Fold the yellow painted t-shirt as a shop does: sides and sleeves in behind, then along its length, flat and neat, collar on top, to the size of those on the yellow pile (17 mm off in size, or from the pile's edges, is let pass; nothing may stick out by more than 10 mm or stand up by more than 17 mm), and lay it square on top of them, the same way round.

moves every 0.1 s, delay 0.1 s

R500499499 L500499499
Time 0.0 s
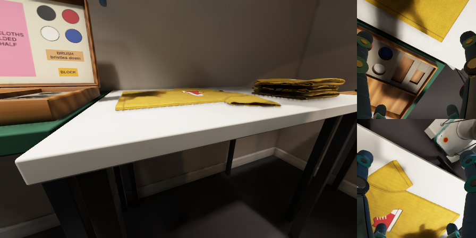C519 R548458301499600500400499492126t500427623i572500623m500572623r428500623e612420271 L456454321500600501600500508126t500573623i573500623m500427623r427500623e408416269 E496519

R500497499 L500497499
R500494499e501501504 L500494499e499500502
R500491498e501500506 L501490498e498498503
R500488498e501496506 L500487498e498495503
R500484498e501492505 L500484498e499491502
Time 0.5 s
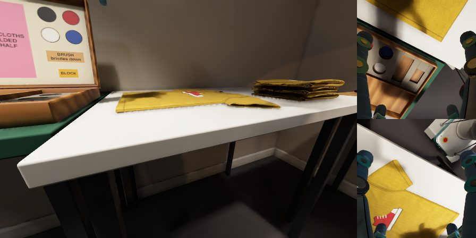C519 R548457300499600500400499492126t500427623i572500623m500572623r428500623e612421272 L456454321500600501600500508126t500573623i573500623m500427623r427500623e407417270 E496519

R500480499501500500500e500488504 L500480499501500500500e499487502
R500477499e500486504 L501477499e500485502
R500474499e498484504 L500474499e502483501
R500472499e497484503 L500472499e503482501
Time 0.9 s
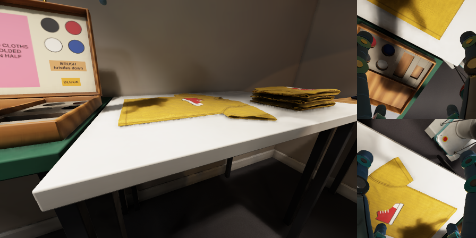C519 R548457300499600501400499492126t500427623i572500623m500572623r428500623e612424274 L456454321500600501600500508126t500573623i573500623m500427623r427500623e407420271 E496519

R499475499e498483502 L500475499e502483501
R500477499e499483502 L500477499e502483500
R500479499e499484501 L500480499e501483500
R500479499e499484501 L500479499e501483500
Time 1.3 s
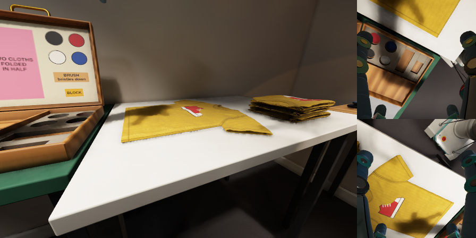C519 R548456301499600500400499492126t500427623i572500623m500572623r428500623e611427275 L456453321500600501600500508126t500573623i573500623m500427623r427500623e408422271 E496519

R500480499e499483501 L500480499e501483500
R500479499e499483501 L500478499e501482500
R500479499e499483501 L500479499e501482500
R500478499e499483501 L501478499e502482500
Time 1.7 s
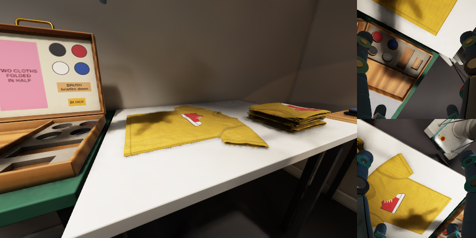C519 R548456301499600500400499492126t500427623i572500623m500572623r428500623e611428276 L456453321500600501600500508126t500573623i573500623m500427623r427500623e409423271 E496519

R500478499e499483501 L501478499e502482500
R500479499e499483501 L500479499e501483500
R500480499e499483501 L499480499e501483501
R500479499e499483502 L500479499e501483501
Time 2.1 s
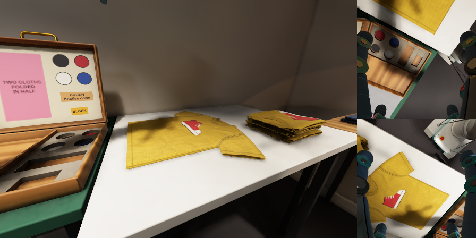C519 R548457301499600500400499492126t500427623i572500623m500572623r428500623e610429277 L456453321500600501600500508126t500573623i573500623m500427623r427500623e409423271 E496519

R500479499e499483502 L500479499e501482500
R500480499e499483502 L500480499e501482500
R500480499e499483502 L500479499e501482501
R500479499e499482502 L500479499e501482501
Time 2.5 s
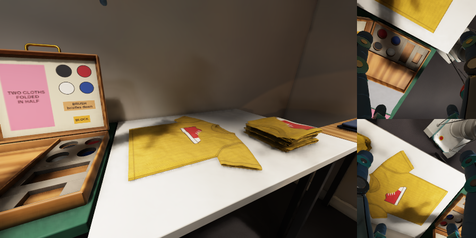C519 R548457301499600500400499492126t500427623i572500623m500572623r428500623e610431277 L456454322500600501600500508126t500573623i573500623m500427623r427500623e410426272 E496519

R500477499e498482502 L501478500e502481501
R500478499e499482502 L500478499e502481501
R500480499e499482502 L500479499e500482501
R500479499e499482502 L500479499e500481501
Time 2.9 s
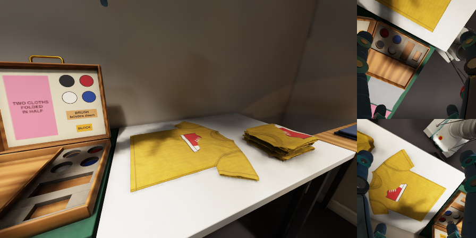C519 R548457301499600500400499492126t500427623i572500623m500572623r428500623e610432278 L456454322500600501600500508126t500573623i573500623m500427623r427500623e410426272 E496519

R500477499e499482502 L500477499e501481501
R500477499e498482502 L500477499e501481501
R500478499e498483502 L500478499e501481501
R500478499e498483503 L500479499e501482501
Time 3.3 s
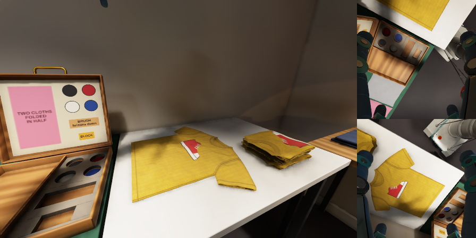C519 R548458301499600500400499492126t500427623i572500623m500572623r428500623e609434279 L456454322500600501600500508126t500573623i573500623m500427623r427500623e410428272 E496519

R500479499e499483502 L500479499e501482501
R500480499e499484502 L500480499e501483501
R500481499e499485503 L500481499e501484502
R500481499e499485503 L500481499e500484502
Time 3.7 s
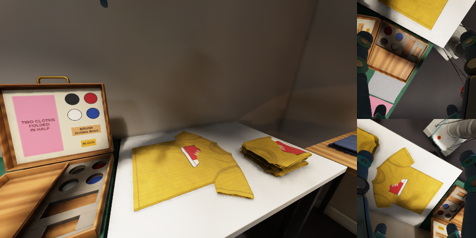C519 R548458301499600500400499492126t500427623i572500623m500572623r428500623e609436280 L456454322500600501600500508126t500573623i573500623m500427623r427500623e411429273 E496519

R500480499e499484503 L500480499e501483502
R500480499e498485503 L501479499e501483502
R500480499e498485504 L501479498e501483502
R500481499e499486504 L500481499e499484502
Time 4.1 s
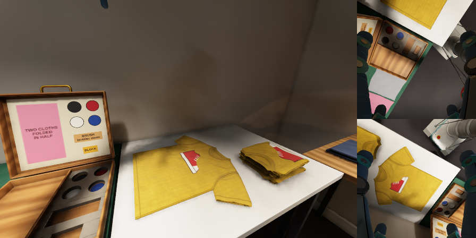C519 R548458302499600500400499493126t500427623i572500623m500572623r428500623e609438281 L456455322500600501600500508126t500573623i573500623m500427623r427500623e411430273 E496519

R500483499e500486504 L499484499e498485502
R500487499e500489503 L500488499e498488502
R500491499e500493502 L500491499e499493502
Re500497501 L500495499499501500500e500499502
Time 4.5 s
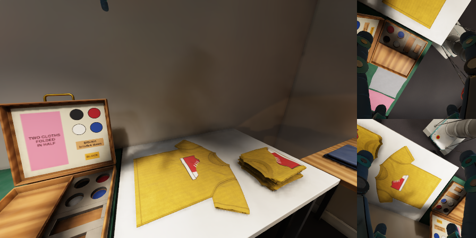C519 R548460302499600500400499493126t500427623i572500623m500572623r428500623e608440282 L456456322500600501600500508126t500573623i573500623m500427623r427500623e410432274 E496519

Le501501502
L500498499500500500500
hold
R500497498
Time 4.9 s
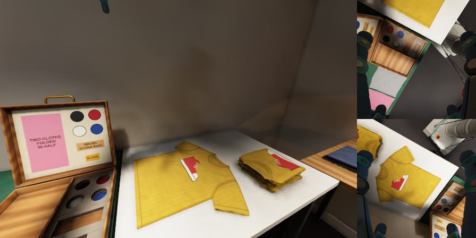C519 R548460302499600500400499493126t500427623i572500623m500572623r428500623e608441282 L456457322500600500600500508126t500573623i573500623m500427623r427500623e410433275 E496519

hold
E497512
E489538
E480571
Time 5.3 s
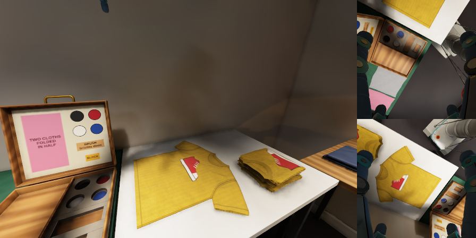C519 R547460302499600500400499492126t500427623i572500623m500572623r428500623e608440283 L456457322500600501600500508126t500573623i573500623m500427623r427500623e410432274 E496519

E472599
E468610
E471602
E478575
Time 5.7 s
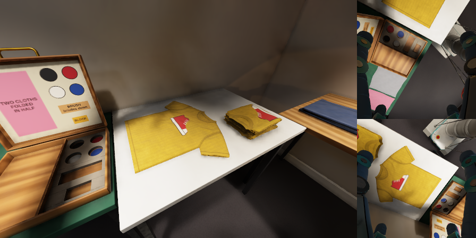C536 R541453307499600500401499485126t500427623i572500623m500572623r428500623e603433292 L448450320500600501599500516126t500573623i573500623m500427623r427500623e406426269 E491536

hold
hold
hold
hold
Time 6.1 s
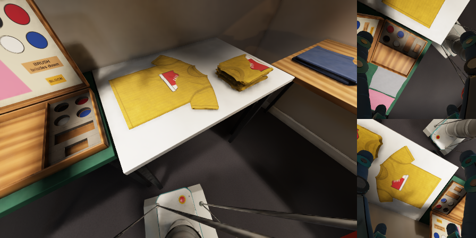C554 R534446314499600500403499476126t500427623i572500623m500572623r428500623e597427305 L440443319500600501597500524126t500573623i573500623m500427623r427500623e403419264 E486554

hold
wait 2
B499500498
B496500490
B493500478
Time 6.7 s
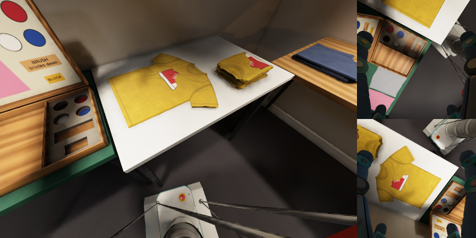C555 R534446314499600500403499476126t500427623i572500623m500572623r428500623e597427305 L440443319500600500597500525126t500573623i573500623m500427623r427500623e403419264 E486554

L502497497 B489500466
R502498497500500500500 B485499455
L502498498 B481498445
R501499498 B479497434
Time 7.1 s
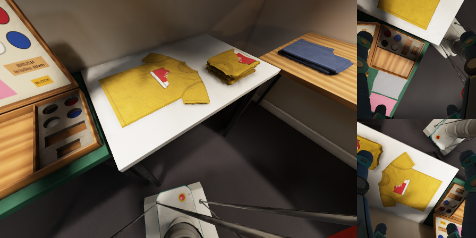C555 R534446314499600500403499476126t500427623i572500623m500572623r428500623e597427305 L440443319500600500597500525126t500573623i573500623m500427623r427500623e403419264 E486554

R501499499 B477496423
L501499500 B475495412
R501499500 B473494401
B472493394
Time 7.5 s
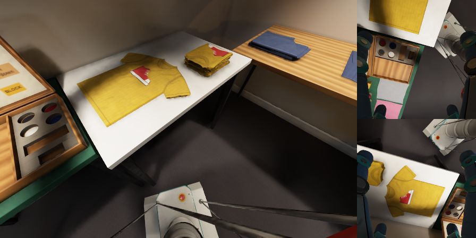C555 R534446314499600500403499476126t500427623i572500623m500572623r428500623e597427305 L440443319500600500597500525126t500573623i573500623m500427623r427500623e403419264 E486554

L501498500 B473490394
L500499501 B474488395
B476487396
B477485399
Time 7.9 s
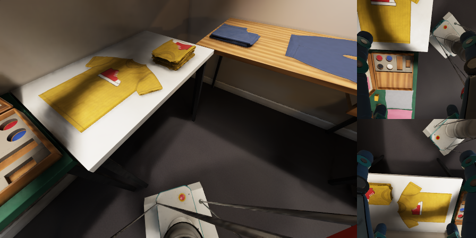C554 R534446314499600500403499476126t500427623i572500623m500572623r428500623e597427306 L441443319500600501597500525126t500573623i573500623m500427623r427500623e404419264 E486554

B479483407
B482481416
L499499500 B484479425
B487478433
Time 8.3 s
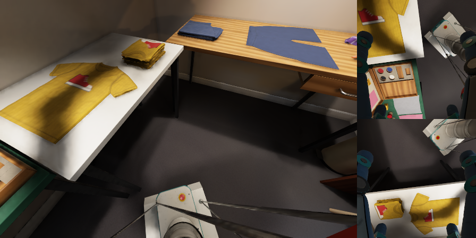C554 R534446314499600500403499476126t500427623i572500623m500572623r428500623e597427306 L441443319500600501597500525126t500573623i573500623m500427623r427500623e403419265 E486554

B490476445
L500499500 B494475462
R499499501 B499473479
R498499501 L498500500 B506472491
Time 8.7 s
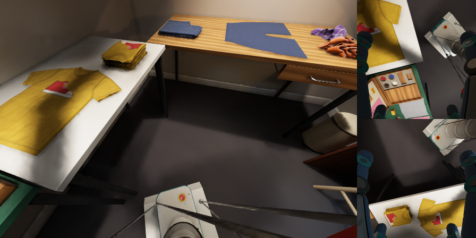C554 R534446314499600500403499476126t500427623i572500623m500572623r428500623e597427306 L441443319500600501597500525126t500573623i573500623m500427623r427500623e403419264 E486554

B515472510
B523472522
R497499502 L497499501 B530472523
L498499500 B538473523
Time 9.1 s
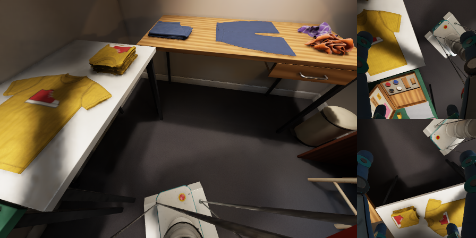C555 R534446314499600500403499476126t500427623i572500623m500572623r428500623e597427306 L440443319500600501597500525126t500573623i573500623m500427623r427500623e403419264 E486554

R501499500500499500500 B545474523
B551475523
B557476523
B562477523
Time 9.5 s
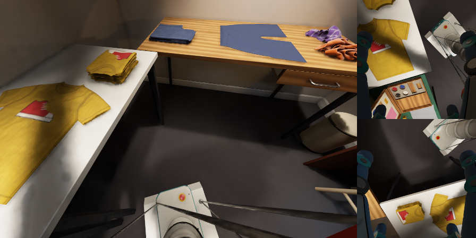C555 R534446314499600500403499475126t500427623i572500623m500572623r428500623e597427306 L440443319500600501597500525126t500573623i573500623m500427623r427500623e403419264 E486554

B566478523
R500499500 B568479523
B570481523
B570482523
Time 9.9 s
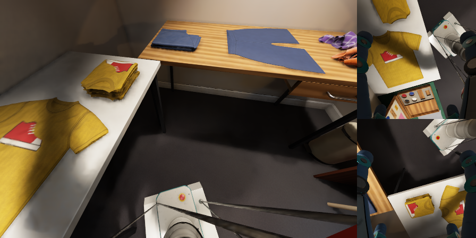C555 R534446314499600500403499475126t500427623i572500623m500572623r428500623e597427305 L440443319500600501597500525126t500573623i573500623m500427623r427500623e403419264 E486554

B569483523
B568484523
B565485523
B561486523
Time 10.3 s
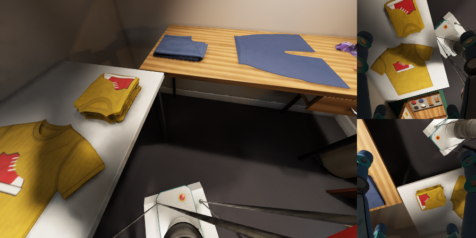C555 R534446314499600500403499475126t500427623i572500623m500572623r428500623e597427305 L440443319500600501597500525126t500573623i573500623m500427623r427500623e403419264 E486554

B556487523
B550488523
B543489523
B536489523
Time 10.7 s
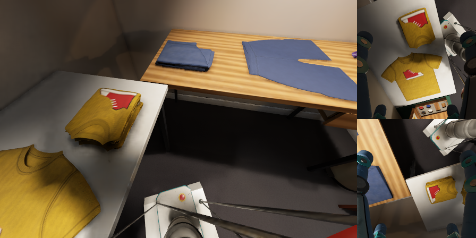C555 R534446314499600500403499475126t500427623i572500623m500572623r428500623e597427305 L440443319500600500597500525126t500573623i573500623m500427623r427500623e403419263 E486554

B528489523
B519490523
B510490524
B502490523
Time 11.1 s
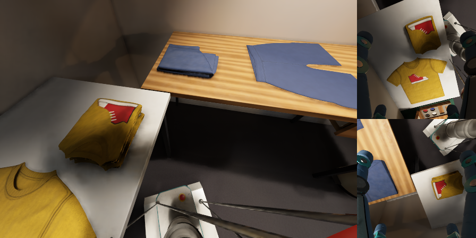C555 R534446314499600500403499475126t500427623i572500623m500572623r428500623e597427306 L440443319500600500597500525126t500573623i573500623m500427623r427500623e403419264 E486554

B499491518
B498492516
R501499500 B498493525
L499499500 B497493533
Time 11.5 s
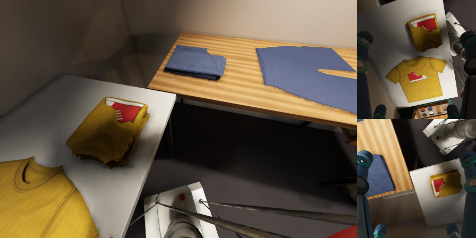C555 R534446314499600500403499475126t500427623i572500623m500572623r428500623e597427305 L440443318500600501597500525126t500573623i573500623m500427623r427500623e403419264 E486554

B497495540
B498496546
B498498553
R500499500 B498499561
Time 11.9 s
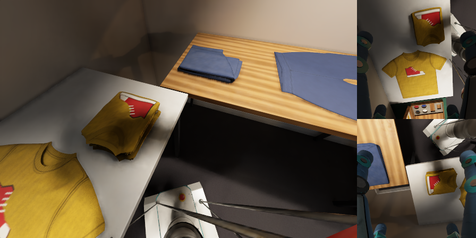C554 R534446314499600500403499475126t500427623i572500623m500572623r428500623e597427306 L440443318500600501597500525126t500573623i573500623m500427623r427500623e403419264 E486554

R498499500 B499501567
L498499499 B500503571
B500506575
B501508579
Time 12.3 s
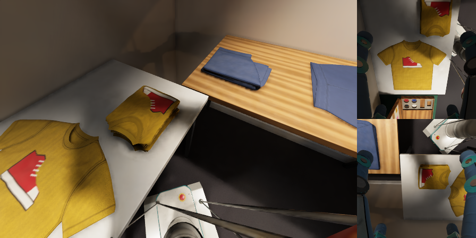C555 R533446314499600500403499475126t500427623i572500623m500572623r428500623e597427306 L440443318500600501597500525126t500573623i573500623m500427623r427500623e403419264 E486554

R499499500 L500499499 B501511582
B501513582
B501516580
B501519576
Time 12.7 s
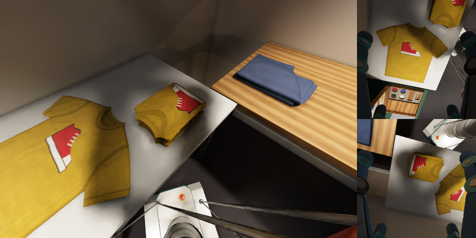C555 R533446314499600500403499475126t500427623i572500623m500572623r428500623e596427306 L440443318500600501597500525126t500573623i573500623m500427623r427500623e402419264 E486554

B500522570
B499525567
B498527565
B498530563
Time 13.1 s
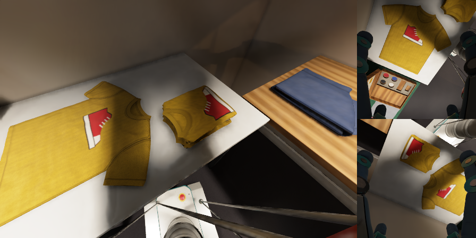C555 R533446314499600500403499475126t500427623i572500623m500572623r428500623e594427308 L440443318500600501597500525126t500573623i573500623m500427623r427500623e401419261 E486554

B498533560
B498535552
L500499501 B498537541
B497540533
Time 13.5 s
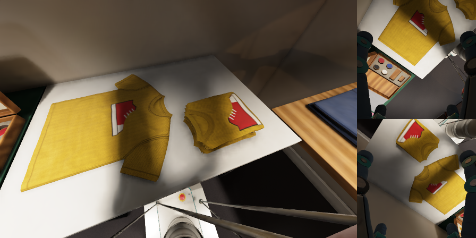C555 R533446314499600500403499475126t500427623i572500623m500572623r428500623e596427306 L439443318500600501597500525126t500573623i573500623m500427623r427500623e403419264 E486554

R501499499 B496542524
L502499499 B496543524
B496543527
B497544517
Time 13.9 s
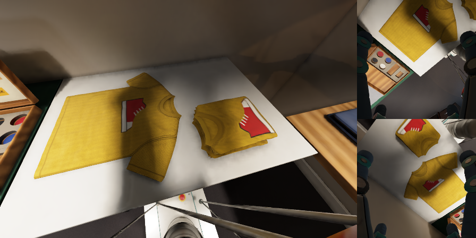C555 R533446314499600500403499475126t500427623i572500623m500572623r428500623e596427305 L440443318500600500597500525126t500573623i573500623m500427623r427500623e402419263 E486554

hold
hold
hold
hold
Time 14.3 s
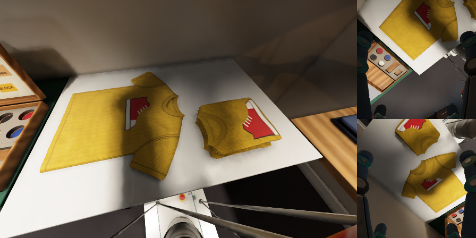C555 R533446314499600500403499475126t500427623i572500623m500572623r428500623e596427305 L440443318500600500597500525126t500573623i573500623m500427623r427500623e403419263 E486554

hold
hold
hold
hold
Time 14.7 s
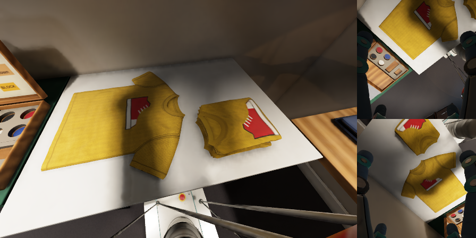C555 R533446314499600500403499475126t500427623i572500623m500572623r428500623e597427305 L440443318500600500597500525126t500573623i573500623m500427623r427500623e403419263 E486554

R501498497
hold
R500501500 L500501500 B500500500
R500505500e500506500 L500505500e499509502
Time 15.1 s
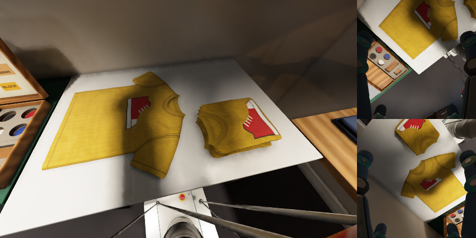C555 R533446314499600500403499475126t500427623i572500623m500572623r428500623e596427306 L440443318500600501597500525126t500573623i573500623m500427623r427500623e403419264 E486554

R499511497e499513501 L499510498e499518503
R502516498e502519500 L503517499500501500500e502524505
R503523500500501500500e503522500 L504523502e501527505
R503525499e503523500 L503525500e499527504
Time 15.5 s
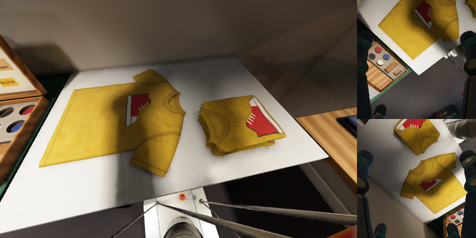C554 R533447314499600500403499475126t500427623i572500623m500572623r428500623e597428306 L440443318500600501597500525126t500573623i573500623m500427623r427500623e403422265 E486554

R500521497500500500500e500522501 L500521497e498525502
R498518498e498521501 L498518496e498523501
R498519500e498521501 L498519498e498523501
R499520501e499521501 L499520500e498524501
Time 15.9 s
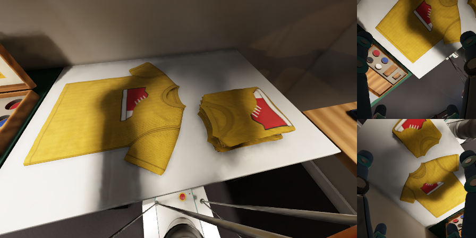C555 R534448314499600500403499475126t500427623i572500623m500572623r428500623e597429306 L440445319500600501597500524126t500573623i573500623m500427623r427500623e402424266 E486554

R500519500500499500500e499521501 L500519499e499523502
R500519498e500521501 L500519498e499522501
R500518498e500521501 L500518498e500521501
R500519499e500521501 L500519499e500521501
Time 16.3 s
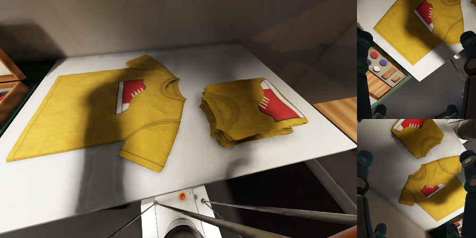C555 R533448314499600500403499475126t500427623i572500623m500572623r428500623e597428306 L440445318500600501597500524126t500573623i573500623m500427623r427500623e401424266 E486554

R500521499e500522501 L501520499e499522501
R501519499e500521501 L500519499e500520501
R501513498e499518500 L500513498e502517500
Re499511500 Le502510500
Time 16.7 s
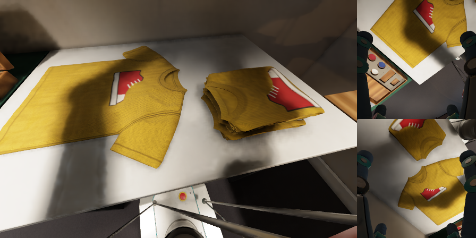C555 R533448314499600500403499474126t500427623i572500623m500572623r428500623e597428306 L440445318500600501597500524126t500573623i573500623m500427623r427500623e401424266 E486554

R500500499
L501498499
hold
hold
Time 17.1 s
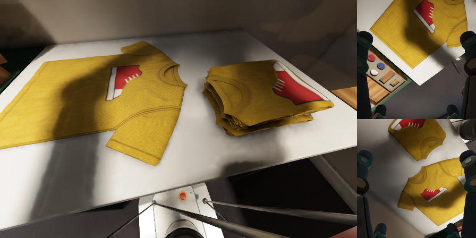C555 R533445314499600500403499475126t500427623i572500623m500572623r428500623e596426306 L440442318500600501597500524126t500573623i573500623m500427623r427500623e402422266 E486554

Lt500499500i498500500m500502500r502500500
Lt500497500i495500501m500504501r505500501
Lt500480506i483500505m500517505r517500505
Lt500477505i483500504m500517504r517500504
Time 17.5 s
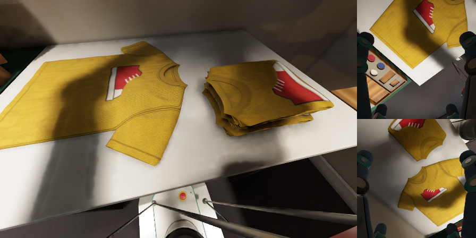C555 R533446314499600500403499475126t500427623i572500623m500572623r428500623e596426306 L440442318500600501597500524126t500571623i570500623m500429623r430500623e402422266 E486554

Lt500480503i482500503m500518503r518500503
Lt500489501i482500502m500517502r518500502
Lt500491500i482500501m500514501r518500501
Lt500491499i483500500m500511500r517500500
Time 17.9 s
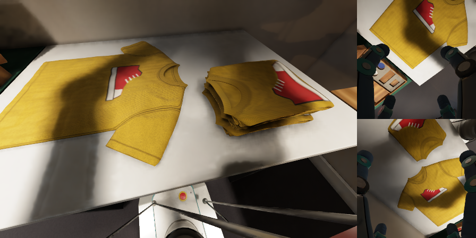C555 R533446314499600500403499475126t500427623i572500623m500572623r428500623e596426306 L440442318500600501597500524084t500547628i550500628m500450628r450500628e401422266 E486554

Lt500492498i483500498m500507499r517500498
Lt500491496i483500497m500505498r517500497
Lt500491496i483500496m500505498r517500496
Li484500495m500505498r516500495
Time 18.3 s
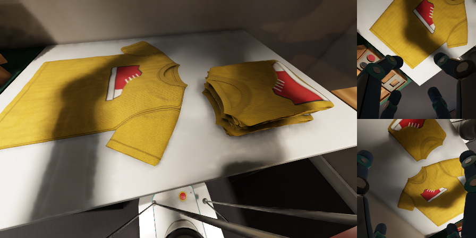C555 R533446314499600500403499475126t500427623i572500623m500572623r428500623e596426306 L440442318500600501597500524062t500536626i529500627m500461627r471500627e401422266 E486554

Li484500494m500505498r516500494
Li485500493m500505498r515500493
Li485500492m500505498r515500492
L500498498i486500491r514500491
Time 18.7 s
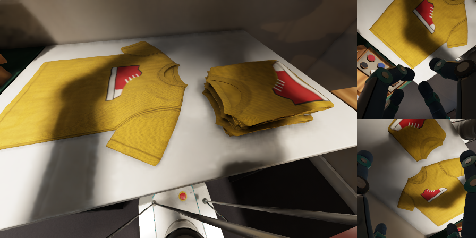C555 R533446314499600500403499475126t500427623i572500623m500572623r428500623e596426306 L440442318500600501597500524050t500530623i510500620m500467625r490500620e401422266 E486554

Li487500490r513500490
Li487500490r513500490
Li487500490r513500490
hold
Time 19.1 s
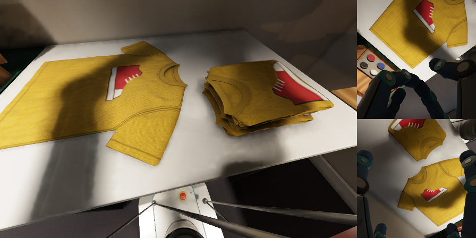C555 R533446314499600500403499475126t500427623i572500623m500572623r428500623e596426307 L440442318500600501597500524046t500530623i504500617m500470624r496500617e401422266 E486554

Li487500490r513500490
Lt500502500i495500497m500498500r505500497
Lt500512503i512500506m500488503r488500506
Lt500527503i557500510m500472503r443500510
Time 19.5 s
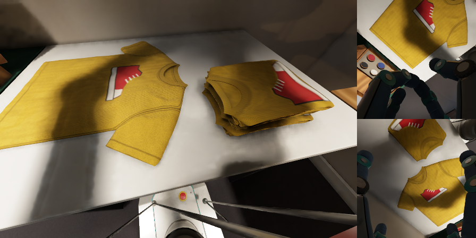C555 R533446314499600500403499475126t500427623i572500623m500572623r428500623e596426306 L440442318500600501597500524047t500530623i504500617m500470624r496500617e401422266 E486554

Lt500534500i584500496m500465500r416500496
Lt500528497i571500488m500469496r429500488
Li540500484m500481496r460500484
Lt500509498i516500489r484500489
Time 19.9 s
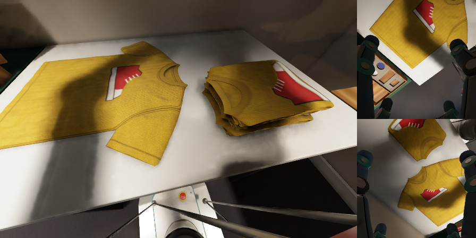C555 R533446314499600500403499475126t500427623i572500623m500572623r428500623e596426306 L440442318500600501597500524115t500565625i576500622m500436626r424500622e401422266 E486554

Li509500493r491500493
hold
Lt500499500
Ri502500499r498500499 Lt500499500i502500498r498500498
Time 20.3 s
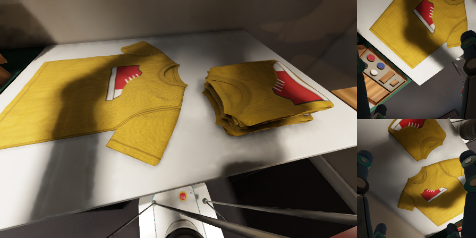C555 R533446314499600500403499475126t500427623i572500623m500572623r428500623e596426306 L440442318500600501597500524126t500574623i591500613m500428623r409500613e401422266 E486554

Ri508500496r492500496 Li502500498r498500498
Ri516500491r484500491
Ri516500491r484500491
Ri515500490r485500490
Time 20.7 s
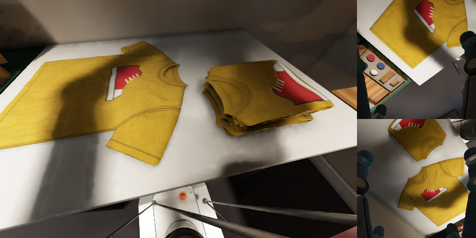C555 R533446314499600500403499475126t500427623i580500620m500572623r420500620e596426306 L440442318500600501597500524126t500573623i591500613m500428623r409500613e401422266 E486554

Ri511500492r489500492
hold
hold
hold
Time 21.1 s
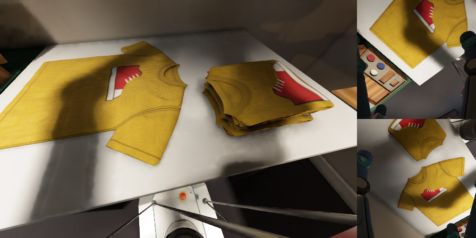C555 R533446314499600500403499475126t500427623i595500610m500572623r405500610e596426306 L440442318500600501597500524126t500573623i590500614m500428623r410500614e401422266 E486554

R498504501500497500500t500508500m500492500e501498499 L498504499500496500500t500492500i506500495m500508500r494500495e497498497
R494510504500494500500t500512500m500488500e501497498 L494510500500493500500t500488500m500512500e493496494
R490517507500490500500t500511500m500489500e499497499 L490517502500489500500t500489500m500511500e490496491
R487522509500486500500t500508499m500490499e497497500 L487523503500486500500t500491499m500510499e489496490
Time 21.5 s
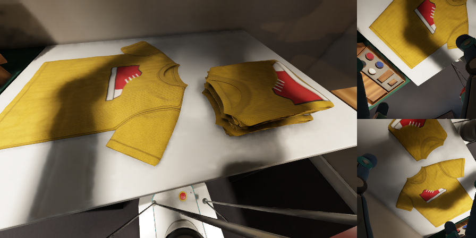C555 R532448315499600499404499470117t500435624i597500608m500565624r403500608e596426306 L439445318500600500596500529117t500565624i594500611m500435624r406500611e400421265 E486554

R486524510500484500500t500506500m500490500e494499502 L486526503500485500500t500494500m500511500e488499491
R486524511501485500500t500505500m500489500e492506506 L487525503500484500500t500495500m500511500e488504494
R485524511501485500500t500506500m500488500e489512510 L487525503500484500500t500495500m500512500
R485524511500485500500t500507500m500489500e488514510 L487526503500485500500t500493500m500511500
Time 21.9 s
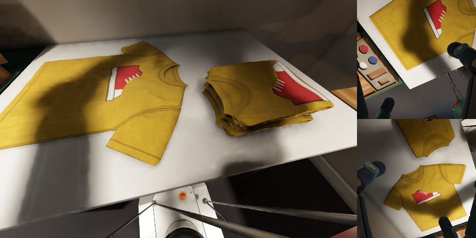C555 R526458319500600500413499451095t500444623i597500608m500552623r403500608e594426307 L433456320500600500587500549094t500556623i596500609m500448623r404500609e395421262 E486554

R486524510500485500500t500508500m500489500 L486526503500485500500t500492500m500512500
R486524510500484500500t500508500m500488500 L486525502500485500500t500492500m500512500
R486523510500484500500t500508500m500489500 L487525502500485500500t500492500m500511500
R485524510500485500500t500507500m500494500 L487525503500484500500t500493500m500505500
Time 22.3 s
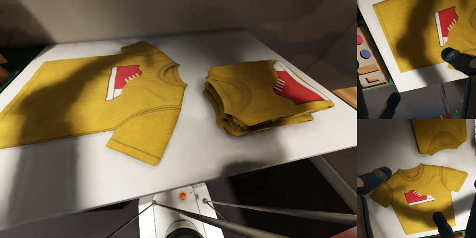C555 R520469324500600500427500432073t500453623i597500608m500539624r403500608e589432312 L427467322500600500574500568072t500547623i596500609m500462623r404500609e391426261 E486554

R485524511501485500500t500511500m500496500 L487525503500485500500t500489500m500504500
R486524511501485500500t500503500m500495499 L487525503500485500500t500497500m500505499
R486523510500485500500t500512497i498500502m500481494r502500502 L487525503500485500500t500489497i498500501m500519494r502500501
R486523510500485500500t500505500i499500500m500499500r501500500 L487525503501485500500t500495500i500500499m500501500r500500499
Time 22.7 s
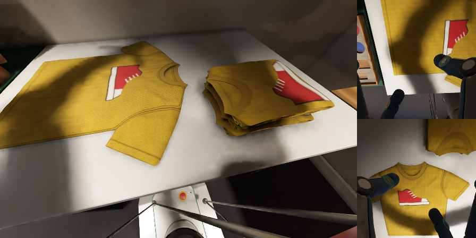C555 R513480330500600500444500417055t500463623i597500608m500532623r403500608e583439315 L421478324500600500556500583055t500537623i596500609m500468623r404500609e387431260 E486554

R485524510500485500500t500510498i499500501m500491497r501500501 L487525503500485501500t500490498i499500501m500509497r501500501
R485524510501485500500t500500501i501500499m500509502r499500499e486512504 L487525503500484501500t500500501i502500499m500491502r498500499
R486523511501485500500i503500497r497500497 L487526503500484500500
R486523511500485500500i502500498m500508502r498500498 L486525502500485500500m500492502
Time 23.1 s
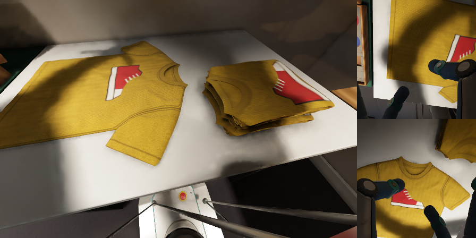C555 R507491334500600500463500407039t500472622i594500610m500524621r406500610e576445317 L416490325500600500536500593038t500529622i596500609m500477621r404500609e384435260 E486554

R485524510500485500500i502500498r498500498 L486525503500485500500
R485524511501485500500 L487525503501485500500
R485526511501486500500 L489528504500486500500
R484529511500487501500 L489531504500487500500
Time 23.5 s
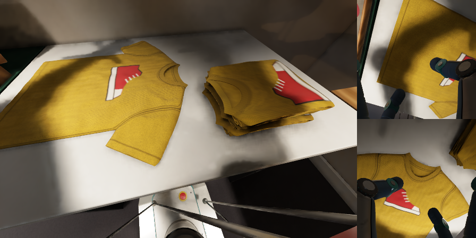C555 R501502339500600500485500401049t500469623i594500610m500531623r406500610e569451319 L410501327500600500514500599049t500531623i596500609m500469623r404500609e382441261 E486554

R483533511500488501500 L491534505500489500500
R483536511501489500500 L492536506501490500500
R483537511501490500500 L492537506501490501500
R483536511500491500500 L492537506500490501500
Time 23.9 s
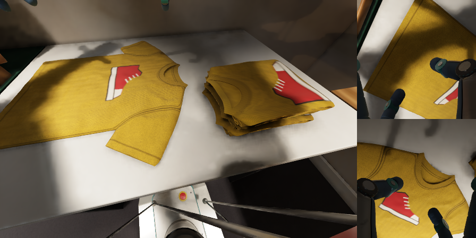C555 R493517345500600500503500400049t500469623i594500610m500531623r406500610e561460319 L406516330500600500496500600049t500531623i596500609m500469623r404500609e382448263 E486554

R485532510500492500500 L493533505500492500500
R487527509501493500500 L494527504500493500500
R490519506501494500500 L496519503501495500500
R494513504501496500500 L498513502501496500500
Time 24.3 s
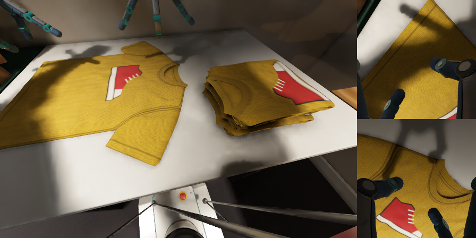C555 R487531349500600500515500401049t500469623i594500610m500531623r406500610e551469316 L402531332500600499484500599049t500531623i596500609m500469623r404500609e384457266 E486554

R497506502 L499506501
hold
L500499499
hold
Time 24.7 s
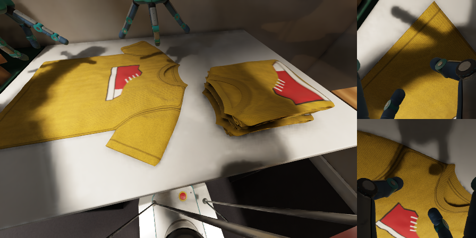C555 R485536351500600500519500402049t500469623i594500610m500531623r406500610e547471315 L402535333500600500480500598049t500531623i596500609m500469623r405500609e385460266 E486554

hold
hold
R500497499
R500497498
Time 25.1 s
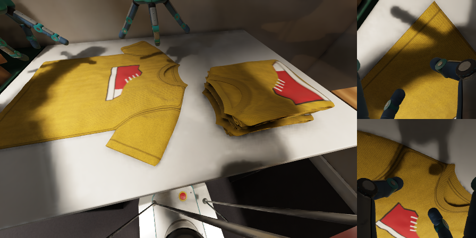C555 R485535351500600500519500402049t500469623i594500610m500531623r406500610e547471315 L402535333500600500480500598049t500531623i596500609m500469623r405500609e385460266 E486554

hold
hold
hold
E509496
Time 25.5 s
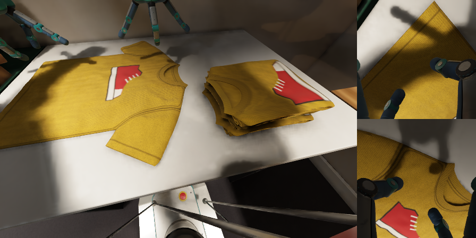C555 R485535350500600500519500402049t500469623i594500610m500531623r406500610e547471315 L402535333500600500480500598049t500531623i596500609m500469623r405500609e385460266 E486554

E533486
E563472
E586462
L500498499 E589460
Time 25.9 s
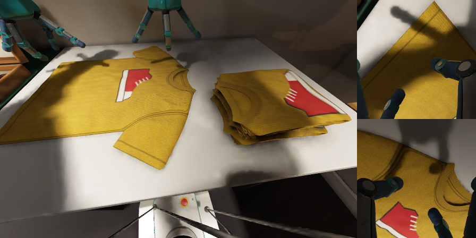C552 R498536351500600500508500400049t500469623i594500610m500531623r406500610e556472309 L413536343500600500491500600049t500531623i596500609m500469623r404500609e389460278 E492552

E570469
R500498499
hold
hold
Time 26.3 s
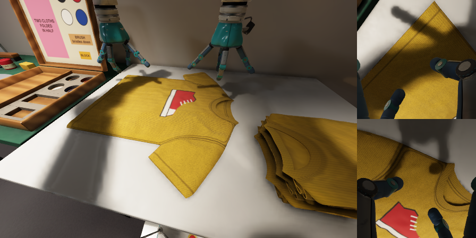C544 R536539344500600500476500403049t500469623i594500610m500531623r406500610e578475286 L453539363500600500522500597049t500531623i596500609m500469623r405500609e410463309 E510543

hold
hold
hold
hold
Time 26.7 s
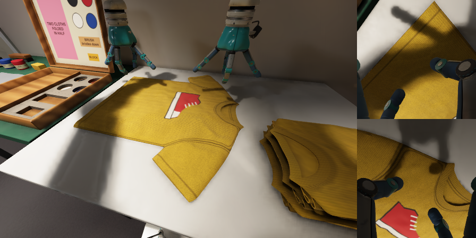C543 R538539343500600500474500403049t500469623i594500610m500531623r406500610e579475284 L456539364500600500525500597049t500531623i595500609m500469623r404500609e411463310 E511543

R501503500 L500503500
R502508501 L500507501
R503513501 L500513502
R503516502 L500516503
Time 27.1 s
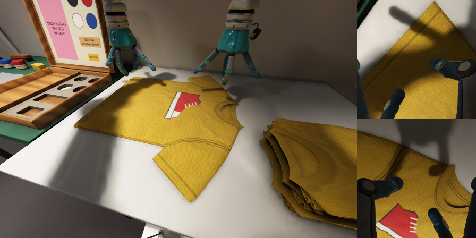C543 R539541343500600500474500403049t500469623i594500610m500531623r406500610e579476284 L456541364500600500524500597049t500531623i596500609m500469623r404500609e412465311 E511543

R503519502 L501518503
R504519503500499500500 L501517503
R502516502 L501516501
R501513500 L500514500
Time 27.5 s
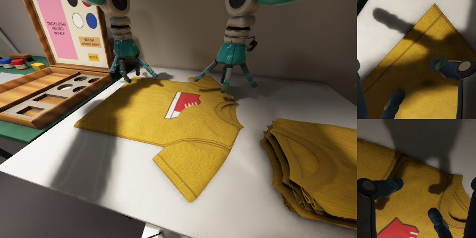C543 R540548344500600500474500403049t500469623i594500610m500531623r406500610e577481283 L456548365500600500524500597049t500531623i596500609m500469623r405500609e415470311 E511543

R500509499 L500510500
R500506499 L499506499
L499503499
R500500499 L500500499
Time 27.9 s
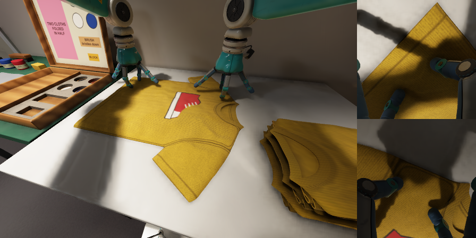C543 R541554344500600500475500403049t500469623i594500610m500531623r406500610e575483283 L456554366500600500524500597049t500531623i596500609m500469623r405500609e417473311 E511543

hold
hold
R500500500 L500501499
R500502500 L500503499
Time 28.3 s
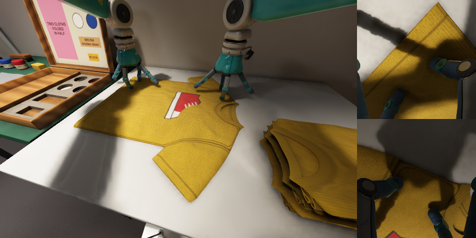C543 R541555344500600500475500403049t500469623i594500610m500531623r406500610e575484283 L456555366500600500524500597049t500531623i595500609m500469623r404500609e417474311 E511543

R500502499
hold
hold
hold
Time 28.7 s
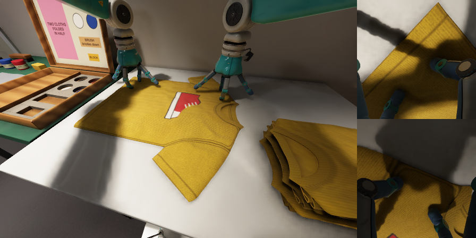C543 R541556345500600500475500403049t500469623i594500610m500531623r406500610e574484283 L456555366500600500524500597049t500531623i596500609m500469623r404500609e417474311 E511543

R499500500
R499502500 L500501499
hold
Lm500499501
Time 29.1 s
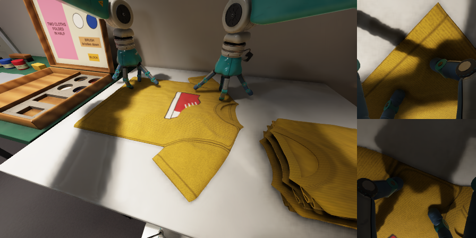C543 R541556345500600500475500403049t500469623i594500610m500531623r406500610e574485283 L456555366500600500524500597049t500531623i596500609m500469623r405500609e417474311 E511543

Lt500501501
hold
hold
Rt500504500i502500498m500497500r498500498 Lt500496500m500504500
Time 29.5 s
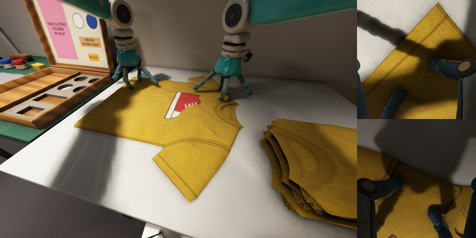C543 R541556345500600500475500403049t500469623i594500610m500531623r406500610e574485283 L456555366500600500524500597049t500531623i596500609m500469623r404500609e417474311 E511543

Rt500505500m500496500 Lt500495500m500505500
Rt500505500 Lt500494500
Rt500505500m500496500 Lt500495500m500505500
Rt500505500m500496500 Lt500495500m500504500
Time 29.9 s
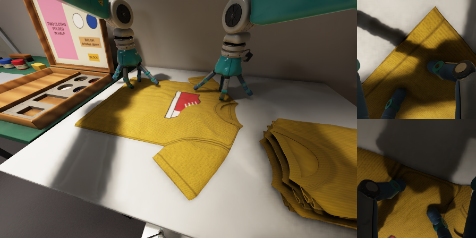C543 R541556345500600500475500403043t500473623i594500611m500529623r406500611e573485283 L456555366500600500524500597042t500527623i595500609m500472623r405500609e417474311 E511543

Rt500505500m500496501 Lt500495500m500504500
Rt500505500 Lt500495500m500504500
Rt500505500m500496500 Lt500495500m500504500
Rt500505500m500496500 Lt500496500m500504500
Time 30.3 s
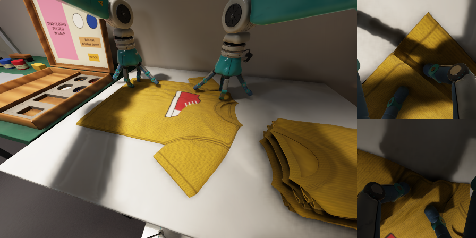C543 R540556345500600500475500403031t500480623i594500611m500524623r406500611e574485283 L456555366500600500524500597030t500520623i596500609m500477623r405500609e417474311 E511543

Rt500505500m500496500 Lt500496500m500504500
Rt500505500m500496500 Lt500496500m500504500
Rt500505500m500496500 Lt500496501m500504501
Rt500505500m500496500 Lt500496501m500504501
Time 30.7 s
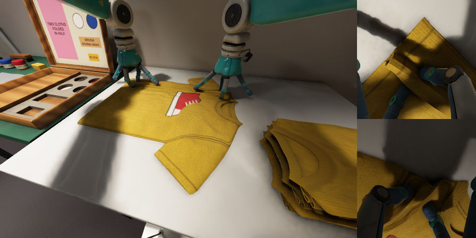C543 R541556345500600500475500403021t500486623i594500611m500520623r406500611e574485283 L456555366500600500524500597020t500514623i596500609m500481623r405500609e417474311 E511543

Rt500505500m500496500 Lt500496500m500504500
Rt500505500m500496500 Lt500495500m500505500
Rt500505500m500496500 Lt500495500m500505500
Rt500505500m500496500 Lt500496500m500505500
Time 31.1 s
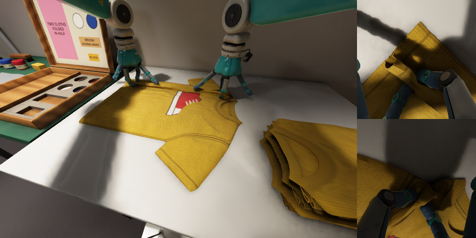C543 R541556345500600500475500403011t500492623i594500611m500516623r406500611e574485283 L456555366500600500524500597010t500509623i595500609m500486623r405500609e417474311 E511543

Rt500505500m500496500 Lt500495500m500505500
Rt500505500m500496500 Lt500495500m500505500
Rt500506500m500495500 L499502499t500495500m500501500
Rt500502499m500494499 Lt500489493i499500500m500517491r501500500
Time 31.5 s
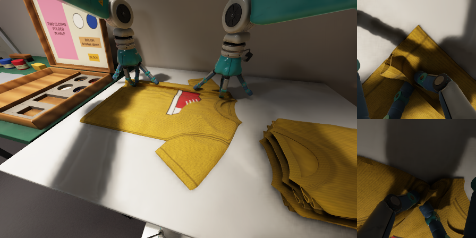C543 R541556345500600500475500403004t500496624i594500610m500514624r406500610e574485283 L456555366500600500524500597003t500505624i596500609m500488624r405500609e417474312 E511543

Rt500508495m500490495 Lt500478484i497500502m500532477r503500502
Rt500520486i499500500m500474483r501500500 Lt500472475i495500504m500540464r505500504
R501502499t500529478i497500502m500464470r503500503 Lt500472476i495500504r505500504
Rt500531475i495500504m500461466r505500504 Li496500503m500539465r504500503
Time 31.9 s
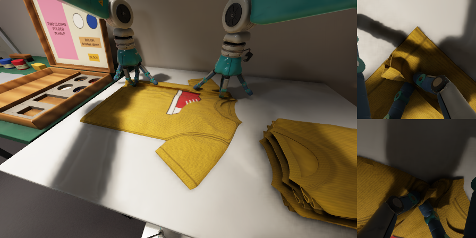C543 R541556345500600500475500403002t500497624i594500610m500513624r406500610e574485283 L456555366500600500524500597001t500504624i591500613m500489624r409500613e417474311 E511543

Rt500530475i496500503r505500504
Ri497500502r505500503 Li498500501r502500501
R500501499i498500501r504500503
Rr504500502 Lr501500501
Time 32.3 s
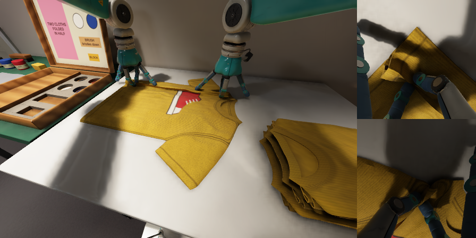C543 R541556345500600500475500403001t500498624i586500617m500513624r412500616e574485283 L456555366500600500524500597001t500503623i585500618m500489624r414500617e417474311 E511543

Ri501500499r505500503
Rr503500502 Li503500498
Rr505500503
Rr504500502
Rr502500501
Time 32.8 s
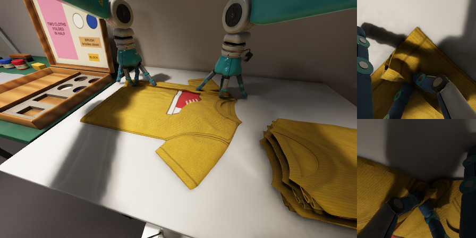C543 R541556345500600500475500403001t500498624i581500620m500513624r417500619e574485283 L456555366500600500524500597001t500503623i581500620m500489624r415500618e417474311 E511543

Rr502500501
Rr503500501
hold
Rr503500502
Rr504500502
hold
Rr502500501
Rr502500500
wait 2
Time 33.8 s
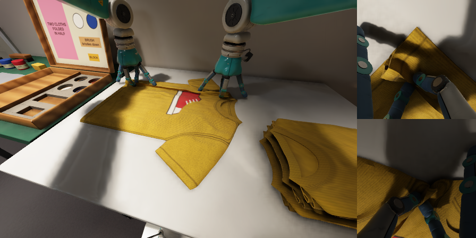C543 R541556345500600500475500403001t500498624i581500620m500513624r424500621e574485283 L456555366500600500524500597001t500503623i582500620m500489624r415500618e417474311 E511543

R500497499 L499498499
R500492499 L499493499
R501486499 L499486499
R500481498 L500481498
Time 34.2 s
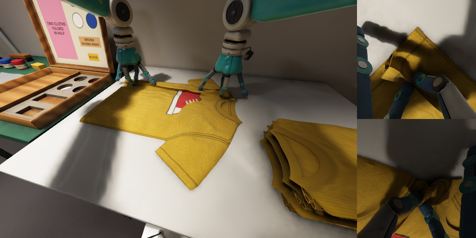C543 R541554344500600500475500403001t500498624i581500620m500513624r425500621e574484283 L456553366500600500524500597001t500503624i582500619m500489624r415500618e417473311 E511543

R500479497 L500479497
R499479496e509486501 L500479497
R500479497 L499478498
R500479497 L499479497
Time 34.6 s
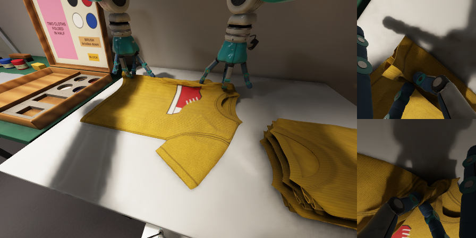C543 R540546344500600500475500403001t500498624i581500620m500513624r425500621e578479284 L456545365500600500524500597001t500503624i582500619m500489624r416500618e414468311 E511543

R500479497 L499479497
R499479496 L499479497
R499480496 L499479497
R499480497 L499480497
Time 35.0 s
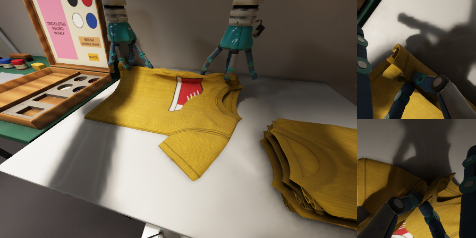C543 R540537343500600500475500403001t500498624i581500620m500513624r425500621e581475284 L456536364500600500524500597001t500503624i582500619m500489624r416500618e412463310 E511543

R499482497 L499482497
R500484497 L499484498
R500487498500501500500 L499487498
R500491498 L500490498
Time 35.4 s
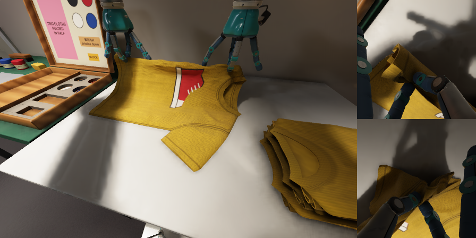C543 R540531342500600500475500403001t500498624i581500620m500513624r425500621e583471284 L455530363500600500525500597001t500503624i583500619m500489624r416500618e410459310 E511543

R500495498
hold
hold
hold
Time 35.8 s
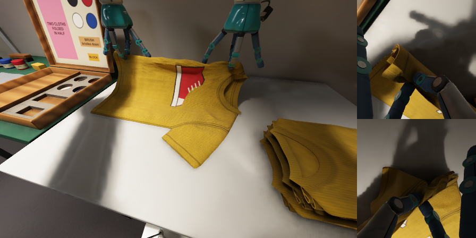C543 R540529342500600500475500403001t500498624i581500620m500513624r425500621e583470284 L455528363500600500525500597001t500503624i583500619m500489624r416500618e409458310 E511543

hold
hold
L500498499
R499496500e499499499 L500495499e501496501
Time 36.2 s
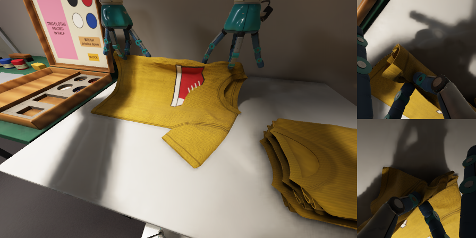C543 R540529342500600500475500403001t500498624i581500620m500513624r425500621e583470284 L455528363500600500525500597001t500503624i583500619m500489624r416500618e409458310 E511543

R499490500e499498499 L500491499e500493500
R500485499e499495499 L500485499e500490500
R500481498e499492498 L500481498e500488499
R499475499e499486498 L500476499e499482500
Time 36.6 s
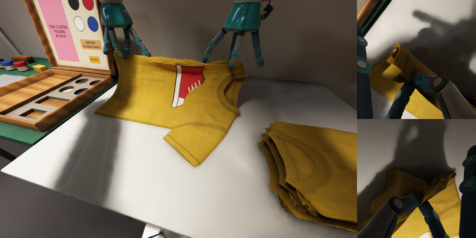C543 R540529342500600500475500403001t500498624i581500620m500513624r425500621e583471284 L455527363500600500525500597001t500503624i583500619m500489624r416500618e409458309 E511543

R499475499e499485498 L499476499e500482500
R500476499e499485499 L499476499e500483500
R500481500e499486498 L500481499e500485500
R500482499e499487499 L500482499e500485500
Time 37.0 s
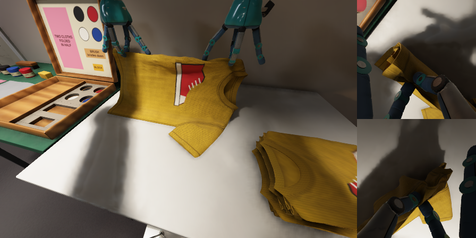C543 R540527342500600500474500403001t500498624i581500620m500513624r425500621e582474283 L455526363500600500524500597001t500503624i583500619m500489624r416500618e409459309 E511543

R500482499e499487499 L500482499e501486500
R499483499e499488498 L500483499e500487500
R499483499e499487498 L500483499e500486501
R500480499e499484499 L500479499e501483500
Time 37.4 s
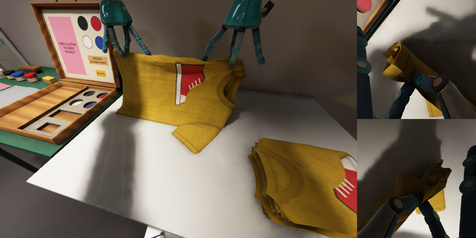C543 R540527342500600500474500403001t500498624i581500620m500513624r425500621e581476283 L455526363500600500524500597001t500503624i583500619m500489624r416500618e409460309 E511543

R500480499e499484499 L500480499e500483500
R500479499e499484499 L500479499e500483500
R500479499e499484499 L500479499e500483500
R500479499e500483499 L500480499e500483500
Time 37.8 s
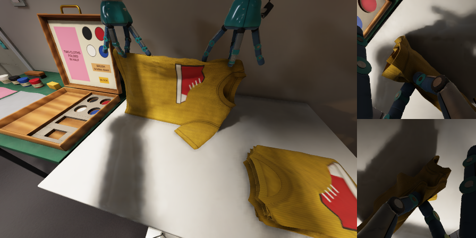C543 R540528342500600500474500403001t500498624i581500620m500513624r425500621e581477283 L455526363500600500525500597001t500503624i583500619m500489624r416500618e409461309 E511543

R499482499e500485499 L500482499e500484501
R499483499e499486499 L499484499e500486501
R500481499e499485499 L499481499e500484500
R500478499e500483499 L500479499e500482500
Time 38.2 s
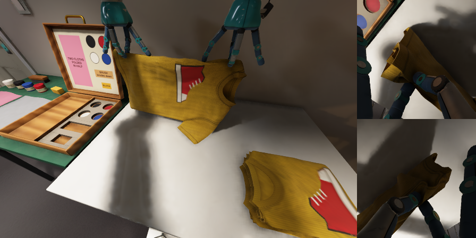C543 R540528342500600500474500403001t500498624i581500620m500513624r425500621e581478282 L455527363500600500524500597001t500503624i583500619m500489624r416500618e409462309 E511543

R500480499e500485499 L500479499e500483501
R499482499e499487499 L500481499e500485501
R499484499e499487499 L500483499e500487500
R500483499e500487499 L500483499e500486501
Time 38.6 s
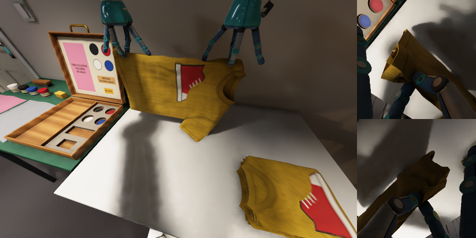C543 R540527342500600500474500403001t500498624i581500620m500513624r425500621e580478282 L455526363500600500524500597001t500503624i583500619m500489624r416500618e409461309 E511543

R501482499e500487499 L500483498e500486500
R500483499e499487499 L499483498e499486501
R499482499e499486499 L499482499e499486501
R499482499e499487499 L499483499e500486501
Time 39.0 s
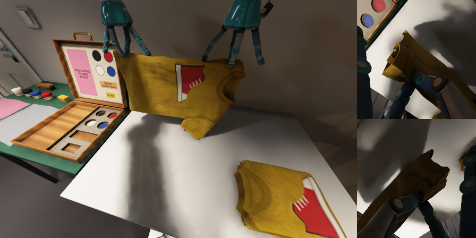C543 R540528342500600500474500403001t500498624i581500620m500513624r425500621e580480282 L455527363500600500524500597001t500503624i583500619m500489624r416500618e409463309 E511543

R500486499e499489498 L500486499e500488501
R500492499e499493498 L500491499e500493501
R500496499e499499498 L500496499
Re499502499
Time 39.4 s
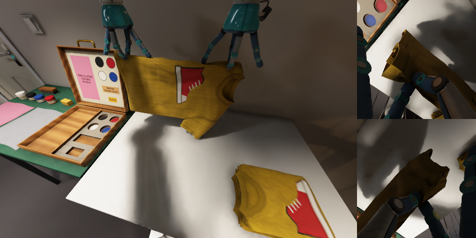C543 R540529342500600500474500403001t500498624i581500620m500513624r425500621e579481282 L455528363500600500524500597001t500503624i583500619m500489624r416500618e409464309 E511543

R500497499501500500500
R500498499
hold
hold
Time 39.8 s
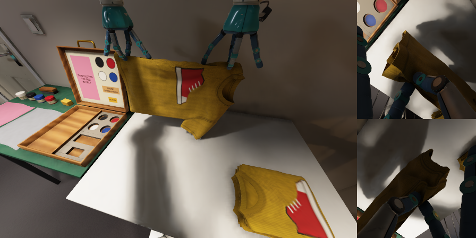C543 R540530342500600501474501403001t500498624i581500620m500513624r425500621e579482282 L455529363500600500524500597001t500503624i583500619m500489624r416500618e409464309 E511543

hold
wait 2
R499494501 L500494501
R499489503501500500500 L499489504501500500500
R498483506502500500500 L498484507502500500500
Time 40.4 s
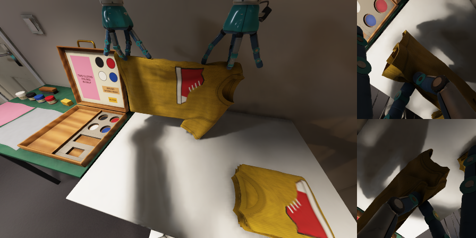C543 R540529342500600500474501403001t500498624i581500620m500513624r425500621e579482282 L455528364500600500524500597001t500503624i583500619m500489624r416500618e409464309 E511543

R498480508503500499500 L497481509503500499500
R498480510504500499500 L498480510504500499500
R498483512504500499500 L498482512504500499500
R498488516505500499500 L498488516505500499500
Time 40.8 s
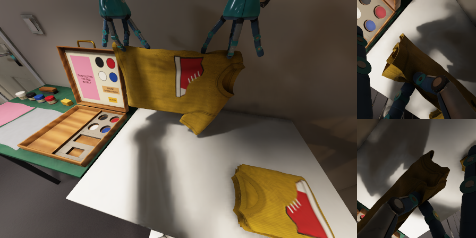C543 R539522346501600504474504403001t500498624i581500620m500513624r425500621e576477283 L455522368501600504524496597001t500503624i583500619m500489624r416500618e410461309 E511543

R499493519506500498500 L499494518506500499500
R499498516506500498500 L499499515506500499500
R498502509505499499500 L498501509505500499500
R497506497504500499500 L497507497504500499500
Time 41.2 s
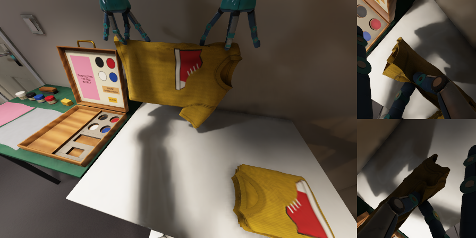C543 R539520353503599511475511404001t500498624i581500620m500513624r425500621e571473284 L454519374502599511524489596001t500504624i583500619m500489623r416500618e412461309 E511543

R496511487503500499500 L496511487
R495514481502500500500 L495513482502500499500
R495514481 L495513481
R496514482501500500500 L496513482501500499500
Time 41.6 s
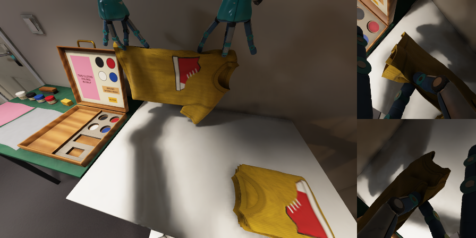C543 R537525351504599516475517405001t500498624i582500620m500513624r425500621e576479283 L453524372503599516524484596001t500504624i583500619m500490623r416500618e406462307 E511543

R496514482 L496514483
R496514483501500500500 L496514482
R495514483 L495514482501500500500
R495514483501500500500 L495514483
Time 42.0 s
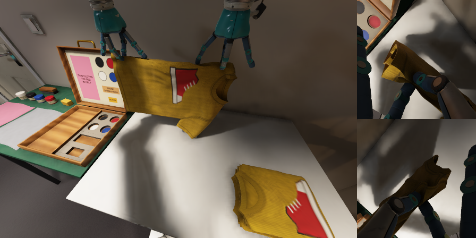C543 R536530344504598517475518405001t500498624i582500620m500513624r425500621e581485281 L451529366504598517524482596001t500504624i583500619m500490623r416500618e399464305 E511543

R496514483 L495514483501500499500
R496514483 L496514483
R496514483501500500500 L496513483
R496514483 L496514483501500500500
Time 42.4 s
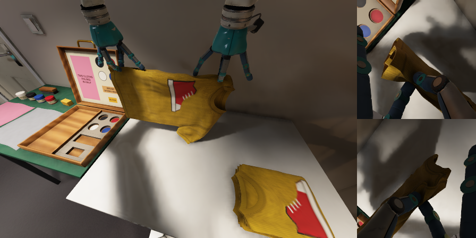C543 R534538337505598519475519405001t500498624i582500620m500513624r425500621e584491278 L449537358505598519524481595001t500504624i583500619m500490623r416500618e394466302 E511543

R496514483 L496514483
R495514483501500500500 L496514482
R496514483 L496514483501500500500
R496514483 L495514483
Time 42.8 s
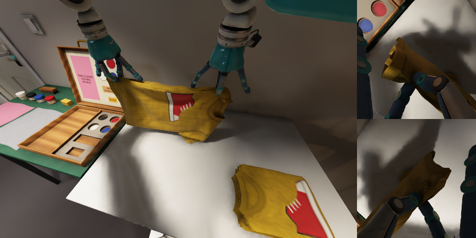C543 R532544331505598520475520405001t500498624i582500619m500513623r425500621e586496276 L448543352505598520524480595001t500504624i583500619m500490623r416500618e390468300 E511543

R496514483501500500500 L496514483501500499500
R495514483 L496513483
R496515483 L495514483
R496514483501500500500 L496514483501501500500
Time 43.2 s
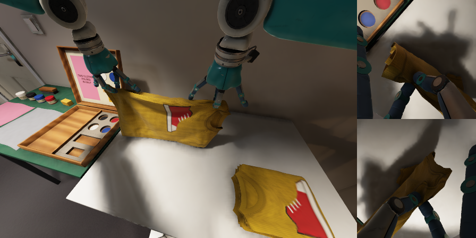C543 R530551324505598521475522406001t500498624i582500619m500513624r425500621e588501273 L446550345505598521523478595001t500504624i583500619m500490623r416500618e386470298 E511543

R496514483 L496514483
R496514484 L496513483501500500500
R495514484501499500500 L496514483
R495514483 L496514483501500499500
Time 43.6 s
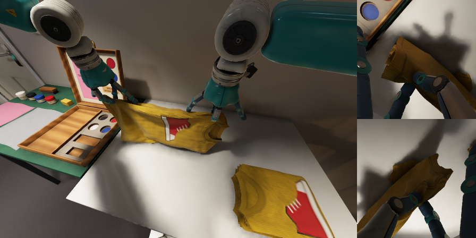C543 R529558317506597522475523406001t500498624i582500619m500513624r425500621e588505270 L444557338505597522524477594001t500504624i583500619m500490623r416500618e384473296 E511543

R496514483501500500500 L496514483
R496514483 L495514483
R496514484 L496514483501500500500
R496515484501500500500 L496514483
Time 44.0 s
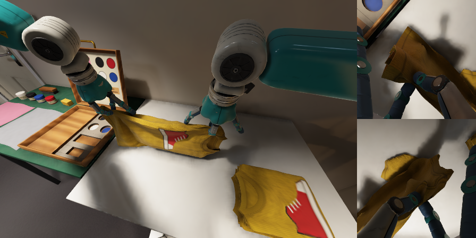C543 R527564311506597524475524406001t500498624i582500619m500513624r425500621e589510267 L443563332506597523524476594001t500504624i583500619m500490623r416500618e381477293 E511543

R496515484 L496514483e497507496
R496514483 L496514484501500500500e497507496
R496514483501500500500 L496515484e497510495
R496514484 L496515483e496511494
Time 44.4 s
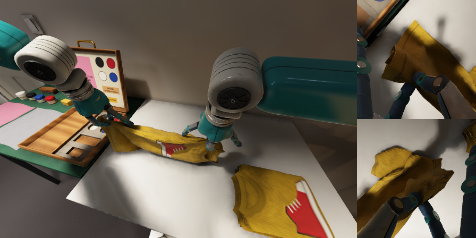C543 R525571305506597525475525406001t500498624i583500619m500513623r425500621e589514264 L441569326506597524524475594001t500504624i583500619m500490623r416500618e380480291 E511543

R495514484 L496514483501500499500e496509494
R495514484501500499500 L496514484e497510494
R496514484 L496514484
R497515484501500500500 L496514483501500500500
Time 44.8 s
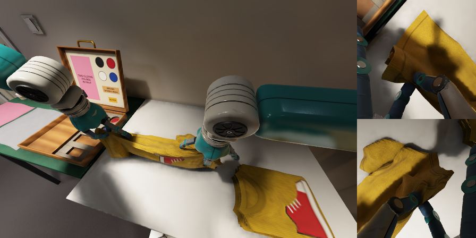C543 R523578297507596526476527407001t500498624i583500619m500513623r425500621e587519261 L439577318507596526523473593001t500504624i583500619m500490623r416500618e378485289 E511543

R496515484 L496514483
R496515483 L496514484
R496514484501500500500 L496515484501500500500
R496514484 L496515484
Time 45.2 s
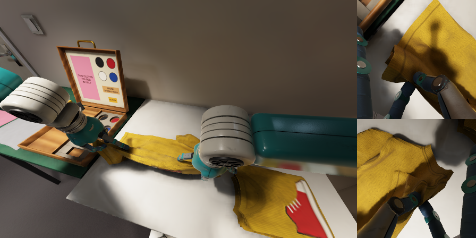C543 R522585291507596527476528407001t500498624i583500619m500513623r425500621e586523257 L437584312507596527524473593001t500504624i583500619m500490623r416500618e377490285 E511543

R496514485501500500500 L496514484
R496513486 L497512486
R497510488 L497510488501500499500
R498508491 L498507491
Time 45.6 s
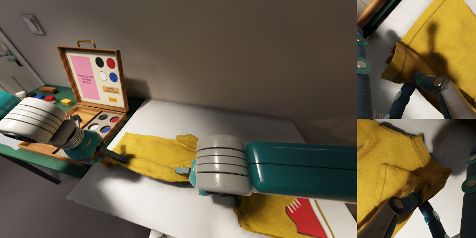C543 R520592284507596528476529407001t500498624i583500619m500513623r425500621e585527254 L436591305506596527523472593001t500504624i583500619m500490623r416500618e376495282 E511543

R498505493 L498505493
R499502496501500500500
hold
hold
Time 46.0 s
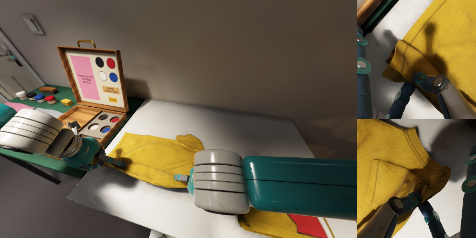C543 R519595282507596528476529408001t500498624i583500619m500513623r425500621e584528252 L435593303507596528523471593001t500504624i583500619m500490623r416500618e375497280 E511543

hold
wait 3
R499501497 L499502496e501500501
R498504493 L498505493
R497508489499500500500 L497508489
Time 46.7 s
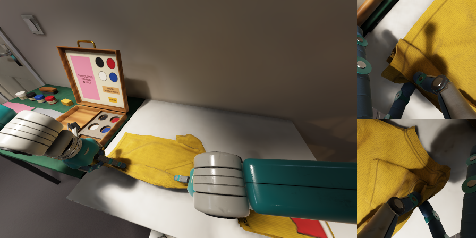C543 R519595281507596529476530408001t500498624i583500619m500513623r425500621e584528252 L435594302507596528523471593001t500504624i583500619m500490623r416500618e375497280 E511543

R497511486 L497510485499500500500
R496512485 L497511485
R496512485 L497512485
R496511485499500500500 L498512485e494520477
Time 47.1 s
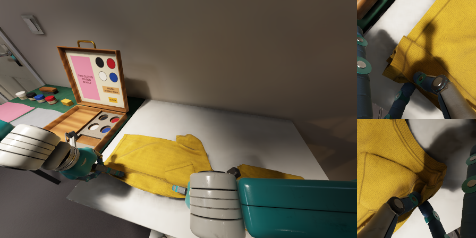C543 R517601275507596528476529407001t500498624i583500619m500513623r425500621e583531249 L433599296507596528523472593001t500504624i583500619m500490623r416500618e375501278 E511543

R496511485 L498511485e488530457
R496511484499500501500 L496510484499500500500e489530451
R496510484498500501500 L496510484498500500500e494525455
R497509487 L498509487e498522460
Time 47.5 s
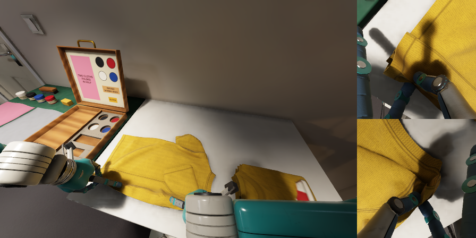C543 R516606269507596526475527407001t500498624i583500619m500513623r425500621e581534246 L432604290507596526523473593001t500504624i583500619m500490623r416500618e371511263 E511543

R497507489498500500500 L498507490499500501500e500520463
R498505491 L498505492e502517467
R498503493 L498503493e503514471
R499502496500500501500 L499501496500500500500e502508483
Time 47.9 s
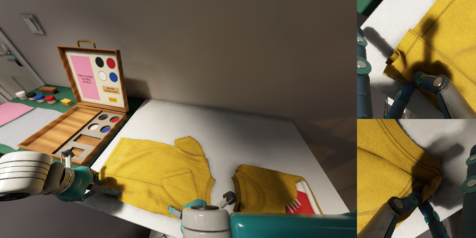C543 R515609264507597524475525406001t500498624i583500619m500513624r425500621e580536243 L431608286506597524523475594001t500504624i583500619m500490623r416500618e371519247 E511543

Le501503494
hold
hold
hold
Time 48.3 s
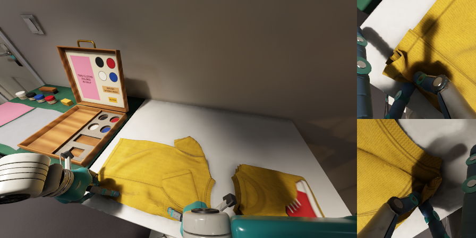C543 R514609264506597524475525406001t500498624i583500619m500513624r425500621e580536242 L430608285505597524524476594001t500504624i583500619m500490623r416500618e371521243 E511543

hold
L501499500
hold
L501499500
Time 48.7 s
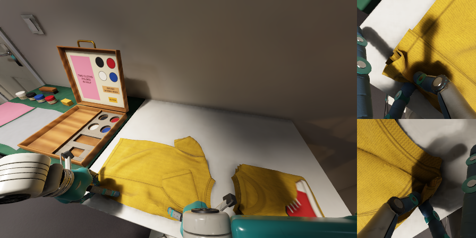C543 R515609264506597524475525406001t500498624i583500619m500513624r425500621e580536243 L431608285506597524523476594001t500504624i583500619m500490623r416500618e372521243 E511543

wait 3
Rt500526479i503500498m500465471r498500500 Lt500475479i503500498m500535470r499500499
Rt500508491i504500497m500481487r493500497 Lt500492491i504500497m500518486r496500497
Rt500486499i509500494m500503498r486500492 Lt500514499i508500494m500495498r491500493
Rt500476501m500513500r485500491 Lt500518499i513500490m500485500
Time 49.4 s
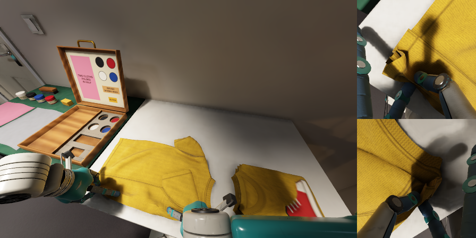C543 R515609264506597524475525406002t500497624i584500618m500512623r422500621e580536243 L431608285505597524523476594001t500505623i584500618m500491623r416500618e372521243 E511543

Rt500477500m500517502r486500491 Lt500520501m500481502
Rt500487500m500512502r491500493 Lt500512501m500487502
Rt500497499i503500497m500505500 Lt500504501i503500497r495500496
Rt500501500i503500497 Li501500499m500499500r497500497
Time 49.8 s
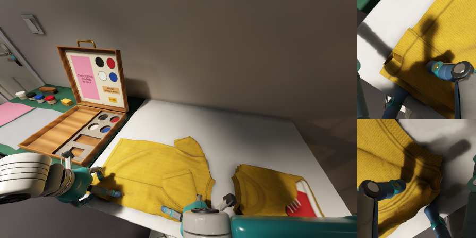C543 R515609264506597524475525406038t500474623i590500614m500525623r406500610e580536243 L431608285506597524524476594036t500525623i595500610m500476623r410500614e372521243 E511543

Ri504500497m500499500 Lt500499500i501500499r497500497
R500499499499500500500t500501500i503500497 L500499499499500500500r496500496
R500499498i504500497 L500499498
R499498498499500500500i503500497 L499499497499500500500
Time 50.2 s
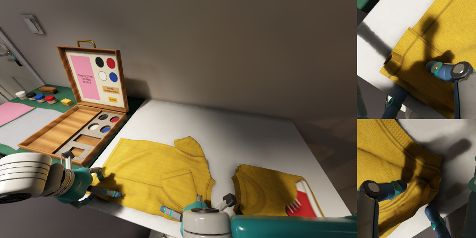C543 R515609264506597523475524406037t500475623i591500613m500525623r404500609e580536243 L431608285506597523523476594037t500525623i596500609m500475623r406500610e372521243 E511543

R499498496498500500500 L499498496498500500500
R499499495i503500497 L499498496498500501500
R499499495498500501500i505500496 L499499496498500501500r499500500
R499499496498500501500 L499499495498500500500
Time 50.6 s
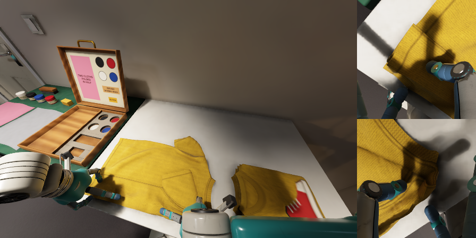C543 R514609262506598521475522406037t500475623i591500613m500525623r404500609e580536242 L430608283505598521524479595037t500525623i596500609m500475623r404500609e371521243 E511543

R499499496497500501500 L499499495498500500500
R499499495 L499499495498500501500
R499499494498500500500 L499498494497500501500
R498498492498500500500 L498498493
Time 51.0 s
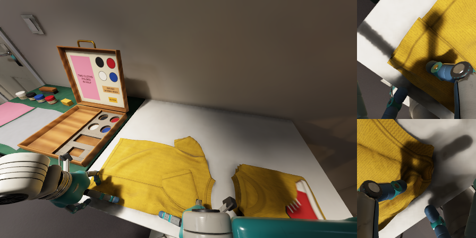C543 R514609260504598518475518405037t500475623i596500609m500524623r404500609e580536242 L430608281504598517524482595037t500525623i596500609m500475623r403500608e371521243 E511543

R498497491497500501500 L498498492498500500500
R498497491 L498497491498500501500
R498495492497500501500 L498494491497500501500
R498492493496500501500 L498491493496500501500
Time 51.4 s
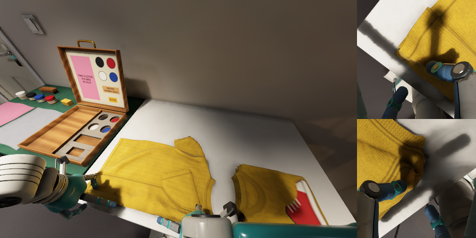C543 R513609257503599514475515404037t500475623i596500609m500524623r404500609e580537241 L429607278503599514524486596037t500525623i596500609m500475623r404500608e370520243 E511543

R499486496496500501500 L498487496495500501500
R500480499496500501500 L499481500496500501500
R502475504495500501500 L501475505496501501500
R503471510495500500500 L502470510495501501500
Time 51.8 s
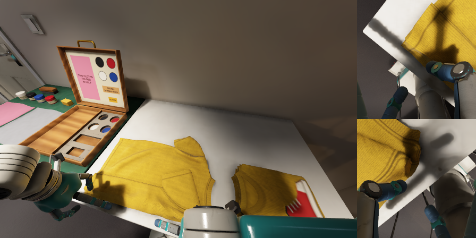C543 R512602255502600508475508404037t500475623i596500609m500524623r404500609e581536242 L428601276502600508524492597037t500525623i596500609m500475623r404500608e369517244 E511543

R504471515496500500500 L504470516495500501500
R505473520496500501500 L505473521495500502500
R505480518496500501500 L505480518496500501500
R503490509
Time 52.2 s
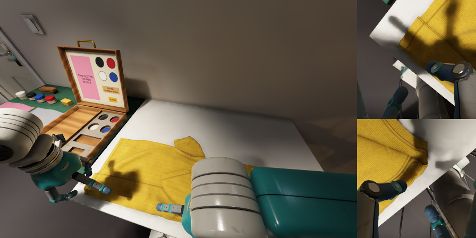C543 R514591262500600502474501403037t500475623i596500609m500524623r404500609e584531248 L430589284500600501525499597037t500525623i596500609m500475623r404500608e368513252 E511543

hold
hold
L500499499
hold
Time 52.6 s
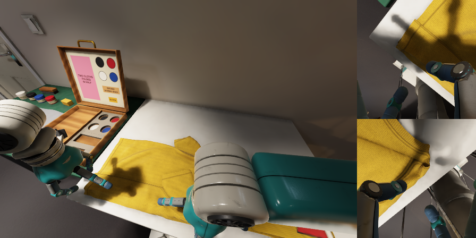C543 R514589263500600500474500403037t500475623i596500609m500524623r404500609e585530250 L431588285500600500524500597037t500525623i596500609m500475623r404500608e369513255 E511543

hold
R500500500 L500499500
L500499500
R500500500
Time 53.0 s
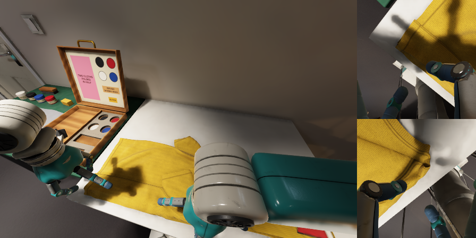C543 R514590263500600500475500403037t500475623i596500609m500524623r404500609e585530250 L431588285500600500524500597037t500525623i596500609m500475623r404500608e369513255 E511543

hold
L500499500
B500500501
B500500510
B500500527
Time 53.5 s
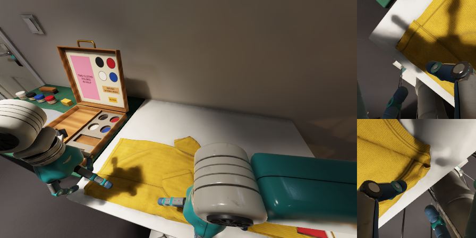C543 R514590264500600500475500403037t500475623i596500609m500524623r404500609e585530250 L431588285500600500524500597037t500525623i596500609m500475623r404500608e369513255 E511543

B500500545
L499499498 B500501556
R499499500500499500500 B500502561
L499499500 B501503559
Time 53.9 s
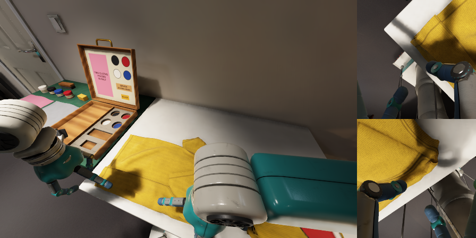C543 R514590264500600500475500403037t500475623i596500609m500524623r404500609e584530252 L431588285500600500524500597037t500525623i596500609m500475623r404500608e368513252 E511543

B501505548
L500499500 B500506529
R501499500
R501499500500501500500 L501499500
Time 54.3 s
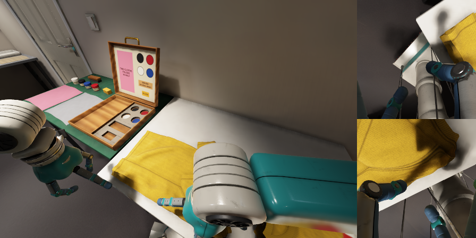C543 R514590263500600500475500403037t500475623i596500609m500524623r404500609e585530250 L430588285500600500524500597037t500525623i596500609m500475623r404500608e369513254 E511543

hold
hold
hold
hold
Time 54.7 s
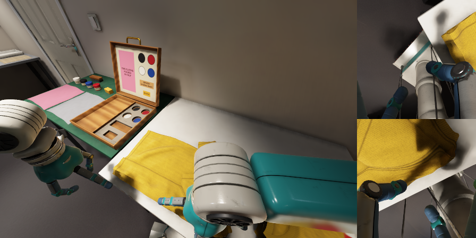C543 R514590264500600500475500403037t500475623i596500609m500524623r404500609e585530250 L431588285500600500524500597037t500525623i596500609m500475623r404500608e369513255 E511543

hold
R504495505500501500500 L504495505500501500500 B500500500
R508491512500503500500 L509491512500503500500
R513486519500505500500 L514487519500505500500
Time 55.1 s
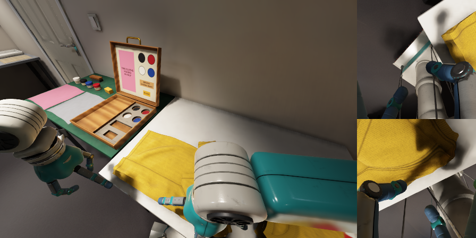C543 R515589264500600500474500403037t500475623i596500609m500524623r404500609e585530250 L431588286500600500525500597037t500525623i596500609m500475623r404500608e369513255 E511543

R517483524500506500500 L518485525500506500500
R518482527500506500500 L520483528500506500500
R518482527500506500500 L520482527500506500500
R518481526500506500500 L520482526501506500500
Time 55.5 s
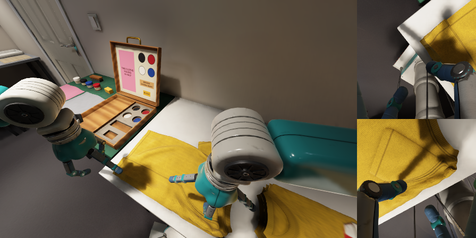C543 R521583274500600500466500406037t500475623i596500609m500524623r404500609e590525253 L438582295500600500533500595037t500525623i596500609m500475623r404500608e374514264 E511543

R518481526500506500500 L520482526501506500500
R519481527500506499500 L520483526500506500500
R518482527500506500500 L520483527500506500500
R517483527500506500500 L520483527500506500500
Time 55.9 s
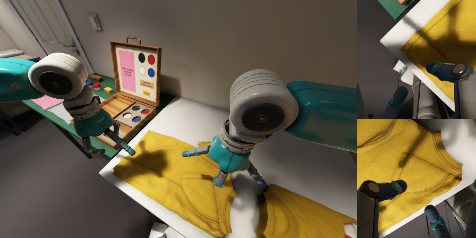C543 R529575286500600500458500409037t500475623i596500609m500524623r404500609e595520257 L447575307500600500541500591037t500525623i596500609m500475623r404500608e382514275 E511543

R516485528500505500500 L519485527500505500500
R515490531 L519491529501503500500
R513495534 L519496531
R511497536501500499500e494492510 L518497532
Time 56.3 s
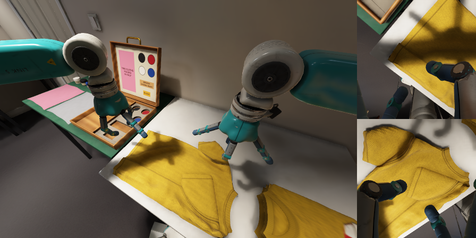C543 R537570298500600500452500412037t500475623i596500609m500524623r404500609e598514260 L455569319500600500547500588037t500525623i596500609m500475623r404500608e392512285 E511543

R511497535e491493510 L518497532
R511497535 L518497531
R511497534 L518497530
R510497531 L517498527
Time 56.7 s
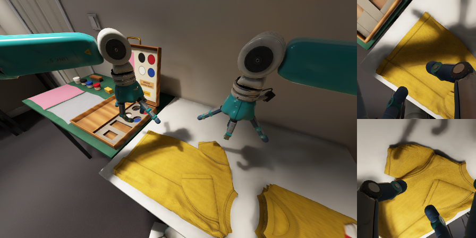C543 R542569313500600500452500412037t500475623i596500609m500524623r404500609e595510265 L463569333500600500547500588037t500525623i596500609m500475623r404500608e403511292 E511543

R509497526 L514498523
R506497519 L510498517
R504498513 L507498511
R502498506 L503498505
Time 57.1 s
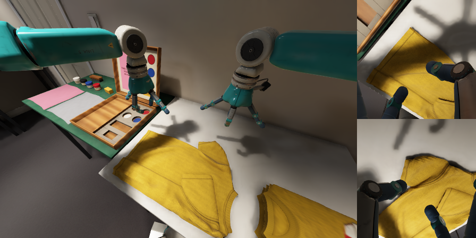C543 R545569325500600500452500412037t500475623i596500609m500524623r404500609e590506269 L469568343500600499547500588037t500525623i596500609m500475623r404500608e413509297 E511543

hold
R500498499
hold
hold
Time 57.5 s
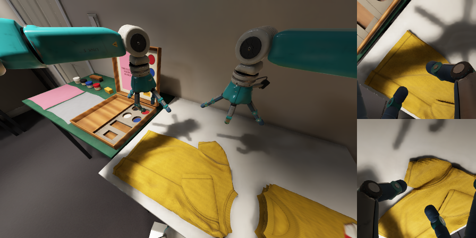C543 R546568327500600500452500412037t500475623i596500609m500524623r404500609e590506270 L470568345500600500547500588037t500525623i596500609m500475623r404500608e415508298 E511543

hold
hold
hold
R500498498 L500498498
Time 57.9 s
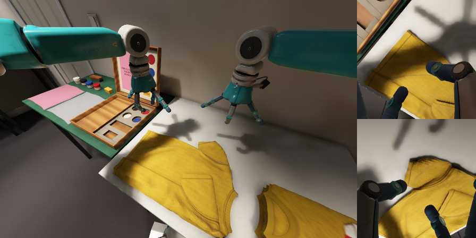C543 R546568327500600500452500412037t500475623i596500609m500524623r404500609e590506270 L470568344500600500547500588037t500525623i596500609m500475623r404500608e415508298 E511543

hold
hold
hold
R500501499 L500501499
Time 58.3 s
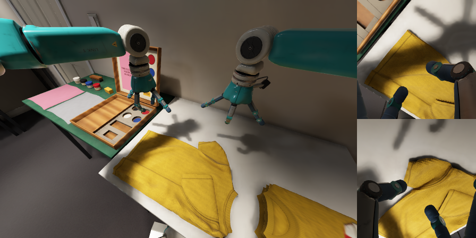C543 R546568326500600500452500412037t500475623i596500609m500524623r404500609e590506270 L470568344500600500547500588037t500525623i596500609m500475623r404500608e415508298 E511543

R500507499e499510500 L500507499e499502504
R499516499e499519499 L500516499e497507506
R499523499e498525499 L499522500e498512506
R500525500e498525499 L499525500e499514504
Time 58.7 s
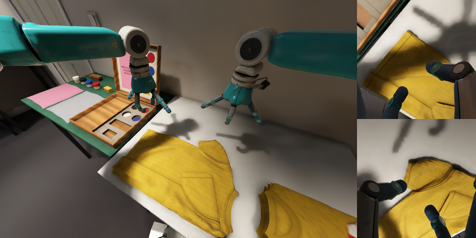C543 R546569326500600500452500412037t500475623i596500609m500524623r404500609e590506270 L470569344500600500547500588037t500525623i596500609m500475623r404500608e414506299 E511543

R500523499e499524499 L499523499e500515503
R500519499e499522499 L500520498e500515503
R500517499e500521500 L500517499e500514503
R500515499e501520500 L499514499e498512504
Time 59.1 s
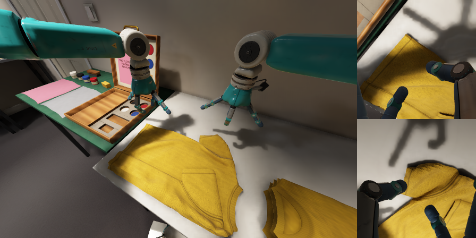C543 R546570326500600500452500412037t500475623i596500609m500524623r404500609e589507269 L470570344500600500547500588037t500525623i596500609m500475623r404500608e414503301 E511543

R500508499e502515501 L499507500e498507504
Le499502503
hold
hold
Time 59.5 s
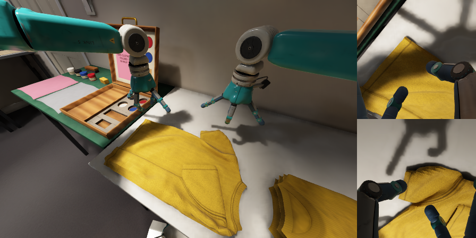C543 R546568326500600500452500412037t500475623i596500609m500524623r404500609e589507269 L470568344501600500547500588037t500525623i596500609m500475623r404500608e413500302 E511543

hold
hold
E496512
E488535
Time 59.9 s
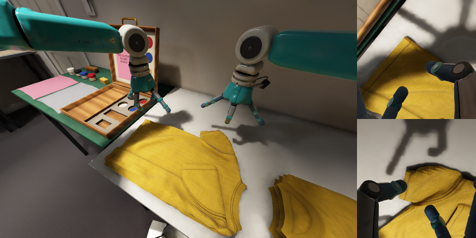C543 R546568326500600500452500412037t500475623i596500609m500524623r404500609e589507269 L470568344501600500547500588037t500525623i596500609m500475623r404500608e413500302 E511543

E480559
E477568
E482554
hold
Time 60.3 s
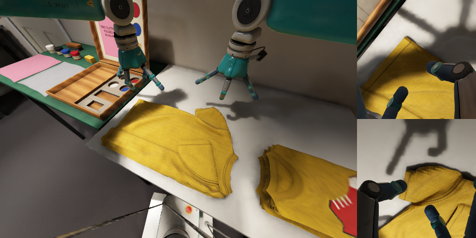C554 R540565331500600500458500409037t500475623i596500609m500524623r404500609e587503277 L463564345501600500542500591037t500525623i596500609m500475623r404500608e409496299 E508554

hold
hold
hold
hold
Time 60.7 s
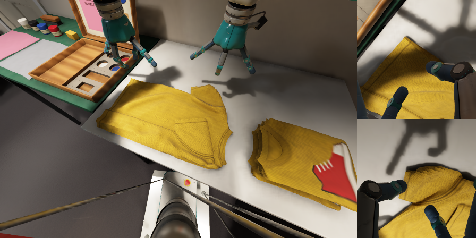C560 R536563334500600500461500408037t500475623i596500609m500524623r404500609e585501282 L459562345501600500538500592037t500525623i596500609m500475623r404500608e406494297 E506560

hold
Li499500500r499500498
Li490500507r498500498
Li485500511
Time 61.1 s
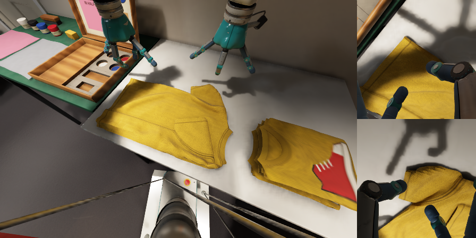C560 R536563335500600500461500408037t500475623i596500609m500524623r404500609e585501282 L459562345501600500538500592037t500525623i596500609m500475623r404500608e406494297 E506560

Li485500510
Li484500509
Li483500508
Li484500506
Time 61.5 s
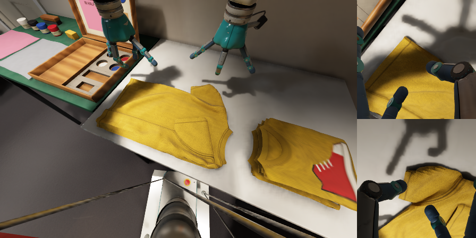C560 R536563335500600500461500408037t500475623i596500609m500524623r404500609e585501282 L459562345501600500538500592037t500525623i579500620m500475623r401500606e406494297 E506560

Li488500504
Li491500502
Li493500501
Li494500500
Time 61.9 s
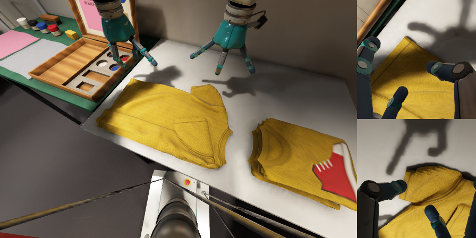C560 R536563335500600500461500408037t500475623i596500609m500524623r404500609e585501282 L459562345501600500538500592037t500525623i563500626m500475623r401500606e406494297 E506560

Li494500500
R500499499 L500499499i494500500
R500503499 L499503498i494500500
R499509499 L498509498i494500499
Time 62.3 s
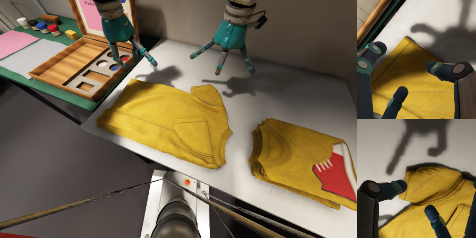C560 R536563335500600500461500408037t500475623i596500609m500524623r404500609e585501282 L459562345501600500538500592037t500525623i555500626m500475623r401500606e406494297 E506560

R498515498 L496515498i495500499
R498520497 L495519498i495500499
R498522497 L495521497i495500499
R498522498 L495521497i495500498
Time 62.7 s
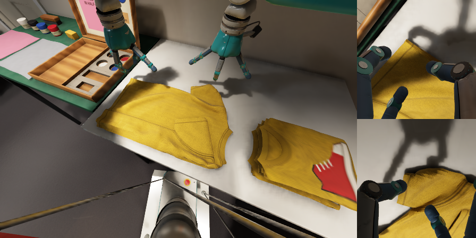C560 R536569334500600500461500408037t500475623i596500609m500524623r404500609e583504281 L458569345501600500538500592037t500525623i549500625m500475623r401500606e407497296 E506560

R498522498 L495521498i495500498
R498521498 L495521498i496500499
R499519499 L497519498
R499515499 L499515499
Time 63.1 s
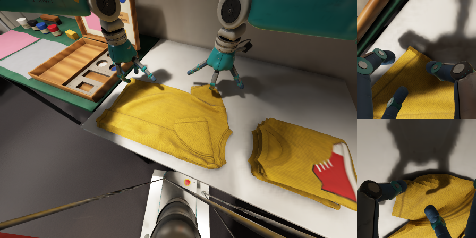C560 R535578333500600500461500408037t500475623i596500609m500524623r404500609e579507279 L456577344501600500538500592037t500525623i543500624m500475623r401500606e408501294 E506560

R500511499 L500511499
R500508499 L500507499
L500503499
hold
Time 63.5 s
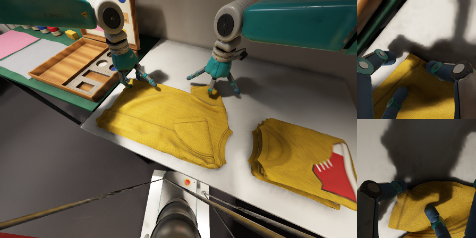C560 R535585333500600500461500408037t500475623i596500609m500524623r404500609e576509279 L455584344501600500538500592037t500525623i541500624m500475623r401500606e411504294 E506560

hold
hold
R500502500 L500501500
R500504500 L500503500
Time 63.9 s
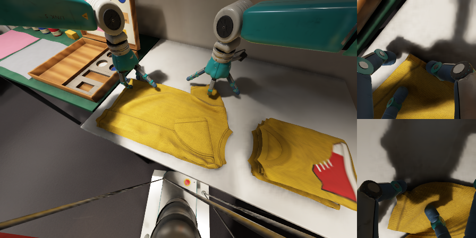C560 R535586333500600500461500408037t500475623i596500609m500524623r404500609e576509278 L455585344500600500538500592037t500525623i541500624m500475623r401500606e411504294 E506560

R500503499 L501503500
hold
hold
Rm500501500
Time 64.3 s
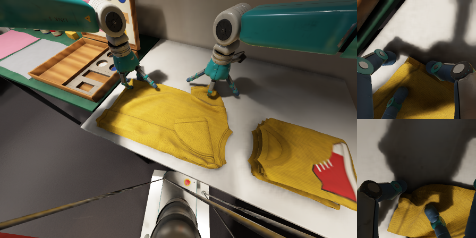C560 R535587333500600500461500408036t500475623i596500609m500524623r404500609e575509278 L455586344500600500538500592036t500525623i541500624m500475623r401500606e412504294 E506560

hold
Li500500499
hold
R500501500 L499501499
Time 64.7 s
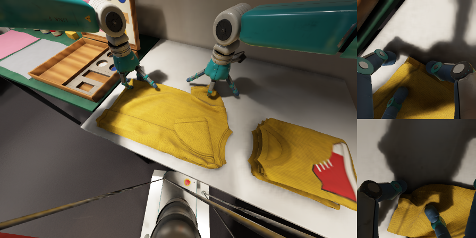C560 R535587333500600500461500408037t500475623i596500609m500525623r404500609e575509278 L456586344500600500538500592036t500525623i541500624m500475623r401500606e412504294 E506560

R500502500 L499502499
Lm500500501
R500501499 L500501500i500500501
hold
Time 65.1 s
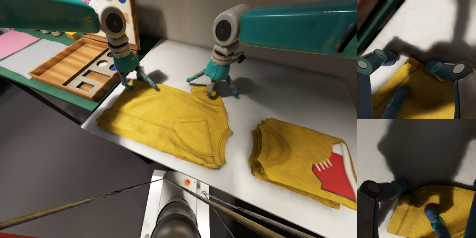C560 R535588334500600500461500408036t500475623i596500609m500524622r404500609e574509279 L455586344501600500538500592036t500525623i541500623m500476622r401500606e412505294 E506560

Rm500502501
hold
Lt500490500i501500500m500507501
Rm500503502
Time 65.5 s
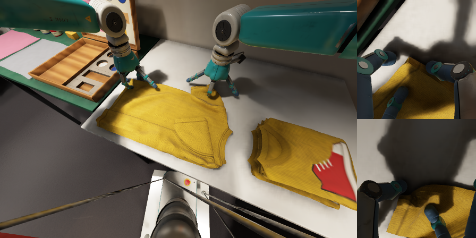C560 R535588333500600500461500408036t500475623i596500609m500524622r404500609e574509279 L455586345500600500538500592036t500525623i541500623m500476623r401500606e412504294 E506560

Lm500508501
hold
hold
hold
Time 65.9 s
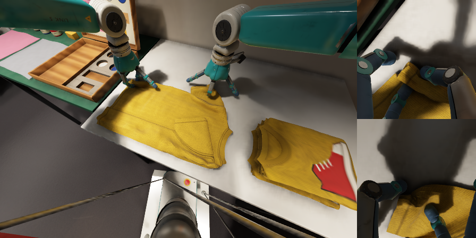C560 R535588333500600500461500408036t500475623i596500609m500524623r404500609e574509279 L455586345500600500538500592017t500515623i542500623m500485623r401500606e412504294 E506560

Rm500504502 Li499500500
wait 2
Li498500500
Rm500504502
hold
Rm500505502
Lt500482493i499500499m500513493
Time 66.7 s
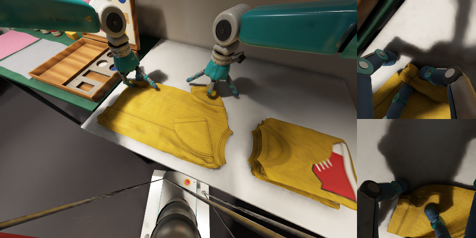C560 R535588334500600500461500408036t500475623i596500609m500524623r404500609e574509279 L455586345500600500538500592016t500515623i541500623m500486623r401500606e412504294 E506560

Lt500480491i500500499m500515492
Lt500482491m500514492
Rm500505502 Li502500501m500513492
Li503500502
L500500499500500500500i502500502
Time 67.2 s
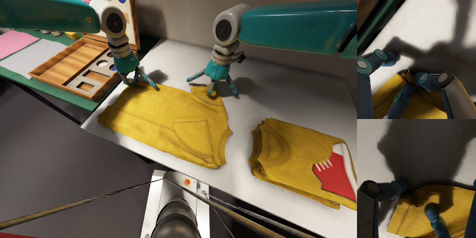C560 R535587333500600500461500408036t500475623i596500609m500524623r404500609e574509279 L455586345500600500538500592001t500505621i540500622m500490621r401500606e412505294 E506560

Li502500502
Li502500502
Rm500506502 Li503500502
Li503500501
Li503500500
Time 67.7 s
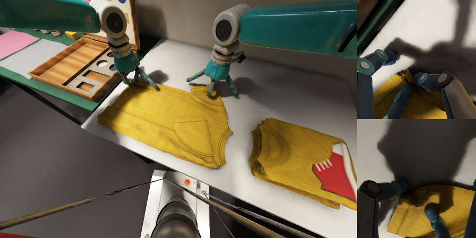C560 R535587334500600500461500408036t500475623i596500609m500524623r404500609e574509279 L456586345500600500538500592001t500505621i541500624m500490621r401500606e412504294 E506560

Li504500499
Li504500498
Rt500505500m500497501
Rm500495500 Li504500499
Rt500505500m500495500 Li503500500
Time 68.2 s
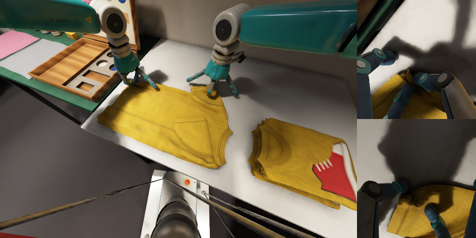C560 R535587333500600500461499408033t500477623i596500609m500523623r404500609e574509279 L456586344500600500538500592001t500505621i543500622m500490621r401500606e412505294 E506560

Rt500505500m500495500 Li500500502
Rt500505500m500496500 Li498500503
Rt500505500m500496501 Li494500503
Rt500505500m500497501 Li493500503
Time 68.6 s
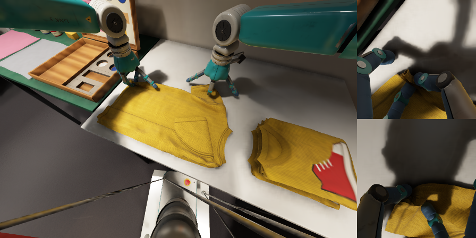C560 R535588333500600500461500408020t500484623i596500609m500517622r404500609e574509279 L455586345500600500538500592001t500505621i543500623m500490621r401500606e412505294 E506560

Rt500505500m500497501 Li492500501
Rt500505500m500496501 Li493500500
Rt500505500m500496501 Li494500498
Rt500505500m500496501 Li498500498
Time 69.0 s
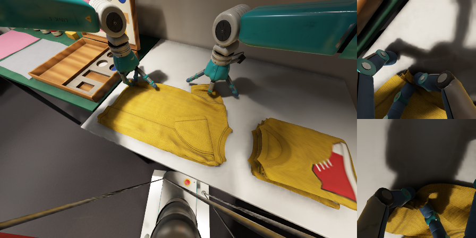C560 R535588333500600500461500408009t500489623i596500609m500512623r404500609e574509279 L455586345499600500538500592001t500505621i540500625m500490621r401500606e412504294 E506560

R501501500t500506500m500496501 Li502500497
Rt500506499m500496500 Li504500497
Rt500507499m500501500 Li506500498
Rt500504498m500497499 Li504500500
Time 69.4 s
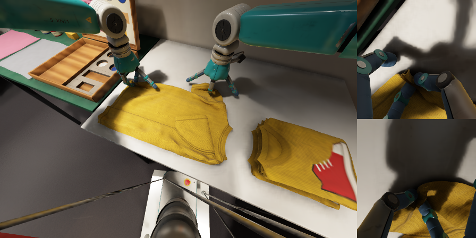C560 R535587334500600500461500408003t500493625i596500609m500509624r404500609e574509279 L455587344500600500538500592001t500505621i541500621m500490621r401500606e412505294 E506560

Rt500514491i499500501m500482489r501500501 Li501500502
Rt500523483i496500503m500469477r503500503 Li498500502
Rt500529475i494500505m500462465r506500505 Li497500502
Ri495500504r507500505 Li495500502
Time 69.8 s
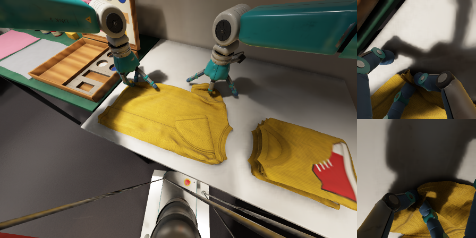C560 R535588334500600500461500408001t500495624i593500611m500509623r406500611e574509279 L455586344500600500538500592001t500505621i544500622m500490621r401500606e412505294 E506560

Rt500528476i495500504m500463466r506500504 Li493500502
Ri495500504r506500504 Li492500502
Ri494500504r506500504 Li491500501
Rr506500503 Li491500500
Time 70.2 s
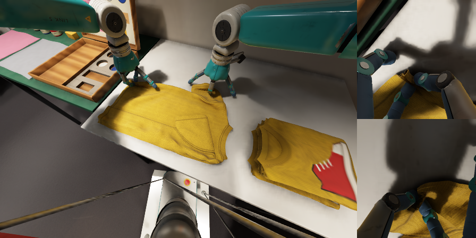C560 R535588334500600500461500408001t500495624i588500616m500509623r414500616e574509279 L455586345499600500538500592001t500505621i542500624m500490621r401500606e412504294 E506560

Rr506500503 Li492500498
Ri497500502r506500503 Li495500498
Ri496500502r505500503 Li500500497
Rr504500502 Li506500498
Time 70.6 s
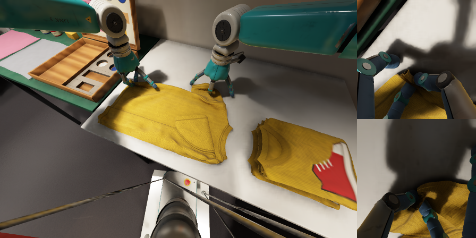C560 R535588334500600500461500408001t500495624i584500618m500509623r420500620e574509278 L455586345500600500538500592001t500505621i536500623m500490621r401500606e412504294 E506560

Li510500499
Ri497500501 Li508500501
Li502500502
Ri497500501 Li498500502
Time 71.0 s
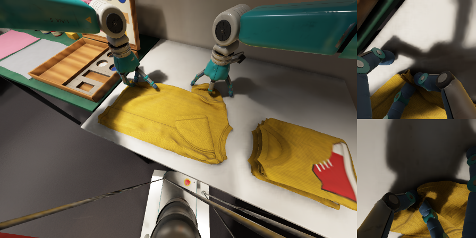C560 R535588334500600500461500408001t500495624i578500621m500509623r424500622e574509278 L456586344500600500538500592001t500505621i544500622m500490621r401500606e412505294 E506560

Ri497500501 Li496500503
Li494500503
Li494500502
Li493500501
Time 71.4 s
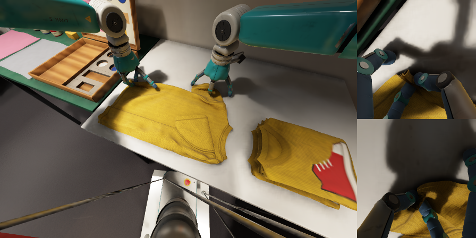C560 R535588334500600500461500408000t500495624i575500622m500509623r424500622e574509279 L455586345500600500538500592001t500505621i542500624m500490621r401500606e412504294 E506560

Li494500499
Li494500498
R501499499 L501501499i498500498
R500495498501500500500 L501498498500500499500i501500497
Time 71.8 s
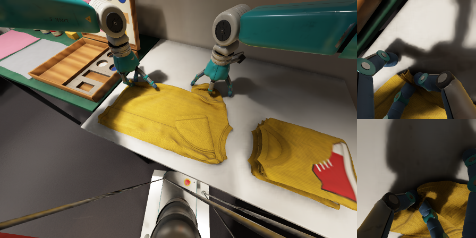C560 R535588334500600500461500408000t500495624i575500622m500509623r424500622e574509278 L455586345499600500538500592001t500505621i538500623m500490621r401500606e412504294 E506560

R500490497502500499500 L500494499501500499500i504500498
R499485496502500499500 L500490499502500499500i504500500
R498483494502500499500 L500489498503500498500
R497483492503500499500 L499490498i501500502
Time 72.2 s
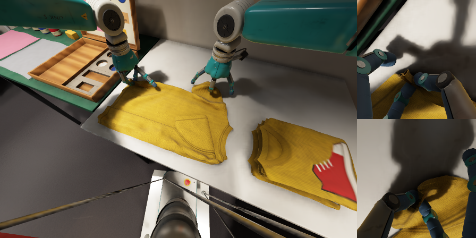C560 R535583332501600502461502408000t500495624i575500622m500509623r424500622e577509278 L456584344501600502538498592001t500505621i541500622m500490621r401500606e410504293 E506560

R497485490 L499492498502500499500
R496485488502500499500 L500494498502500499500
R496486488502500499500 L499495497503500499500
R495486487502500499500 L499495497503500499500
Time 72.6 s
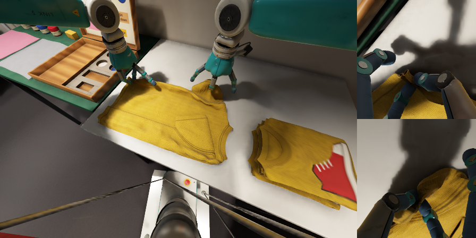C560 R533578329502600505461506408000t500495624i575500622m500509623r424500622e582509277 L455582344502600505538495592001t500505621i542500623m500490621r401500606e406503293 E506560

R496486487502500499500 L499495496502500499500
R496486488502500499500 L499495497502500499500
R495487488502500500500 L499495497502500499500
R495488486502500500500 L498496496502500499500
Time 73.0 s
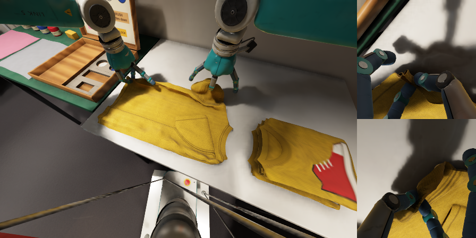C560 R531572324504599509461510409000t500495624i575500622m500509623r424500622e586509277 L455580343504600509538490592001t500505621i542500623m500490621r401500606e403502292 E506560

R495490484502500499500 L498496495502500499500
R494491484502500499500 L499496495502500499500
R494491484502500499500 L499496495502500499500
R494491484502500499500 L498497495503500499500
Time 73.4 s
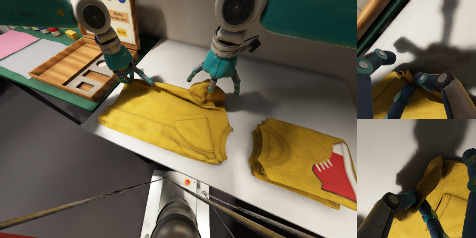C560 R529568318505599512461513409000t500495624i575500622m500509623r424500622e588509275 L454578341505599512538487592001t500505621i542500623m500490621r401500606e400502290 E506560

R495492485502500499500 L498497495
R495492487502500499500 L498497496502500499500
R496494490 L499497497
R497495492501500500500 L499498497
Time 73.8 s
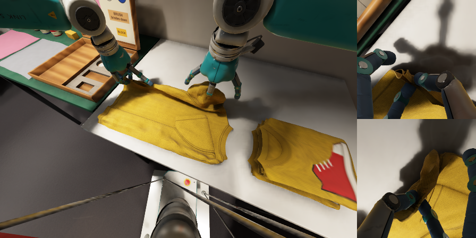C560 R527565313507599515461517409000t500495624i575500622m500509623r424500622e589510275 L454578340506599515538484591001t500505621i542500623m500490621r401500606e397502289 E506560

R498497495 L500498498
R500498497 L500498499501500500500
hold
hold
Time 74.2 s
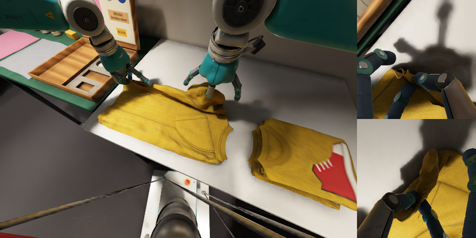C560 R526564311507598516461517409000t500495624i575500622m500509623r424500622e589511274 L453577340507598516538483591001t500505621i542500623m500490621r401500606e396502288 E506560

hold
L500499499
hold
R500498498501500500500
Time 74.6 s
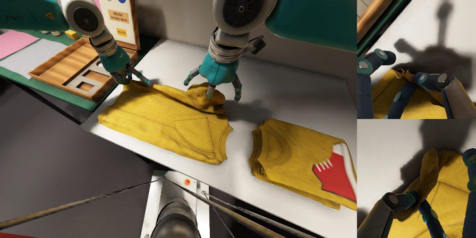C560 R526564311507599516461517409000t500495624i575500622m500509623r424500622e589511274 L453577340507598516538483591001t500505621i542500623m500490621r401500606e396502288 E506560

R501497496 L499498498501500499500
R502496492502500499500 L498496496502500499500
R503495489503500498500 L497495494503500499500
R502496487504500498500 L498496494503500498500
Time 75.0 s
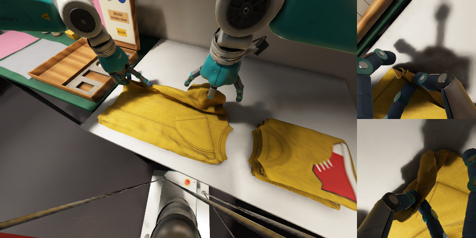C560 R527563309508598518461520410000t500495624i575500622m500508622r424500622e590511274 L453577339507598518538480591001t500505621i542500623m500490621r401500606e395502287 E506560

R499499487503500499500 L498498495503500498500
R497503488502500499500 L498499495502500499500
R496505489502500499500 L498500495502500500500
R496505489 L498500496502500500500
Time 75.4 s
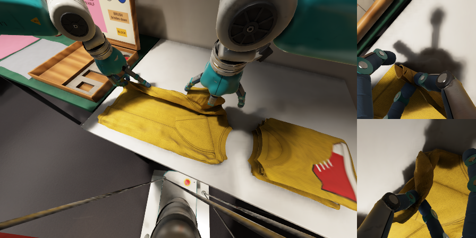C560 R526564304510597522462524411000t500495624i575500622m500508622r424500622e590512272 L452577337509597522537476590001t500505621i542500623m500490621r401500606e391502285 E506560

R495505488501500500500 L498500495502500499500
R495505489502500500500 L498500496
R496504490 L499500496501500499500
R498503492501500499500 L499500497
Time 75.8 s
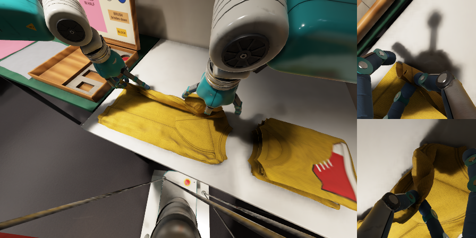C560 R524567300510596525462527411000t500495624i575500622m500508622r424500622e589514271 L451577336510597524537474589001t500505621i542500623m500490620r401500606e390503284 E506560

R498502494 L499500498501500500500
R498501496501500500500 L499499498501500500500
hold
hold
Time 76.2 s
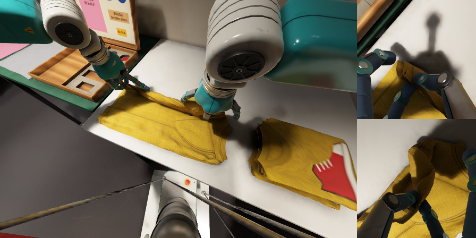C560 R524568298511596526462528412000t500495624i575500622m500508622r424500622e588516270 L451577335511596525537473589001t500505621i542500623m500490620r401500606e389503283 E506560

hold
L500499500
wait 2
R499501498 L500500499501500500500
R498505496501500499500 L500501499502500499500
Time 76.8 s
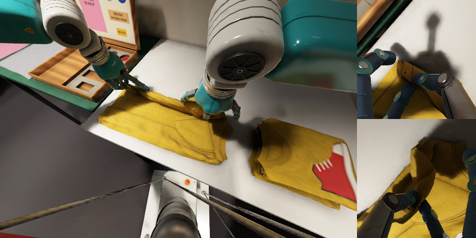C560 R524568298511596526462528412000t500495624i575500622m500508622r424500622e588516270 L451578335511596525537473589001t500505621i542500623m500490620r401500606e389503283 E506560

R497508493502500499500 L500502498503500499500
R495510492503500499500 L499503497504500499500
R495512491504500499500 L500504497504500498500
R495512491504500499500 L500504498504500498500
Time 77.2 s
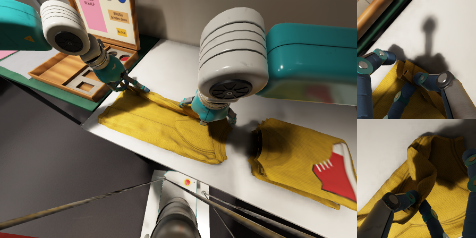C560 R522572296512595529463531413000t500495624i575500622m500508622r424500622e587517269 L451579334512595530536468587001t500505621i542500623m500490620r401500606e388504281 E506560

R496512491503500499500 L499503498504500498500
R496513492502500499500 L499503498503500498500
R496513493502500499500 L499504498503500499500
R496513494503500499500 L500504498503500499500
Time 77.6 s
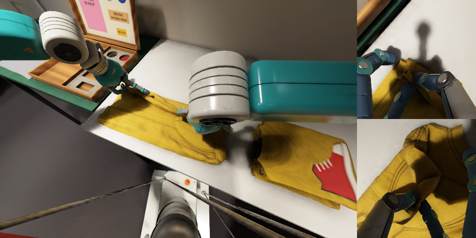C560 R520578292514594533463535414000t500495624i575500622m500508622r424500622e584520266 L451581334515593534535463586001t500505621i542500623m500490620r401500606e387506278 E506560

R496511495 L500504498503500499500
R497509495502500499500 L500502499503500499500
R498507496 L500502499502500499500
R498505496501500500500 L500501499
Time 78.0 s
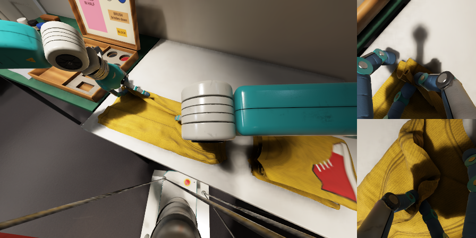C560 R519582291515592535464538415000t500495624i575500622m500508622r424500622e582523264 L451583334516591538535459584001t500505621i542500623m500490620r401500606e386508276 E506560

R499502498
hold
hold
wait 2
L499498497496500502500
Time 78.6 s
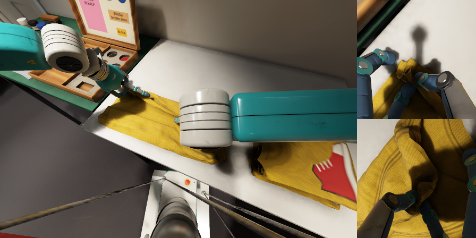C560 R518584290515592536464539415000t500495624i575500622m500508622r424500622e581523263 L451584334516591539535458584001t500505621i542500623m500490620r401500606e386508276 E506560

L498498495492500503500
L499498496494500503500
hold
L500499499
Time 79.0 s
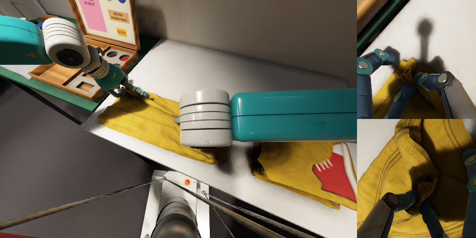C560 R518584290515592536464539415000t500495624i575500622m500508622r424500622e581523264 L450583332514594532536465587001t500505621i542500623m500490620r401500606e387507278 E506560

hold
hold
hold
Lt500514502m500496503
hold
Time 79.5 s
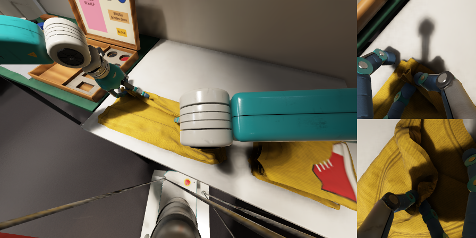C560 R518584290515592536464539415000t500495624i575500622m500508622r424500622e581523264 L450584332513594532536466587001t500505621i542500623m500490620r401500606e387507278 E506560

Lt500513502
hold
hold
hold
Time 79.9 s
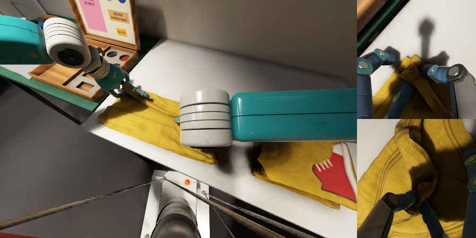C560 R519584290515592536464539415000t500495624i575500622m500508622r424500622e581523264 L450584332513594532536466587019t500519623i542500623m500487623r401500606e387507278 E506560

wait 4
R500499500499500500500t500525480i502500499m500467472r498500499 L499499499498500500500
R500498500498500501500t500509491i510500495m500483488r490500495 L499499498496500501500
R500498499496500502500t500489498i513500493m500506499r488500494 L499500498495500502500
R500498499495500502500t500483500i516500490m500516501r485500491 L499500497494500503500
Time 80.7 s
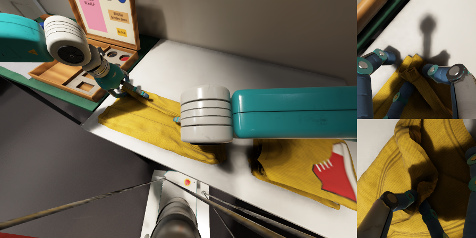C560 R518584290514593534463537415002t500492623i580500619m500507622r419500619e581523264 L450584332512595528536469588019t500520623i542500623m500487623r401500606e387507279 E506560

R500498498494500502500t500482500i513500491m500519502r490500493 L498500496494500503500
R499498497494500503500t500490501m500513502 L499499496494500503500
R498499496493500503500t500497500i504500496m500505501r497500497 L498499495494500502500
R499499496493500502500r497500497 L498499495495500502500
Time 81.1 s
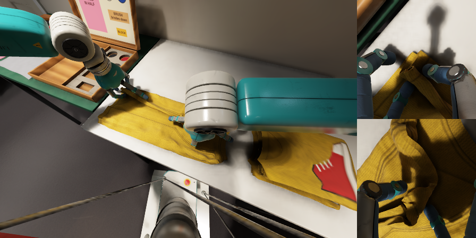C560 R518584289511596527462529412034t500476623i595500610m500523623r407500612e583523264 L449584330509597521537478590019t500520623i542500623m500487623r401500606e389506281 E506560

R499499495495500502500t500501500i501500499r497500497 L497499494497500502500
R498500494496500502500i503500497r498500498 L498499493498500501500
R497500493495500502500i503500497r496500496 L497498492498500501500
R497499493496500502500i503500497 L497498492497500501500
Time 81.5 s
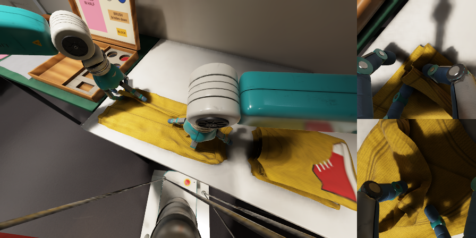C560 R517584287507598518461519410035t500476623i594500610m500524623r408500612e583523263 L448584327506599515538484591019t500520623i542500623m500487623r401500606e389505282 E506560

R497498492497500501500i502500498 L497498492
R497499490497500501500 L496498491498500501500
R495498489497500501500 L496497490498500501500
R495496489496500502500i502500498 L496495490497500501500
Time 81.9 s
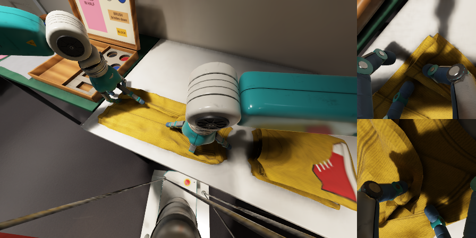C560 R516584283505599513461514409034t500476623i594500611m500524623r408500612e583523263 L447584324505599511538488592019t500520623i542500623m500487623r401500606e388505281 E506560

R497492490496500502500 L497491491497500501500
R499487492496500502500 L498487492496500502500
R501480494496500501500i502500498 L499481494496500502500
R504474497496500501500 L499475496496500502500
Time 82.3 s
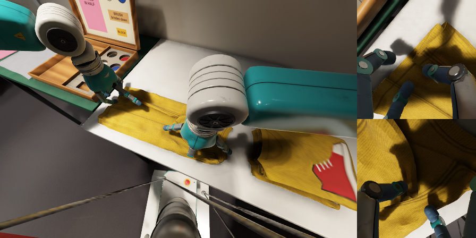C560 R514581279503600507461508408034t500476623i593500611m500524623r408500612e584524262 L446581321503600507538492592019t500520623i542500623m500487623r401500606e386503281 E506560

R508470501495500502500i502500498e509494504 L500469498496500502500
R510468504495500502500i502500498 L501467499496500502500
R510472504 L501471499497500501500
R507479504i502500498 L501479499
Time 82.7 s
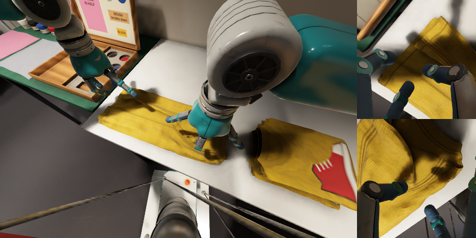C560 R518568280500600500460500408034t500476623i592500613m500524623r408500612e587521264 L446568319500600501538499592019t500520623i542500623m500487623r401500606e385497284 E506560

R504488502i502500498 L500489499
hold
L500498500
R499499500i504500497
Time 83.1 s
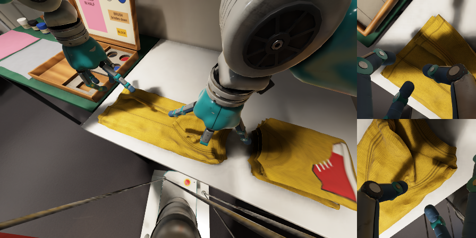C560 R519564281500600500461500408034t500476623i590500614m500524623r408500612e589519266 L446564319500600500538500592019t500520623i542500623m500487623r401500606e384495284 E506560

hold
hold
Ri503500497
R499499500i503500497
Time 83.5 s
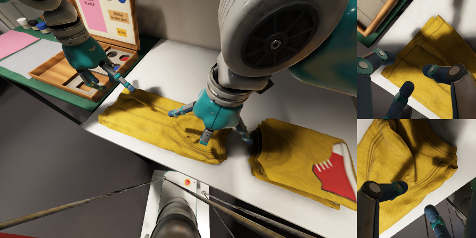C560 R519564281500600500461500408034t500476623i593500611m500524623r408500612e589519266 L446564319500600500538500592019t500520623i542500623m500487623r401500606e384495285 E506560

Ri503500497
hold
hold
B496500499
L500499499 B483500496
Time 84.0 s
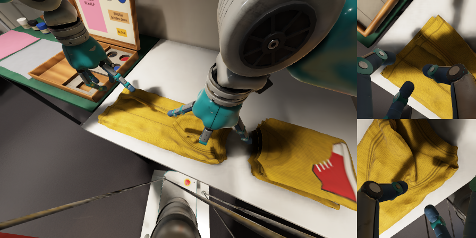C560 R519564281500600500461500408034t500476623i593500611m500524623r408500612e589519266 L446564319500600500538500592019t500520623i542500623m500487623r401500606e384495285 E506560

B468500493
B459500490
B459500490
B469500490
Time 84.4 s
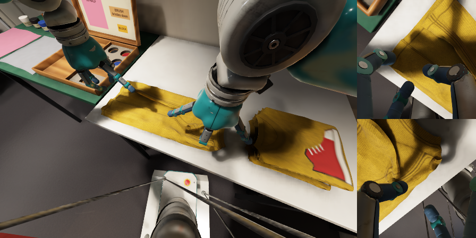C560 R519564281500600500461500408034t500476623i593500611m500524623r408500612e589519266 L446564319500600500538500592019t500520623i542500623m500487623r401500606e384495284 E506560

B484500493
hold
hold
hold
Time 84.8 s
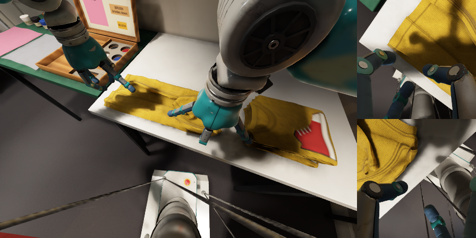C560 R519564281500600500461500408034t500476623i593500611m500524623r408500612e588519266 L446564319500600500538500592019t500520623i542500623m500487623r401500606e384495285 E506560

hold
hold
hold
Lt500505500i509500500m500492500 B500500500
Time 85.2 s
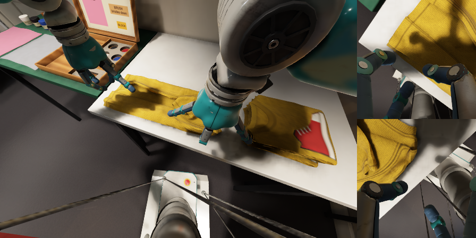C560 R519564281500600500461500408034t500476623i593500611m500524623r408500612e589519267 L446564319500600500538500592019t500520623i542500623m500487623r401500606e384495285 E506560

Li513500500m500493499
Li517500499m500492499
Li517500498m500493500
Li517500496
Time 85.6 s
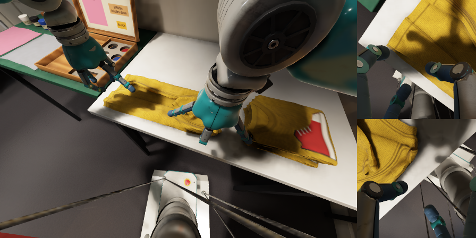C560 R519564281500600500461500408034t500476623i593500611m500524623r408500612e589519266 L446564319500600500538500592030t500524623i553500624m500480622r401500606e384495285 E506560

Li517500495
Li516500494
Li514500494
Li511500495
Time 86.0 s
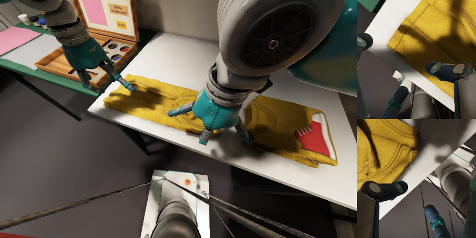C560 R519564281500600500461500408034t500476623i593500611m500524623r408500612e589519266 L446564319500600500538500592035t500524623i574500619m500476623r401500606e384495285 E506560

Li508500497
Li506500498
Li506500498
Rt500499500i505500495m500501500r494500495 Li506500497
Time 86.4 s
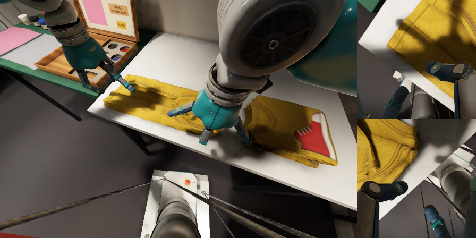C560 R519564281500600500461500408034t500476623i593500611m500524623r408500612e589519266 L446564319500600500538500592036t500524623i586500614m500475623r401500606e384495285 E506560

Li506500496
Ri505500495 Li506500496
Ri505500495r495500495 Li505500497
Ri505500495 Li505500497
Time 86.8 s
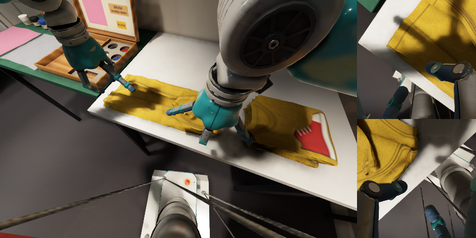C560 R519564281500600500461500408036t500475623i594500610m500525623r404500609e589519266 L446564319500600500538500592036t500524623i592500610m500475623r401500606e384495284 E506560

Ri505500495 Li504500497
Ri505500495 Li502500498
Ri505500495
hold
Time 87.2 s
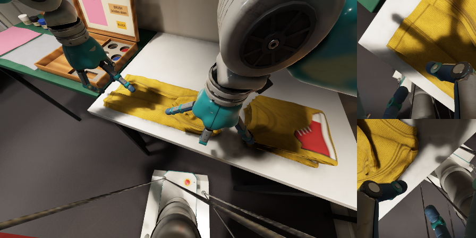C560 R519564281500600500461500408036t500475623i597500608m500525623r402500607e589519266 L446564319500600500538500592036t500524623i598500607m500475623r401500606e384495284 E506560

hold
R503499506500502500500i502500498 L503498498500498500500
R507499514500505500500 L507498496500495500500
R512499523500508500500i501500499 L511497495500493500500
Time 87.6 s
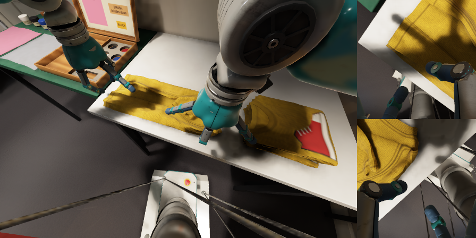C560 R519564282500600500460500409036t500475623i599500606m500525623r402500607e589519266 L446564319500600500537500593036t500524623i597500607m500475623r401500606e384495285 E506560

R514498529500510500500 L513497494500491500500
R515498532500511500500 L514497493500489500500
R515499532500511500500r498500498 L515497493500489500500
R516499531500511500500 L515497493500490500500
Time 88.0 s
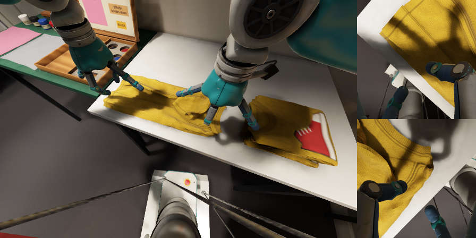C560 R525564294500600500447500415036t500475623i600500605m500525623r402500606e592516268 L451563317500600500525500597036t500524623i597500607m500475623r401500606e387497285 E506560

R516499532501511500500 L515496493500490500500
R516499532501511500500r500500499 L514496493500489500500
R515498532500511500500 L514497493500489501500
R515498532500511500500r501500501 L514497493500490500500
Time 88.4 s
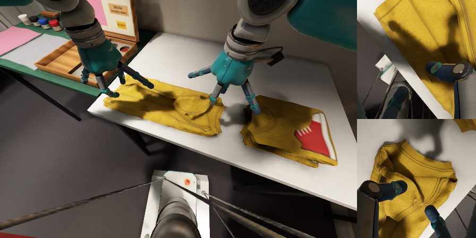C560 R532564307500600500434500425036t500475623i600500605m500525623r400500605e593513270 L458562314500600500509500600036t500524623i597500607m500475623r401500606e391500286 E506560

R515498531501511500500 L515497493500490500500
R513499525501511500500 L516498493500489500500
R509499518500511500500 L517498493500488500500
R505498511500510500500 L517499492500487500500
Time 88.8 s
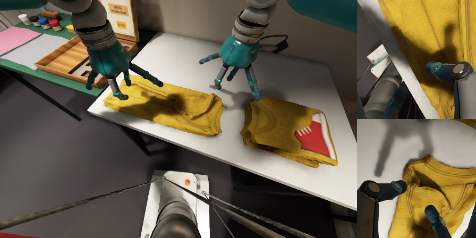C560 R538564320500600500423500437036t500475623i600500605m500525623r401500606e593510273 L464562312500600500493500600036t500524623i597500607m500475623r401500606e396503287 E506560

R502498505501510500500 L517500492500486500500
R501499502501511500500 L518501492500486501500
R501499502500511500500 L518500492500486500500
R501498503500510500500 L518500493500486500500
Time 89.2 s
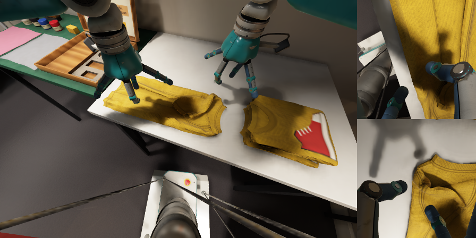C560 R540564323500600500414500450036t500475623i600500605m500525623r401500606e592510273 L472562309500600500473500596036t500524623i597500607m500475623r401500606e403508288 E506560

R501498503500510500500 L518501493500486500500
R501499503500511500500 L518501493500486500500
R501499502500511500500 L518500492500486500500
R501498502500510500500 L518500492500486500500
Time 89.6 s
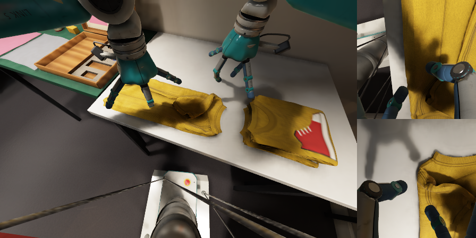C560 R541564325500600500407500464036t500475623i600500605m500525623r401500606e591511273 L479563306500600500453500589036t500524623i597500607m500475623r401500606e410512287 E506560

R501498503500510500500 L518500493500486500500
R501499503501509500500 L516500494500487500500
R501499502501508500500 L514500494500490500500
R501498501500506500500 L510500495500492500500
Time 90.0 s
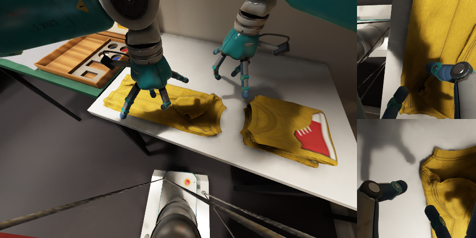C560 R541564326500600500403500477036t500475623i600500605m500525623r401500606e590511273 L486564303500600500438500579036t500524623i597500607m500475623r401500606e417515286 E506560

R500498500500504500500 L507499496500494500500
R500498500500502500500
R500499499 L501499499
hold
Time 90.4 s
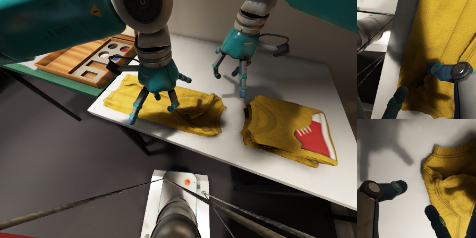C560 R541564327500600500401500485036t500475623i600500605m500525623r401500606e589512273 L490564302500600500430500571036t500524623i597500607m500475623r401500606e420517285 E506560

hold
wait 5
L505501500500499500500
L511504500
L519508501500498500500
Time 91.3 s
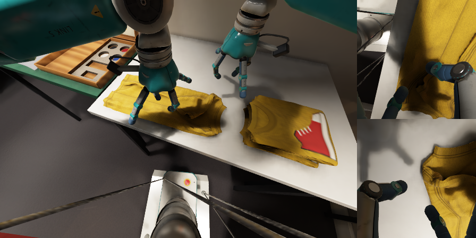C560 R541564327500600500401500485036t500475623i600500605m500525623r401500606e589512273 L491564302500600500430500571036t500524623i597500607m500475623r401500606e421517285 E506560

L524511502501497500500
L525512502501497500500
L525512502500497500500
L525512502500497500500
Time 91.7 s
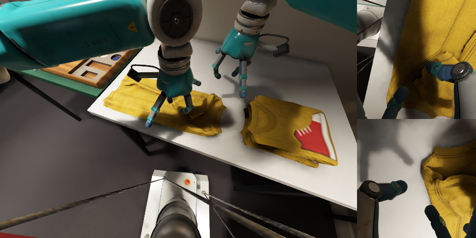C560 R541564327500600500401500485036t500475623i600500605m500525623r401500606e589512273 L499568303500600500427500569036t500524623i597500607m500475623r401500606e430518285 E506560

L525512502501497500500
L521515502
L517517502500499500500
L511518502500499500500
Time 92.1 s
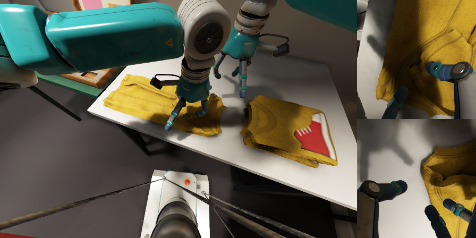C560 R541564327500600500401500485036t500475623i600500605m500525623r401500606e589512273 L510576304500600500424500566036t500524623i597500607m500475623r401500606e441518284 E506560

L507517501
L503514500
L501510500
L500505499
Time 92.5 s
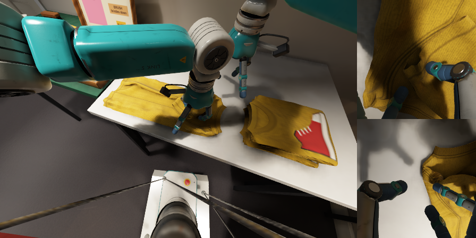C560 R541564327500600500401500485036t500475623i600500605m500525623r401500606e589512273 L514583305499600500424500565036t500524623i597500607m500475623r401500606e446519282 E506560

hold
hold
hold
Lt500490502m500507501
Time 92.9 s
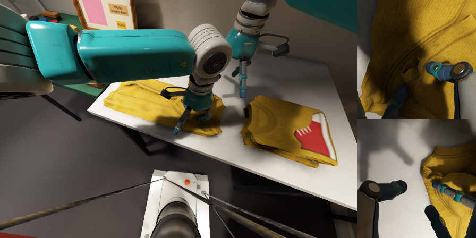C560 R541564327500600500401500485036t500475623i600500605m500525623r401500606e589512273 L514585305500600500424500565036t500525623i597500607m500475623r401500606e447519281 E506560

Lt500483497m500513496
Lt500481495m500513495
Lt500479491m500514494
Lt500483492m500511496
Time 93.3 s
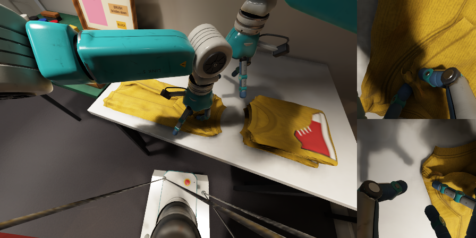C560 R541564327500600500401500485036t500475623i600500605m500525623r401500606e589512273 L514585305500600500424500565010t500509621i597500607m500486620r401500606e447519281 E506560

Lm500511496
hold
Lm500512494
Lm500513493
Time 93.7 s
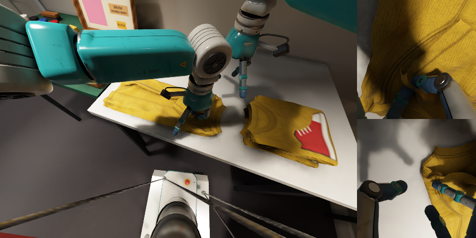C560 R541564327500600500401500485036t500475623i600500605m500525623r401500606e589512273 L514585305500600500424500565000t500501619i597500607m500489620r401500606e447519281 E506560

hold
hold
L500497499
L500495499
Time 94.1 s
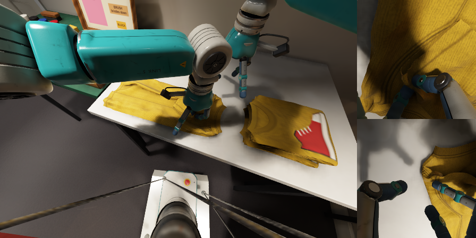C560 R541564327500600500401500485036t500475623i600500605m500525623r401500606e589512273 L514585305500600500424500565000t500501620i597500607m500489620r401500606e447519281 E506560

L500493498
L501492496
L501493494
L500495493
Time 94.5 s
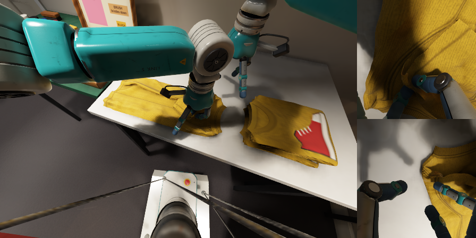C560 R541564327500600500401500485036t500475623i600500605m500525623r401500606e589512273 L514583304500600500424500565000t500501620i597500607m500489620r401500606e446519282 E506560

L500496492
L501497492
L501498492
L500499493
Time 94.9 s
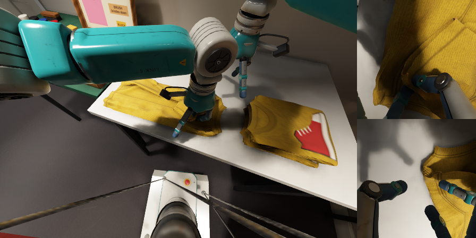C560 R541564327500600500401500485036t500475623i600500605m500525623r401500606e589512273 L514581301500600500424500565000t500501620i597500607m500489620r401500606e445519281 E506560

L500500495
L500500496
hold
hold
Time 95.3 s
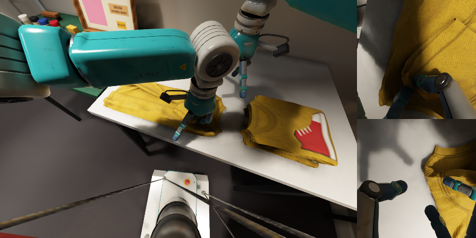C560 R541564327500600500401500485036t500475623i600500605m500525623r401500606e589512273 L514582299500600500424500565000t500501620i597500607m500489620r401500606e445520280 E506560

hold
hold
R504498501 L500495501
R508498503 L500490503
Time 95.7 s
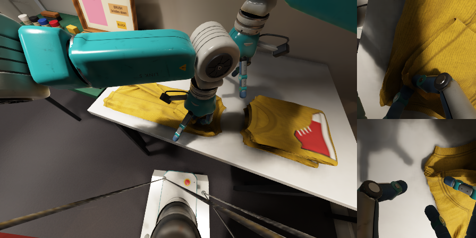C560 R541564327500600500401500485036t500475623i600500605m500525623r401500606e589512273 L514582299500600500424500565000t500501620i597500607m500489620r401500606e445520280 E506560

R512499506 L500485505
R514499508 L499483506
R515498508 L499482508
R514498507 L500482509
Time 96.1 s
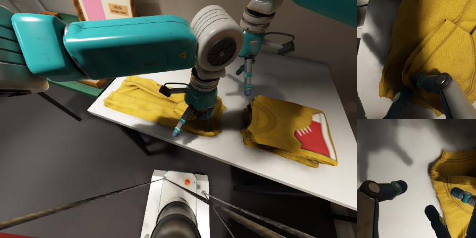C560 R546564329500600500401500485036t500475623i600500605m500525623r401500606e591511273 L514577301500600500424500565000t500501620i597500607m500489620r401500606e445519282 E506560

R512499506 L501484511
R510499504 L501486513
R508498504 L501486514
R508499504 L501487514
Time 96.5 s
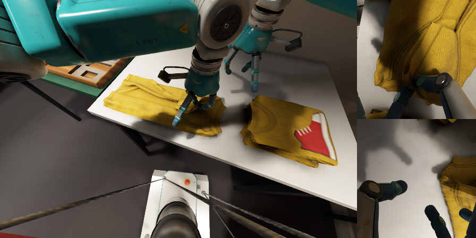C560 R551564332500600500401500485036t500475623i600500605m500525623r401500606e593509274 L514570306500600500424500565000t500501620i597500607m500489620r401500606e445515286 E506560

R508499504 L502486514
R508499503 L502487514
R508498503 L502488515
R507498503 L502490516
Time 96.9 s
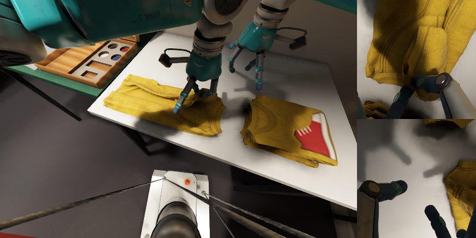C560 R555564334500600500401500485036t500475623i600500605m500525623r401500606e595508274 L515565312500600500424500565000t500501620i597500607m500489620r401500606e447511289 E506560

R505498502 L503492517
R503499501 L503495516
L501499507
R498498498 L499505495
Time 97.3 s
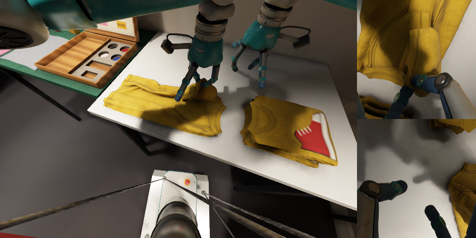C560 R557564335500600500401500485036t500475623i600500605m500525623r401500606e595508274 L516562319500600500424500565000t500501620i597500607m500489620r401500606e450507291 E506560

R496498496 L496509487
R495499496 L495510485
R496499496 L495511485
R496499496 L496511485
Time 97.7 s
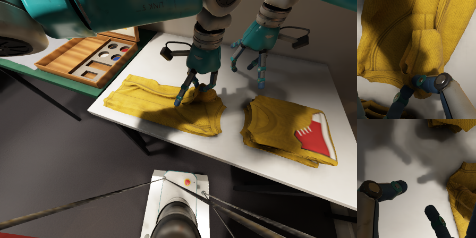C560 R556564334500600500401500485036t500475623i600500605m500525623r401500606e595508274 L515565316500600500424500565000t500501620i597500607m500489620r401500606e448510290 E506560

R494499495 L496512486
R490498494 L497514487
R489498493 L498515488
R489499493 L498515489
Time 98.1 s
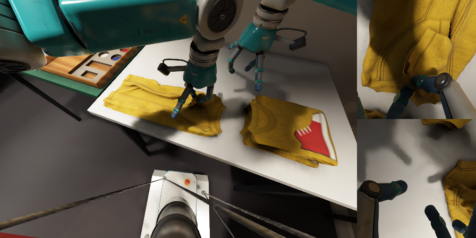C560 R553564333500600500401500485036t500475623i600500605m500525623r401500606e594509274 L513571311500600500424500565000t500501620i597500607m500489620r401500606e445514287 E506560

R490499493 L498515490
R490498493 L498515491
R491498494 L499514492
R493499496 L499512495
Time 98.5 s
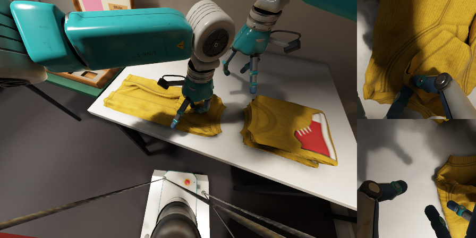C560 R549564330500600500401500485036t500475623i600500605m500525623r401500606e593510273 L513579307500600500424500565000t500501620i597500607m500489620r401500606e445517284 E506560

R495499497 L499509497
R497499498 L499506498
R498498498 L500503498
hold
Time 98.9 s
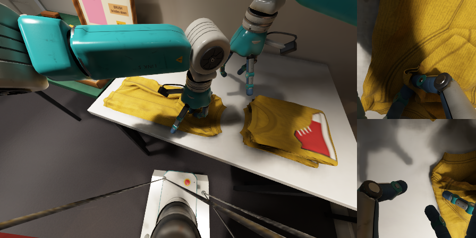C560 R546564329500600500401500485036t500475623i600500605m500525623r401500606e592511273 L512583305500600500424500565000t500501620i597500607m500489620r401500606e445519282 E506560

hold
hold
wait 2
Lt500510504m500489503r506500505
Lr514500511
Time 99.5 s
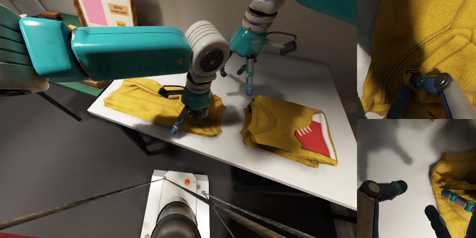C560 R546564329500600500401500485036t500475623i600500605m500525623r401500606e592511273 L512584305500600500424500565000t500501620i597500607m500489620r401500606e445519282 E506560

Lm500489502r515500511
Lt500504501m500493501r515500510
Lr512500507
hold
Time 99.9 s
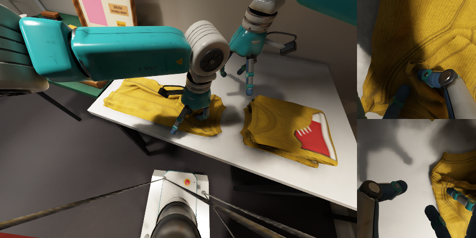C560 R546564329500600500401500485036t500475623i600500605m500525623r401500606e592511273 L512584305500600500424500565019t500511623i597500607m500478623r416500618e445519282 E506560

hold
hold
hold
L502499498
L504500496
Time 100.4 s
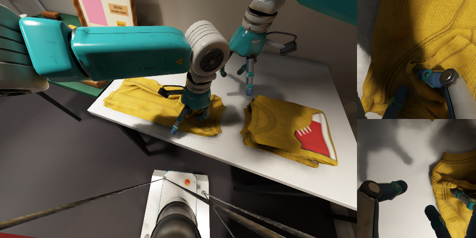C560 R546564329500600500401500485036t500475623i600500605m500525623r401500606e592511273 L512584305500600500424500565021t500511623i597500607m500477623r424500622e445519282 E506560

L506501494500499499500
R501499499 L508500492
L510499491500498500500
L510499491
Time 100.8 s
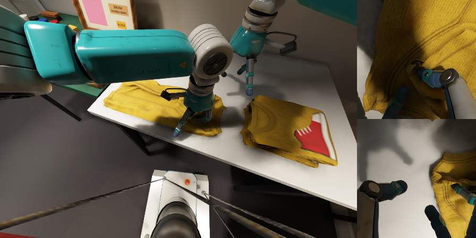C560 R546564329500600500401500485036t500475623i600500605m500525623r401500606e592511273 L515584303501600500423501564021t500511623i597500607m500477623r424500622e447519281 E506560

R501498499 L510498492500498500500
R501498499 L510498492500498500500
R501499499 L510498492500498500500
R501499498 L510498492500498500500
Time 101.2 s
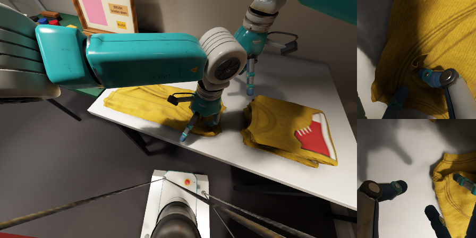C560 R547564329500600500401500485036t500475623i600500605m500525623r401500606e592511273 L519584300500600500422500562021t500512623i597500607m500477623r424500622e451519280 E506560

R501499499 L509497492500498500500
R501499499 L508495493501498500500
L506492494501498500500
L504489495500498500500
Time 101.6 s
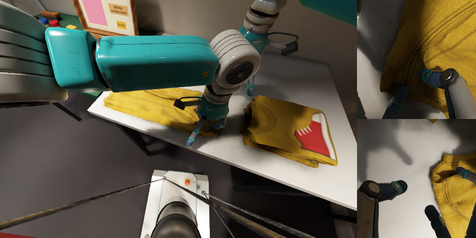C560 R547564329500600500401500485036t500475623i600500605m500525623r401500606e593511273 L523583297500600500420500560021t500512623i597500607m500477623r424500622e454519278 E506560

L502487496
L500487496500498500500
L498488497500497500500
R499498500 L496488496500497500500
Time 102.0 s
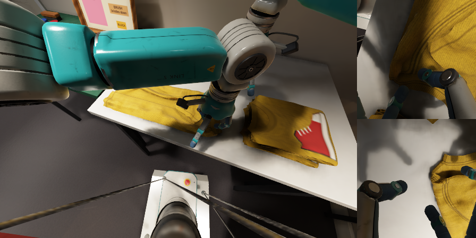C560 R547564328500600500401500485036t500475623i600500605m500525623r401500606e593511273 L524579295500600500418500557021t500512623i597500607m500477623r424500622e454519279 E506560

L495488496500497500500e495504498
L496488496500497500500
R499499499 L496488495500497500500
L496487496500498500500
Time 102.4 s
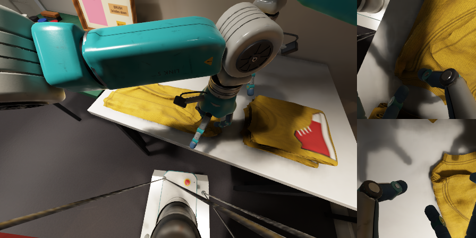C560 R547564329500600500401500485036t500475623i600500605m500525623r401500606e592511273 L523575294500600500416500554021t500512623i597500607m500477623r424500622e452520278 E506560

R498499500 L495487496500497500500
L496488496500497500500
L497489496500498500500
L497491497500498500500
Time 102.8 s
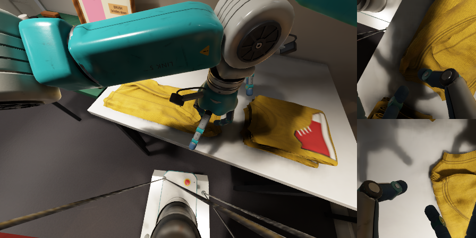C560 R546564329500600500401500485036t500475623i600500605m500525623r401500606e592511273 L521569292501600500413500550021t500512623i597500607m500477623r424500622e450520279 E506560

L498493498
R499498499 L498494498500499500500
hold
hold
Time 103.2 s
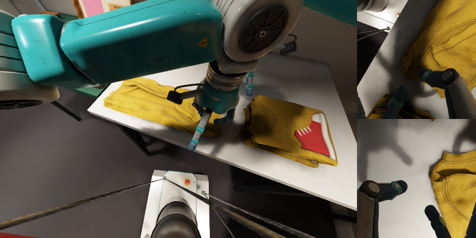C560 R546564329500600500401500485036t500475623i600500605m500525623r401500606e592511273 L520567291501600500412500548021t500512623i597500607m500477623r424500622e449520279 E506560

hold
Lt500513500m500498500r488500492
Lr485500491
Lm500499500r485500490
Lt500504500r486500489
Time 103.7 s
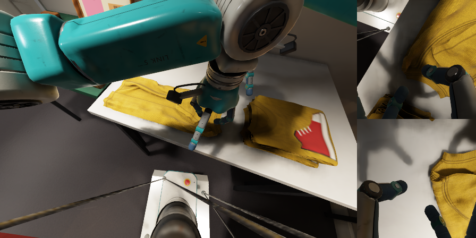C560 R546564329500600500401500485036t500475623i600500605m500525623r401500606e592511273 L520566291501600500412500548032t500521623i597500607m500476623r415500617e449520279 E506560

hold
hold
hold
hold
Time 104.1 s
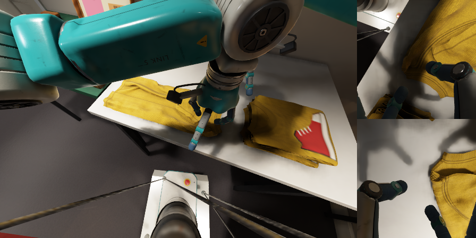C560 R546564329500600500401500485036t500475623i600500605m500525623r401500606e592511273 L520566291501600500412500548036t500525623i597500607m500475623r402500607e449520279 E506560

hold
Le500497503
Le499493509
Le498489513
R499501499500501500500 L500501498500499501500e500491510
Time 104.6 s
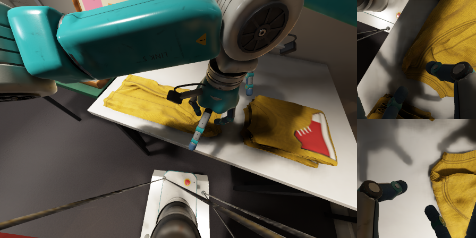C560 R546564329500600500401500485036t500475623i600500605m500525623r401500606e592511273 L520566291500600500412500548036t500525623i597500607m500475623r402500606e448519281 E506560

R498504496500502501500 L502502498500496501500
R496509493500503501500 L505505497500493501500
R494513491501504501500 L507508496500491501500
R493516489501504502500 L509510496501490501500
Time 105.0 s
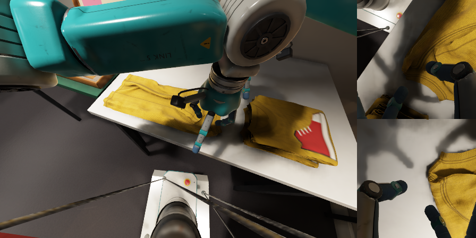C560 R545567327499600500401499488036t500475623i600500605m500525623r401500606e591512272 L521568291499600500409499542036t500525623i597500607m500475623r402500606e449517283 E506560

R492516489501504502500 L509511497501489501500
R493517489500504502500 L508512496501490501500
R493517491500504502500 L506513497501492502500
R494518492500504501500 L505515498501494501500
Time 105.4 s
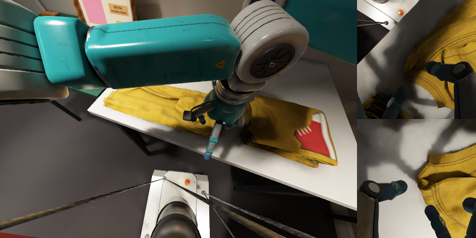C560 R542575323496600501400497494036t500475623i600500605m500525623r401500606e590517268 L525574289497600501404497527036t500525623i597500607m500475623r402500606e454518279 E506560

R495518492501503501500 L504517499501495501500
R496518494501502501500 L503517500e507496500
R498515497e494508493 L501515500e505493506
R499512499 L500512500500500500500e503494506
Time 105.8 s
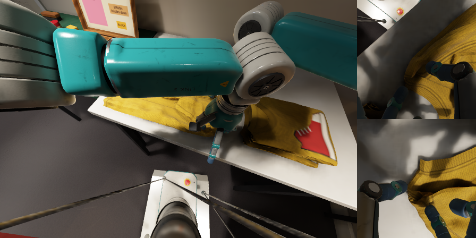C560 R540583321495600502400495498036t500475623i600500605m500525623r401500606e589520265 L526582289495600502403495522036t500525623i597500607m500475623r402500606e458519277 E506560

R500509499 L499510499e502496503
R500505500 L500505499e502497502
hold
hold
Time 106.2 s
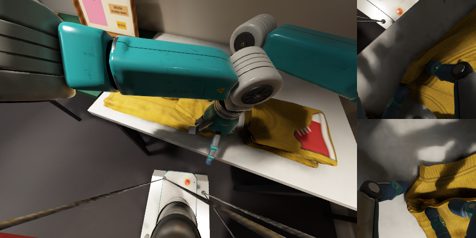C560 R540587320495600502400495498036t500475623i600500605m500525623r401500606e586522264 L526585289495600502403495522036t500525623i597500607m500475623r402500606e459517279 E506560

hold
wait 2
R500501499 L500502499
R500503498 L500504498e502498501
hold
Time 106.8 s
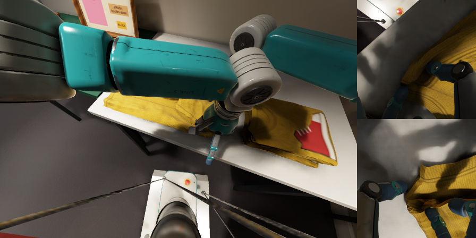C560 R540588320495600502400495498036t500475623i600500605m500525623r401500606e586522264 L526586289495600502403495522036t500525623i597500607m500475623r402500606e459517279 E506560

L500500499
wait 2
L500501500
Le501497503
hold
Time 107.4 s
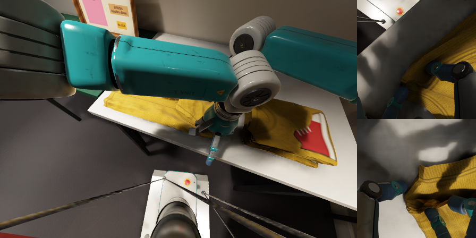C560 R540588320495600502400495498036t500475623i600500605m500524623r401500606e586522264 L526587289495600502403495522036t500525623i597500607m500476623r402500606e459516279 E506560

hold
hold
Lt500490500m500507501
hold
Lm500508500
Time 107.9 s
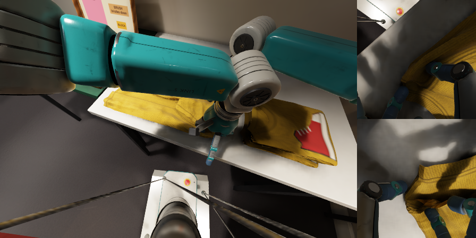C560 R540588320495600502400495498035t500475623i600500605m500524623r401500606e586522264 L527587289495600502403495522033t500523623i597500607m500477623r402500606e460515280 E506560

L499502499
hold
hold
hold
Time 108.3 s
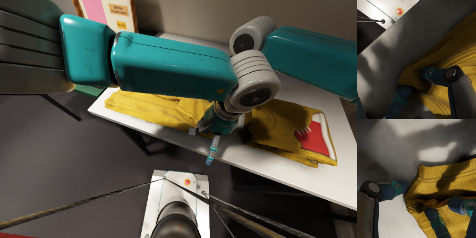C560 R540588320495600502400495498035t500475623i600500605m500524623r401500606e586522264 L526586289495600502403495522018t500516623i597500607m500484623r402500606e460515280 E506560

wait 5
Rt500506500m500493500
Rt500510500m500493501
Rm500492500
hold
Rm500497500
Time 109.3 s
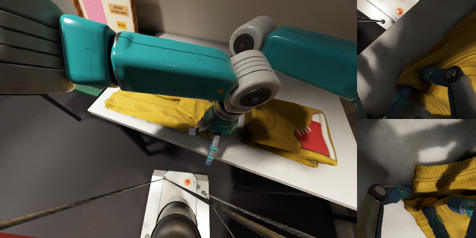C560 R540588320495600502400495498022t500484623i600500605m500518623r401500606e586522264 L526587289495600502403495522018t500515623i597500607m500484623r402500606e460515280 E506560

hold
hold
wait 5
Lt500483495m500512496
Lt500481492m500515492
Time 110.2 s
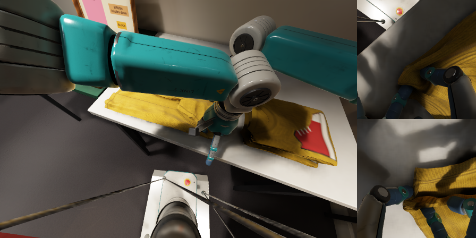C560 R540588320495600502400495498018t500485623i600500605m500516623r401500606e586522264 L526587289495600502403495522017t500515623i597500607m500484623r402500606e460515280 E506560

Lt500481491m500515492
Lm500514491
hold
Lm500514492
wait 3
Rt500518494m500489497
Rt500519491m500485492
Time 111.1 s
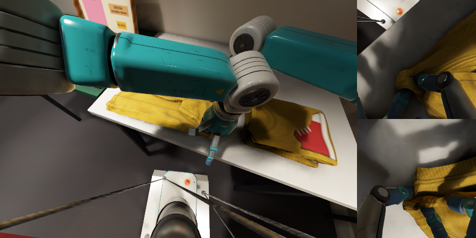C560 R540588320495600502400495498018t500485623i600500605m500516623r401500606e586522264 L526587289495600502403495522002t500504620i597500607m500488622r402500606e459515280 E506560

Rt500518491m500486492
Rm500486492
Rm500486492
Rm500486492
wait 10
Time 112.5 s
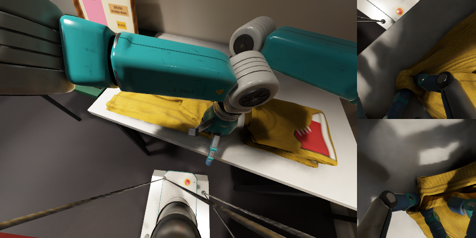C560 R540588320495600502400495498002t500497620i600500605m500512621r401500606e586522263 L526587289495600502403495522002t500504620i597500607m500488622r402500606e459515280 E506560

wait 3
L500500499
R500496500 L500496499
R501492500500501499500 L500492499
R501486500 L500486499499501499500
R502482500499500499500 L501482498499502498500
R504480499499499498500 L503481497499503498500
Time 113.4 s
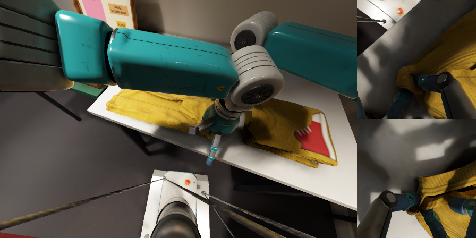C560 R540585320496600502400496499002t500497620i600500605m500512621r401500606e587522264 L526584289496600501403496522002t500504621i597500607m500488622r402500606e458514281 E506560

R506481498 L506481497500503499500
R507481497500498499500 L507481497500503499500
R508481496499498499500 L508481496499503499500
R507481496499499498500 L507481497499503499500
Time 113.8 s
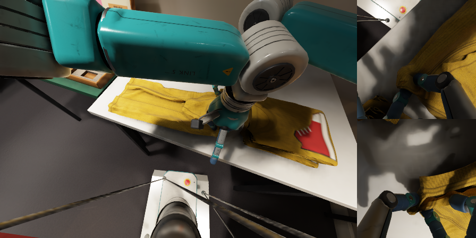C560 R542577320498600501400498497002t500497620i600500605m500512621r401500606e590520265 L529576288498600501404498526002t500504620i597500607m500488622r402500606e458512283 E506560

R506482496499499498500 L506481497499502499500
R505481497 L505480497500502498500
R504480498500499499500 L504480497500502498500
R504480498500500498500 L503480498499502499500
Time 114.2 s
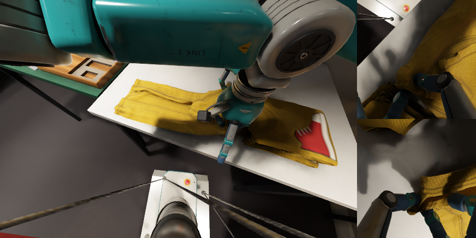C560 R545571318500600500400500496002t500497620i600500605m500512621r401500606e594518266 L531569287500600500404500530002t500504620i597500607m500488622r402500606e459510285 E506560

R503480498499500498500 L503480498499502499500
R503480498 L503480498500502498500
R503480498499500498500 L503480498
R503480498e506490507 L503481498499501499500
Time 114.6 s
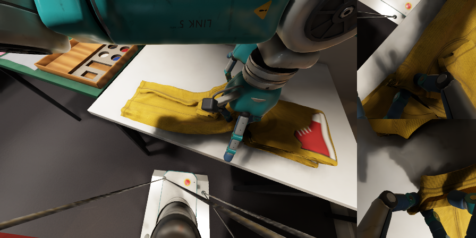C560 R547562318502600499400502495002t500497620i600500605m500512621r401500606e595515267 L533560286503600499406503533002t500504620i597500607m500488622r402500606e459507287 E506560

R504480498499500498500e509485510 L503480498499502499500
R504481498e511482511 L503480499500502499500
R502480498499500499500e510481511 L502480499500501498500
R501480498500500499500e509480511 L501480498
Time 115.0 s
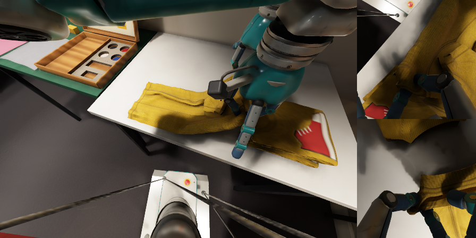C560 R548553317505600498400505495002t500497620i600500605m500512621r401500606e599509271 L534552286504600498406505535002t500504620i597500607m500488622r402500606e460504289 E506560

R502480498500500498500e508479511 L501480499499500499500
R502480498499500498500e507479511 L501480499499500499500
R502480499e506479510 L501480499
R501482499e505482508 L501482499500500499500
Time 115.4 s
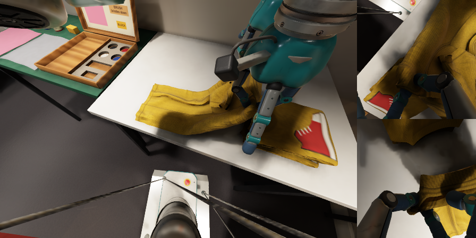C560 R549545317507600498400507495002t500497620i600500605m500512621r401500606e602500276 L535544286507600497407507535002t500503620i597500607m500488622r402500606e460502291 E506560

R501485498499500499500e504485506 L501484498
R501489498e503488505 L500488498500500499500
R500491499e502490504 L500491499
R500495499e501494502 L500495500
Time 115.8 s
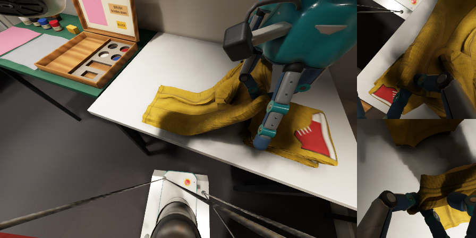C560 R549539317508600497400508495002t500497620i600500605m500512621r401500606e604494279 L535537285508600497407509535002t500503620i597500607m500488622r402500606e461500292 E506560

hold
hold
hold
hold
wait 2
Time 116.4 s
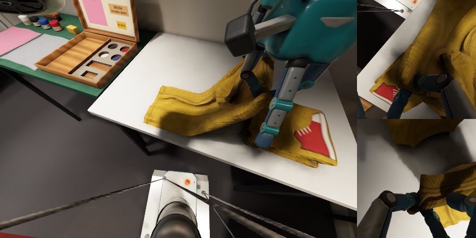C560 R549538317508600497400508495002t500497620i600500605m500512621r401500606e605492279 L535537285508600497407509535002t500503620i597500607m500488622r402500606e461500292 E506560

R496500500 L496500499
R492502500500500499500e494495506 L492502500500500499500
R487503501e491491509 L488504501499500499500
R484504501500500498500e487495509 L485505501499500499500
R483505501e484501507 L483505501499500498500
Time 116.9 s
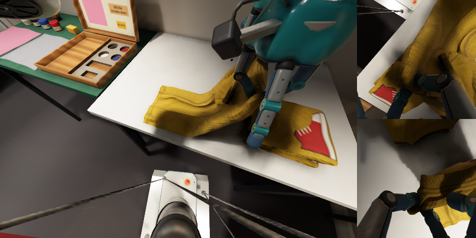C560 R546539317509600497401509495002t500497620i600500605m500512621r401500606e602490281 L532538286509600497407510535002t500503620i597500607m500488622r402500606e458501292 E506560

R484506501500500498500 L483506501
R483506501 L484506501
R483507502500501499500 L484507501499500499500
R485508502499501498500 L484508502499499498500
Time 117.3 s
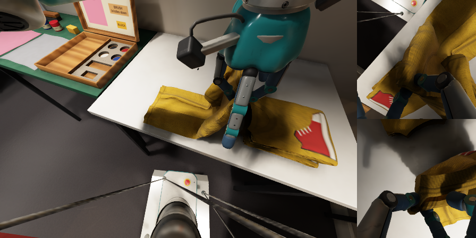C560 R539542318511599496401511495002t500497620i600500605m500512621r401500606e595491284 L526541287511599496407512535002t500503620i597500607m500488622r402500606e450504293 E506560

R485508502 L484509502499499498500
R485508503500500498500 L485509502499499498500
R485509503 L486509502
R485509502500501498500 L485509502500499499500
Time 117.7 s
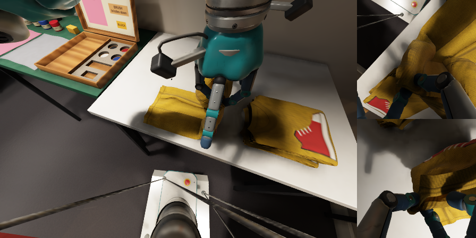C560 R532546320514599495401513496002t500497620i600500605m500512621r401500606e587492286 L519545288514599495407515533002t500503620i597500607m500488622r402500606e441508293 E506560

R485509502 L485509502499498498500
R485509503500500498500 L485510502499499498500
R486509504500500498500 L486510503499500498500
R488508504500500498500 L488509503499500498500
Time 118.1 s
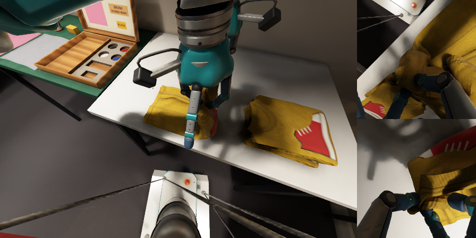C560 R526551321516598494401516496002t500496620i600500605m500512621r401500606e579494287 L513550289516598494407517531002t500503620i597500607m500488622r402500606e433511291 E506560

R490507503500500498500 L490507502499499498500
R493506502 L493505502
R495504501500500499500 L495503501500500499500
L497502500
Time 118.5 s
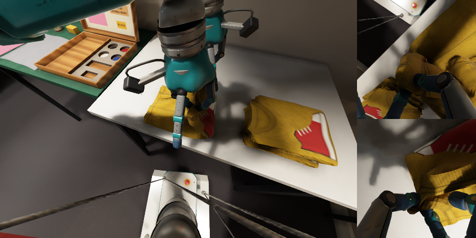C560 R522555322519598493402519496002t500496620i600500605m500512621r401500606e572494287 L508553291519598493407520531002t500503620i597500607m500488622r402500606e427513290 E506560

R499499500
hold
hold
hold
hold
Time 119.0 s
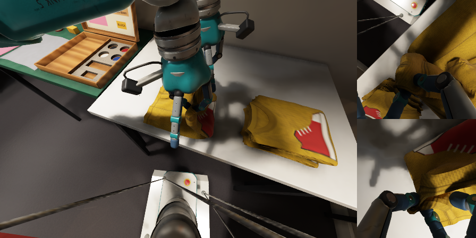C560 R521555323519598493402519496002t500497620i600500605m500512621r401500606e571494287 L507554291519598493407521531002t500503620i597500607m500488622r402500606e426513290 E506560

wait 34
R501499499499501500500 L501498499 B500500501
R502499499 L502498499500501500500 B500500504
R502499498 L502499499 B500500507
R502498498 L502499499 B500500511
R503498498501501500500 L502499498500501500500 B500500514
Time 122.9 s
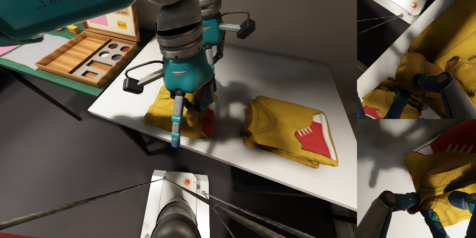C560 R522555322519598492402519497002t500497620i600500605m500512621r401500606e571494287 L508554291519598492407521531002t500503620i597500607m500488622r402500606e427513289 E506560

R505498498 L503498498 B500501516
R508499497500502500500 L504499499500502500500 B500501517
R509499497500503500500 L506499499500503500500 B500502518
R510499496500503500500 L507499498500503500500 B500503520
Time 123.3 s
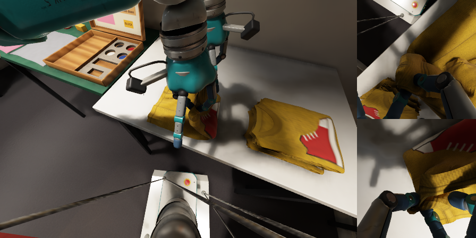C560 R524555322519598492402519499002t500497620i600500605m500512621r401500606e574495287 L509554291519598492408521533002t500503620i597500607m500488622r402500606e428513290 E506560

R511498496500503500500 L507498497501504500500 B500504521
R512499495500504500500 L508498497501504500500 B500505522
R513499495500505500500 L509499498500504500500 B500505523
R514499495500504500500 L509499497500504499500 B500506524
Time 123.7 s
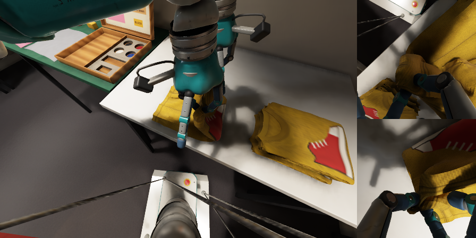C560 R528555321519598491402519504002t500497620i600500605m500512621r401500606e579496286 L513554290519598492410520538002t500503620i597500607m500488622r402500606e431512291 E506560

R514498494500504500500 L509498497500504499500 B500507525
R514498493500504500500 L509498497500504500500 B500508525
R514499494500505500500 L510499496500505500500 B501509525
R514499494499505500500 L509499496500505500500 B502510525
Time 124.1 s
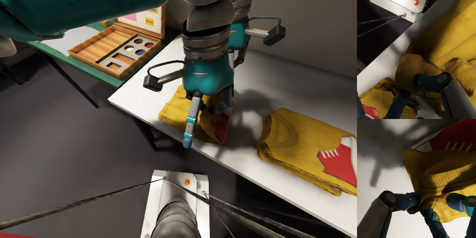C560 R535555318518598490402519510002t500497620i600500605m500512621r401500606e585497284 L517554289519598490412521543002t500503620i597500607m500488622r402500606e435511291 E506560

R513499493499504500500 L508499496500504500500 B502511524
R514499493500504500500 L509499496500504500500 B502512522
R514498492500505500500 L510499495501504500500 B503513521
R513498492500505500500 L509498495501504500500 B503514518
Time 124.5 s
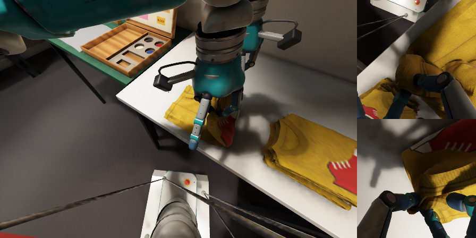C560 R540556316517598489403519516002t500497620i600500605m500512621r401500606e591498282 L521554288518598489416521549002t500503620i597500607m500488622r402500606e440510291 E506560

R511499493500504500500 L508498496500504500500 B502515514
R511499493500503500500 L508498496500504500500 B502515514
R509498493500503500500 L506498495500504500500 B502516514
R507498495500503500500 L504499497 B502516509
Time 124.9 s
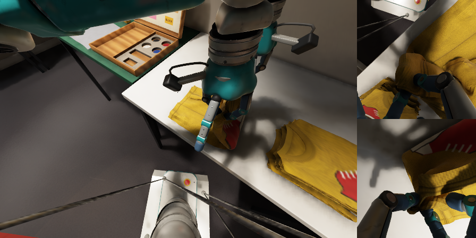C560 R546555313517598488404519522002t500497620i600500605m500512621r401500606e596499280 L524554286517598488419521554002t500503620i597500607m500488622r402500606e444509291 E506560

R506499496500502500500 L504499498500502500500 B502517507
R505499496500502500500 L503499497500502500500 B502517505
R504498496 L502499497500502500500
R503498496500501500500 L502499497
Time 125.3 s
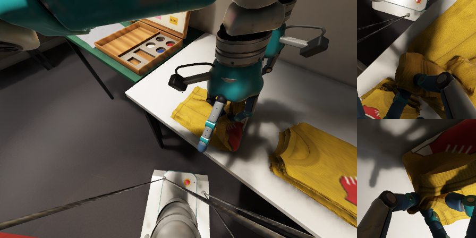C560 R548555311516598487405519526002t500497620i600500605m500512621r401500606e599499278 L526554285516598487421521557002t500503620i597500607m500488622r402500606e445509291 E506560

R503499498500501500500 L502498498
R502499499 L501499499500501500500
L500499500
hold
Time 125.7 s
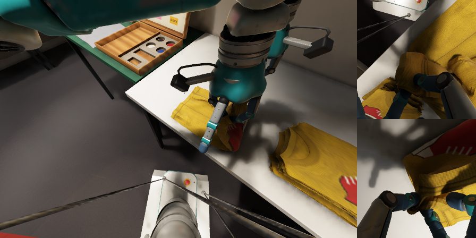C560 R550555311516598487406519527002t500497620i600500605m500512621r401500606e600499278 L527554285516598487422521558002t500503620i597500607m500488622r402500606e446509291 E506560

L500498499
R500499499
hold
hold
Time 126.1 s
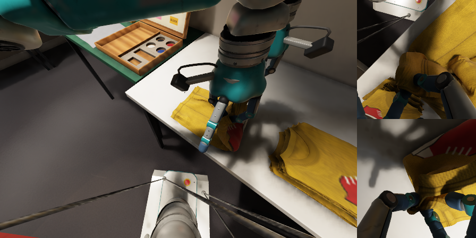C560 R550555311516598487406519527002t500497620i600500605m500512621r401500606e600499278 L527554285516598487422521559002t500503620i597500607m500488622r402500606e446509291 E506560

B500500500
hold
hold
hold
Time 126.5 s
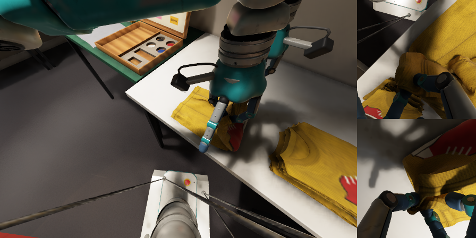C560 R550555311516598487406519527002t500497620i600500605m500512621r401500606e600499278 L527554285516598487422521559002t500503620i597500607m500488622r402500606e446509291 E506560

hold
hold
hold
hold
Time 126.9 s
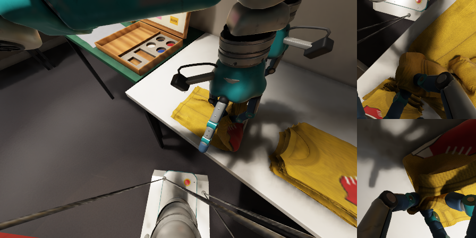C560 R550555311516598487406519527002t500497620i600500605m500512621r401500606e600499277 L527554285516598487422521559002t500503620i597500607m500488622r402500606e446509291 E506560

R498501501 L498501501
R496503503 L496503503
R493505506500500499500 L492506506500500499500
R491507508 L490508507499500499500
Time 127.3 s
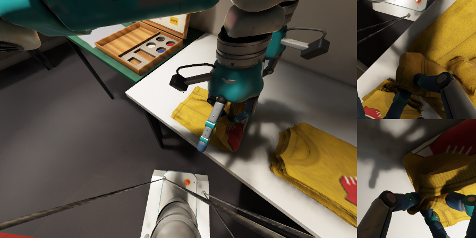C560 R549556311516598487406519527002t500497620i600500605m500512621r401500606e599499278 L526555286516598487422521559002t500503620i597500607m500488622r402500606e446509291 E506560

R490508508500500499500 L490509507499500499500
R490508508500500499500 L490509508
R490508508500500499500 L490509508500500499500
R490509508500500499500 L489509508499500498500
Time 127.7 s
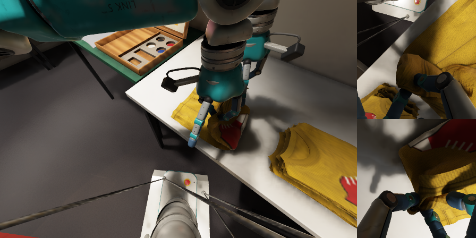C560 R546560315517597486406521527002t500497620i600500605m500512621r401500606e593500280 L523559288517597486422523558002t500503620i597500607m500487622r402500606e441510291 E506560

R490509508499500499500 L490509507
R490509508499500498500 L490510507499500499500
R491510508 L491510506499499499500
R491510507500500499500 L491510506499499498500
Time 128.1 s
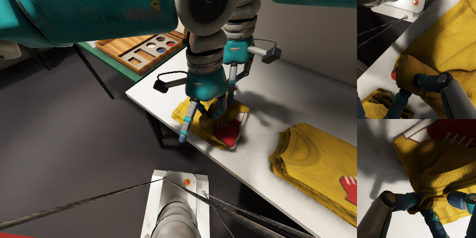C560 R541565319520597484407523527002t500496620i600500605m500512621r401500606e585501282 L518564292519597484423525558002t500503620i597500607m500487622r402500606e436512290 E506560

R491510507499500498500 L491511507499500498500
R491510507 L491511507
R491510507499499499500 L491511507499500498500
R491510507499499499500 L491511506
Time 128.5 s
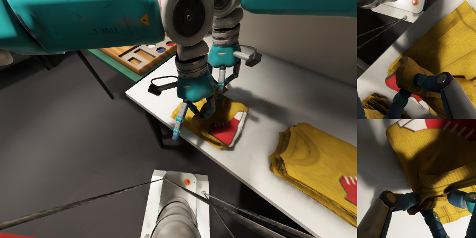C560 R537570322522596483407526527002t500496620i600500605m500512621r401500606e577501283 L514569296522596483423528557002t500503620i597500607m500487622r402500606e432514289 E506560

R491511507499500498500 L491511505499500498500
R492511507500500498500 L492511505
R493510506500500498500 L493510505499500499500
R494508505 L494508504499500499500
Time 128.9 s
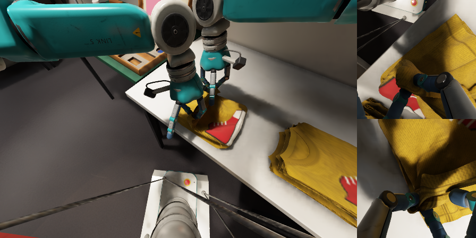C560 R534575325524595481408528526002t500496620i600500605m500512621r401500606e566501284 L510574298524595481424531557002t500503620i597500607m500487622r402500606e429515288 E506560

R495505503500500499500 L495506503499500499500
R497503502 L497504502
hold
R500500500
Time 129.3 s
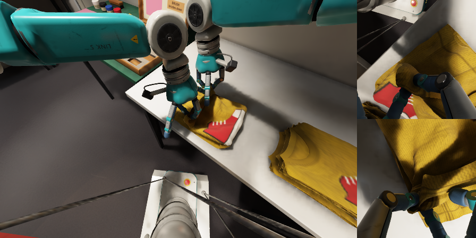C560 R531578326525595480408530525002t500496620i600500605m500512621r401500606e558501283 L508578300525595480424532556002t500503620i597500607m500487622r402500606e427516287 E506560

hold
hold
R500498499
hold
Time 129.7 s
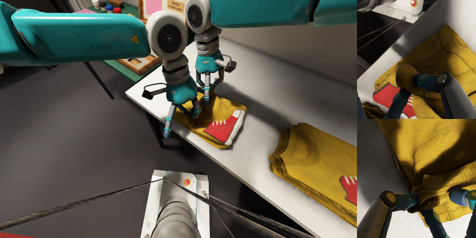C560 R531579327525595481408530525002t500496620i600500605m500512621r401500606e558501283 L508578300525595480424532556002t500503620i597500607m500487622r402500606e427516287 E506560

hold
hold
hold
hold
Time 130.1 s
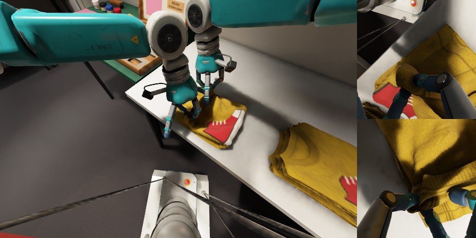C560 R531579327525595481408530525002t500496620i600500605m500512621r401500606e558501283 L508578300525595480424532556002t500503620i597500607m500487622r402500606e427516287 E506560

hold
hold
R500499499501500501500 L499499499501500501500
R500500499502500503500 L500500499503500503500
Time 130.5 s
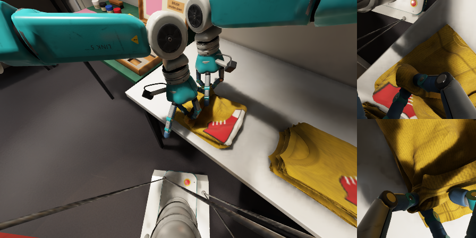C560 R531579327525595481408530525002t500496620i600500605m500512621r401500606e558501283 L508578300525595480424532556002t500503620i597500607m500487622r402500606e427516287 E506560

R500501499503500505500 L500501499504500505500
R500501499505500507500 L500501499505500506500
R500500499505500507500 L500501499505500506500
R500500498504500506500 L500500499505500505500
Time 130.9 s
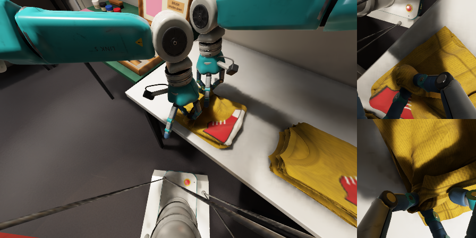C560 R531579327519597485406522527002t500496620i600500605m500512621r401500606e565503283 L508578300519597485422524558002t500503620i597500607m500487622r402500606e429515288 E506560

R500500498503500504500 L500500500504500504500
R500500499502500503500 L500499500502500503500
L500499499501500502500
hold
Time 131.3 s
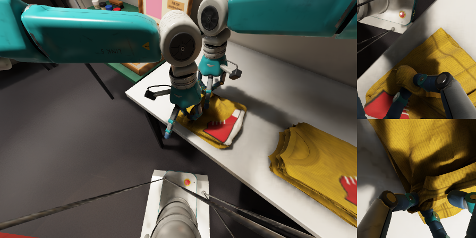C560 R531580327513599490405515528002t500497620i600500605m500512621r401500606e571505282 L508579301513599490421516559002t500503620i597500607m500487622r402500606e432514288 E506560

hold
L499499499
hold
hold
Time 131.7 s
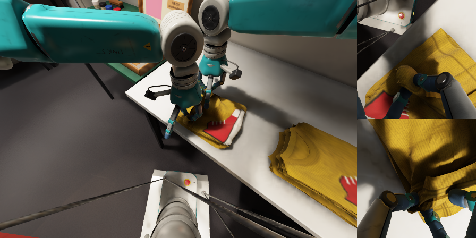C560 R531580327512599490405514528002t500497620i600500605m500512621r401500606e571505282 L508579300512599491421516559002t500503620i597500607m500487622r402500606e432514288 E506560

hold
L499499499
hold
hold
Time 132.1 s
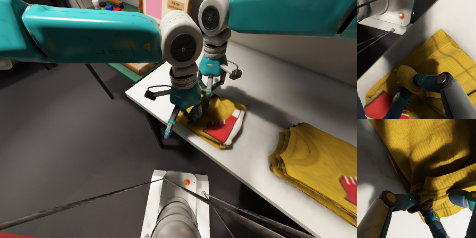C560 R531580327512599490405514528002t500497620i600500605m500512621r401500606e571505282 L508579300512599490421516559002t500503620i597500607m500487622r402500606e432514288 E506560

hold
Rm500509501
Rm500511503
Rm500516505
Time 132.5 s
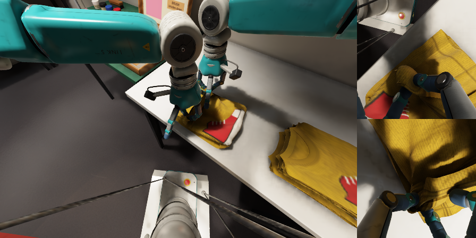C560 R531580327512599490405514528002t500498619i600500605m500514621r401500606e571505282 L508579300512599490421516559002t500503620i597500607m500487622r402500606e432515288 E506560

Rm500516504
Rm500517503
Rm500517502
Rm500517501
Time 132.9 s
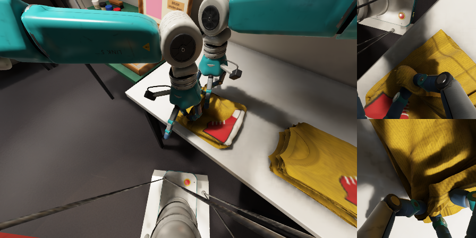C560 R531580327512599490405514528010t500507613i600500605m500530626r401500606e571505282 L508579300512599490421516559002t500503620i597500607m500487622r402500606e432515288 E506560

Rm500517500
Rm500518498
Rm500518497
Rm500515497
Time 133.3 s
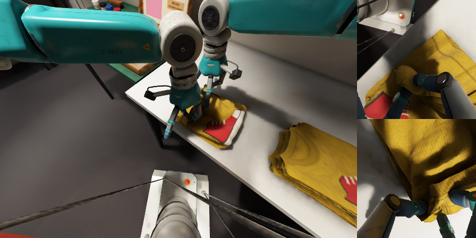C560 R531580327512599490405514528033t500507613i600500605m500554627r401500606e571505282 L508579300512599490421516559002t500503620i597500607m500487622r402500606e432515288 E506560

Rm500511497
Rm500509498
hold
Rm500503499 Lt500503499
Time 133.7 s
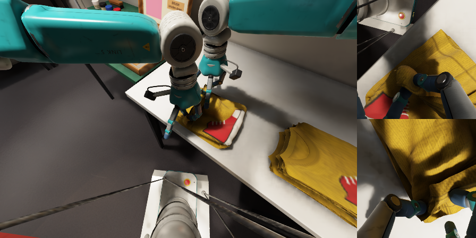C560 R531580327512599490405514528048t500507613i600500605m500568624r401500606e571505282 L508579300512599490421516559002t500503620i597500607m500487622r402500606e432515288 E506560

Lt500512501
Lt500520506
Lt500526507m500513492
Lt500527504m500509494
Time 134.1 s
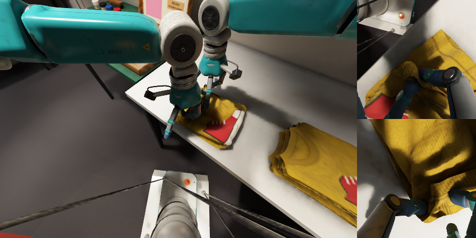C560 R531580327512599490405514528052t500507613i600500605m500572623r401500606e571505282 L508579300512599490421516559003t500512622i597500607m500495618r402500606e432515288 E506560

Lt500527501
Lt500527498
Lt500521498
Lt500515498
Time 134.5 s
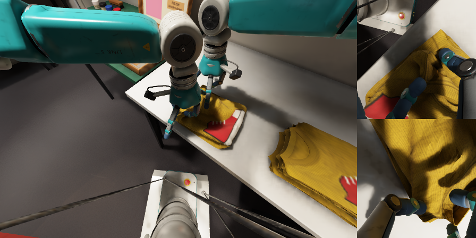C560 R531580327512599490405514528052t500507613i600500605m500573623r401500606e571505282 L508579300512599490421516559030t500550627i597500607m500506611r402500606e432515288 E506560

Lt500510499
Lt500508499
Lt500508498
Lt500507498
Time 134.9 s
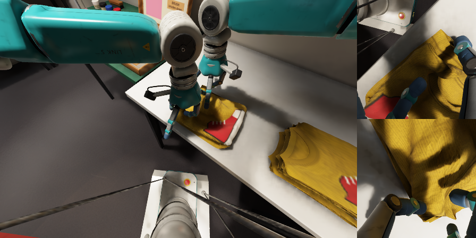C560 R531580327512599490405514528052t500507613i600500605m500573623r401500606e571505282 L508579300512599490421516559047t500567625i597500607m500506611r402500606e432515288 E506560

Lt500503499
hold
hold
hold
hold
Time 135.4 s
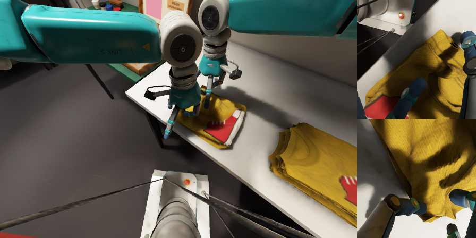C560 R531580327512599490405514528052t500507613i600500605m500573623r401500606e571505282 L508579300512599490421516559053t500572623i597500607m500506611r402500606e432515288 E506560

hold
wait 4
R500492499501500501500 L499492499501501501500
R501484499502500502500 L497485500
R503476499502500502500 L495476501502502502500
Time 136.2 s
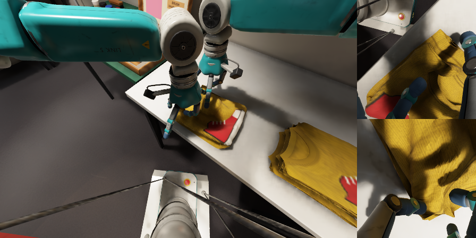C560 R531578327511599491405513528052t500507613i600500605m500573623r401500606e572505282 L507577300512599491421515560052t500572623i597500607m500506611r402500606e432514289 E506560

R503472498503499503500 L491472501503504503500
R504475493503496504500 L484474504504509504500
R506483487502494504500 L476480506503512504500
R506487484501492504500e525497496 L473482508503514503500
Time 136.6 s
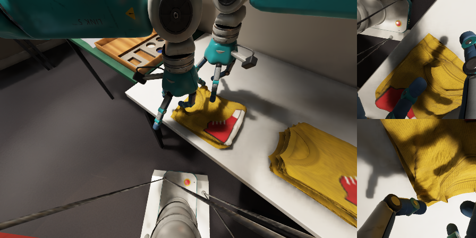C560 R533568326507600496403508525052t500507613i600500605m500573623r401500606e582503282 L502567302506600495426508567052t500572623i597500607m500506611r402500606e428509293 E506560

R506488484502492503500 L473483508503515502500
R506487484502492503500 L472483508503515503500
R506488483502492503500 L473484508503514503500
R502491483501493503500 L477487511502514502500
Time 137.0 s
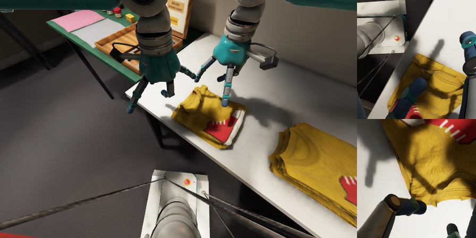C560 R535563319502600500401502513052t500507613i600500605m500573623r401500606e592502280 L490560306502600498442502582052t500572623i597500607m500506611r402500606e419503296 E506560

R499495483500493502500 L480492513501515501500
R496498483500493500500 L482494515501515500500
R495499482500493500500 L484495516501515500500
R494499482500493500500 L484496516500515500500
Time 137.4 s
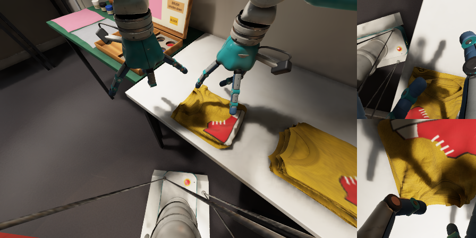C560 R534562313500600501400500503052t500507613i600500605m500573623r401500606e597502277 L482557312500600500461500592052t500572623i597500607m500506611r402500606e412497298 E506560

R495499482500494500500 L484496515500515500500
R495499484500495500500 L486496514500513500500
R496499486500495500500 L488497512500511500500
R497499490500496500500 L491498509500509500500
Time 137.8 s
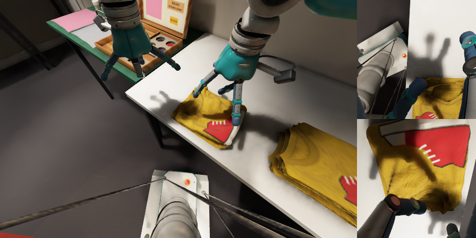C560 R532562306500600501400500494052t500507613i600500605m500573623r401500606e598503276 L475556318500600500481500598052t500572623i597500607m500506611r402500606e407493299 E506560

R498499493500497500500 L494498505500506500500
R499498496 L497498502
hold
R500499499
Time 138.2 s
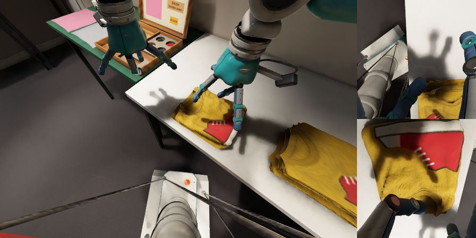C560 R532562303500600501400500490052t500507613i600500605m500573623r401500606e598504276 L473555321500600500489500599052t500572623i597500607m500506611r402500606e405491299 E506560

R500499499
Rt500492506i498500501m500506497r503500502
Rt500484507i490500509m500510495r511500509
Rt500486504i487500511r514500510
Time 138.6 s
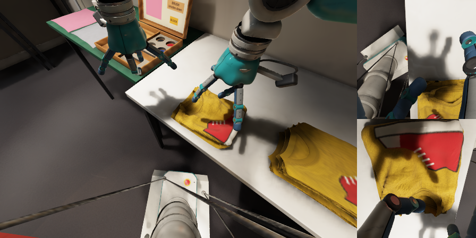C560 R532562303500600501400500490059t500503616i598500606m500575622r403500608e598504276 L473555321500600500489500599052t500572623i597500607m500506611r402500606e405491299 E506560

Rt500479508i486500510m500506497r512500509
Rt500472509i491500506r507500505
Rt500474506i495500503
Rt500473503i498500501
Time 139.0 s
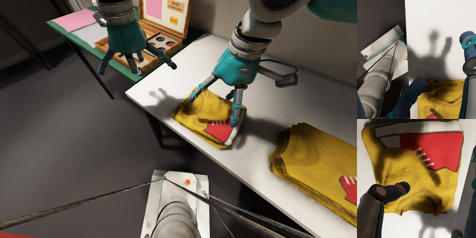C560 R532562303500600501400500490095t500474627i584500617m500583618r416500617e598504276 L473555321500600500488500599052t500572623i597500607m500506611r402500606e405491299 E506560

Rt500473499
Rt500473497
Rt500473494
Rt500480494
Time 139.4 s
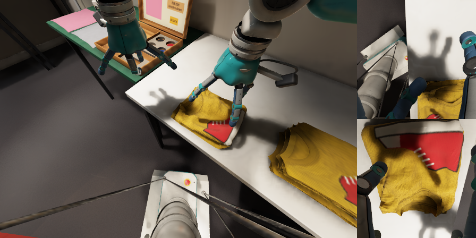C560 R532562303500600501400500490126t500441626i583500618m500583618r417500618e598504276 L473555321500600500488500599052t500572623i597500607m500506611r402500606e405491299 E506560

Rt500486495
Rt500488495
R500500499
R500508499t500495498
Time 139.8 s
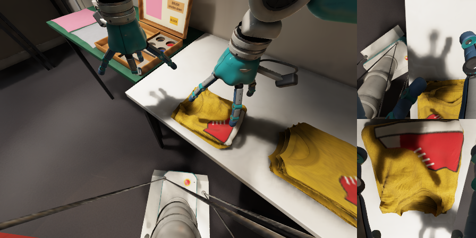C560 R532562303500600501400500490126t500420619i583500618m500583618r417500618e598504276 L473555321500600500488500599052t500572623i597500607m500506611r402500606e405491299 E506560

R500517499
R499522499
R500522500
R500522500
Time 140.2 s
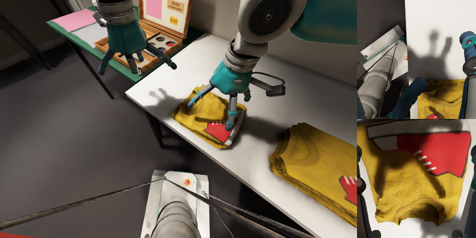C560 R531570303500600501400500490126t500417618i583500618m500583618r417500618e597506274 L473555321500600500488500599052t500572623i597500607m500506611r402500606e405491299 E506560

R500522499
R500522499
R500520500
R500516500
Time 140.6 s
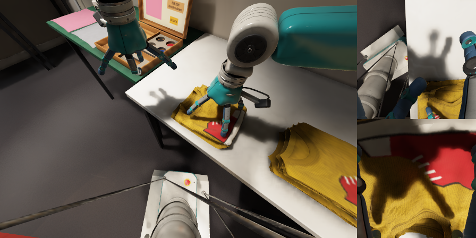C560 R532578303500600501400500490126t500417618i583500618m500583618r417500618e595510272 L473555321500600500488500599052t500572623i597500607m500506611r402500606e405491299 E506560

R499511499
R500506499
R500504500
R500504500
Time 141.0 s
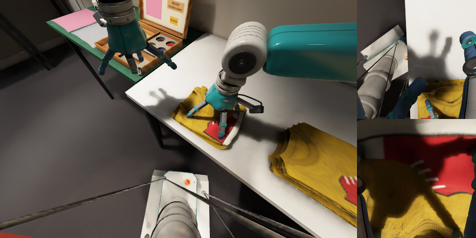C560 R532584303500600501400500490126t500417618i583500618m500583618r417500618e593512271 L473555321500600500488500599052t500572623i597500607m500506611r402500606e405491299 E506560

R500503499
hold
hold
hold
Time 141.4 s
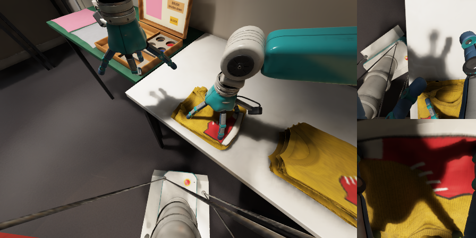C560 R532586303500600501400500490126t500417618i583500618m500583618r417500618e593513271 L473555321500600500488500599052t500572623i597500607m500506611r402500606e405491299 E506560

hold
hold
R500501500
R500502500
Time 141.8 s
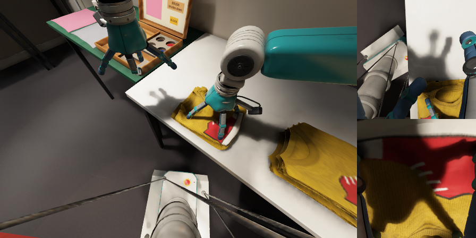C560 R532586303500600501400500490126t500417618i583500618m500583618r417500618e593513271 L473555321500600500488500599052t500572623i597500607m500506611r402500606e405491299 E506560

R500502499
R500502499
hold
hold
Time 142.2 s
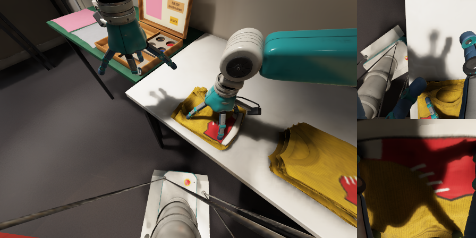C560 R532587304500600501400500490126t500417618i584500617m500583618r417500618e593513271 L473555321500600500488500599052t500572623i597500607m500506611r402500606e405491299 E506560

hold
R500501499500499500500
R500502499500498500500
R500502499500496500500
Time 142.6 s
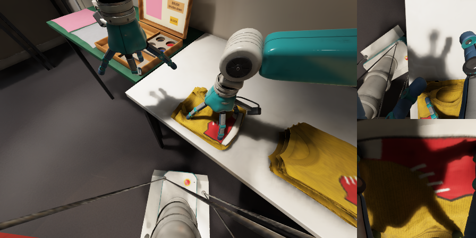C560 R532587304500600500401500489126t500417618i584500617m500583618r417500618e592513271 L473555321500600500488500599052t500572623i597500607m500506611r402500606e405491299 E506560

R500501499501494500500
R500501499501491500500
R501501499500490500500
R501501500500490500500
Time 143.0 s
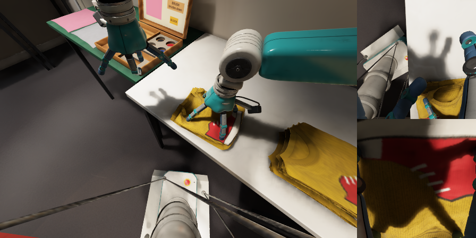C560 R531587304500600501402500480126t500416618i584500617m500583618r417500618e592512271 L473555321500600500488500599052t500572623i597500607m500506611r402500606e405491299 E506560

R501501499500490500500
R501501499500490500500
R501501499500490500500
R501501499501491500500
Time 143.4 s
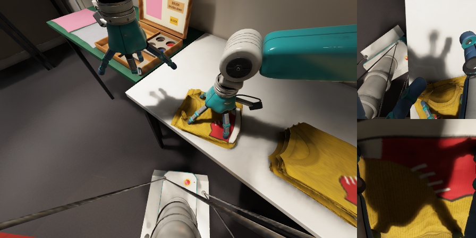C560 R531587304500600500406500467126t500416618i584500617m500583618r417500618e593511272 L473555321500600500488500599052t500572623i597500607m500506611r402500606e405491299 E506560

R501501499501493500500
R501501499500495500500
R501501500500496500500
hold
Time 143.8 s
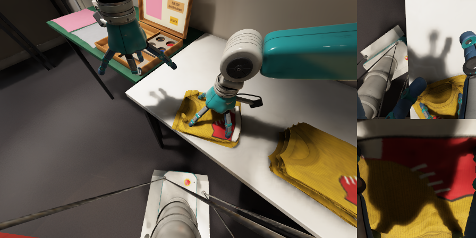C560 R531587304500600500409500458126t500416618i584500617m500584618r417500618e593510273 L473555321500600500488500599052t500572623i597500607m500506611r402500606e405491299 E506560

hold
hold
hold
hold
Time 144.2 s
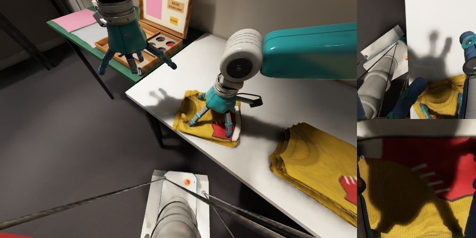C560 R531587304500600500410500457126t500416618i585500617m500584618r417500618e593510273 L473555321500600500488500599052t500572623i597500607m500506611r402500606e405491299 E506560

hold
hold
hold
hold
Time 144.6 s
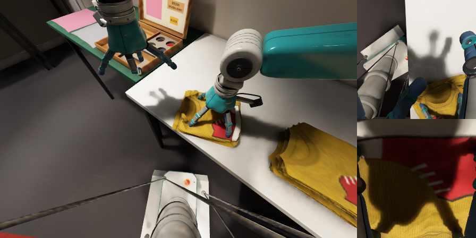C560 R531587304500600501410500457126t500416618i585500617m500584618r417500618e593510273 L473555321500600500488500599052t500572623i597500607m500506611r402500606e405491299 E506560

hold
hold
hold
hold
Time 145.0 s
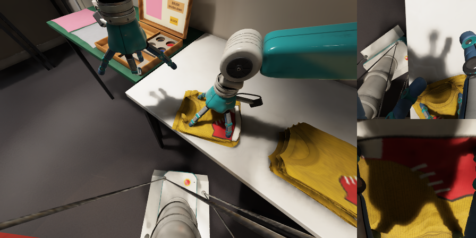C560 R531587304500600501410500457126t500416618i585500617m500584618r417500618e593510273 L473555321500600500488500599052t500572623i597500607m500506611r402500606e405491299 E506560

hold
hold
hold
hold
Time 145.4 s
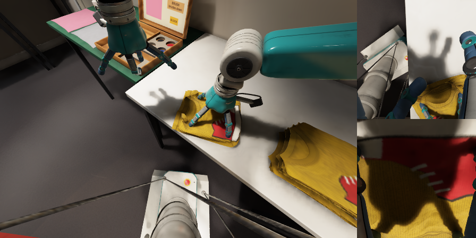C560 R531587304500600501410500457126t500416618i585500617m500584618r417500618e593510273 L473555321500600500488500599052t500572623i597500607m500506611r402500606e405491299 E506560

hold
hold
hold
hold
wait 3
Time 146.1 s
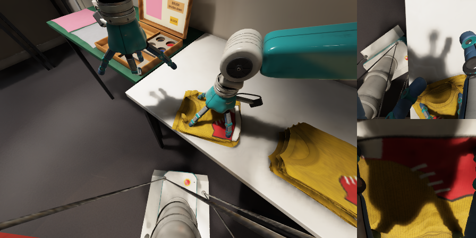C560 R531587304500600501410500457126t500416618i585500617m500584618r417500618e593510273 L473555321500600500488500599052t500572623i597500607m500506611r402500606e405491299 E506560

hold
hold
hold
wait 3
R501501499500496500500
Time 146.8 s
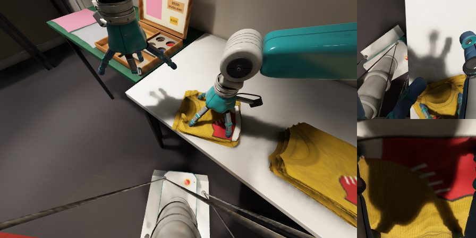C560 R531587304500600501410500457126t500416618i585500617m500584618r417500618e593510273 L473555321500600500488500599052t500572623i597500607m500506611r402500606e405491299 E506560

R501501499500493500500
R501501499500491500500
R501501499501489500500
R501501499501487500500
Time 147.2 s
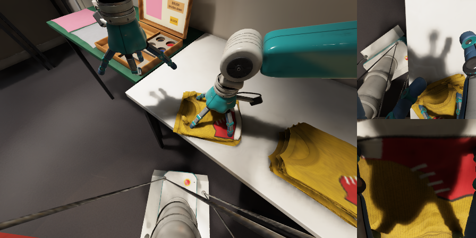C560 R531587304500600500414500449126t500416618i585500617m500584618r416500618e593510274 L473555321500600500488500599052t500572623i597500607m500506611r402500606e405491299 E506560

R501501499500485500500
R501501499500485499500
R501501499500485499500
R501501499500485500500
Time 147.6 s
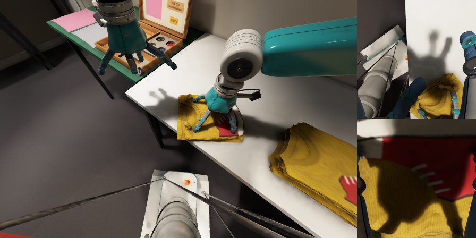C560 R531587304501600501426501432126t500416618i585500617m500584618r416500618e593508275 L473555321500600500488500599052t500572623i597500607m500506611r402500606e405491299 E506560

R501501499500485500500
R501501499500486500500
R501501499500485500500
R501501499500485500500
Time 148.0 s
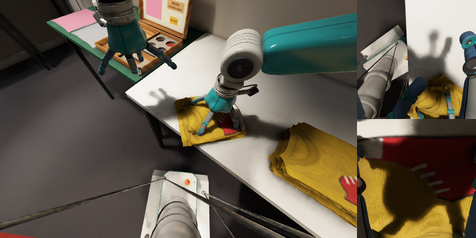C560 R531587304500600500442500419126t500416618i585500617m500584618r416500618e592506277 L473555321500600500488500599052t500572623i597500607m500506611r402500606e405491299 E506560

R501501499500485500500
R501501499501485500500
R501501499501485500500
R500501498500485500500
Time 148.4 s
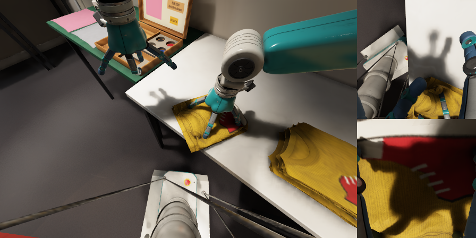C560 R531587304500600501460501408126t500416618i585500617m500584618r416500618e592504278 L473555321500600500488500599052t500572623i597500607m500506611r402500606e405491299 E506560

R499501496500485500500
R497501495500485500500
R496501494500485500500
R496501493500486500500
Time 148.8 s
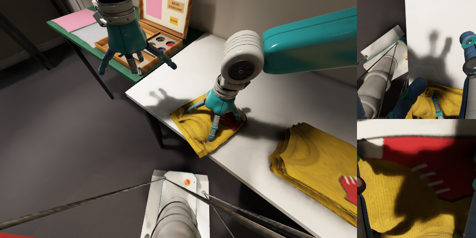C560 R530587303500600501480501402126t500416618i585500617m500584618r416500618e592503279 L473555321500600500488500599052t500572623i597500607m500506611r402500606e405491299 E506560

R496501493500487500500
R496501493500489500500
R496501493500490500500
R497501494500491500500
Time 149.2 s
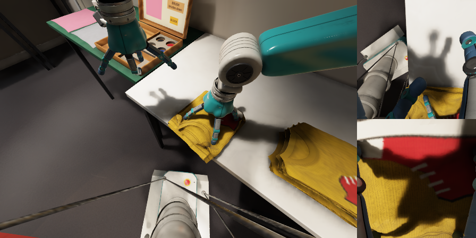C560 R529587300500600501497501400126t500416618i585500617m500584618r416500618e591502280 L473555321500600500488500599052t500572623i597500607m500506611r402500606e405491299 E506560

R497501494500492500500
R497501495500493500500
R497501495500494500500
hold
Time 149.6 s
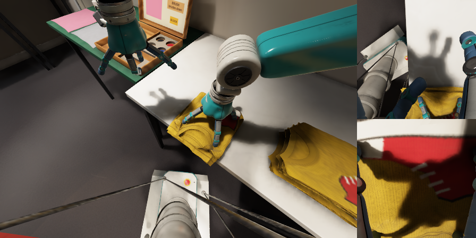C560 R528587299500600501507501400126t500416618i585500617m500584618r416500618e590502280 L473555321500600500488500599052t500572623i597500607m500506611r402500606e405491299 E506560

hold
hold
hold
hold
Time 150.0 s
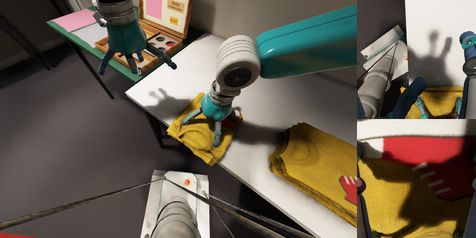C560 R527587298500600501509501400126t500416618i585500617m500584618r416500618e590502281 L473555321500600500488500599052t500572623i597500607m500506611r402500606e405491299 E506560

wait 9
R498501496
R497501495
R496501493
R496501492
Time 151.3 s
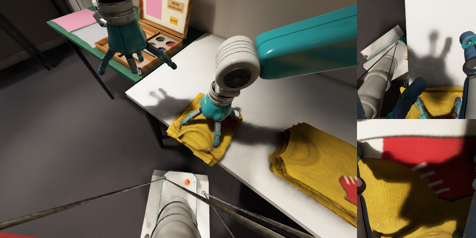C560 R527587298500600501509501400126t500416618i585500617m500584618r416500618e589502280 L473555321500600500488500599052t500572623i597500607m500506611r402500606e405491299 E506560

R496501492
R496501493
R497501495
R498501496
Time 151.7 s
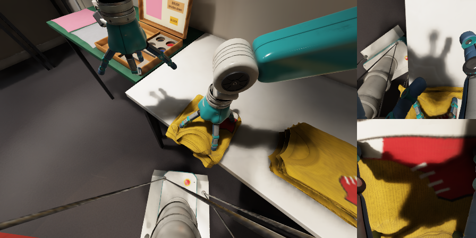C560 R525587296500600501510501400126t500416618i585500617m500584618r416500618e589502280 L473555321500600500488500599052t500572623i597500607m500506611r402500606e405491299 E506560

hold
hold
hold
hold
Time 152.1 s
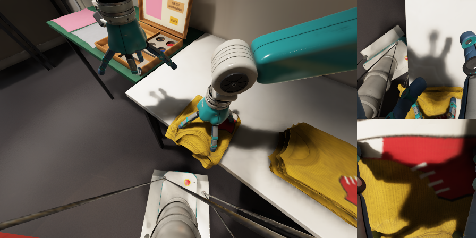C560 R525587295500600501509501400126t500416618i585500617m500584618r416500618e588503280 L473555321500600500488500599052t500572623i597500607m500506611r402500606e405491299 E506560

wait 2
R500498498
R500493498
R501487499
R501480500
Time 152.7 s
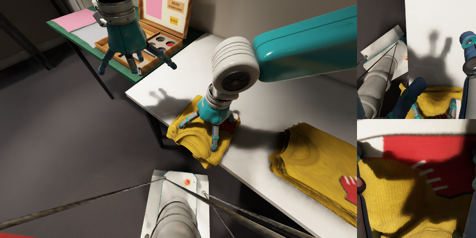C560 R525585295500600501510501400126t500417618i584500617m500583618r416500618e589502280 L473555321500600500488500599052t500572623i598500607m500506611r402500606e405491299 E506560

R502473499
R503469497
R504469495
R504471494
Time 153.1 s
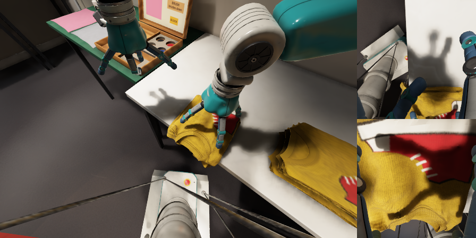C560 R526574294500600501510501400126t500417618i583500618m500583618r417500618e592497282 L473555321500600500488500599052t500572623i598500607m500506611r402500606e405491299 E506560

R505477493
R504485494
R502492496
hold
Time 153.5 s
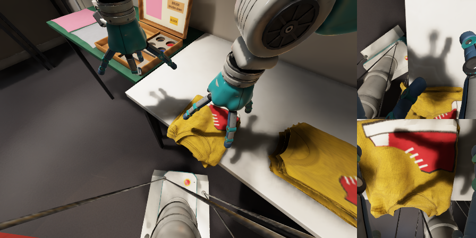C560 R527566292500600501510501400126t500417618i583500618m500583618r417500618e596492284 L473555321500600500488500599052t500572623i598500607m500506611r402500606e405491299 E506560

hold
hold
B497500500
B486500500
B472500500
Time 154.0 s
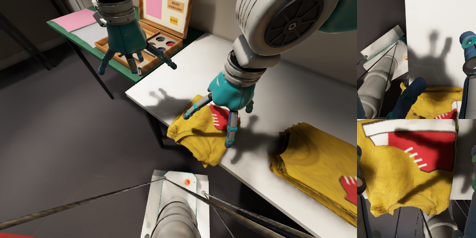C560 R527566292500600501510501400126t500417618i583500618m500583618r417500618e596491283 L473556321500600500488500599052t500572623i598500607m500506611r402500606e405491298 E506560

B460500499
B450500499
B443500499
B440500498
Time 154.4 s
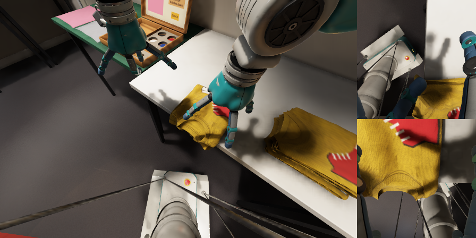C560 R527566292500600501510501400126t500417618i583500618m500583618r417500618e596491281 L473555320500600500489500599052t500572623i598500607m500506611r402500606e405491296 E506560

B442500498
B447500498
B456500498
B469500498
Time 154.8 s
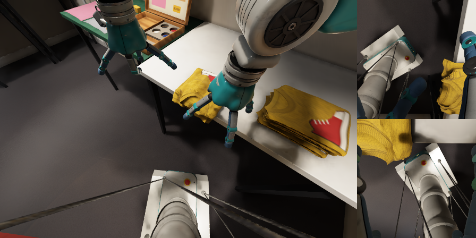C560 R527565292500600501510501400126t500417618i583500618m500583618r417500618e596492284 L473555321500600500488500599052t500572623i598500607m500506611r402500606e405491299 E506560

B484500498
L500500503
hold
hold
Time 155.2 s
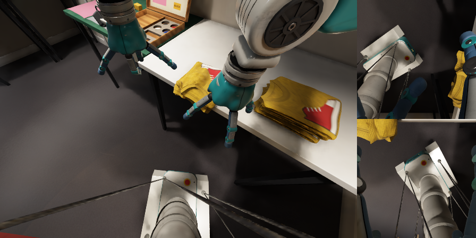C560 R527566292500600501510501400126t500417618i583500618m500583618r417500618e596491284 L473555321500600500489500599052t500572623i598500607m500506611r402500606e405491299 E506560

hold
hold
hold
Rt500494495i503500498m500499500r498500498 B500500500
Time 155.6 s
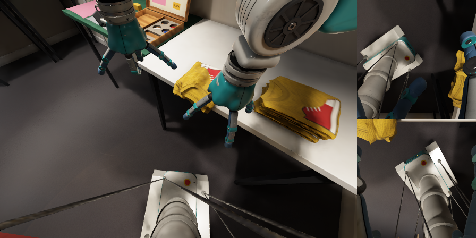C560 R527565292500600501510501400126t500417618i583500618m500583618r417500618e596491284 L473555321500600500488500599052t500572623i598500607m500506611r402500606e405491299 E506560

Rt500485488i514500490m500492504r489500491
Ri514500489m500487506r487500490
Ri511500491m500483507r488500490
Rt500497497m500483506
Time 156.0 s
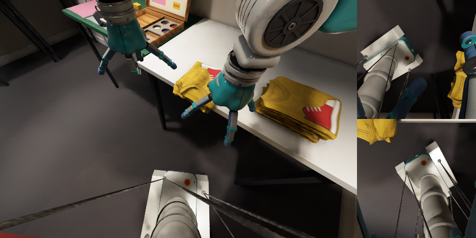C560 R527566292500600501510501400126t500405608i593500611m500577621r409500612e596491284 L473555321500600500488500599052t500572623i598500607m500506611r402500606e405491299 E506560

Ri502500498m500483505
Rm500482503r497500498
Rm500482502
Rm500482501
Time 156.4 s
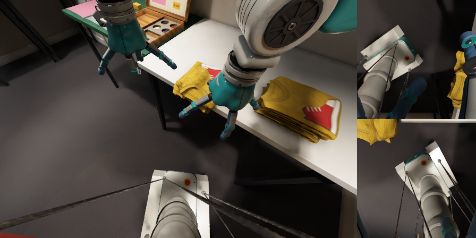C560 R527566292500600501510501400126t500402606i598500606m500556628r404500608e596491284 L473555321500600500488500599052t500572623i598500607m500506611r402500606e405491299 E506560

Rm500482500
Rm500483499
Rm500483498
Rm500485497 Lt500507496m500494506
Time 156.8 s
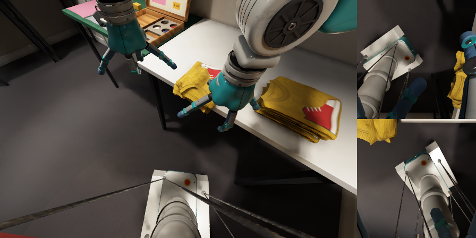C560 R527566292500600501510501400123t500402605i598500607m500537629r402500606e596491284 L473555321500600500488500599052t500572623i598500607m500506611r402500606e405491299 E506560

Rm500486497 Lt500519488m500487509
Rm500487497 Lt500522485m500487509
Rm500488497 Lt500518486m500490507
Rm500492498 Lm500493505
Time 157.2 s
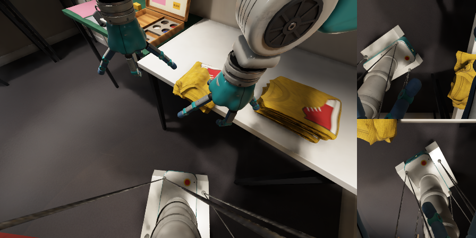C560 R527566292500600501510501400105t500402605i598500607m500520626r402500606e596491284 L473555321500600500488500599073t500585616i598500607m500499617r402500606e405491299 E506560

hold
hold
hold
hold
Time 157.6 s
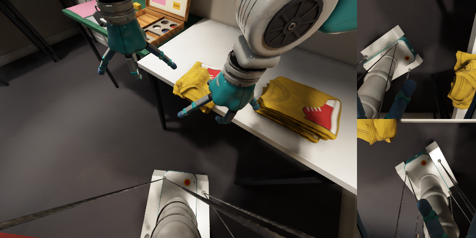C560 R527566292500600501510501400095t500402605i598500607m500510623r402500606e596491284 L473555321500600500488500599094t500598605i598500607m500490623r402500606e405491299 E506560

hold
R500500499502499500500 L501501499502503500500
R499502500504499499500 L501503500504506499500
R499505500506498498500 L502506500506510499500
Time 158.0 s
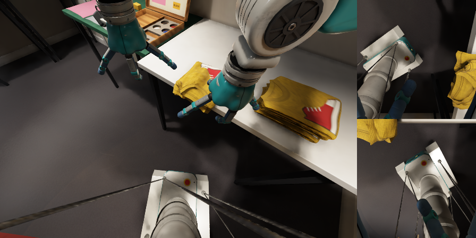C560 R527566292500600502510502401095t500402606i598500607m500510623r402500606e596491284 L473556321500600501490499599095t500598605i598500607m500490623r402500606e405491299 E506560

R499507500507497498500t500495495 L502509500508513499500
R499508500508497498500t500494495 L502510500509514498500
R499508501508497498500 L502510501509514498500
R499507501508497497500t500497497 L502510501509514498500
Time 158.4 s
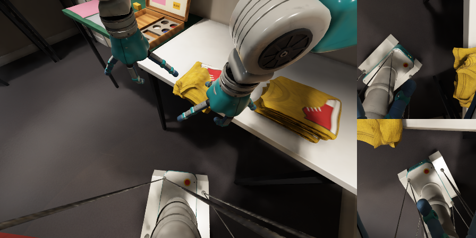C560 R527569293503599512514511402096t500401605i598500607m500510623r402500606e594493284 L474560322503599511507488599095t500598605i598500607m500490623r402500606e404492298 E506560

R499507501508497497500t500500499 L503509501509514498500
R499507501508497498500 L502510501509513499500
R500508501508497498500t500499499 L502510501509513499500
R499508501508497498500 L502510500509514498500
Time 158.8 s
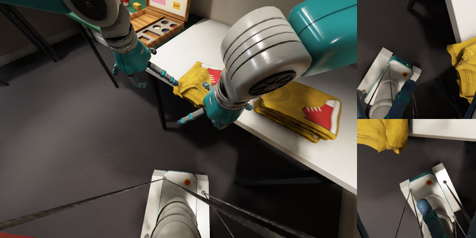C560 R527572294506597522518521404096t500401605i598500607m500510623r402500606e591495283 L475564323508597522524477594095t500598605i598500607m500490623r402500606e403494296 E506560

R499507501508497498500 L502509501508514498500
R499507501508497498500 L502510501508514498500
R499508501508497498500 L502510502509514498500
R499508500508497498500 L502510501509514499500
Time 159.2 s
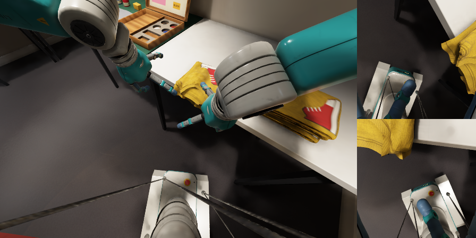C560 R527576295508593535524532408099t500398602i598500607m500510623r402500606e589498283 L477569324516593533544464582095t500598605i598500607m500490623r402500606e401496294 E506560

R499507501508497498500 L502510501509513499500
R499507501508497497500 L502510501509513498500e496503496
R499508501509497497500 L502510501509514498500
R499508501508497498500 L502510502509514498500
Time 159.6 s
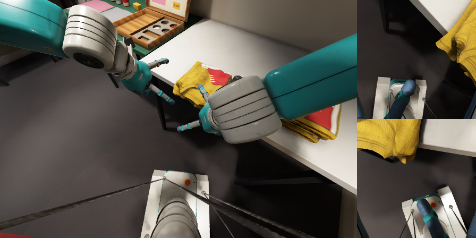C560 R526580296509589544528541413099t500398602i598500607m500510623r402500606e585501282 L478573325524589540557454568095t500598605i598500607m500490623r402500606e399498292 E506560

R500508501508497498500 L502510501509514498500
R500507501508497498500 L503509501509514498500e495510491
R499507501508497498500 L505509501509514498500e491531472
R499508501508498498500 L504509502509513498500e489545457
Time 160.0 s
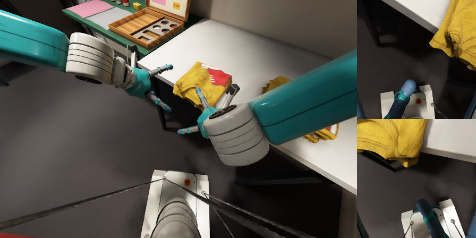C560 R526584297510582557535551421099t500398602i598500607m500510623r402500606e582505280 L479578326536581545570444545095t500598605i598500607m500490623r402500606e397501290 E506560

R499508501508497498500 L501510502509513498500e493539459
R499508501508497498500 L500509503510514498500e497524472
R499508502508497498500 L502509503510514498500e499513484
R499508501508497498500 L502510502509514498500e501507493
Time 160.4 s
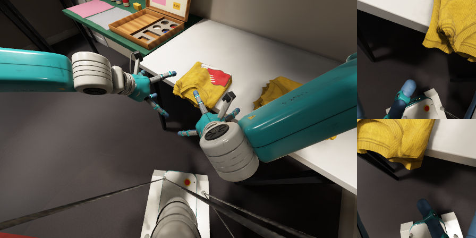C560 R526588298510574566539558429099t500398602i598500607m500510623r402500606e579508278 L480583327547575547575438523095t500598605i598500607m500490623r402500606e394516275 E506560

R499507501508497498500 L502510502509513499500e502503498
R499508501508497498500 L502510502509513499500e503502500
R499508501508497497500 L502509502509514498500e504502501
R499507501507497498500 L502509502508512498500e504501502
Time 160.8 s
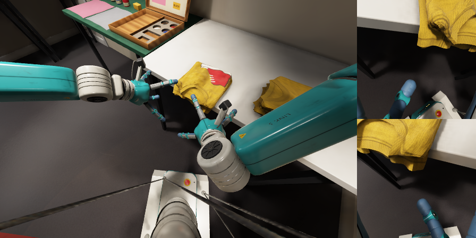C560 R525591299510565575544565438099t500398602i598500607m500510623r402500606e576512276 L481588329558568546577436499095t500598605i598500607m500490623r402500606e395518273 E506560

R499505501506498499500 L501507502506510499500e505500503
R500504501505499499500 L501505501505508499500e504500504
R500502500504499499500 L501503500504505499500e503499504
R500500500 L500501500502503500500
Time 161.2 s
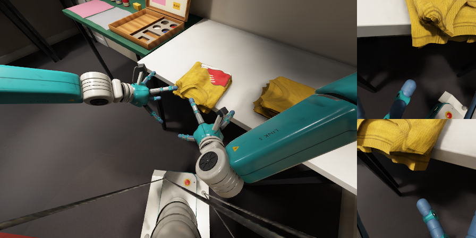C560 R525594300509558581548569445099t500398602i598500607m500510623r402500606e572515273 L482591329566562542574435481095t500598605i598500607m500490623r402500606e396518274 E506560

hold
hold
hold
R500504505500500498500
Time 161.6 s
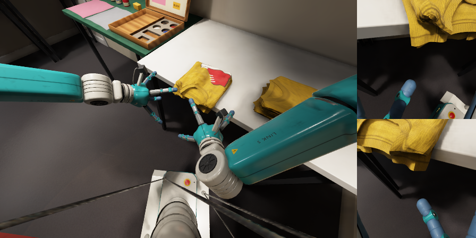C560 R525594300509557582549569447099t500398602i598500607m500510623r402500606e572516273 L482592330567562541573436478095t500598605i598500607m500490623r402500606e397517275 E506560

R500508510499501495500
R500510512499501494500
R500510513499501495500
R500508513500501496500
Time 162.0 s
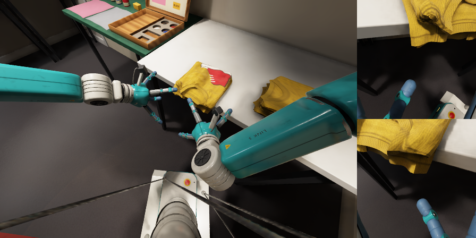C560 R525598303513557581552566446099t500398602i598500607m500510623r402500606e569517272 L482592330567562541573436478095t500598605i598500607m500490623r402500606e397517275 E506560

R500506514500501497500
R501504515500502499500
R501502516500502500500
R501500516500502500500
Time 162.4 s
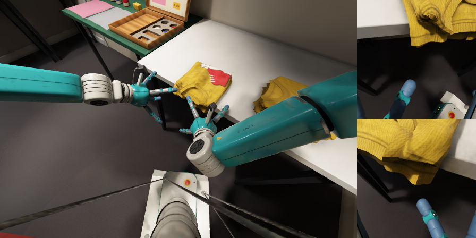C560 R526601310517557581554563444099t500398602i598500607m500510623r402500606e566518271 L482592330567562541573436478095t500598605i598500607m500490623r402500606e397517275 E506560

R501499517
R501499517
R501498515
R501496509500501501500
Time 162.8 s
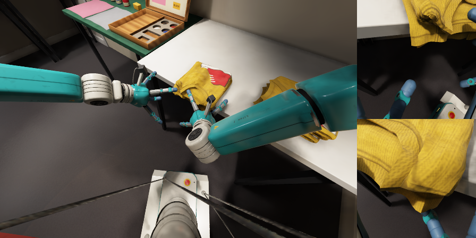C560 R526602317519557580552563443099t500398602i598500607m500510623r402500606e565517272 L482592330567562541573436478095t500598605i598500607m500490623r402500606e397517275 E506560

R501494503500501502500
R501492500501501504500
R501491499502502505500
R500491498501502506500
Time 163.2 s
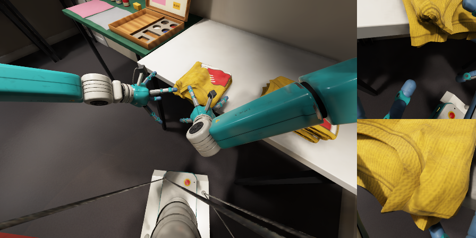C560 R527600319518557580551564443099t500398602i598500607m500510623r402500606e566516273 L482592330567562541573436478095t500598605i598500607m500490623r402500606e397517275 E506560

R500491497501502507500
R500491497501502507500
R499491497501501508500
R500491497500501508500e510494505
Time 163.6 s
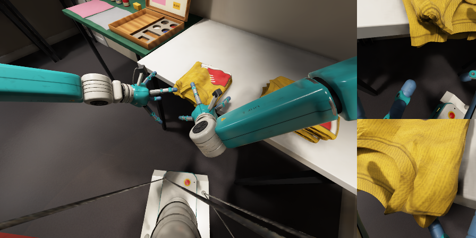C560 R527596319515557581541571443099t500398602i598500607m500510623r402500606e570514274 L482592330567562541573436478095t500598605i598500607m500490623r402500606e397517275 E506560

R500491496500501509500e511493505
R500491496499500509500
R500491497499499509500
R501492498498499509500
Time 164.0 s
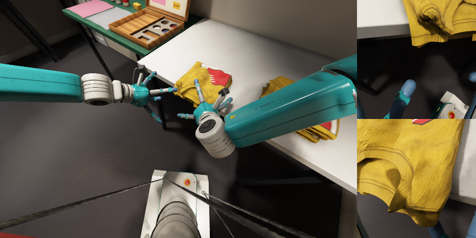C560 R526593318508558581531576442099t500398602i598500607m500510623r402500606e575512276 L482592330567562541573436478095t500598605i598500607m500490623r402500606e397517275 E506560

R501492497498499510500
R501492498498498510500
R502492498497498509500
R502492499497498508500
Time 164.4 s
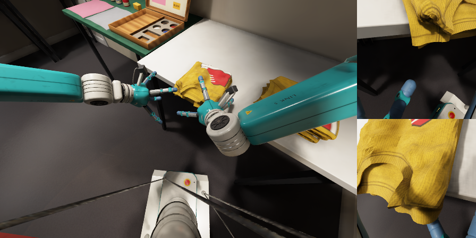C560 R526590317498561579521578441099t500398602i598500607m500510623r402500606e582509277 L482592330567562541573436478095t500598605i598500607m500490623r402500606e397517275 E506560

R502492500497498509500
R503493501497499509500
R504493501497500508500
R504494501498501506500
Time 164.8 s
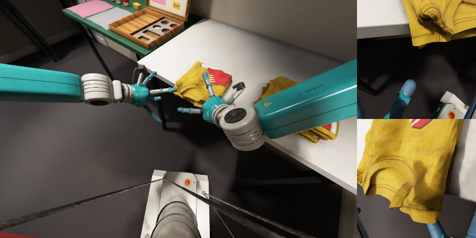C560 R527587317488563577513578438099t500398602i598500607m500510623r402500606e588506278 L482592330567562541573436478095t500598605i598500607m500490623r402500606e397517275 E506560

R503494502498501505500
R502495502499501504500
R502497501500501503500
R501498500500501502500
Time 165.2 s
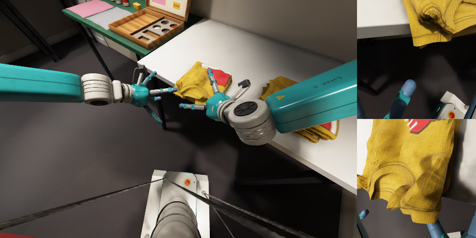C560 R528585318483564575506577436099t500398602i598500607m500510623r402500606e592504278 L482592330567562541573436478095t500598605i598500607m500490623r402500606e397517275 E506560

hold
R500499499
hold
hold
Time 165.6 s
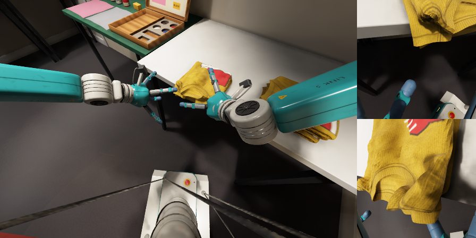C560 R529585318483563575504577436099t500398602i598500607m500510623r402500606e593504278 L482592330567562541573436478095t500598605i598500607m500490623r402500606e397517275 E506560

hold
Rt500516514
Rt500527520
Rt500525517
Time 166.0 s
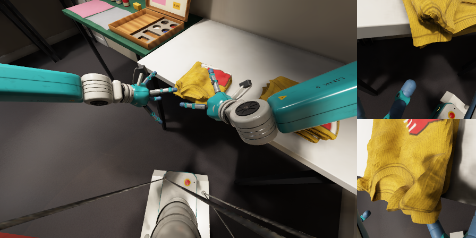C560 R529585318483563575504577436098t500398603i598500607m500510623r402500606e593504278 L482592330567562541573436478095t500598605i598500607m500490623r402500606e397517275 E506560

Rt500529513
Rt500530509
Rt500531506
Rt500529501
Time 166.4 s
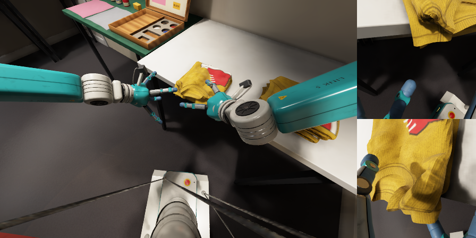C560 R529585318483563575504577436058t500439627i598500607m500510623r402500606e593504278 L482592330567562541573436478095t500598605i598500607m500490623r402500606e397517275 E506560

Rt500522498
Rt500516496
Rt500513495
hold
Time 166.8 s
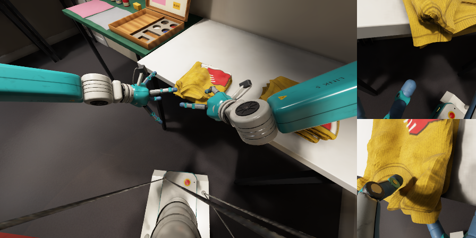C560 R529585318483563575504577436027t500470627i598500607m500510623r402500606e593504278 L482592330567562541573436478095t500598605i598500607m500490623r402500606e397517275 E506560

hold
hold
L507503501501501499500
L514507502502502498500
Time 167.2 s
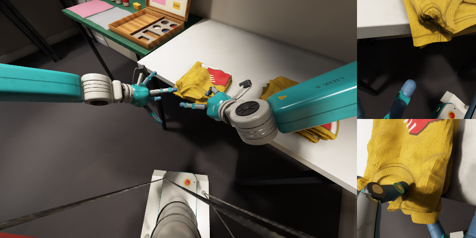C560 R529585318483563575504577436019t500478624i598500607m500510623r402500606e593504278 L482592330567562541573436478095t500598605i598500607m500490623r402500606e397517275 E506560

L517509503502502497500
L516509504503502497500
L515509504503502498500
L516509503502501498500
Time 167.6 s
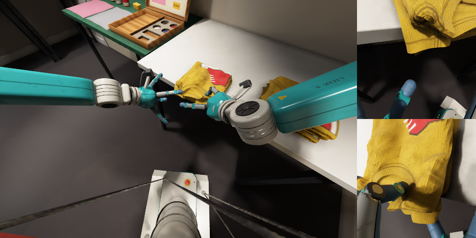C560 R529585318483563575504577436019t500478624i598500607m500510623r402500606e593504278 L487595331570559541570434474095t500598605i598500607m500490623r402500606e404521276 E506560

L517507504501500498500e523504505
L517506505501500499500e523501507
L517504507e523500508
L517502507501500499500
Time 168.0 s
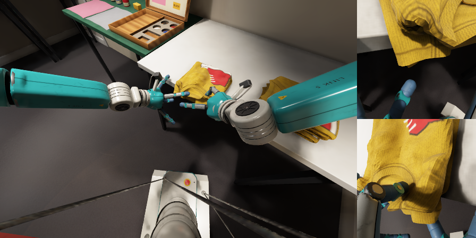C560 R529585318483563575504577436019t500478624i598500607m500510623r402500606e593504278 L494599332572555541568432472095t500598605i598500607m500490623r402500606e414523277 E506560

L516500509
L515499509
L510497506499499500500
L504494502498497500500
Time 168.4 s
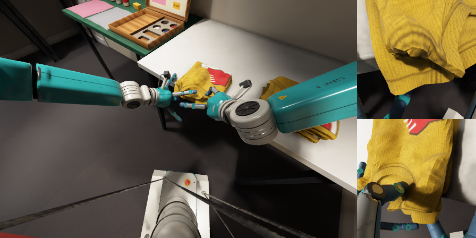C560 R529585318483563575504577436019t500478624i598500607m500510623r402500606e593504278 L503601336573554542567432471095t500598605i598500607m500490623r402500606e423522281 E506560

L500493499496495500500
L499491499496494500500
L500489500495493499500
L499490500495493498500
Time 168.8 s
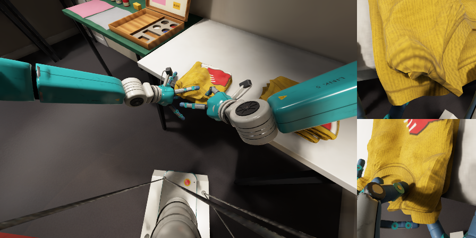C560 R529585318483563575504577436019t500478624i598500607m500510623r402500606e593504278 L504598337570556544569431478095t500598605i598500607m500490623r402500606e422523279 E506560

L499490500494493498500
L499490500494492499500
L500489500494492499500
L500490499494492499500
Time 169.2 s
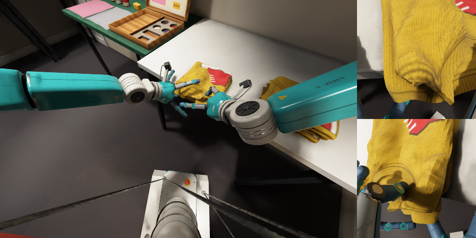C560 R529585318483563575504577436019t500478624i598500607m500510623r402500606e593504278 L503595338567559546569428492095t500598605i598500607m500490623r402500606e419527273 E506560

L500489500495494499500
L499490499496495500500
L499489500496496500500
L500489500495496500500
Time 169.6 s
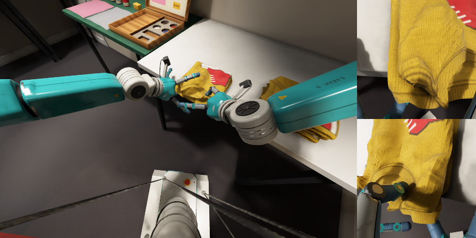C560 R529585318483563575504577436019t500478624i598500607m500510623r402500606e593504278 L502591338562562548568427505095t500598605i598500607m500490623r402500606e418530268 E506560

L501490501495496499500
L501491501496496498500
L501491502497498498500
L501492502498500499500
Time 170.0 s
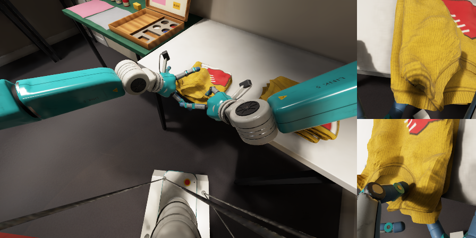C560 R529585318483563575504577436019t500478624i598500607m500510623r402500606e593504278 L502587338561564547567427514095t500598605i598500607m500490623r402500606e418530267 E506560

L501495502498501499500
L501496501
hold
hold
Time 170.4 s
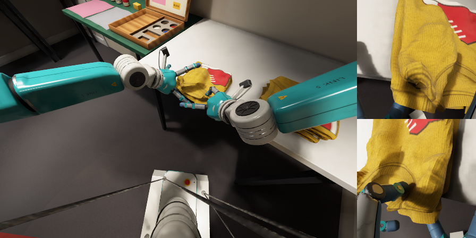C560 R529585318483563575504577436019t500478624i598500607m500510623r402500606e593504278 L503585339562564545566426516095t500598605i598500607m500490623r402500606e418529269 E506560

hold
hold
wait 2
Lt500496504
Lt500485513
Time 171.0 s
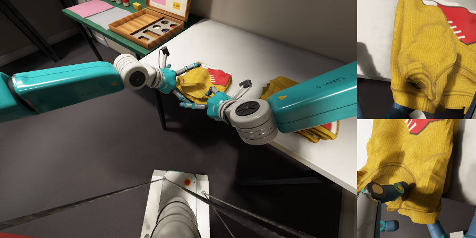C560 R529585318483563575504577436019t500478624i598500607m500510623r402500606e593504278 L503585339562564545566426516095t500598605i598500607m500490623r402500606e418529269 E506560

Lt500476516
Lt500477513
Lt500471511
Lt500470507
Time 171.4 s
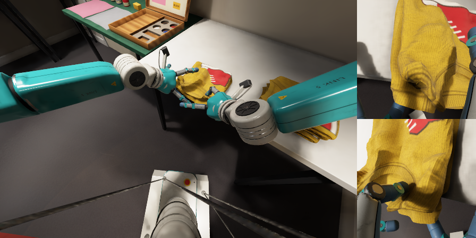C560 R529585318483563575504577436019t500478624i598500607m500510623r402500606e593504278 L503585339562564545566426516073t500576621i598500607m500490623r402500606e418529269 E506560

Lt500469504
Lt500468499
Lt500474496
Lt500482495
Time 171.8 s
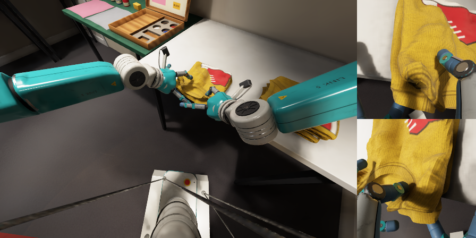C560 R529585318483563575504577436019t500478624i598500607m500510623r402500606e593504278 L503585339562564545566426516035t500538628i598500607m500490623r402500606e418529269 E506560

hold
hold
hold
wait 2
L501498500
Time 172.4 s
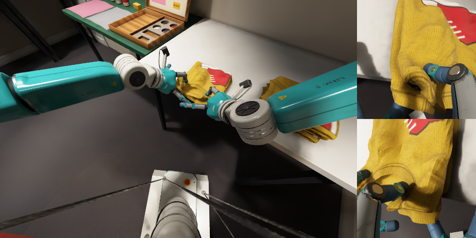C560 R529585318483563575504577436019t500478624i598500607m500510623r402500606e593504278 L503585339562564545565426516017t500521623i598500607m500490623r402500606e418529269 E506560

hold
hold
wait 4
Rt500512500m500487492
Rt500518495m500486492
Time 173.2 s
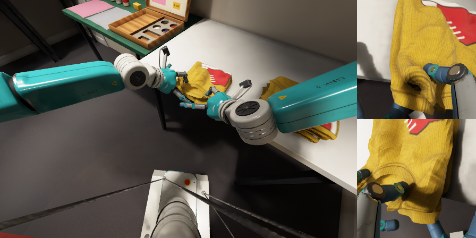C560 R529585318483563575504577436019t500478624i598500607m500510623r402500606e593504278 L503585339562564545565426516017t500521623i598500607m500490623r402500606e418529270 E506560

Rt500520493m500488492
Rt500521489m500490492
Rm500489492
hold
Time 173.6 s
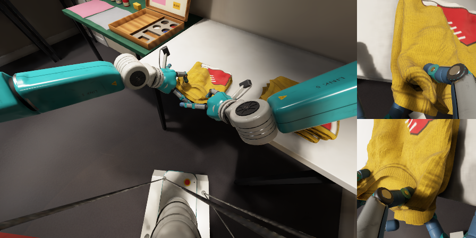C560 R529585318483563575504577436005t500488623i598500607m500506621r402500606e593504278 L503585339562564545565426516017t500521623i598500607m500490623r402500606e418529270 E506560

Rm500486491
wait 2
Lt500486499m500514492
Lt500482495
Lt500481492m500512492
Lt500479489
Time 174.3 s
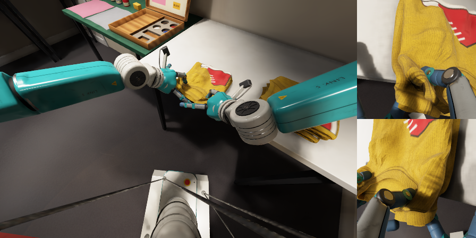C560 R529585318483563575504577436004t500490623i598500607m500508620r402500606e593504278 L503585339562564545565426516006t500513624i598500607m500494621r402500606e418529270 E506560

hold
Lm500513492
Lm500514491
hold
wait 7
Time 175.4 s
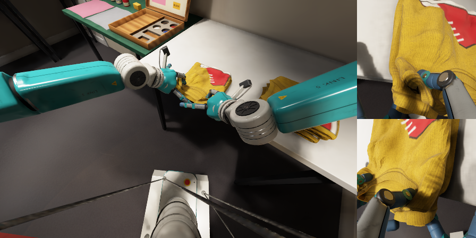C560 R529585318483563575504577436004t500490623i598500607m500508620r402500606e593504278 L503585339562564545565426516005t500509623i598500607m500490622r402500606e418529270 E506560

hold
hold
hold
hold
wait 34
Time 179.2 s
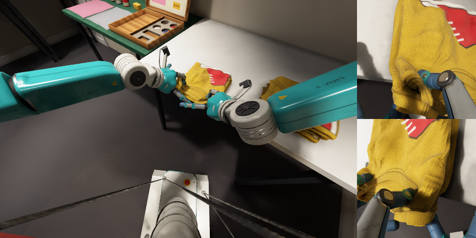C560 R529585318483563575504577436004t500490623i598500607m500508620r402500606e593504278 L503585339562564545565426516005t500509623i598500607m500490622r402500606e418529270 E506560

hold
hold
hold
hold
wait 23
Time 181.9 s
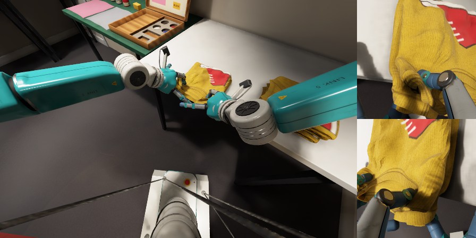C560 R529585318483563575504577436004t500490623i598500607m500508620r402500606e593504278 L503585339562564545565426516005t500509623i598500607m500490621r402500606e418529270 E506560

hold
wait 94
R501495500 L500495500
R502491502 L500491501
R503486504 L501486503
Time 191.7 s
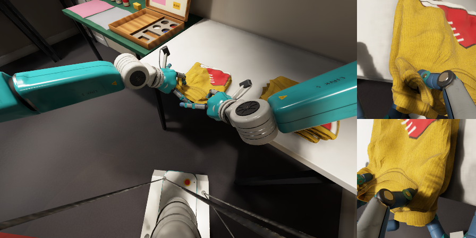C560 R529585318483564575504577436004t500490623i598500607m500508620r402500606e593504278 L503585339562564545566426516005t500509623i598500607m500490621r402500606e418529270 E506560

R504483504501501500500 L502483505500499500500
R505482505 L503481505
R504482505 L504481504
R505481505 L504482505
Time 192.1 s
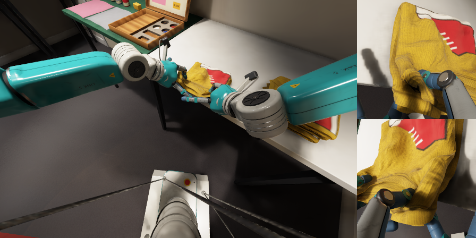C560 R530579320483563576503577437004t500490623i598500607m500508620r402500606e596500279 L504578341561565545565426516005t500509623i598500607m500491621r402500606e418528271 E506560

R505482504 L504482505
R505482504 L504481505
R505482504 L504481505
R505481505 L505482505
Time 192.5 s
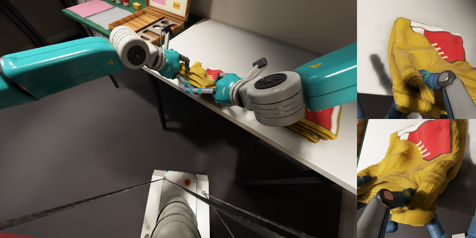C560 R532572322483563576503577437004t500490623i598500607m500508620r402500606e599494281 L506572343561564546565426516005t500509623i598500607m500491621r402500606e418527273 E506560

R505482505e505484505 L505482505
R506483505 L506482506
R506483506 L505483506
R505484505 L505484505
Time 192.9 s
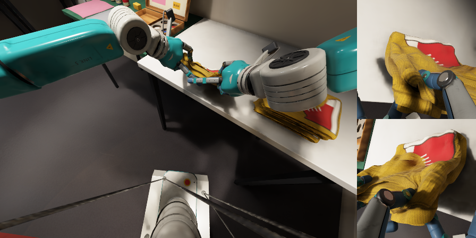C560 R535564325483563576503577437004t500490623i598500607m500508620r402500606e602487283 L508564346561565546565426517005t500509623i598500607m500491621r402500606e419525276 E506560

R505487504 L504487504
R503490503 L504490503
R503493502 L502492502
R502495500 L501495501
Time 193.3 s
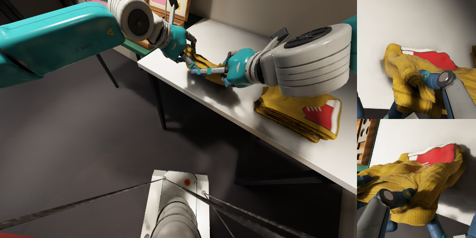C560 R537559327483563576503577437004t500490623i598500607m500508620r402500606e604483283 L510559348561564546565426516005t500509623i598500607m500491621r402500606e421523279 E506560

hold
hold
hold
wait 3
R501495501 L501495501
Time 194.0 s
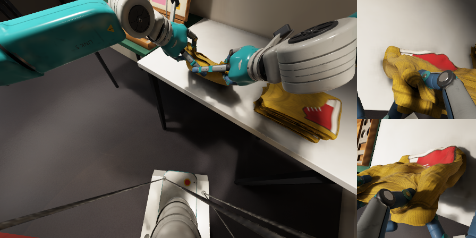C560 R537558328483563576503577437004t500490623i598500607m500508620r402500606e605482283 L511558349561564546565426517005t500509623i598500607m500491621r402500606e421522279 E506560

R503491502500501500500 L503491503
R505486504 L505486505
R506483506 L506483506500501500500
R507482507 L507482506
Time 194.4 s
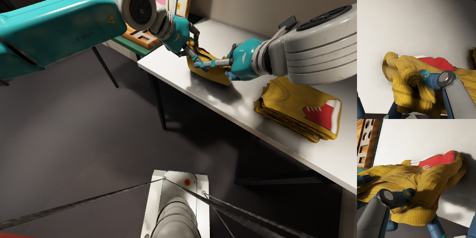C560 R538554329484563576503577437004t500491623i598500607m500508620r402500606e606480283 L512554350562564545565426516005t500509623i598500607m500491621r402500606e422521281 E506560

R507481506500501500500 L507481507
R506481506 L507481507
R506481506500501500500m500486491 L507481507500501500500
R506482505500502500500 L507482506500502500500
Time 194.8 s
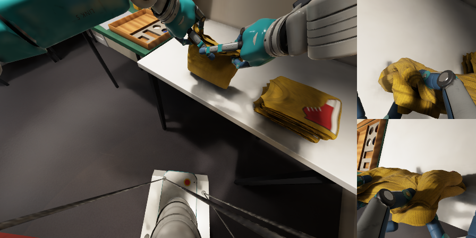C560 R541547332484563576502577437004t500491623i598500607m500508620r402500606e609473283 L515547353562564545565426516005t500509623i598500607m500491621r402500606e425518285 E506560

R506482504500503500500 L508482506500503500500
R506483503500504499500 L509482507500504500500
R505483502500506500500 L510483507500505500500
R505483501500507500500 L510483507501506500500
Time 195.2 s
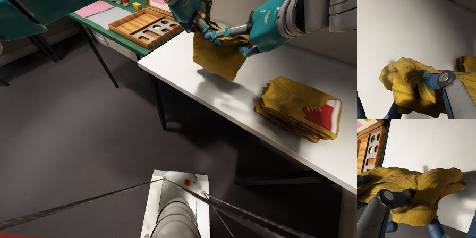C560 R544540334487563577500577436004t500491623i598500607m500508620r402500606e610467283 L519540356564565542566426513005t500509623i598500607m500491621r402500606e427513290 E506560

R505483501500506500500 L509483507501507500500
R505483501500506500500 L509483507500507500500
R505484501500507500500 L510483507500506500500
R504486499501508500500 L510486505500507500500
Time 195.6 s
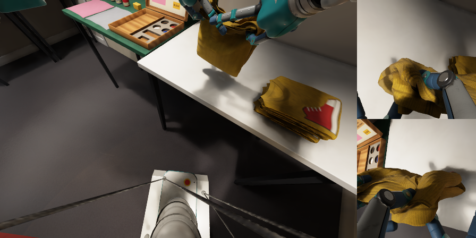C560 R546533335495563577493577437004t500491623i598500607m500508620r402500606e611463283 L524533360568565535567426506005t500509623i598500607m500491621r402500606e431506295 E506560

R503489497501509500500 L510489503500508500500
R502490496500509500500 L510490503501509500500
R502490496500509500500 L511490503501509500500
R502490496500509499500m500486491 L510490503500509500500
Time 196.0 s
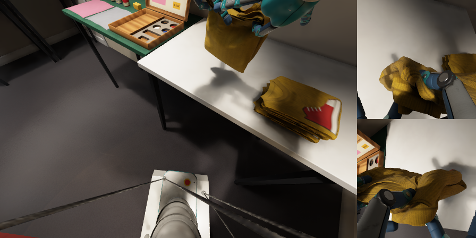C560 R548529335505563578485577438004t500491623i598500607m500508620r402500606e609462284 L528529361572564527567426497004t500508623i598500607m500491621r402500606e436501298 E506560

R502490496500509499500 L511490502500509500500
R502491496500508500500 L509491502500508500500
R502492496500507500500 L508492501500506500500
R502494497500505500500m500486491 L506493501501505500500
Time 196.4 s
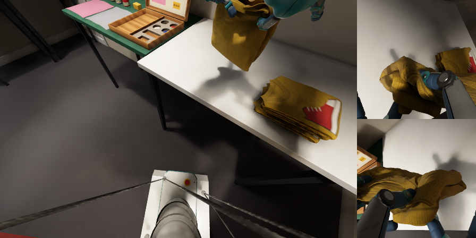C560 R549525333515563576477577440004t500491623i598500607m500509620r402500606e606461286 L533525362575565517566426489004t500508623i598500607m500491621r402500606e443495300 E506560

R501495498500504500500 L504495500
R500497498 L501497500500502500500
hold
hold
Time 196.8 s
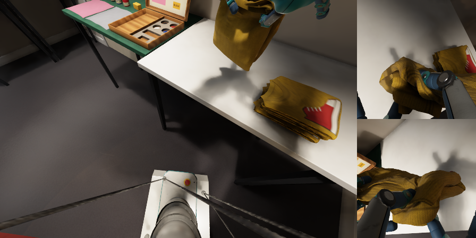C560 R549524333518563575475577441004t500491623i598500607m500509620r402500606e605461286 L535524362575564513566426486004t500508623i598500607m500491621r402500606e446492301 E506560

L500498499
hold
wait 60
B500500501
B502500507
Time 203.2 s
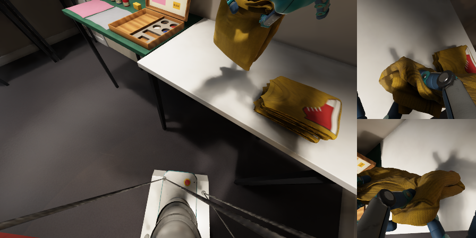C560 R549524333518563575475577441004t500491623i598500607m500509620r402500606e605461286 L535524362575564513566426486004t500508623i598500606m500491621r402500606e446492301 E506560

B505500519
L499499500 B509501534
L498499500 B513502547
R498499501 L498499501500499500500 B516503555
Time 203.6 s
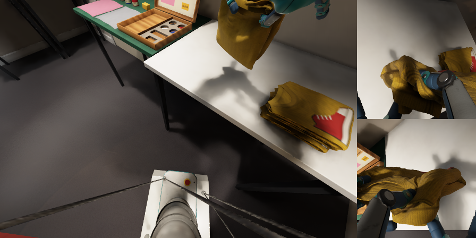C560 R549524333518563575475577442004t500491623i598500607m500509620r402500606e606461284 L535524362575564514566426486004t500508623i598500606m500491621r402500606e448492302 E506560

R499499501500500500500 L498500502 B518505561
R499499500 B520507564
B521510560
B521512553
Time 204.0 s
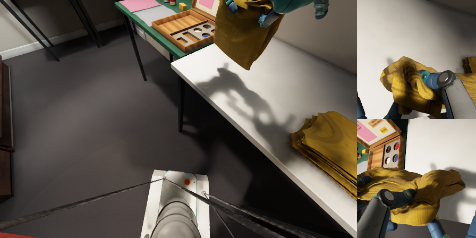C560 R549524333518563575475577442004t500491623i598500607m500509620r402500606e605461287 L534524363575565514566426487004t500508623i598500606m500491621r402500606e446493301 E506560

B521515550
Rm500486491 B520517545
B517519538
B514521528
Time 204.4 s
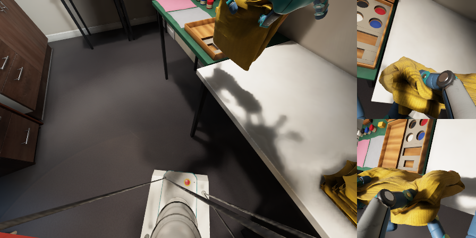C560 R549524333518563575475577442004t500492623i598500607m500509621r402500606e606461283 L534524362575565514566426487004t500508623i598500606m500490621r402500606e447492301 E506560

R501498498 B511523516
L501497498 B507525503
R501498497 L501497498 B502526490
B502527479
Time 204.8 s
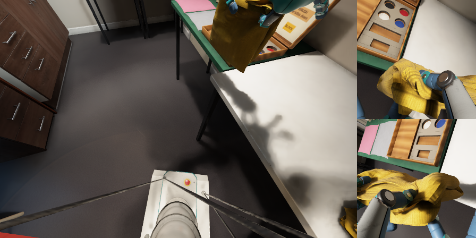C561 R549524333518563575475577441004t500492623i598500607m500509621r402500606e605461286 L534524362575565514566426487004t500508623i598500606m500490621r402500606e446492300 E506560

L502497496 B507526475
L499500500500500500500 B515525458
R500500502 B522524433
L503500501500501500500 B527522414
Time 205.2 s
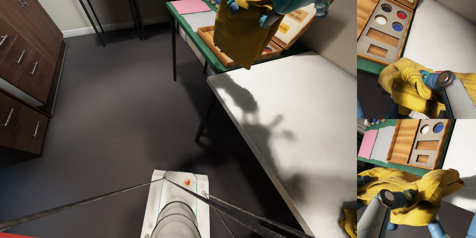C560 R549524333518563575475577442004t500492623i598500607m500509621r402500606e605461287 L535524362575564514566426486004t500508623i598500606m500490621r402500606e445492299 E506560

R503499498 B531519405
R501498499m500486492 L501498500 B533515402
R500499500500501500500 B535512401
B534509403
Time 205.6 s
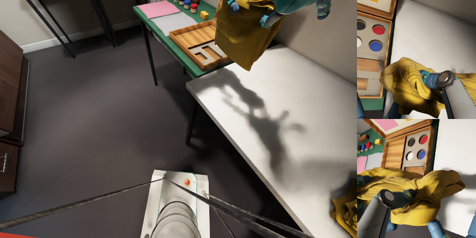C560 R550524333518563575475577442004t500492623i598500607m500509621r402500606e604461287 L535524362575564514566426486004t500508623i598500606m500490621r402500606e445492298 E506560

R501499499500500500500 B531506411
B526503422
B520501438
R500498498 B512498462
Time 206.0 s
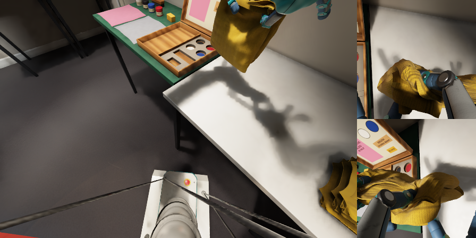C560 R550524332519563575474577442004t500492623i598500607m500509621r402500606e604461287 L535524362575564513566426486004t500508623i598500606m500490621r402500606e445492298 E506560

R499498499 L498498499 B505496483
B502495491
R498497497 L497497497 B501494488
B501494479
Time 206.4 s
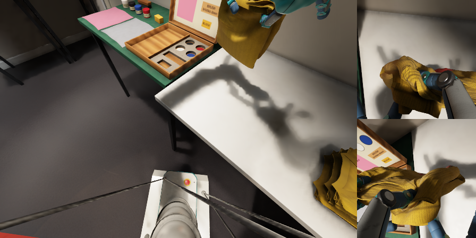C560 R550524333519563575474577442004t500492623i598500607m500509621r402500606e605461286 L535524362575564514566426486004t500508623i598500606m500490621r402500606e446492301 E506560

L501499500 B500494470
B500492463
B500491457
R501499498 B500489451
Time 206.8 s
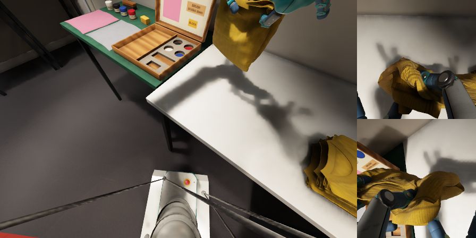C560 R549524333519563575474577442004t500492623i598500607m500509621r402500606e605461286 L535524362575564514566426486004t500508623i598500606m500490621r402500606e446492301 E506560

B500488445
L501500500 B499486440
B499484437
R500498499 B499481432
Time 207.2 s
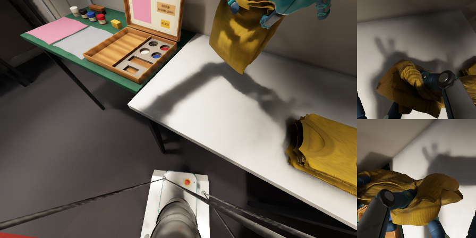C560 R550524333519563575474577442004t500492622i598500607m500510621r402500606e604461289 L535524362575564514566426486004t500508623i598500606m500490621r402500606e445492300 E506560

L501498500 B498479428
B498476428
R500499499 B498473422
B498470423
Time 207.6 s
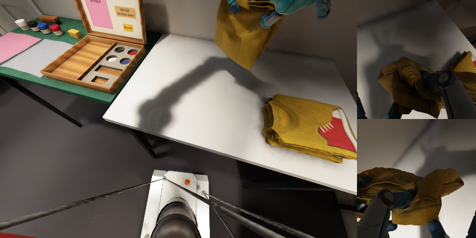C560 R550524333519563575474577442004t500492622i598500607m500510621r402500606e603461290 L535524362575564514566426486004t500508623i598500606m500490621r402500606e444492299 E506560

B498467429
L500499500 B498464429
R500498499 B498460435
B498457440
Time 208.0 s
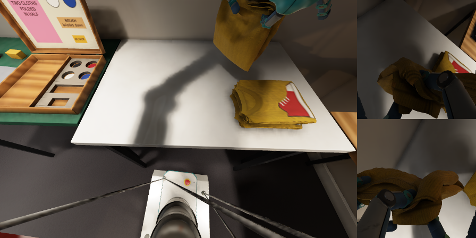C560 R550524333519563575474577442004t500492622i598500607m500510621r402500606e604461289 L536524362575564514566426486004t500508623i598500606m500490621r402500606e445492299 E506560

B498454438
B499451433
B501449428
B503447429
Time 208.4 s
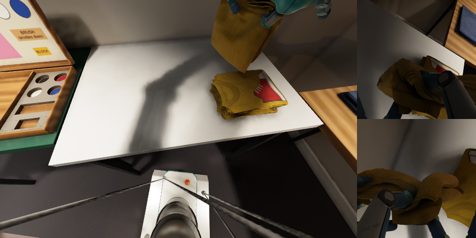C560 R550524333519563575474577442004t500492622i598500607m500510621r402500606e604461290 L535524362575564514566426486004t500508623i598500606m500490621r402500606e445492300 E506560

B506445443
B508442465
B507440475
L498499500 B506439483
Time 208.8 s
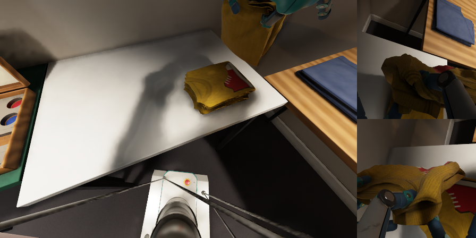C560 R550524333519563575474577442004t500492622i598500607m500510621r402500606e605461288 L536524362575564514566426486004t500508623i598500606m500490621r402500606e446492300 E506560

L500498499 B506437491
L499498499 B505436498
R498498499 B504435505
B503434508
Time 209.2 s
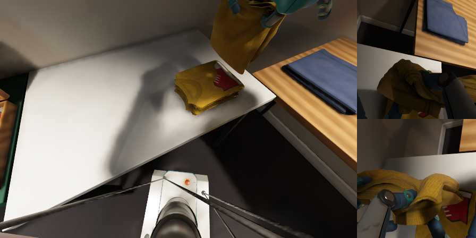C560 R550524332519563575474577442004t500492622i598500607m500510621r402500606e606461285 L535524362575565514566426486004t500508623i598500606m500490621r402500606e447492301 E506560

hold
hold
hold
hold
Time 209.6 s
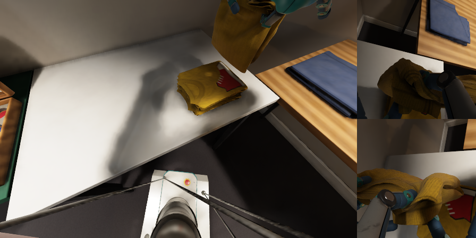C560 R550524332519563575474577442004t500492622i598500607m500510621r402500606e605461286 L535524362575564514566426486004t500508623i598500606m500490621r402500606e447492301 E506560

hold
R501499499
hold
hold
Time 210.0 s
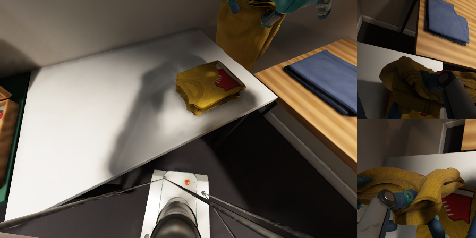C560 R550524333519563575474577442004t500492622i598500607m500510621r402500606e605461286 L535524362575564514566426486004t500508623i598500606m500490621r402500606e446492300 E506560

L499498499
B500500500
hold
hold
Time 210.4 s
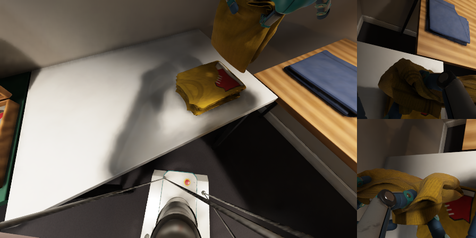C561 R550524333519563575474577442004t500492622i598500607m500510621r402500606e605461288 L535524362575564514566426486004t500508623i598500606m500490621r402500606e446492300 E506560

R497497497 L495498499
hold
R499499500
L502498498
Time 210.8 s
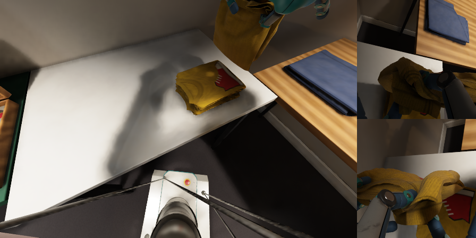C561 R549524333519563575474577442004t500492622i598500607m500510621r402500606e605461286 L535524362575564514566426486004t500508623i598500606m500490621r402500606e446492300 E506560

R502497497 L502497497
hold
hold
R501499499 L501499499
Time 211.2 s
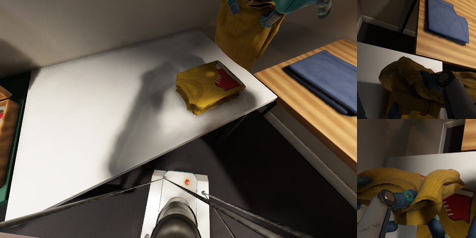C560 R550524333519563575474577442004t500492622i598500607m500510621r402500606e606461286 L535524362575564514566426486004t500508623i598500606m500490621r402500606e447492301 E506560

hold
hold
hold
hold
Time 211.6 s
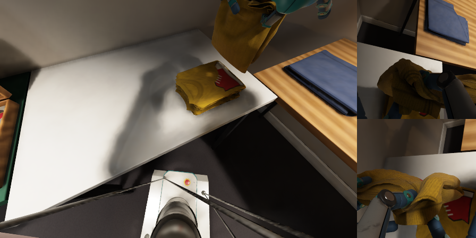C560 R550524333519563575474577442004t500492622i598500607m500510621r402500606e606461286 L535524362575564514566426486004t500508623i598500606m500490621r402500606e447492301 E506560

hold
hold
hold
hold
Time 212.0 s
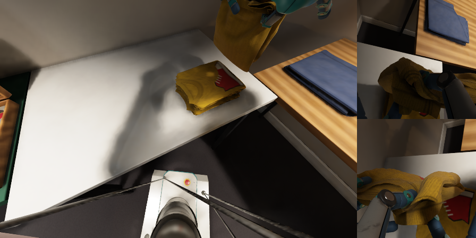C560 R550524333519563575474577442004t500492622i598500607m500510621r402500606e606461286 L535524362575564514566426486004t500508623i598500606m500490621r402500606e447492301 E506560

hold
hold
hold
hold
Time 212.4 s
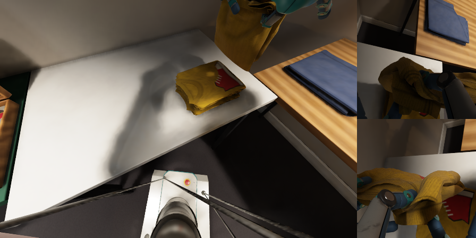C560 R550524333519563575474577442004t500492622i598500607m500510621r402500606e606461286 L535524362575564514566426486004t500508623i598500606m500490621r402500606e447492301 E506560

hold
hold
hold
hold
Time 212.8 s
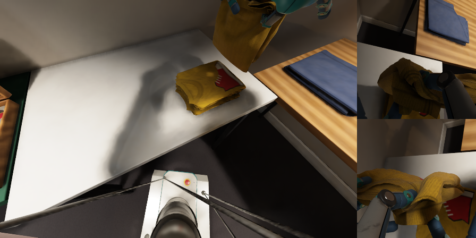C560 R550524333519563575474577442004t500492622i598500607m500510621r402500606e606461286 L535524362575564514566426486004t500508623i598500606m500490621r402500606e447492301 E506560

hold
hold
hold
hold
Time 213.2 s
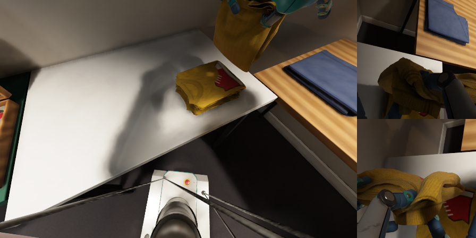C560 R550524333519563575474577442004t500492622i598500607m500510621r402500606e606461286 L535524362575564514566426486004t500508623i598500606m500490621r402500606e447492301 E506560

hold
hold
R499499498 L499498500
hold
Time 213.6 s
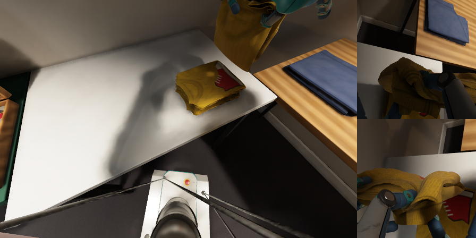C560 R550524333519563575474577442004t500492622i598500607m500510621r402500606e606461286 L535524362575564514566426486004t500508623i598500606m500490621r402500606e447492301 E506560

hold
R500498499
hold
hold
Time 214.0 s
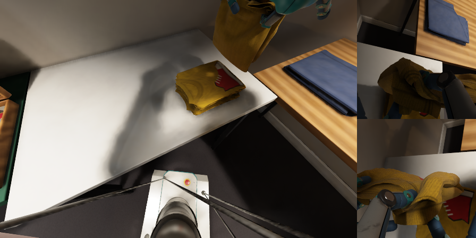C560 R550524333519563575474577442004t500492622i598500607m500510621r402500606e606461286 L535524362575564514566426486004t500508623i598500606m500490621r402500606e447492301 E506560

hold
hold
hold
hold
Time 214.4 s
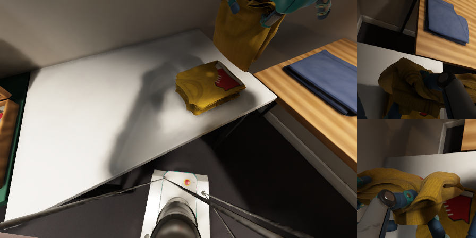C560 R550524333519563575474577442004t500492622i598500607m500510621r402500606e606461286 L535524362575564514566426486004t500508623i598500606m500490621r402500606e447492301 E506560

hold
hold
hold
hold
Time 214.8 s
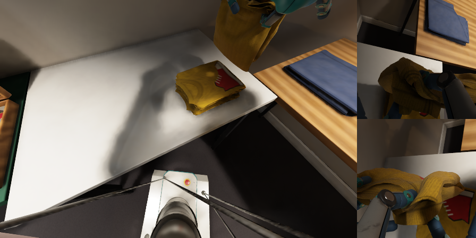C560 R550524333519563575474577442004t500492622i598500607m500510621r402500606e606461286 L535524362575564514566426486004t500508623i598500606m500490621r402500606e447492301 E506560

hold
hold
hold
hold
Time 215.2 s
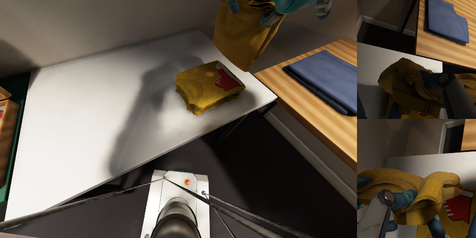C560 R550524333519563575474577442004t500492622i598500607m500510621r402500606e606461286 L535524362575564514566426486004t500508623i598500606m500490621r402500606e447492301 E506560

hold
hold
hold
hold
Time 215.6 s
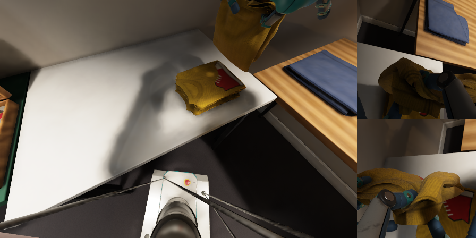C560 R550524333519563575474577442004t500492622i598500607m500510621r402500606e606461286 L535524362575564514566426486004t500508623i598500606m500490621r402500606e447492301 E506560

R501500497 L501500497
R502503495 L502503495
R504506493500501500500 L504505493500501500500
R505507491 L506507492
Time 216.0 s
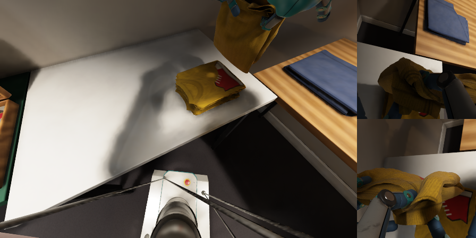C560 R550525332519563575474577442004t500492622i598500607m500510621r402500606e606461286 L536525361575564514566426486004t500508623i598500606m500490621r402500606e447493301 E506560

R505507491500501500500 L506508492500501500500
R505508491500501500500 L506508492500501500500
R504509492500502500500 L505508493500501500500
R503509493 L504509494500501500500
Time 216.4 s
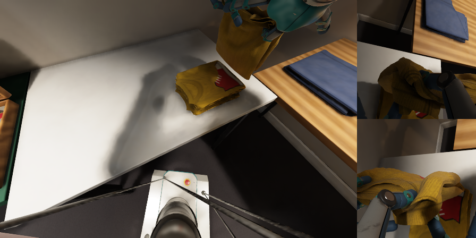C560 R553530328520563575473577442004t500492622i598500607m500510621r402500606e607464285 L539529358575564512566426485004t500508623i598500606m500490621r402500606e448495299 E506560

R501510494 L503510495
R501512494500501500500 L502511496501502500500
R500512495 L501511496
R499511496500501500500 L499511497500501500500
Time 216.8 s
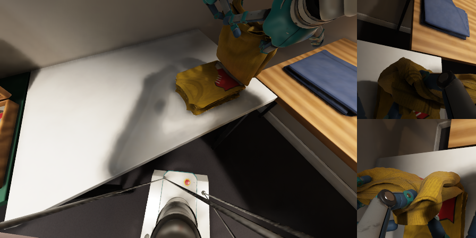C560 R553535326521563575472577443004t500492622i598500607m500510621r402500606e607468285 L540535356576564511565426483004t500508623i598500606m500490621r402500606e450496298 E506560

R496509496 L496510496
R493508495 L493508495
R491508495 L491507495
R491508495 L490507495
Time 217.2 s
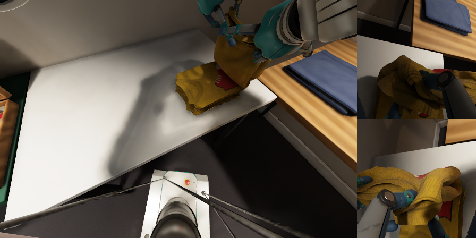C560 R551539325522563574472577443004t500493622i598500607m500510621r402500606e605472286 L538539355576564510565426483004t500508623i598500606m500490621r402500606e449499297 E506560

R491507495 L490508495
R491507495 L491508495
R491508495 L491508495
R490508494 L491507495
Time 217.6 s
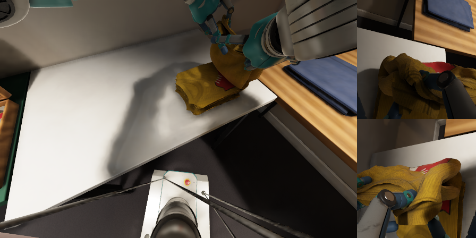C560 R547543324522563574472577443004t500493622i598500607m500510621r402500606e601476287 L534543353576565510565426483004t500508623i598500606m500490621r402500606e444503296 E506560

R490508494 L491507494
R491507495 L491507495
R491507496 L490508495
R491508495 L491508495
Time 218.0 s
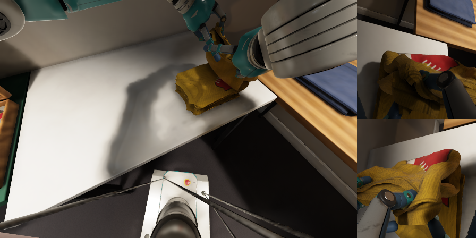C560 R543547322522563574472577443004t500493622i598500607m500510621r402500606e597480287 L530547352576565511565426483004t500508623i598500606m500490621r402500606e440506294 E506560

R491508495 L491507495
R490507495 L491507496
R490507496501500500500 L490507496
R491508496 L490508495
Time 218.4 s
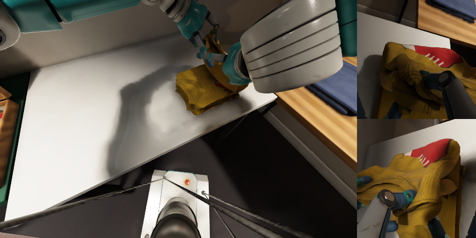C560 R540551320522563574472577443004t500493622i598500607m500510621r402500606e592484288 L527550350576565511565426483004t500508623i598500606m500490621r402500606e436509293 E506560

R491508495 L491508495
R491507495 L491508495
R491507495 L491508495
R491508496 L491507495
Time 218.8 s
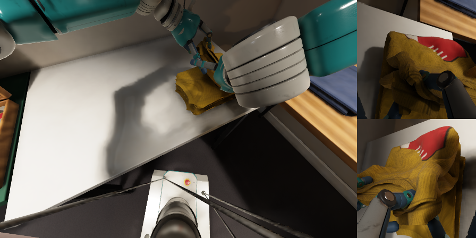C560 R536555319522563575472577443004t500493622i598500607m500510621r402500606e588488287 L523555348576565511565426483004t500508623i598500606m500490621r402500606e433512291 E506560

R491508496 L491507495
R491508495 L491508496
R491508495 L491508496
R491508496 L491508496
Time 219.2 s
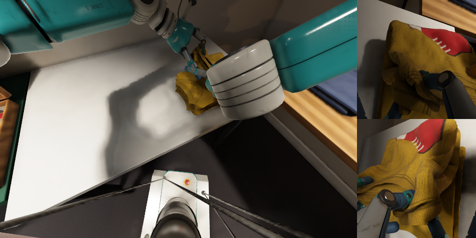C560 R532559317522563575472577443004t500493622i598500607m500510621r402500606e584492287 L518559347576565511565426483004t500508623i598500606m500490621r402500606e429514289 E506560

R491508496 L491508496
R491508496 L491508496e496508492
R491508496 L491508495e496508492
R490508496 L491508495
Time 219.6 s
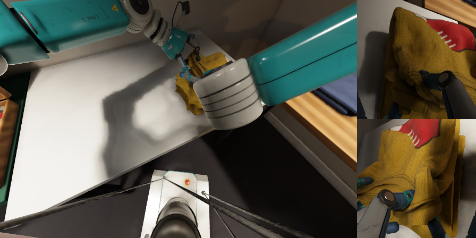C560 R528563316522563574472577443004t500493622i598500607m500510621r402500606e580496286 L515563345576565511565426483004t500508623i598500606m500490621r402500606e427517286 E506560

R490508495 L491508496
R491508496 L491507496
R492507496 L492506496
R494506497e492503499 L493506497
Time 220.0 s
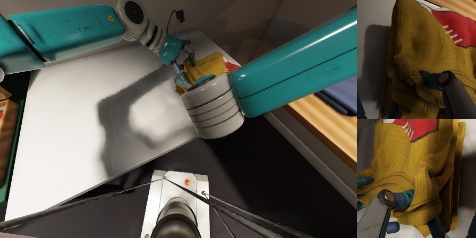C560 R524567315522563574472577443004t500493622i598500607m500510621r402500606e576499285 L511567344576565511565426483004t500508623i598500606m500490621r402500606e425519284 E506560

R495504497 L495504498m500514491
R496502498 L496503498
hold
hold
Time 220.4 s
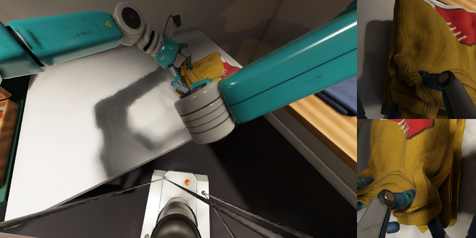C560 R522569314522563574472577443004t500493622i598500607m500510621r402500606e573501284 L509569343576565511565426483004t500507623i598500606m500490621r402500606e423520283 E506560

hold
hold
hold
hold
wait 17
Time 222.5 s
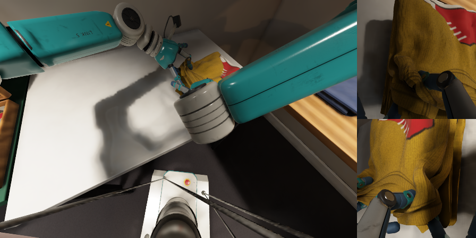C560 R522569314522563574472577443004t500493622i598500607m500510621r402500606e572501284 L509569343576565511565426483004t500507622i598500606m500490621r402500606e423520283 E506560

hold
hold
hold
hold
hold
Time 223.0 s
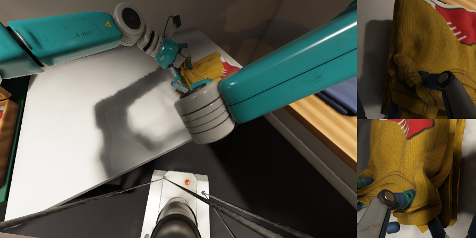C560 R522569314522563574472577443004t500493622i598500607m500510621r402500606e572501284 L509569343576565511565426483004t500507622i598500606m500490621r402500606e423520283 E506560

hold
R499499498 L499499499
R499500498 L498500498
R498501497 L497501498
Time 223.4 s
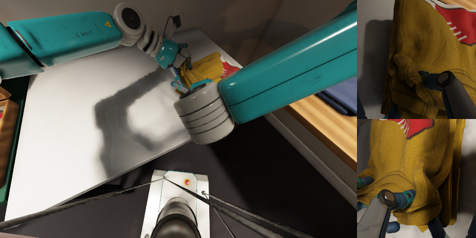C560 R522570314522563574472577443004t500493622i598500607m500510621r402500606e572501284 L509569343576565510565426483004t500507622i598500606m500490621r402500606e423520283 E506560

R497502497 L497501498
R497502497 L496502498
R497502497 L496502498
R497502496 L496501498
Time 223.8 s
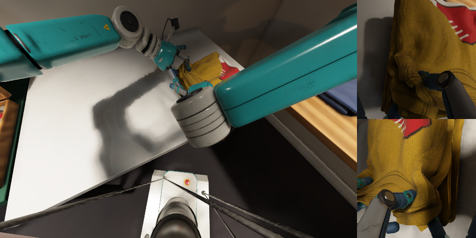C560 R521571313522563574472577443004t500493622i598500607m500510621r402500606e571502283 L507571342576565510565426483004t500507622i598500606m500490621r402500606e422521282 E506560

R497502496m500486491 L497501498
R496502497 L497502497
R496502497 L496502497
R497501497 L496502498m500514491
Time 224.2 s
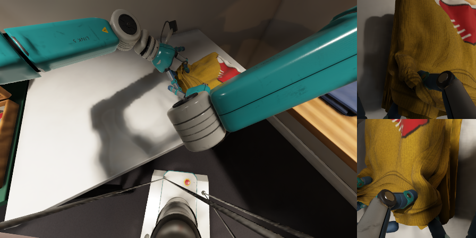C560 R519572312522563574472577443004t500493622i598500607m500510621r402500606e570503283 L506572341576565511565426483004t500507622i598500606m500490621r402500606e421521281 E506560

R498501497 L497501498
hold
R499500498 L499500499
L499500499m500514492
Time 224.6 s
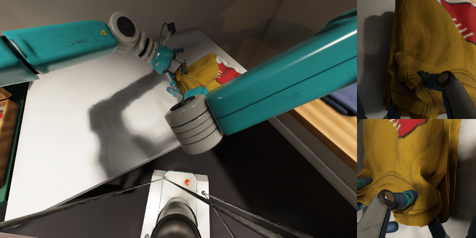C560 R518573311522563574472577443004t500493622i598500607m500510621r402500606e569504282 L505573341576565511565426483004t500507622i598500606m500489621r402500606e420522280 E506560

hold
hold
hold
Rt500501498m500501502
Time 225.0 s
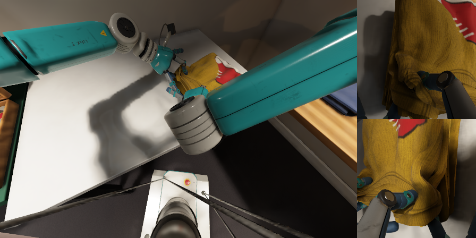C560 R518573311522563574472577443004t500493622i598500607m500510621r402500606e569504282 L505573341576565510565426483004t500507622i598500606m500489621r402500606e420522280 E506560

Rt500489500
Rt500481504
R500499499t500474506
Rt500473504
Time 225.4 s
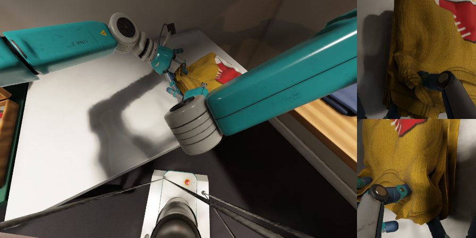C560 R518573311522563574472577443020t500479624i598500607m500512623r402500606e569504282 L505573341576565511565426483004t500507622i598500606m500489621r402500606e420522280 E506560

Rt500473501
Rt500473498
Rt500480498
Rt500486498
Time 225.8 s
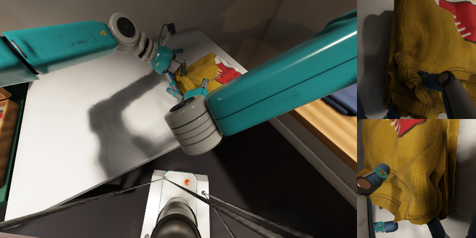C560 R518573311522563574472577443050t500449627i598500607m500511623r402500606e569504282 L505573341576565511565426483004t500507622i598500606m500489621r402500606e420522280 E506560

Rt500490498
Rt500492498
Rt500493498
Rt500494499 Lt500499497m500499502
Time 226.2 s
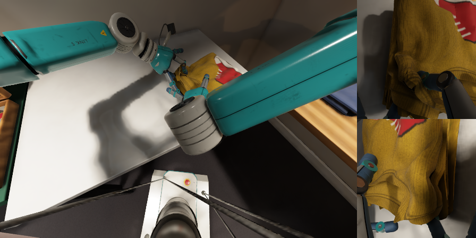C560 R518573311522563574472577443067t500431624i598500607m500511623r402500606e569504282 L505573341576565511565426483004t500507622i598500606m500489621r402500606e420522280 E506560

Rt500495499 Lt500511499
Lt500519504
Lt500526506
Lt500526504
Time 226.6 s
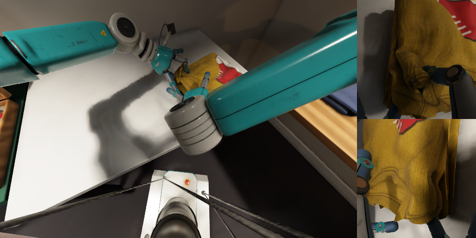C560 R518573311522563574472577443073t500425623i598500607m500511623r402500606e569504282 L505573341575565510565426483020t500521624i598500606m500488623r402500606e420522280 E506560

Lt500527501
Lt500526498
Lt500519498
Lt500513498
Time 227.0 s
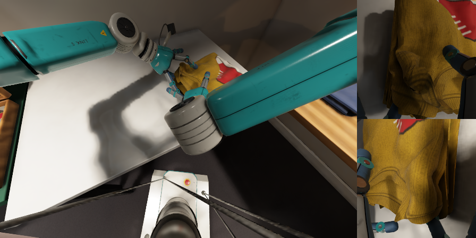C560 R518573311522563574472577443073t500425623i598500607m500511623r402500606e569504282 L505573341575565510565426483053t500555626i598500606m500488623r402500606e420522280 E506560

Lt500508499
Lt500507499
Lt500506499
Lt500506499
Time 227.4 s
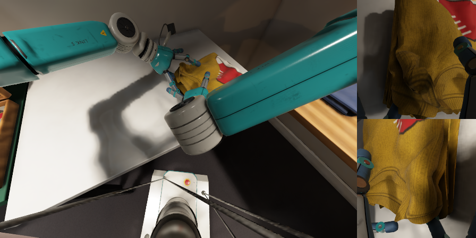C560 R518573311522563574472577443073t500425623i598500607m500511623r402500606e569504282 L505573341576565510565426483064t500566625i598500606m500488623r402500606e420522280 E506560

Lt500506499
R499499497 L498498499t500506499
R497499495 L496499499
R496499493 L492499499
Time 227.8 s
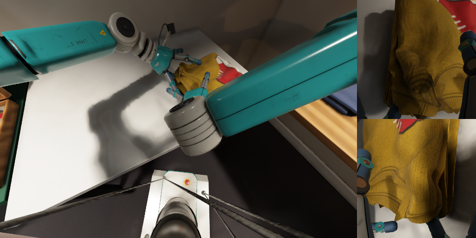C560 R518573310522563574472577443073t500425623i598500607m500511623r402500606e568504282 L504573341575565510566426483072t500574623i598500606m500488623r402500606e420522280 E506560

R495499492 L490499499
R495500491 L490499499
R495500491 L490499499
R496499491 L490499499
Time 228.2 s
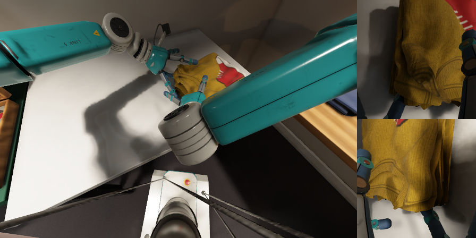C560 R516574307522563574472577443073t500425623i598500607m500511623r402500606e567505281 L500573341575565511566426483073t500575623i598500606m500488623r402500606e417522279 E506560

R496499491 L490499499
R496499491 L490499499
R495499491 L490499499
R495499491 L490499499
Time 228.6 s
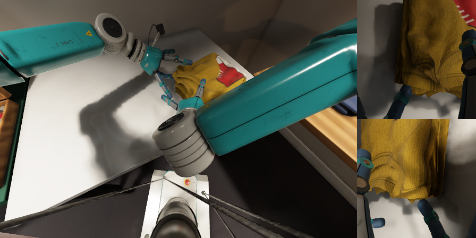C560 R514574304522563574472577443073t500425623i598500607m500511623r402500606e565507280 L496573341576565510565426483073t500575623i598500606m500488623r402500606e414522278 E506560

R496499491 L490499499
R497498491 L490498499
R498496492 L491496499
R500494493 L492494500
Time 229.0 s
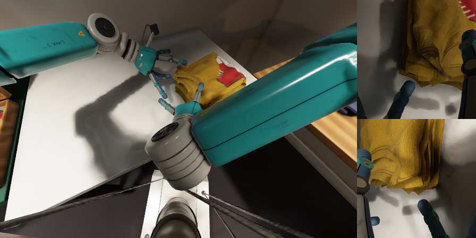C560 R513574300522563574472577443073t500425623i598500607m500511623r402500606e563508279 L492573341576565511565426483073t500575623i598500606m500488623r402500606e411522277 E506560

R501492494 L494492501
R502492495 L496491501
R502493495 L496492501
R501494496 L496494500
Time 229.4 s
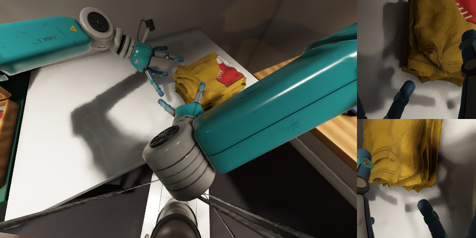C560 R513571298522563574472577443073t500425623i598500607m500511623r402500606e564508279 L489570341575565511566426483073t500575623i598500606m500488623r402500606e409521277 E506560

R500495497 L498495500
L499497499
hold
hold
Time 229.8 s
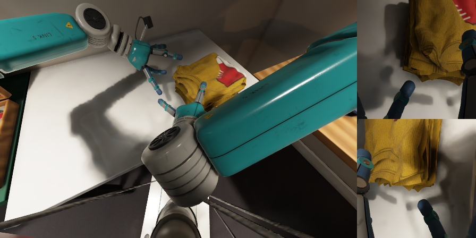C560 R513570297522563574472577443073t500425623i598500607m500511623r402500606e564508279 L488569341575565511565426483073t500575623i598500606m500488623r402500606e407520277 E506560

hold
R503492501498498500500t500516502i499500502m500530501r502500502 L499495500t500484502i498500502m500470501r502500502
R506484503494497499500t500515501m500545501 L498489502t500484500m500454500
R510475506491496498500t500502499m500551499 L497483503t500497499m500450499r502500502
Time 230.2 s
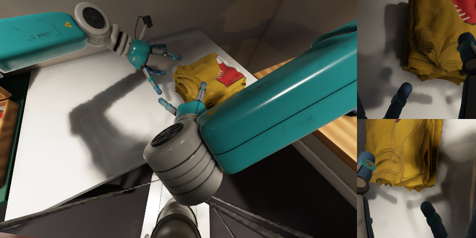C560 R514568297521565573473576441077t500434625i598500607m500524625r402500607e565507280 L488568341576565511565426483078t500566625i597500607m500475625r402500607e407520277 E506560

R512469508488495498500t500491499m500540498 L496479503t500510499m500461498
R513467509487495497500t500489499 L496478504500500499500t500509500
R513468511487495498500m500510498 L497477504t500505499
R515473517487498501500 L498478503501500497500
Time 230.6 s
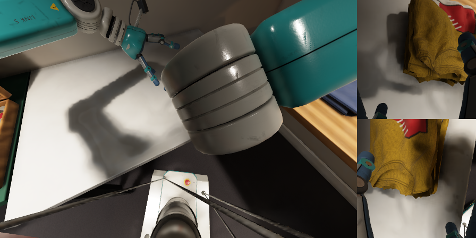C560 R519556301518576562480565427126t500428623i597500608m500572624r404500608e574496286 L487560343576564511565426483126t500571624i596500608m500428624r404500608e404518279 E506560

R517478523487502503500 L500479503502500495500
R518481525487503504500t500501500 L501481503503500494500t500501500
R518481526487503505500 L501480503503500493500
R518481526487504505500 L501480503503500493500
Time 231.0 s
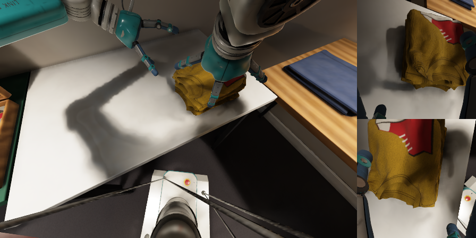C560 R526547310515588546476548416126t500427623i597500608m500573623r404500608e587486289 L487551345580558513560422480126t500573623i596500608m500427623r404500608e402516279 E506560

R518482526487504505500 L502481503503500494500
R517485528487503505500 L501486502503500496500
R516488531487502505500 L501491501501500497500
R514491532486501504500 L500495500
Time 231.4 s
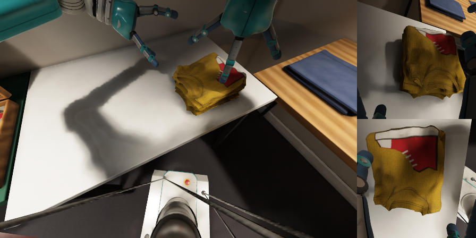C560 R534541322509596527469529409126t500428623i597500608m500573623r404500608e597478288 L487545346584552515554419477126t500573623i596500608m500427623r404500608e401516279 E506560

R513493532486501504500
R511494529488501504500
R510495524490501503500
R508496518492500502500
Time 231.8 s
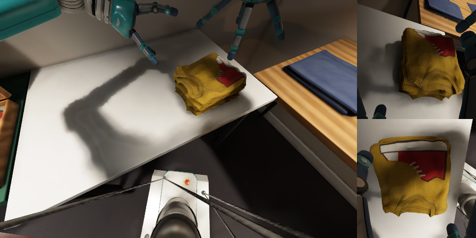C560 R539538334502600508466508406126t500428623i597500608m500573623r404500608e596475289 L487544346585551514553418477126t500573623i596500608m500427623r404500608e401516279 E506560

R505497512495500502500
R503498506498500501500
L500498499501500500500
R500498499500500500500
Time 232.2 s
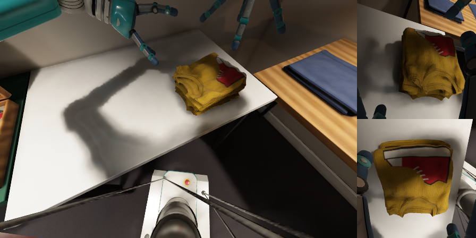C560 R541538339500600501466501406126t500428623i597500608m500573623r404500608e594475290 L487544346585551514553418477126t500573623i596500608m500427623r404500608e401516279 E506560

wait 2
Ri496500503r503500503
Ri489500508r511500508
Ri482500512r518500512
Ri481500511r520500511
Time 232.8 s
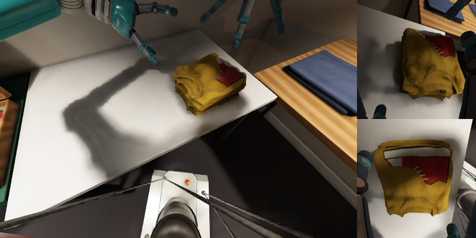C560 R541538339500600501466501406126t500428623i592500612m500573623r407500611e593475290 L487544346585551515553418477126t500573623i596500608m500427623r404500608e401516279 E506560

Ri486500508r514500508
Rr508500504
hold
hold
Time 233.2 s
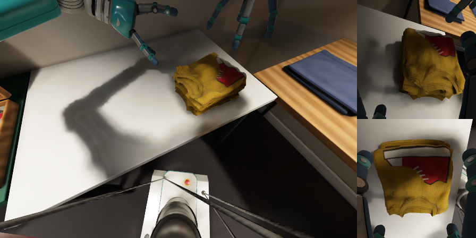C560 R541538339500600501466501406126t500428623i574500623m500573623r426500623e593475290 L487544346585551515553418477126t500573623i596500608m500427623r404500608e401516279 E506560

R498510496
R496522494
R496527493
R496526494
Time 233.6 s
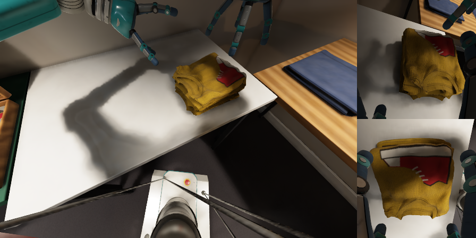C560 R540541338500600501466501406126t500428623i573500623m500573623r427500623e593478289 L487544346585551515553418477126t500573623i596500608m500427623r404500608e401516279 E506560

R496526493
R496526493
R496526493
R496525494
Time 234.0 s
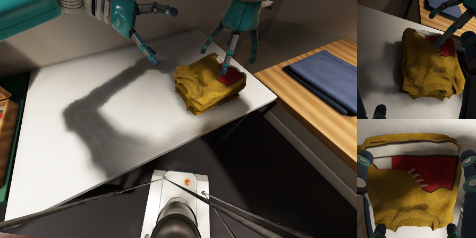C560 R538554335500600501466501406126t500428623i573500623m500573623r427500623e591484288 L487544346585551515553418477126t500573623i596500608m500427623r404500608e401516279 E506560

R497522496
R499518498
R500514499
R501510500
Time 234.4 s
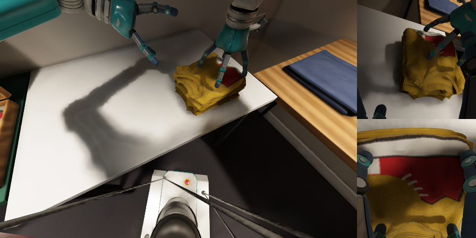C560 R537565334500600501466501406126t500428623i573500623m500573623r427500623e588490287 L487544346585551515553418477126t500573623i596500608m500427623r404500608e401516279 E506560

R500509499
R499508499
R499506499
R500504500
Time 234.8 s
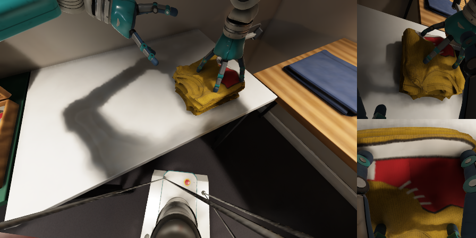C560 R537569334500600501466501406126t500428623i573500623m500573623r427500623e587492286 L487544346585551515553418477126t500573623i596500608m500427623r404500608e401516279 E506560

R501504500
R500503499
hold
hold
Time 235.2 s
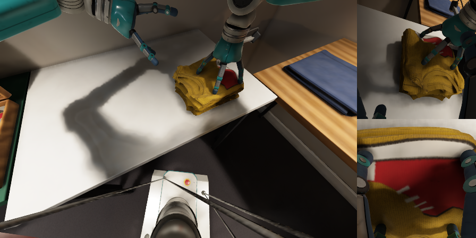C560 R538571334500600501466501406126t500428623i573500623m500573623r427500623e586493286 L487544346585551515553418477126t500573623i596500608m500427623r404500608e401516279 E506560

Ri499500500
hold
Rt500499500
R500501499
R500502499
R500502499
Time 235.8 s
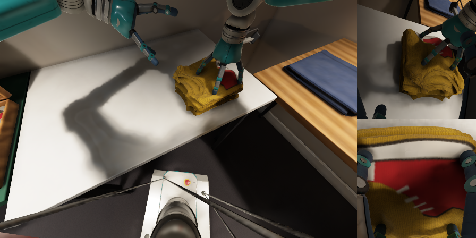C560 R537572334500600501466501406126t500427623i572500623m500573623r427500623e586494286 L487544346585551515553418477126t500573623i596500608m500427623r404500608e401516279 E506560

R500502500
hold
Ri500500499 L500499499
hold
Rt500501500
R500499499i501500500
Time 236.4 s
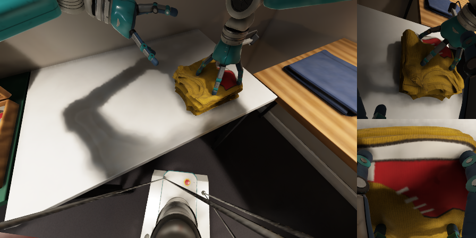C560 R538573334500600501466501406126t500427623i572500623m500573623r427500623e585494286 L487544346585551515553418477126t500573623i596500608m500427623r404500608e401516279 E506560

hold
hold
R500500499i500500501
R500501499
R500502499i499500501
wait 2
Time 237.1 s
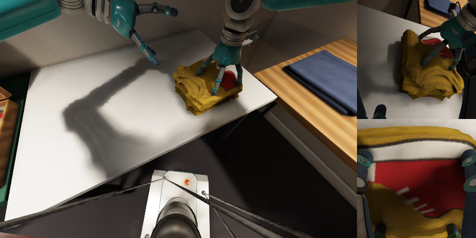C560 R538573334500600501466501406126t500428623i574500623m500573623r427500623e585495286 L487544346585551515553418477126t500573623i596500608m500427623r404500608e401516279 E506560

Ri499500500
Rt500499500
Ri499500500
Rm500501500
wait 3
R500500499t500501500
R500501499m500499500
hold
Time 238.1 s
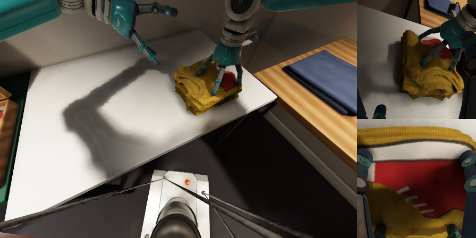C560 R538574334500600501466501406126t500427623i572500623m500573623r427500623e585495286 L487544346585551515553418477126t500573623i596500608m500427623r404500608e401516279 E506560

R500501500
Ri501500500
hold
R500499499
hold
Ri499500500
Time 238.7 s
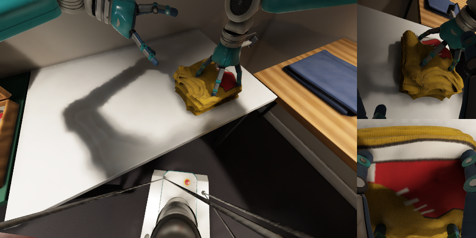C560 R538574334500600501466501406126t500428623i573500623m500573623r427500623e585495285 L487544346585551515553418477126t500573623i596500608m500427623r404500608e401516279 E506560

hold
Rt500500501
R500496499
R500491499
R500483499e506489504
R500477499t500500499
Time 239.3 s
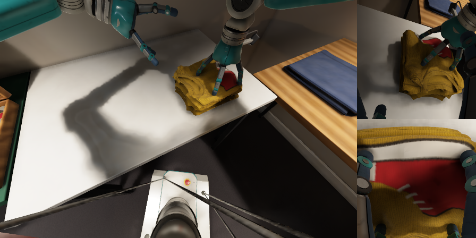C560 R538572334500600501466501406126t500427624i573500623m500573623r427500623e586494286 L487544346585551515553418477126t500573623i596500608m500427623r404500608e401516279 E506560

R501473501
R502472502
R503468504
R504467505
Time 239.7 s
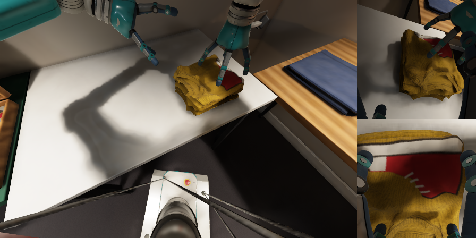C560 R538561335500600501466501406126t500427623i573500623m500573623r427500623e589488287 L487544346585551515553418477126t500573623i596500608m500427623r404500608e401516279 E506560

R504471504
R503479503
R502488502
R501495500
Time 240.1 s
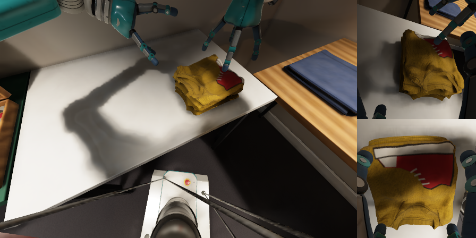C560 R540550337500600501466501406126t500427623i573500623m500573623r427500623e592482289 L487544346585551515553418477126t500573623i596500608m500427623r404500608e401516279 E506560

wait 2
Rt500498499i502500499m500502499r498500499
Rt500489495i511500495m500511495r489500495
Rt500478486i523500486m500523486r477500486
Rt500473480i527500479m500528479r473500479
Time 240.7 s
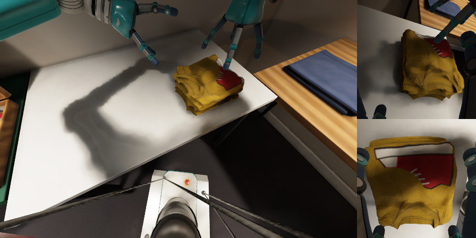C560 R540550337500600501466501406126t500420620i579500620m500579620r421500620e592482289 L487544346585551515553418477126t500573623i596500608m500427623r404500608e401516279 E506560

Rt500479482i522500481m500522481r478500481
hold
Rt500496495
hold
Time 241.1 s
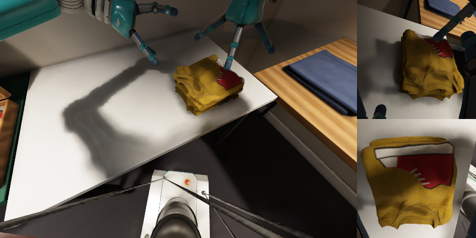C560 R540550337500600501466501406126t500395600i604500601m500604601r397500601e592482289 L487544346585551515553418477126t500573623i596500608m500427623r404500608e401516279 E506560

hold
R495508498
R489519498
R485527497
R484530498
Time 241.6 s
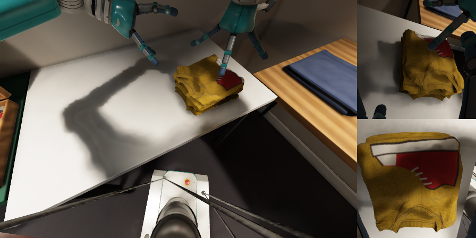C560 R537556336500600500466500406126t500396600i604500601m500604601r397500602e589484289 L487544346585551515553418477126t500573623i596500608m500427623r404500608e401516279 E506560

R486530498
R489527499
R492521498
R494516498
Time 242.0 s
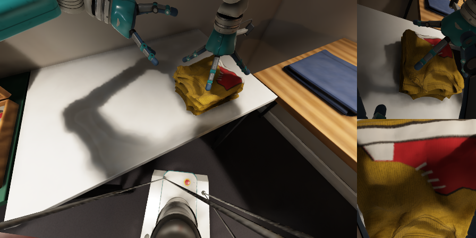C560 R531569336500600500466500406126t500396600i604500601m500604601r397500602e581491288 L487544346585551515553418477126t500573623i596500608m500427623r404500608e401516279 E506560

R496512498
R497511498
R498510498
R499509499
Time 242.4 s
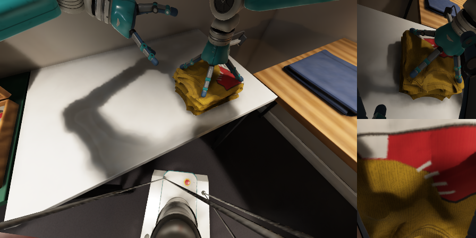C560 R530574335500600500466500406126t500396600i604500601m500604601r397500602e577495287 L487544346585551515553418477126t500573623i596500608m500427623r404500608e401516279 E506560

R499507499
R499506499
R500505499
R501504499
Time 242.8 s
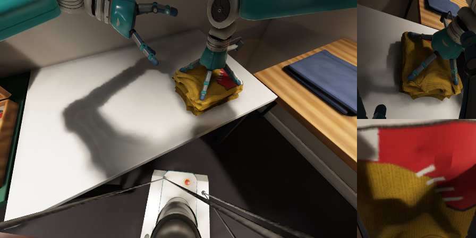C560 R529578335500600500466500406126t500396600i604500601m500604600r397500602e575497286 L487544346585551515553418477126t500573623i596500608m500427623r404500608e401516279 E506560

Rt500499499m500502498r497500496
R500500499
Ri502500498m500502497r497500496
Rr497500496
Rt500499498i502500497m500502497r497500496
Ri503500496r497500496
Rr497500496
Ri503500496m500503496
hold
Rt500498497m500503496r497500495
hold
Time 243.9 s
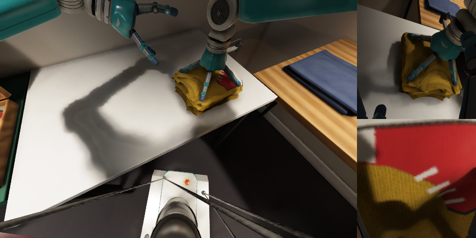C560 R529579335500600500466500406126t500396600i604500600m500605599r395500599e574498286 L487544346585551515553418477126t500573623i596500608m500427623r404500608e401516279 E506560

R500500499t500497496i503500496m500503496
R500502499
hold
R500501500i503500495m500503495
R500498500
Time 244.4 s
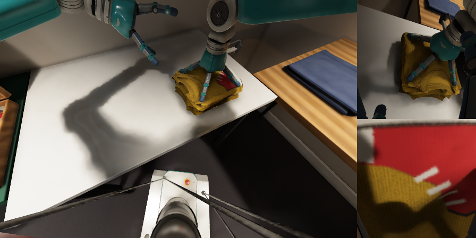C560 R529580335500600500466500406126t500395599i604500600m500604600r395500599e574498286 L487544346585551515553418477126t500573623i596500608m500427623r404500608e401516279 E506560

R500495499r496500495
R501490499i503500495m500503495
R501485499i502500496e508490504
R503479501t500500499i501500499m500502498r497500496
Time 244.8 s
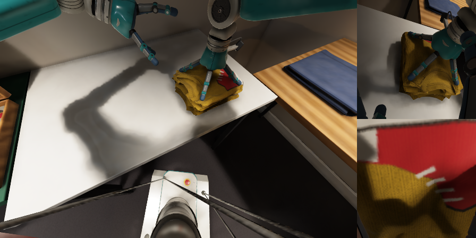C560 R529578335500600500466500406126t500395599i605500599m500605599r396500600e575497286 L487544346585551515553418477126t500573623i596500608m500427623r404500608e401516279 E506560

R505473502t500500499m500501499r498500498
R513466505t500500499i501500499
R521461508t500498497m500502498
R526460511r498500498
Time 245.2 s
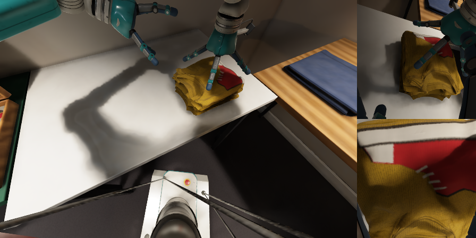C560 R534565337500600501466501406126t500399603i604500601m500604601r396500601e581491288 L487544346585551515553418477126t500573623i596500608m500427623r404500608e401516279 E506560

R528462512
R525466511
R520471508
R513478505
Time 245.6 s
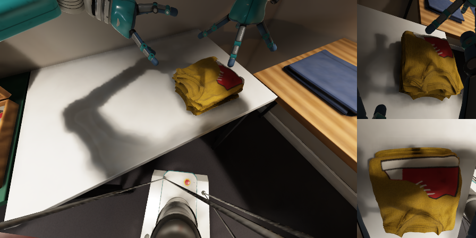C560 R544552342500600501466501406126t500398602i604500600m500604600r396500600e591482289 L487544346585551515553418477126t500573623i596500608m500427623r404500608e401516279 E506560

R508485503
R503491501
hold
R500498499
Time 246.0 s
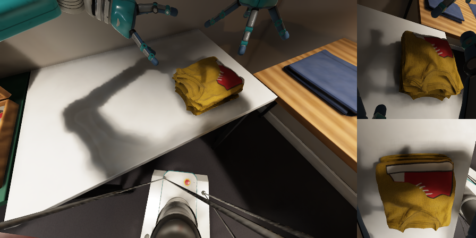C560 R548545343500600501466501406126t500398602i604500600m500604600r396500600e594479289 L487544346585551515553418477126t500573623i596500608m500427623r404500608e401516279 E506560

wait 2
R502498498
R505497496
R509495493
R513493491
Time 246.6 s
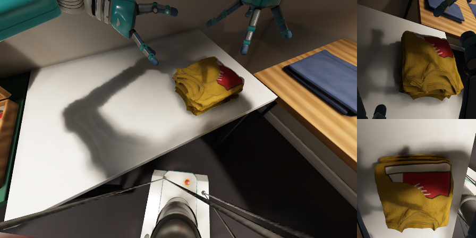C560 R549545343500600501466501406126t500398602i604500600m500604600r396500600e595479288 L487544346585551515553418477126t500573623i596500608m500427623r404500608e401516279 E506560

R515492491
R515492491
R514493491
R512494492e513494495
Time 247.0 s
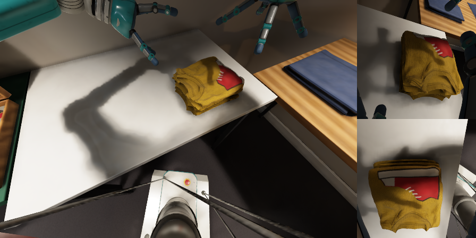C560 R555542339500600501466501406126t500398602i604500600m500604600r396500600e602477286 L487544346585551515553418477126t500573623i596500608m500427623r404500608e401516279 E506560

R509495493
R506496495
R503497497
hold
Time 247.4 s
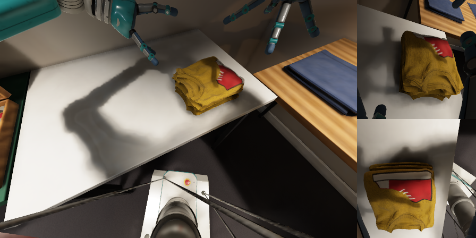C560 R559540337500600501466501406126t500398602i604500600m500604600r396500600e607475284 L487544346585551515553418477126t500573623i596500608m500427623r404500608e401516279 E506560

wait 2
Rt500506506i496500505m500496505r504500505
Rt500533524i475500521m500475521r525500521
Rt500563529i442500531m500442531r558500531
Rt500587516i432500525m500432525r568500525
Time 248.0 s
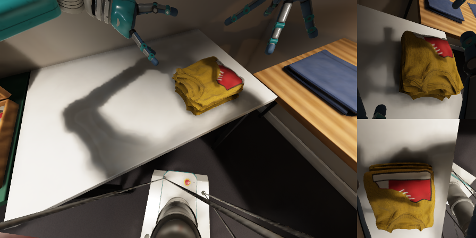C560 R559540337500600501466501406126t500408612i597500607m500597607r403500607e607475284 L487544346585551515553418477126t500573623i596500608m500427623r404500608e401516279 E506560

Rt500593486i441500512m500441512r559500512
Rt500564479i466500502m500466502r534500502
Ri483500499m500483499r517500499
Ri489500498m500489498r511500498
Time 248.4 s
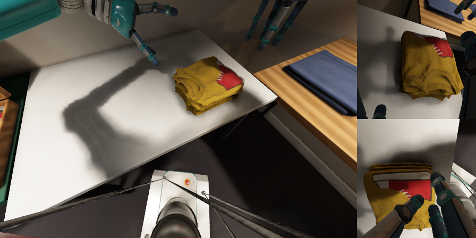C560 R559540337500600501466501406004t500513619i530500632m500530632r470500632e607475284 L487544346585551515553418477126t500573623i596500608m500427623r404500608e401516279 E506560

Ri492500499m500495499r508500499
Rt500504497e500490502
R501499499e499480504
Re497474505 Le503502498
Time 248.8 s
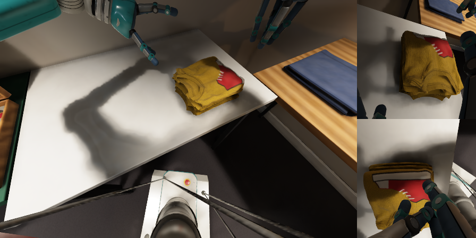C560 R559540337500600501466501406000t500520614i520500631m500525632r480500631e607474284 L487544346585551515553418477126t500573623i596500608m500427623r404500608e401516279 E506560

R501499498e494473507
R501499498499501500500e494473505
R501498499e492473506
R501498499e490474505 Le500500500
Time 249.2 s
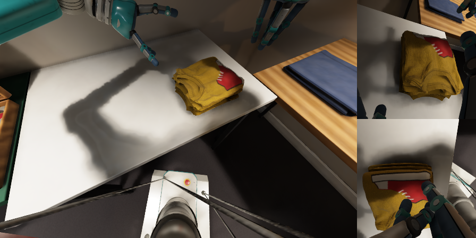C560 R559540337500600501466501406000t500520613i518500631m500526632r482500631e605462287 L487544346585551515553418477126t500573623i596500608m500427623r404500608e402517278 E506560

R501498499m500496499e489475504
R501498499t500502498e487476504
R501498499e485477504
R501498499t500503497e484479504
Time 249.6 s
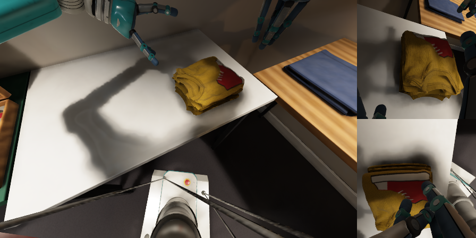C560 R559540337500600500466500406000t500520613i518500631m500525631r482500631e600451288 L487544346585551515553418477126t500573623i596500608m500427623r404500608e402517278 E506560

R500501498t500502498m500496499e484482503
R495509497e485496505
R489519494e487509506
R482527491
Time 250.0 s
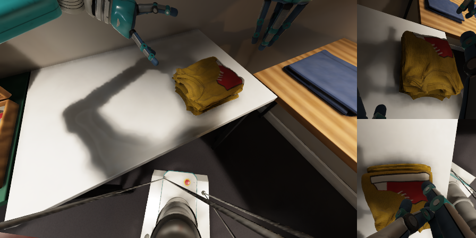C560 R558542337500600501466500406000t500520613i518500631m500525631r482500631e594445290 L487544346585551515553418477126t500573623i596500608m500427623r404500608e402517278 E506560

R479531491
R478532490
R479530490
R482526491e481518505
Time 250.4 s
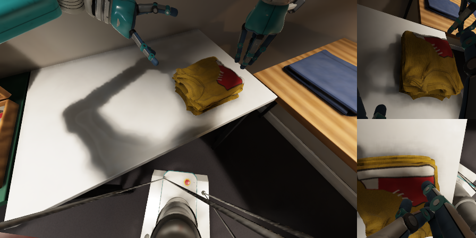C560 R550555333500600500466500406000t500520613i518500631m500524631r482500631e587453293 L487544346585551515553418477126t500573623i596500608m500427623r404500608e402517278 E506560

R486522493
R492518496
R498517498
R500514499
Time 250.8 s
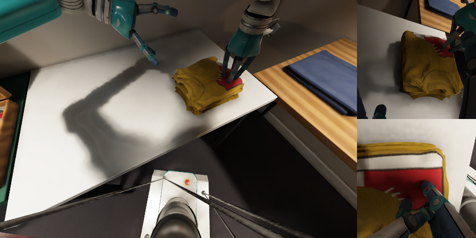C560 R544566330500600500466500406000t500520613i518500631m500524631r482500631e581461294 L487544346585551515553418477126t500573623i596500608m500427623r404500608e402517278 E506560

R500512499
R499510499m500496500
R500508499t500503498
R500505500m500495500
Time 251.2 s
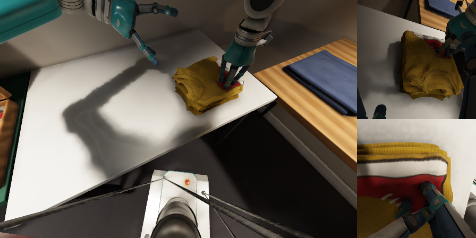C560 R543572330500600500466500406000t500520613i518500631m500524631r482500631e580466294 L487544346585551515553418477126t500573623i596500608m500427623r404500608e402517278 E506560

Rm500494499
R500496499m500494499r500500499
R501489499t500504497i500500499m500493499e499488501
R501481499m500493499e501481501
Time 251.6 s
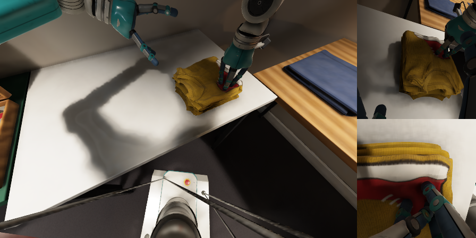C560 R543573330500600500466500406000t500519614i518500631m500524632r483500631e580467294 L487544346585551515553418477126t500573623i596500608m500427623r404500608e402517278 E506560

R498476501m500493499r499500500e502482501
R492477511i501500501m500494499
R485481522m500495499
R480489530501500499500
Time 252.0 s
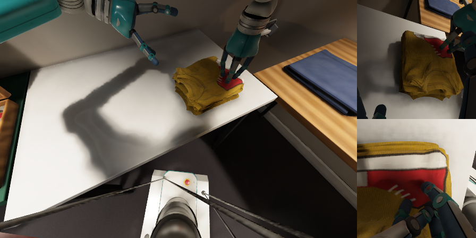C560 R542564332500600500466500406000t500519614i518500630m500525632r483500630e580461295 L487544346585551515553418477126t500573623i596500608m500427623r404500608e402517278 E506560

R477497532m500492499
R478503528i502500500r500500501
R482506521m500493498
R490511511t500503497i501500500
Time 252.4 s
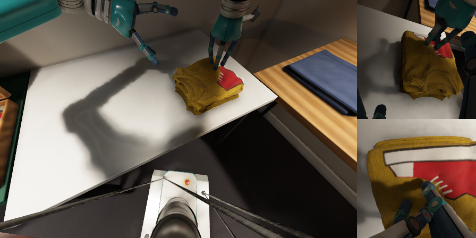C560 R535562344500600501466501406000t500520614i518500631m500526632r482500630e569470295 L487544346585551515553418477126t500573623i596500608m500427623r404500608e402517278 E506560

R497514503i499500500
R500515500
R500513500t500505496m500493498
R500510500t500505495i500500499m500492498
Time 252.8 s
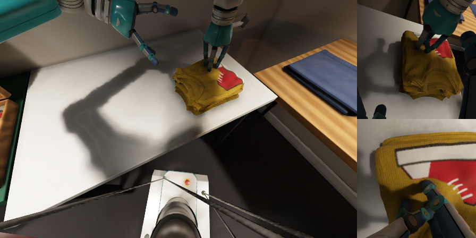C560 R531569348500600500465500406000t500520614i519500631m500524631r482500631e562479293 L487544346585551515553418477126t500573623i596500608m500427623r404500608e401517278 E506560

R500507500t500505496i501500500m500494499
R500505500t500502498i500500499
Rm500492500r499500500
R500496499t500503497
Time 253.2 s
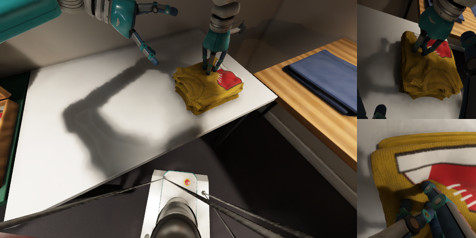C560 R531573348500600500465500406000t500520613i518500631m500524631r483500631e559483291 L487544346585551515553418477126t500573623i596500608m500427623r404500608e402517278 E506560

R500489499t500506495m500490499r498500499
R501481499m500488498e510479506
R498477497t500507494r499500500e508474507
R488477493t500506495m500491498
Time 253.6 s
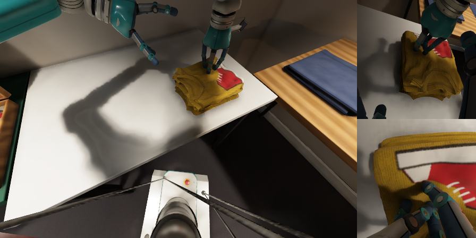C560 R531569348500600501466501406000t500518615i518500630m500525632r482500630e562479292 L487544346585551515553418477126t500573623i596500608m500427623r404500608e402517278 E506560

R477482488t500505496m500492498r501500500
R467490485t500507494m500493498r501500500
R463497484t500508493
R466503484t500507494m500493498
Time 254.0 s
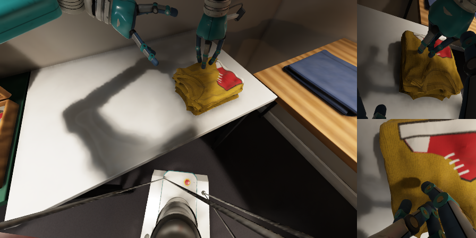C560 R525562345500600501466501406000t500517616i518500630m500525632r482500630e560471294 L487544346585551515553418477126t500573623i596500608m500427623r404500608e402517278 E506560

R474506488t500506495m500494498
R485512493m500494498
R495515497m500495497
R499515499t500506495
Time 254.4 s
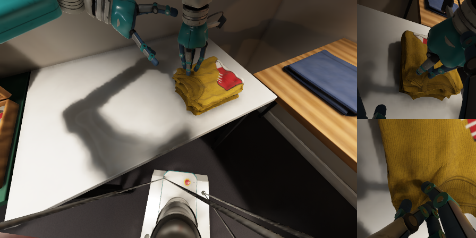C560 R511565339501600501466501406000t500517616i518500630m500525632r482500631e552475292 L487544346585551515553418477126t500573623i596500608m500427623r404500608e402517278 E506560

R500512500t500506495m500495497
R500510499t500505495m500499499
R500508499m500497500
R500505499m500495500
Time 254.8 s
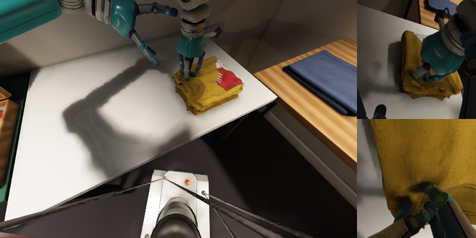C560 R511571339500600500465500406000t500521613i518500630m500524630r482500630e550481290 L487544346585551515553418477126t500573623i596500608m500427623r404500608e402517278 E506560

Rt500504496i499500501m500494500
R501497499t500506495m500494500e501494501
R501491499i500500501m500493500e503487504
R501483499t500506495m500492499
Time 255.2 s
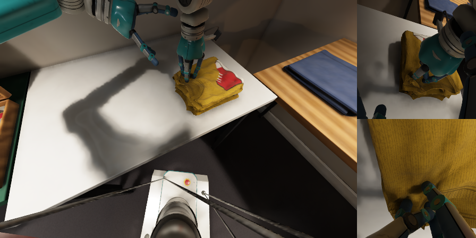C560 R511572339500600500466500406000t500521613i518500631m500525631r483500630e549482290 L487544346585551515553418477126t500573623i596500608m500427623r404500608e402517278 E506560

R502476499t500504496i503500500m500493499
R510470500t500503497m500493499
R520468500i502500500m500495499
R533468501t500503498
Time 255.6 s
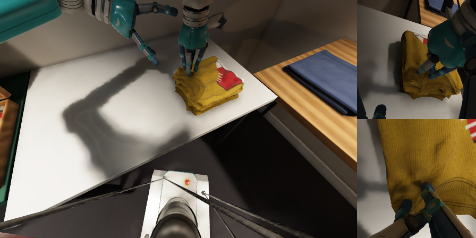C560 R513563339500600501466501406000t500520613i516500631m500527632r482500630e554472293 L487544346585551515553418477126t500573623i596500608m500427623r404500608e402517278 E506560

R542470501e540465505
R547473501i504500501e540468502 Le501500499
R548477502t500503497i504500501m500496499e538475499
R544482504499500500500t500504496i504500501e534485497
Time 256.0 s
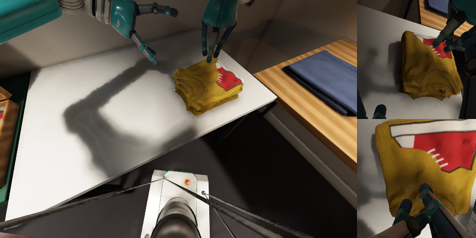C560 R529551340500600501466501406000t500520613i514500630m500526632r482500630e570457295 L487544346585551515553418477126t500573623i596500608m500427623r404500608e402517278 E506560

R538486506t500503497i503500500e528491496
R528491505t500501499i503500500e519496497
R518495504t500501499e510498498
R508498502i503500500m500496499e503501500
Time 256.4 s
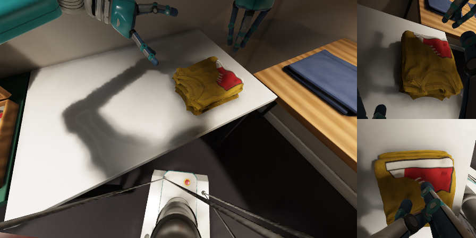C560 R545545343500600501466501406000t500521613i516500631m500526632r482500630e582452294 L487544346585551515553418477126t500573623i596500608m500427623r404500608e402517278 E506560

Rm500496499
Ri503500501
R500498499t500502498m500496499
Rt500501499i504500501m500497499r499500500
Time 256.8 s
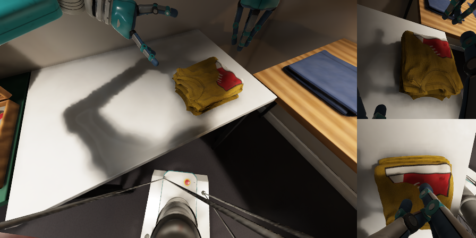C560 R548546343500600501466501406000t500520613i515500630m500525631r482500630e583453294 L487545346585551515553418477126t500573623i596500608m500427623r404500608e402517278 E506560

Rt500487509i512500502m500506501r490500502
Rt500460519i529500501m500524500r471500501
Rt500434517i540500497m500540495r456500496
Rt500425502i545500491m500541491r457500491
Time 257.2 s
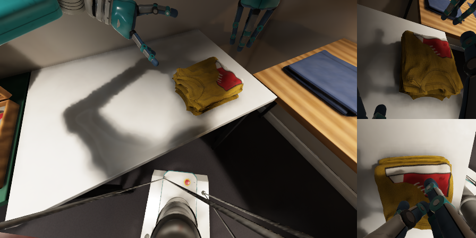C560 R548545343500600501466501406013t500505623i527500632m500532632r472500632e583452294 L487545346585551515553418477126t500573623i596500608m500427623r404500608e402517278 E506560

Rt500448494i534500490r469500491
Rt500475493i522500492
Rt500488495
hold
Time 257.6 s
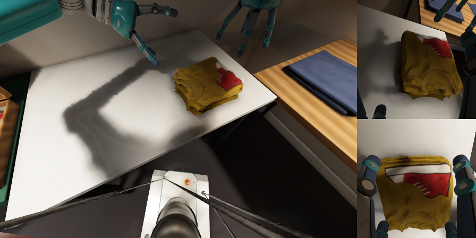C560 R548545343500600501466501406124t500433626i568500626m500571624r431500624e583452294 L487545346585551515553418477126t500573623i596500608m500427623r404500608e402517278 E506560

Rm500501500
R503497497
R507496495
R511494492
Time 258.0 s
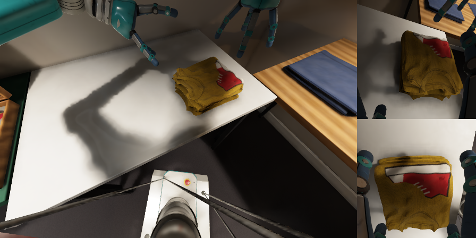C560 R548545343500600501466501406126t500427623i573500623m500573623r428500623e584452294 L487545346585551515553418477126t500573623i596500608m500427623r404500608e402517278 E506560

R514493491
R515492490
R515492490
R513492491
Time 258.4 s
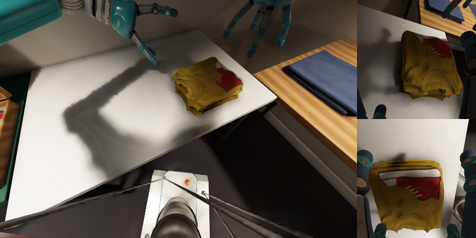C560 R553543340500600501466501406126t500427623i573500623m500573623r428500623e590448292 L487545346585551515553418477126t500573623i596500608m500427623r404500608e402517278 E506560

R510494493
R508495495
R506496496
hold
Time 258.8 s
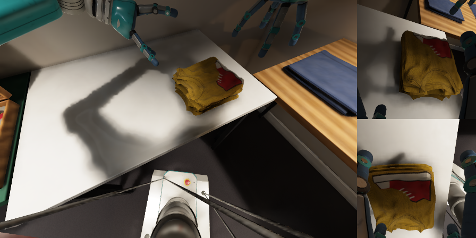C560 R558541337500600501466501406126t500427623i573500623m500573623r428500623e595445290 L487545346585551515553418477126t500573623i596500608m500427623r404500608e402517278 E506560

hold
hold
hold
hold
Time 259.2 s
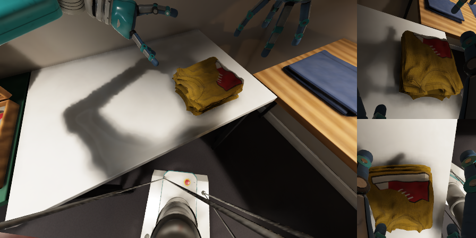C560 R559541337500600501466501406126t500427623i573500623m500573623r428500623e595445289 L487545346585551515553418477126t500573623i596500608m500427623r404500608e402517278 E506560

hold
hold
hold
hold
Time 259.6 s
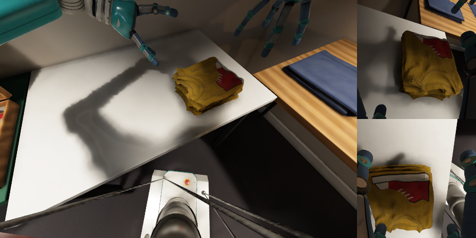C560 R559541337500600501466501406126t500427623i573500623m500573623r428500623e595445289 L487545346585551515553418477126t500573623i596500608m500427623r404500608e402517278 E506560

hold
hold
hold
hold
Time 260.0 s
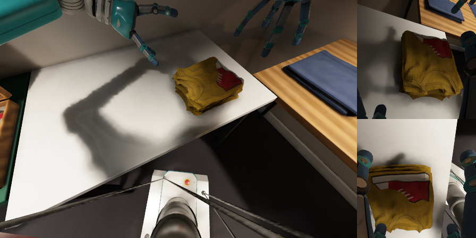C560 R559541337500600501466501406126t500427623i573500623m500573623r428500623e595445290 L487545346585551515553418477126t500573623i596500608m500427623r404500608e402517278 E506560

done
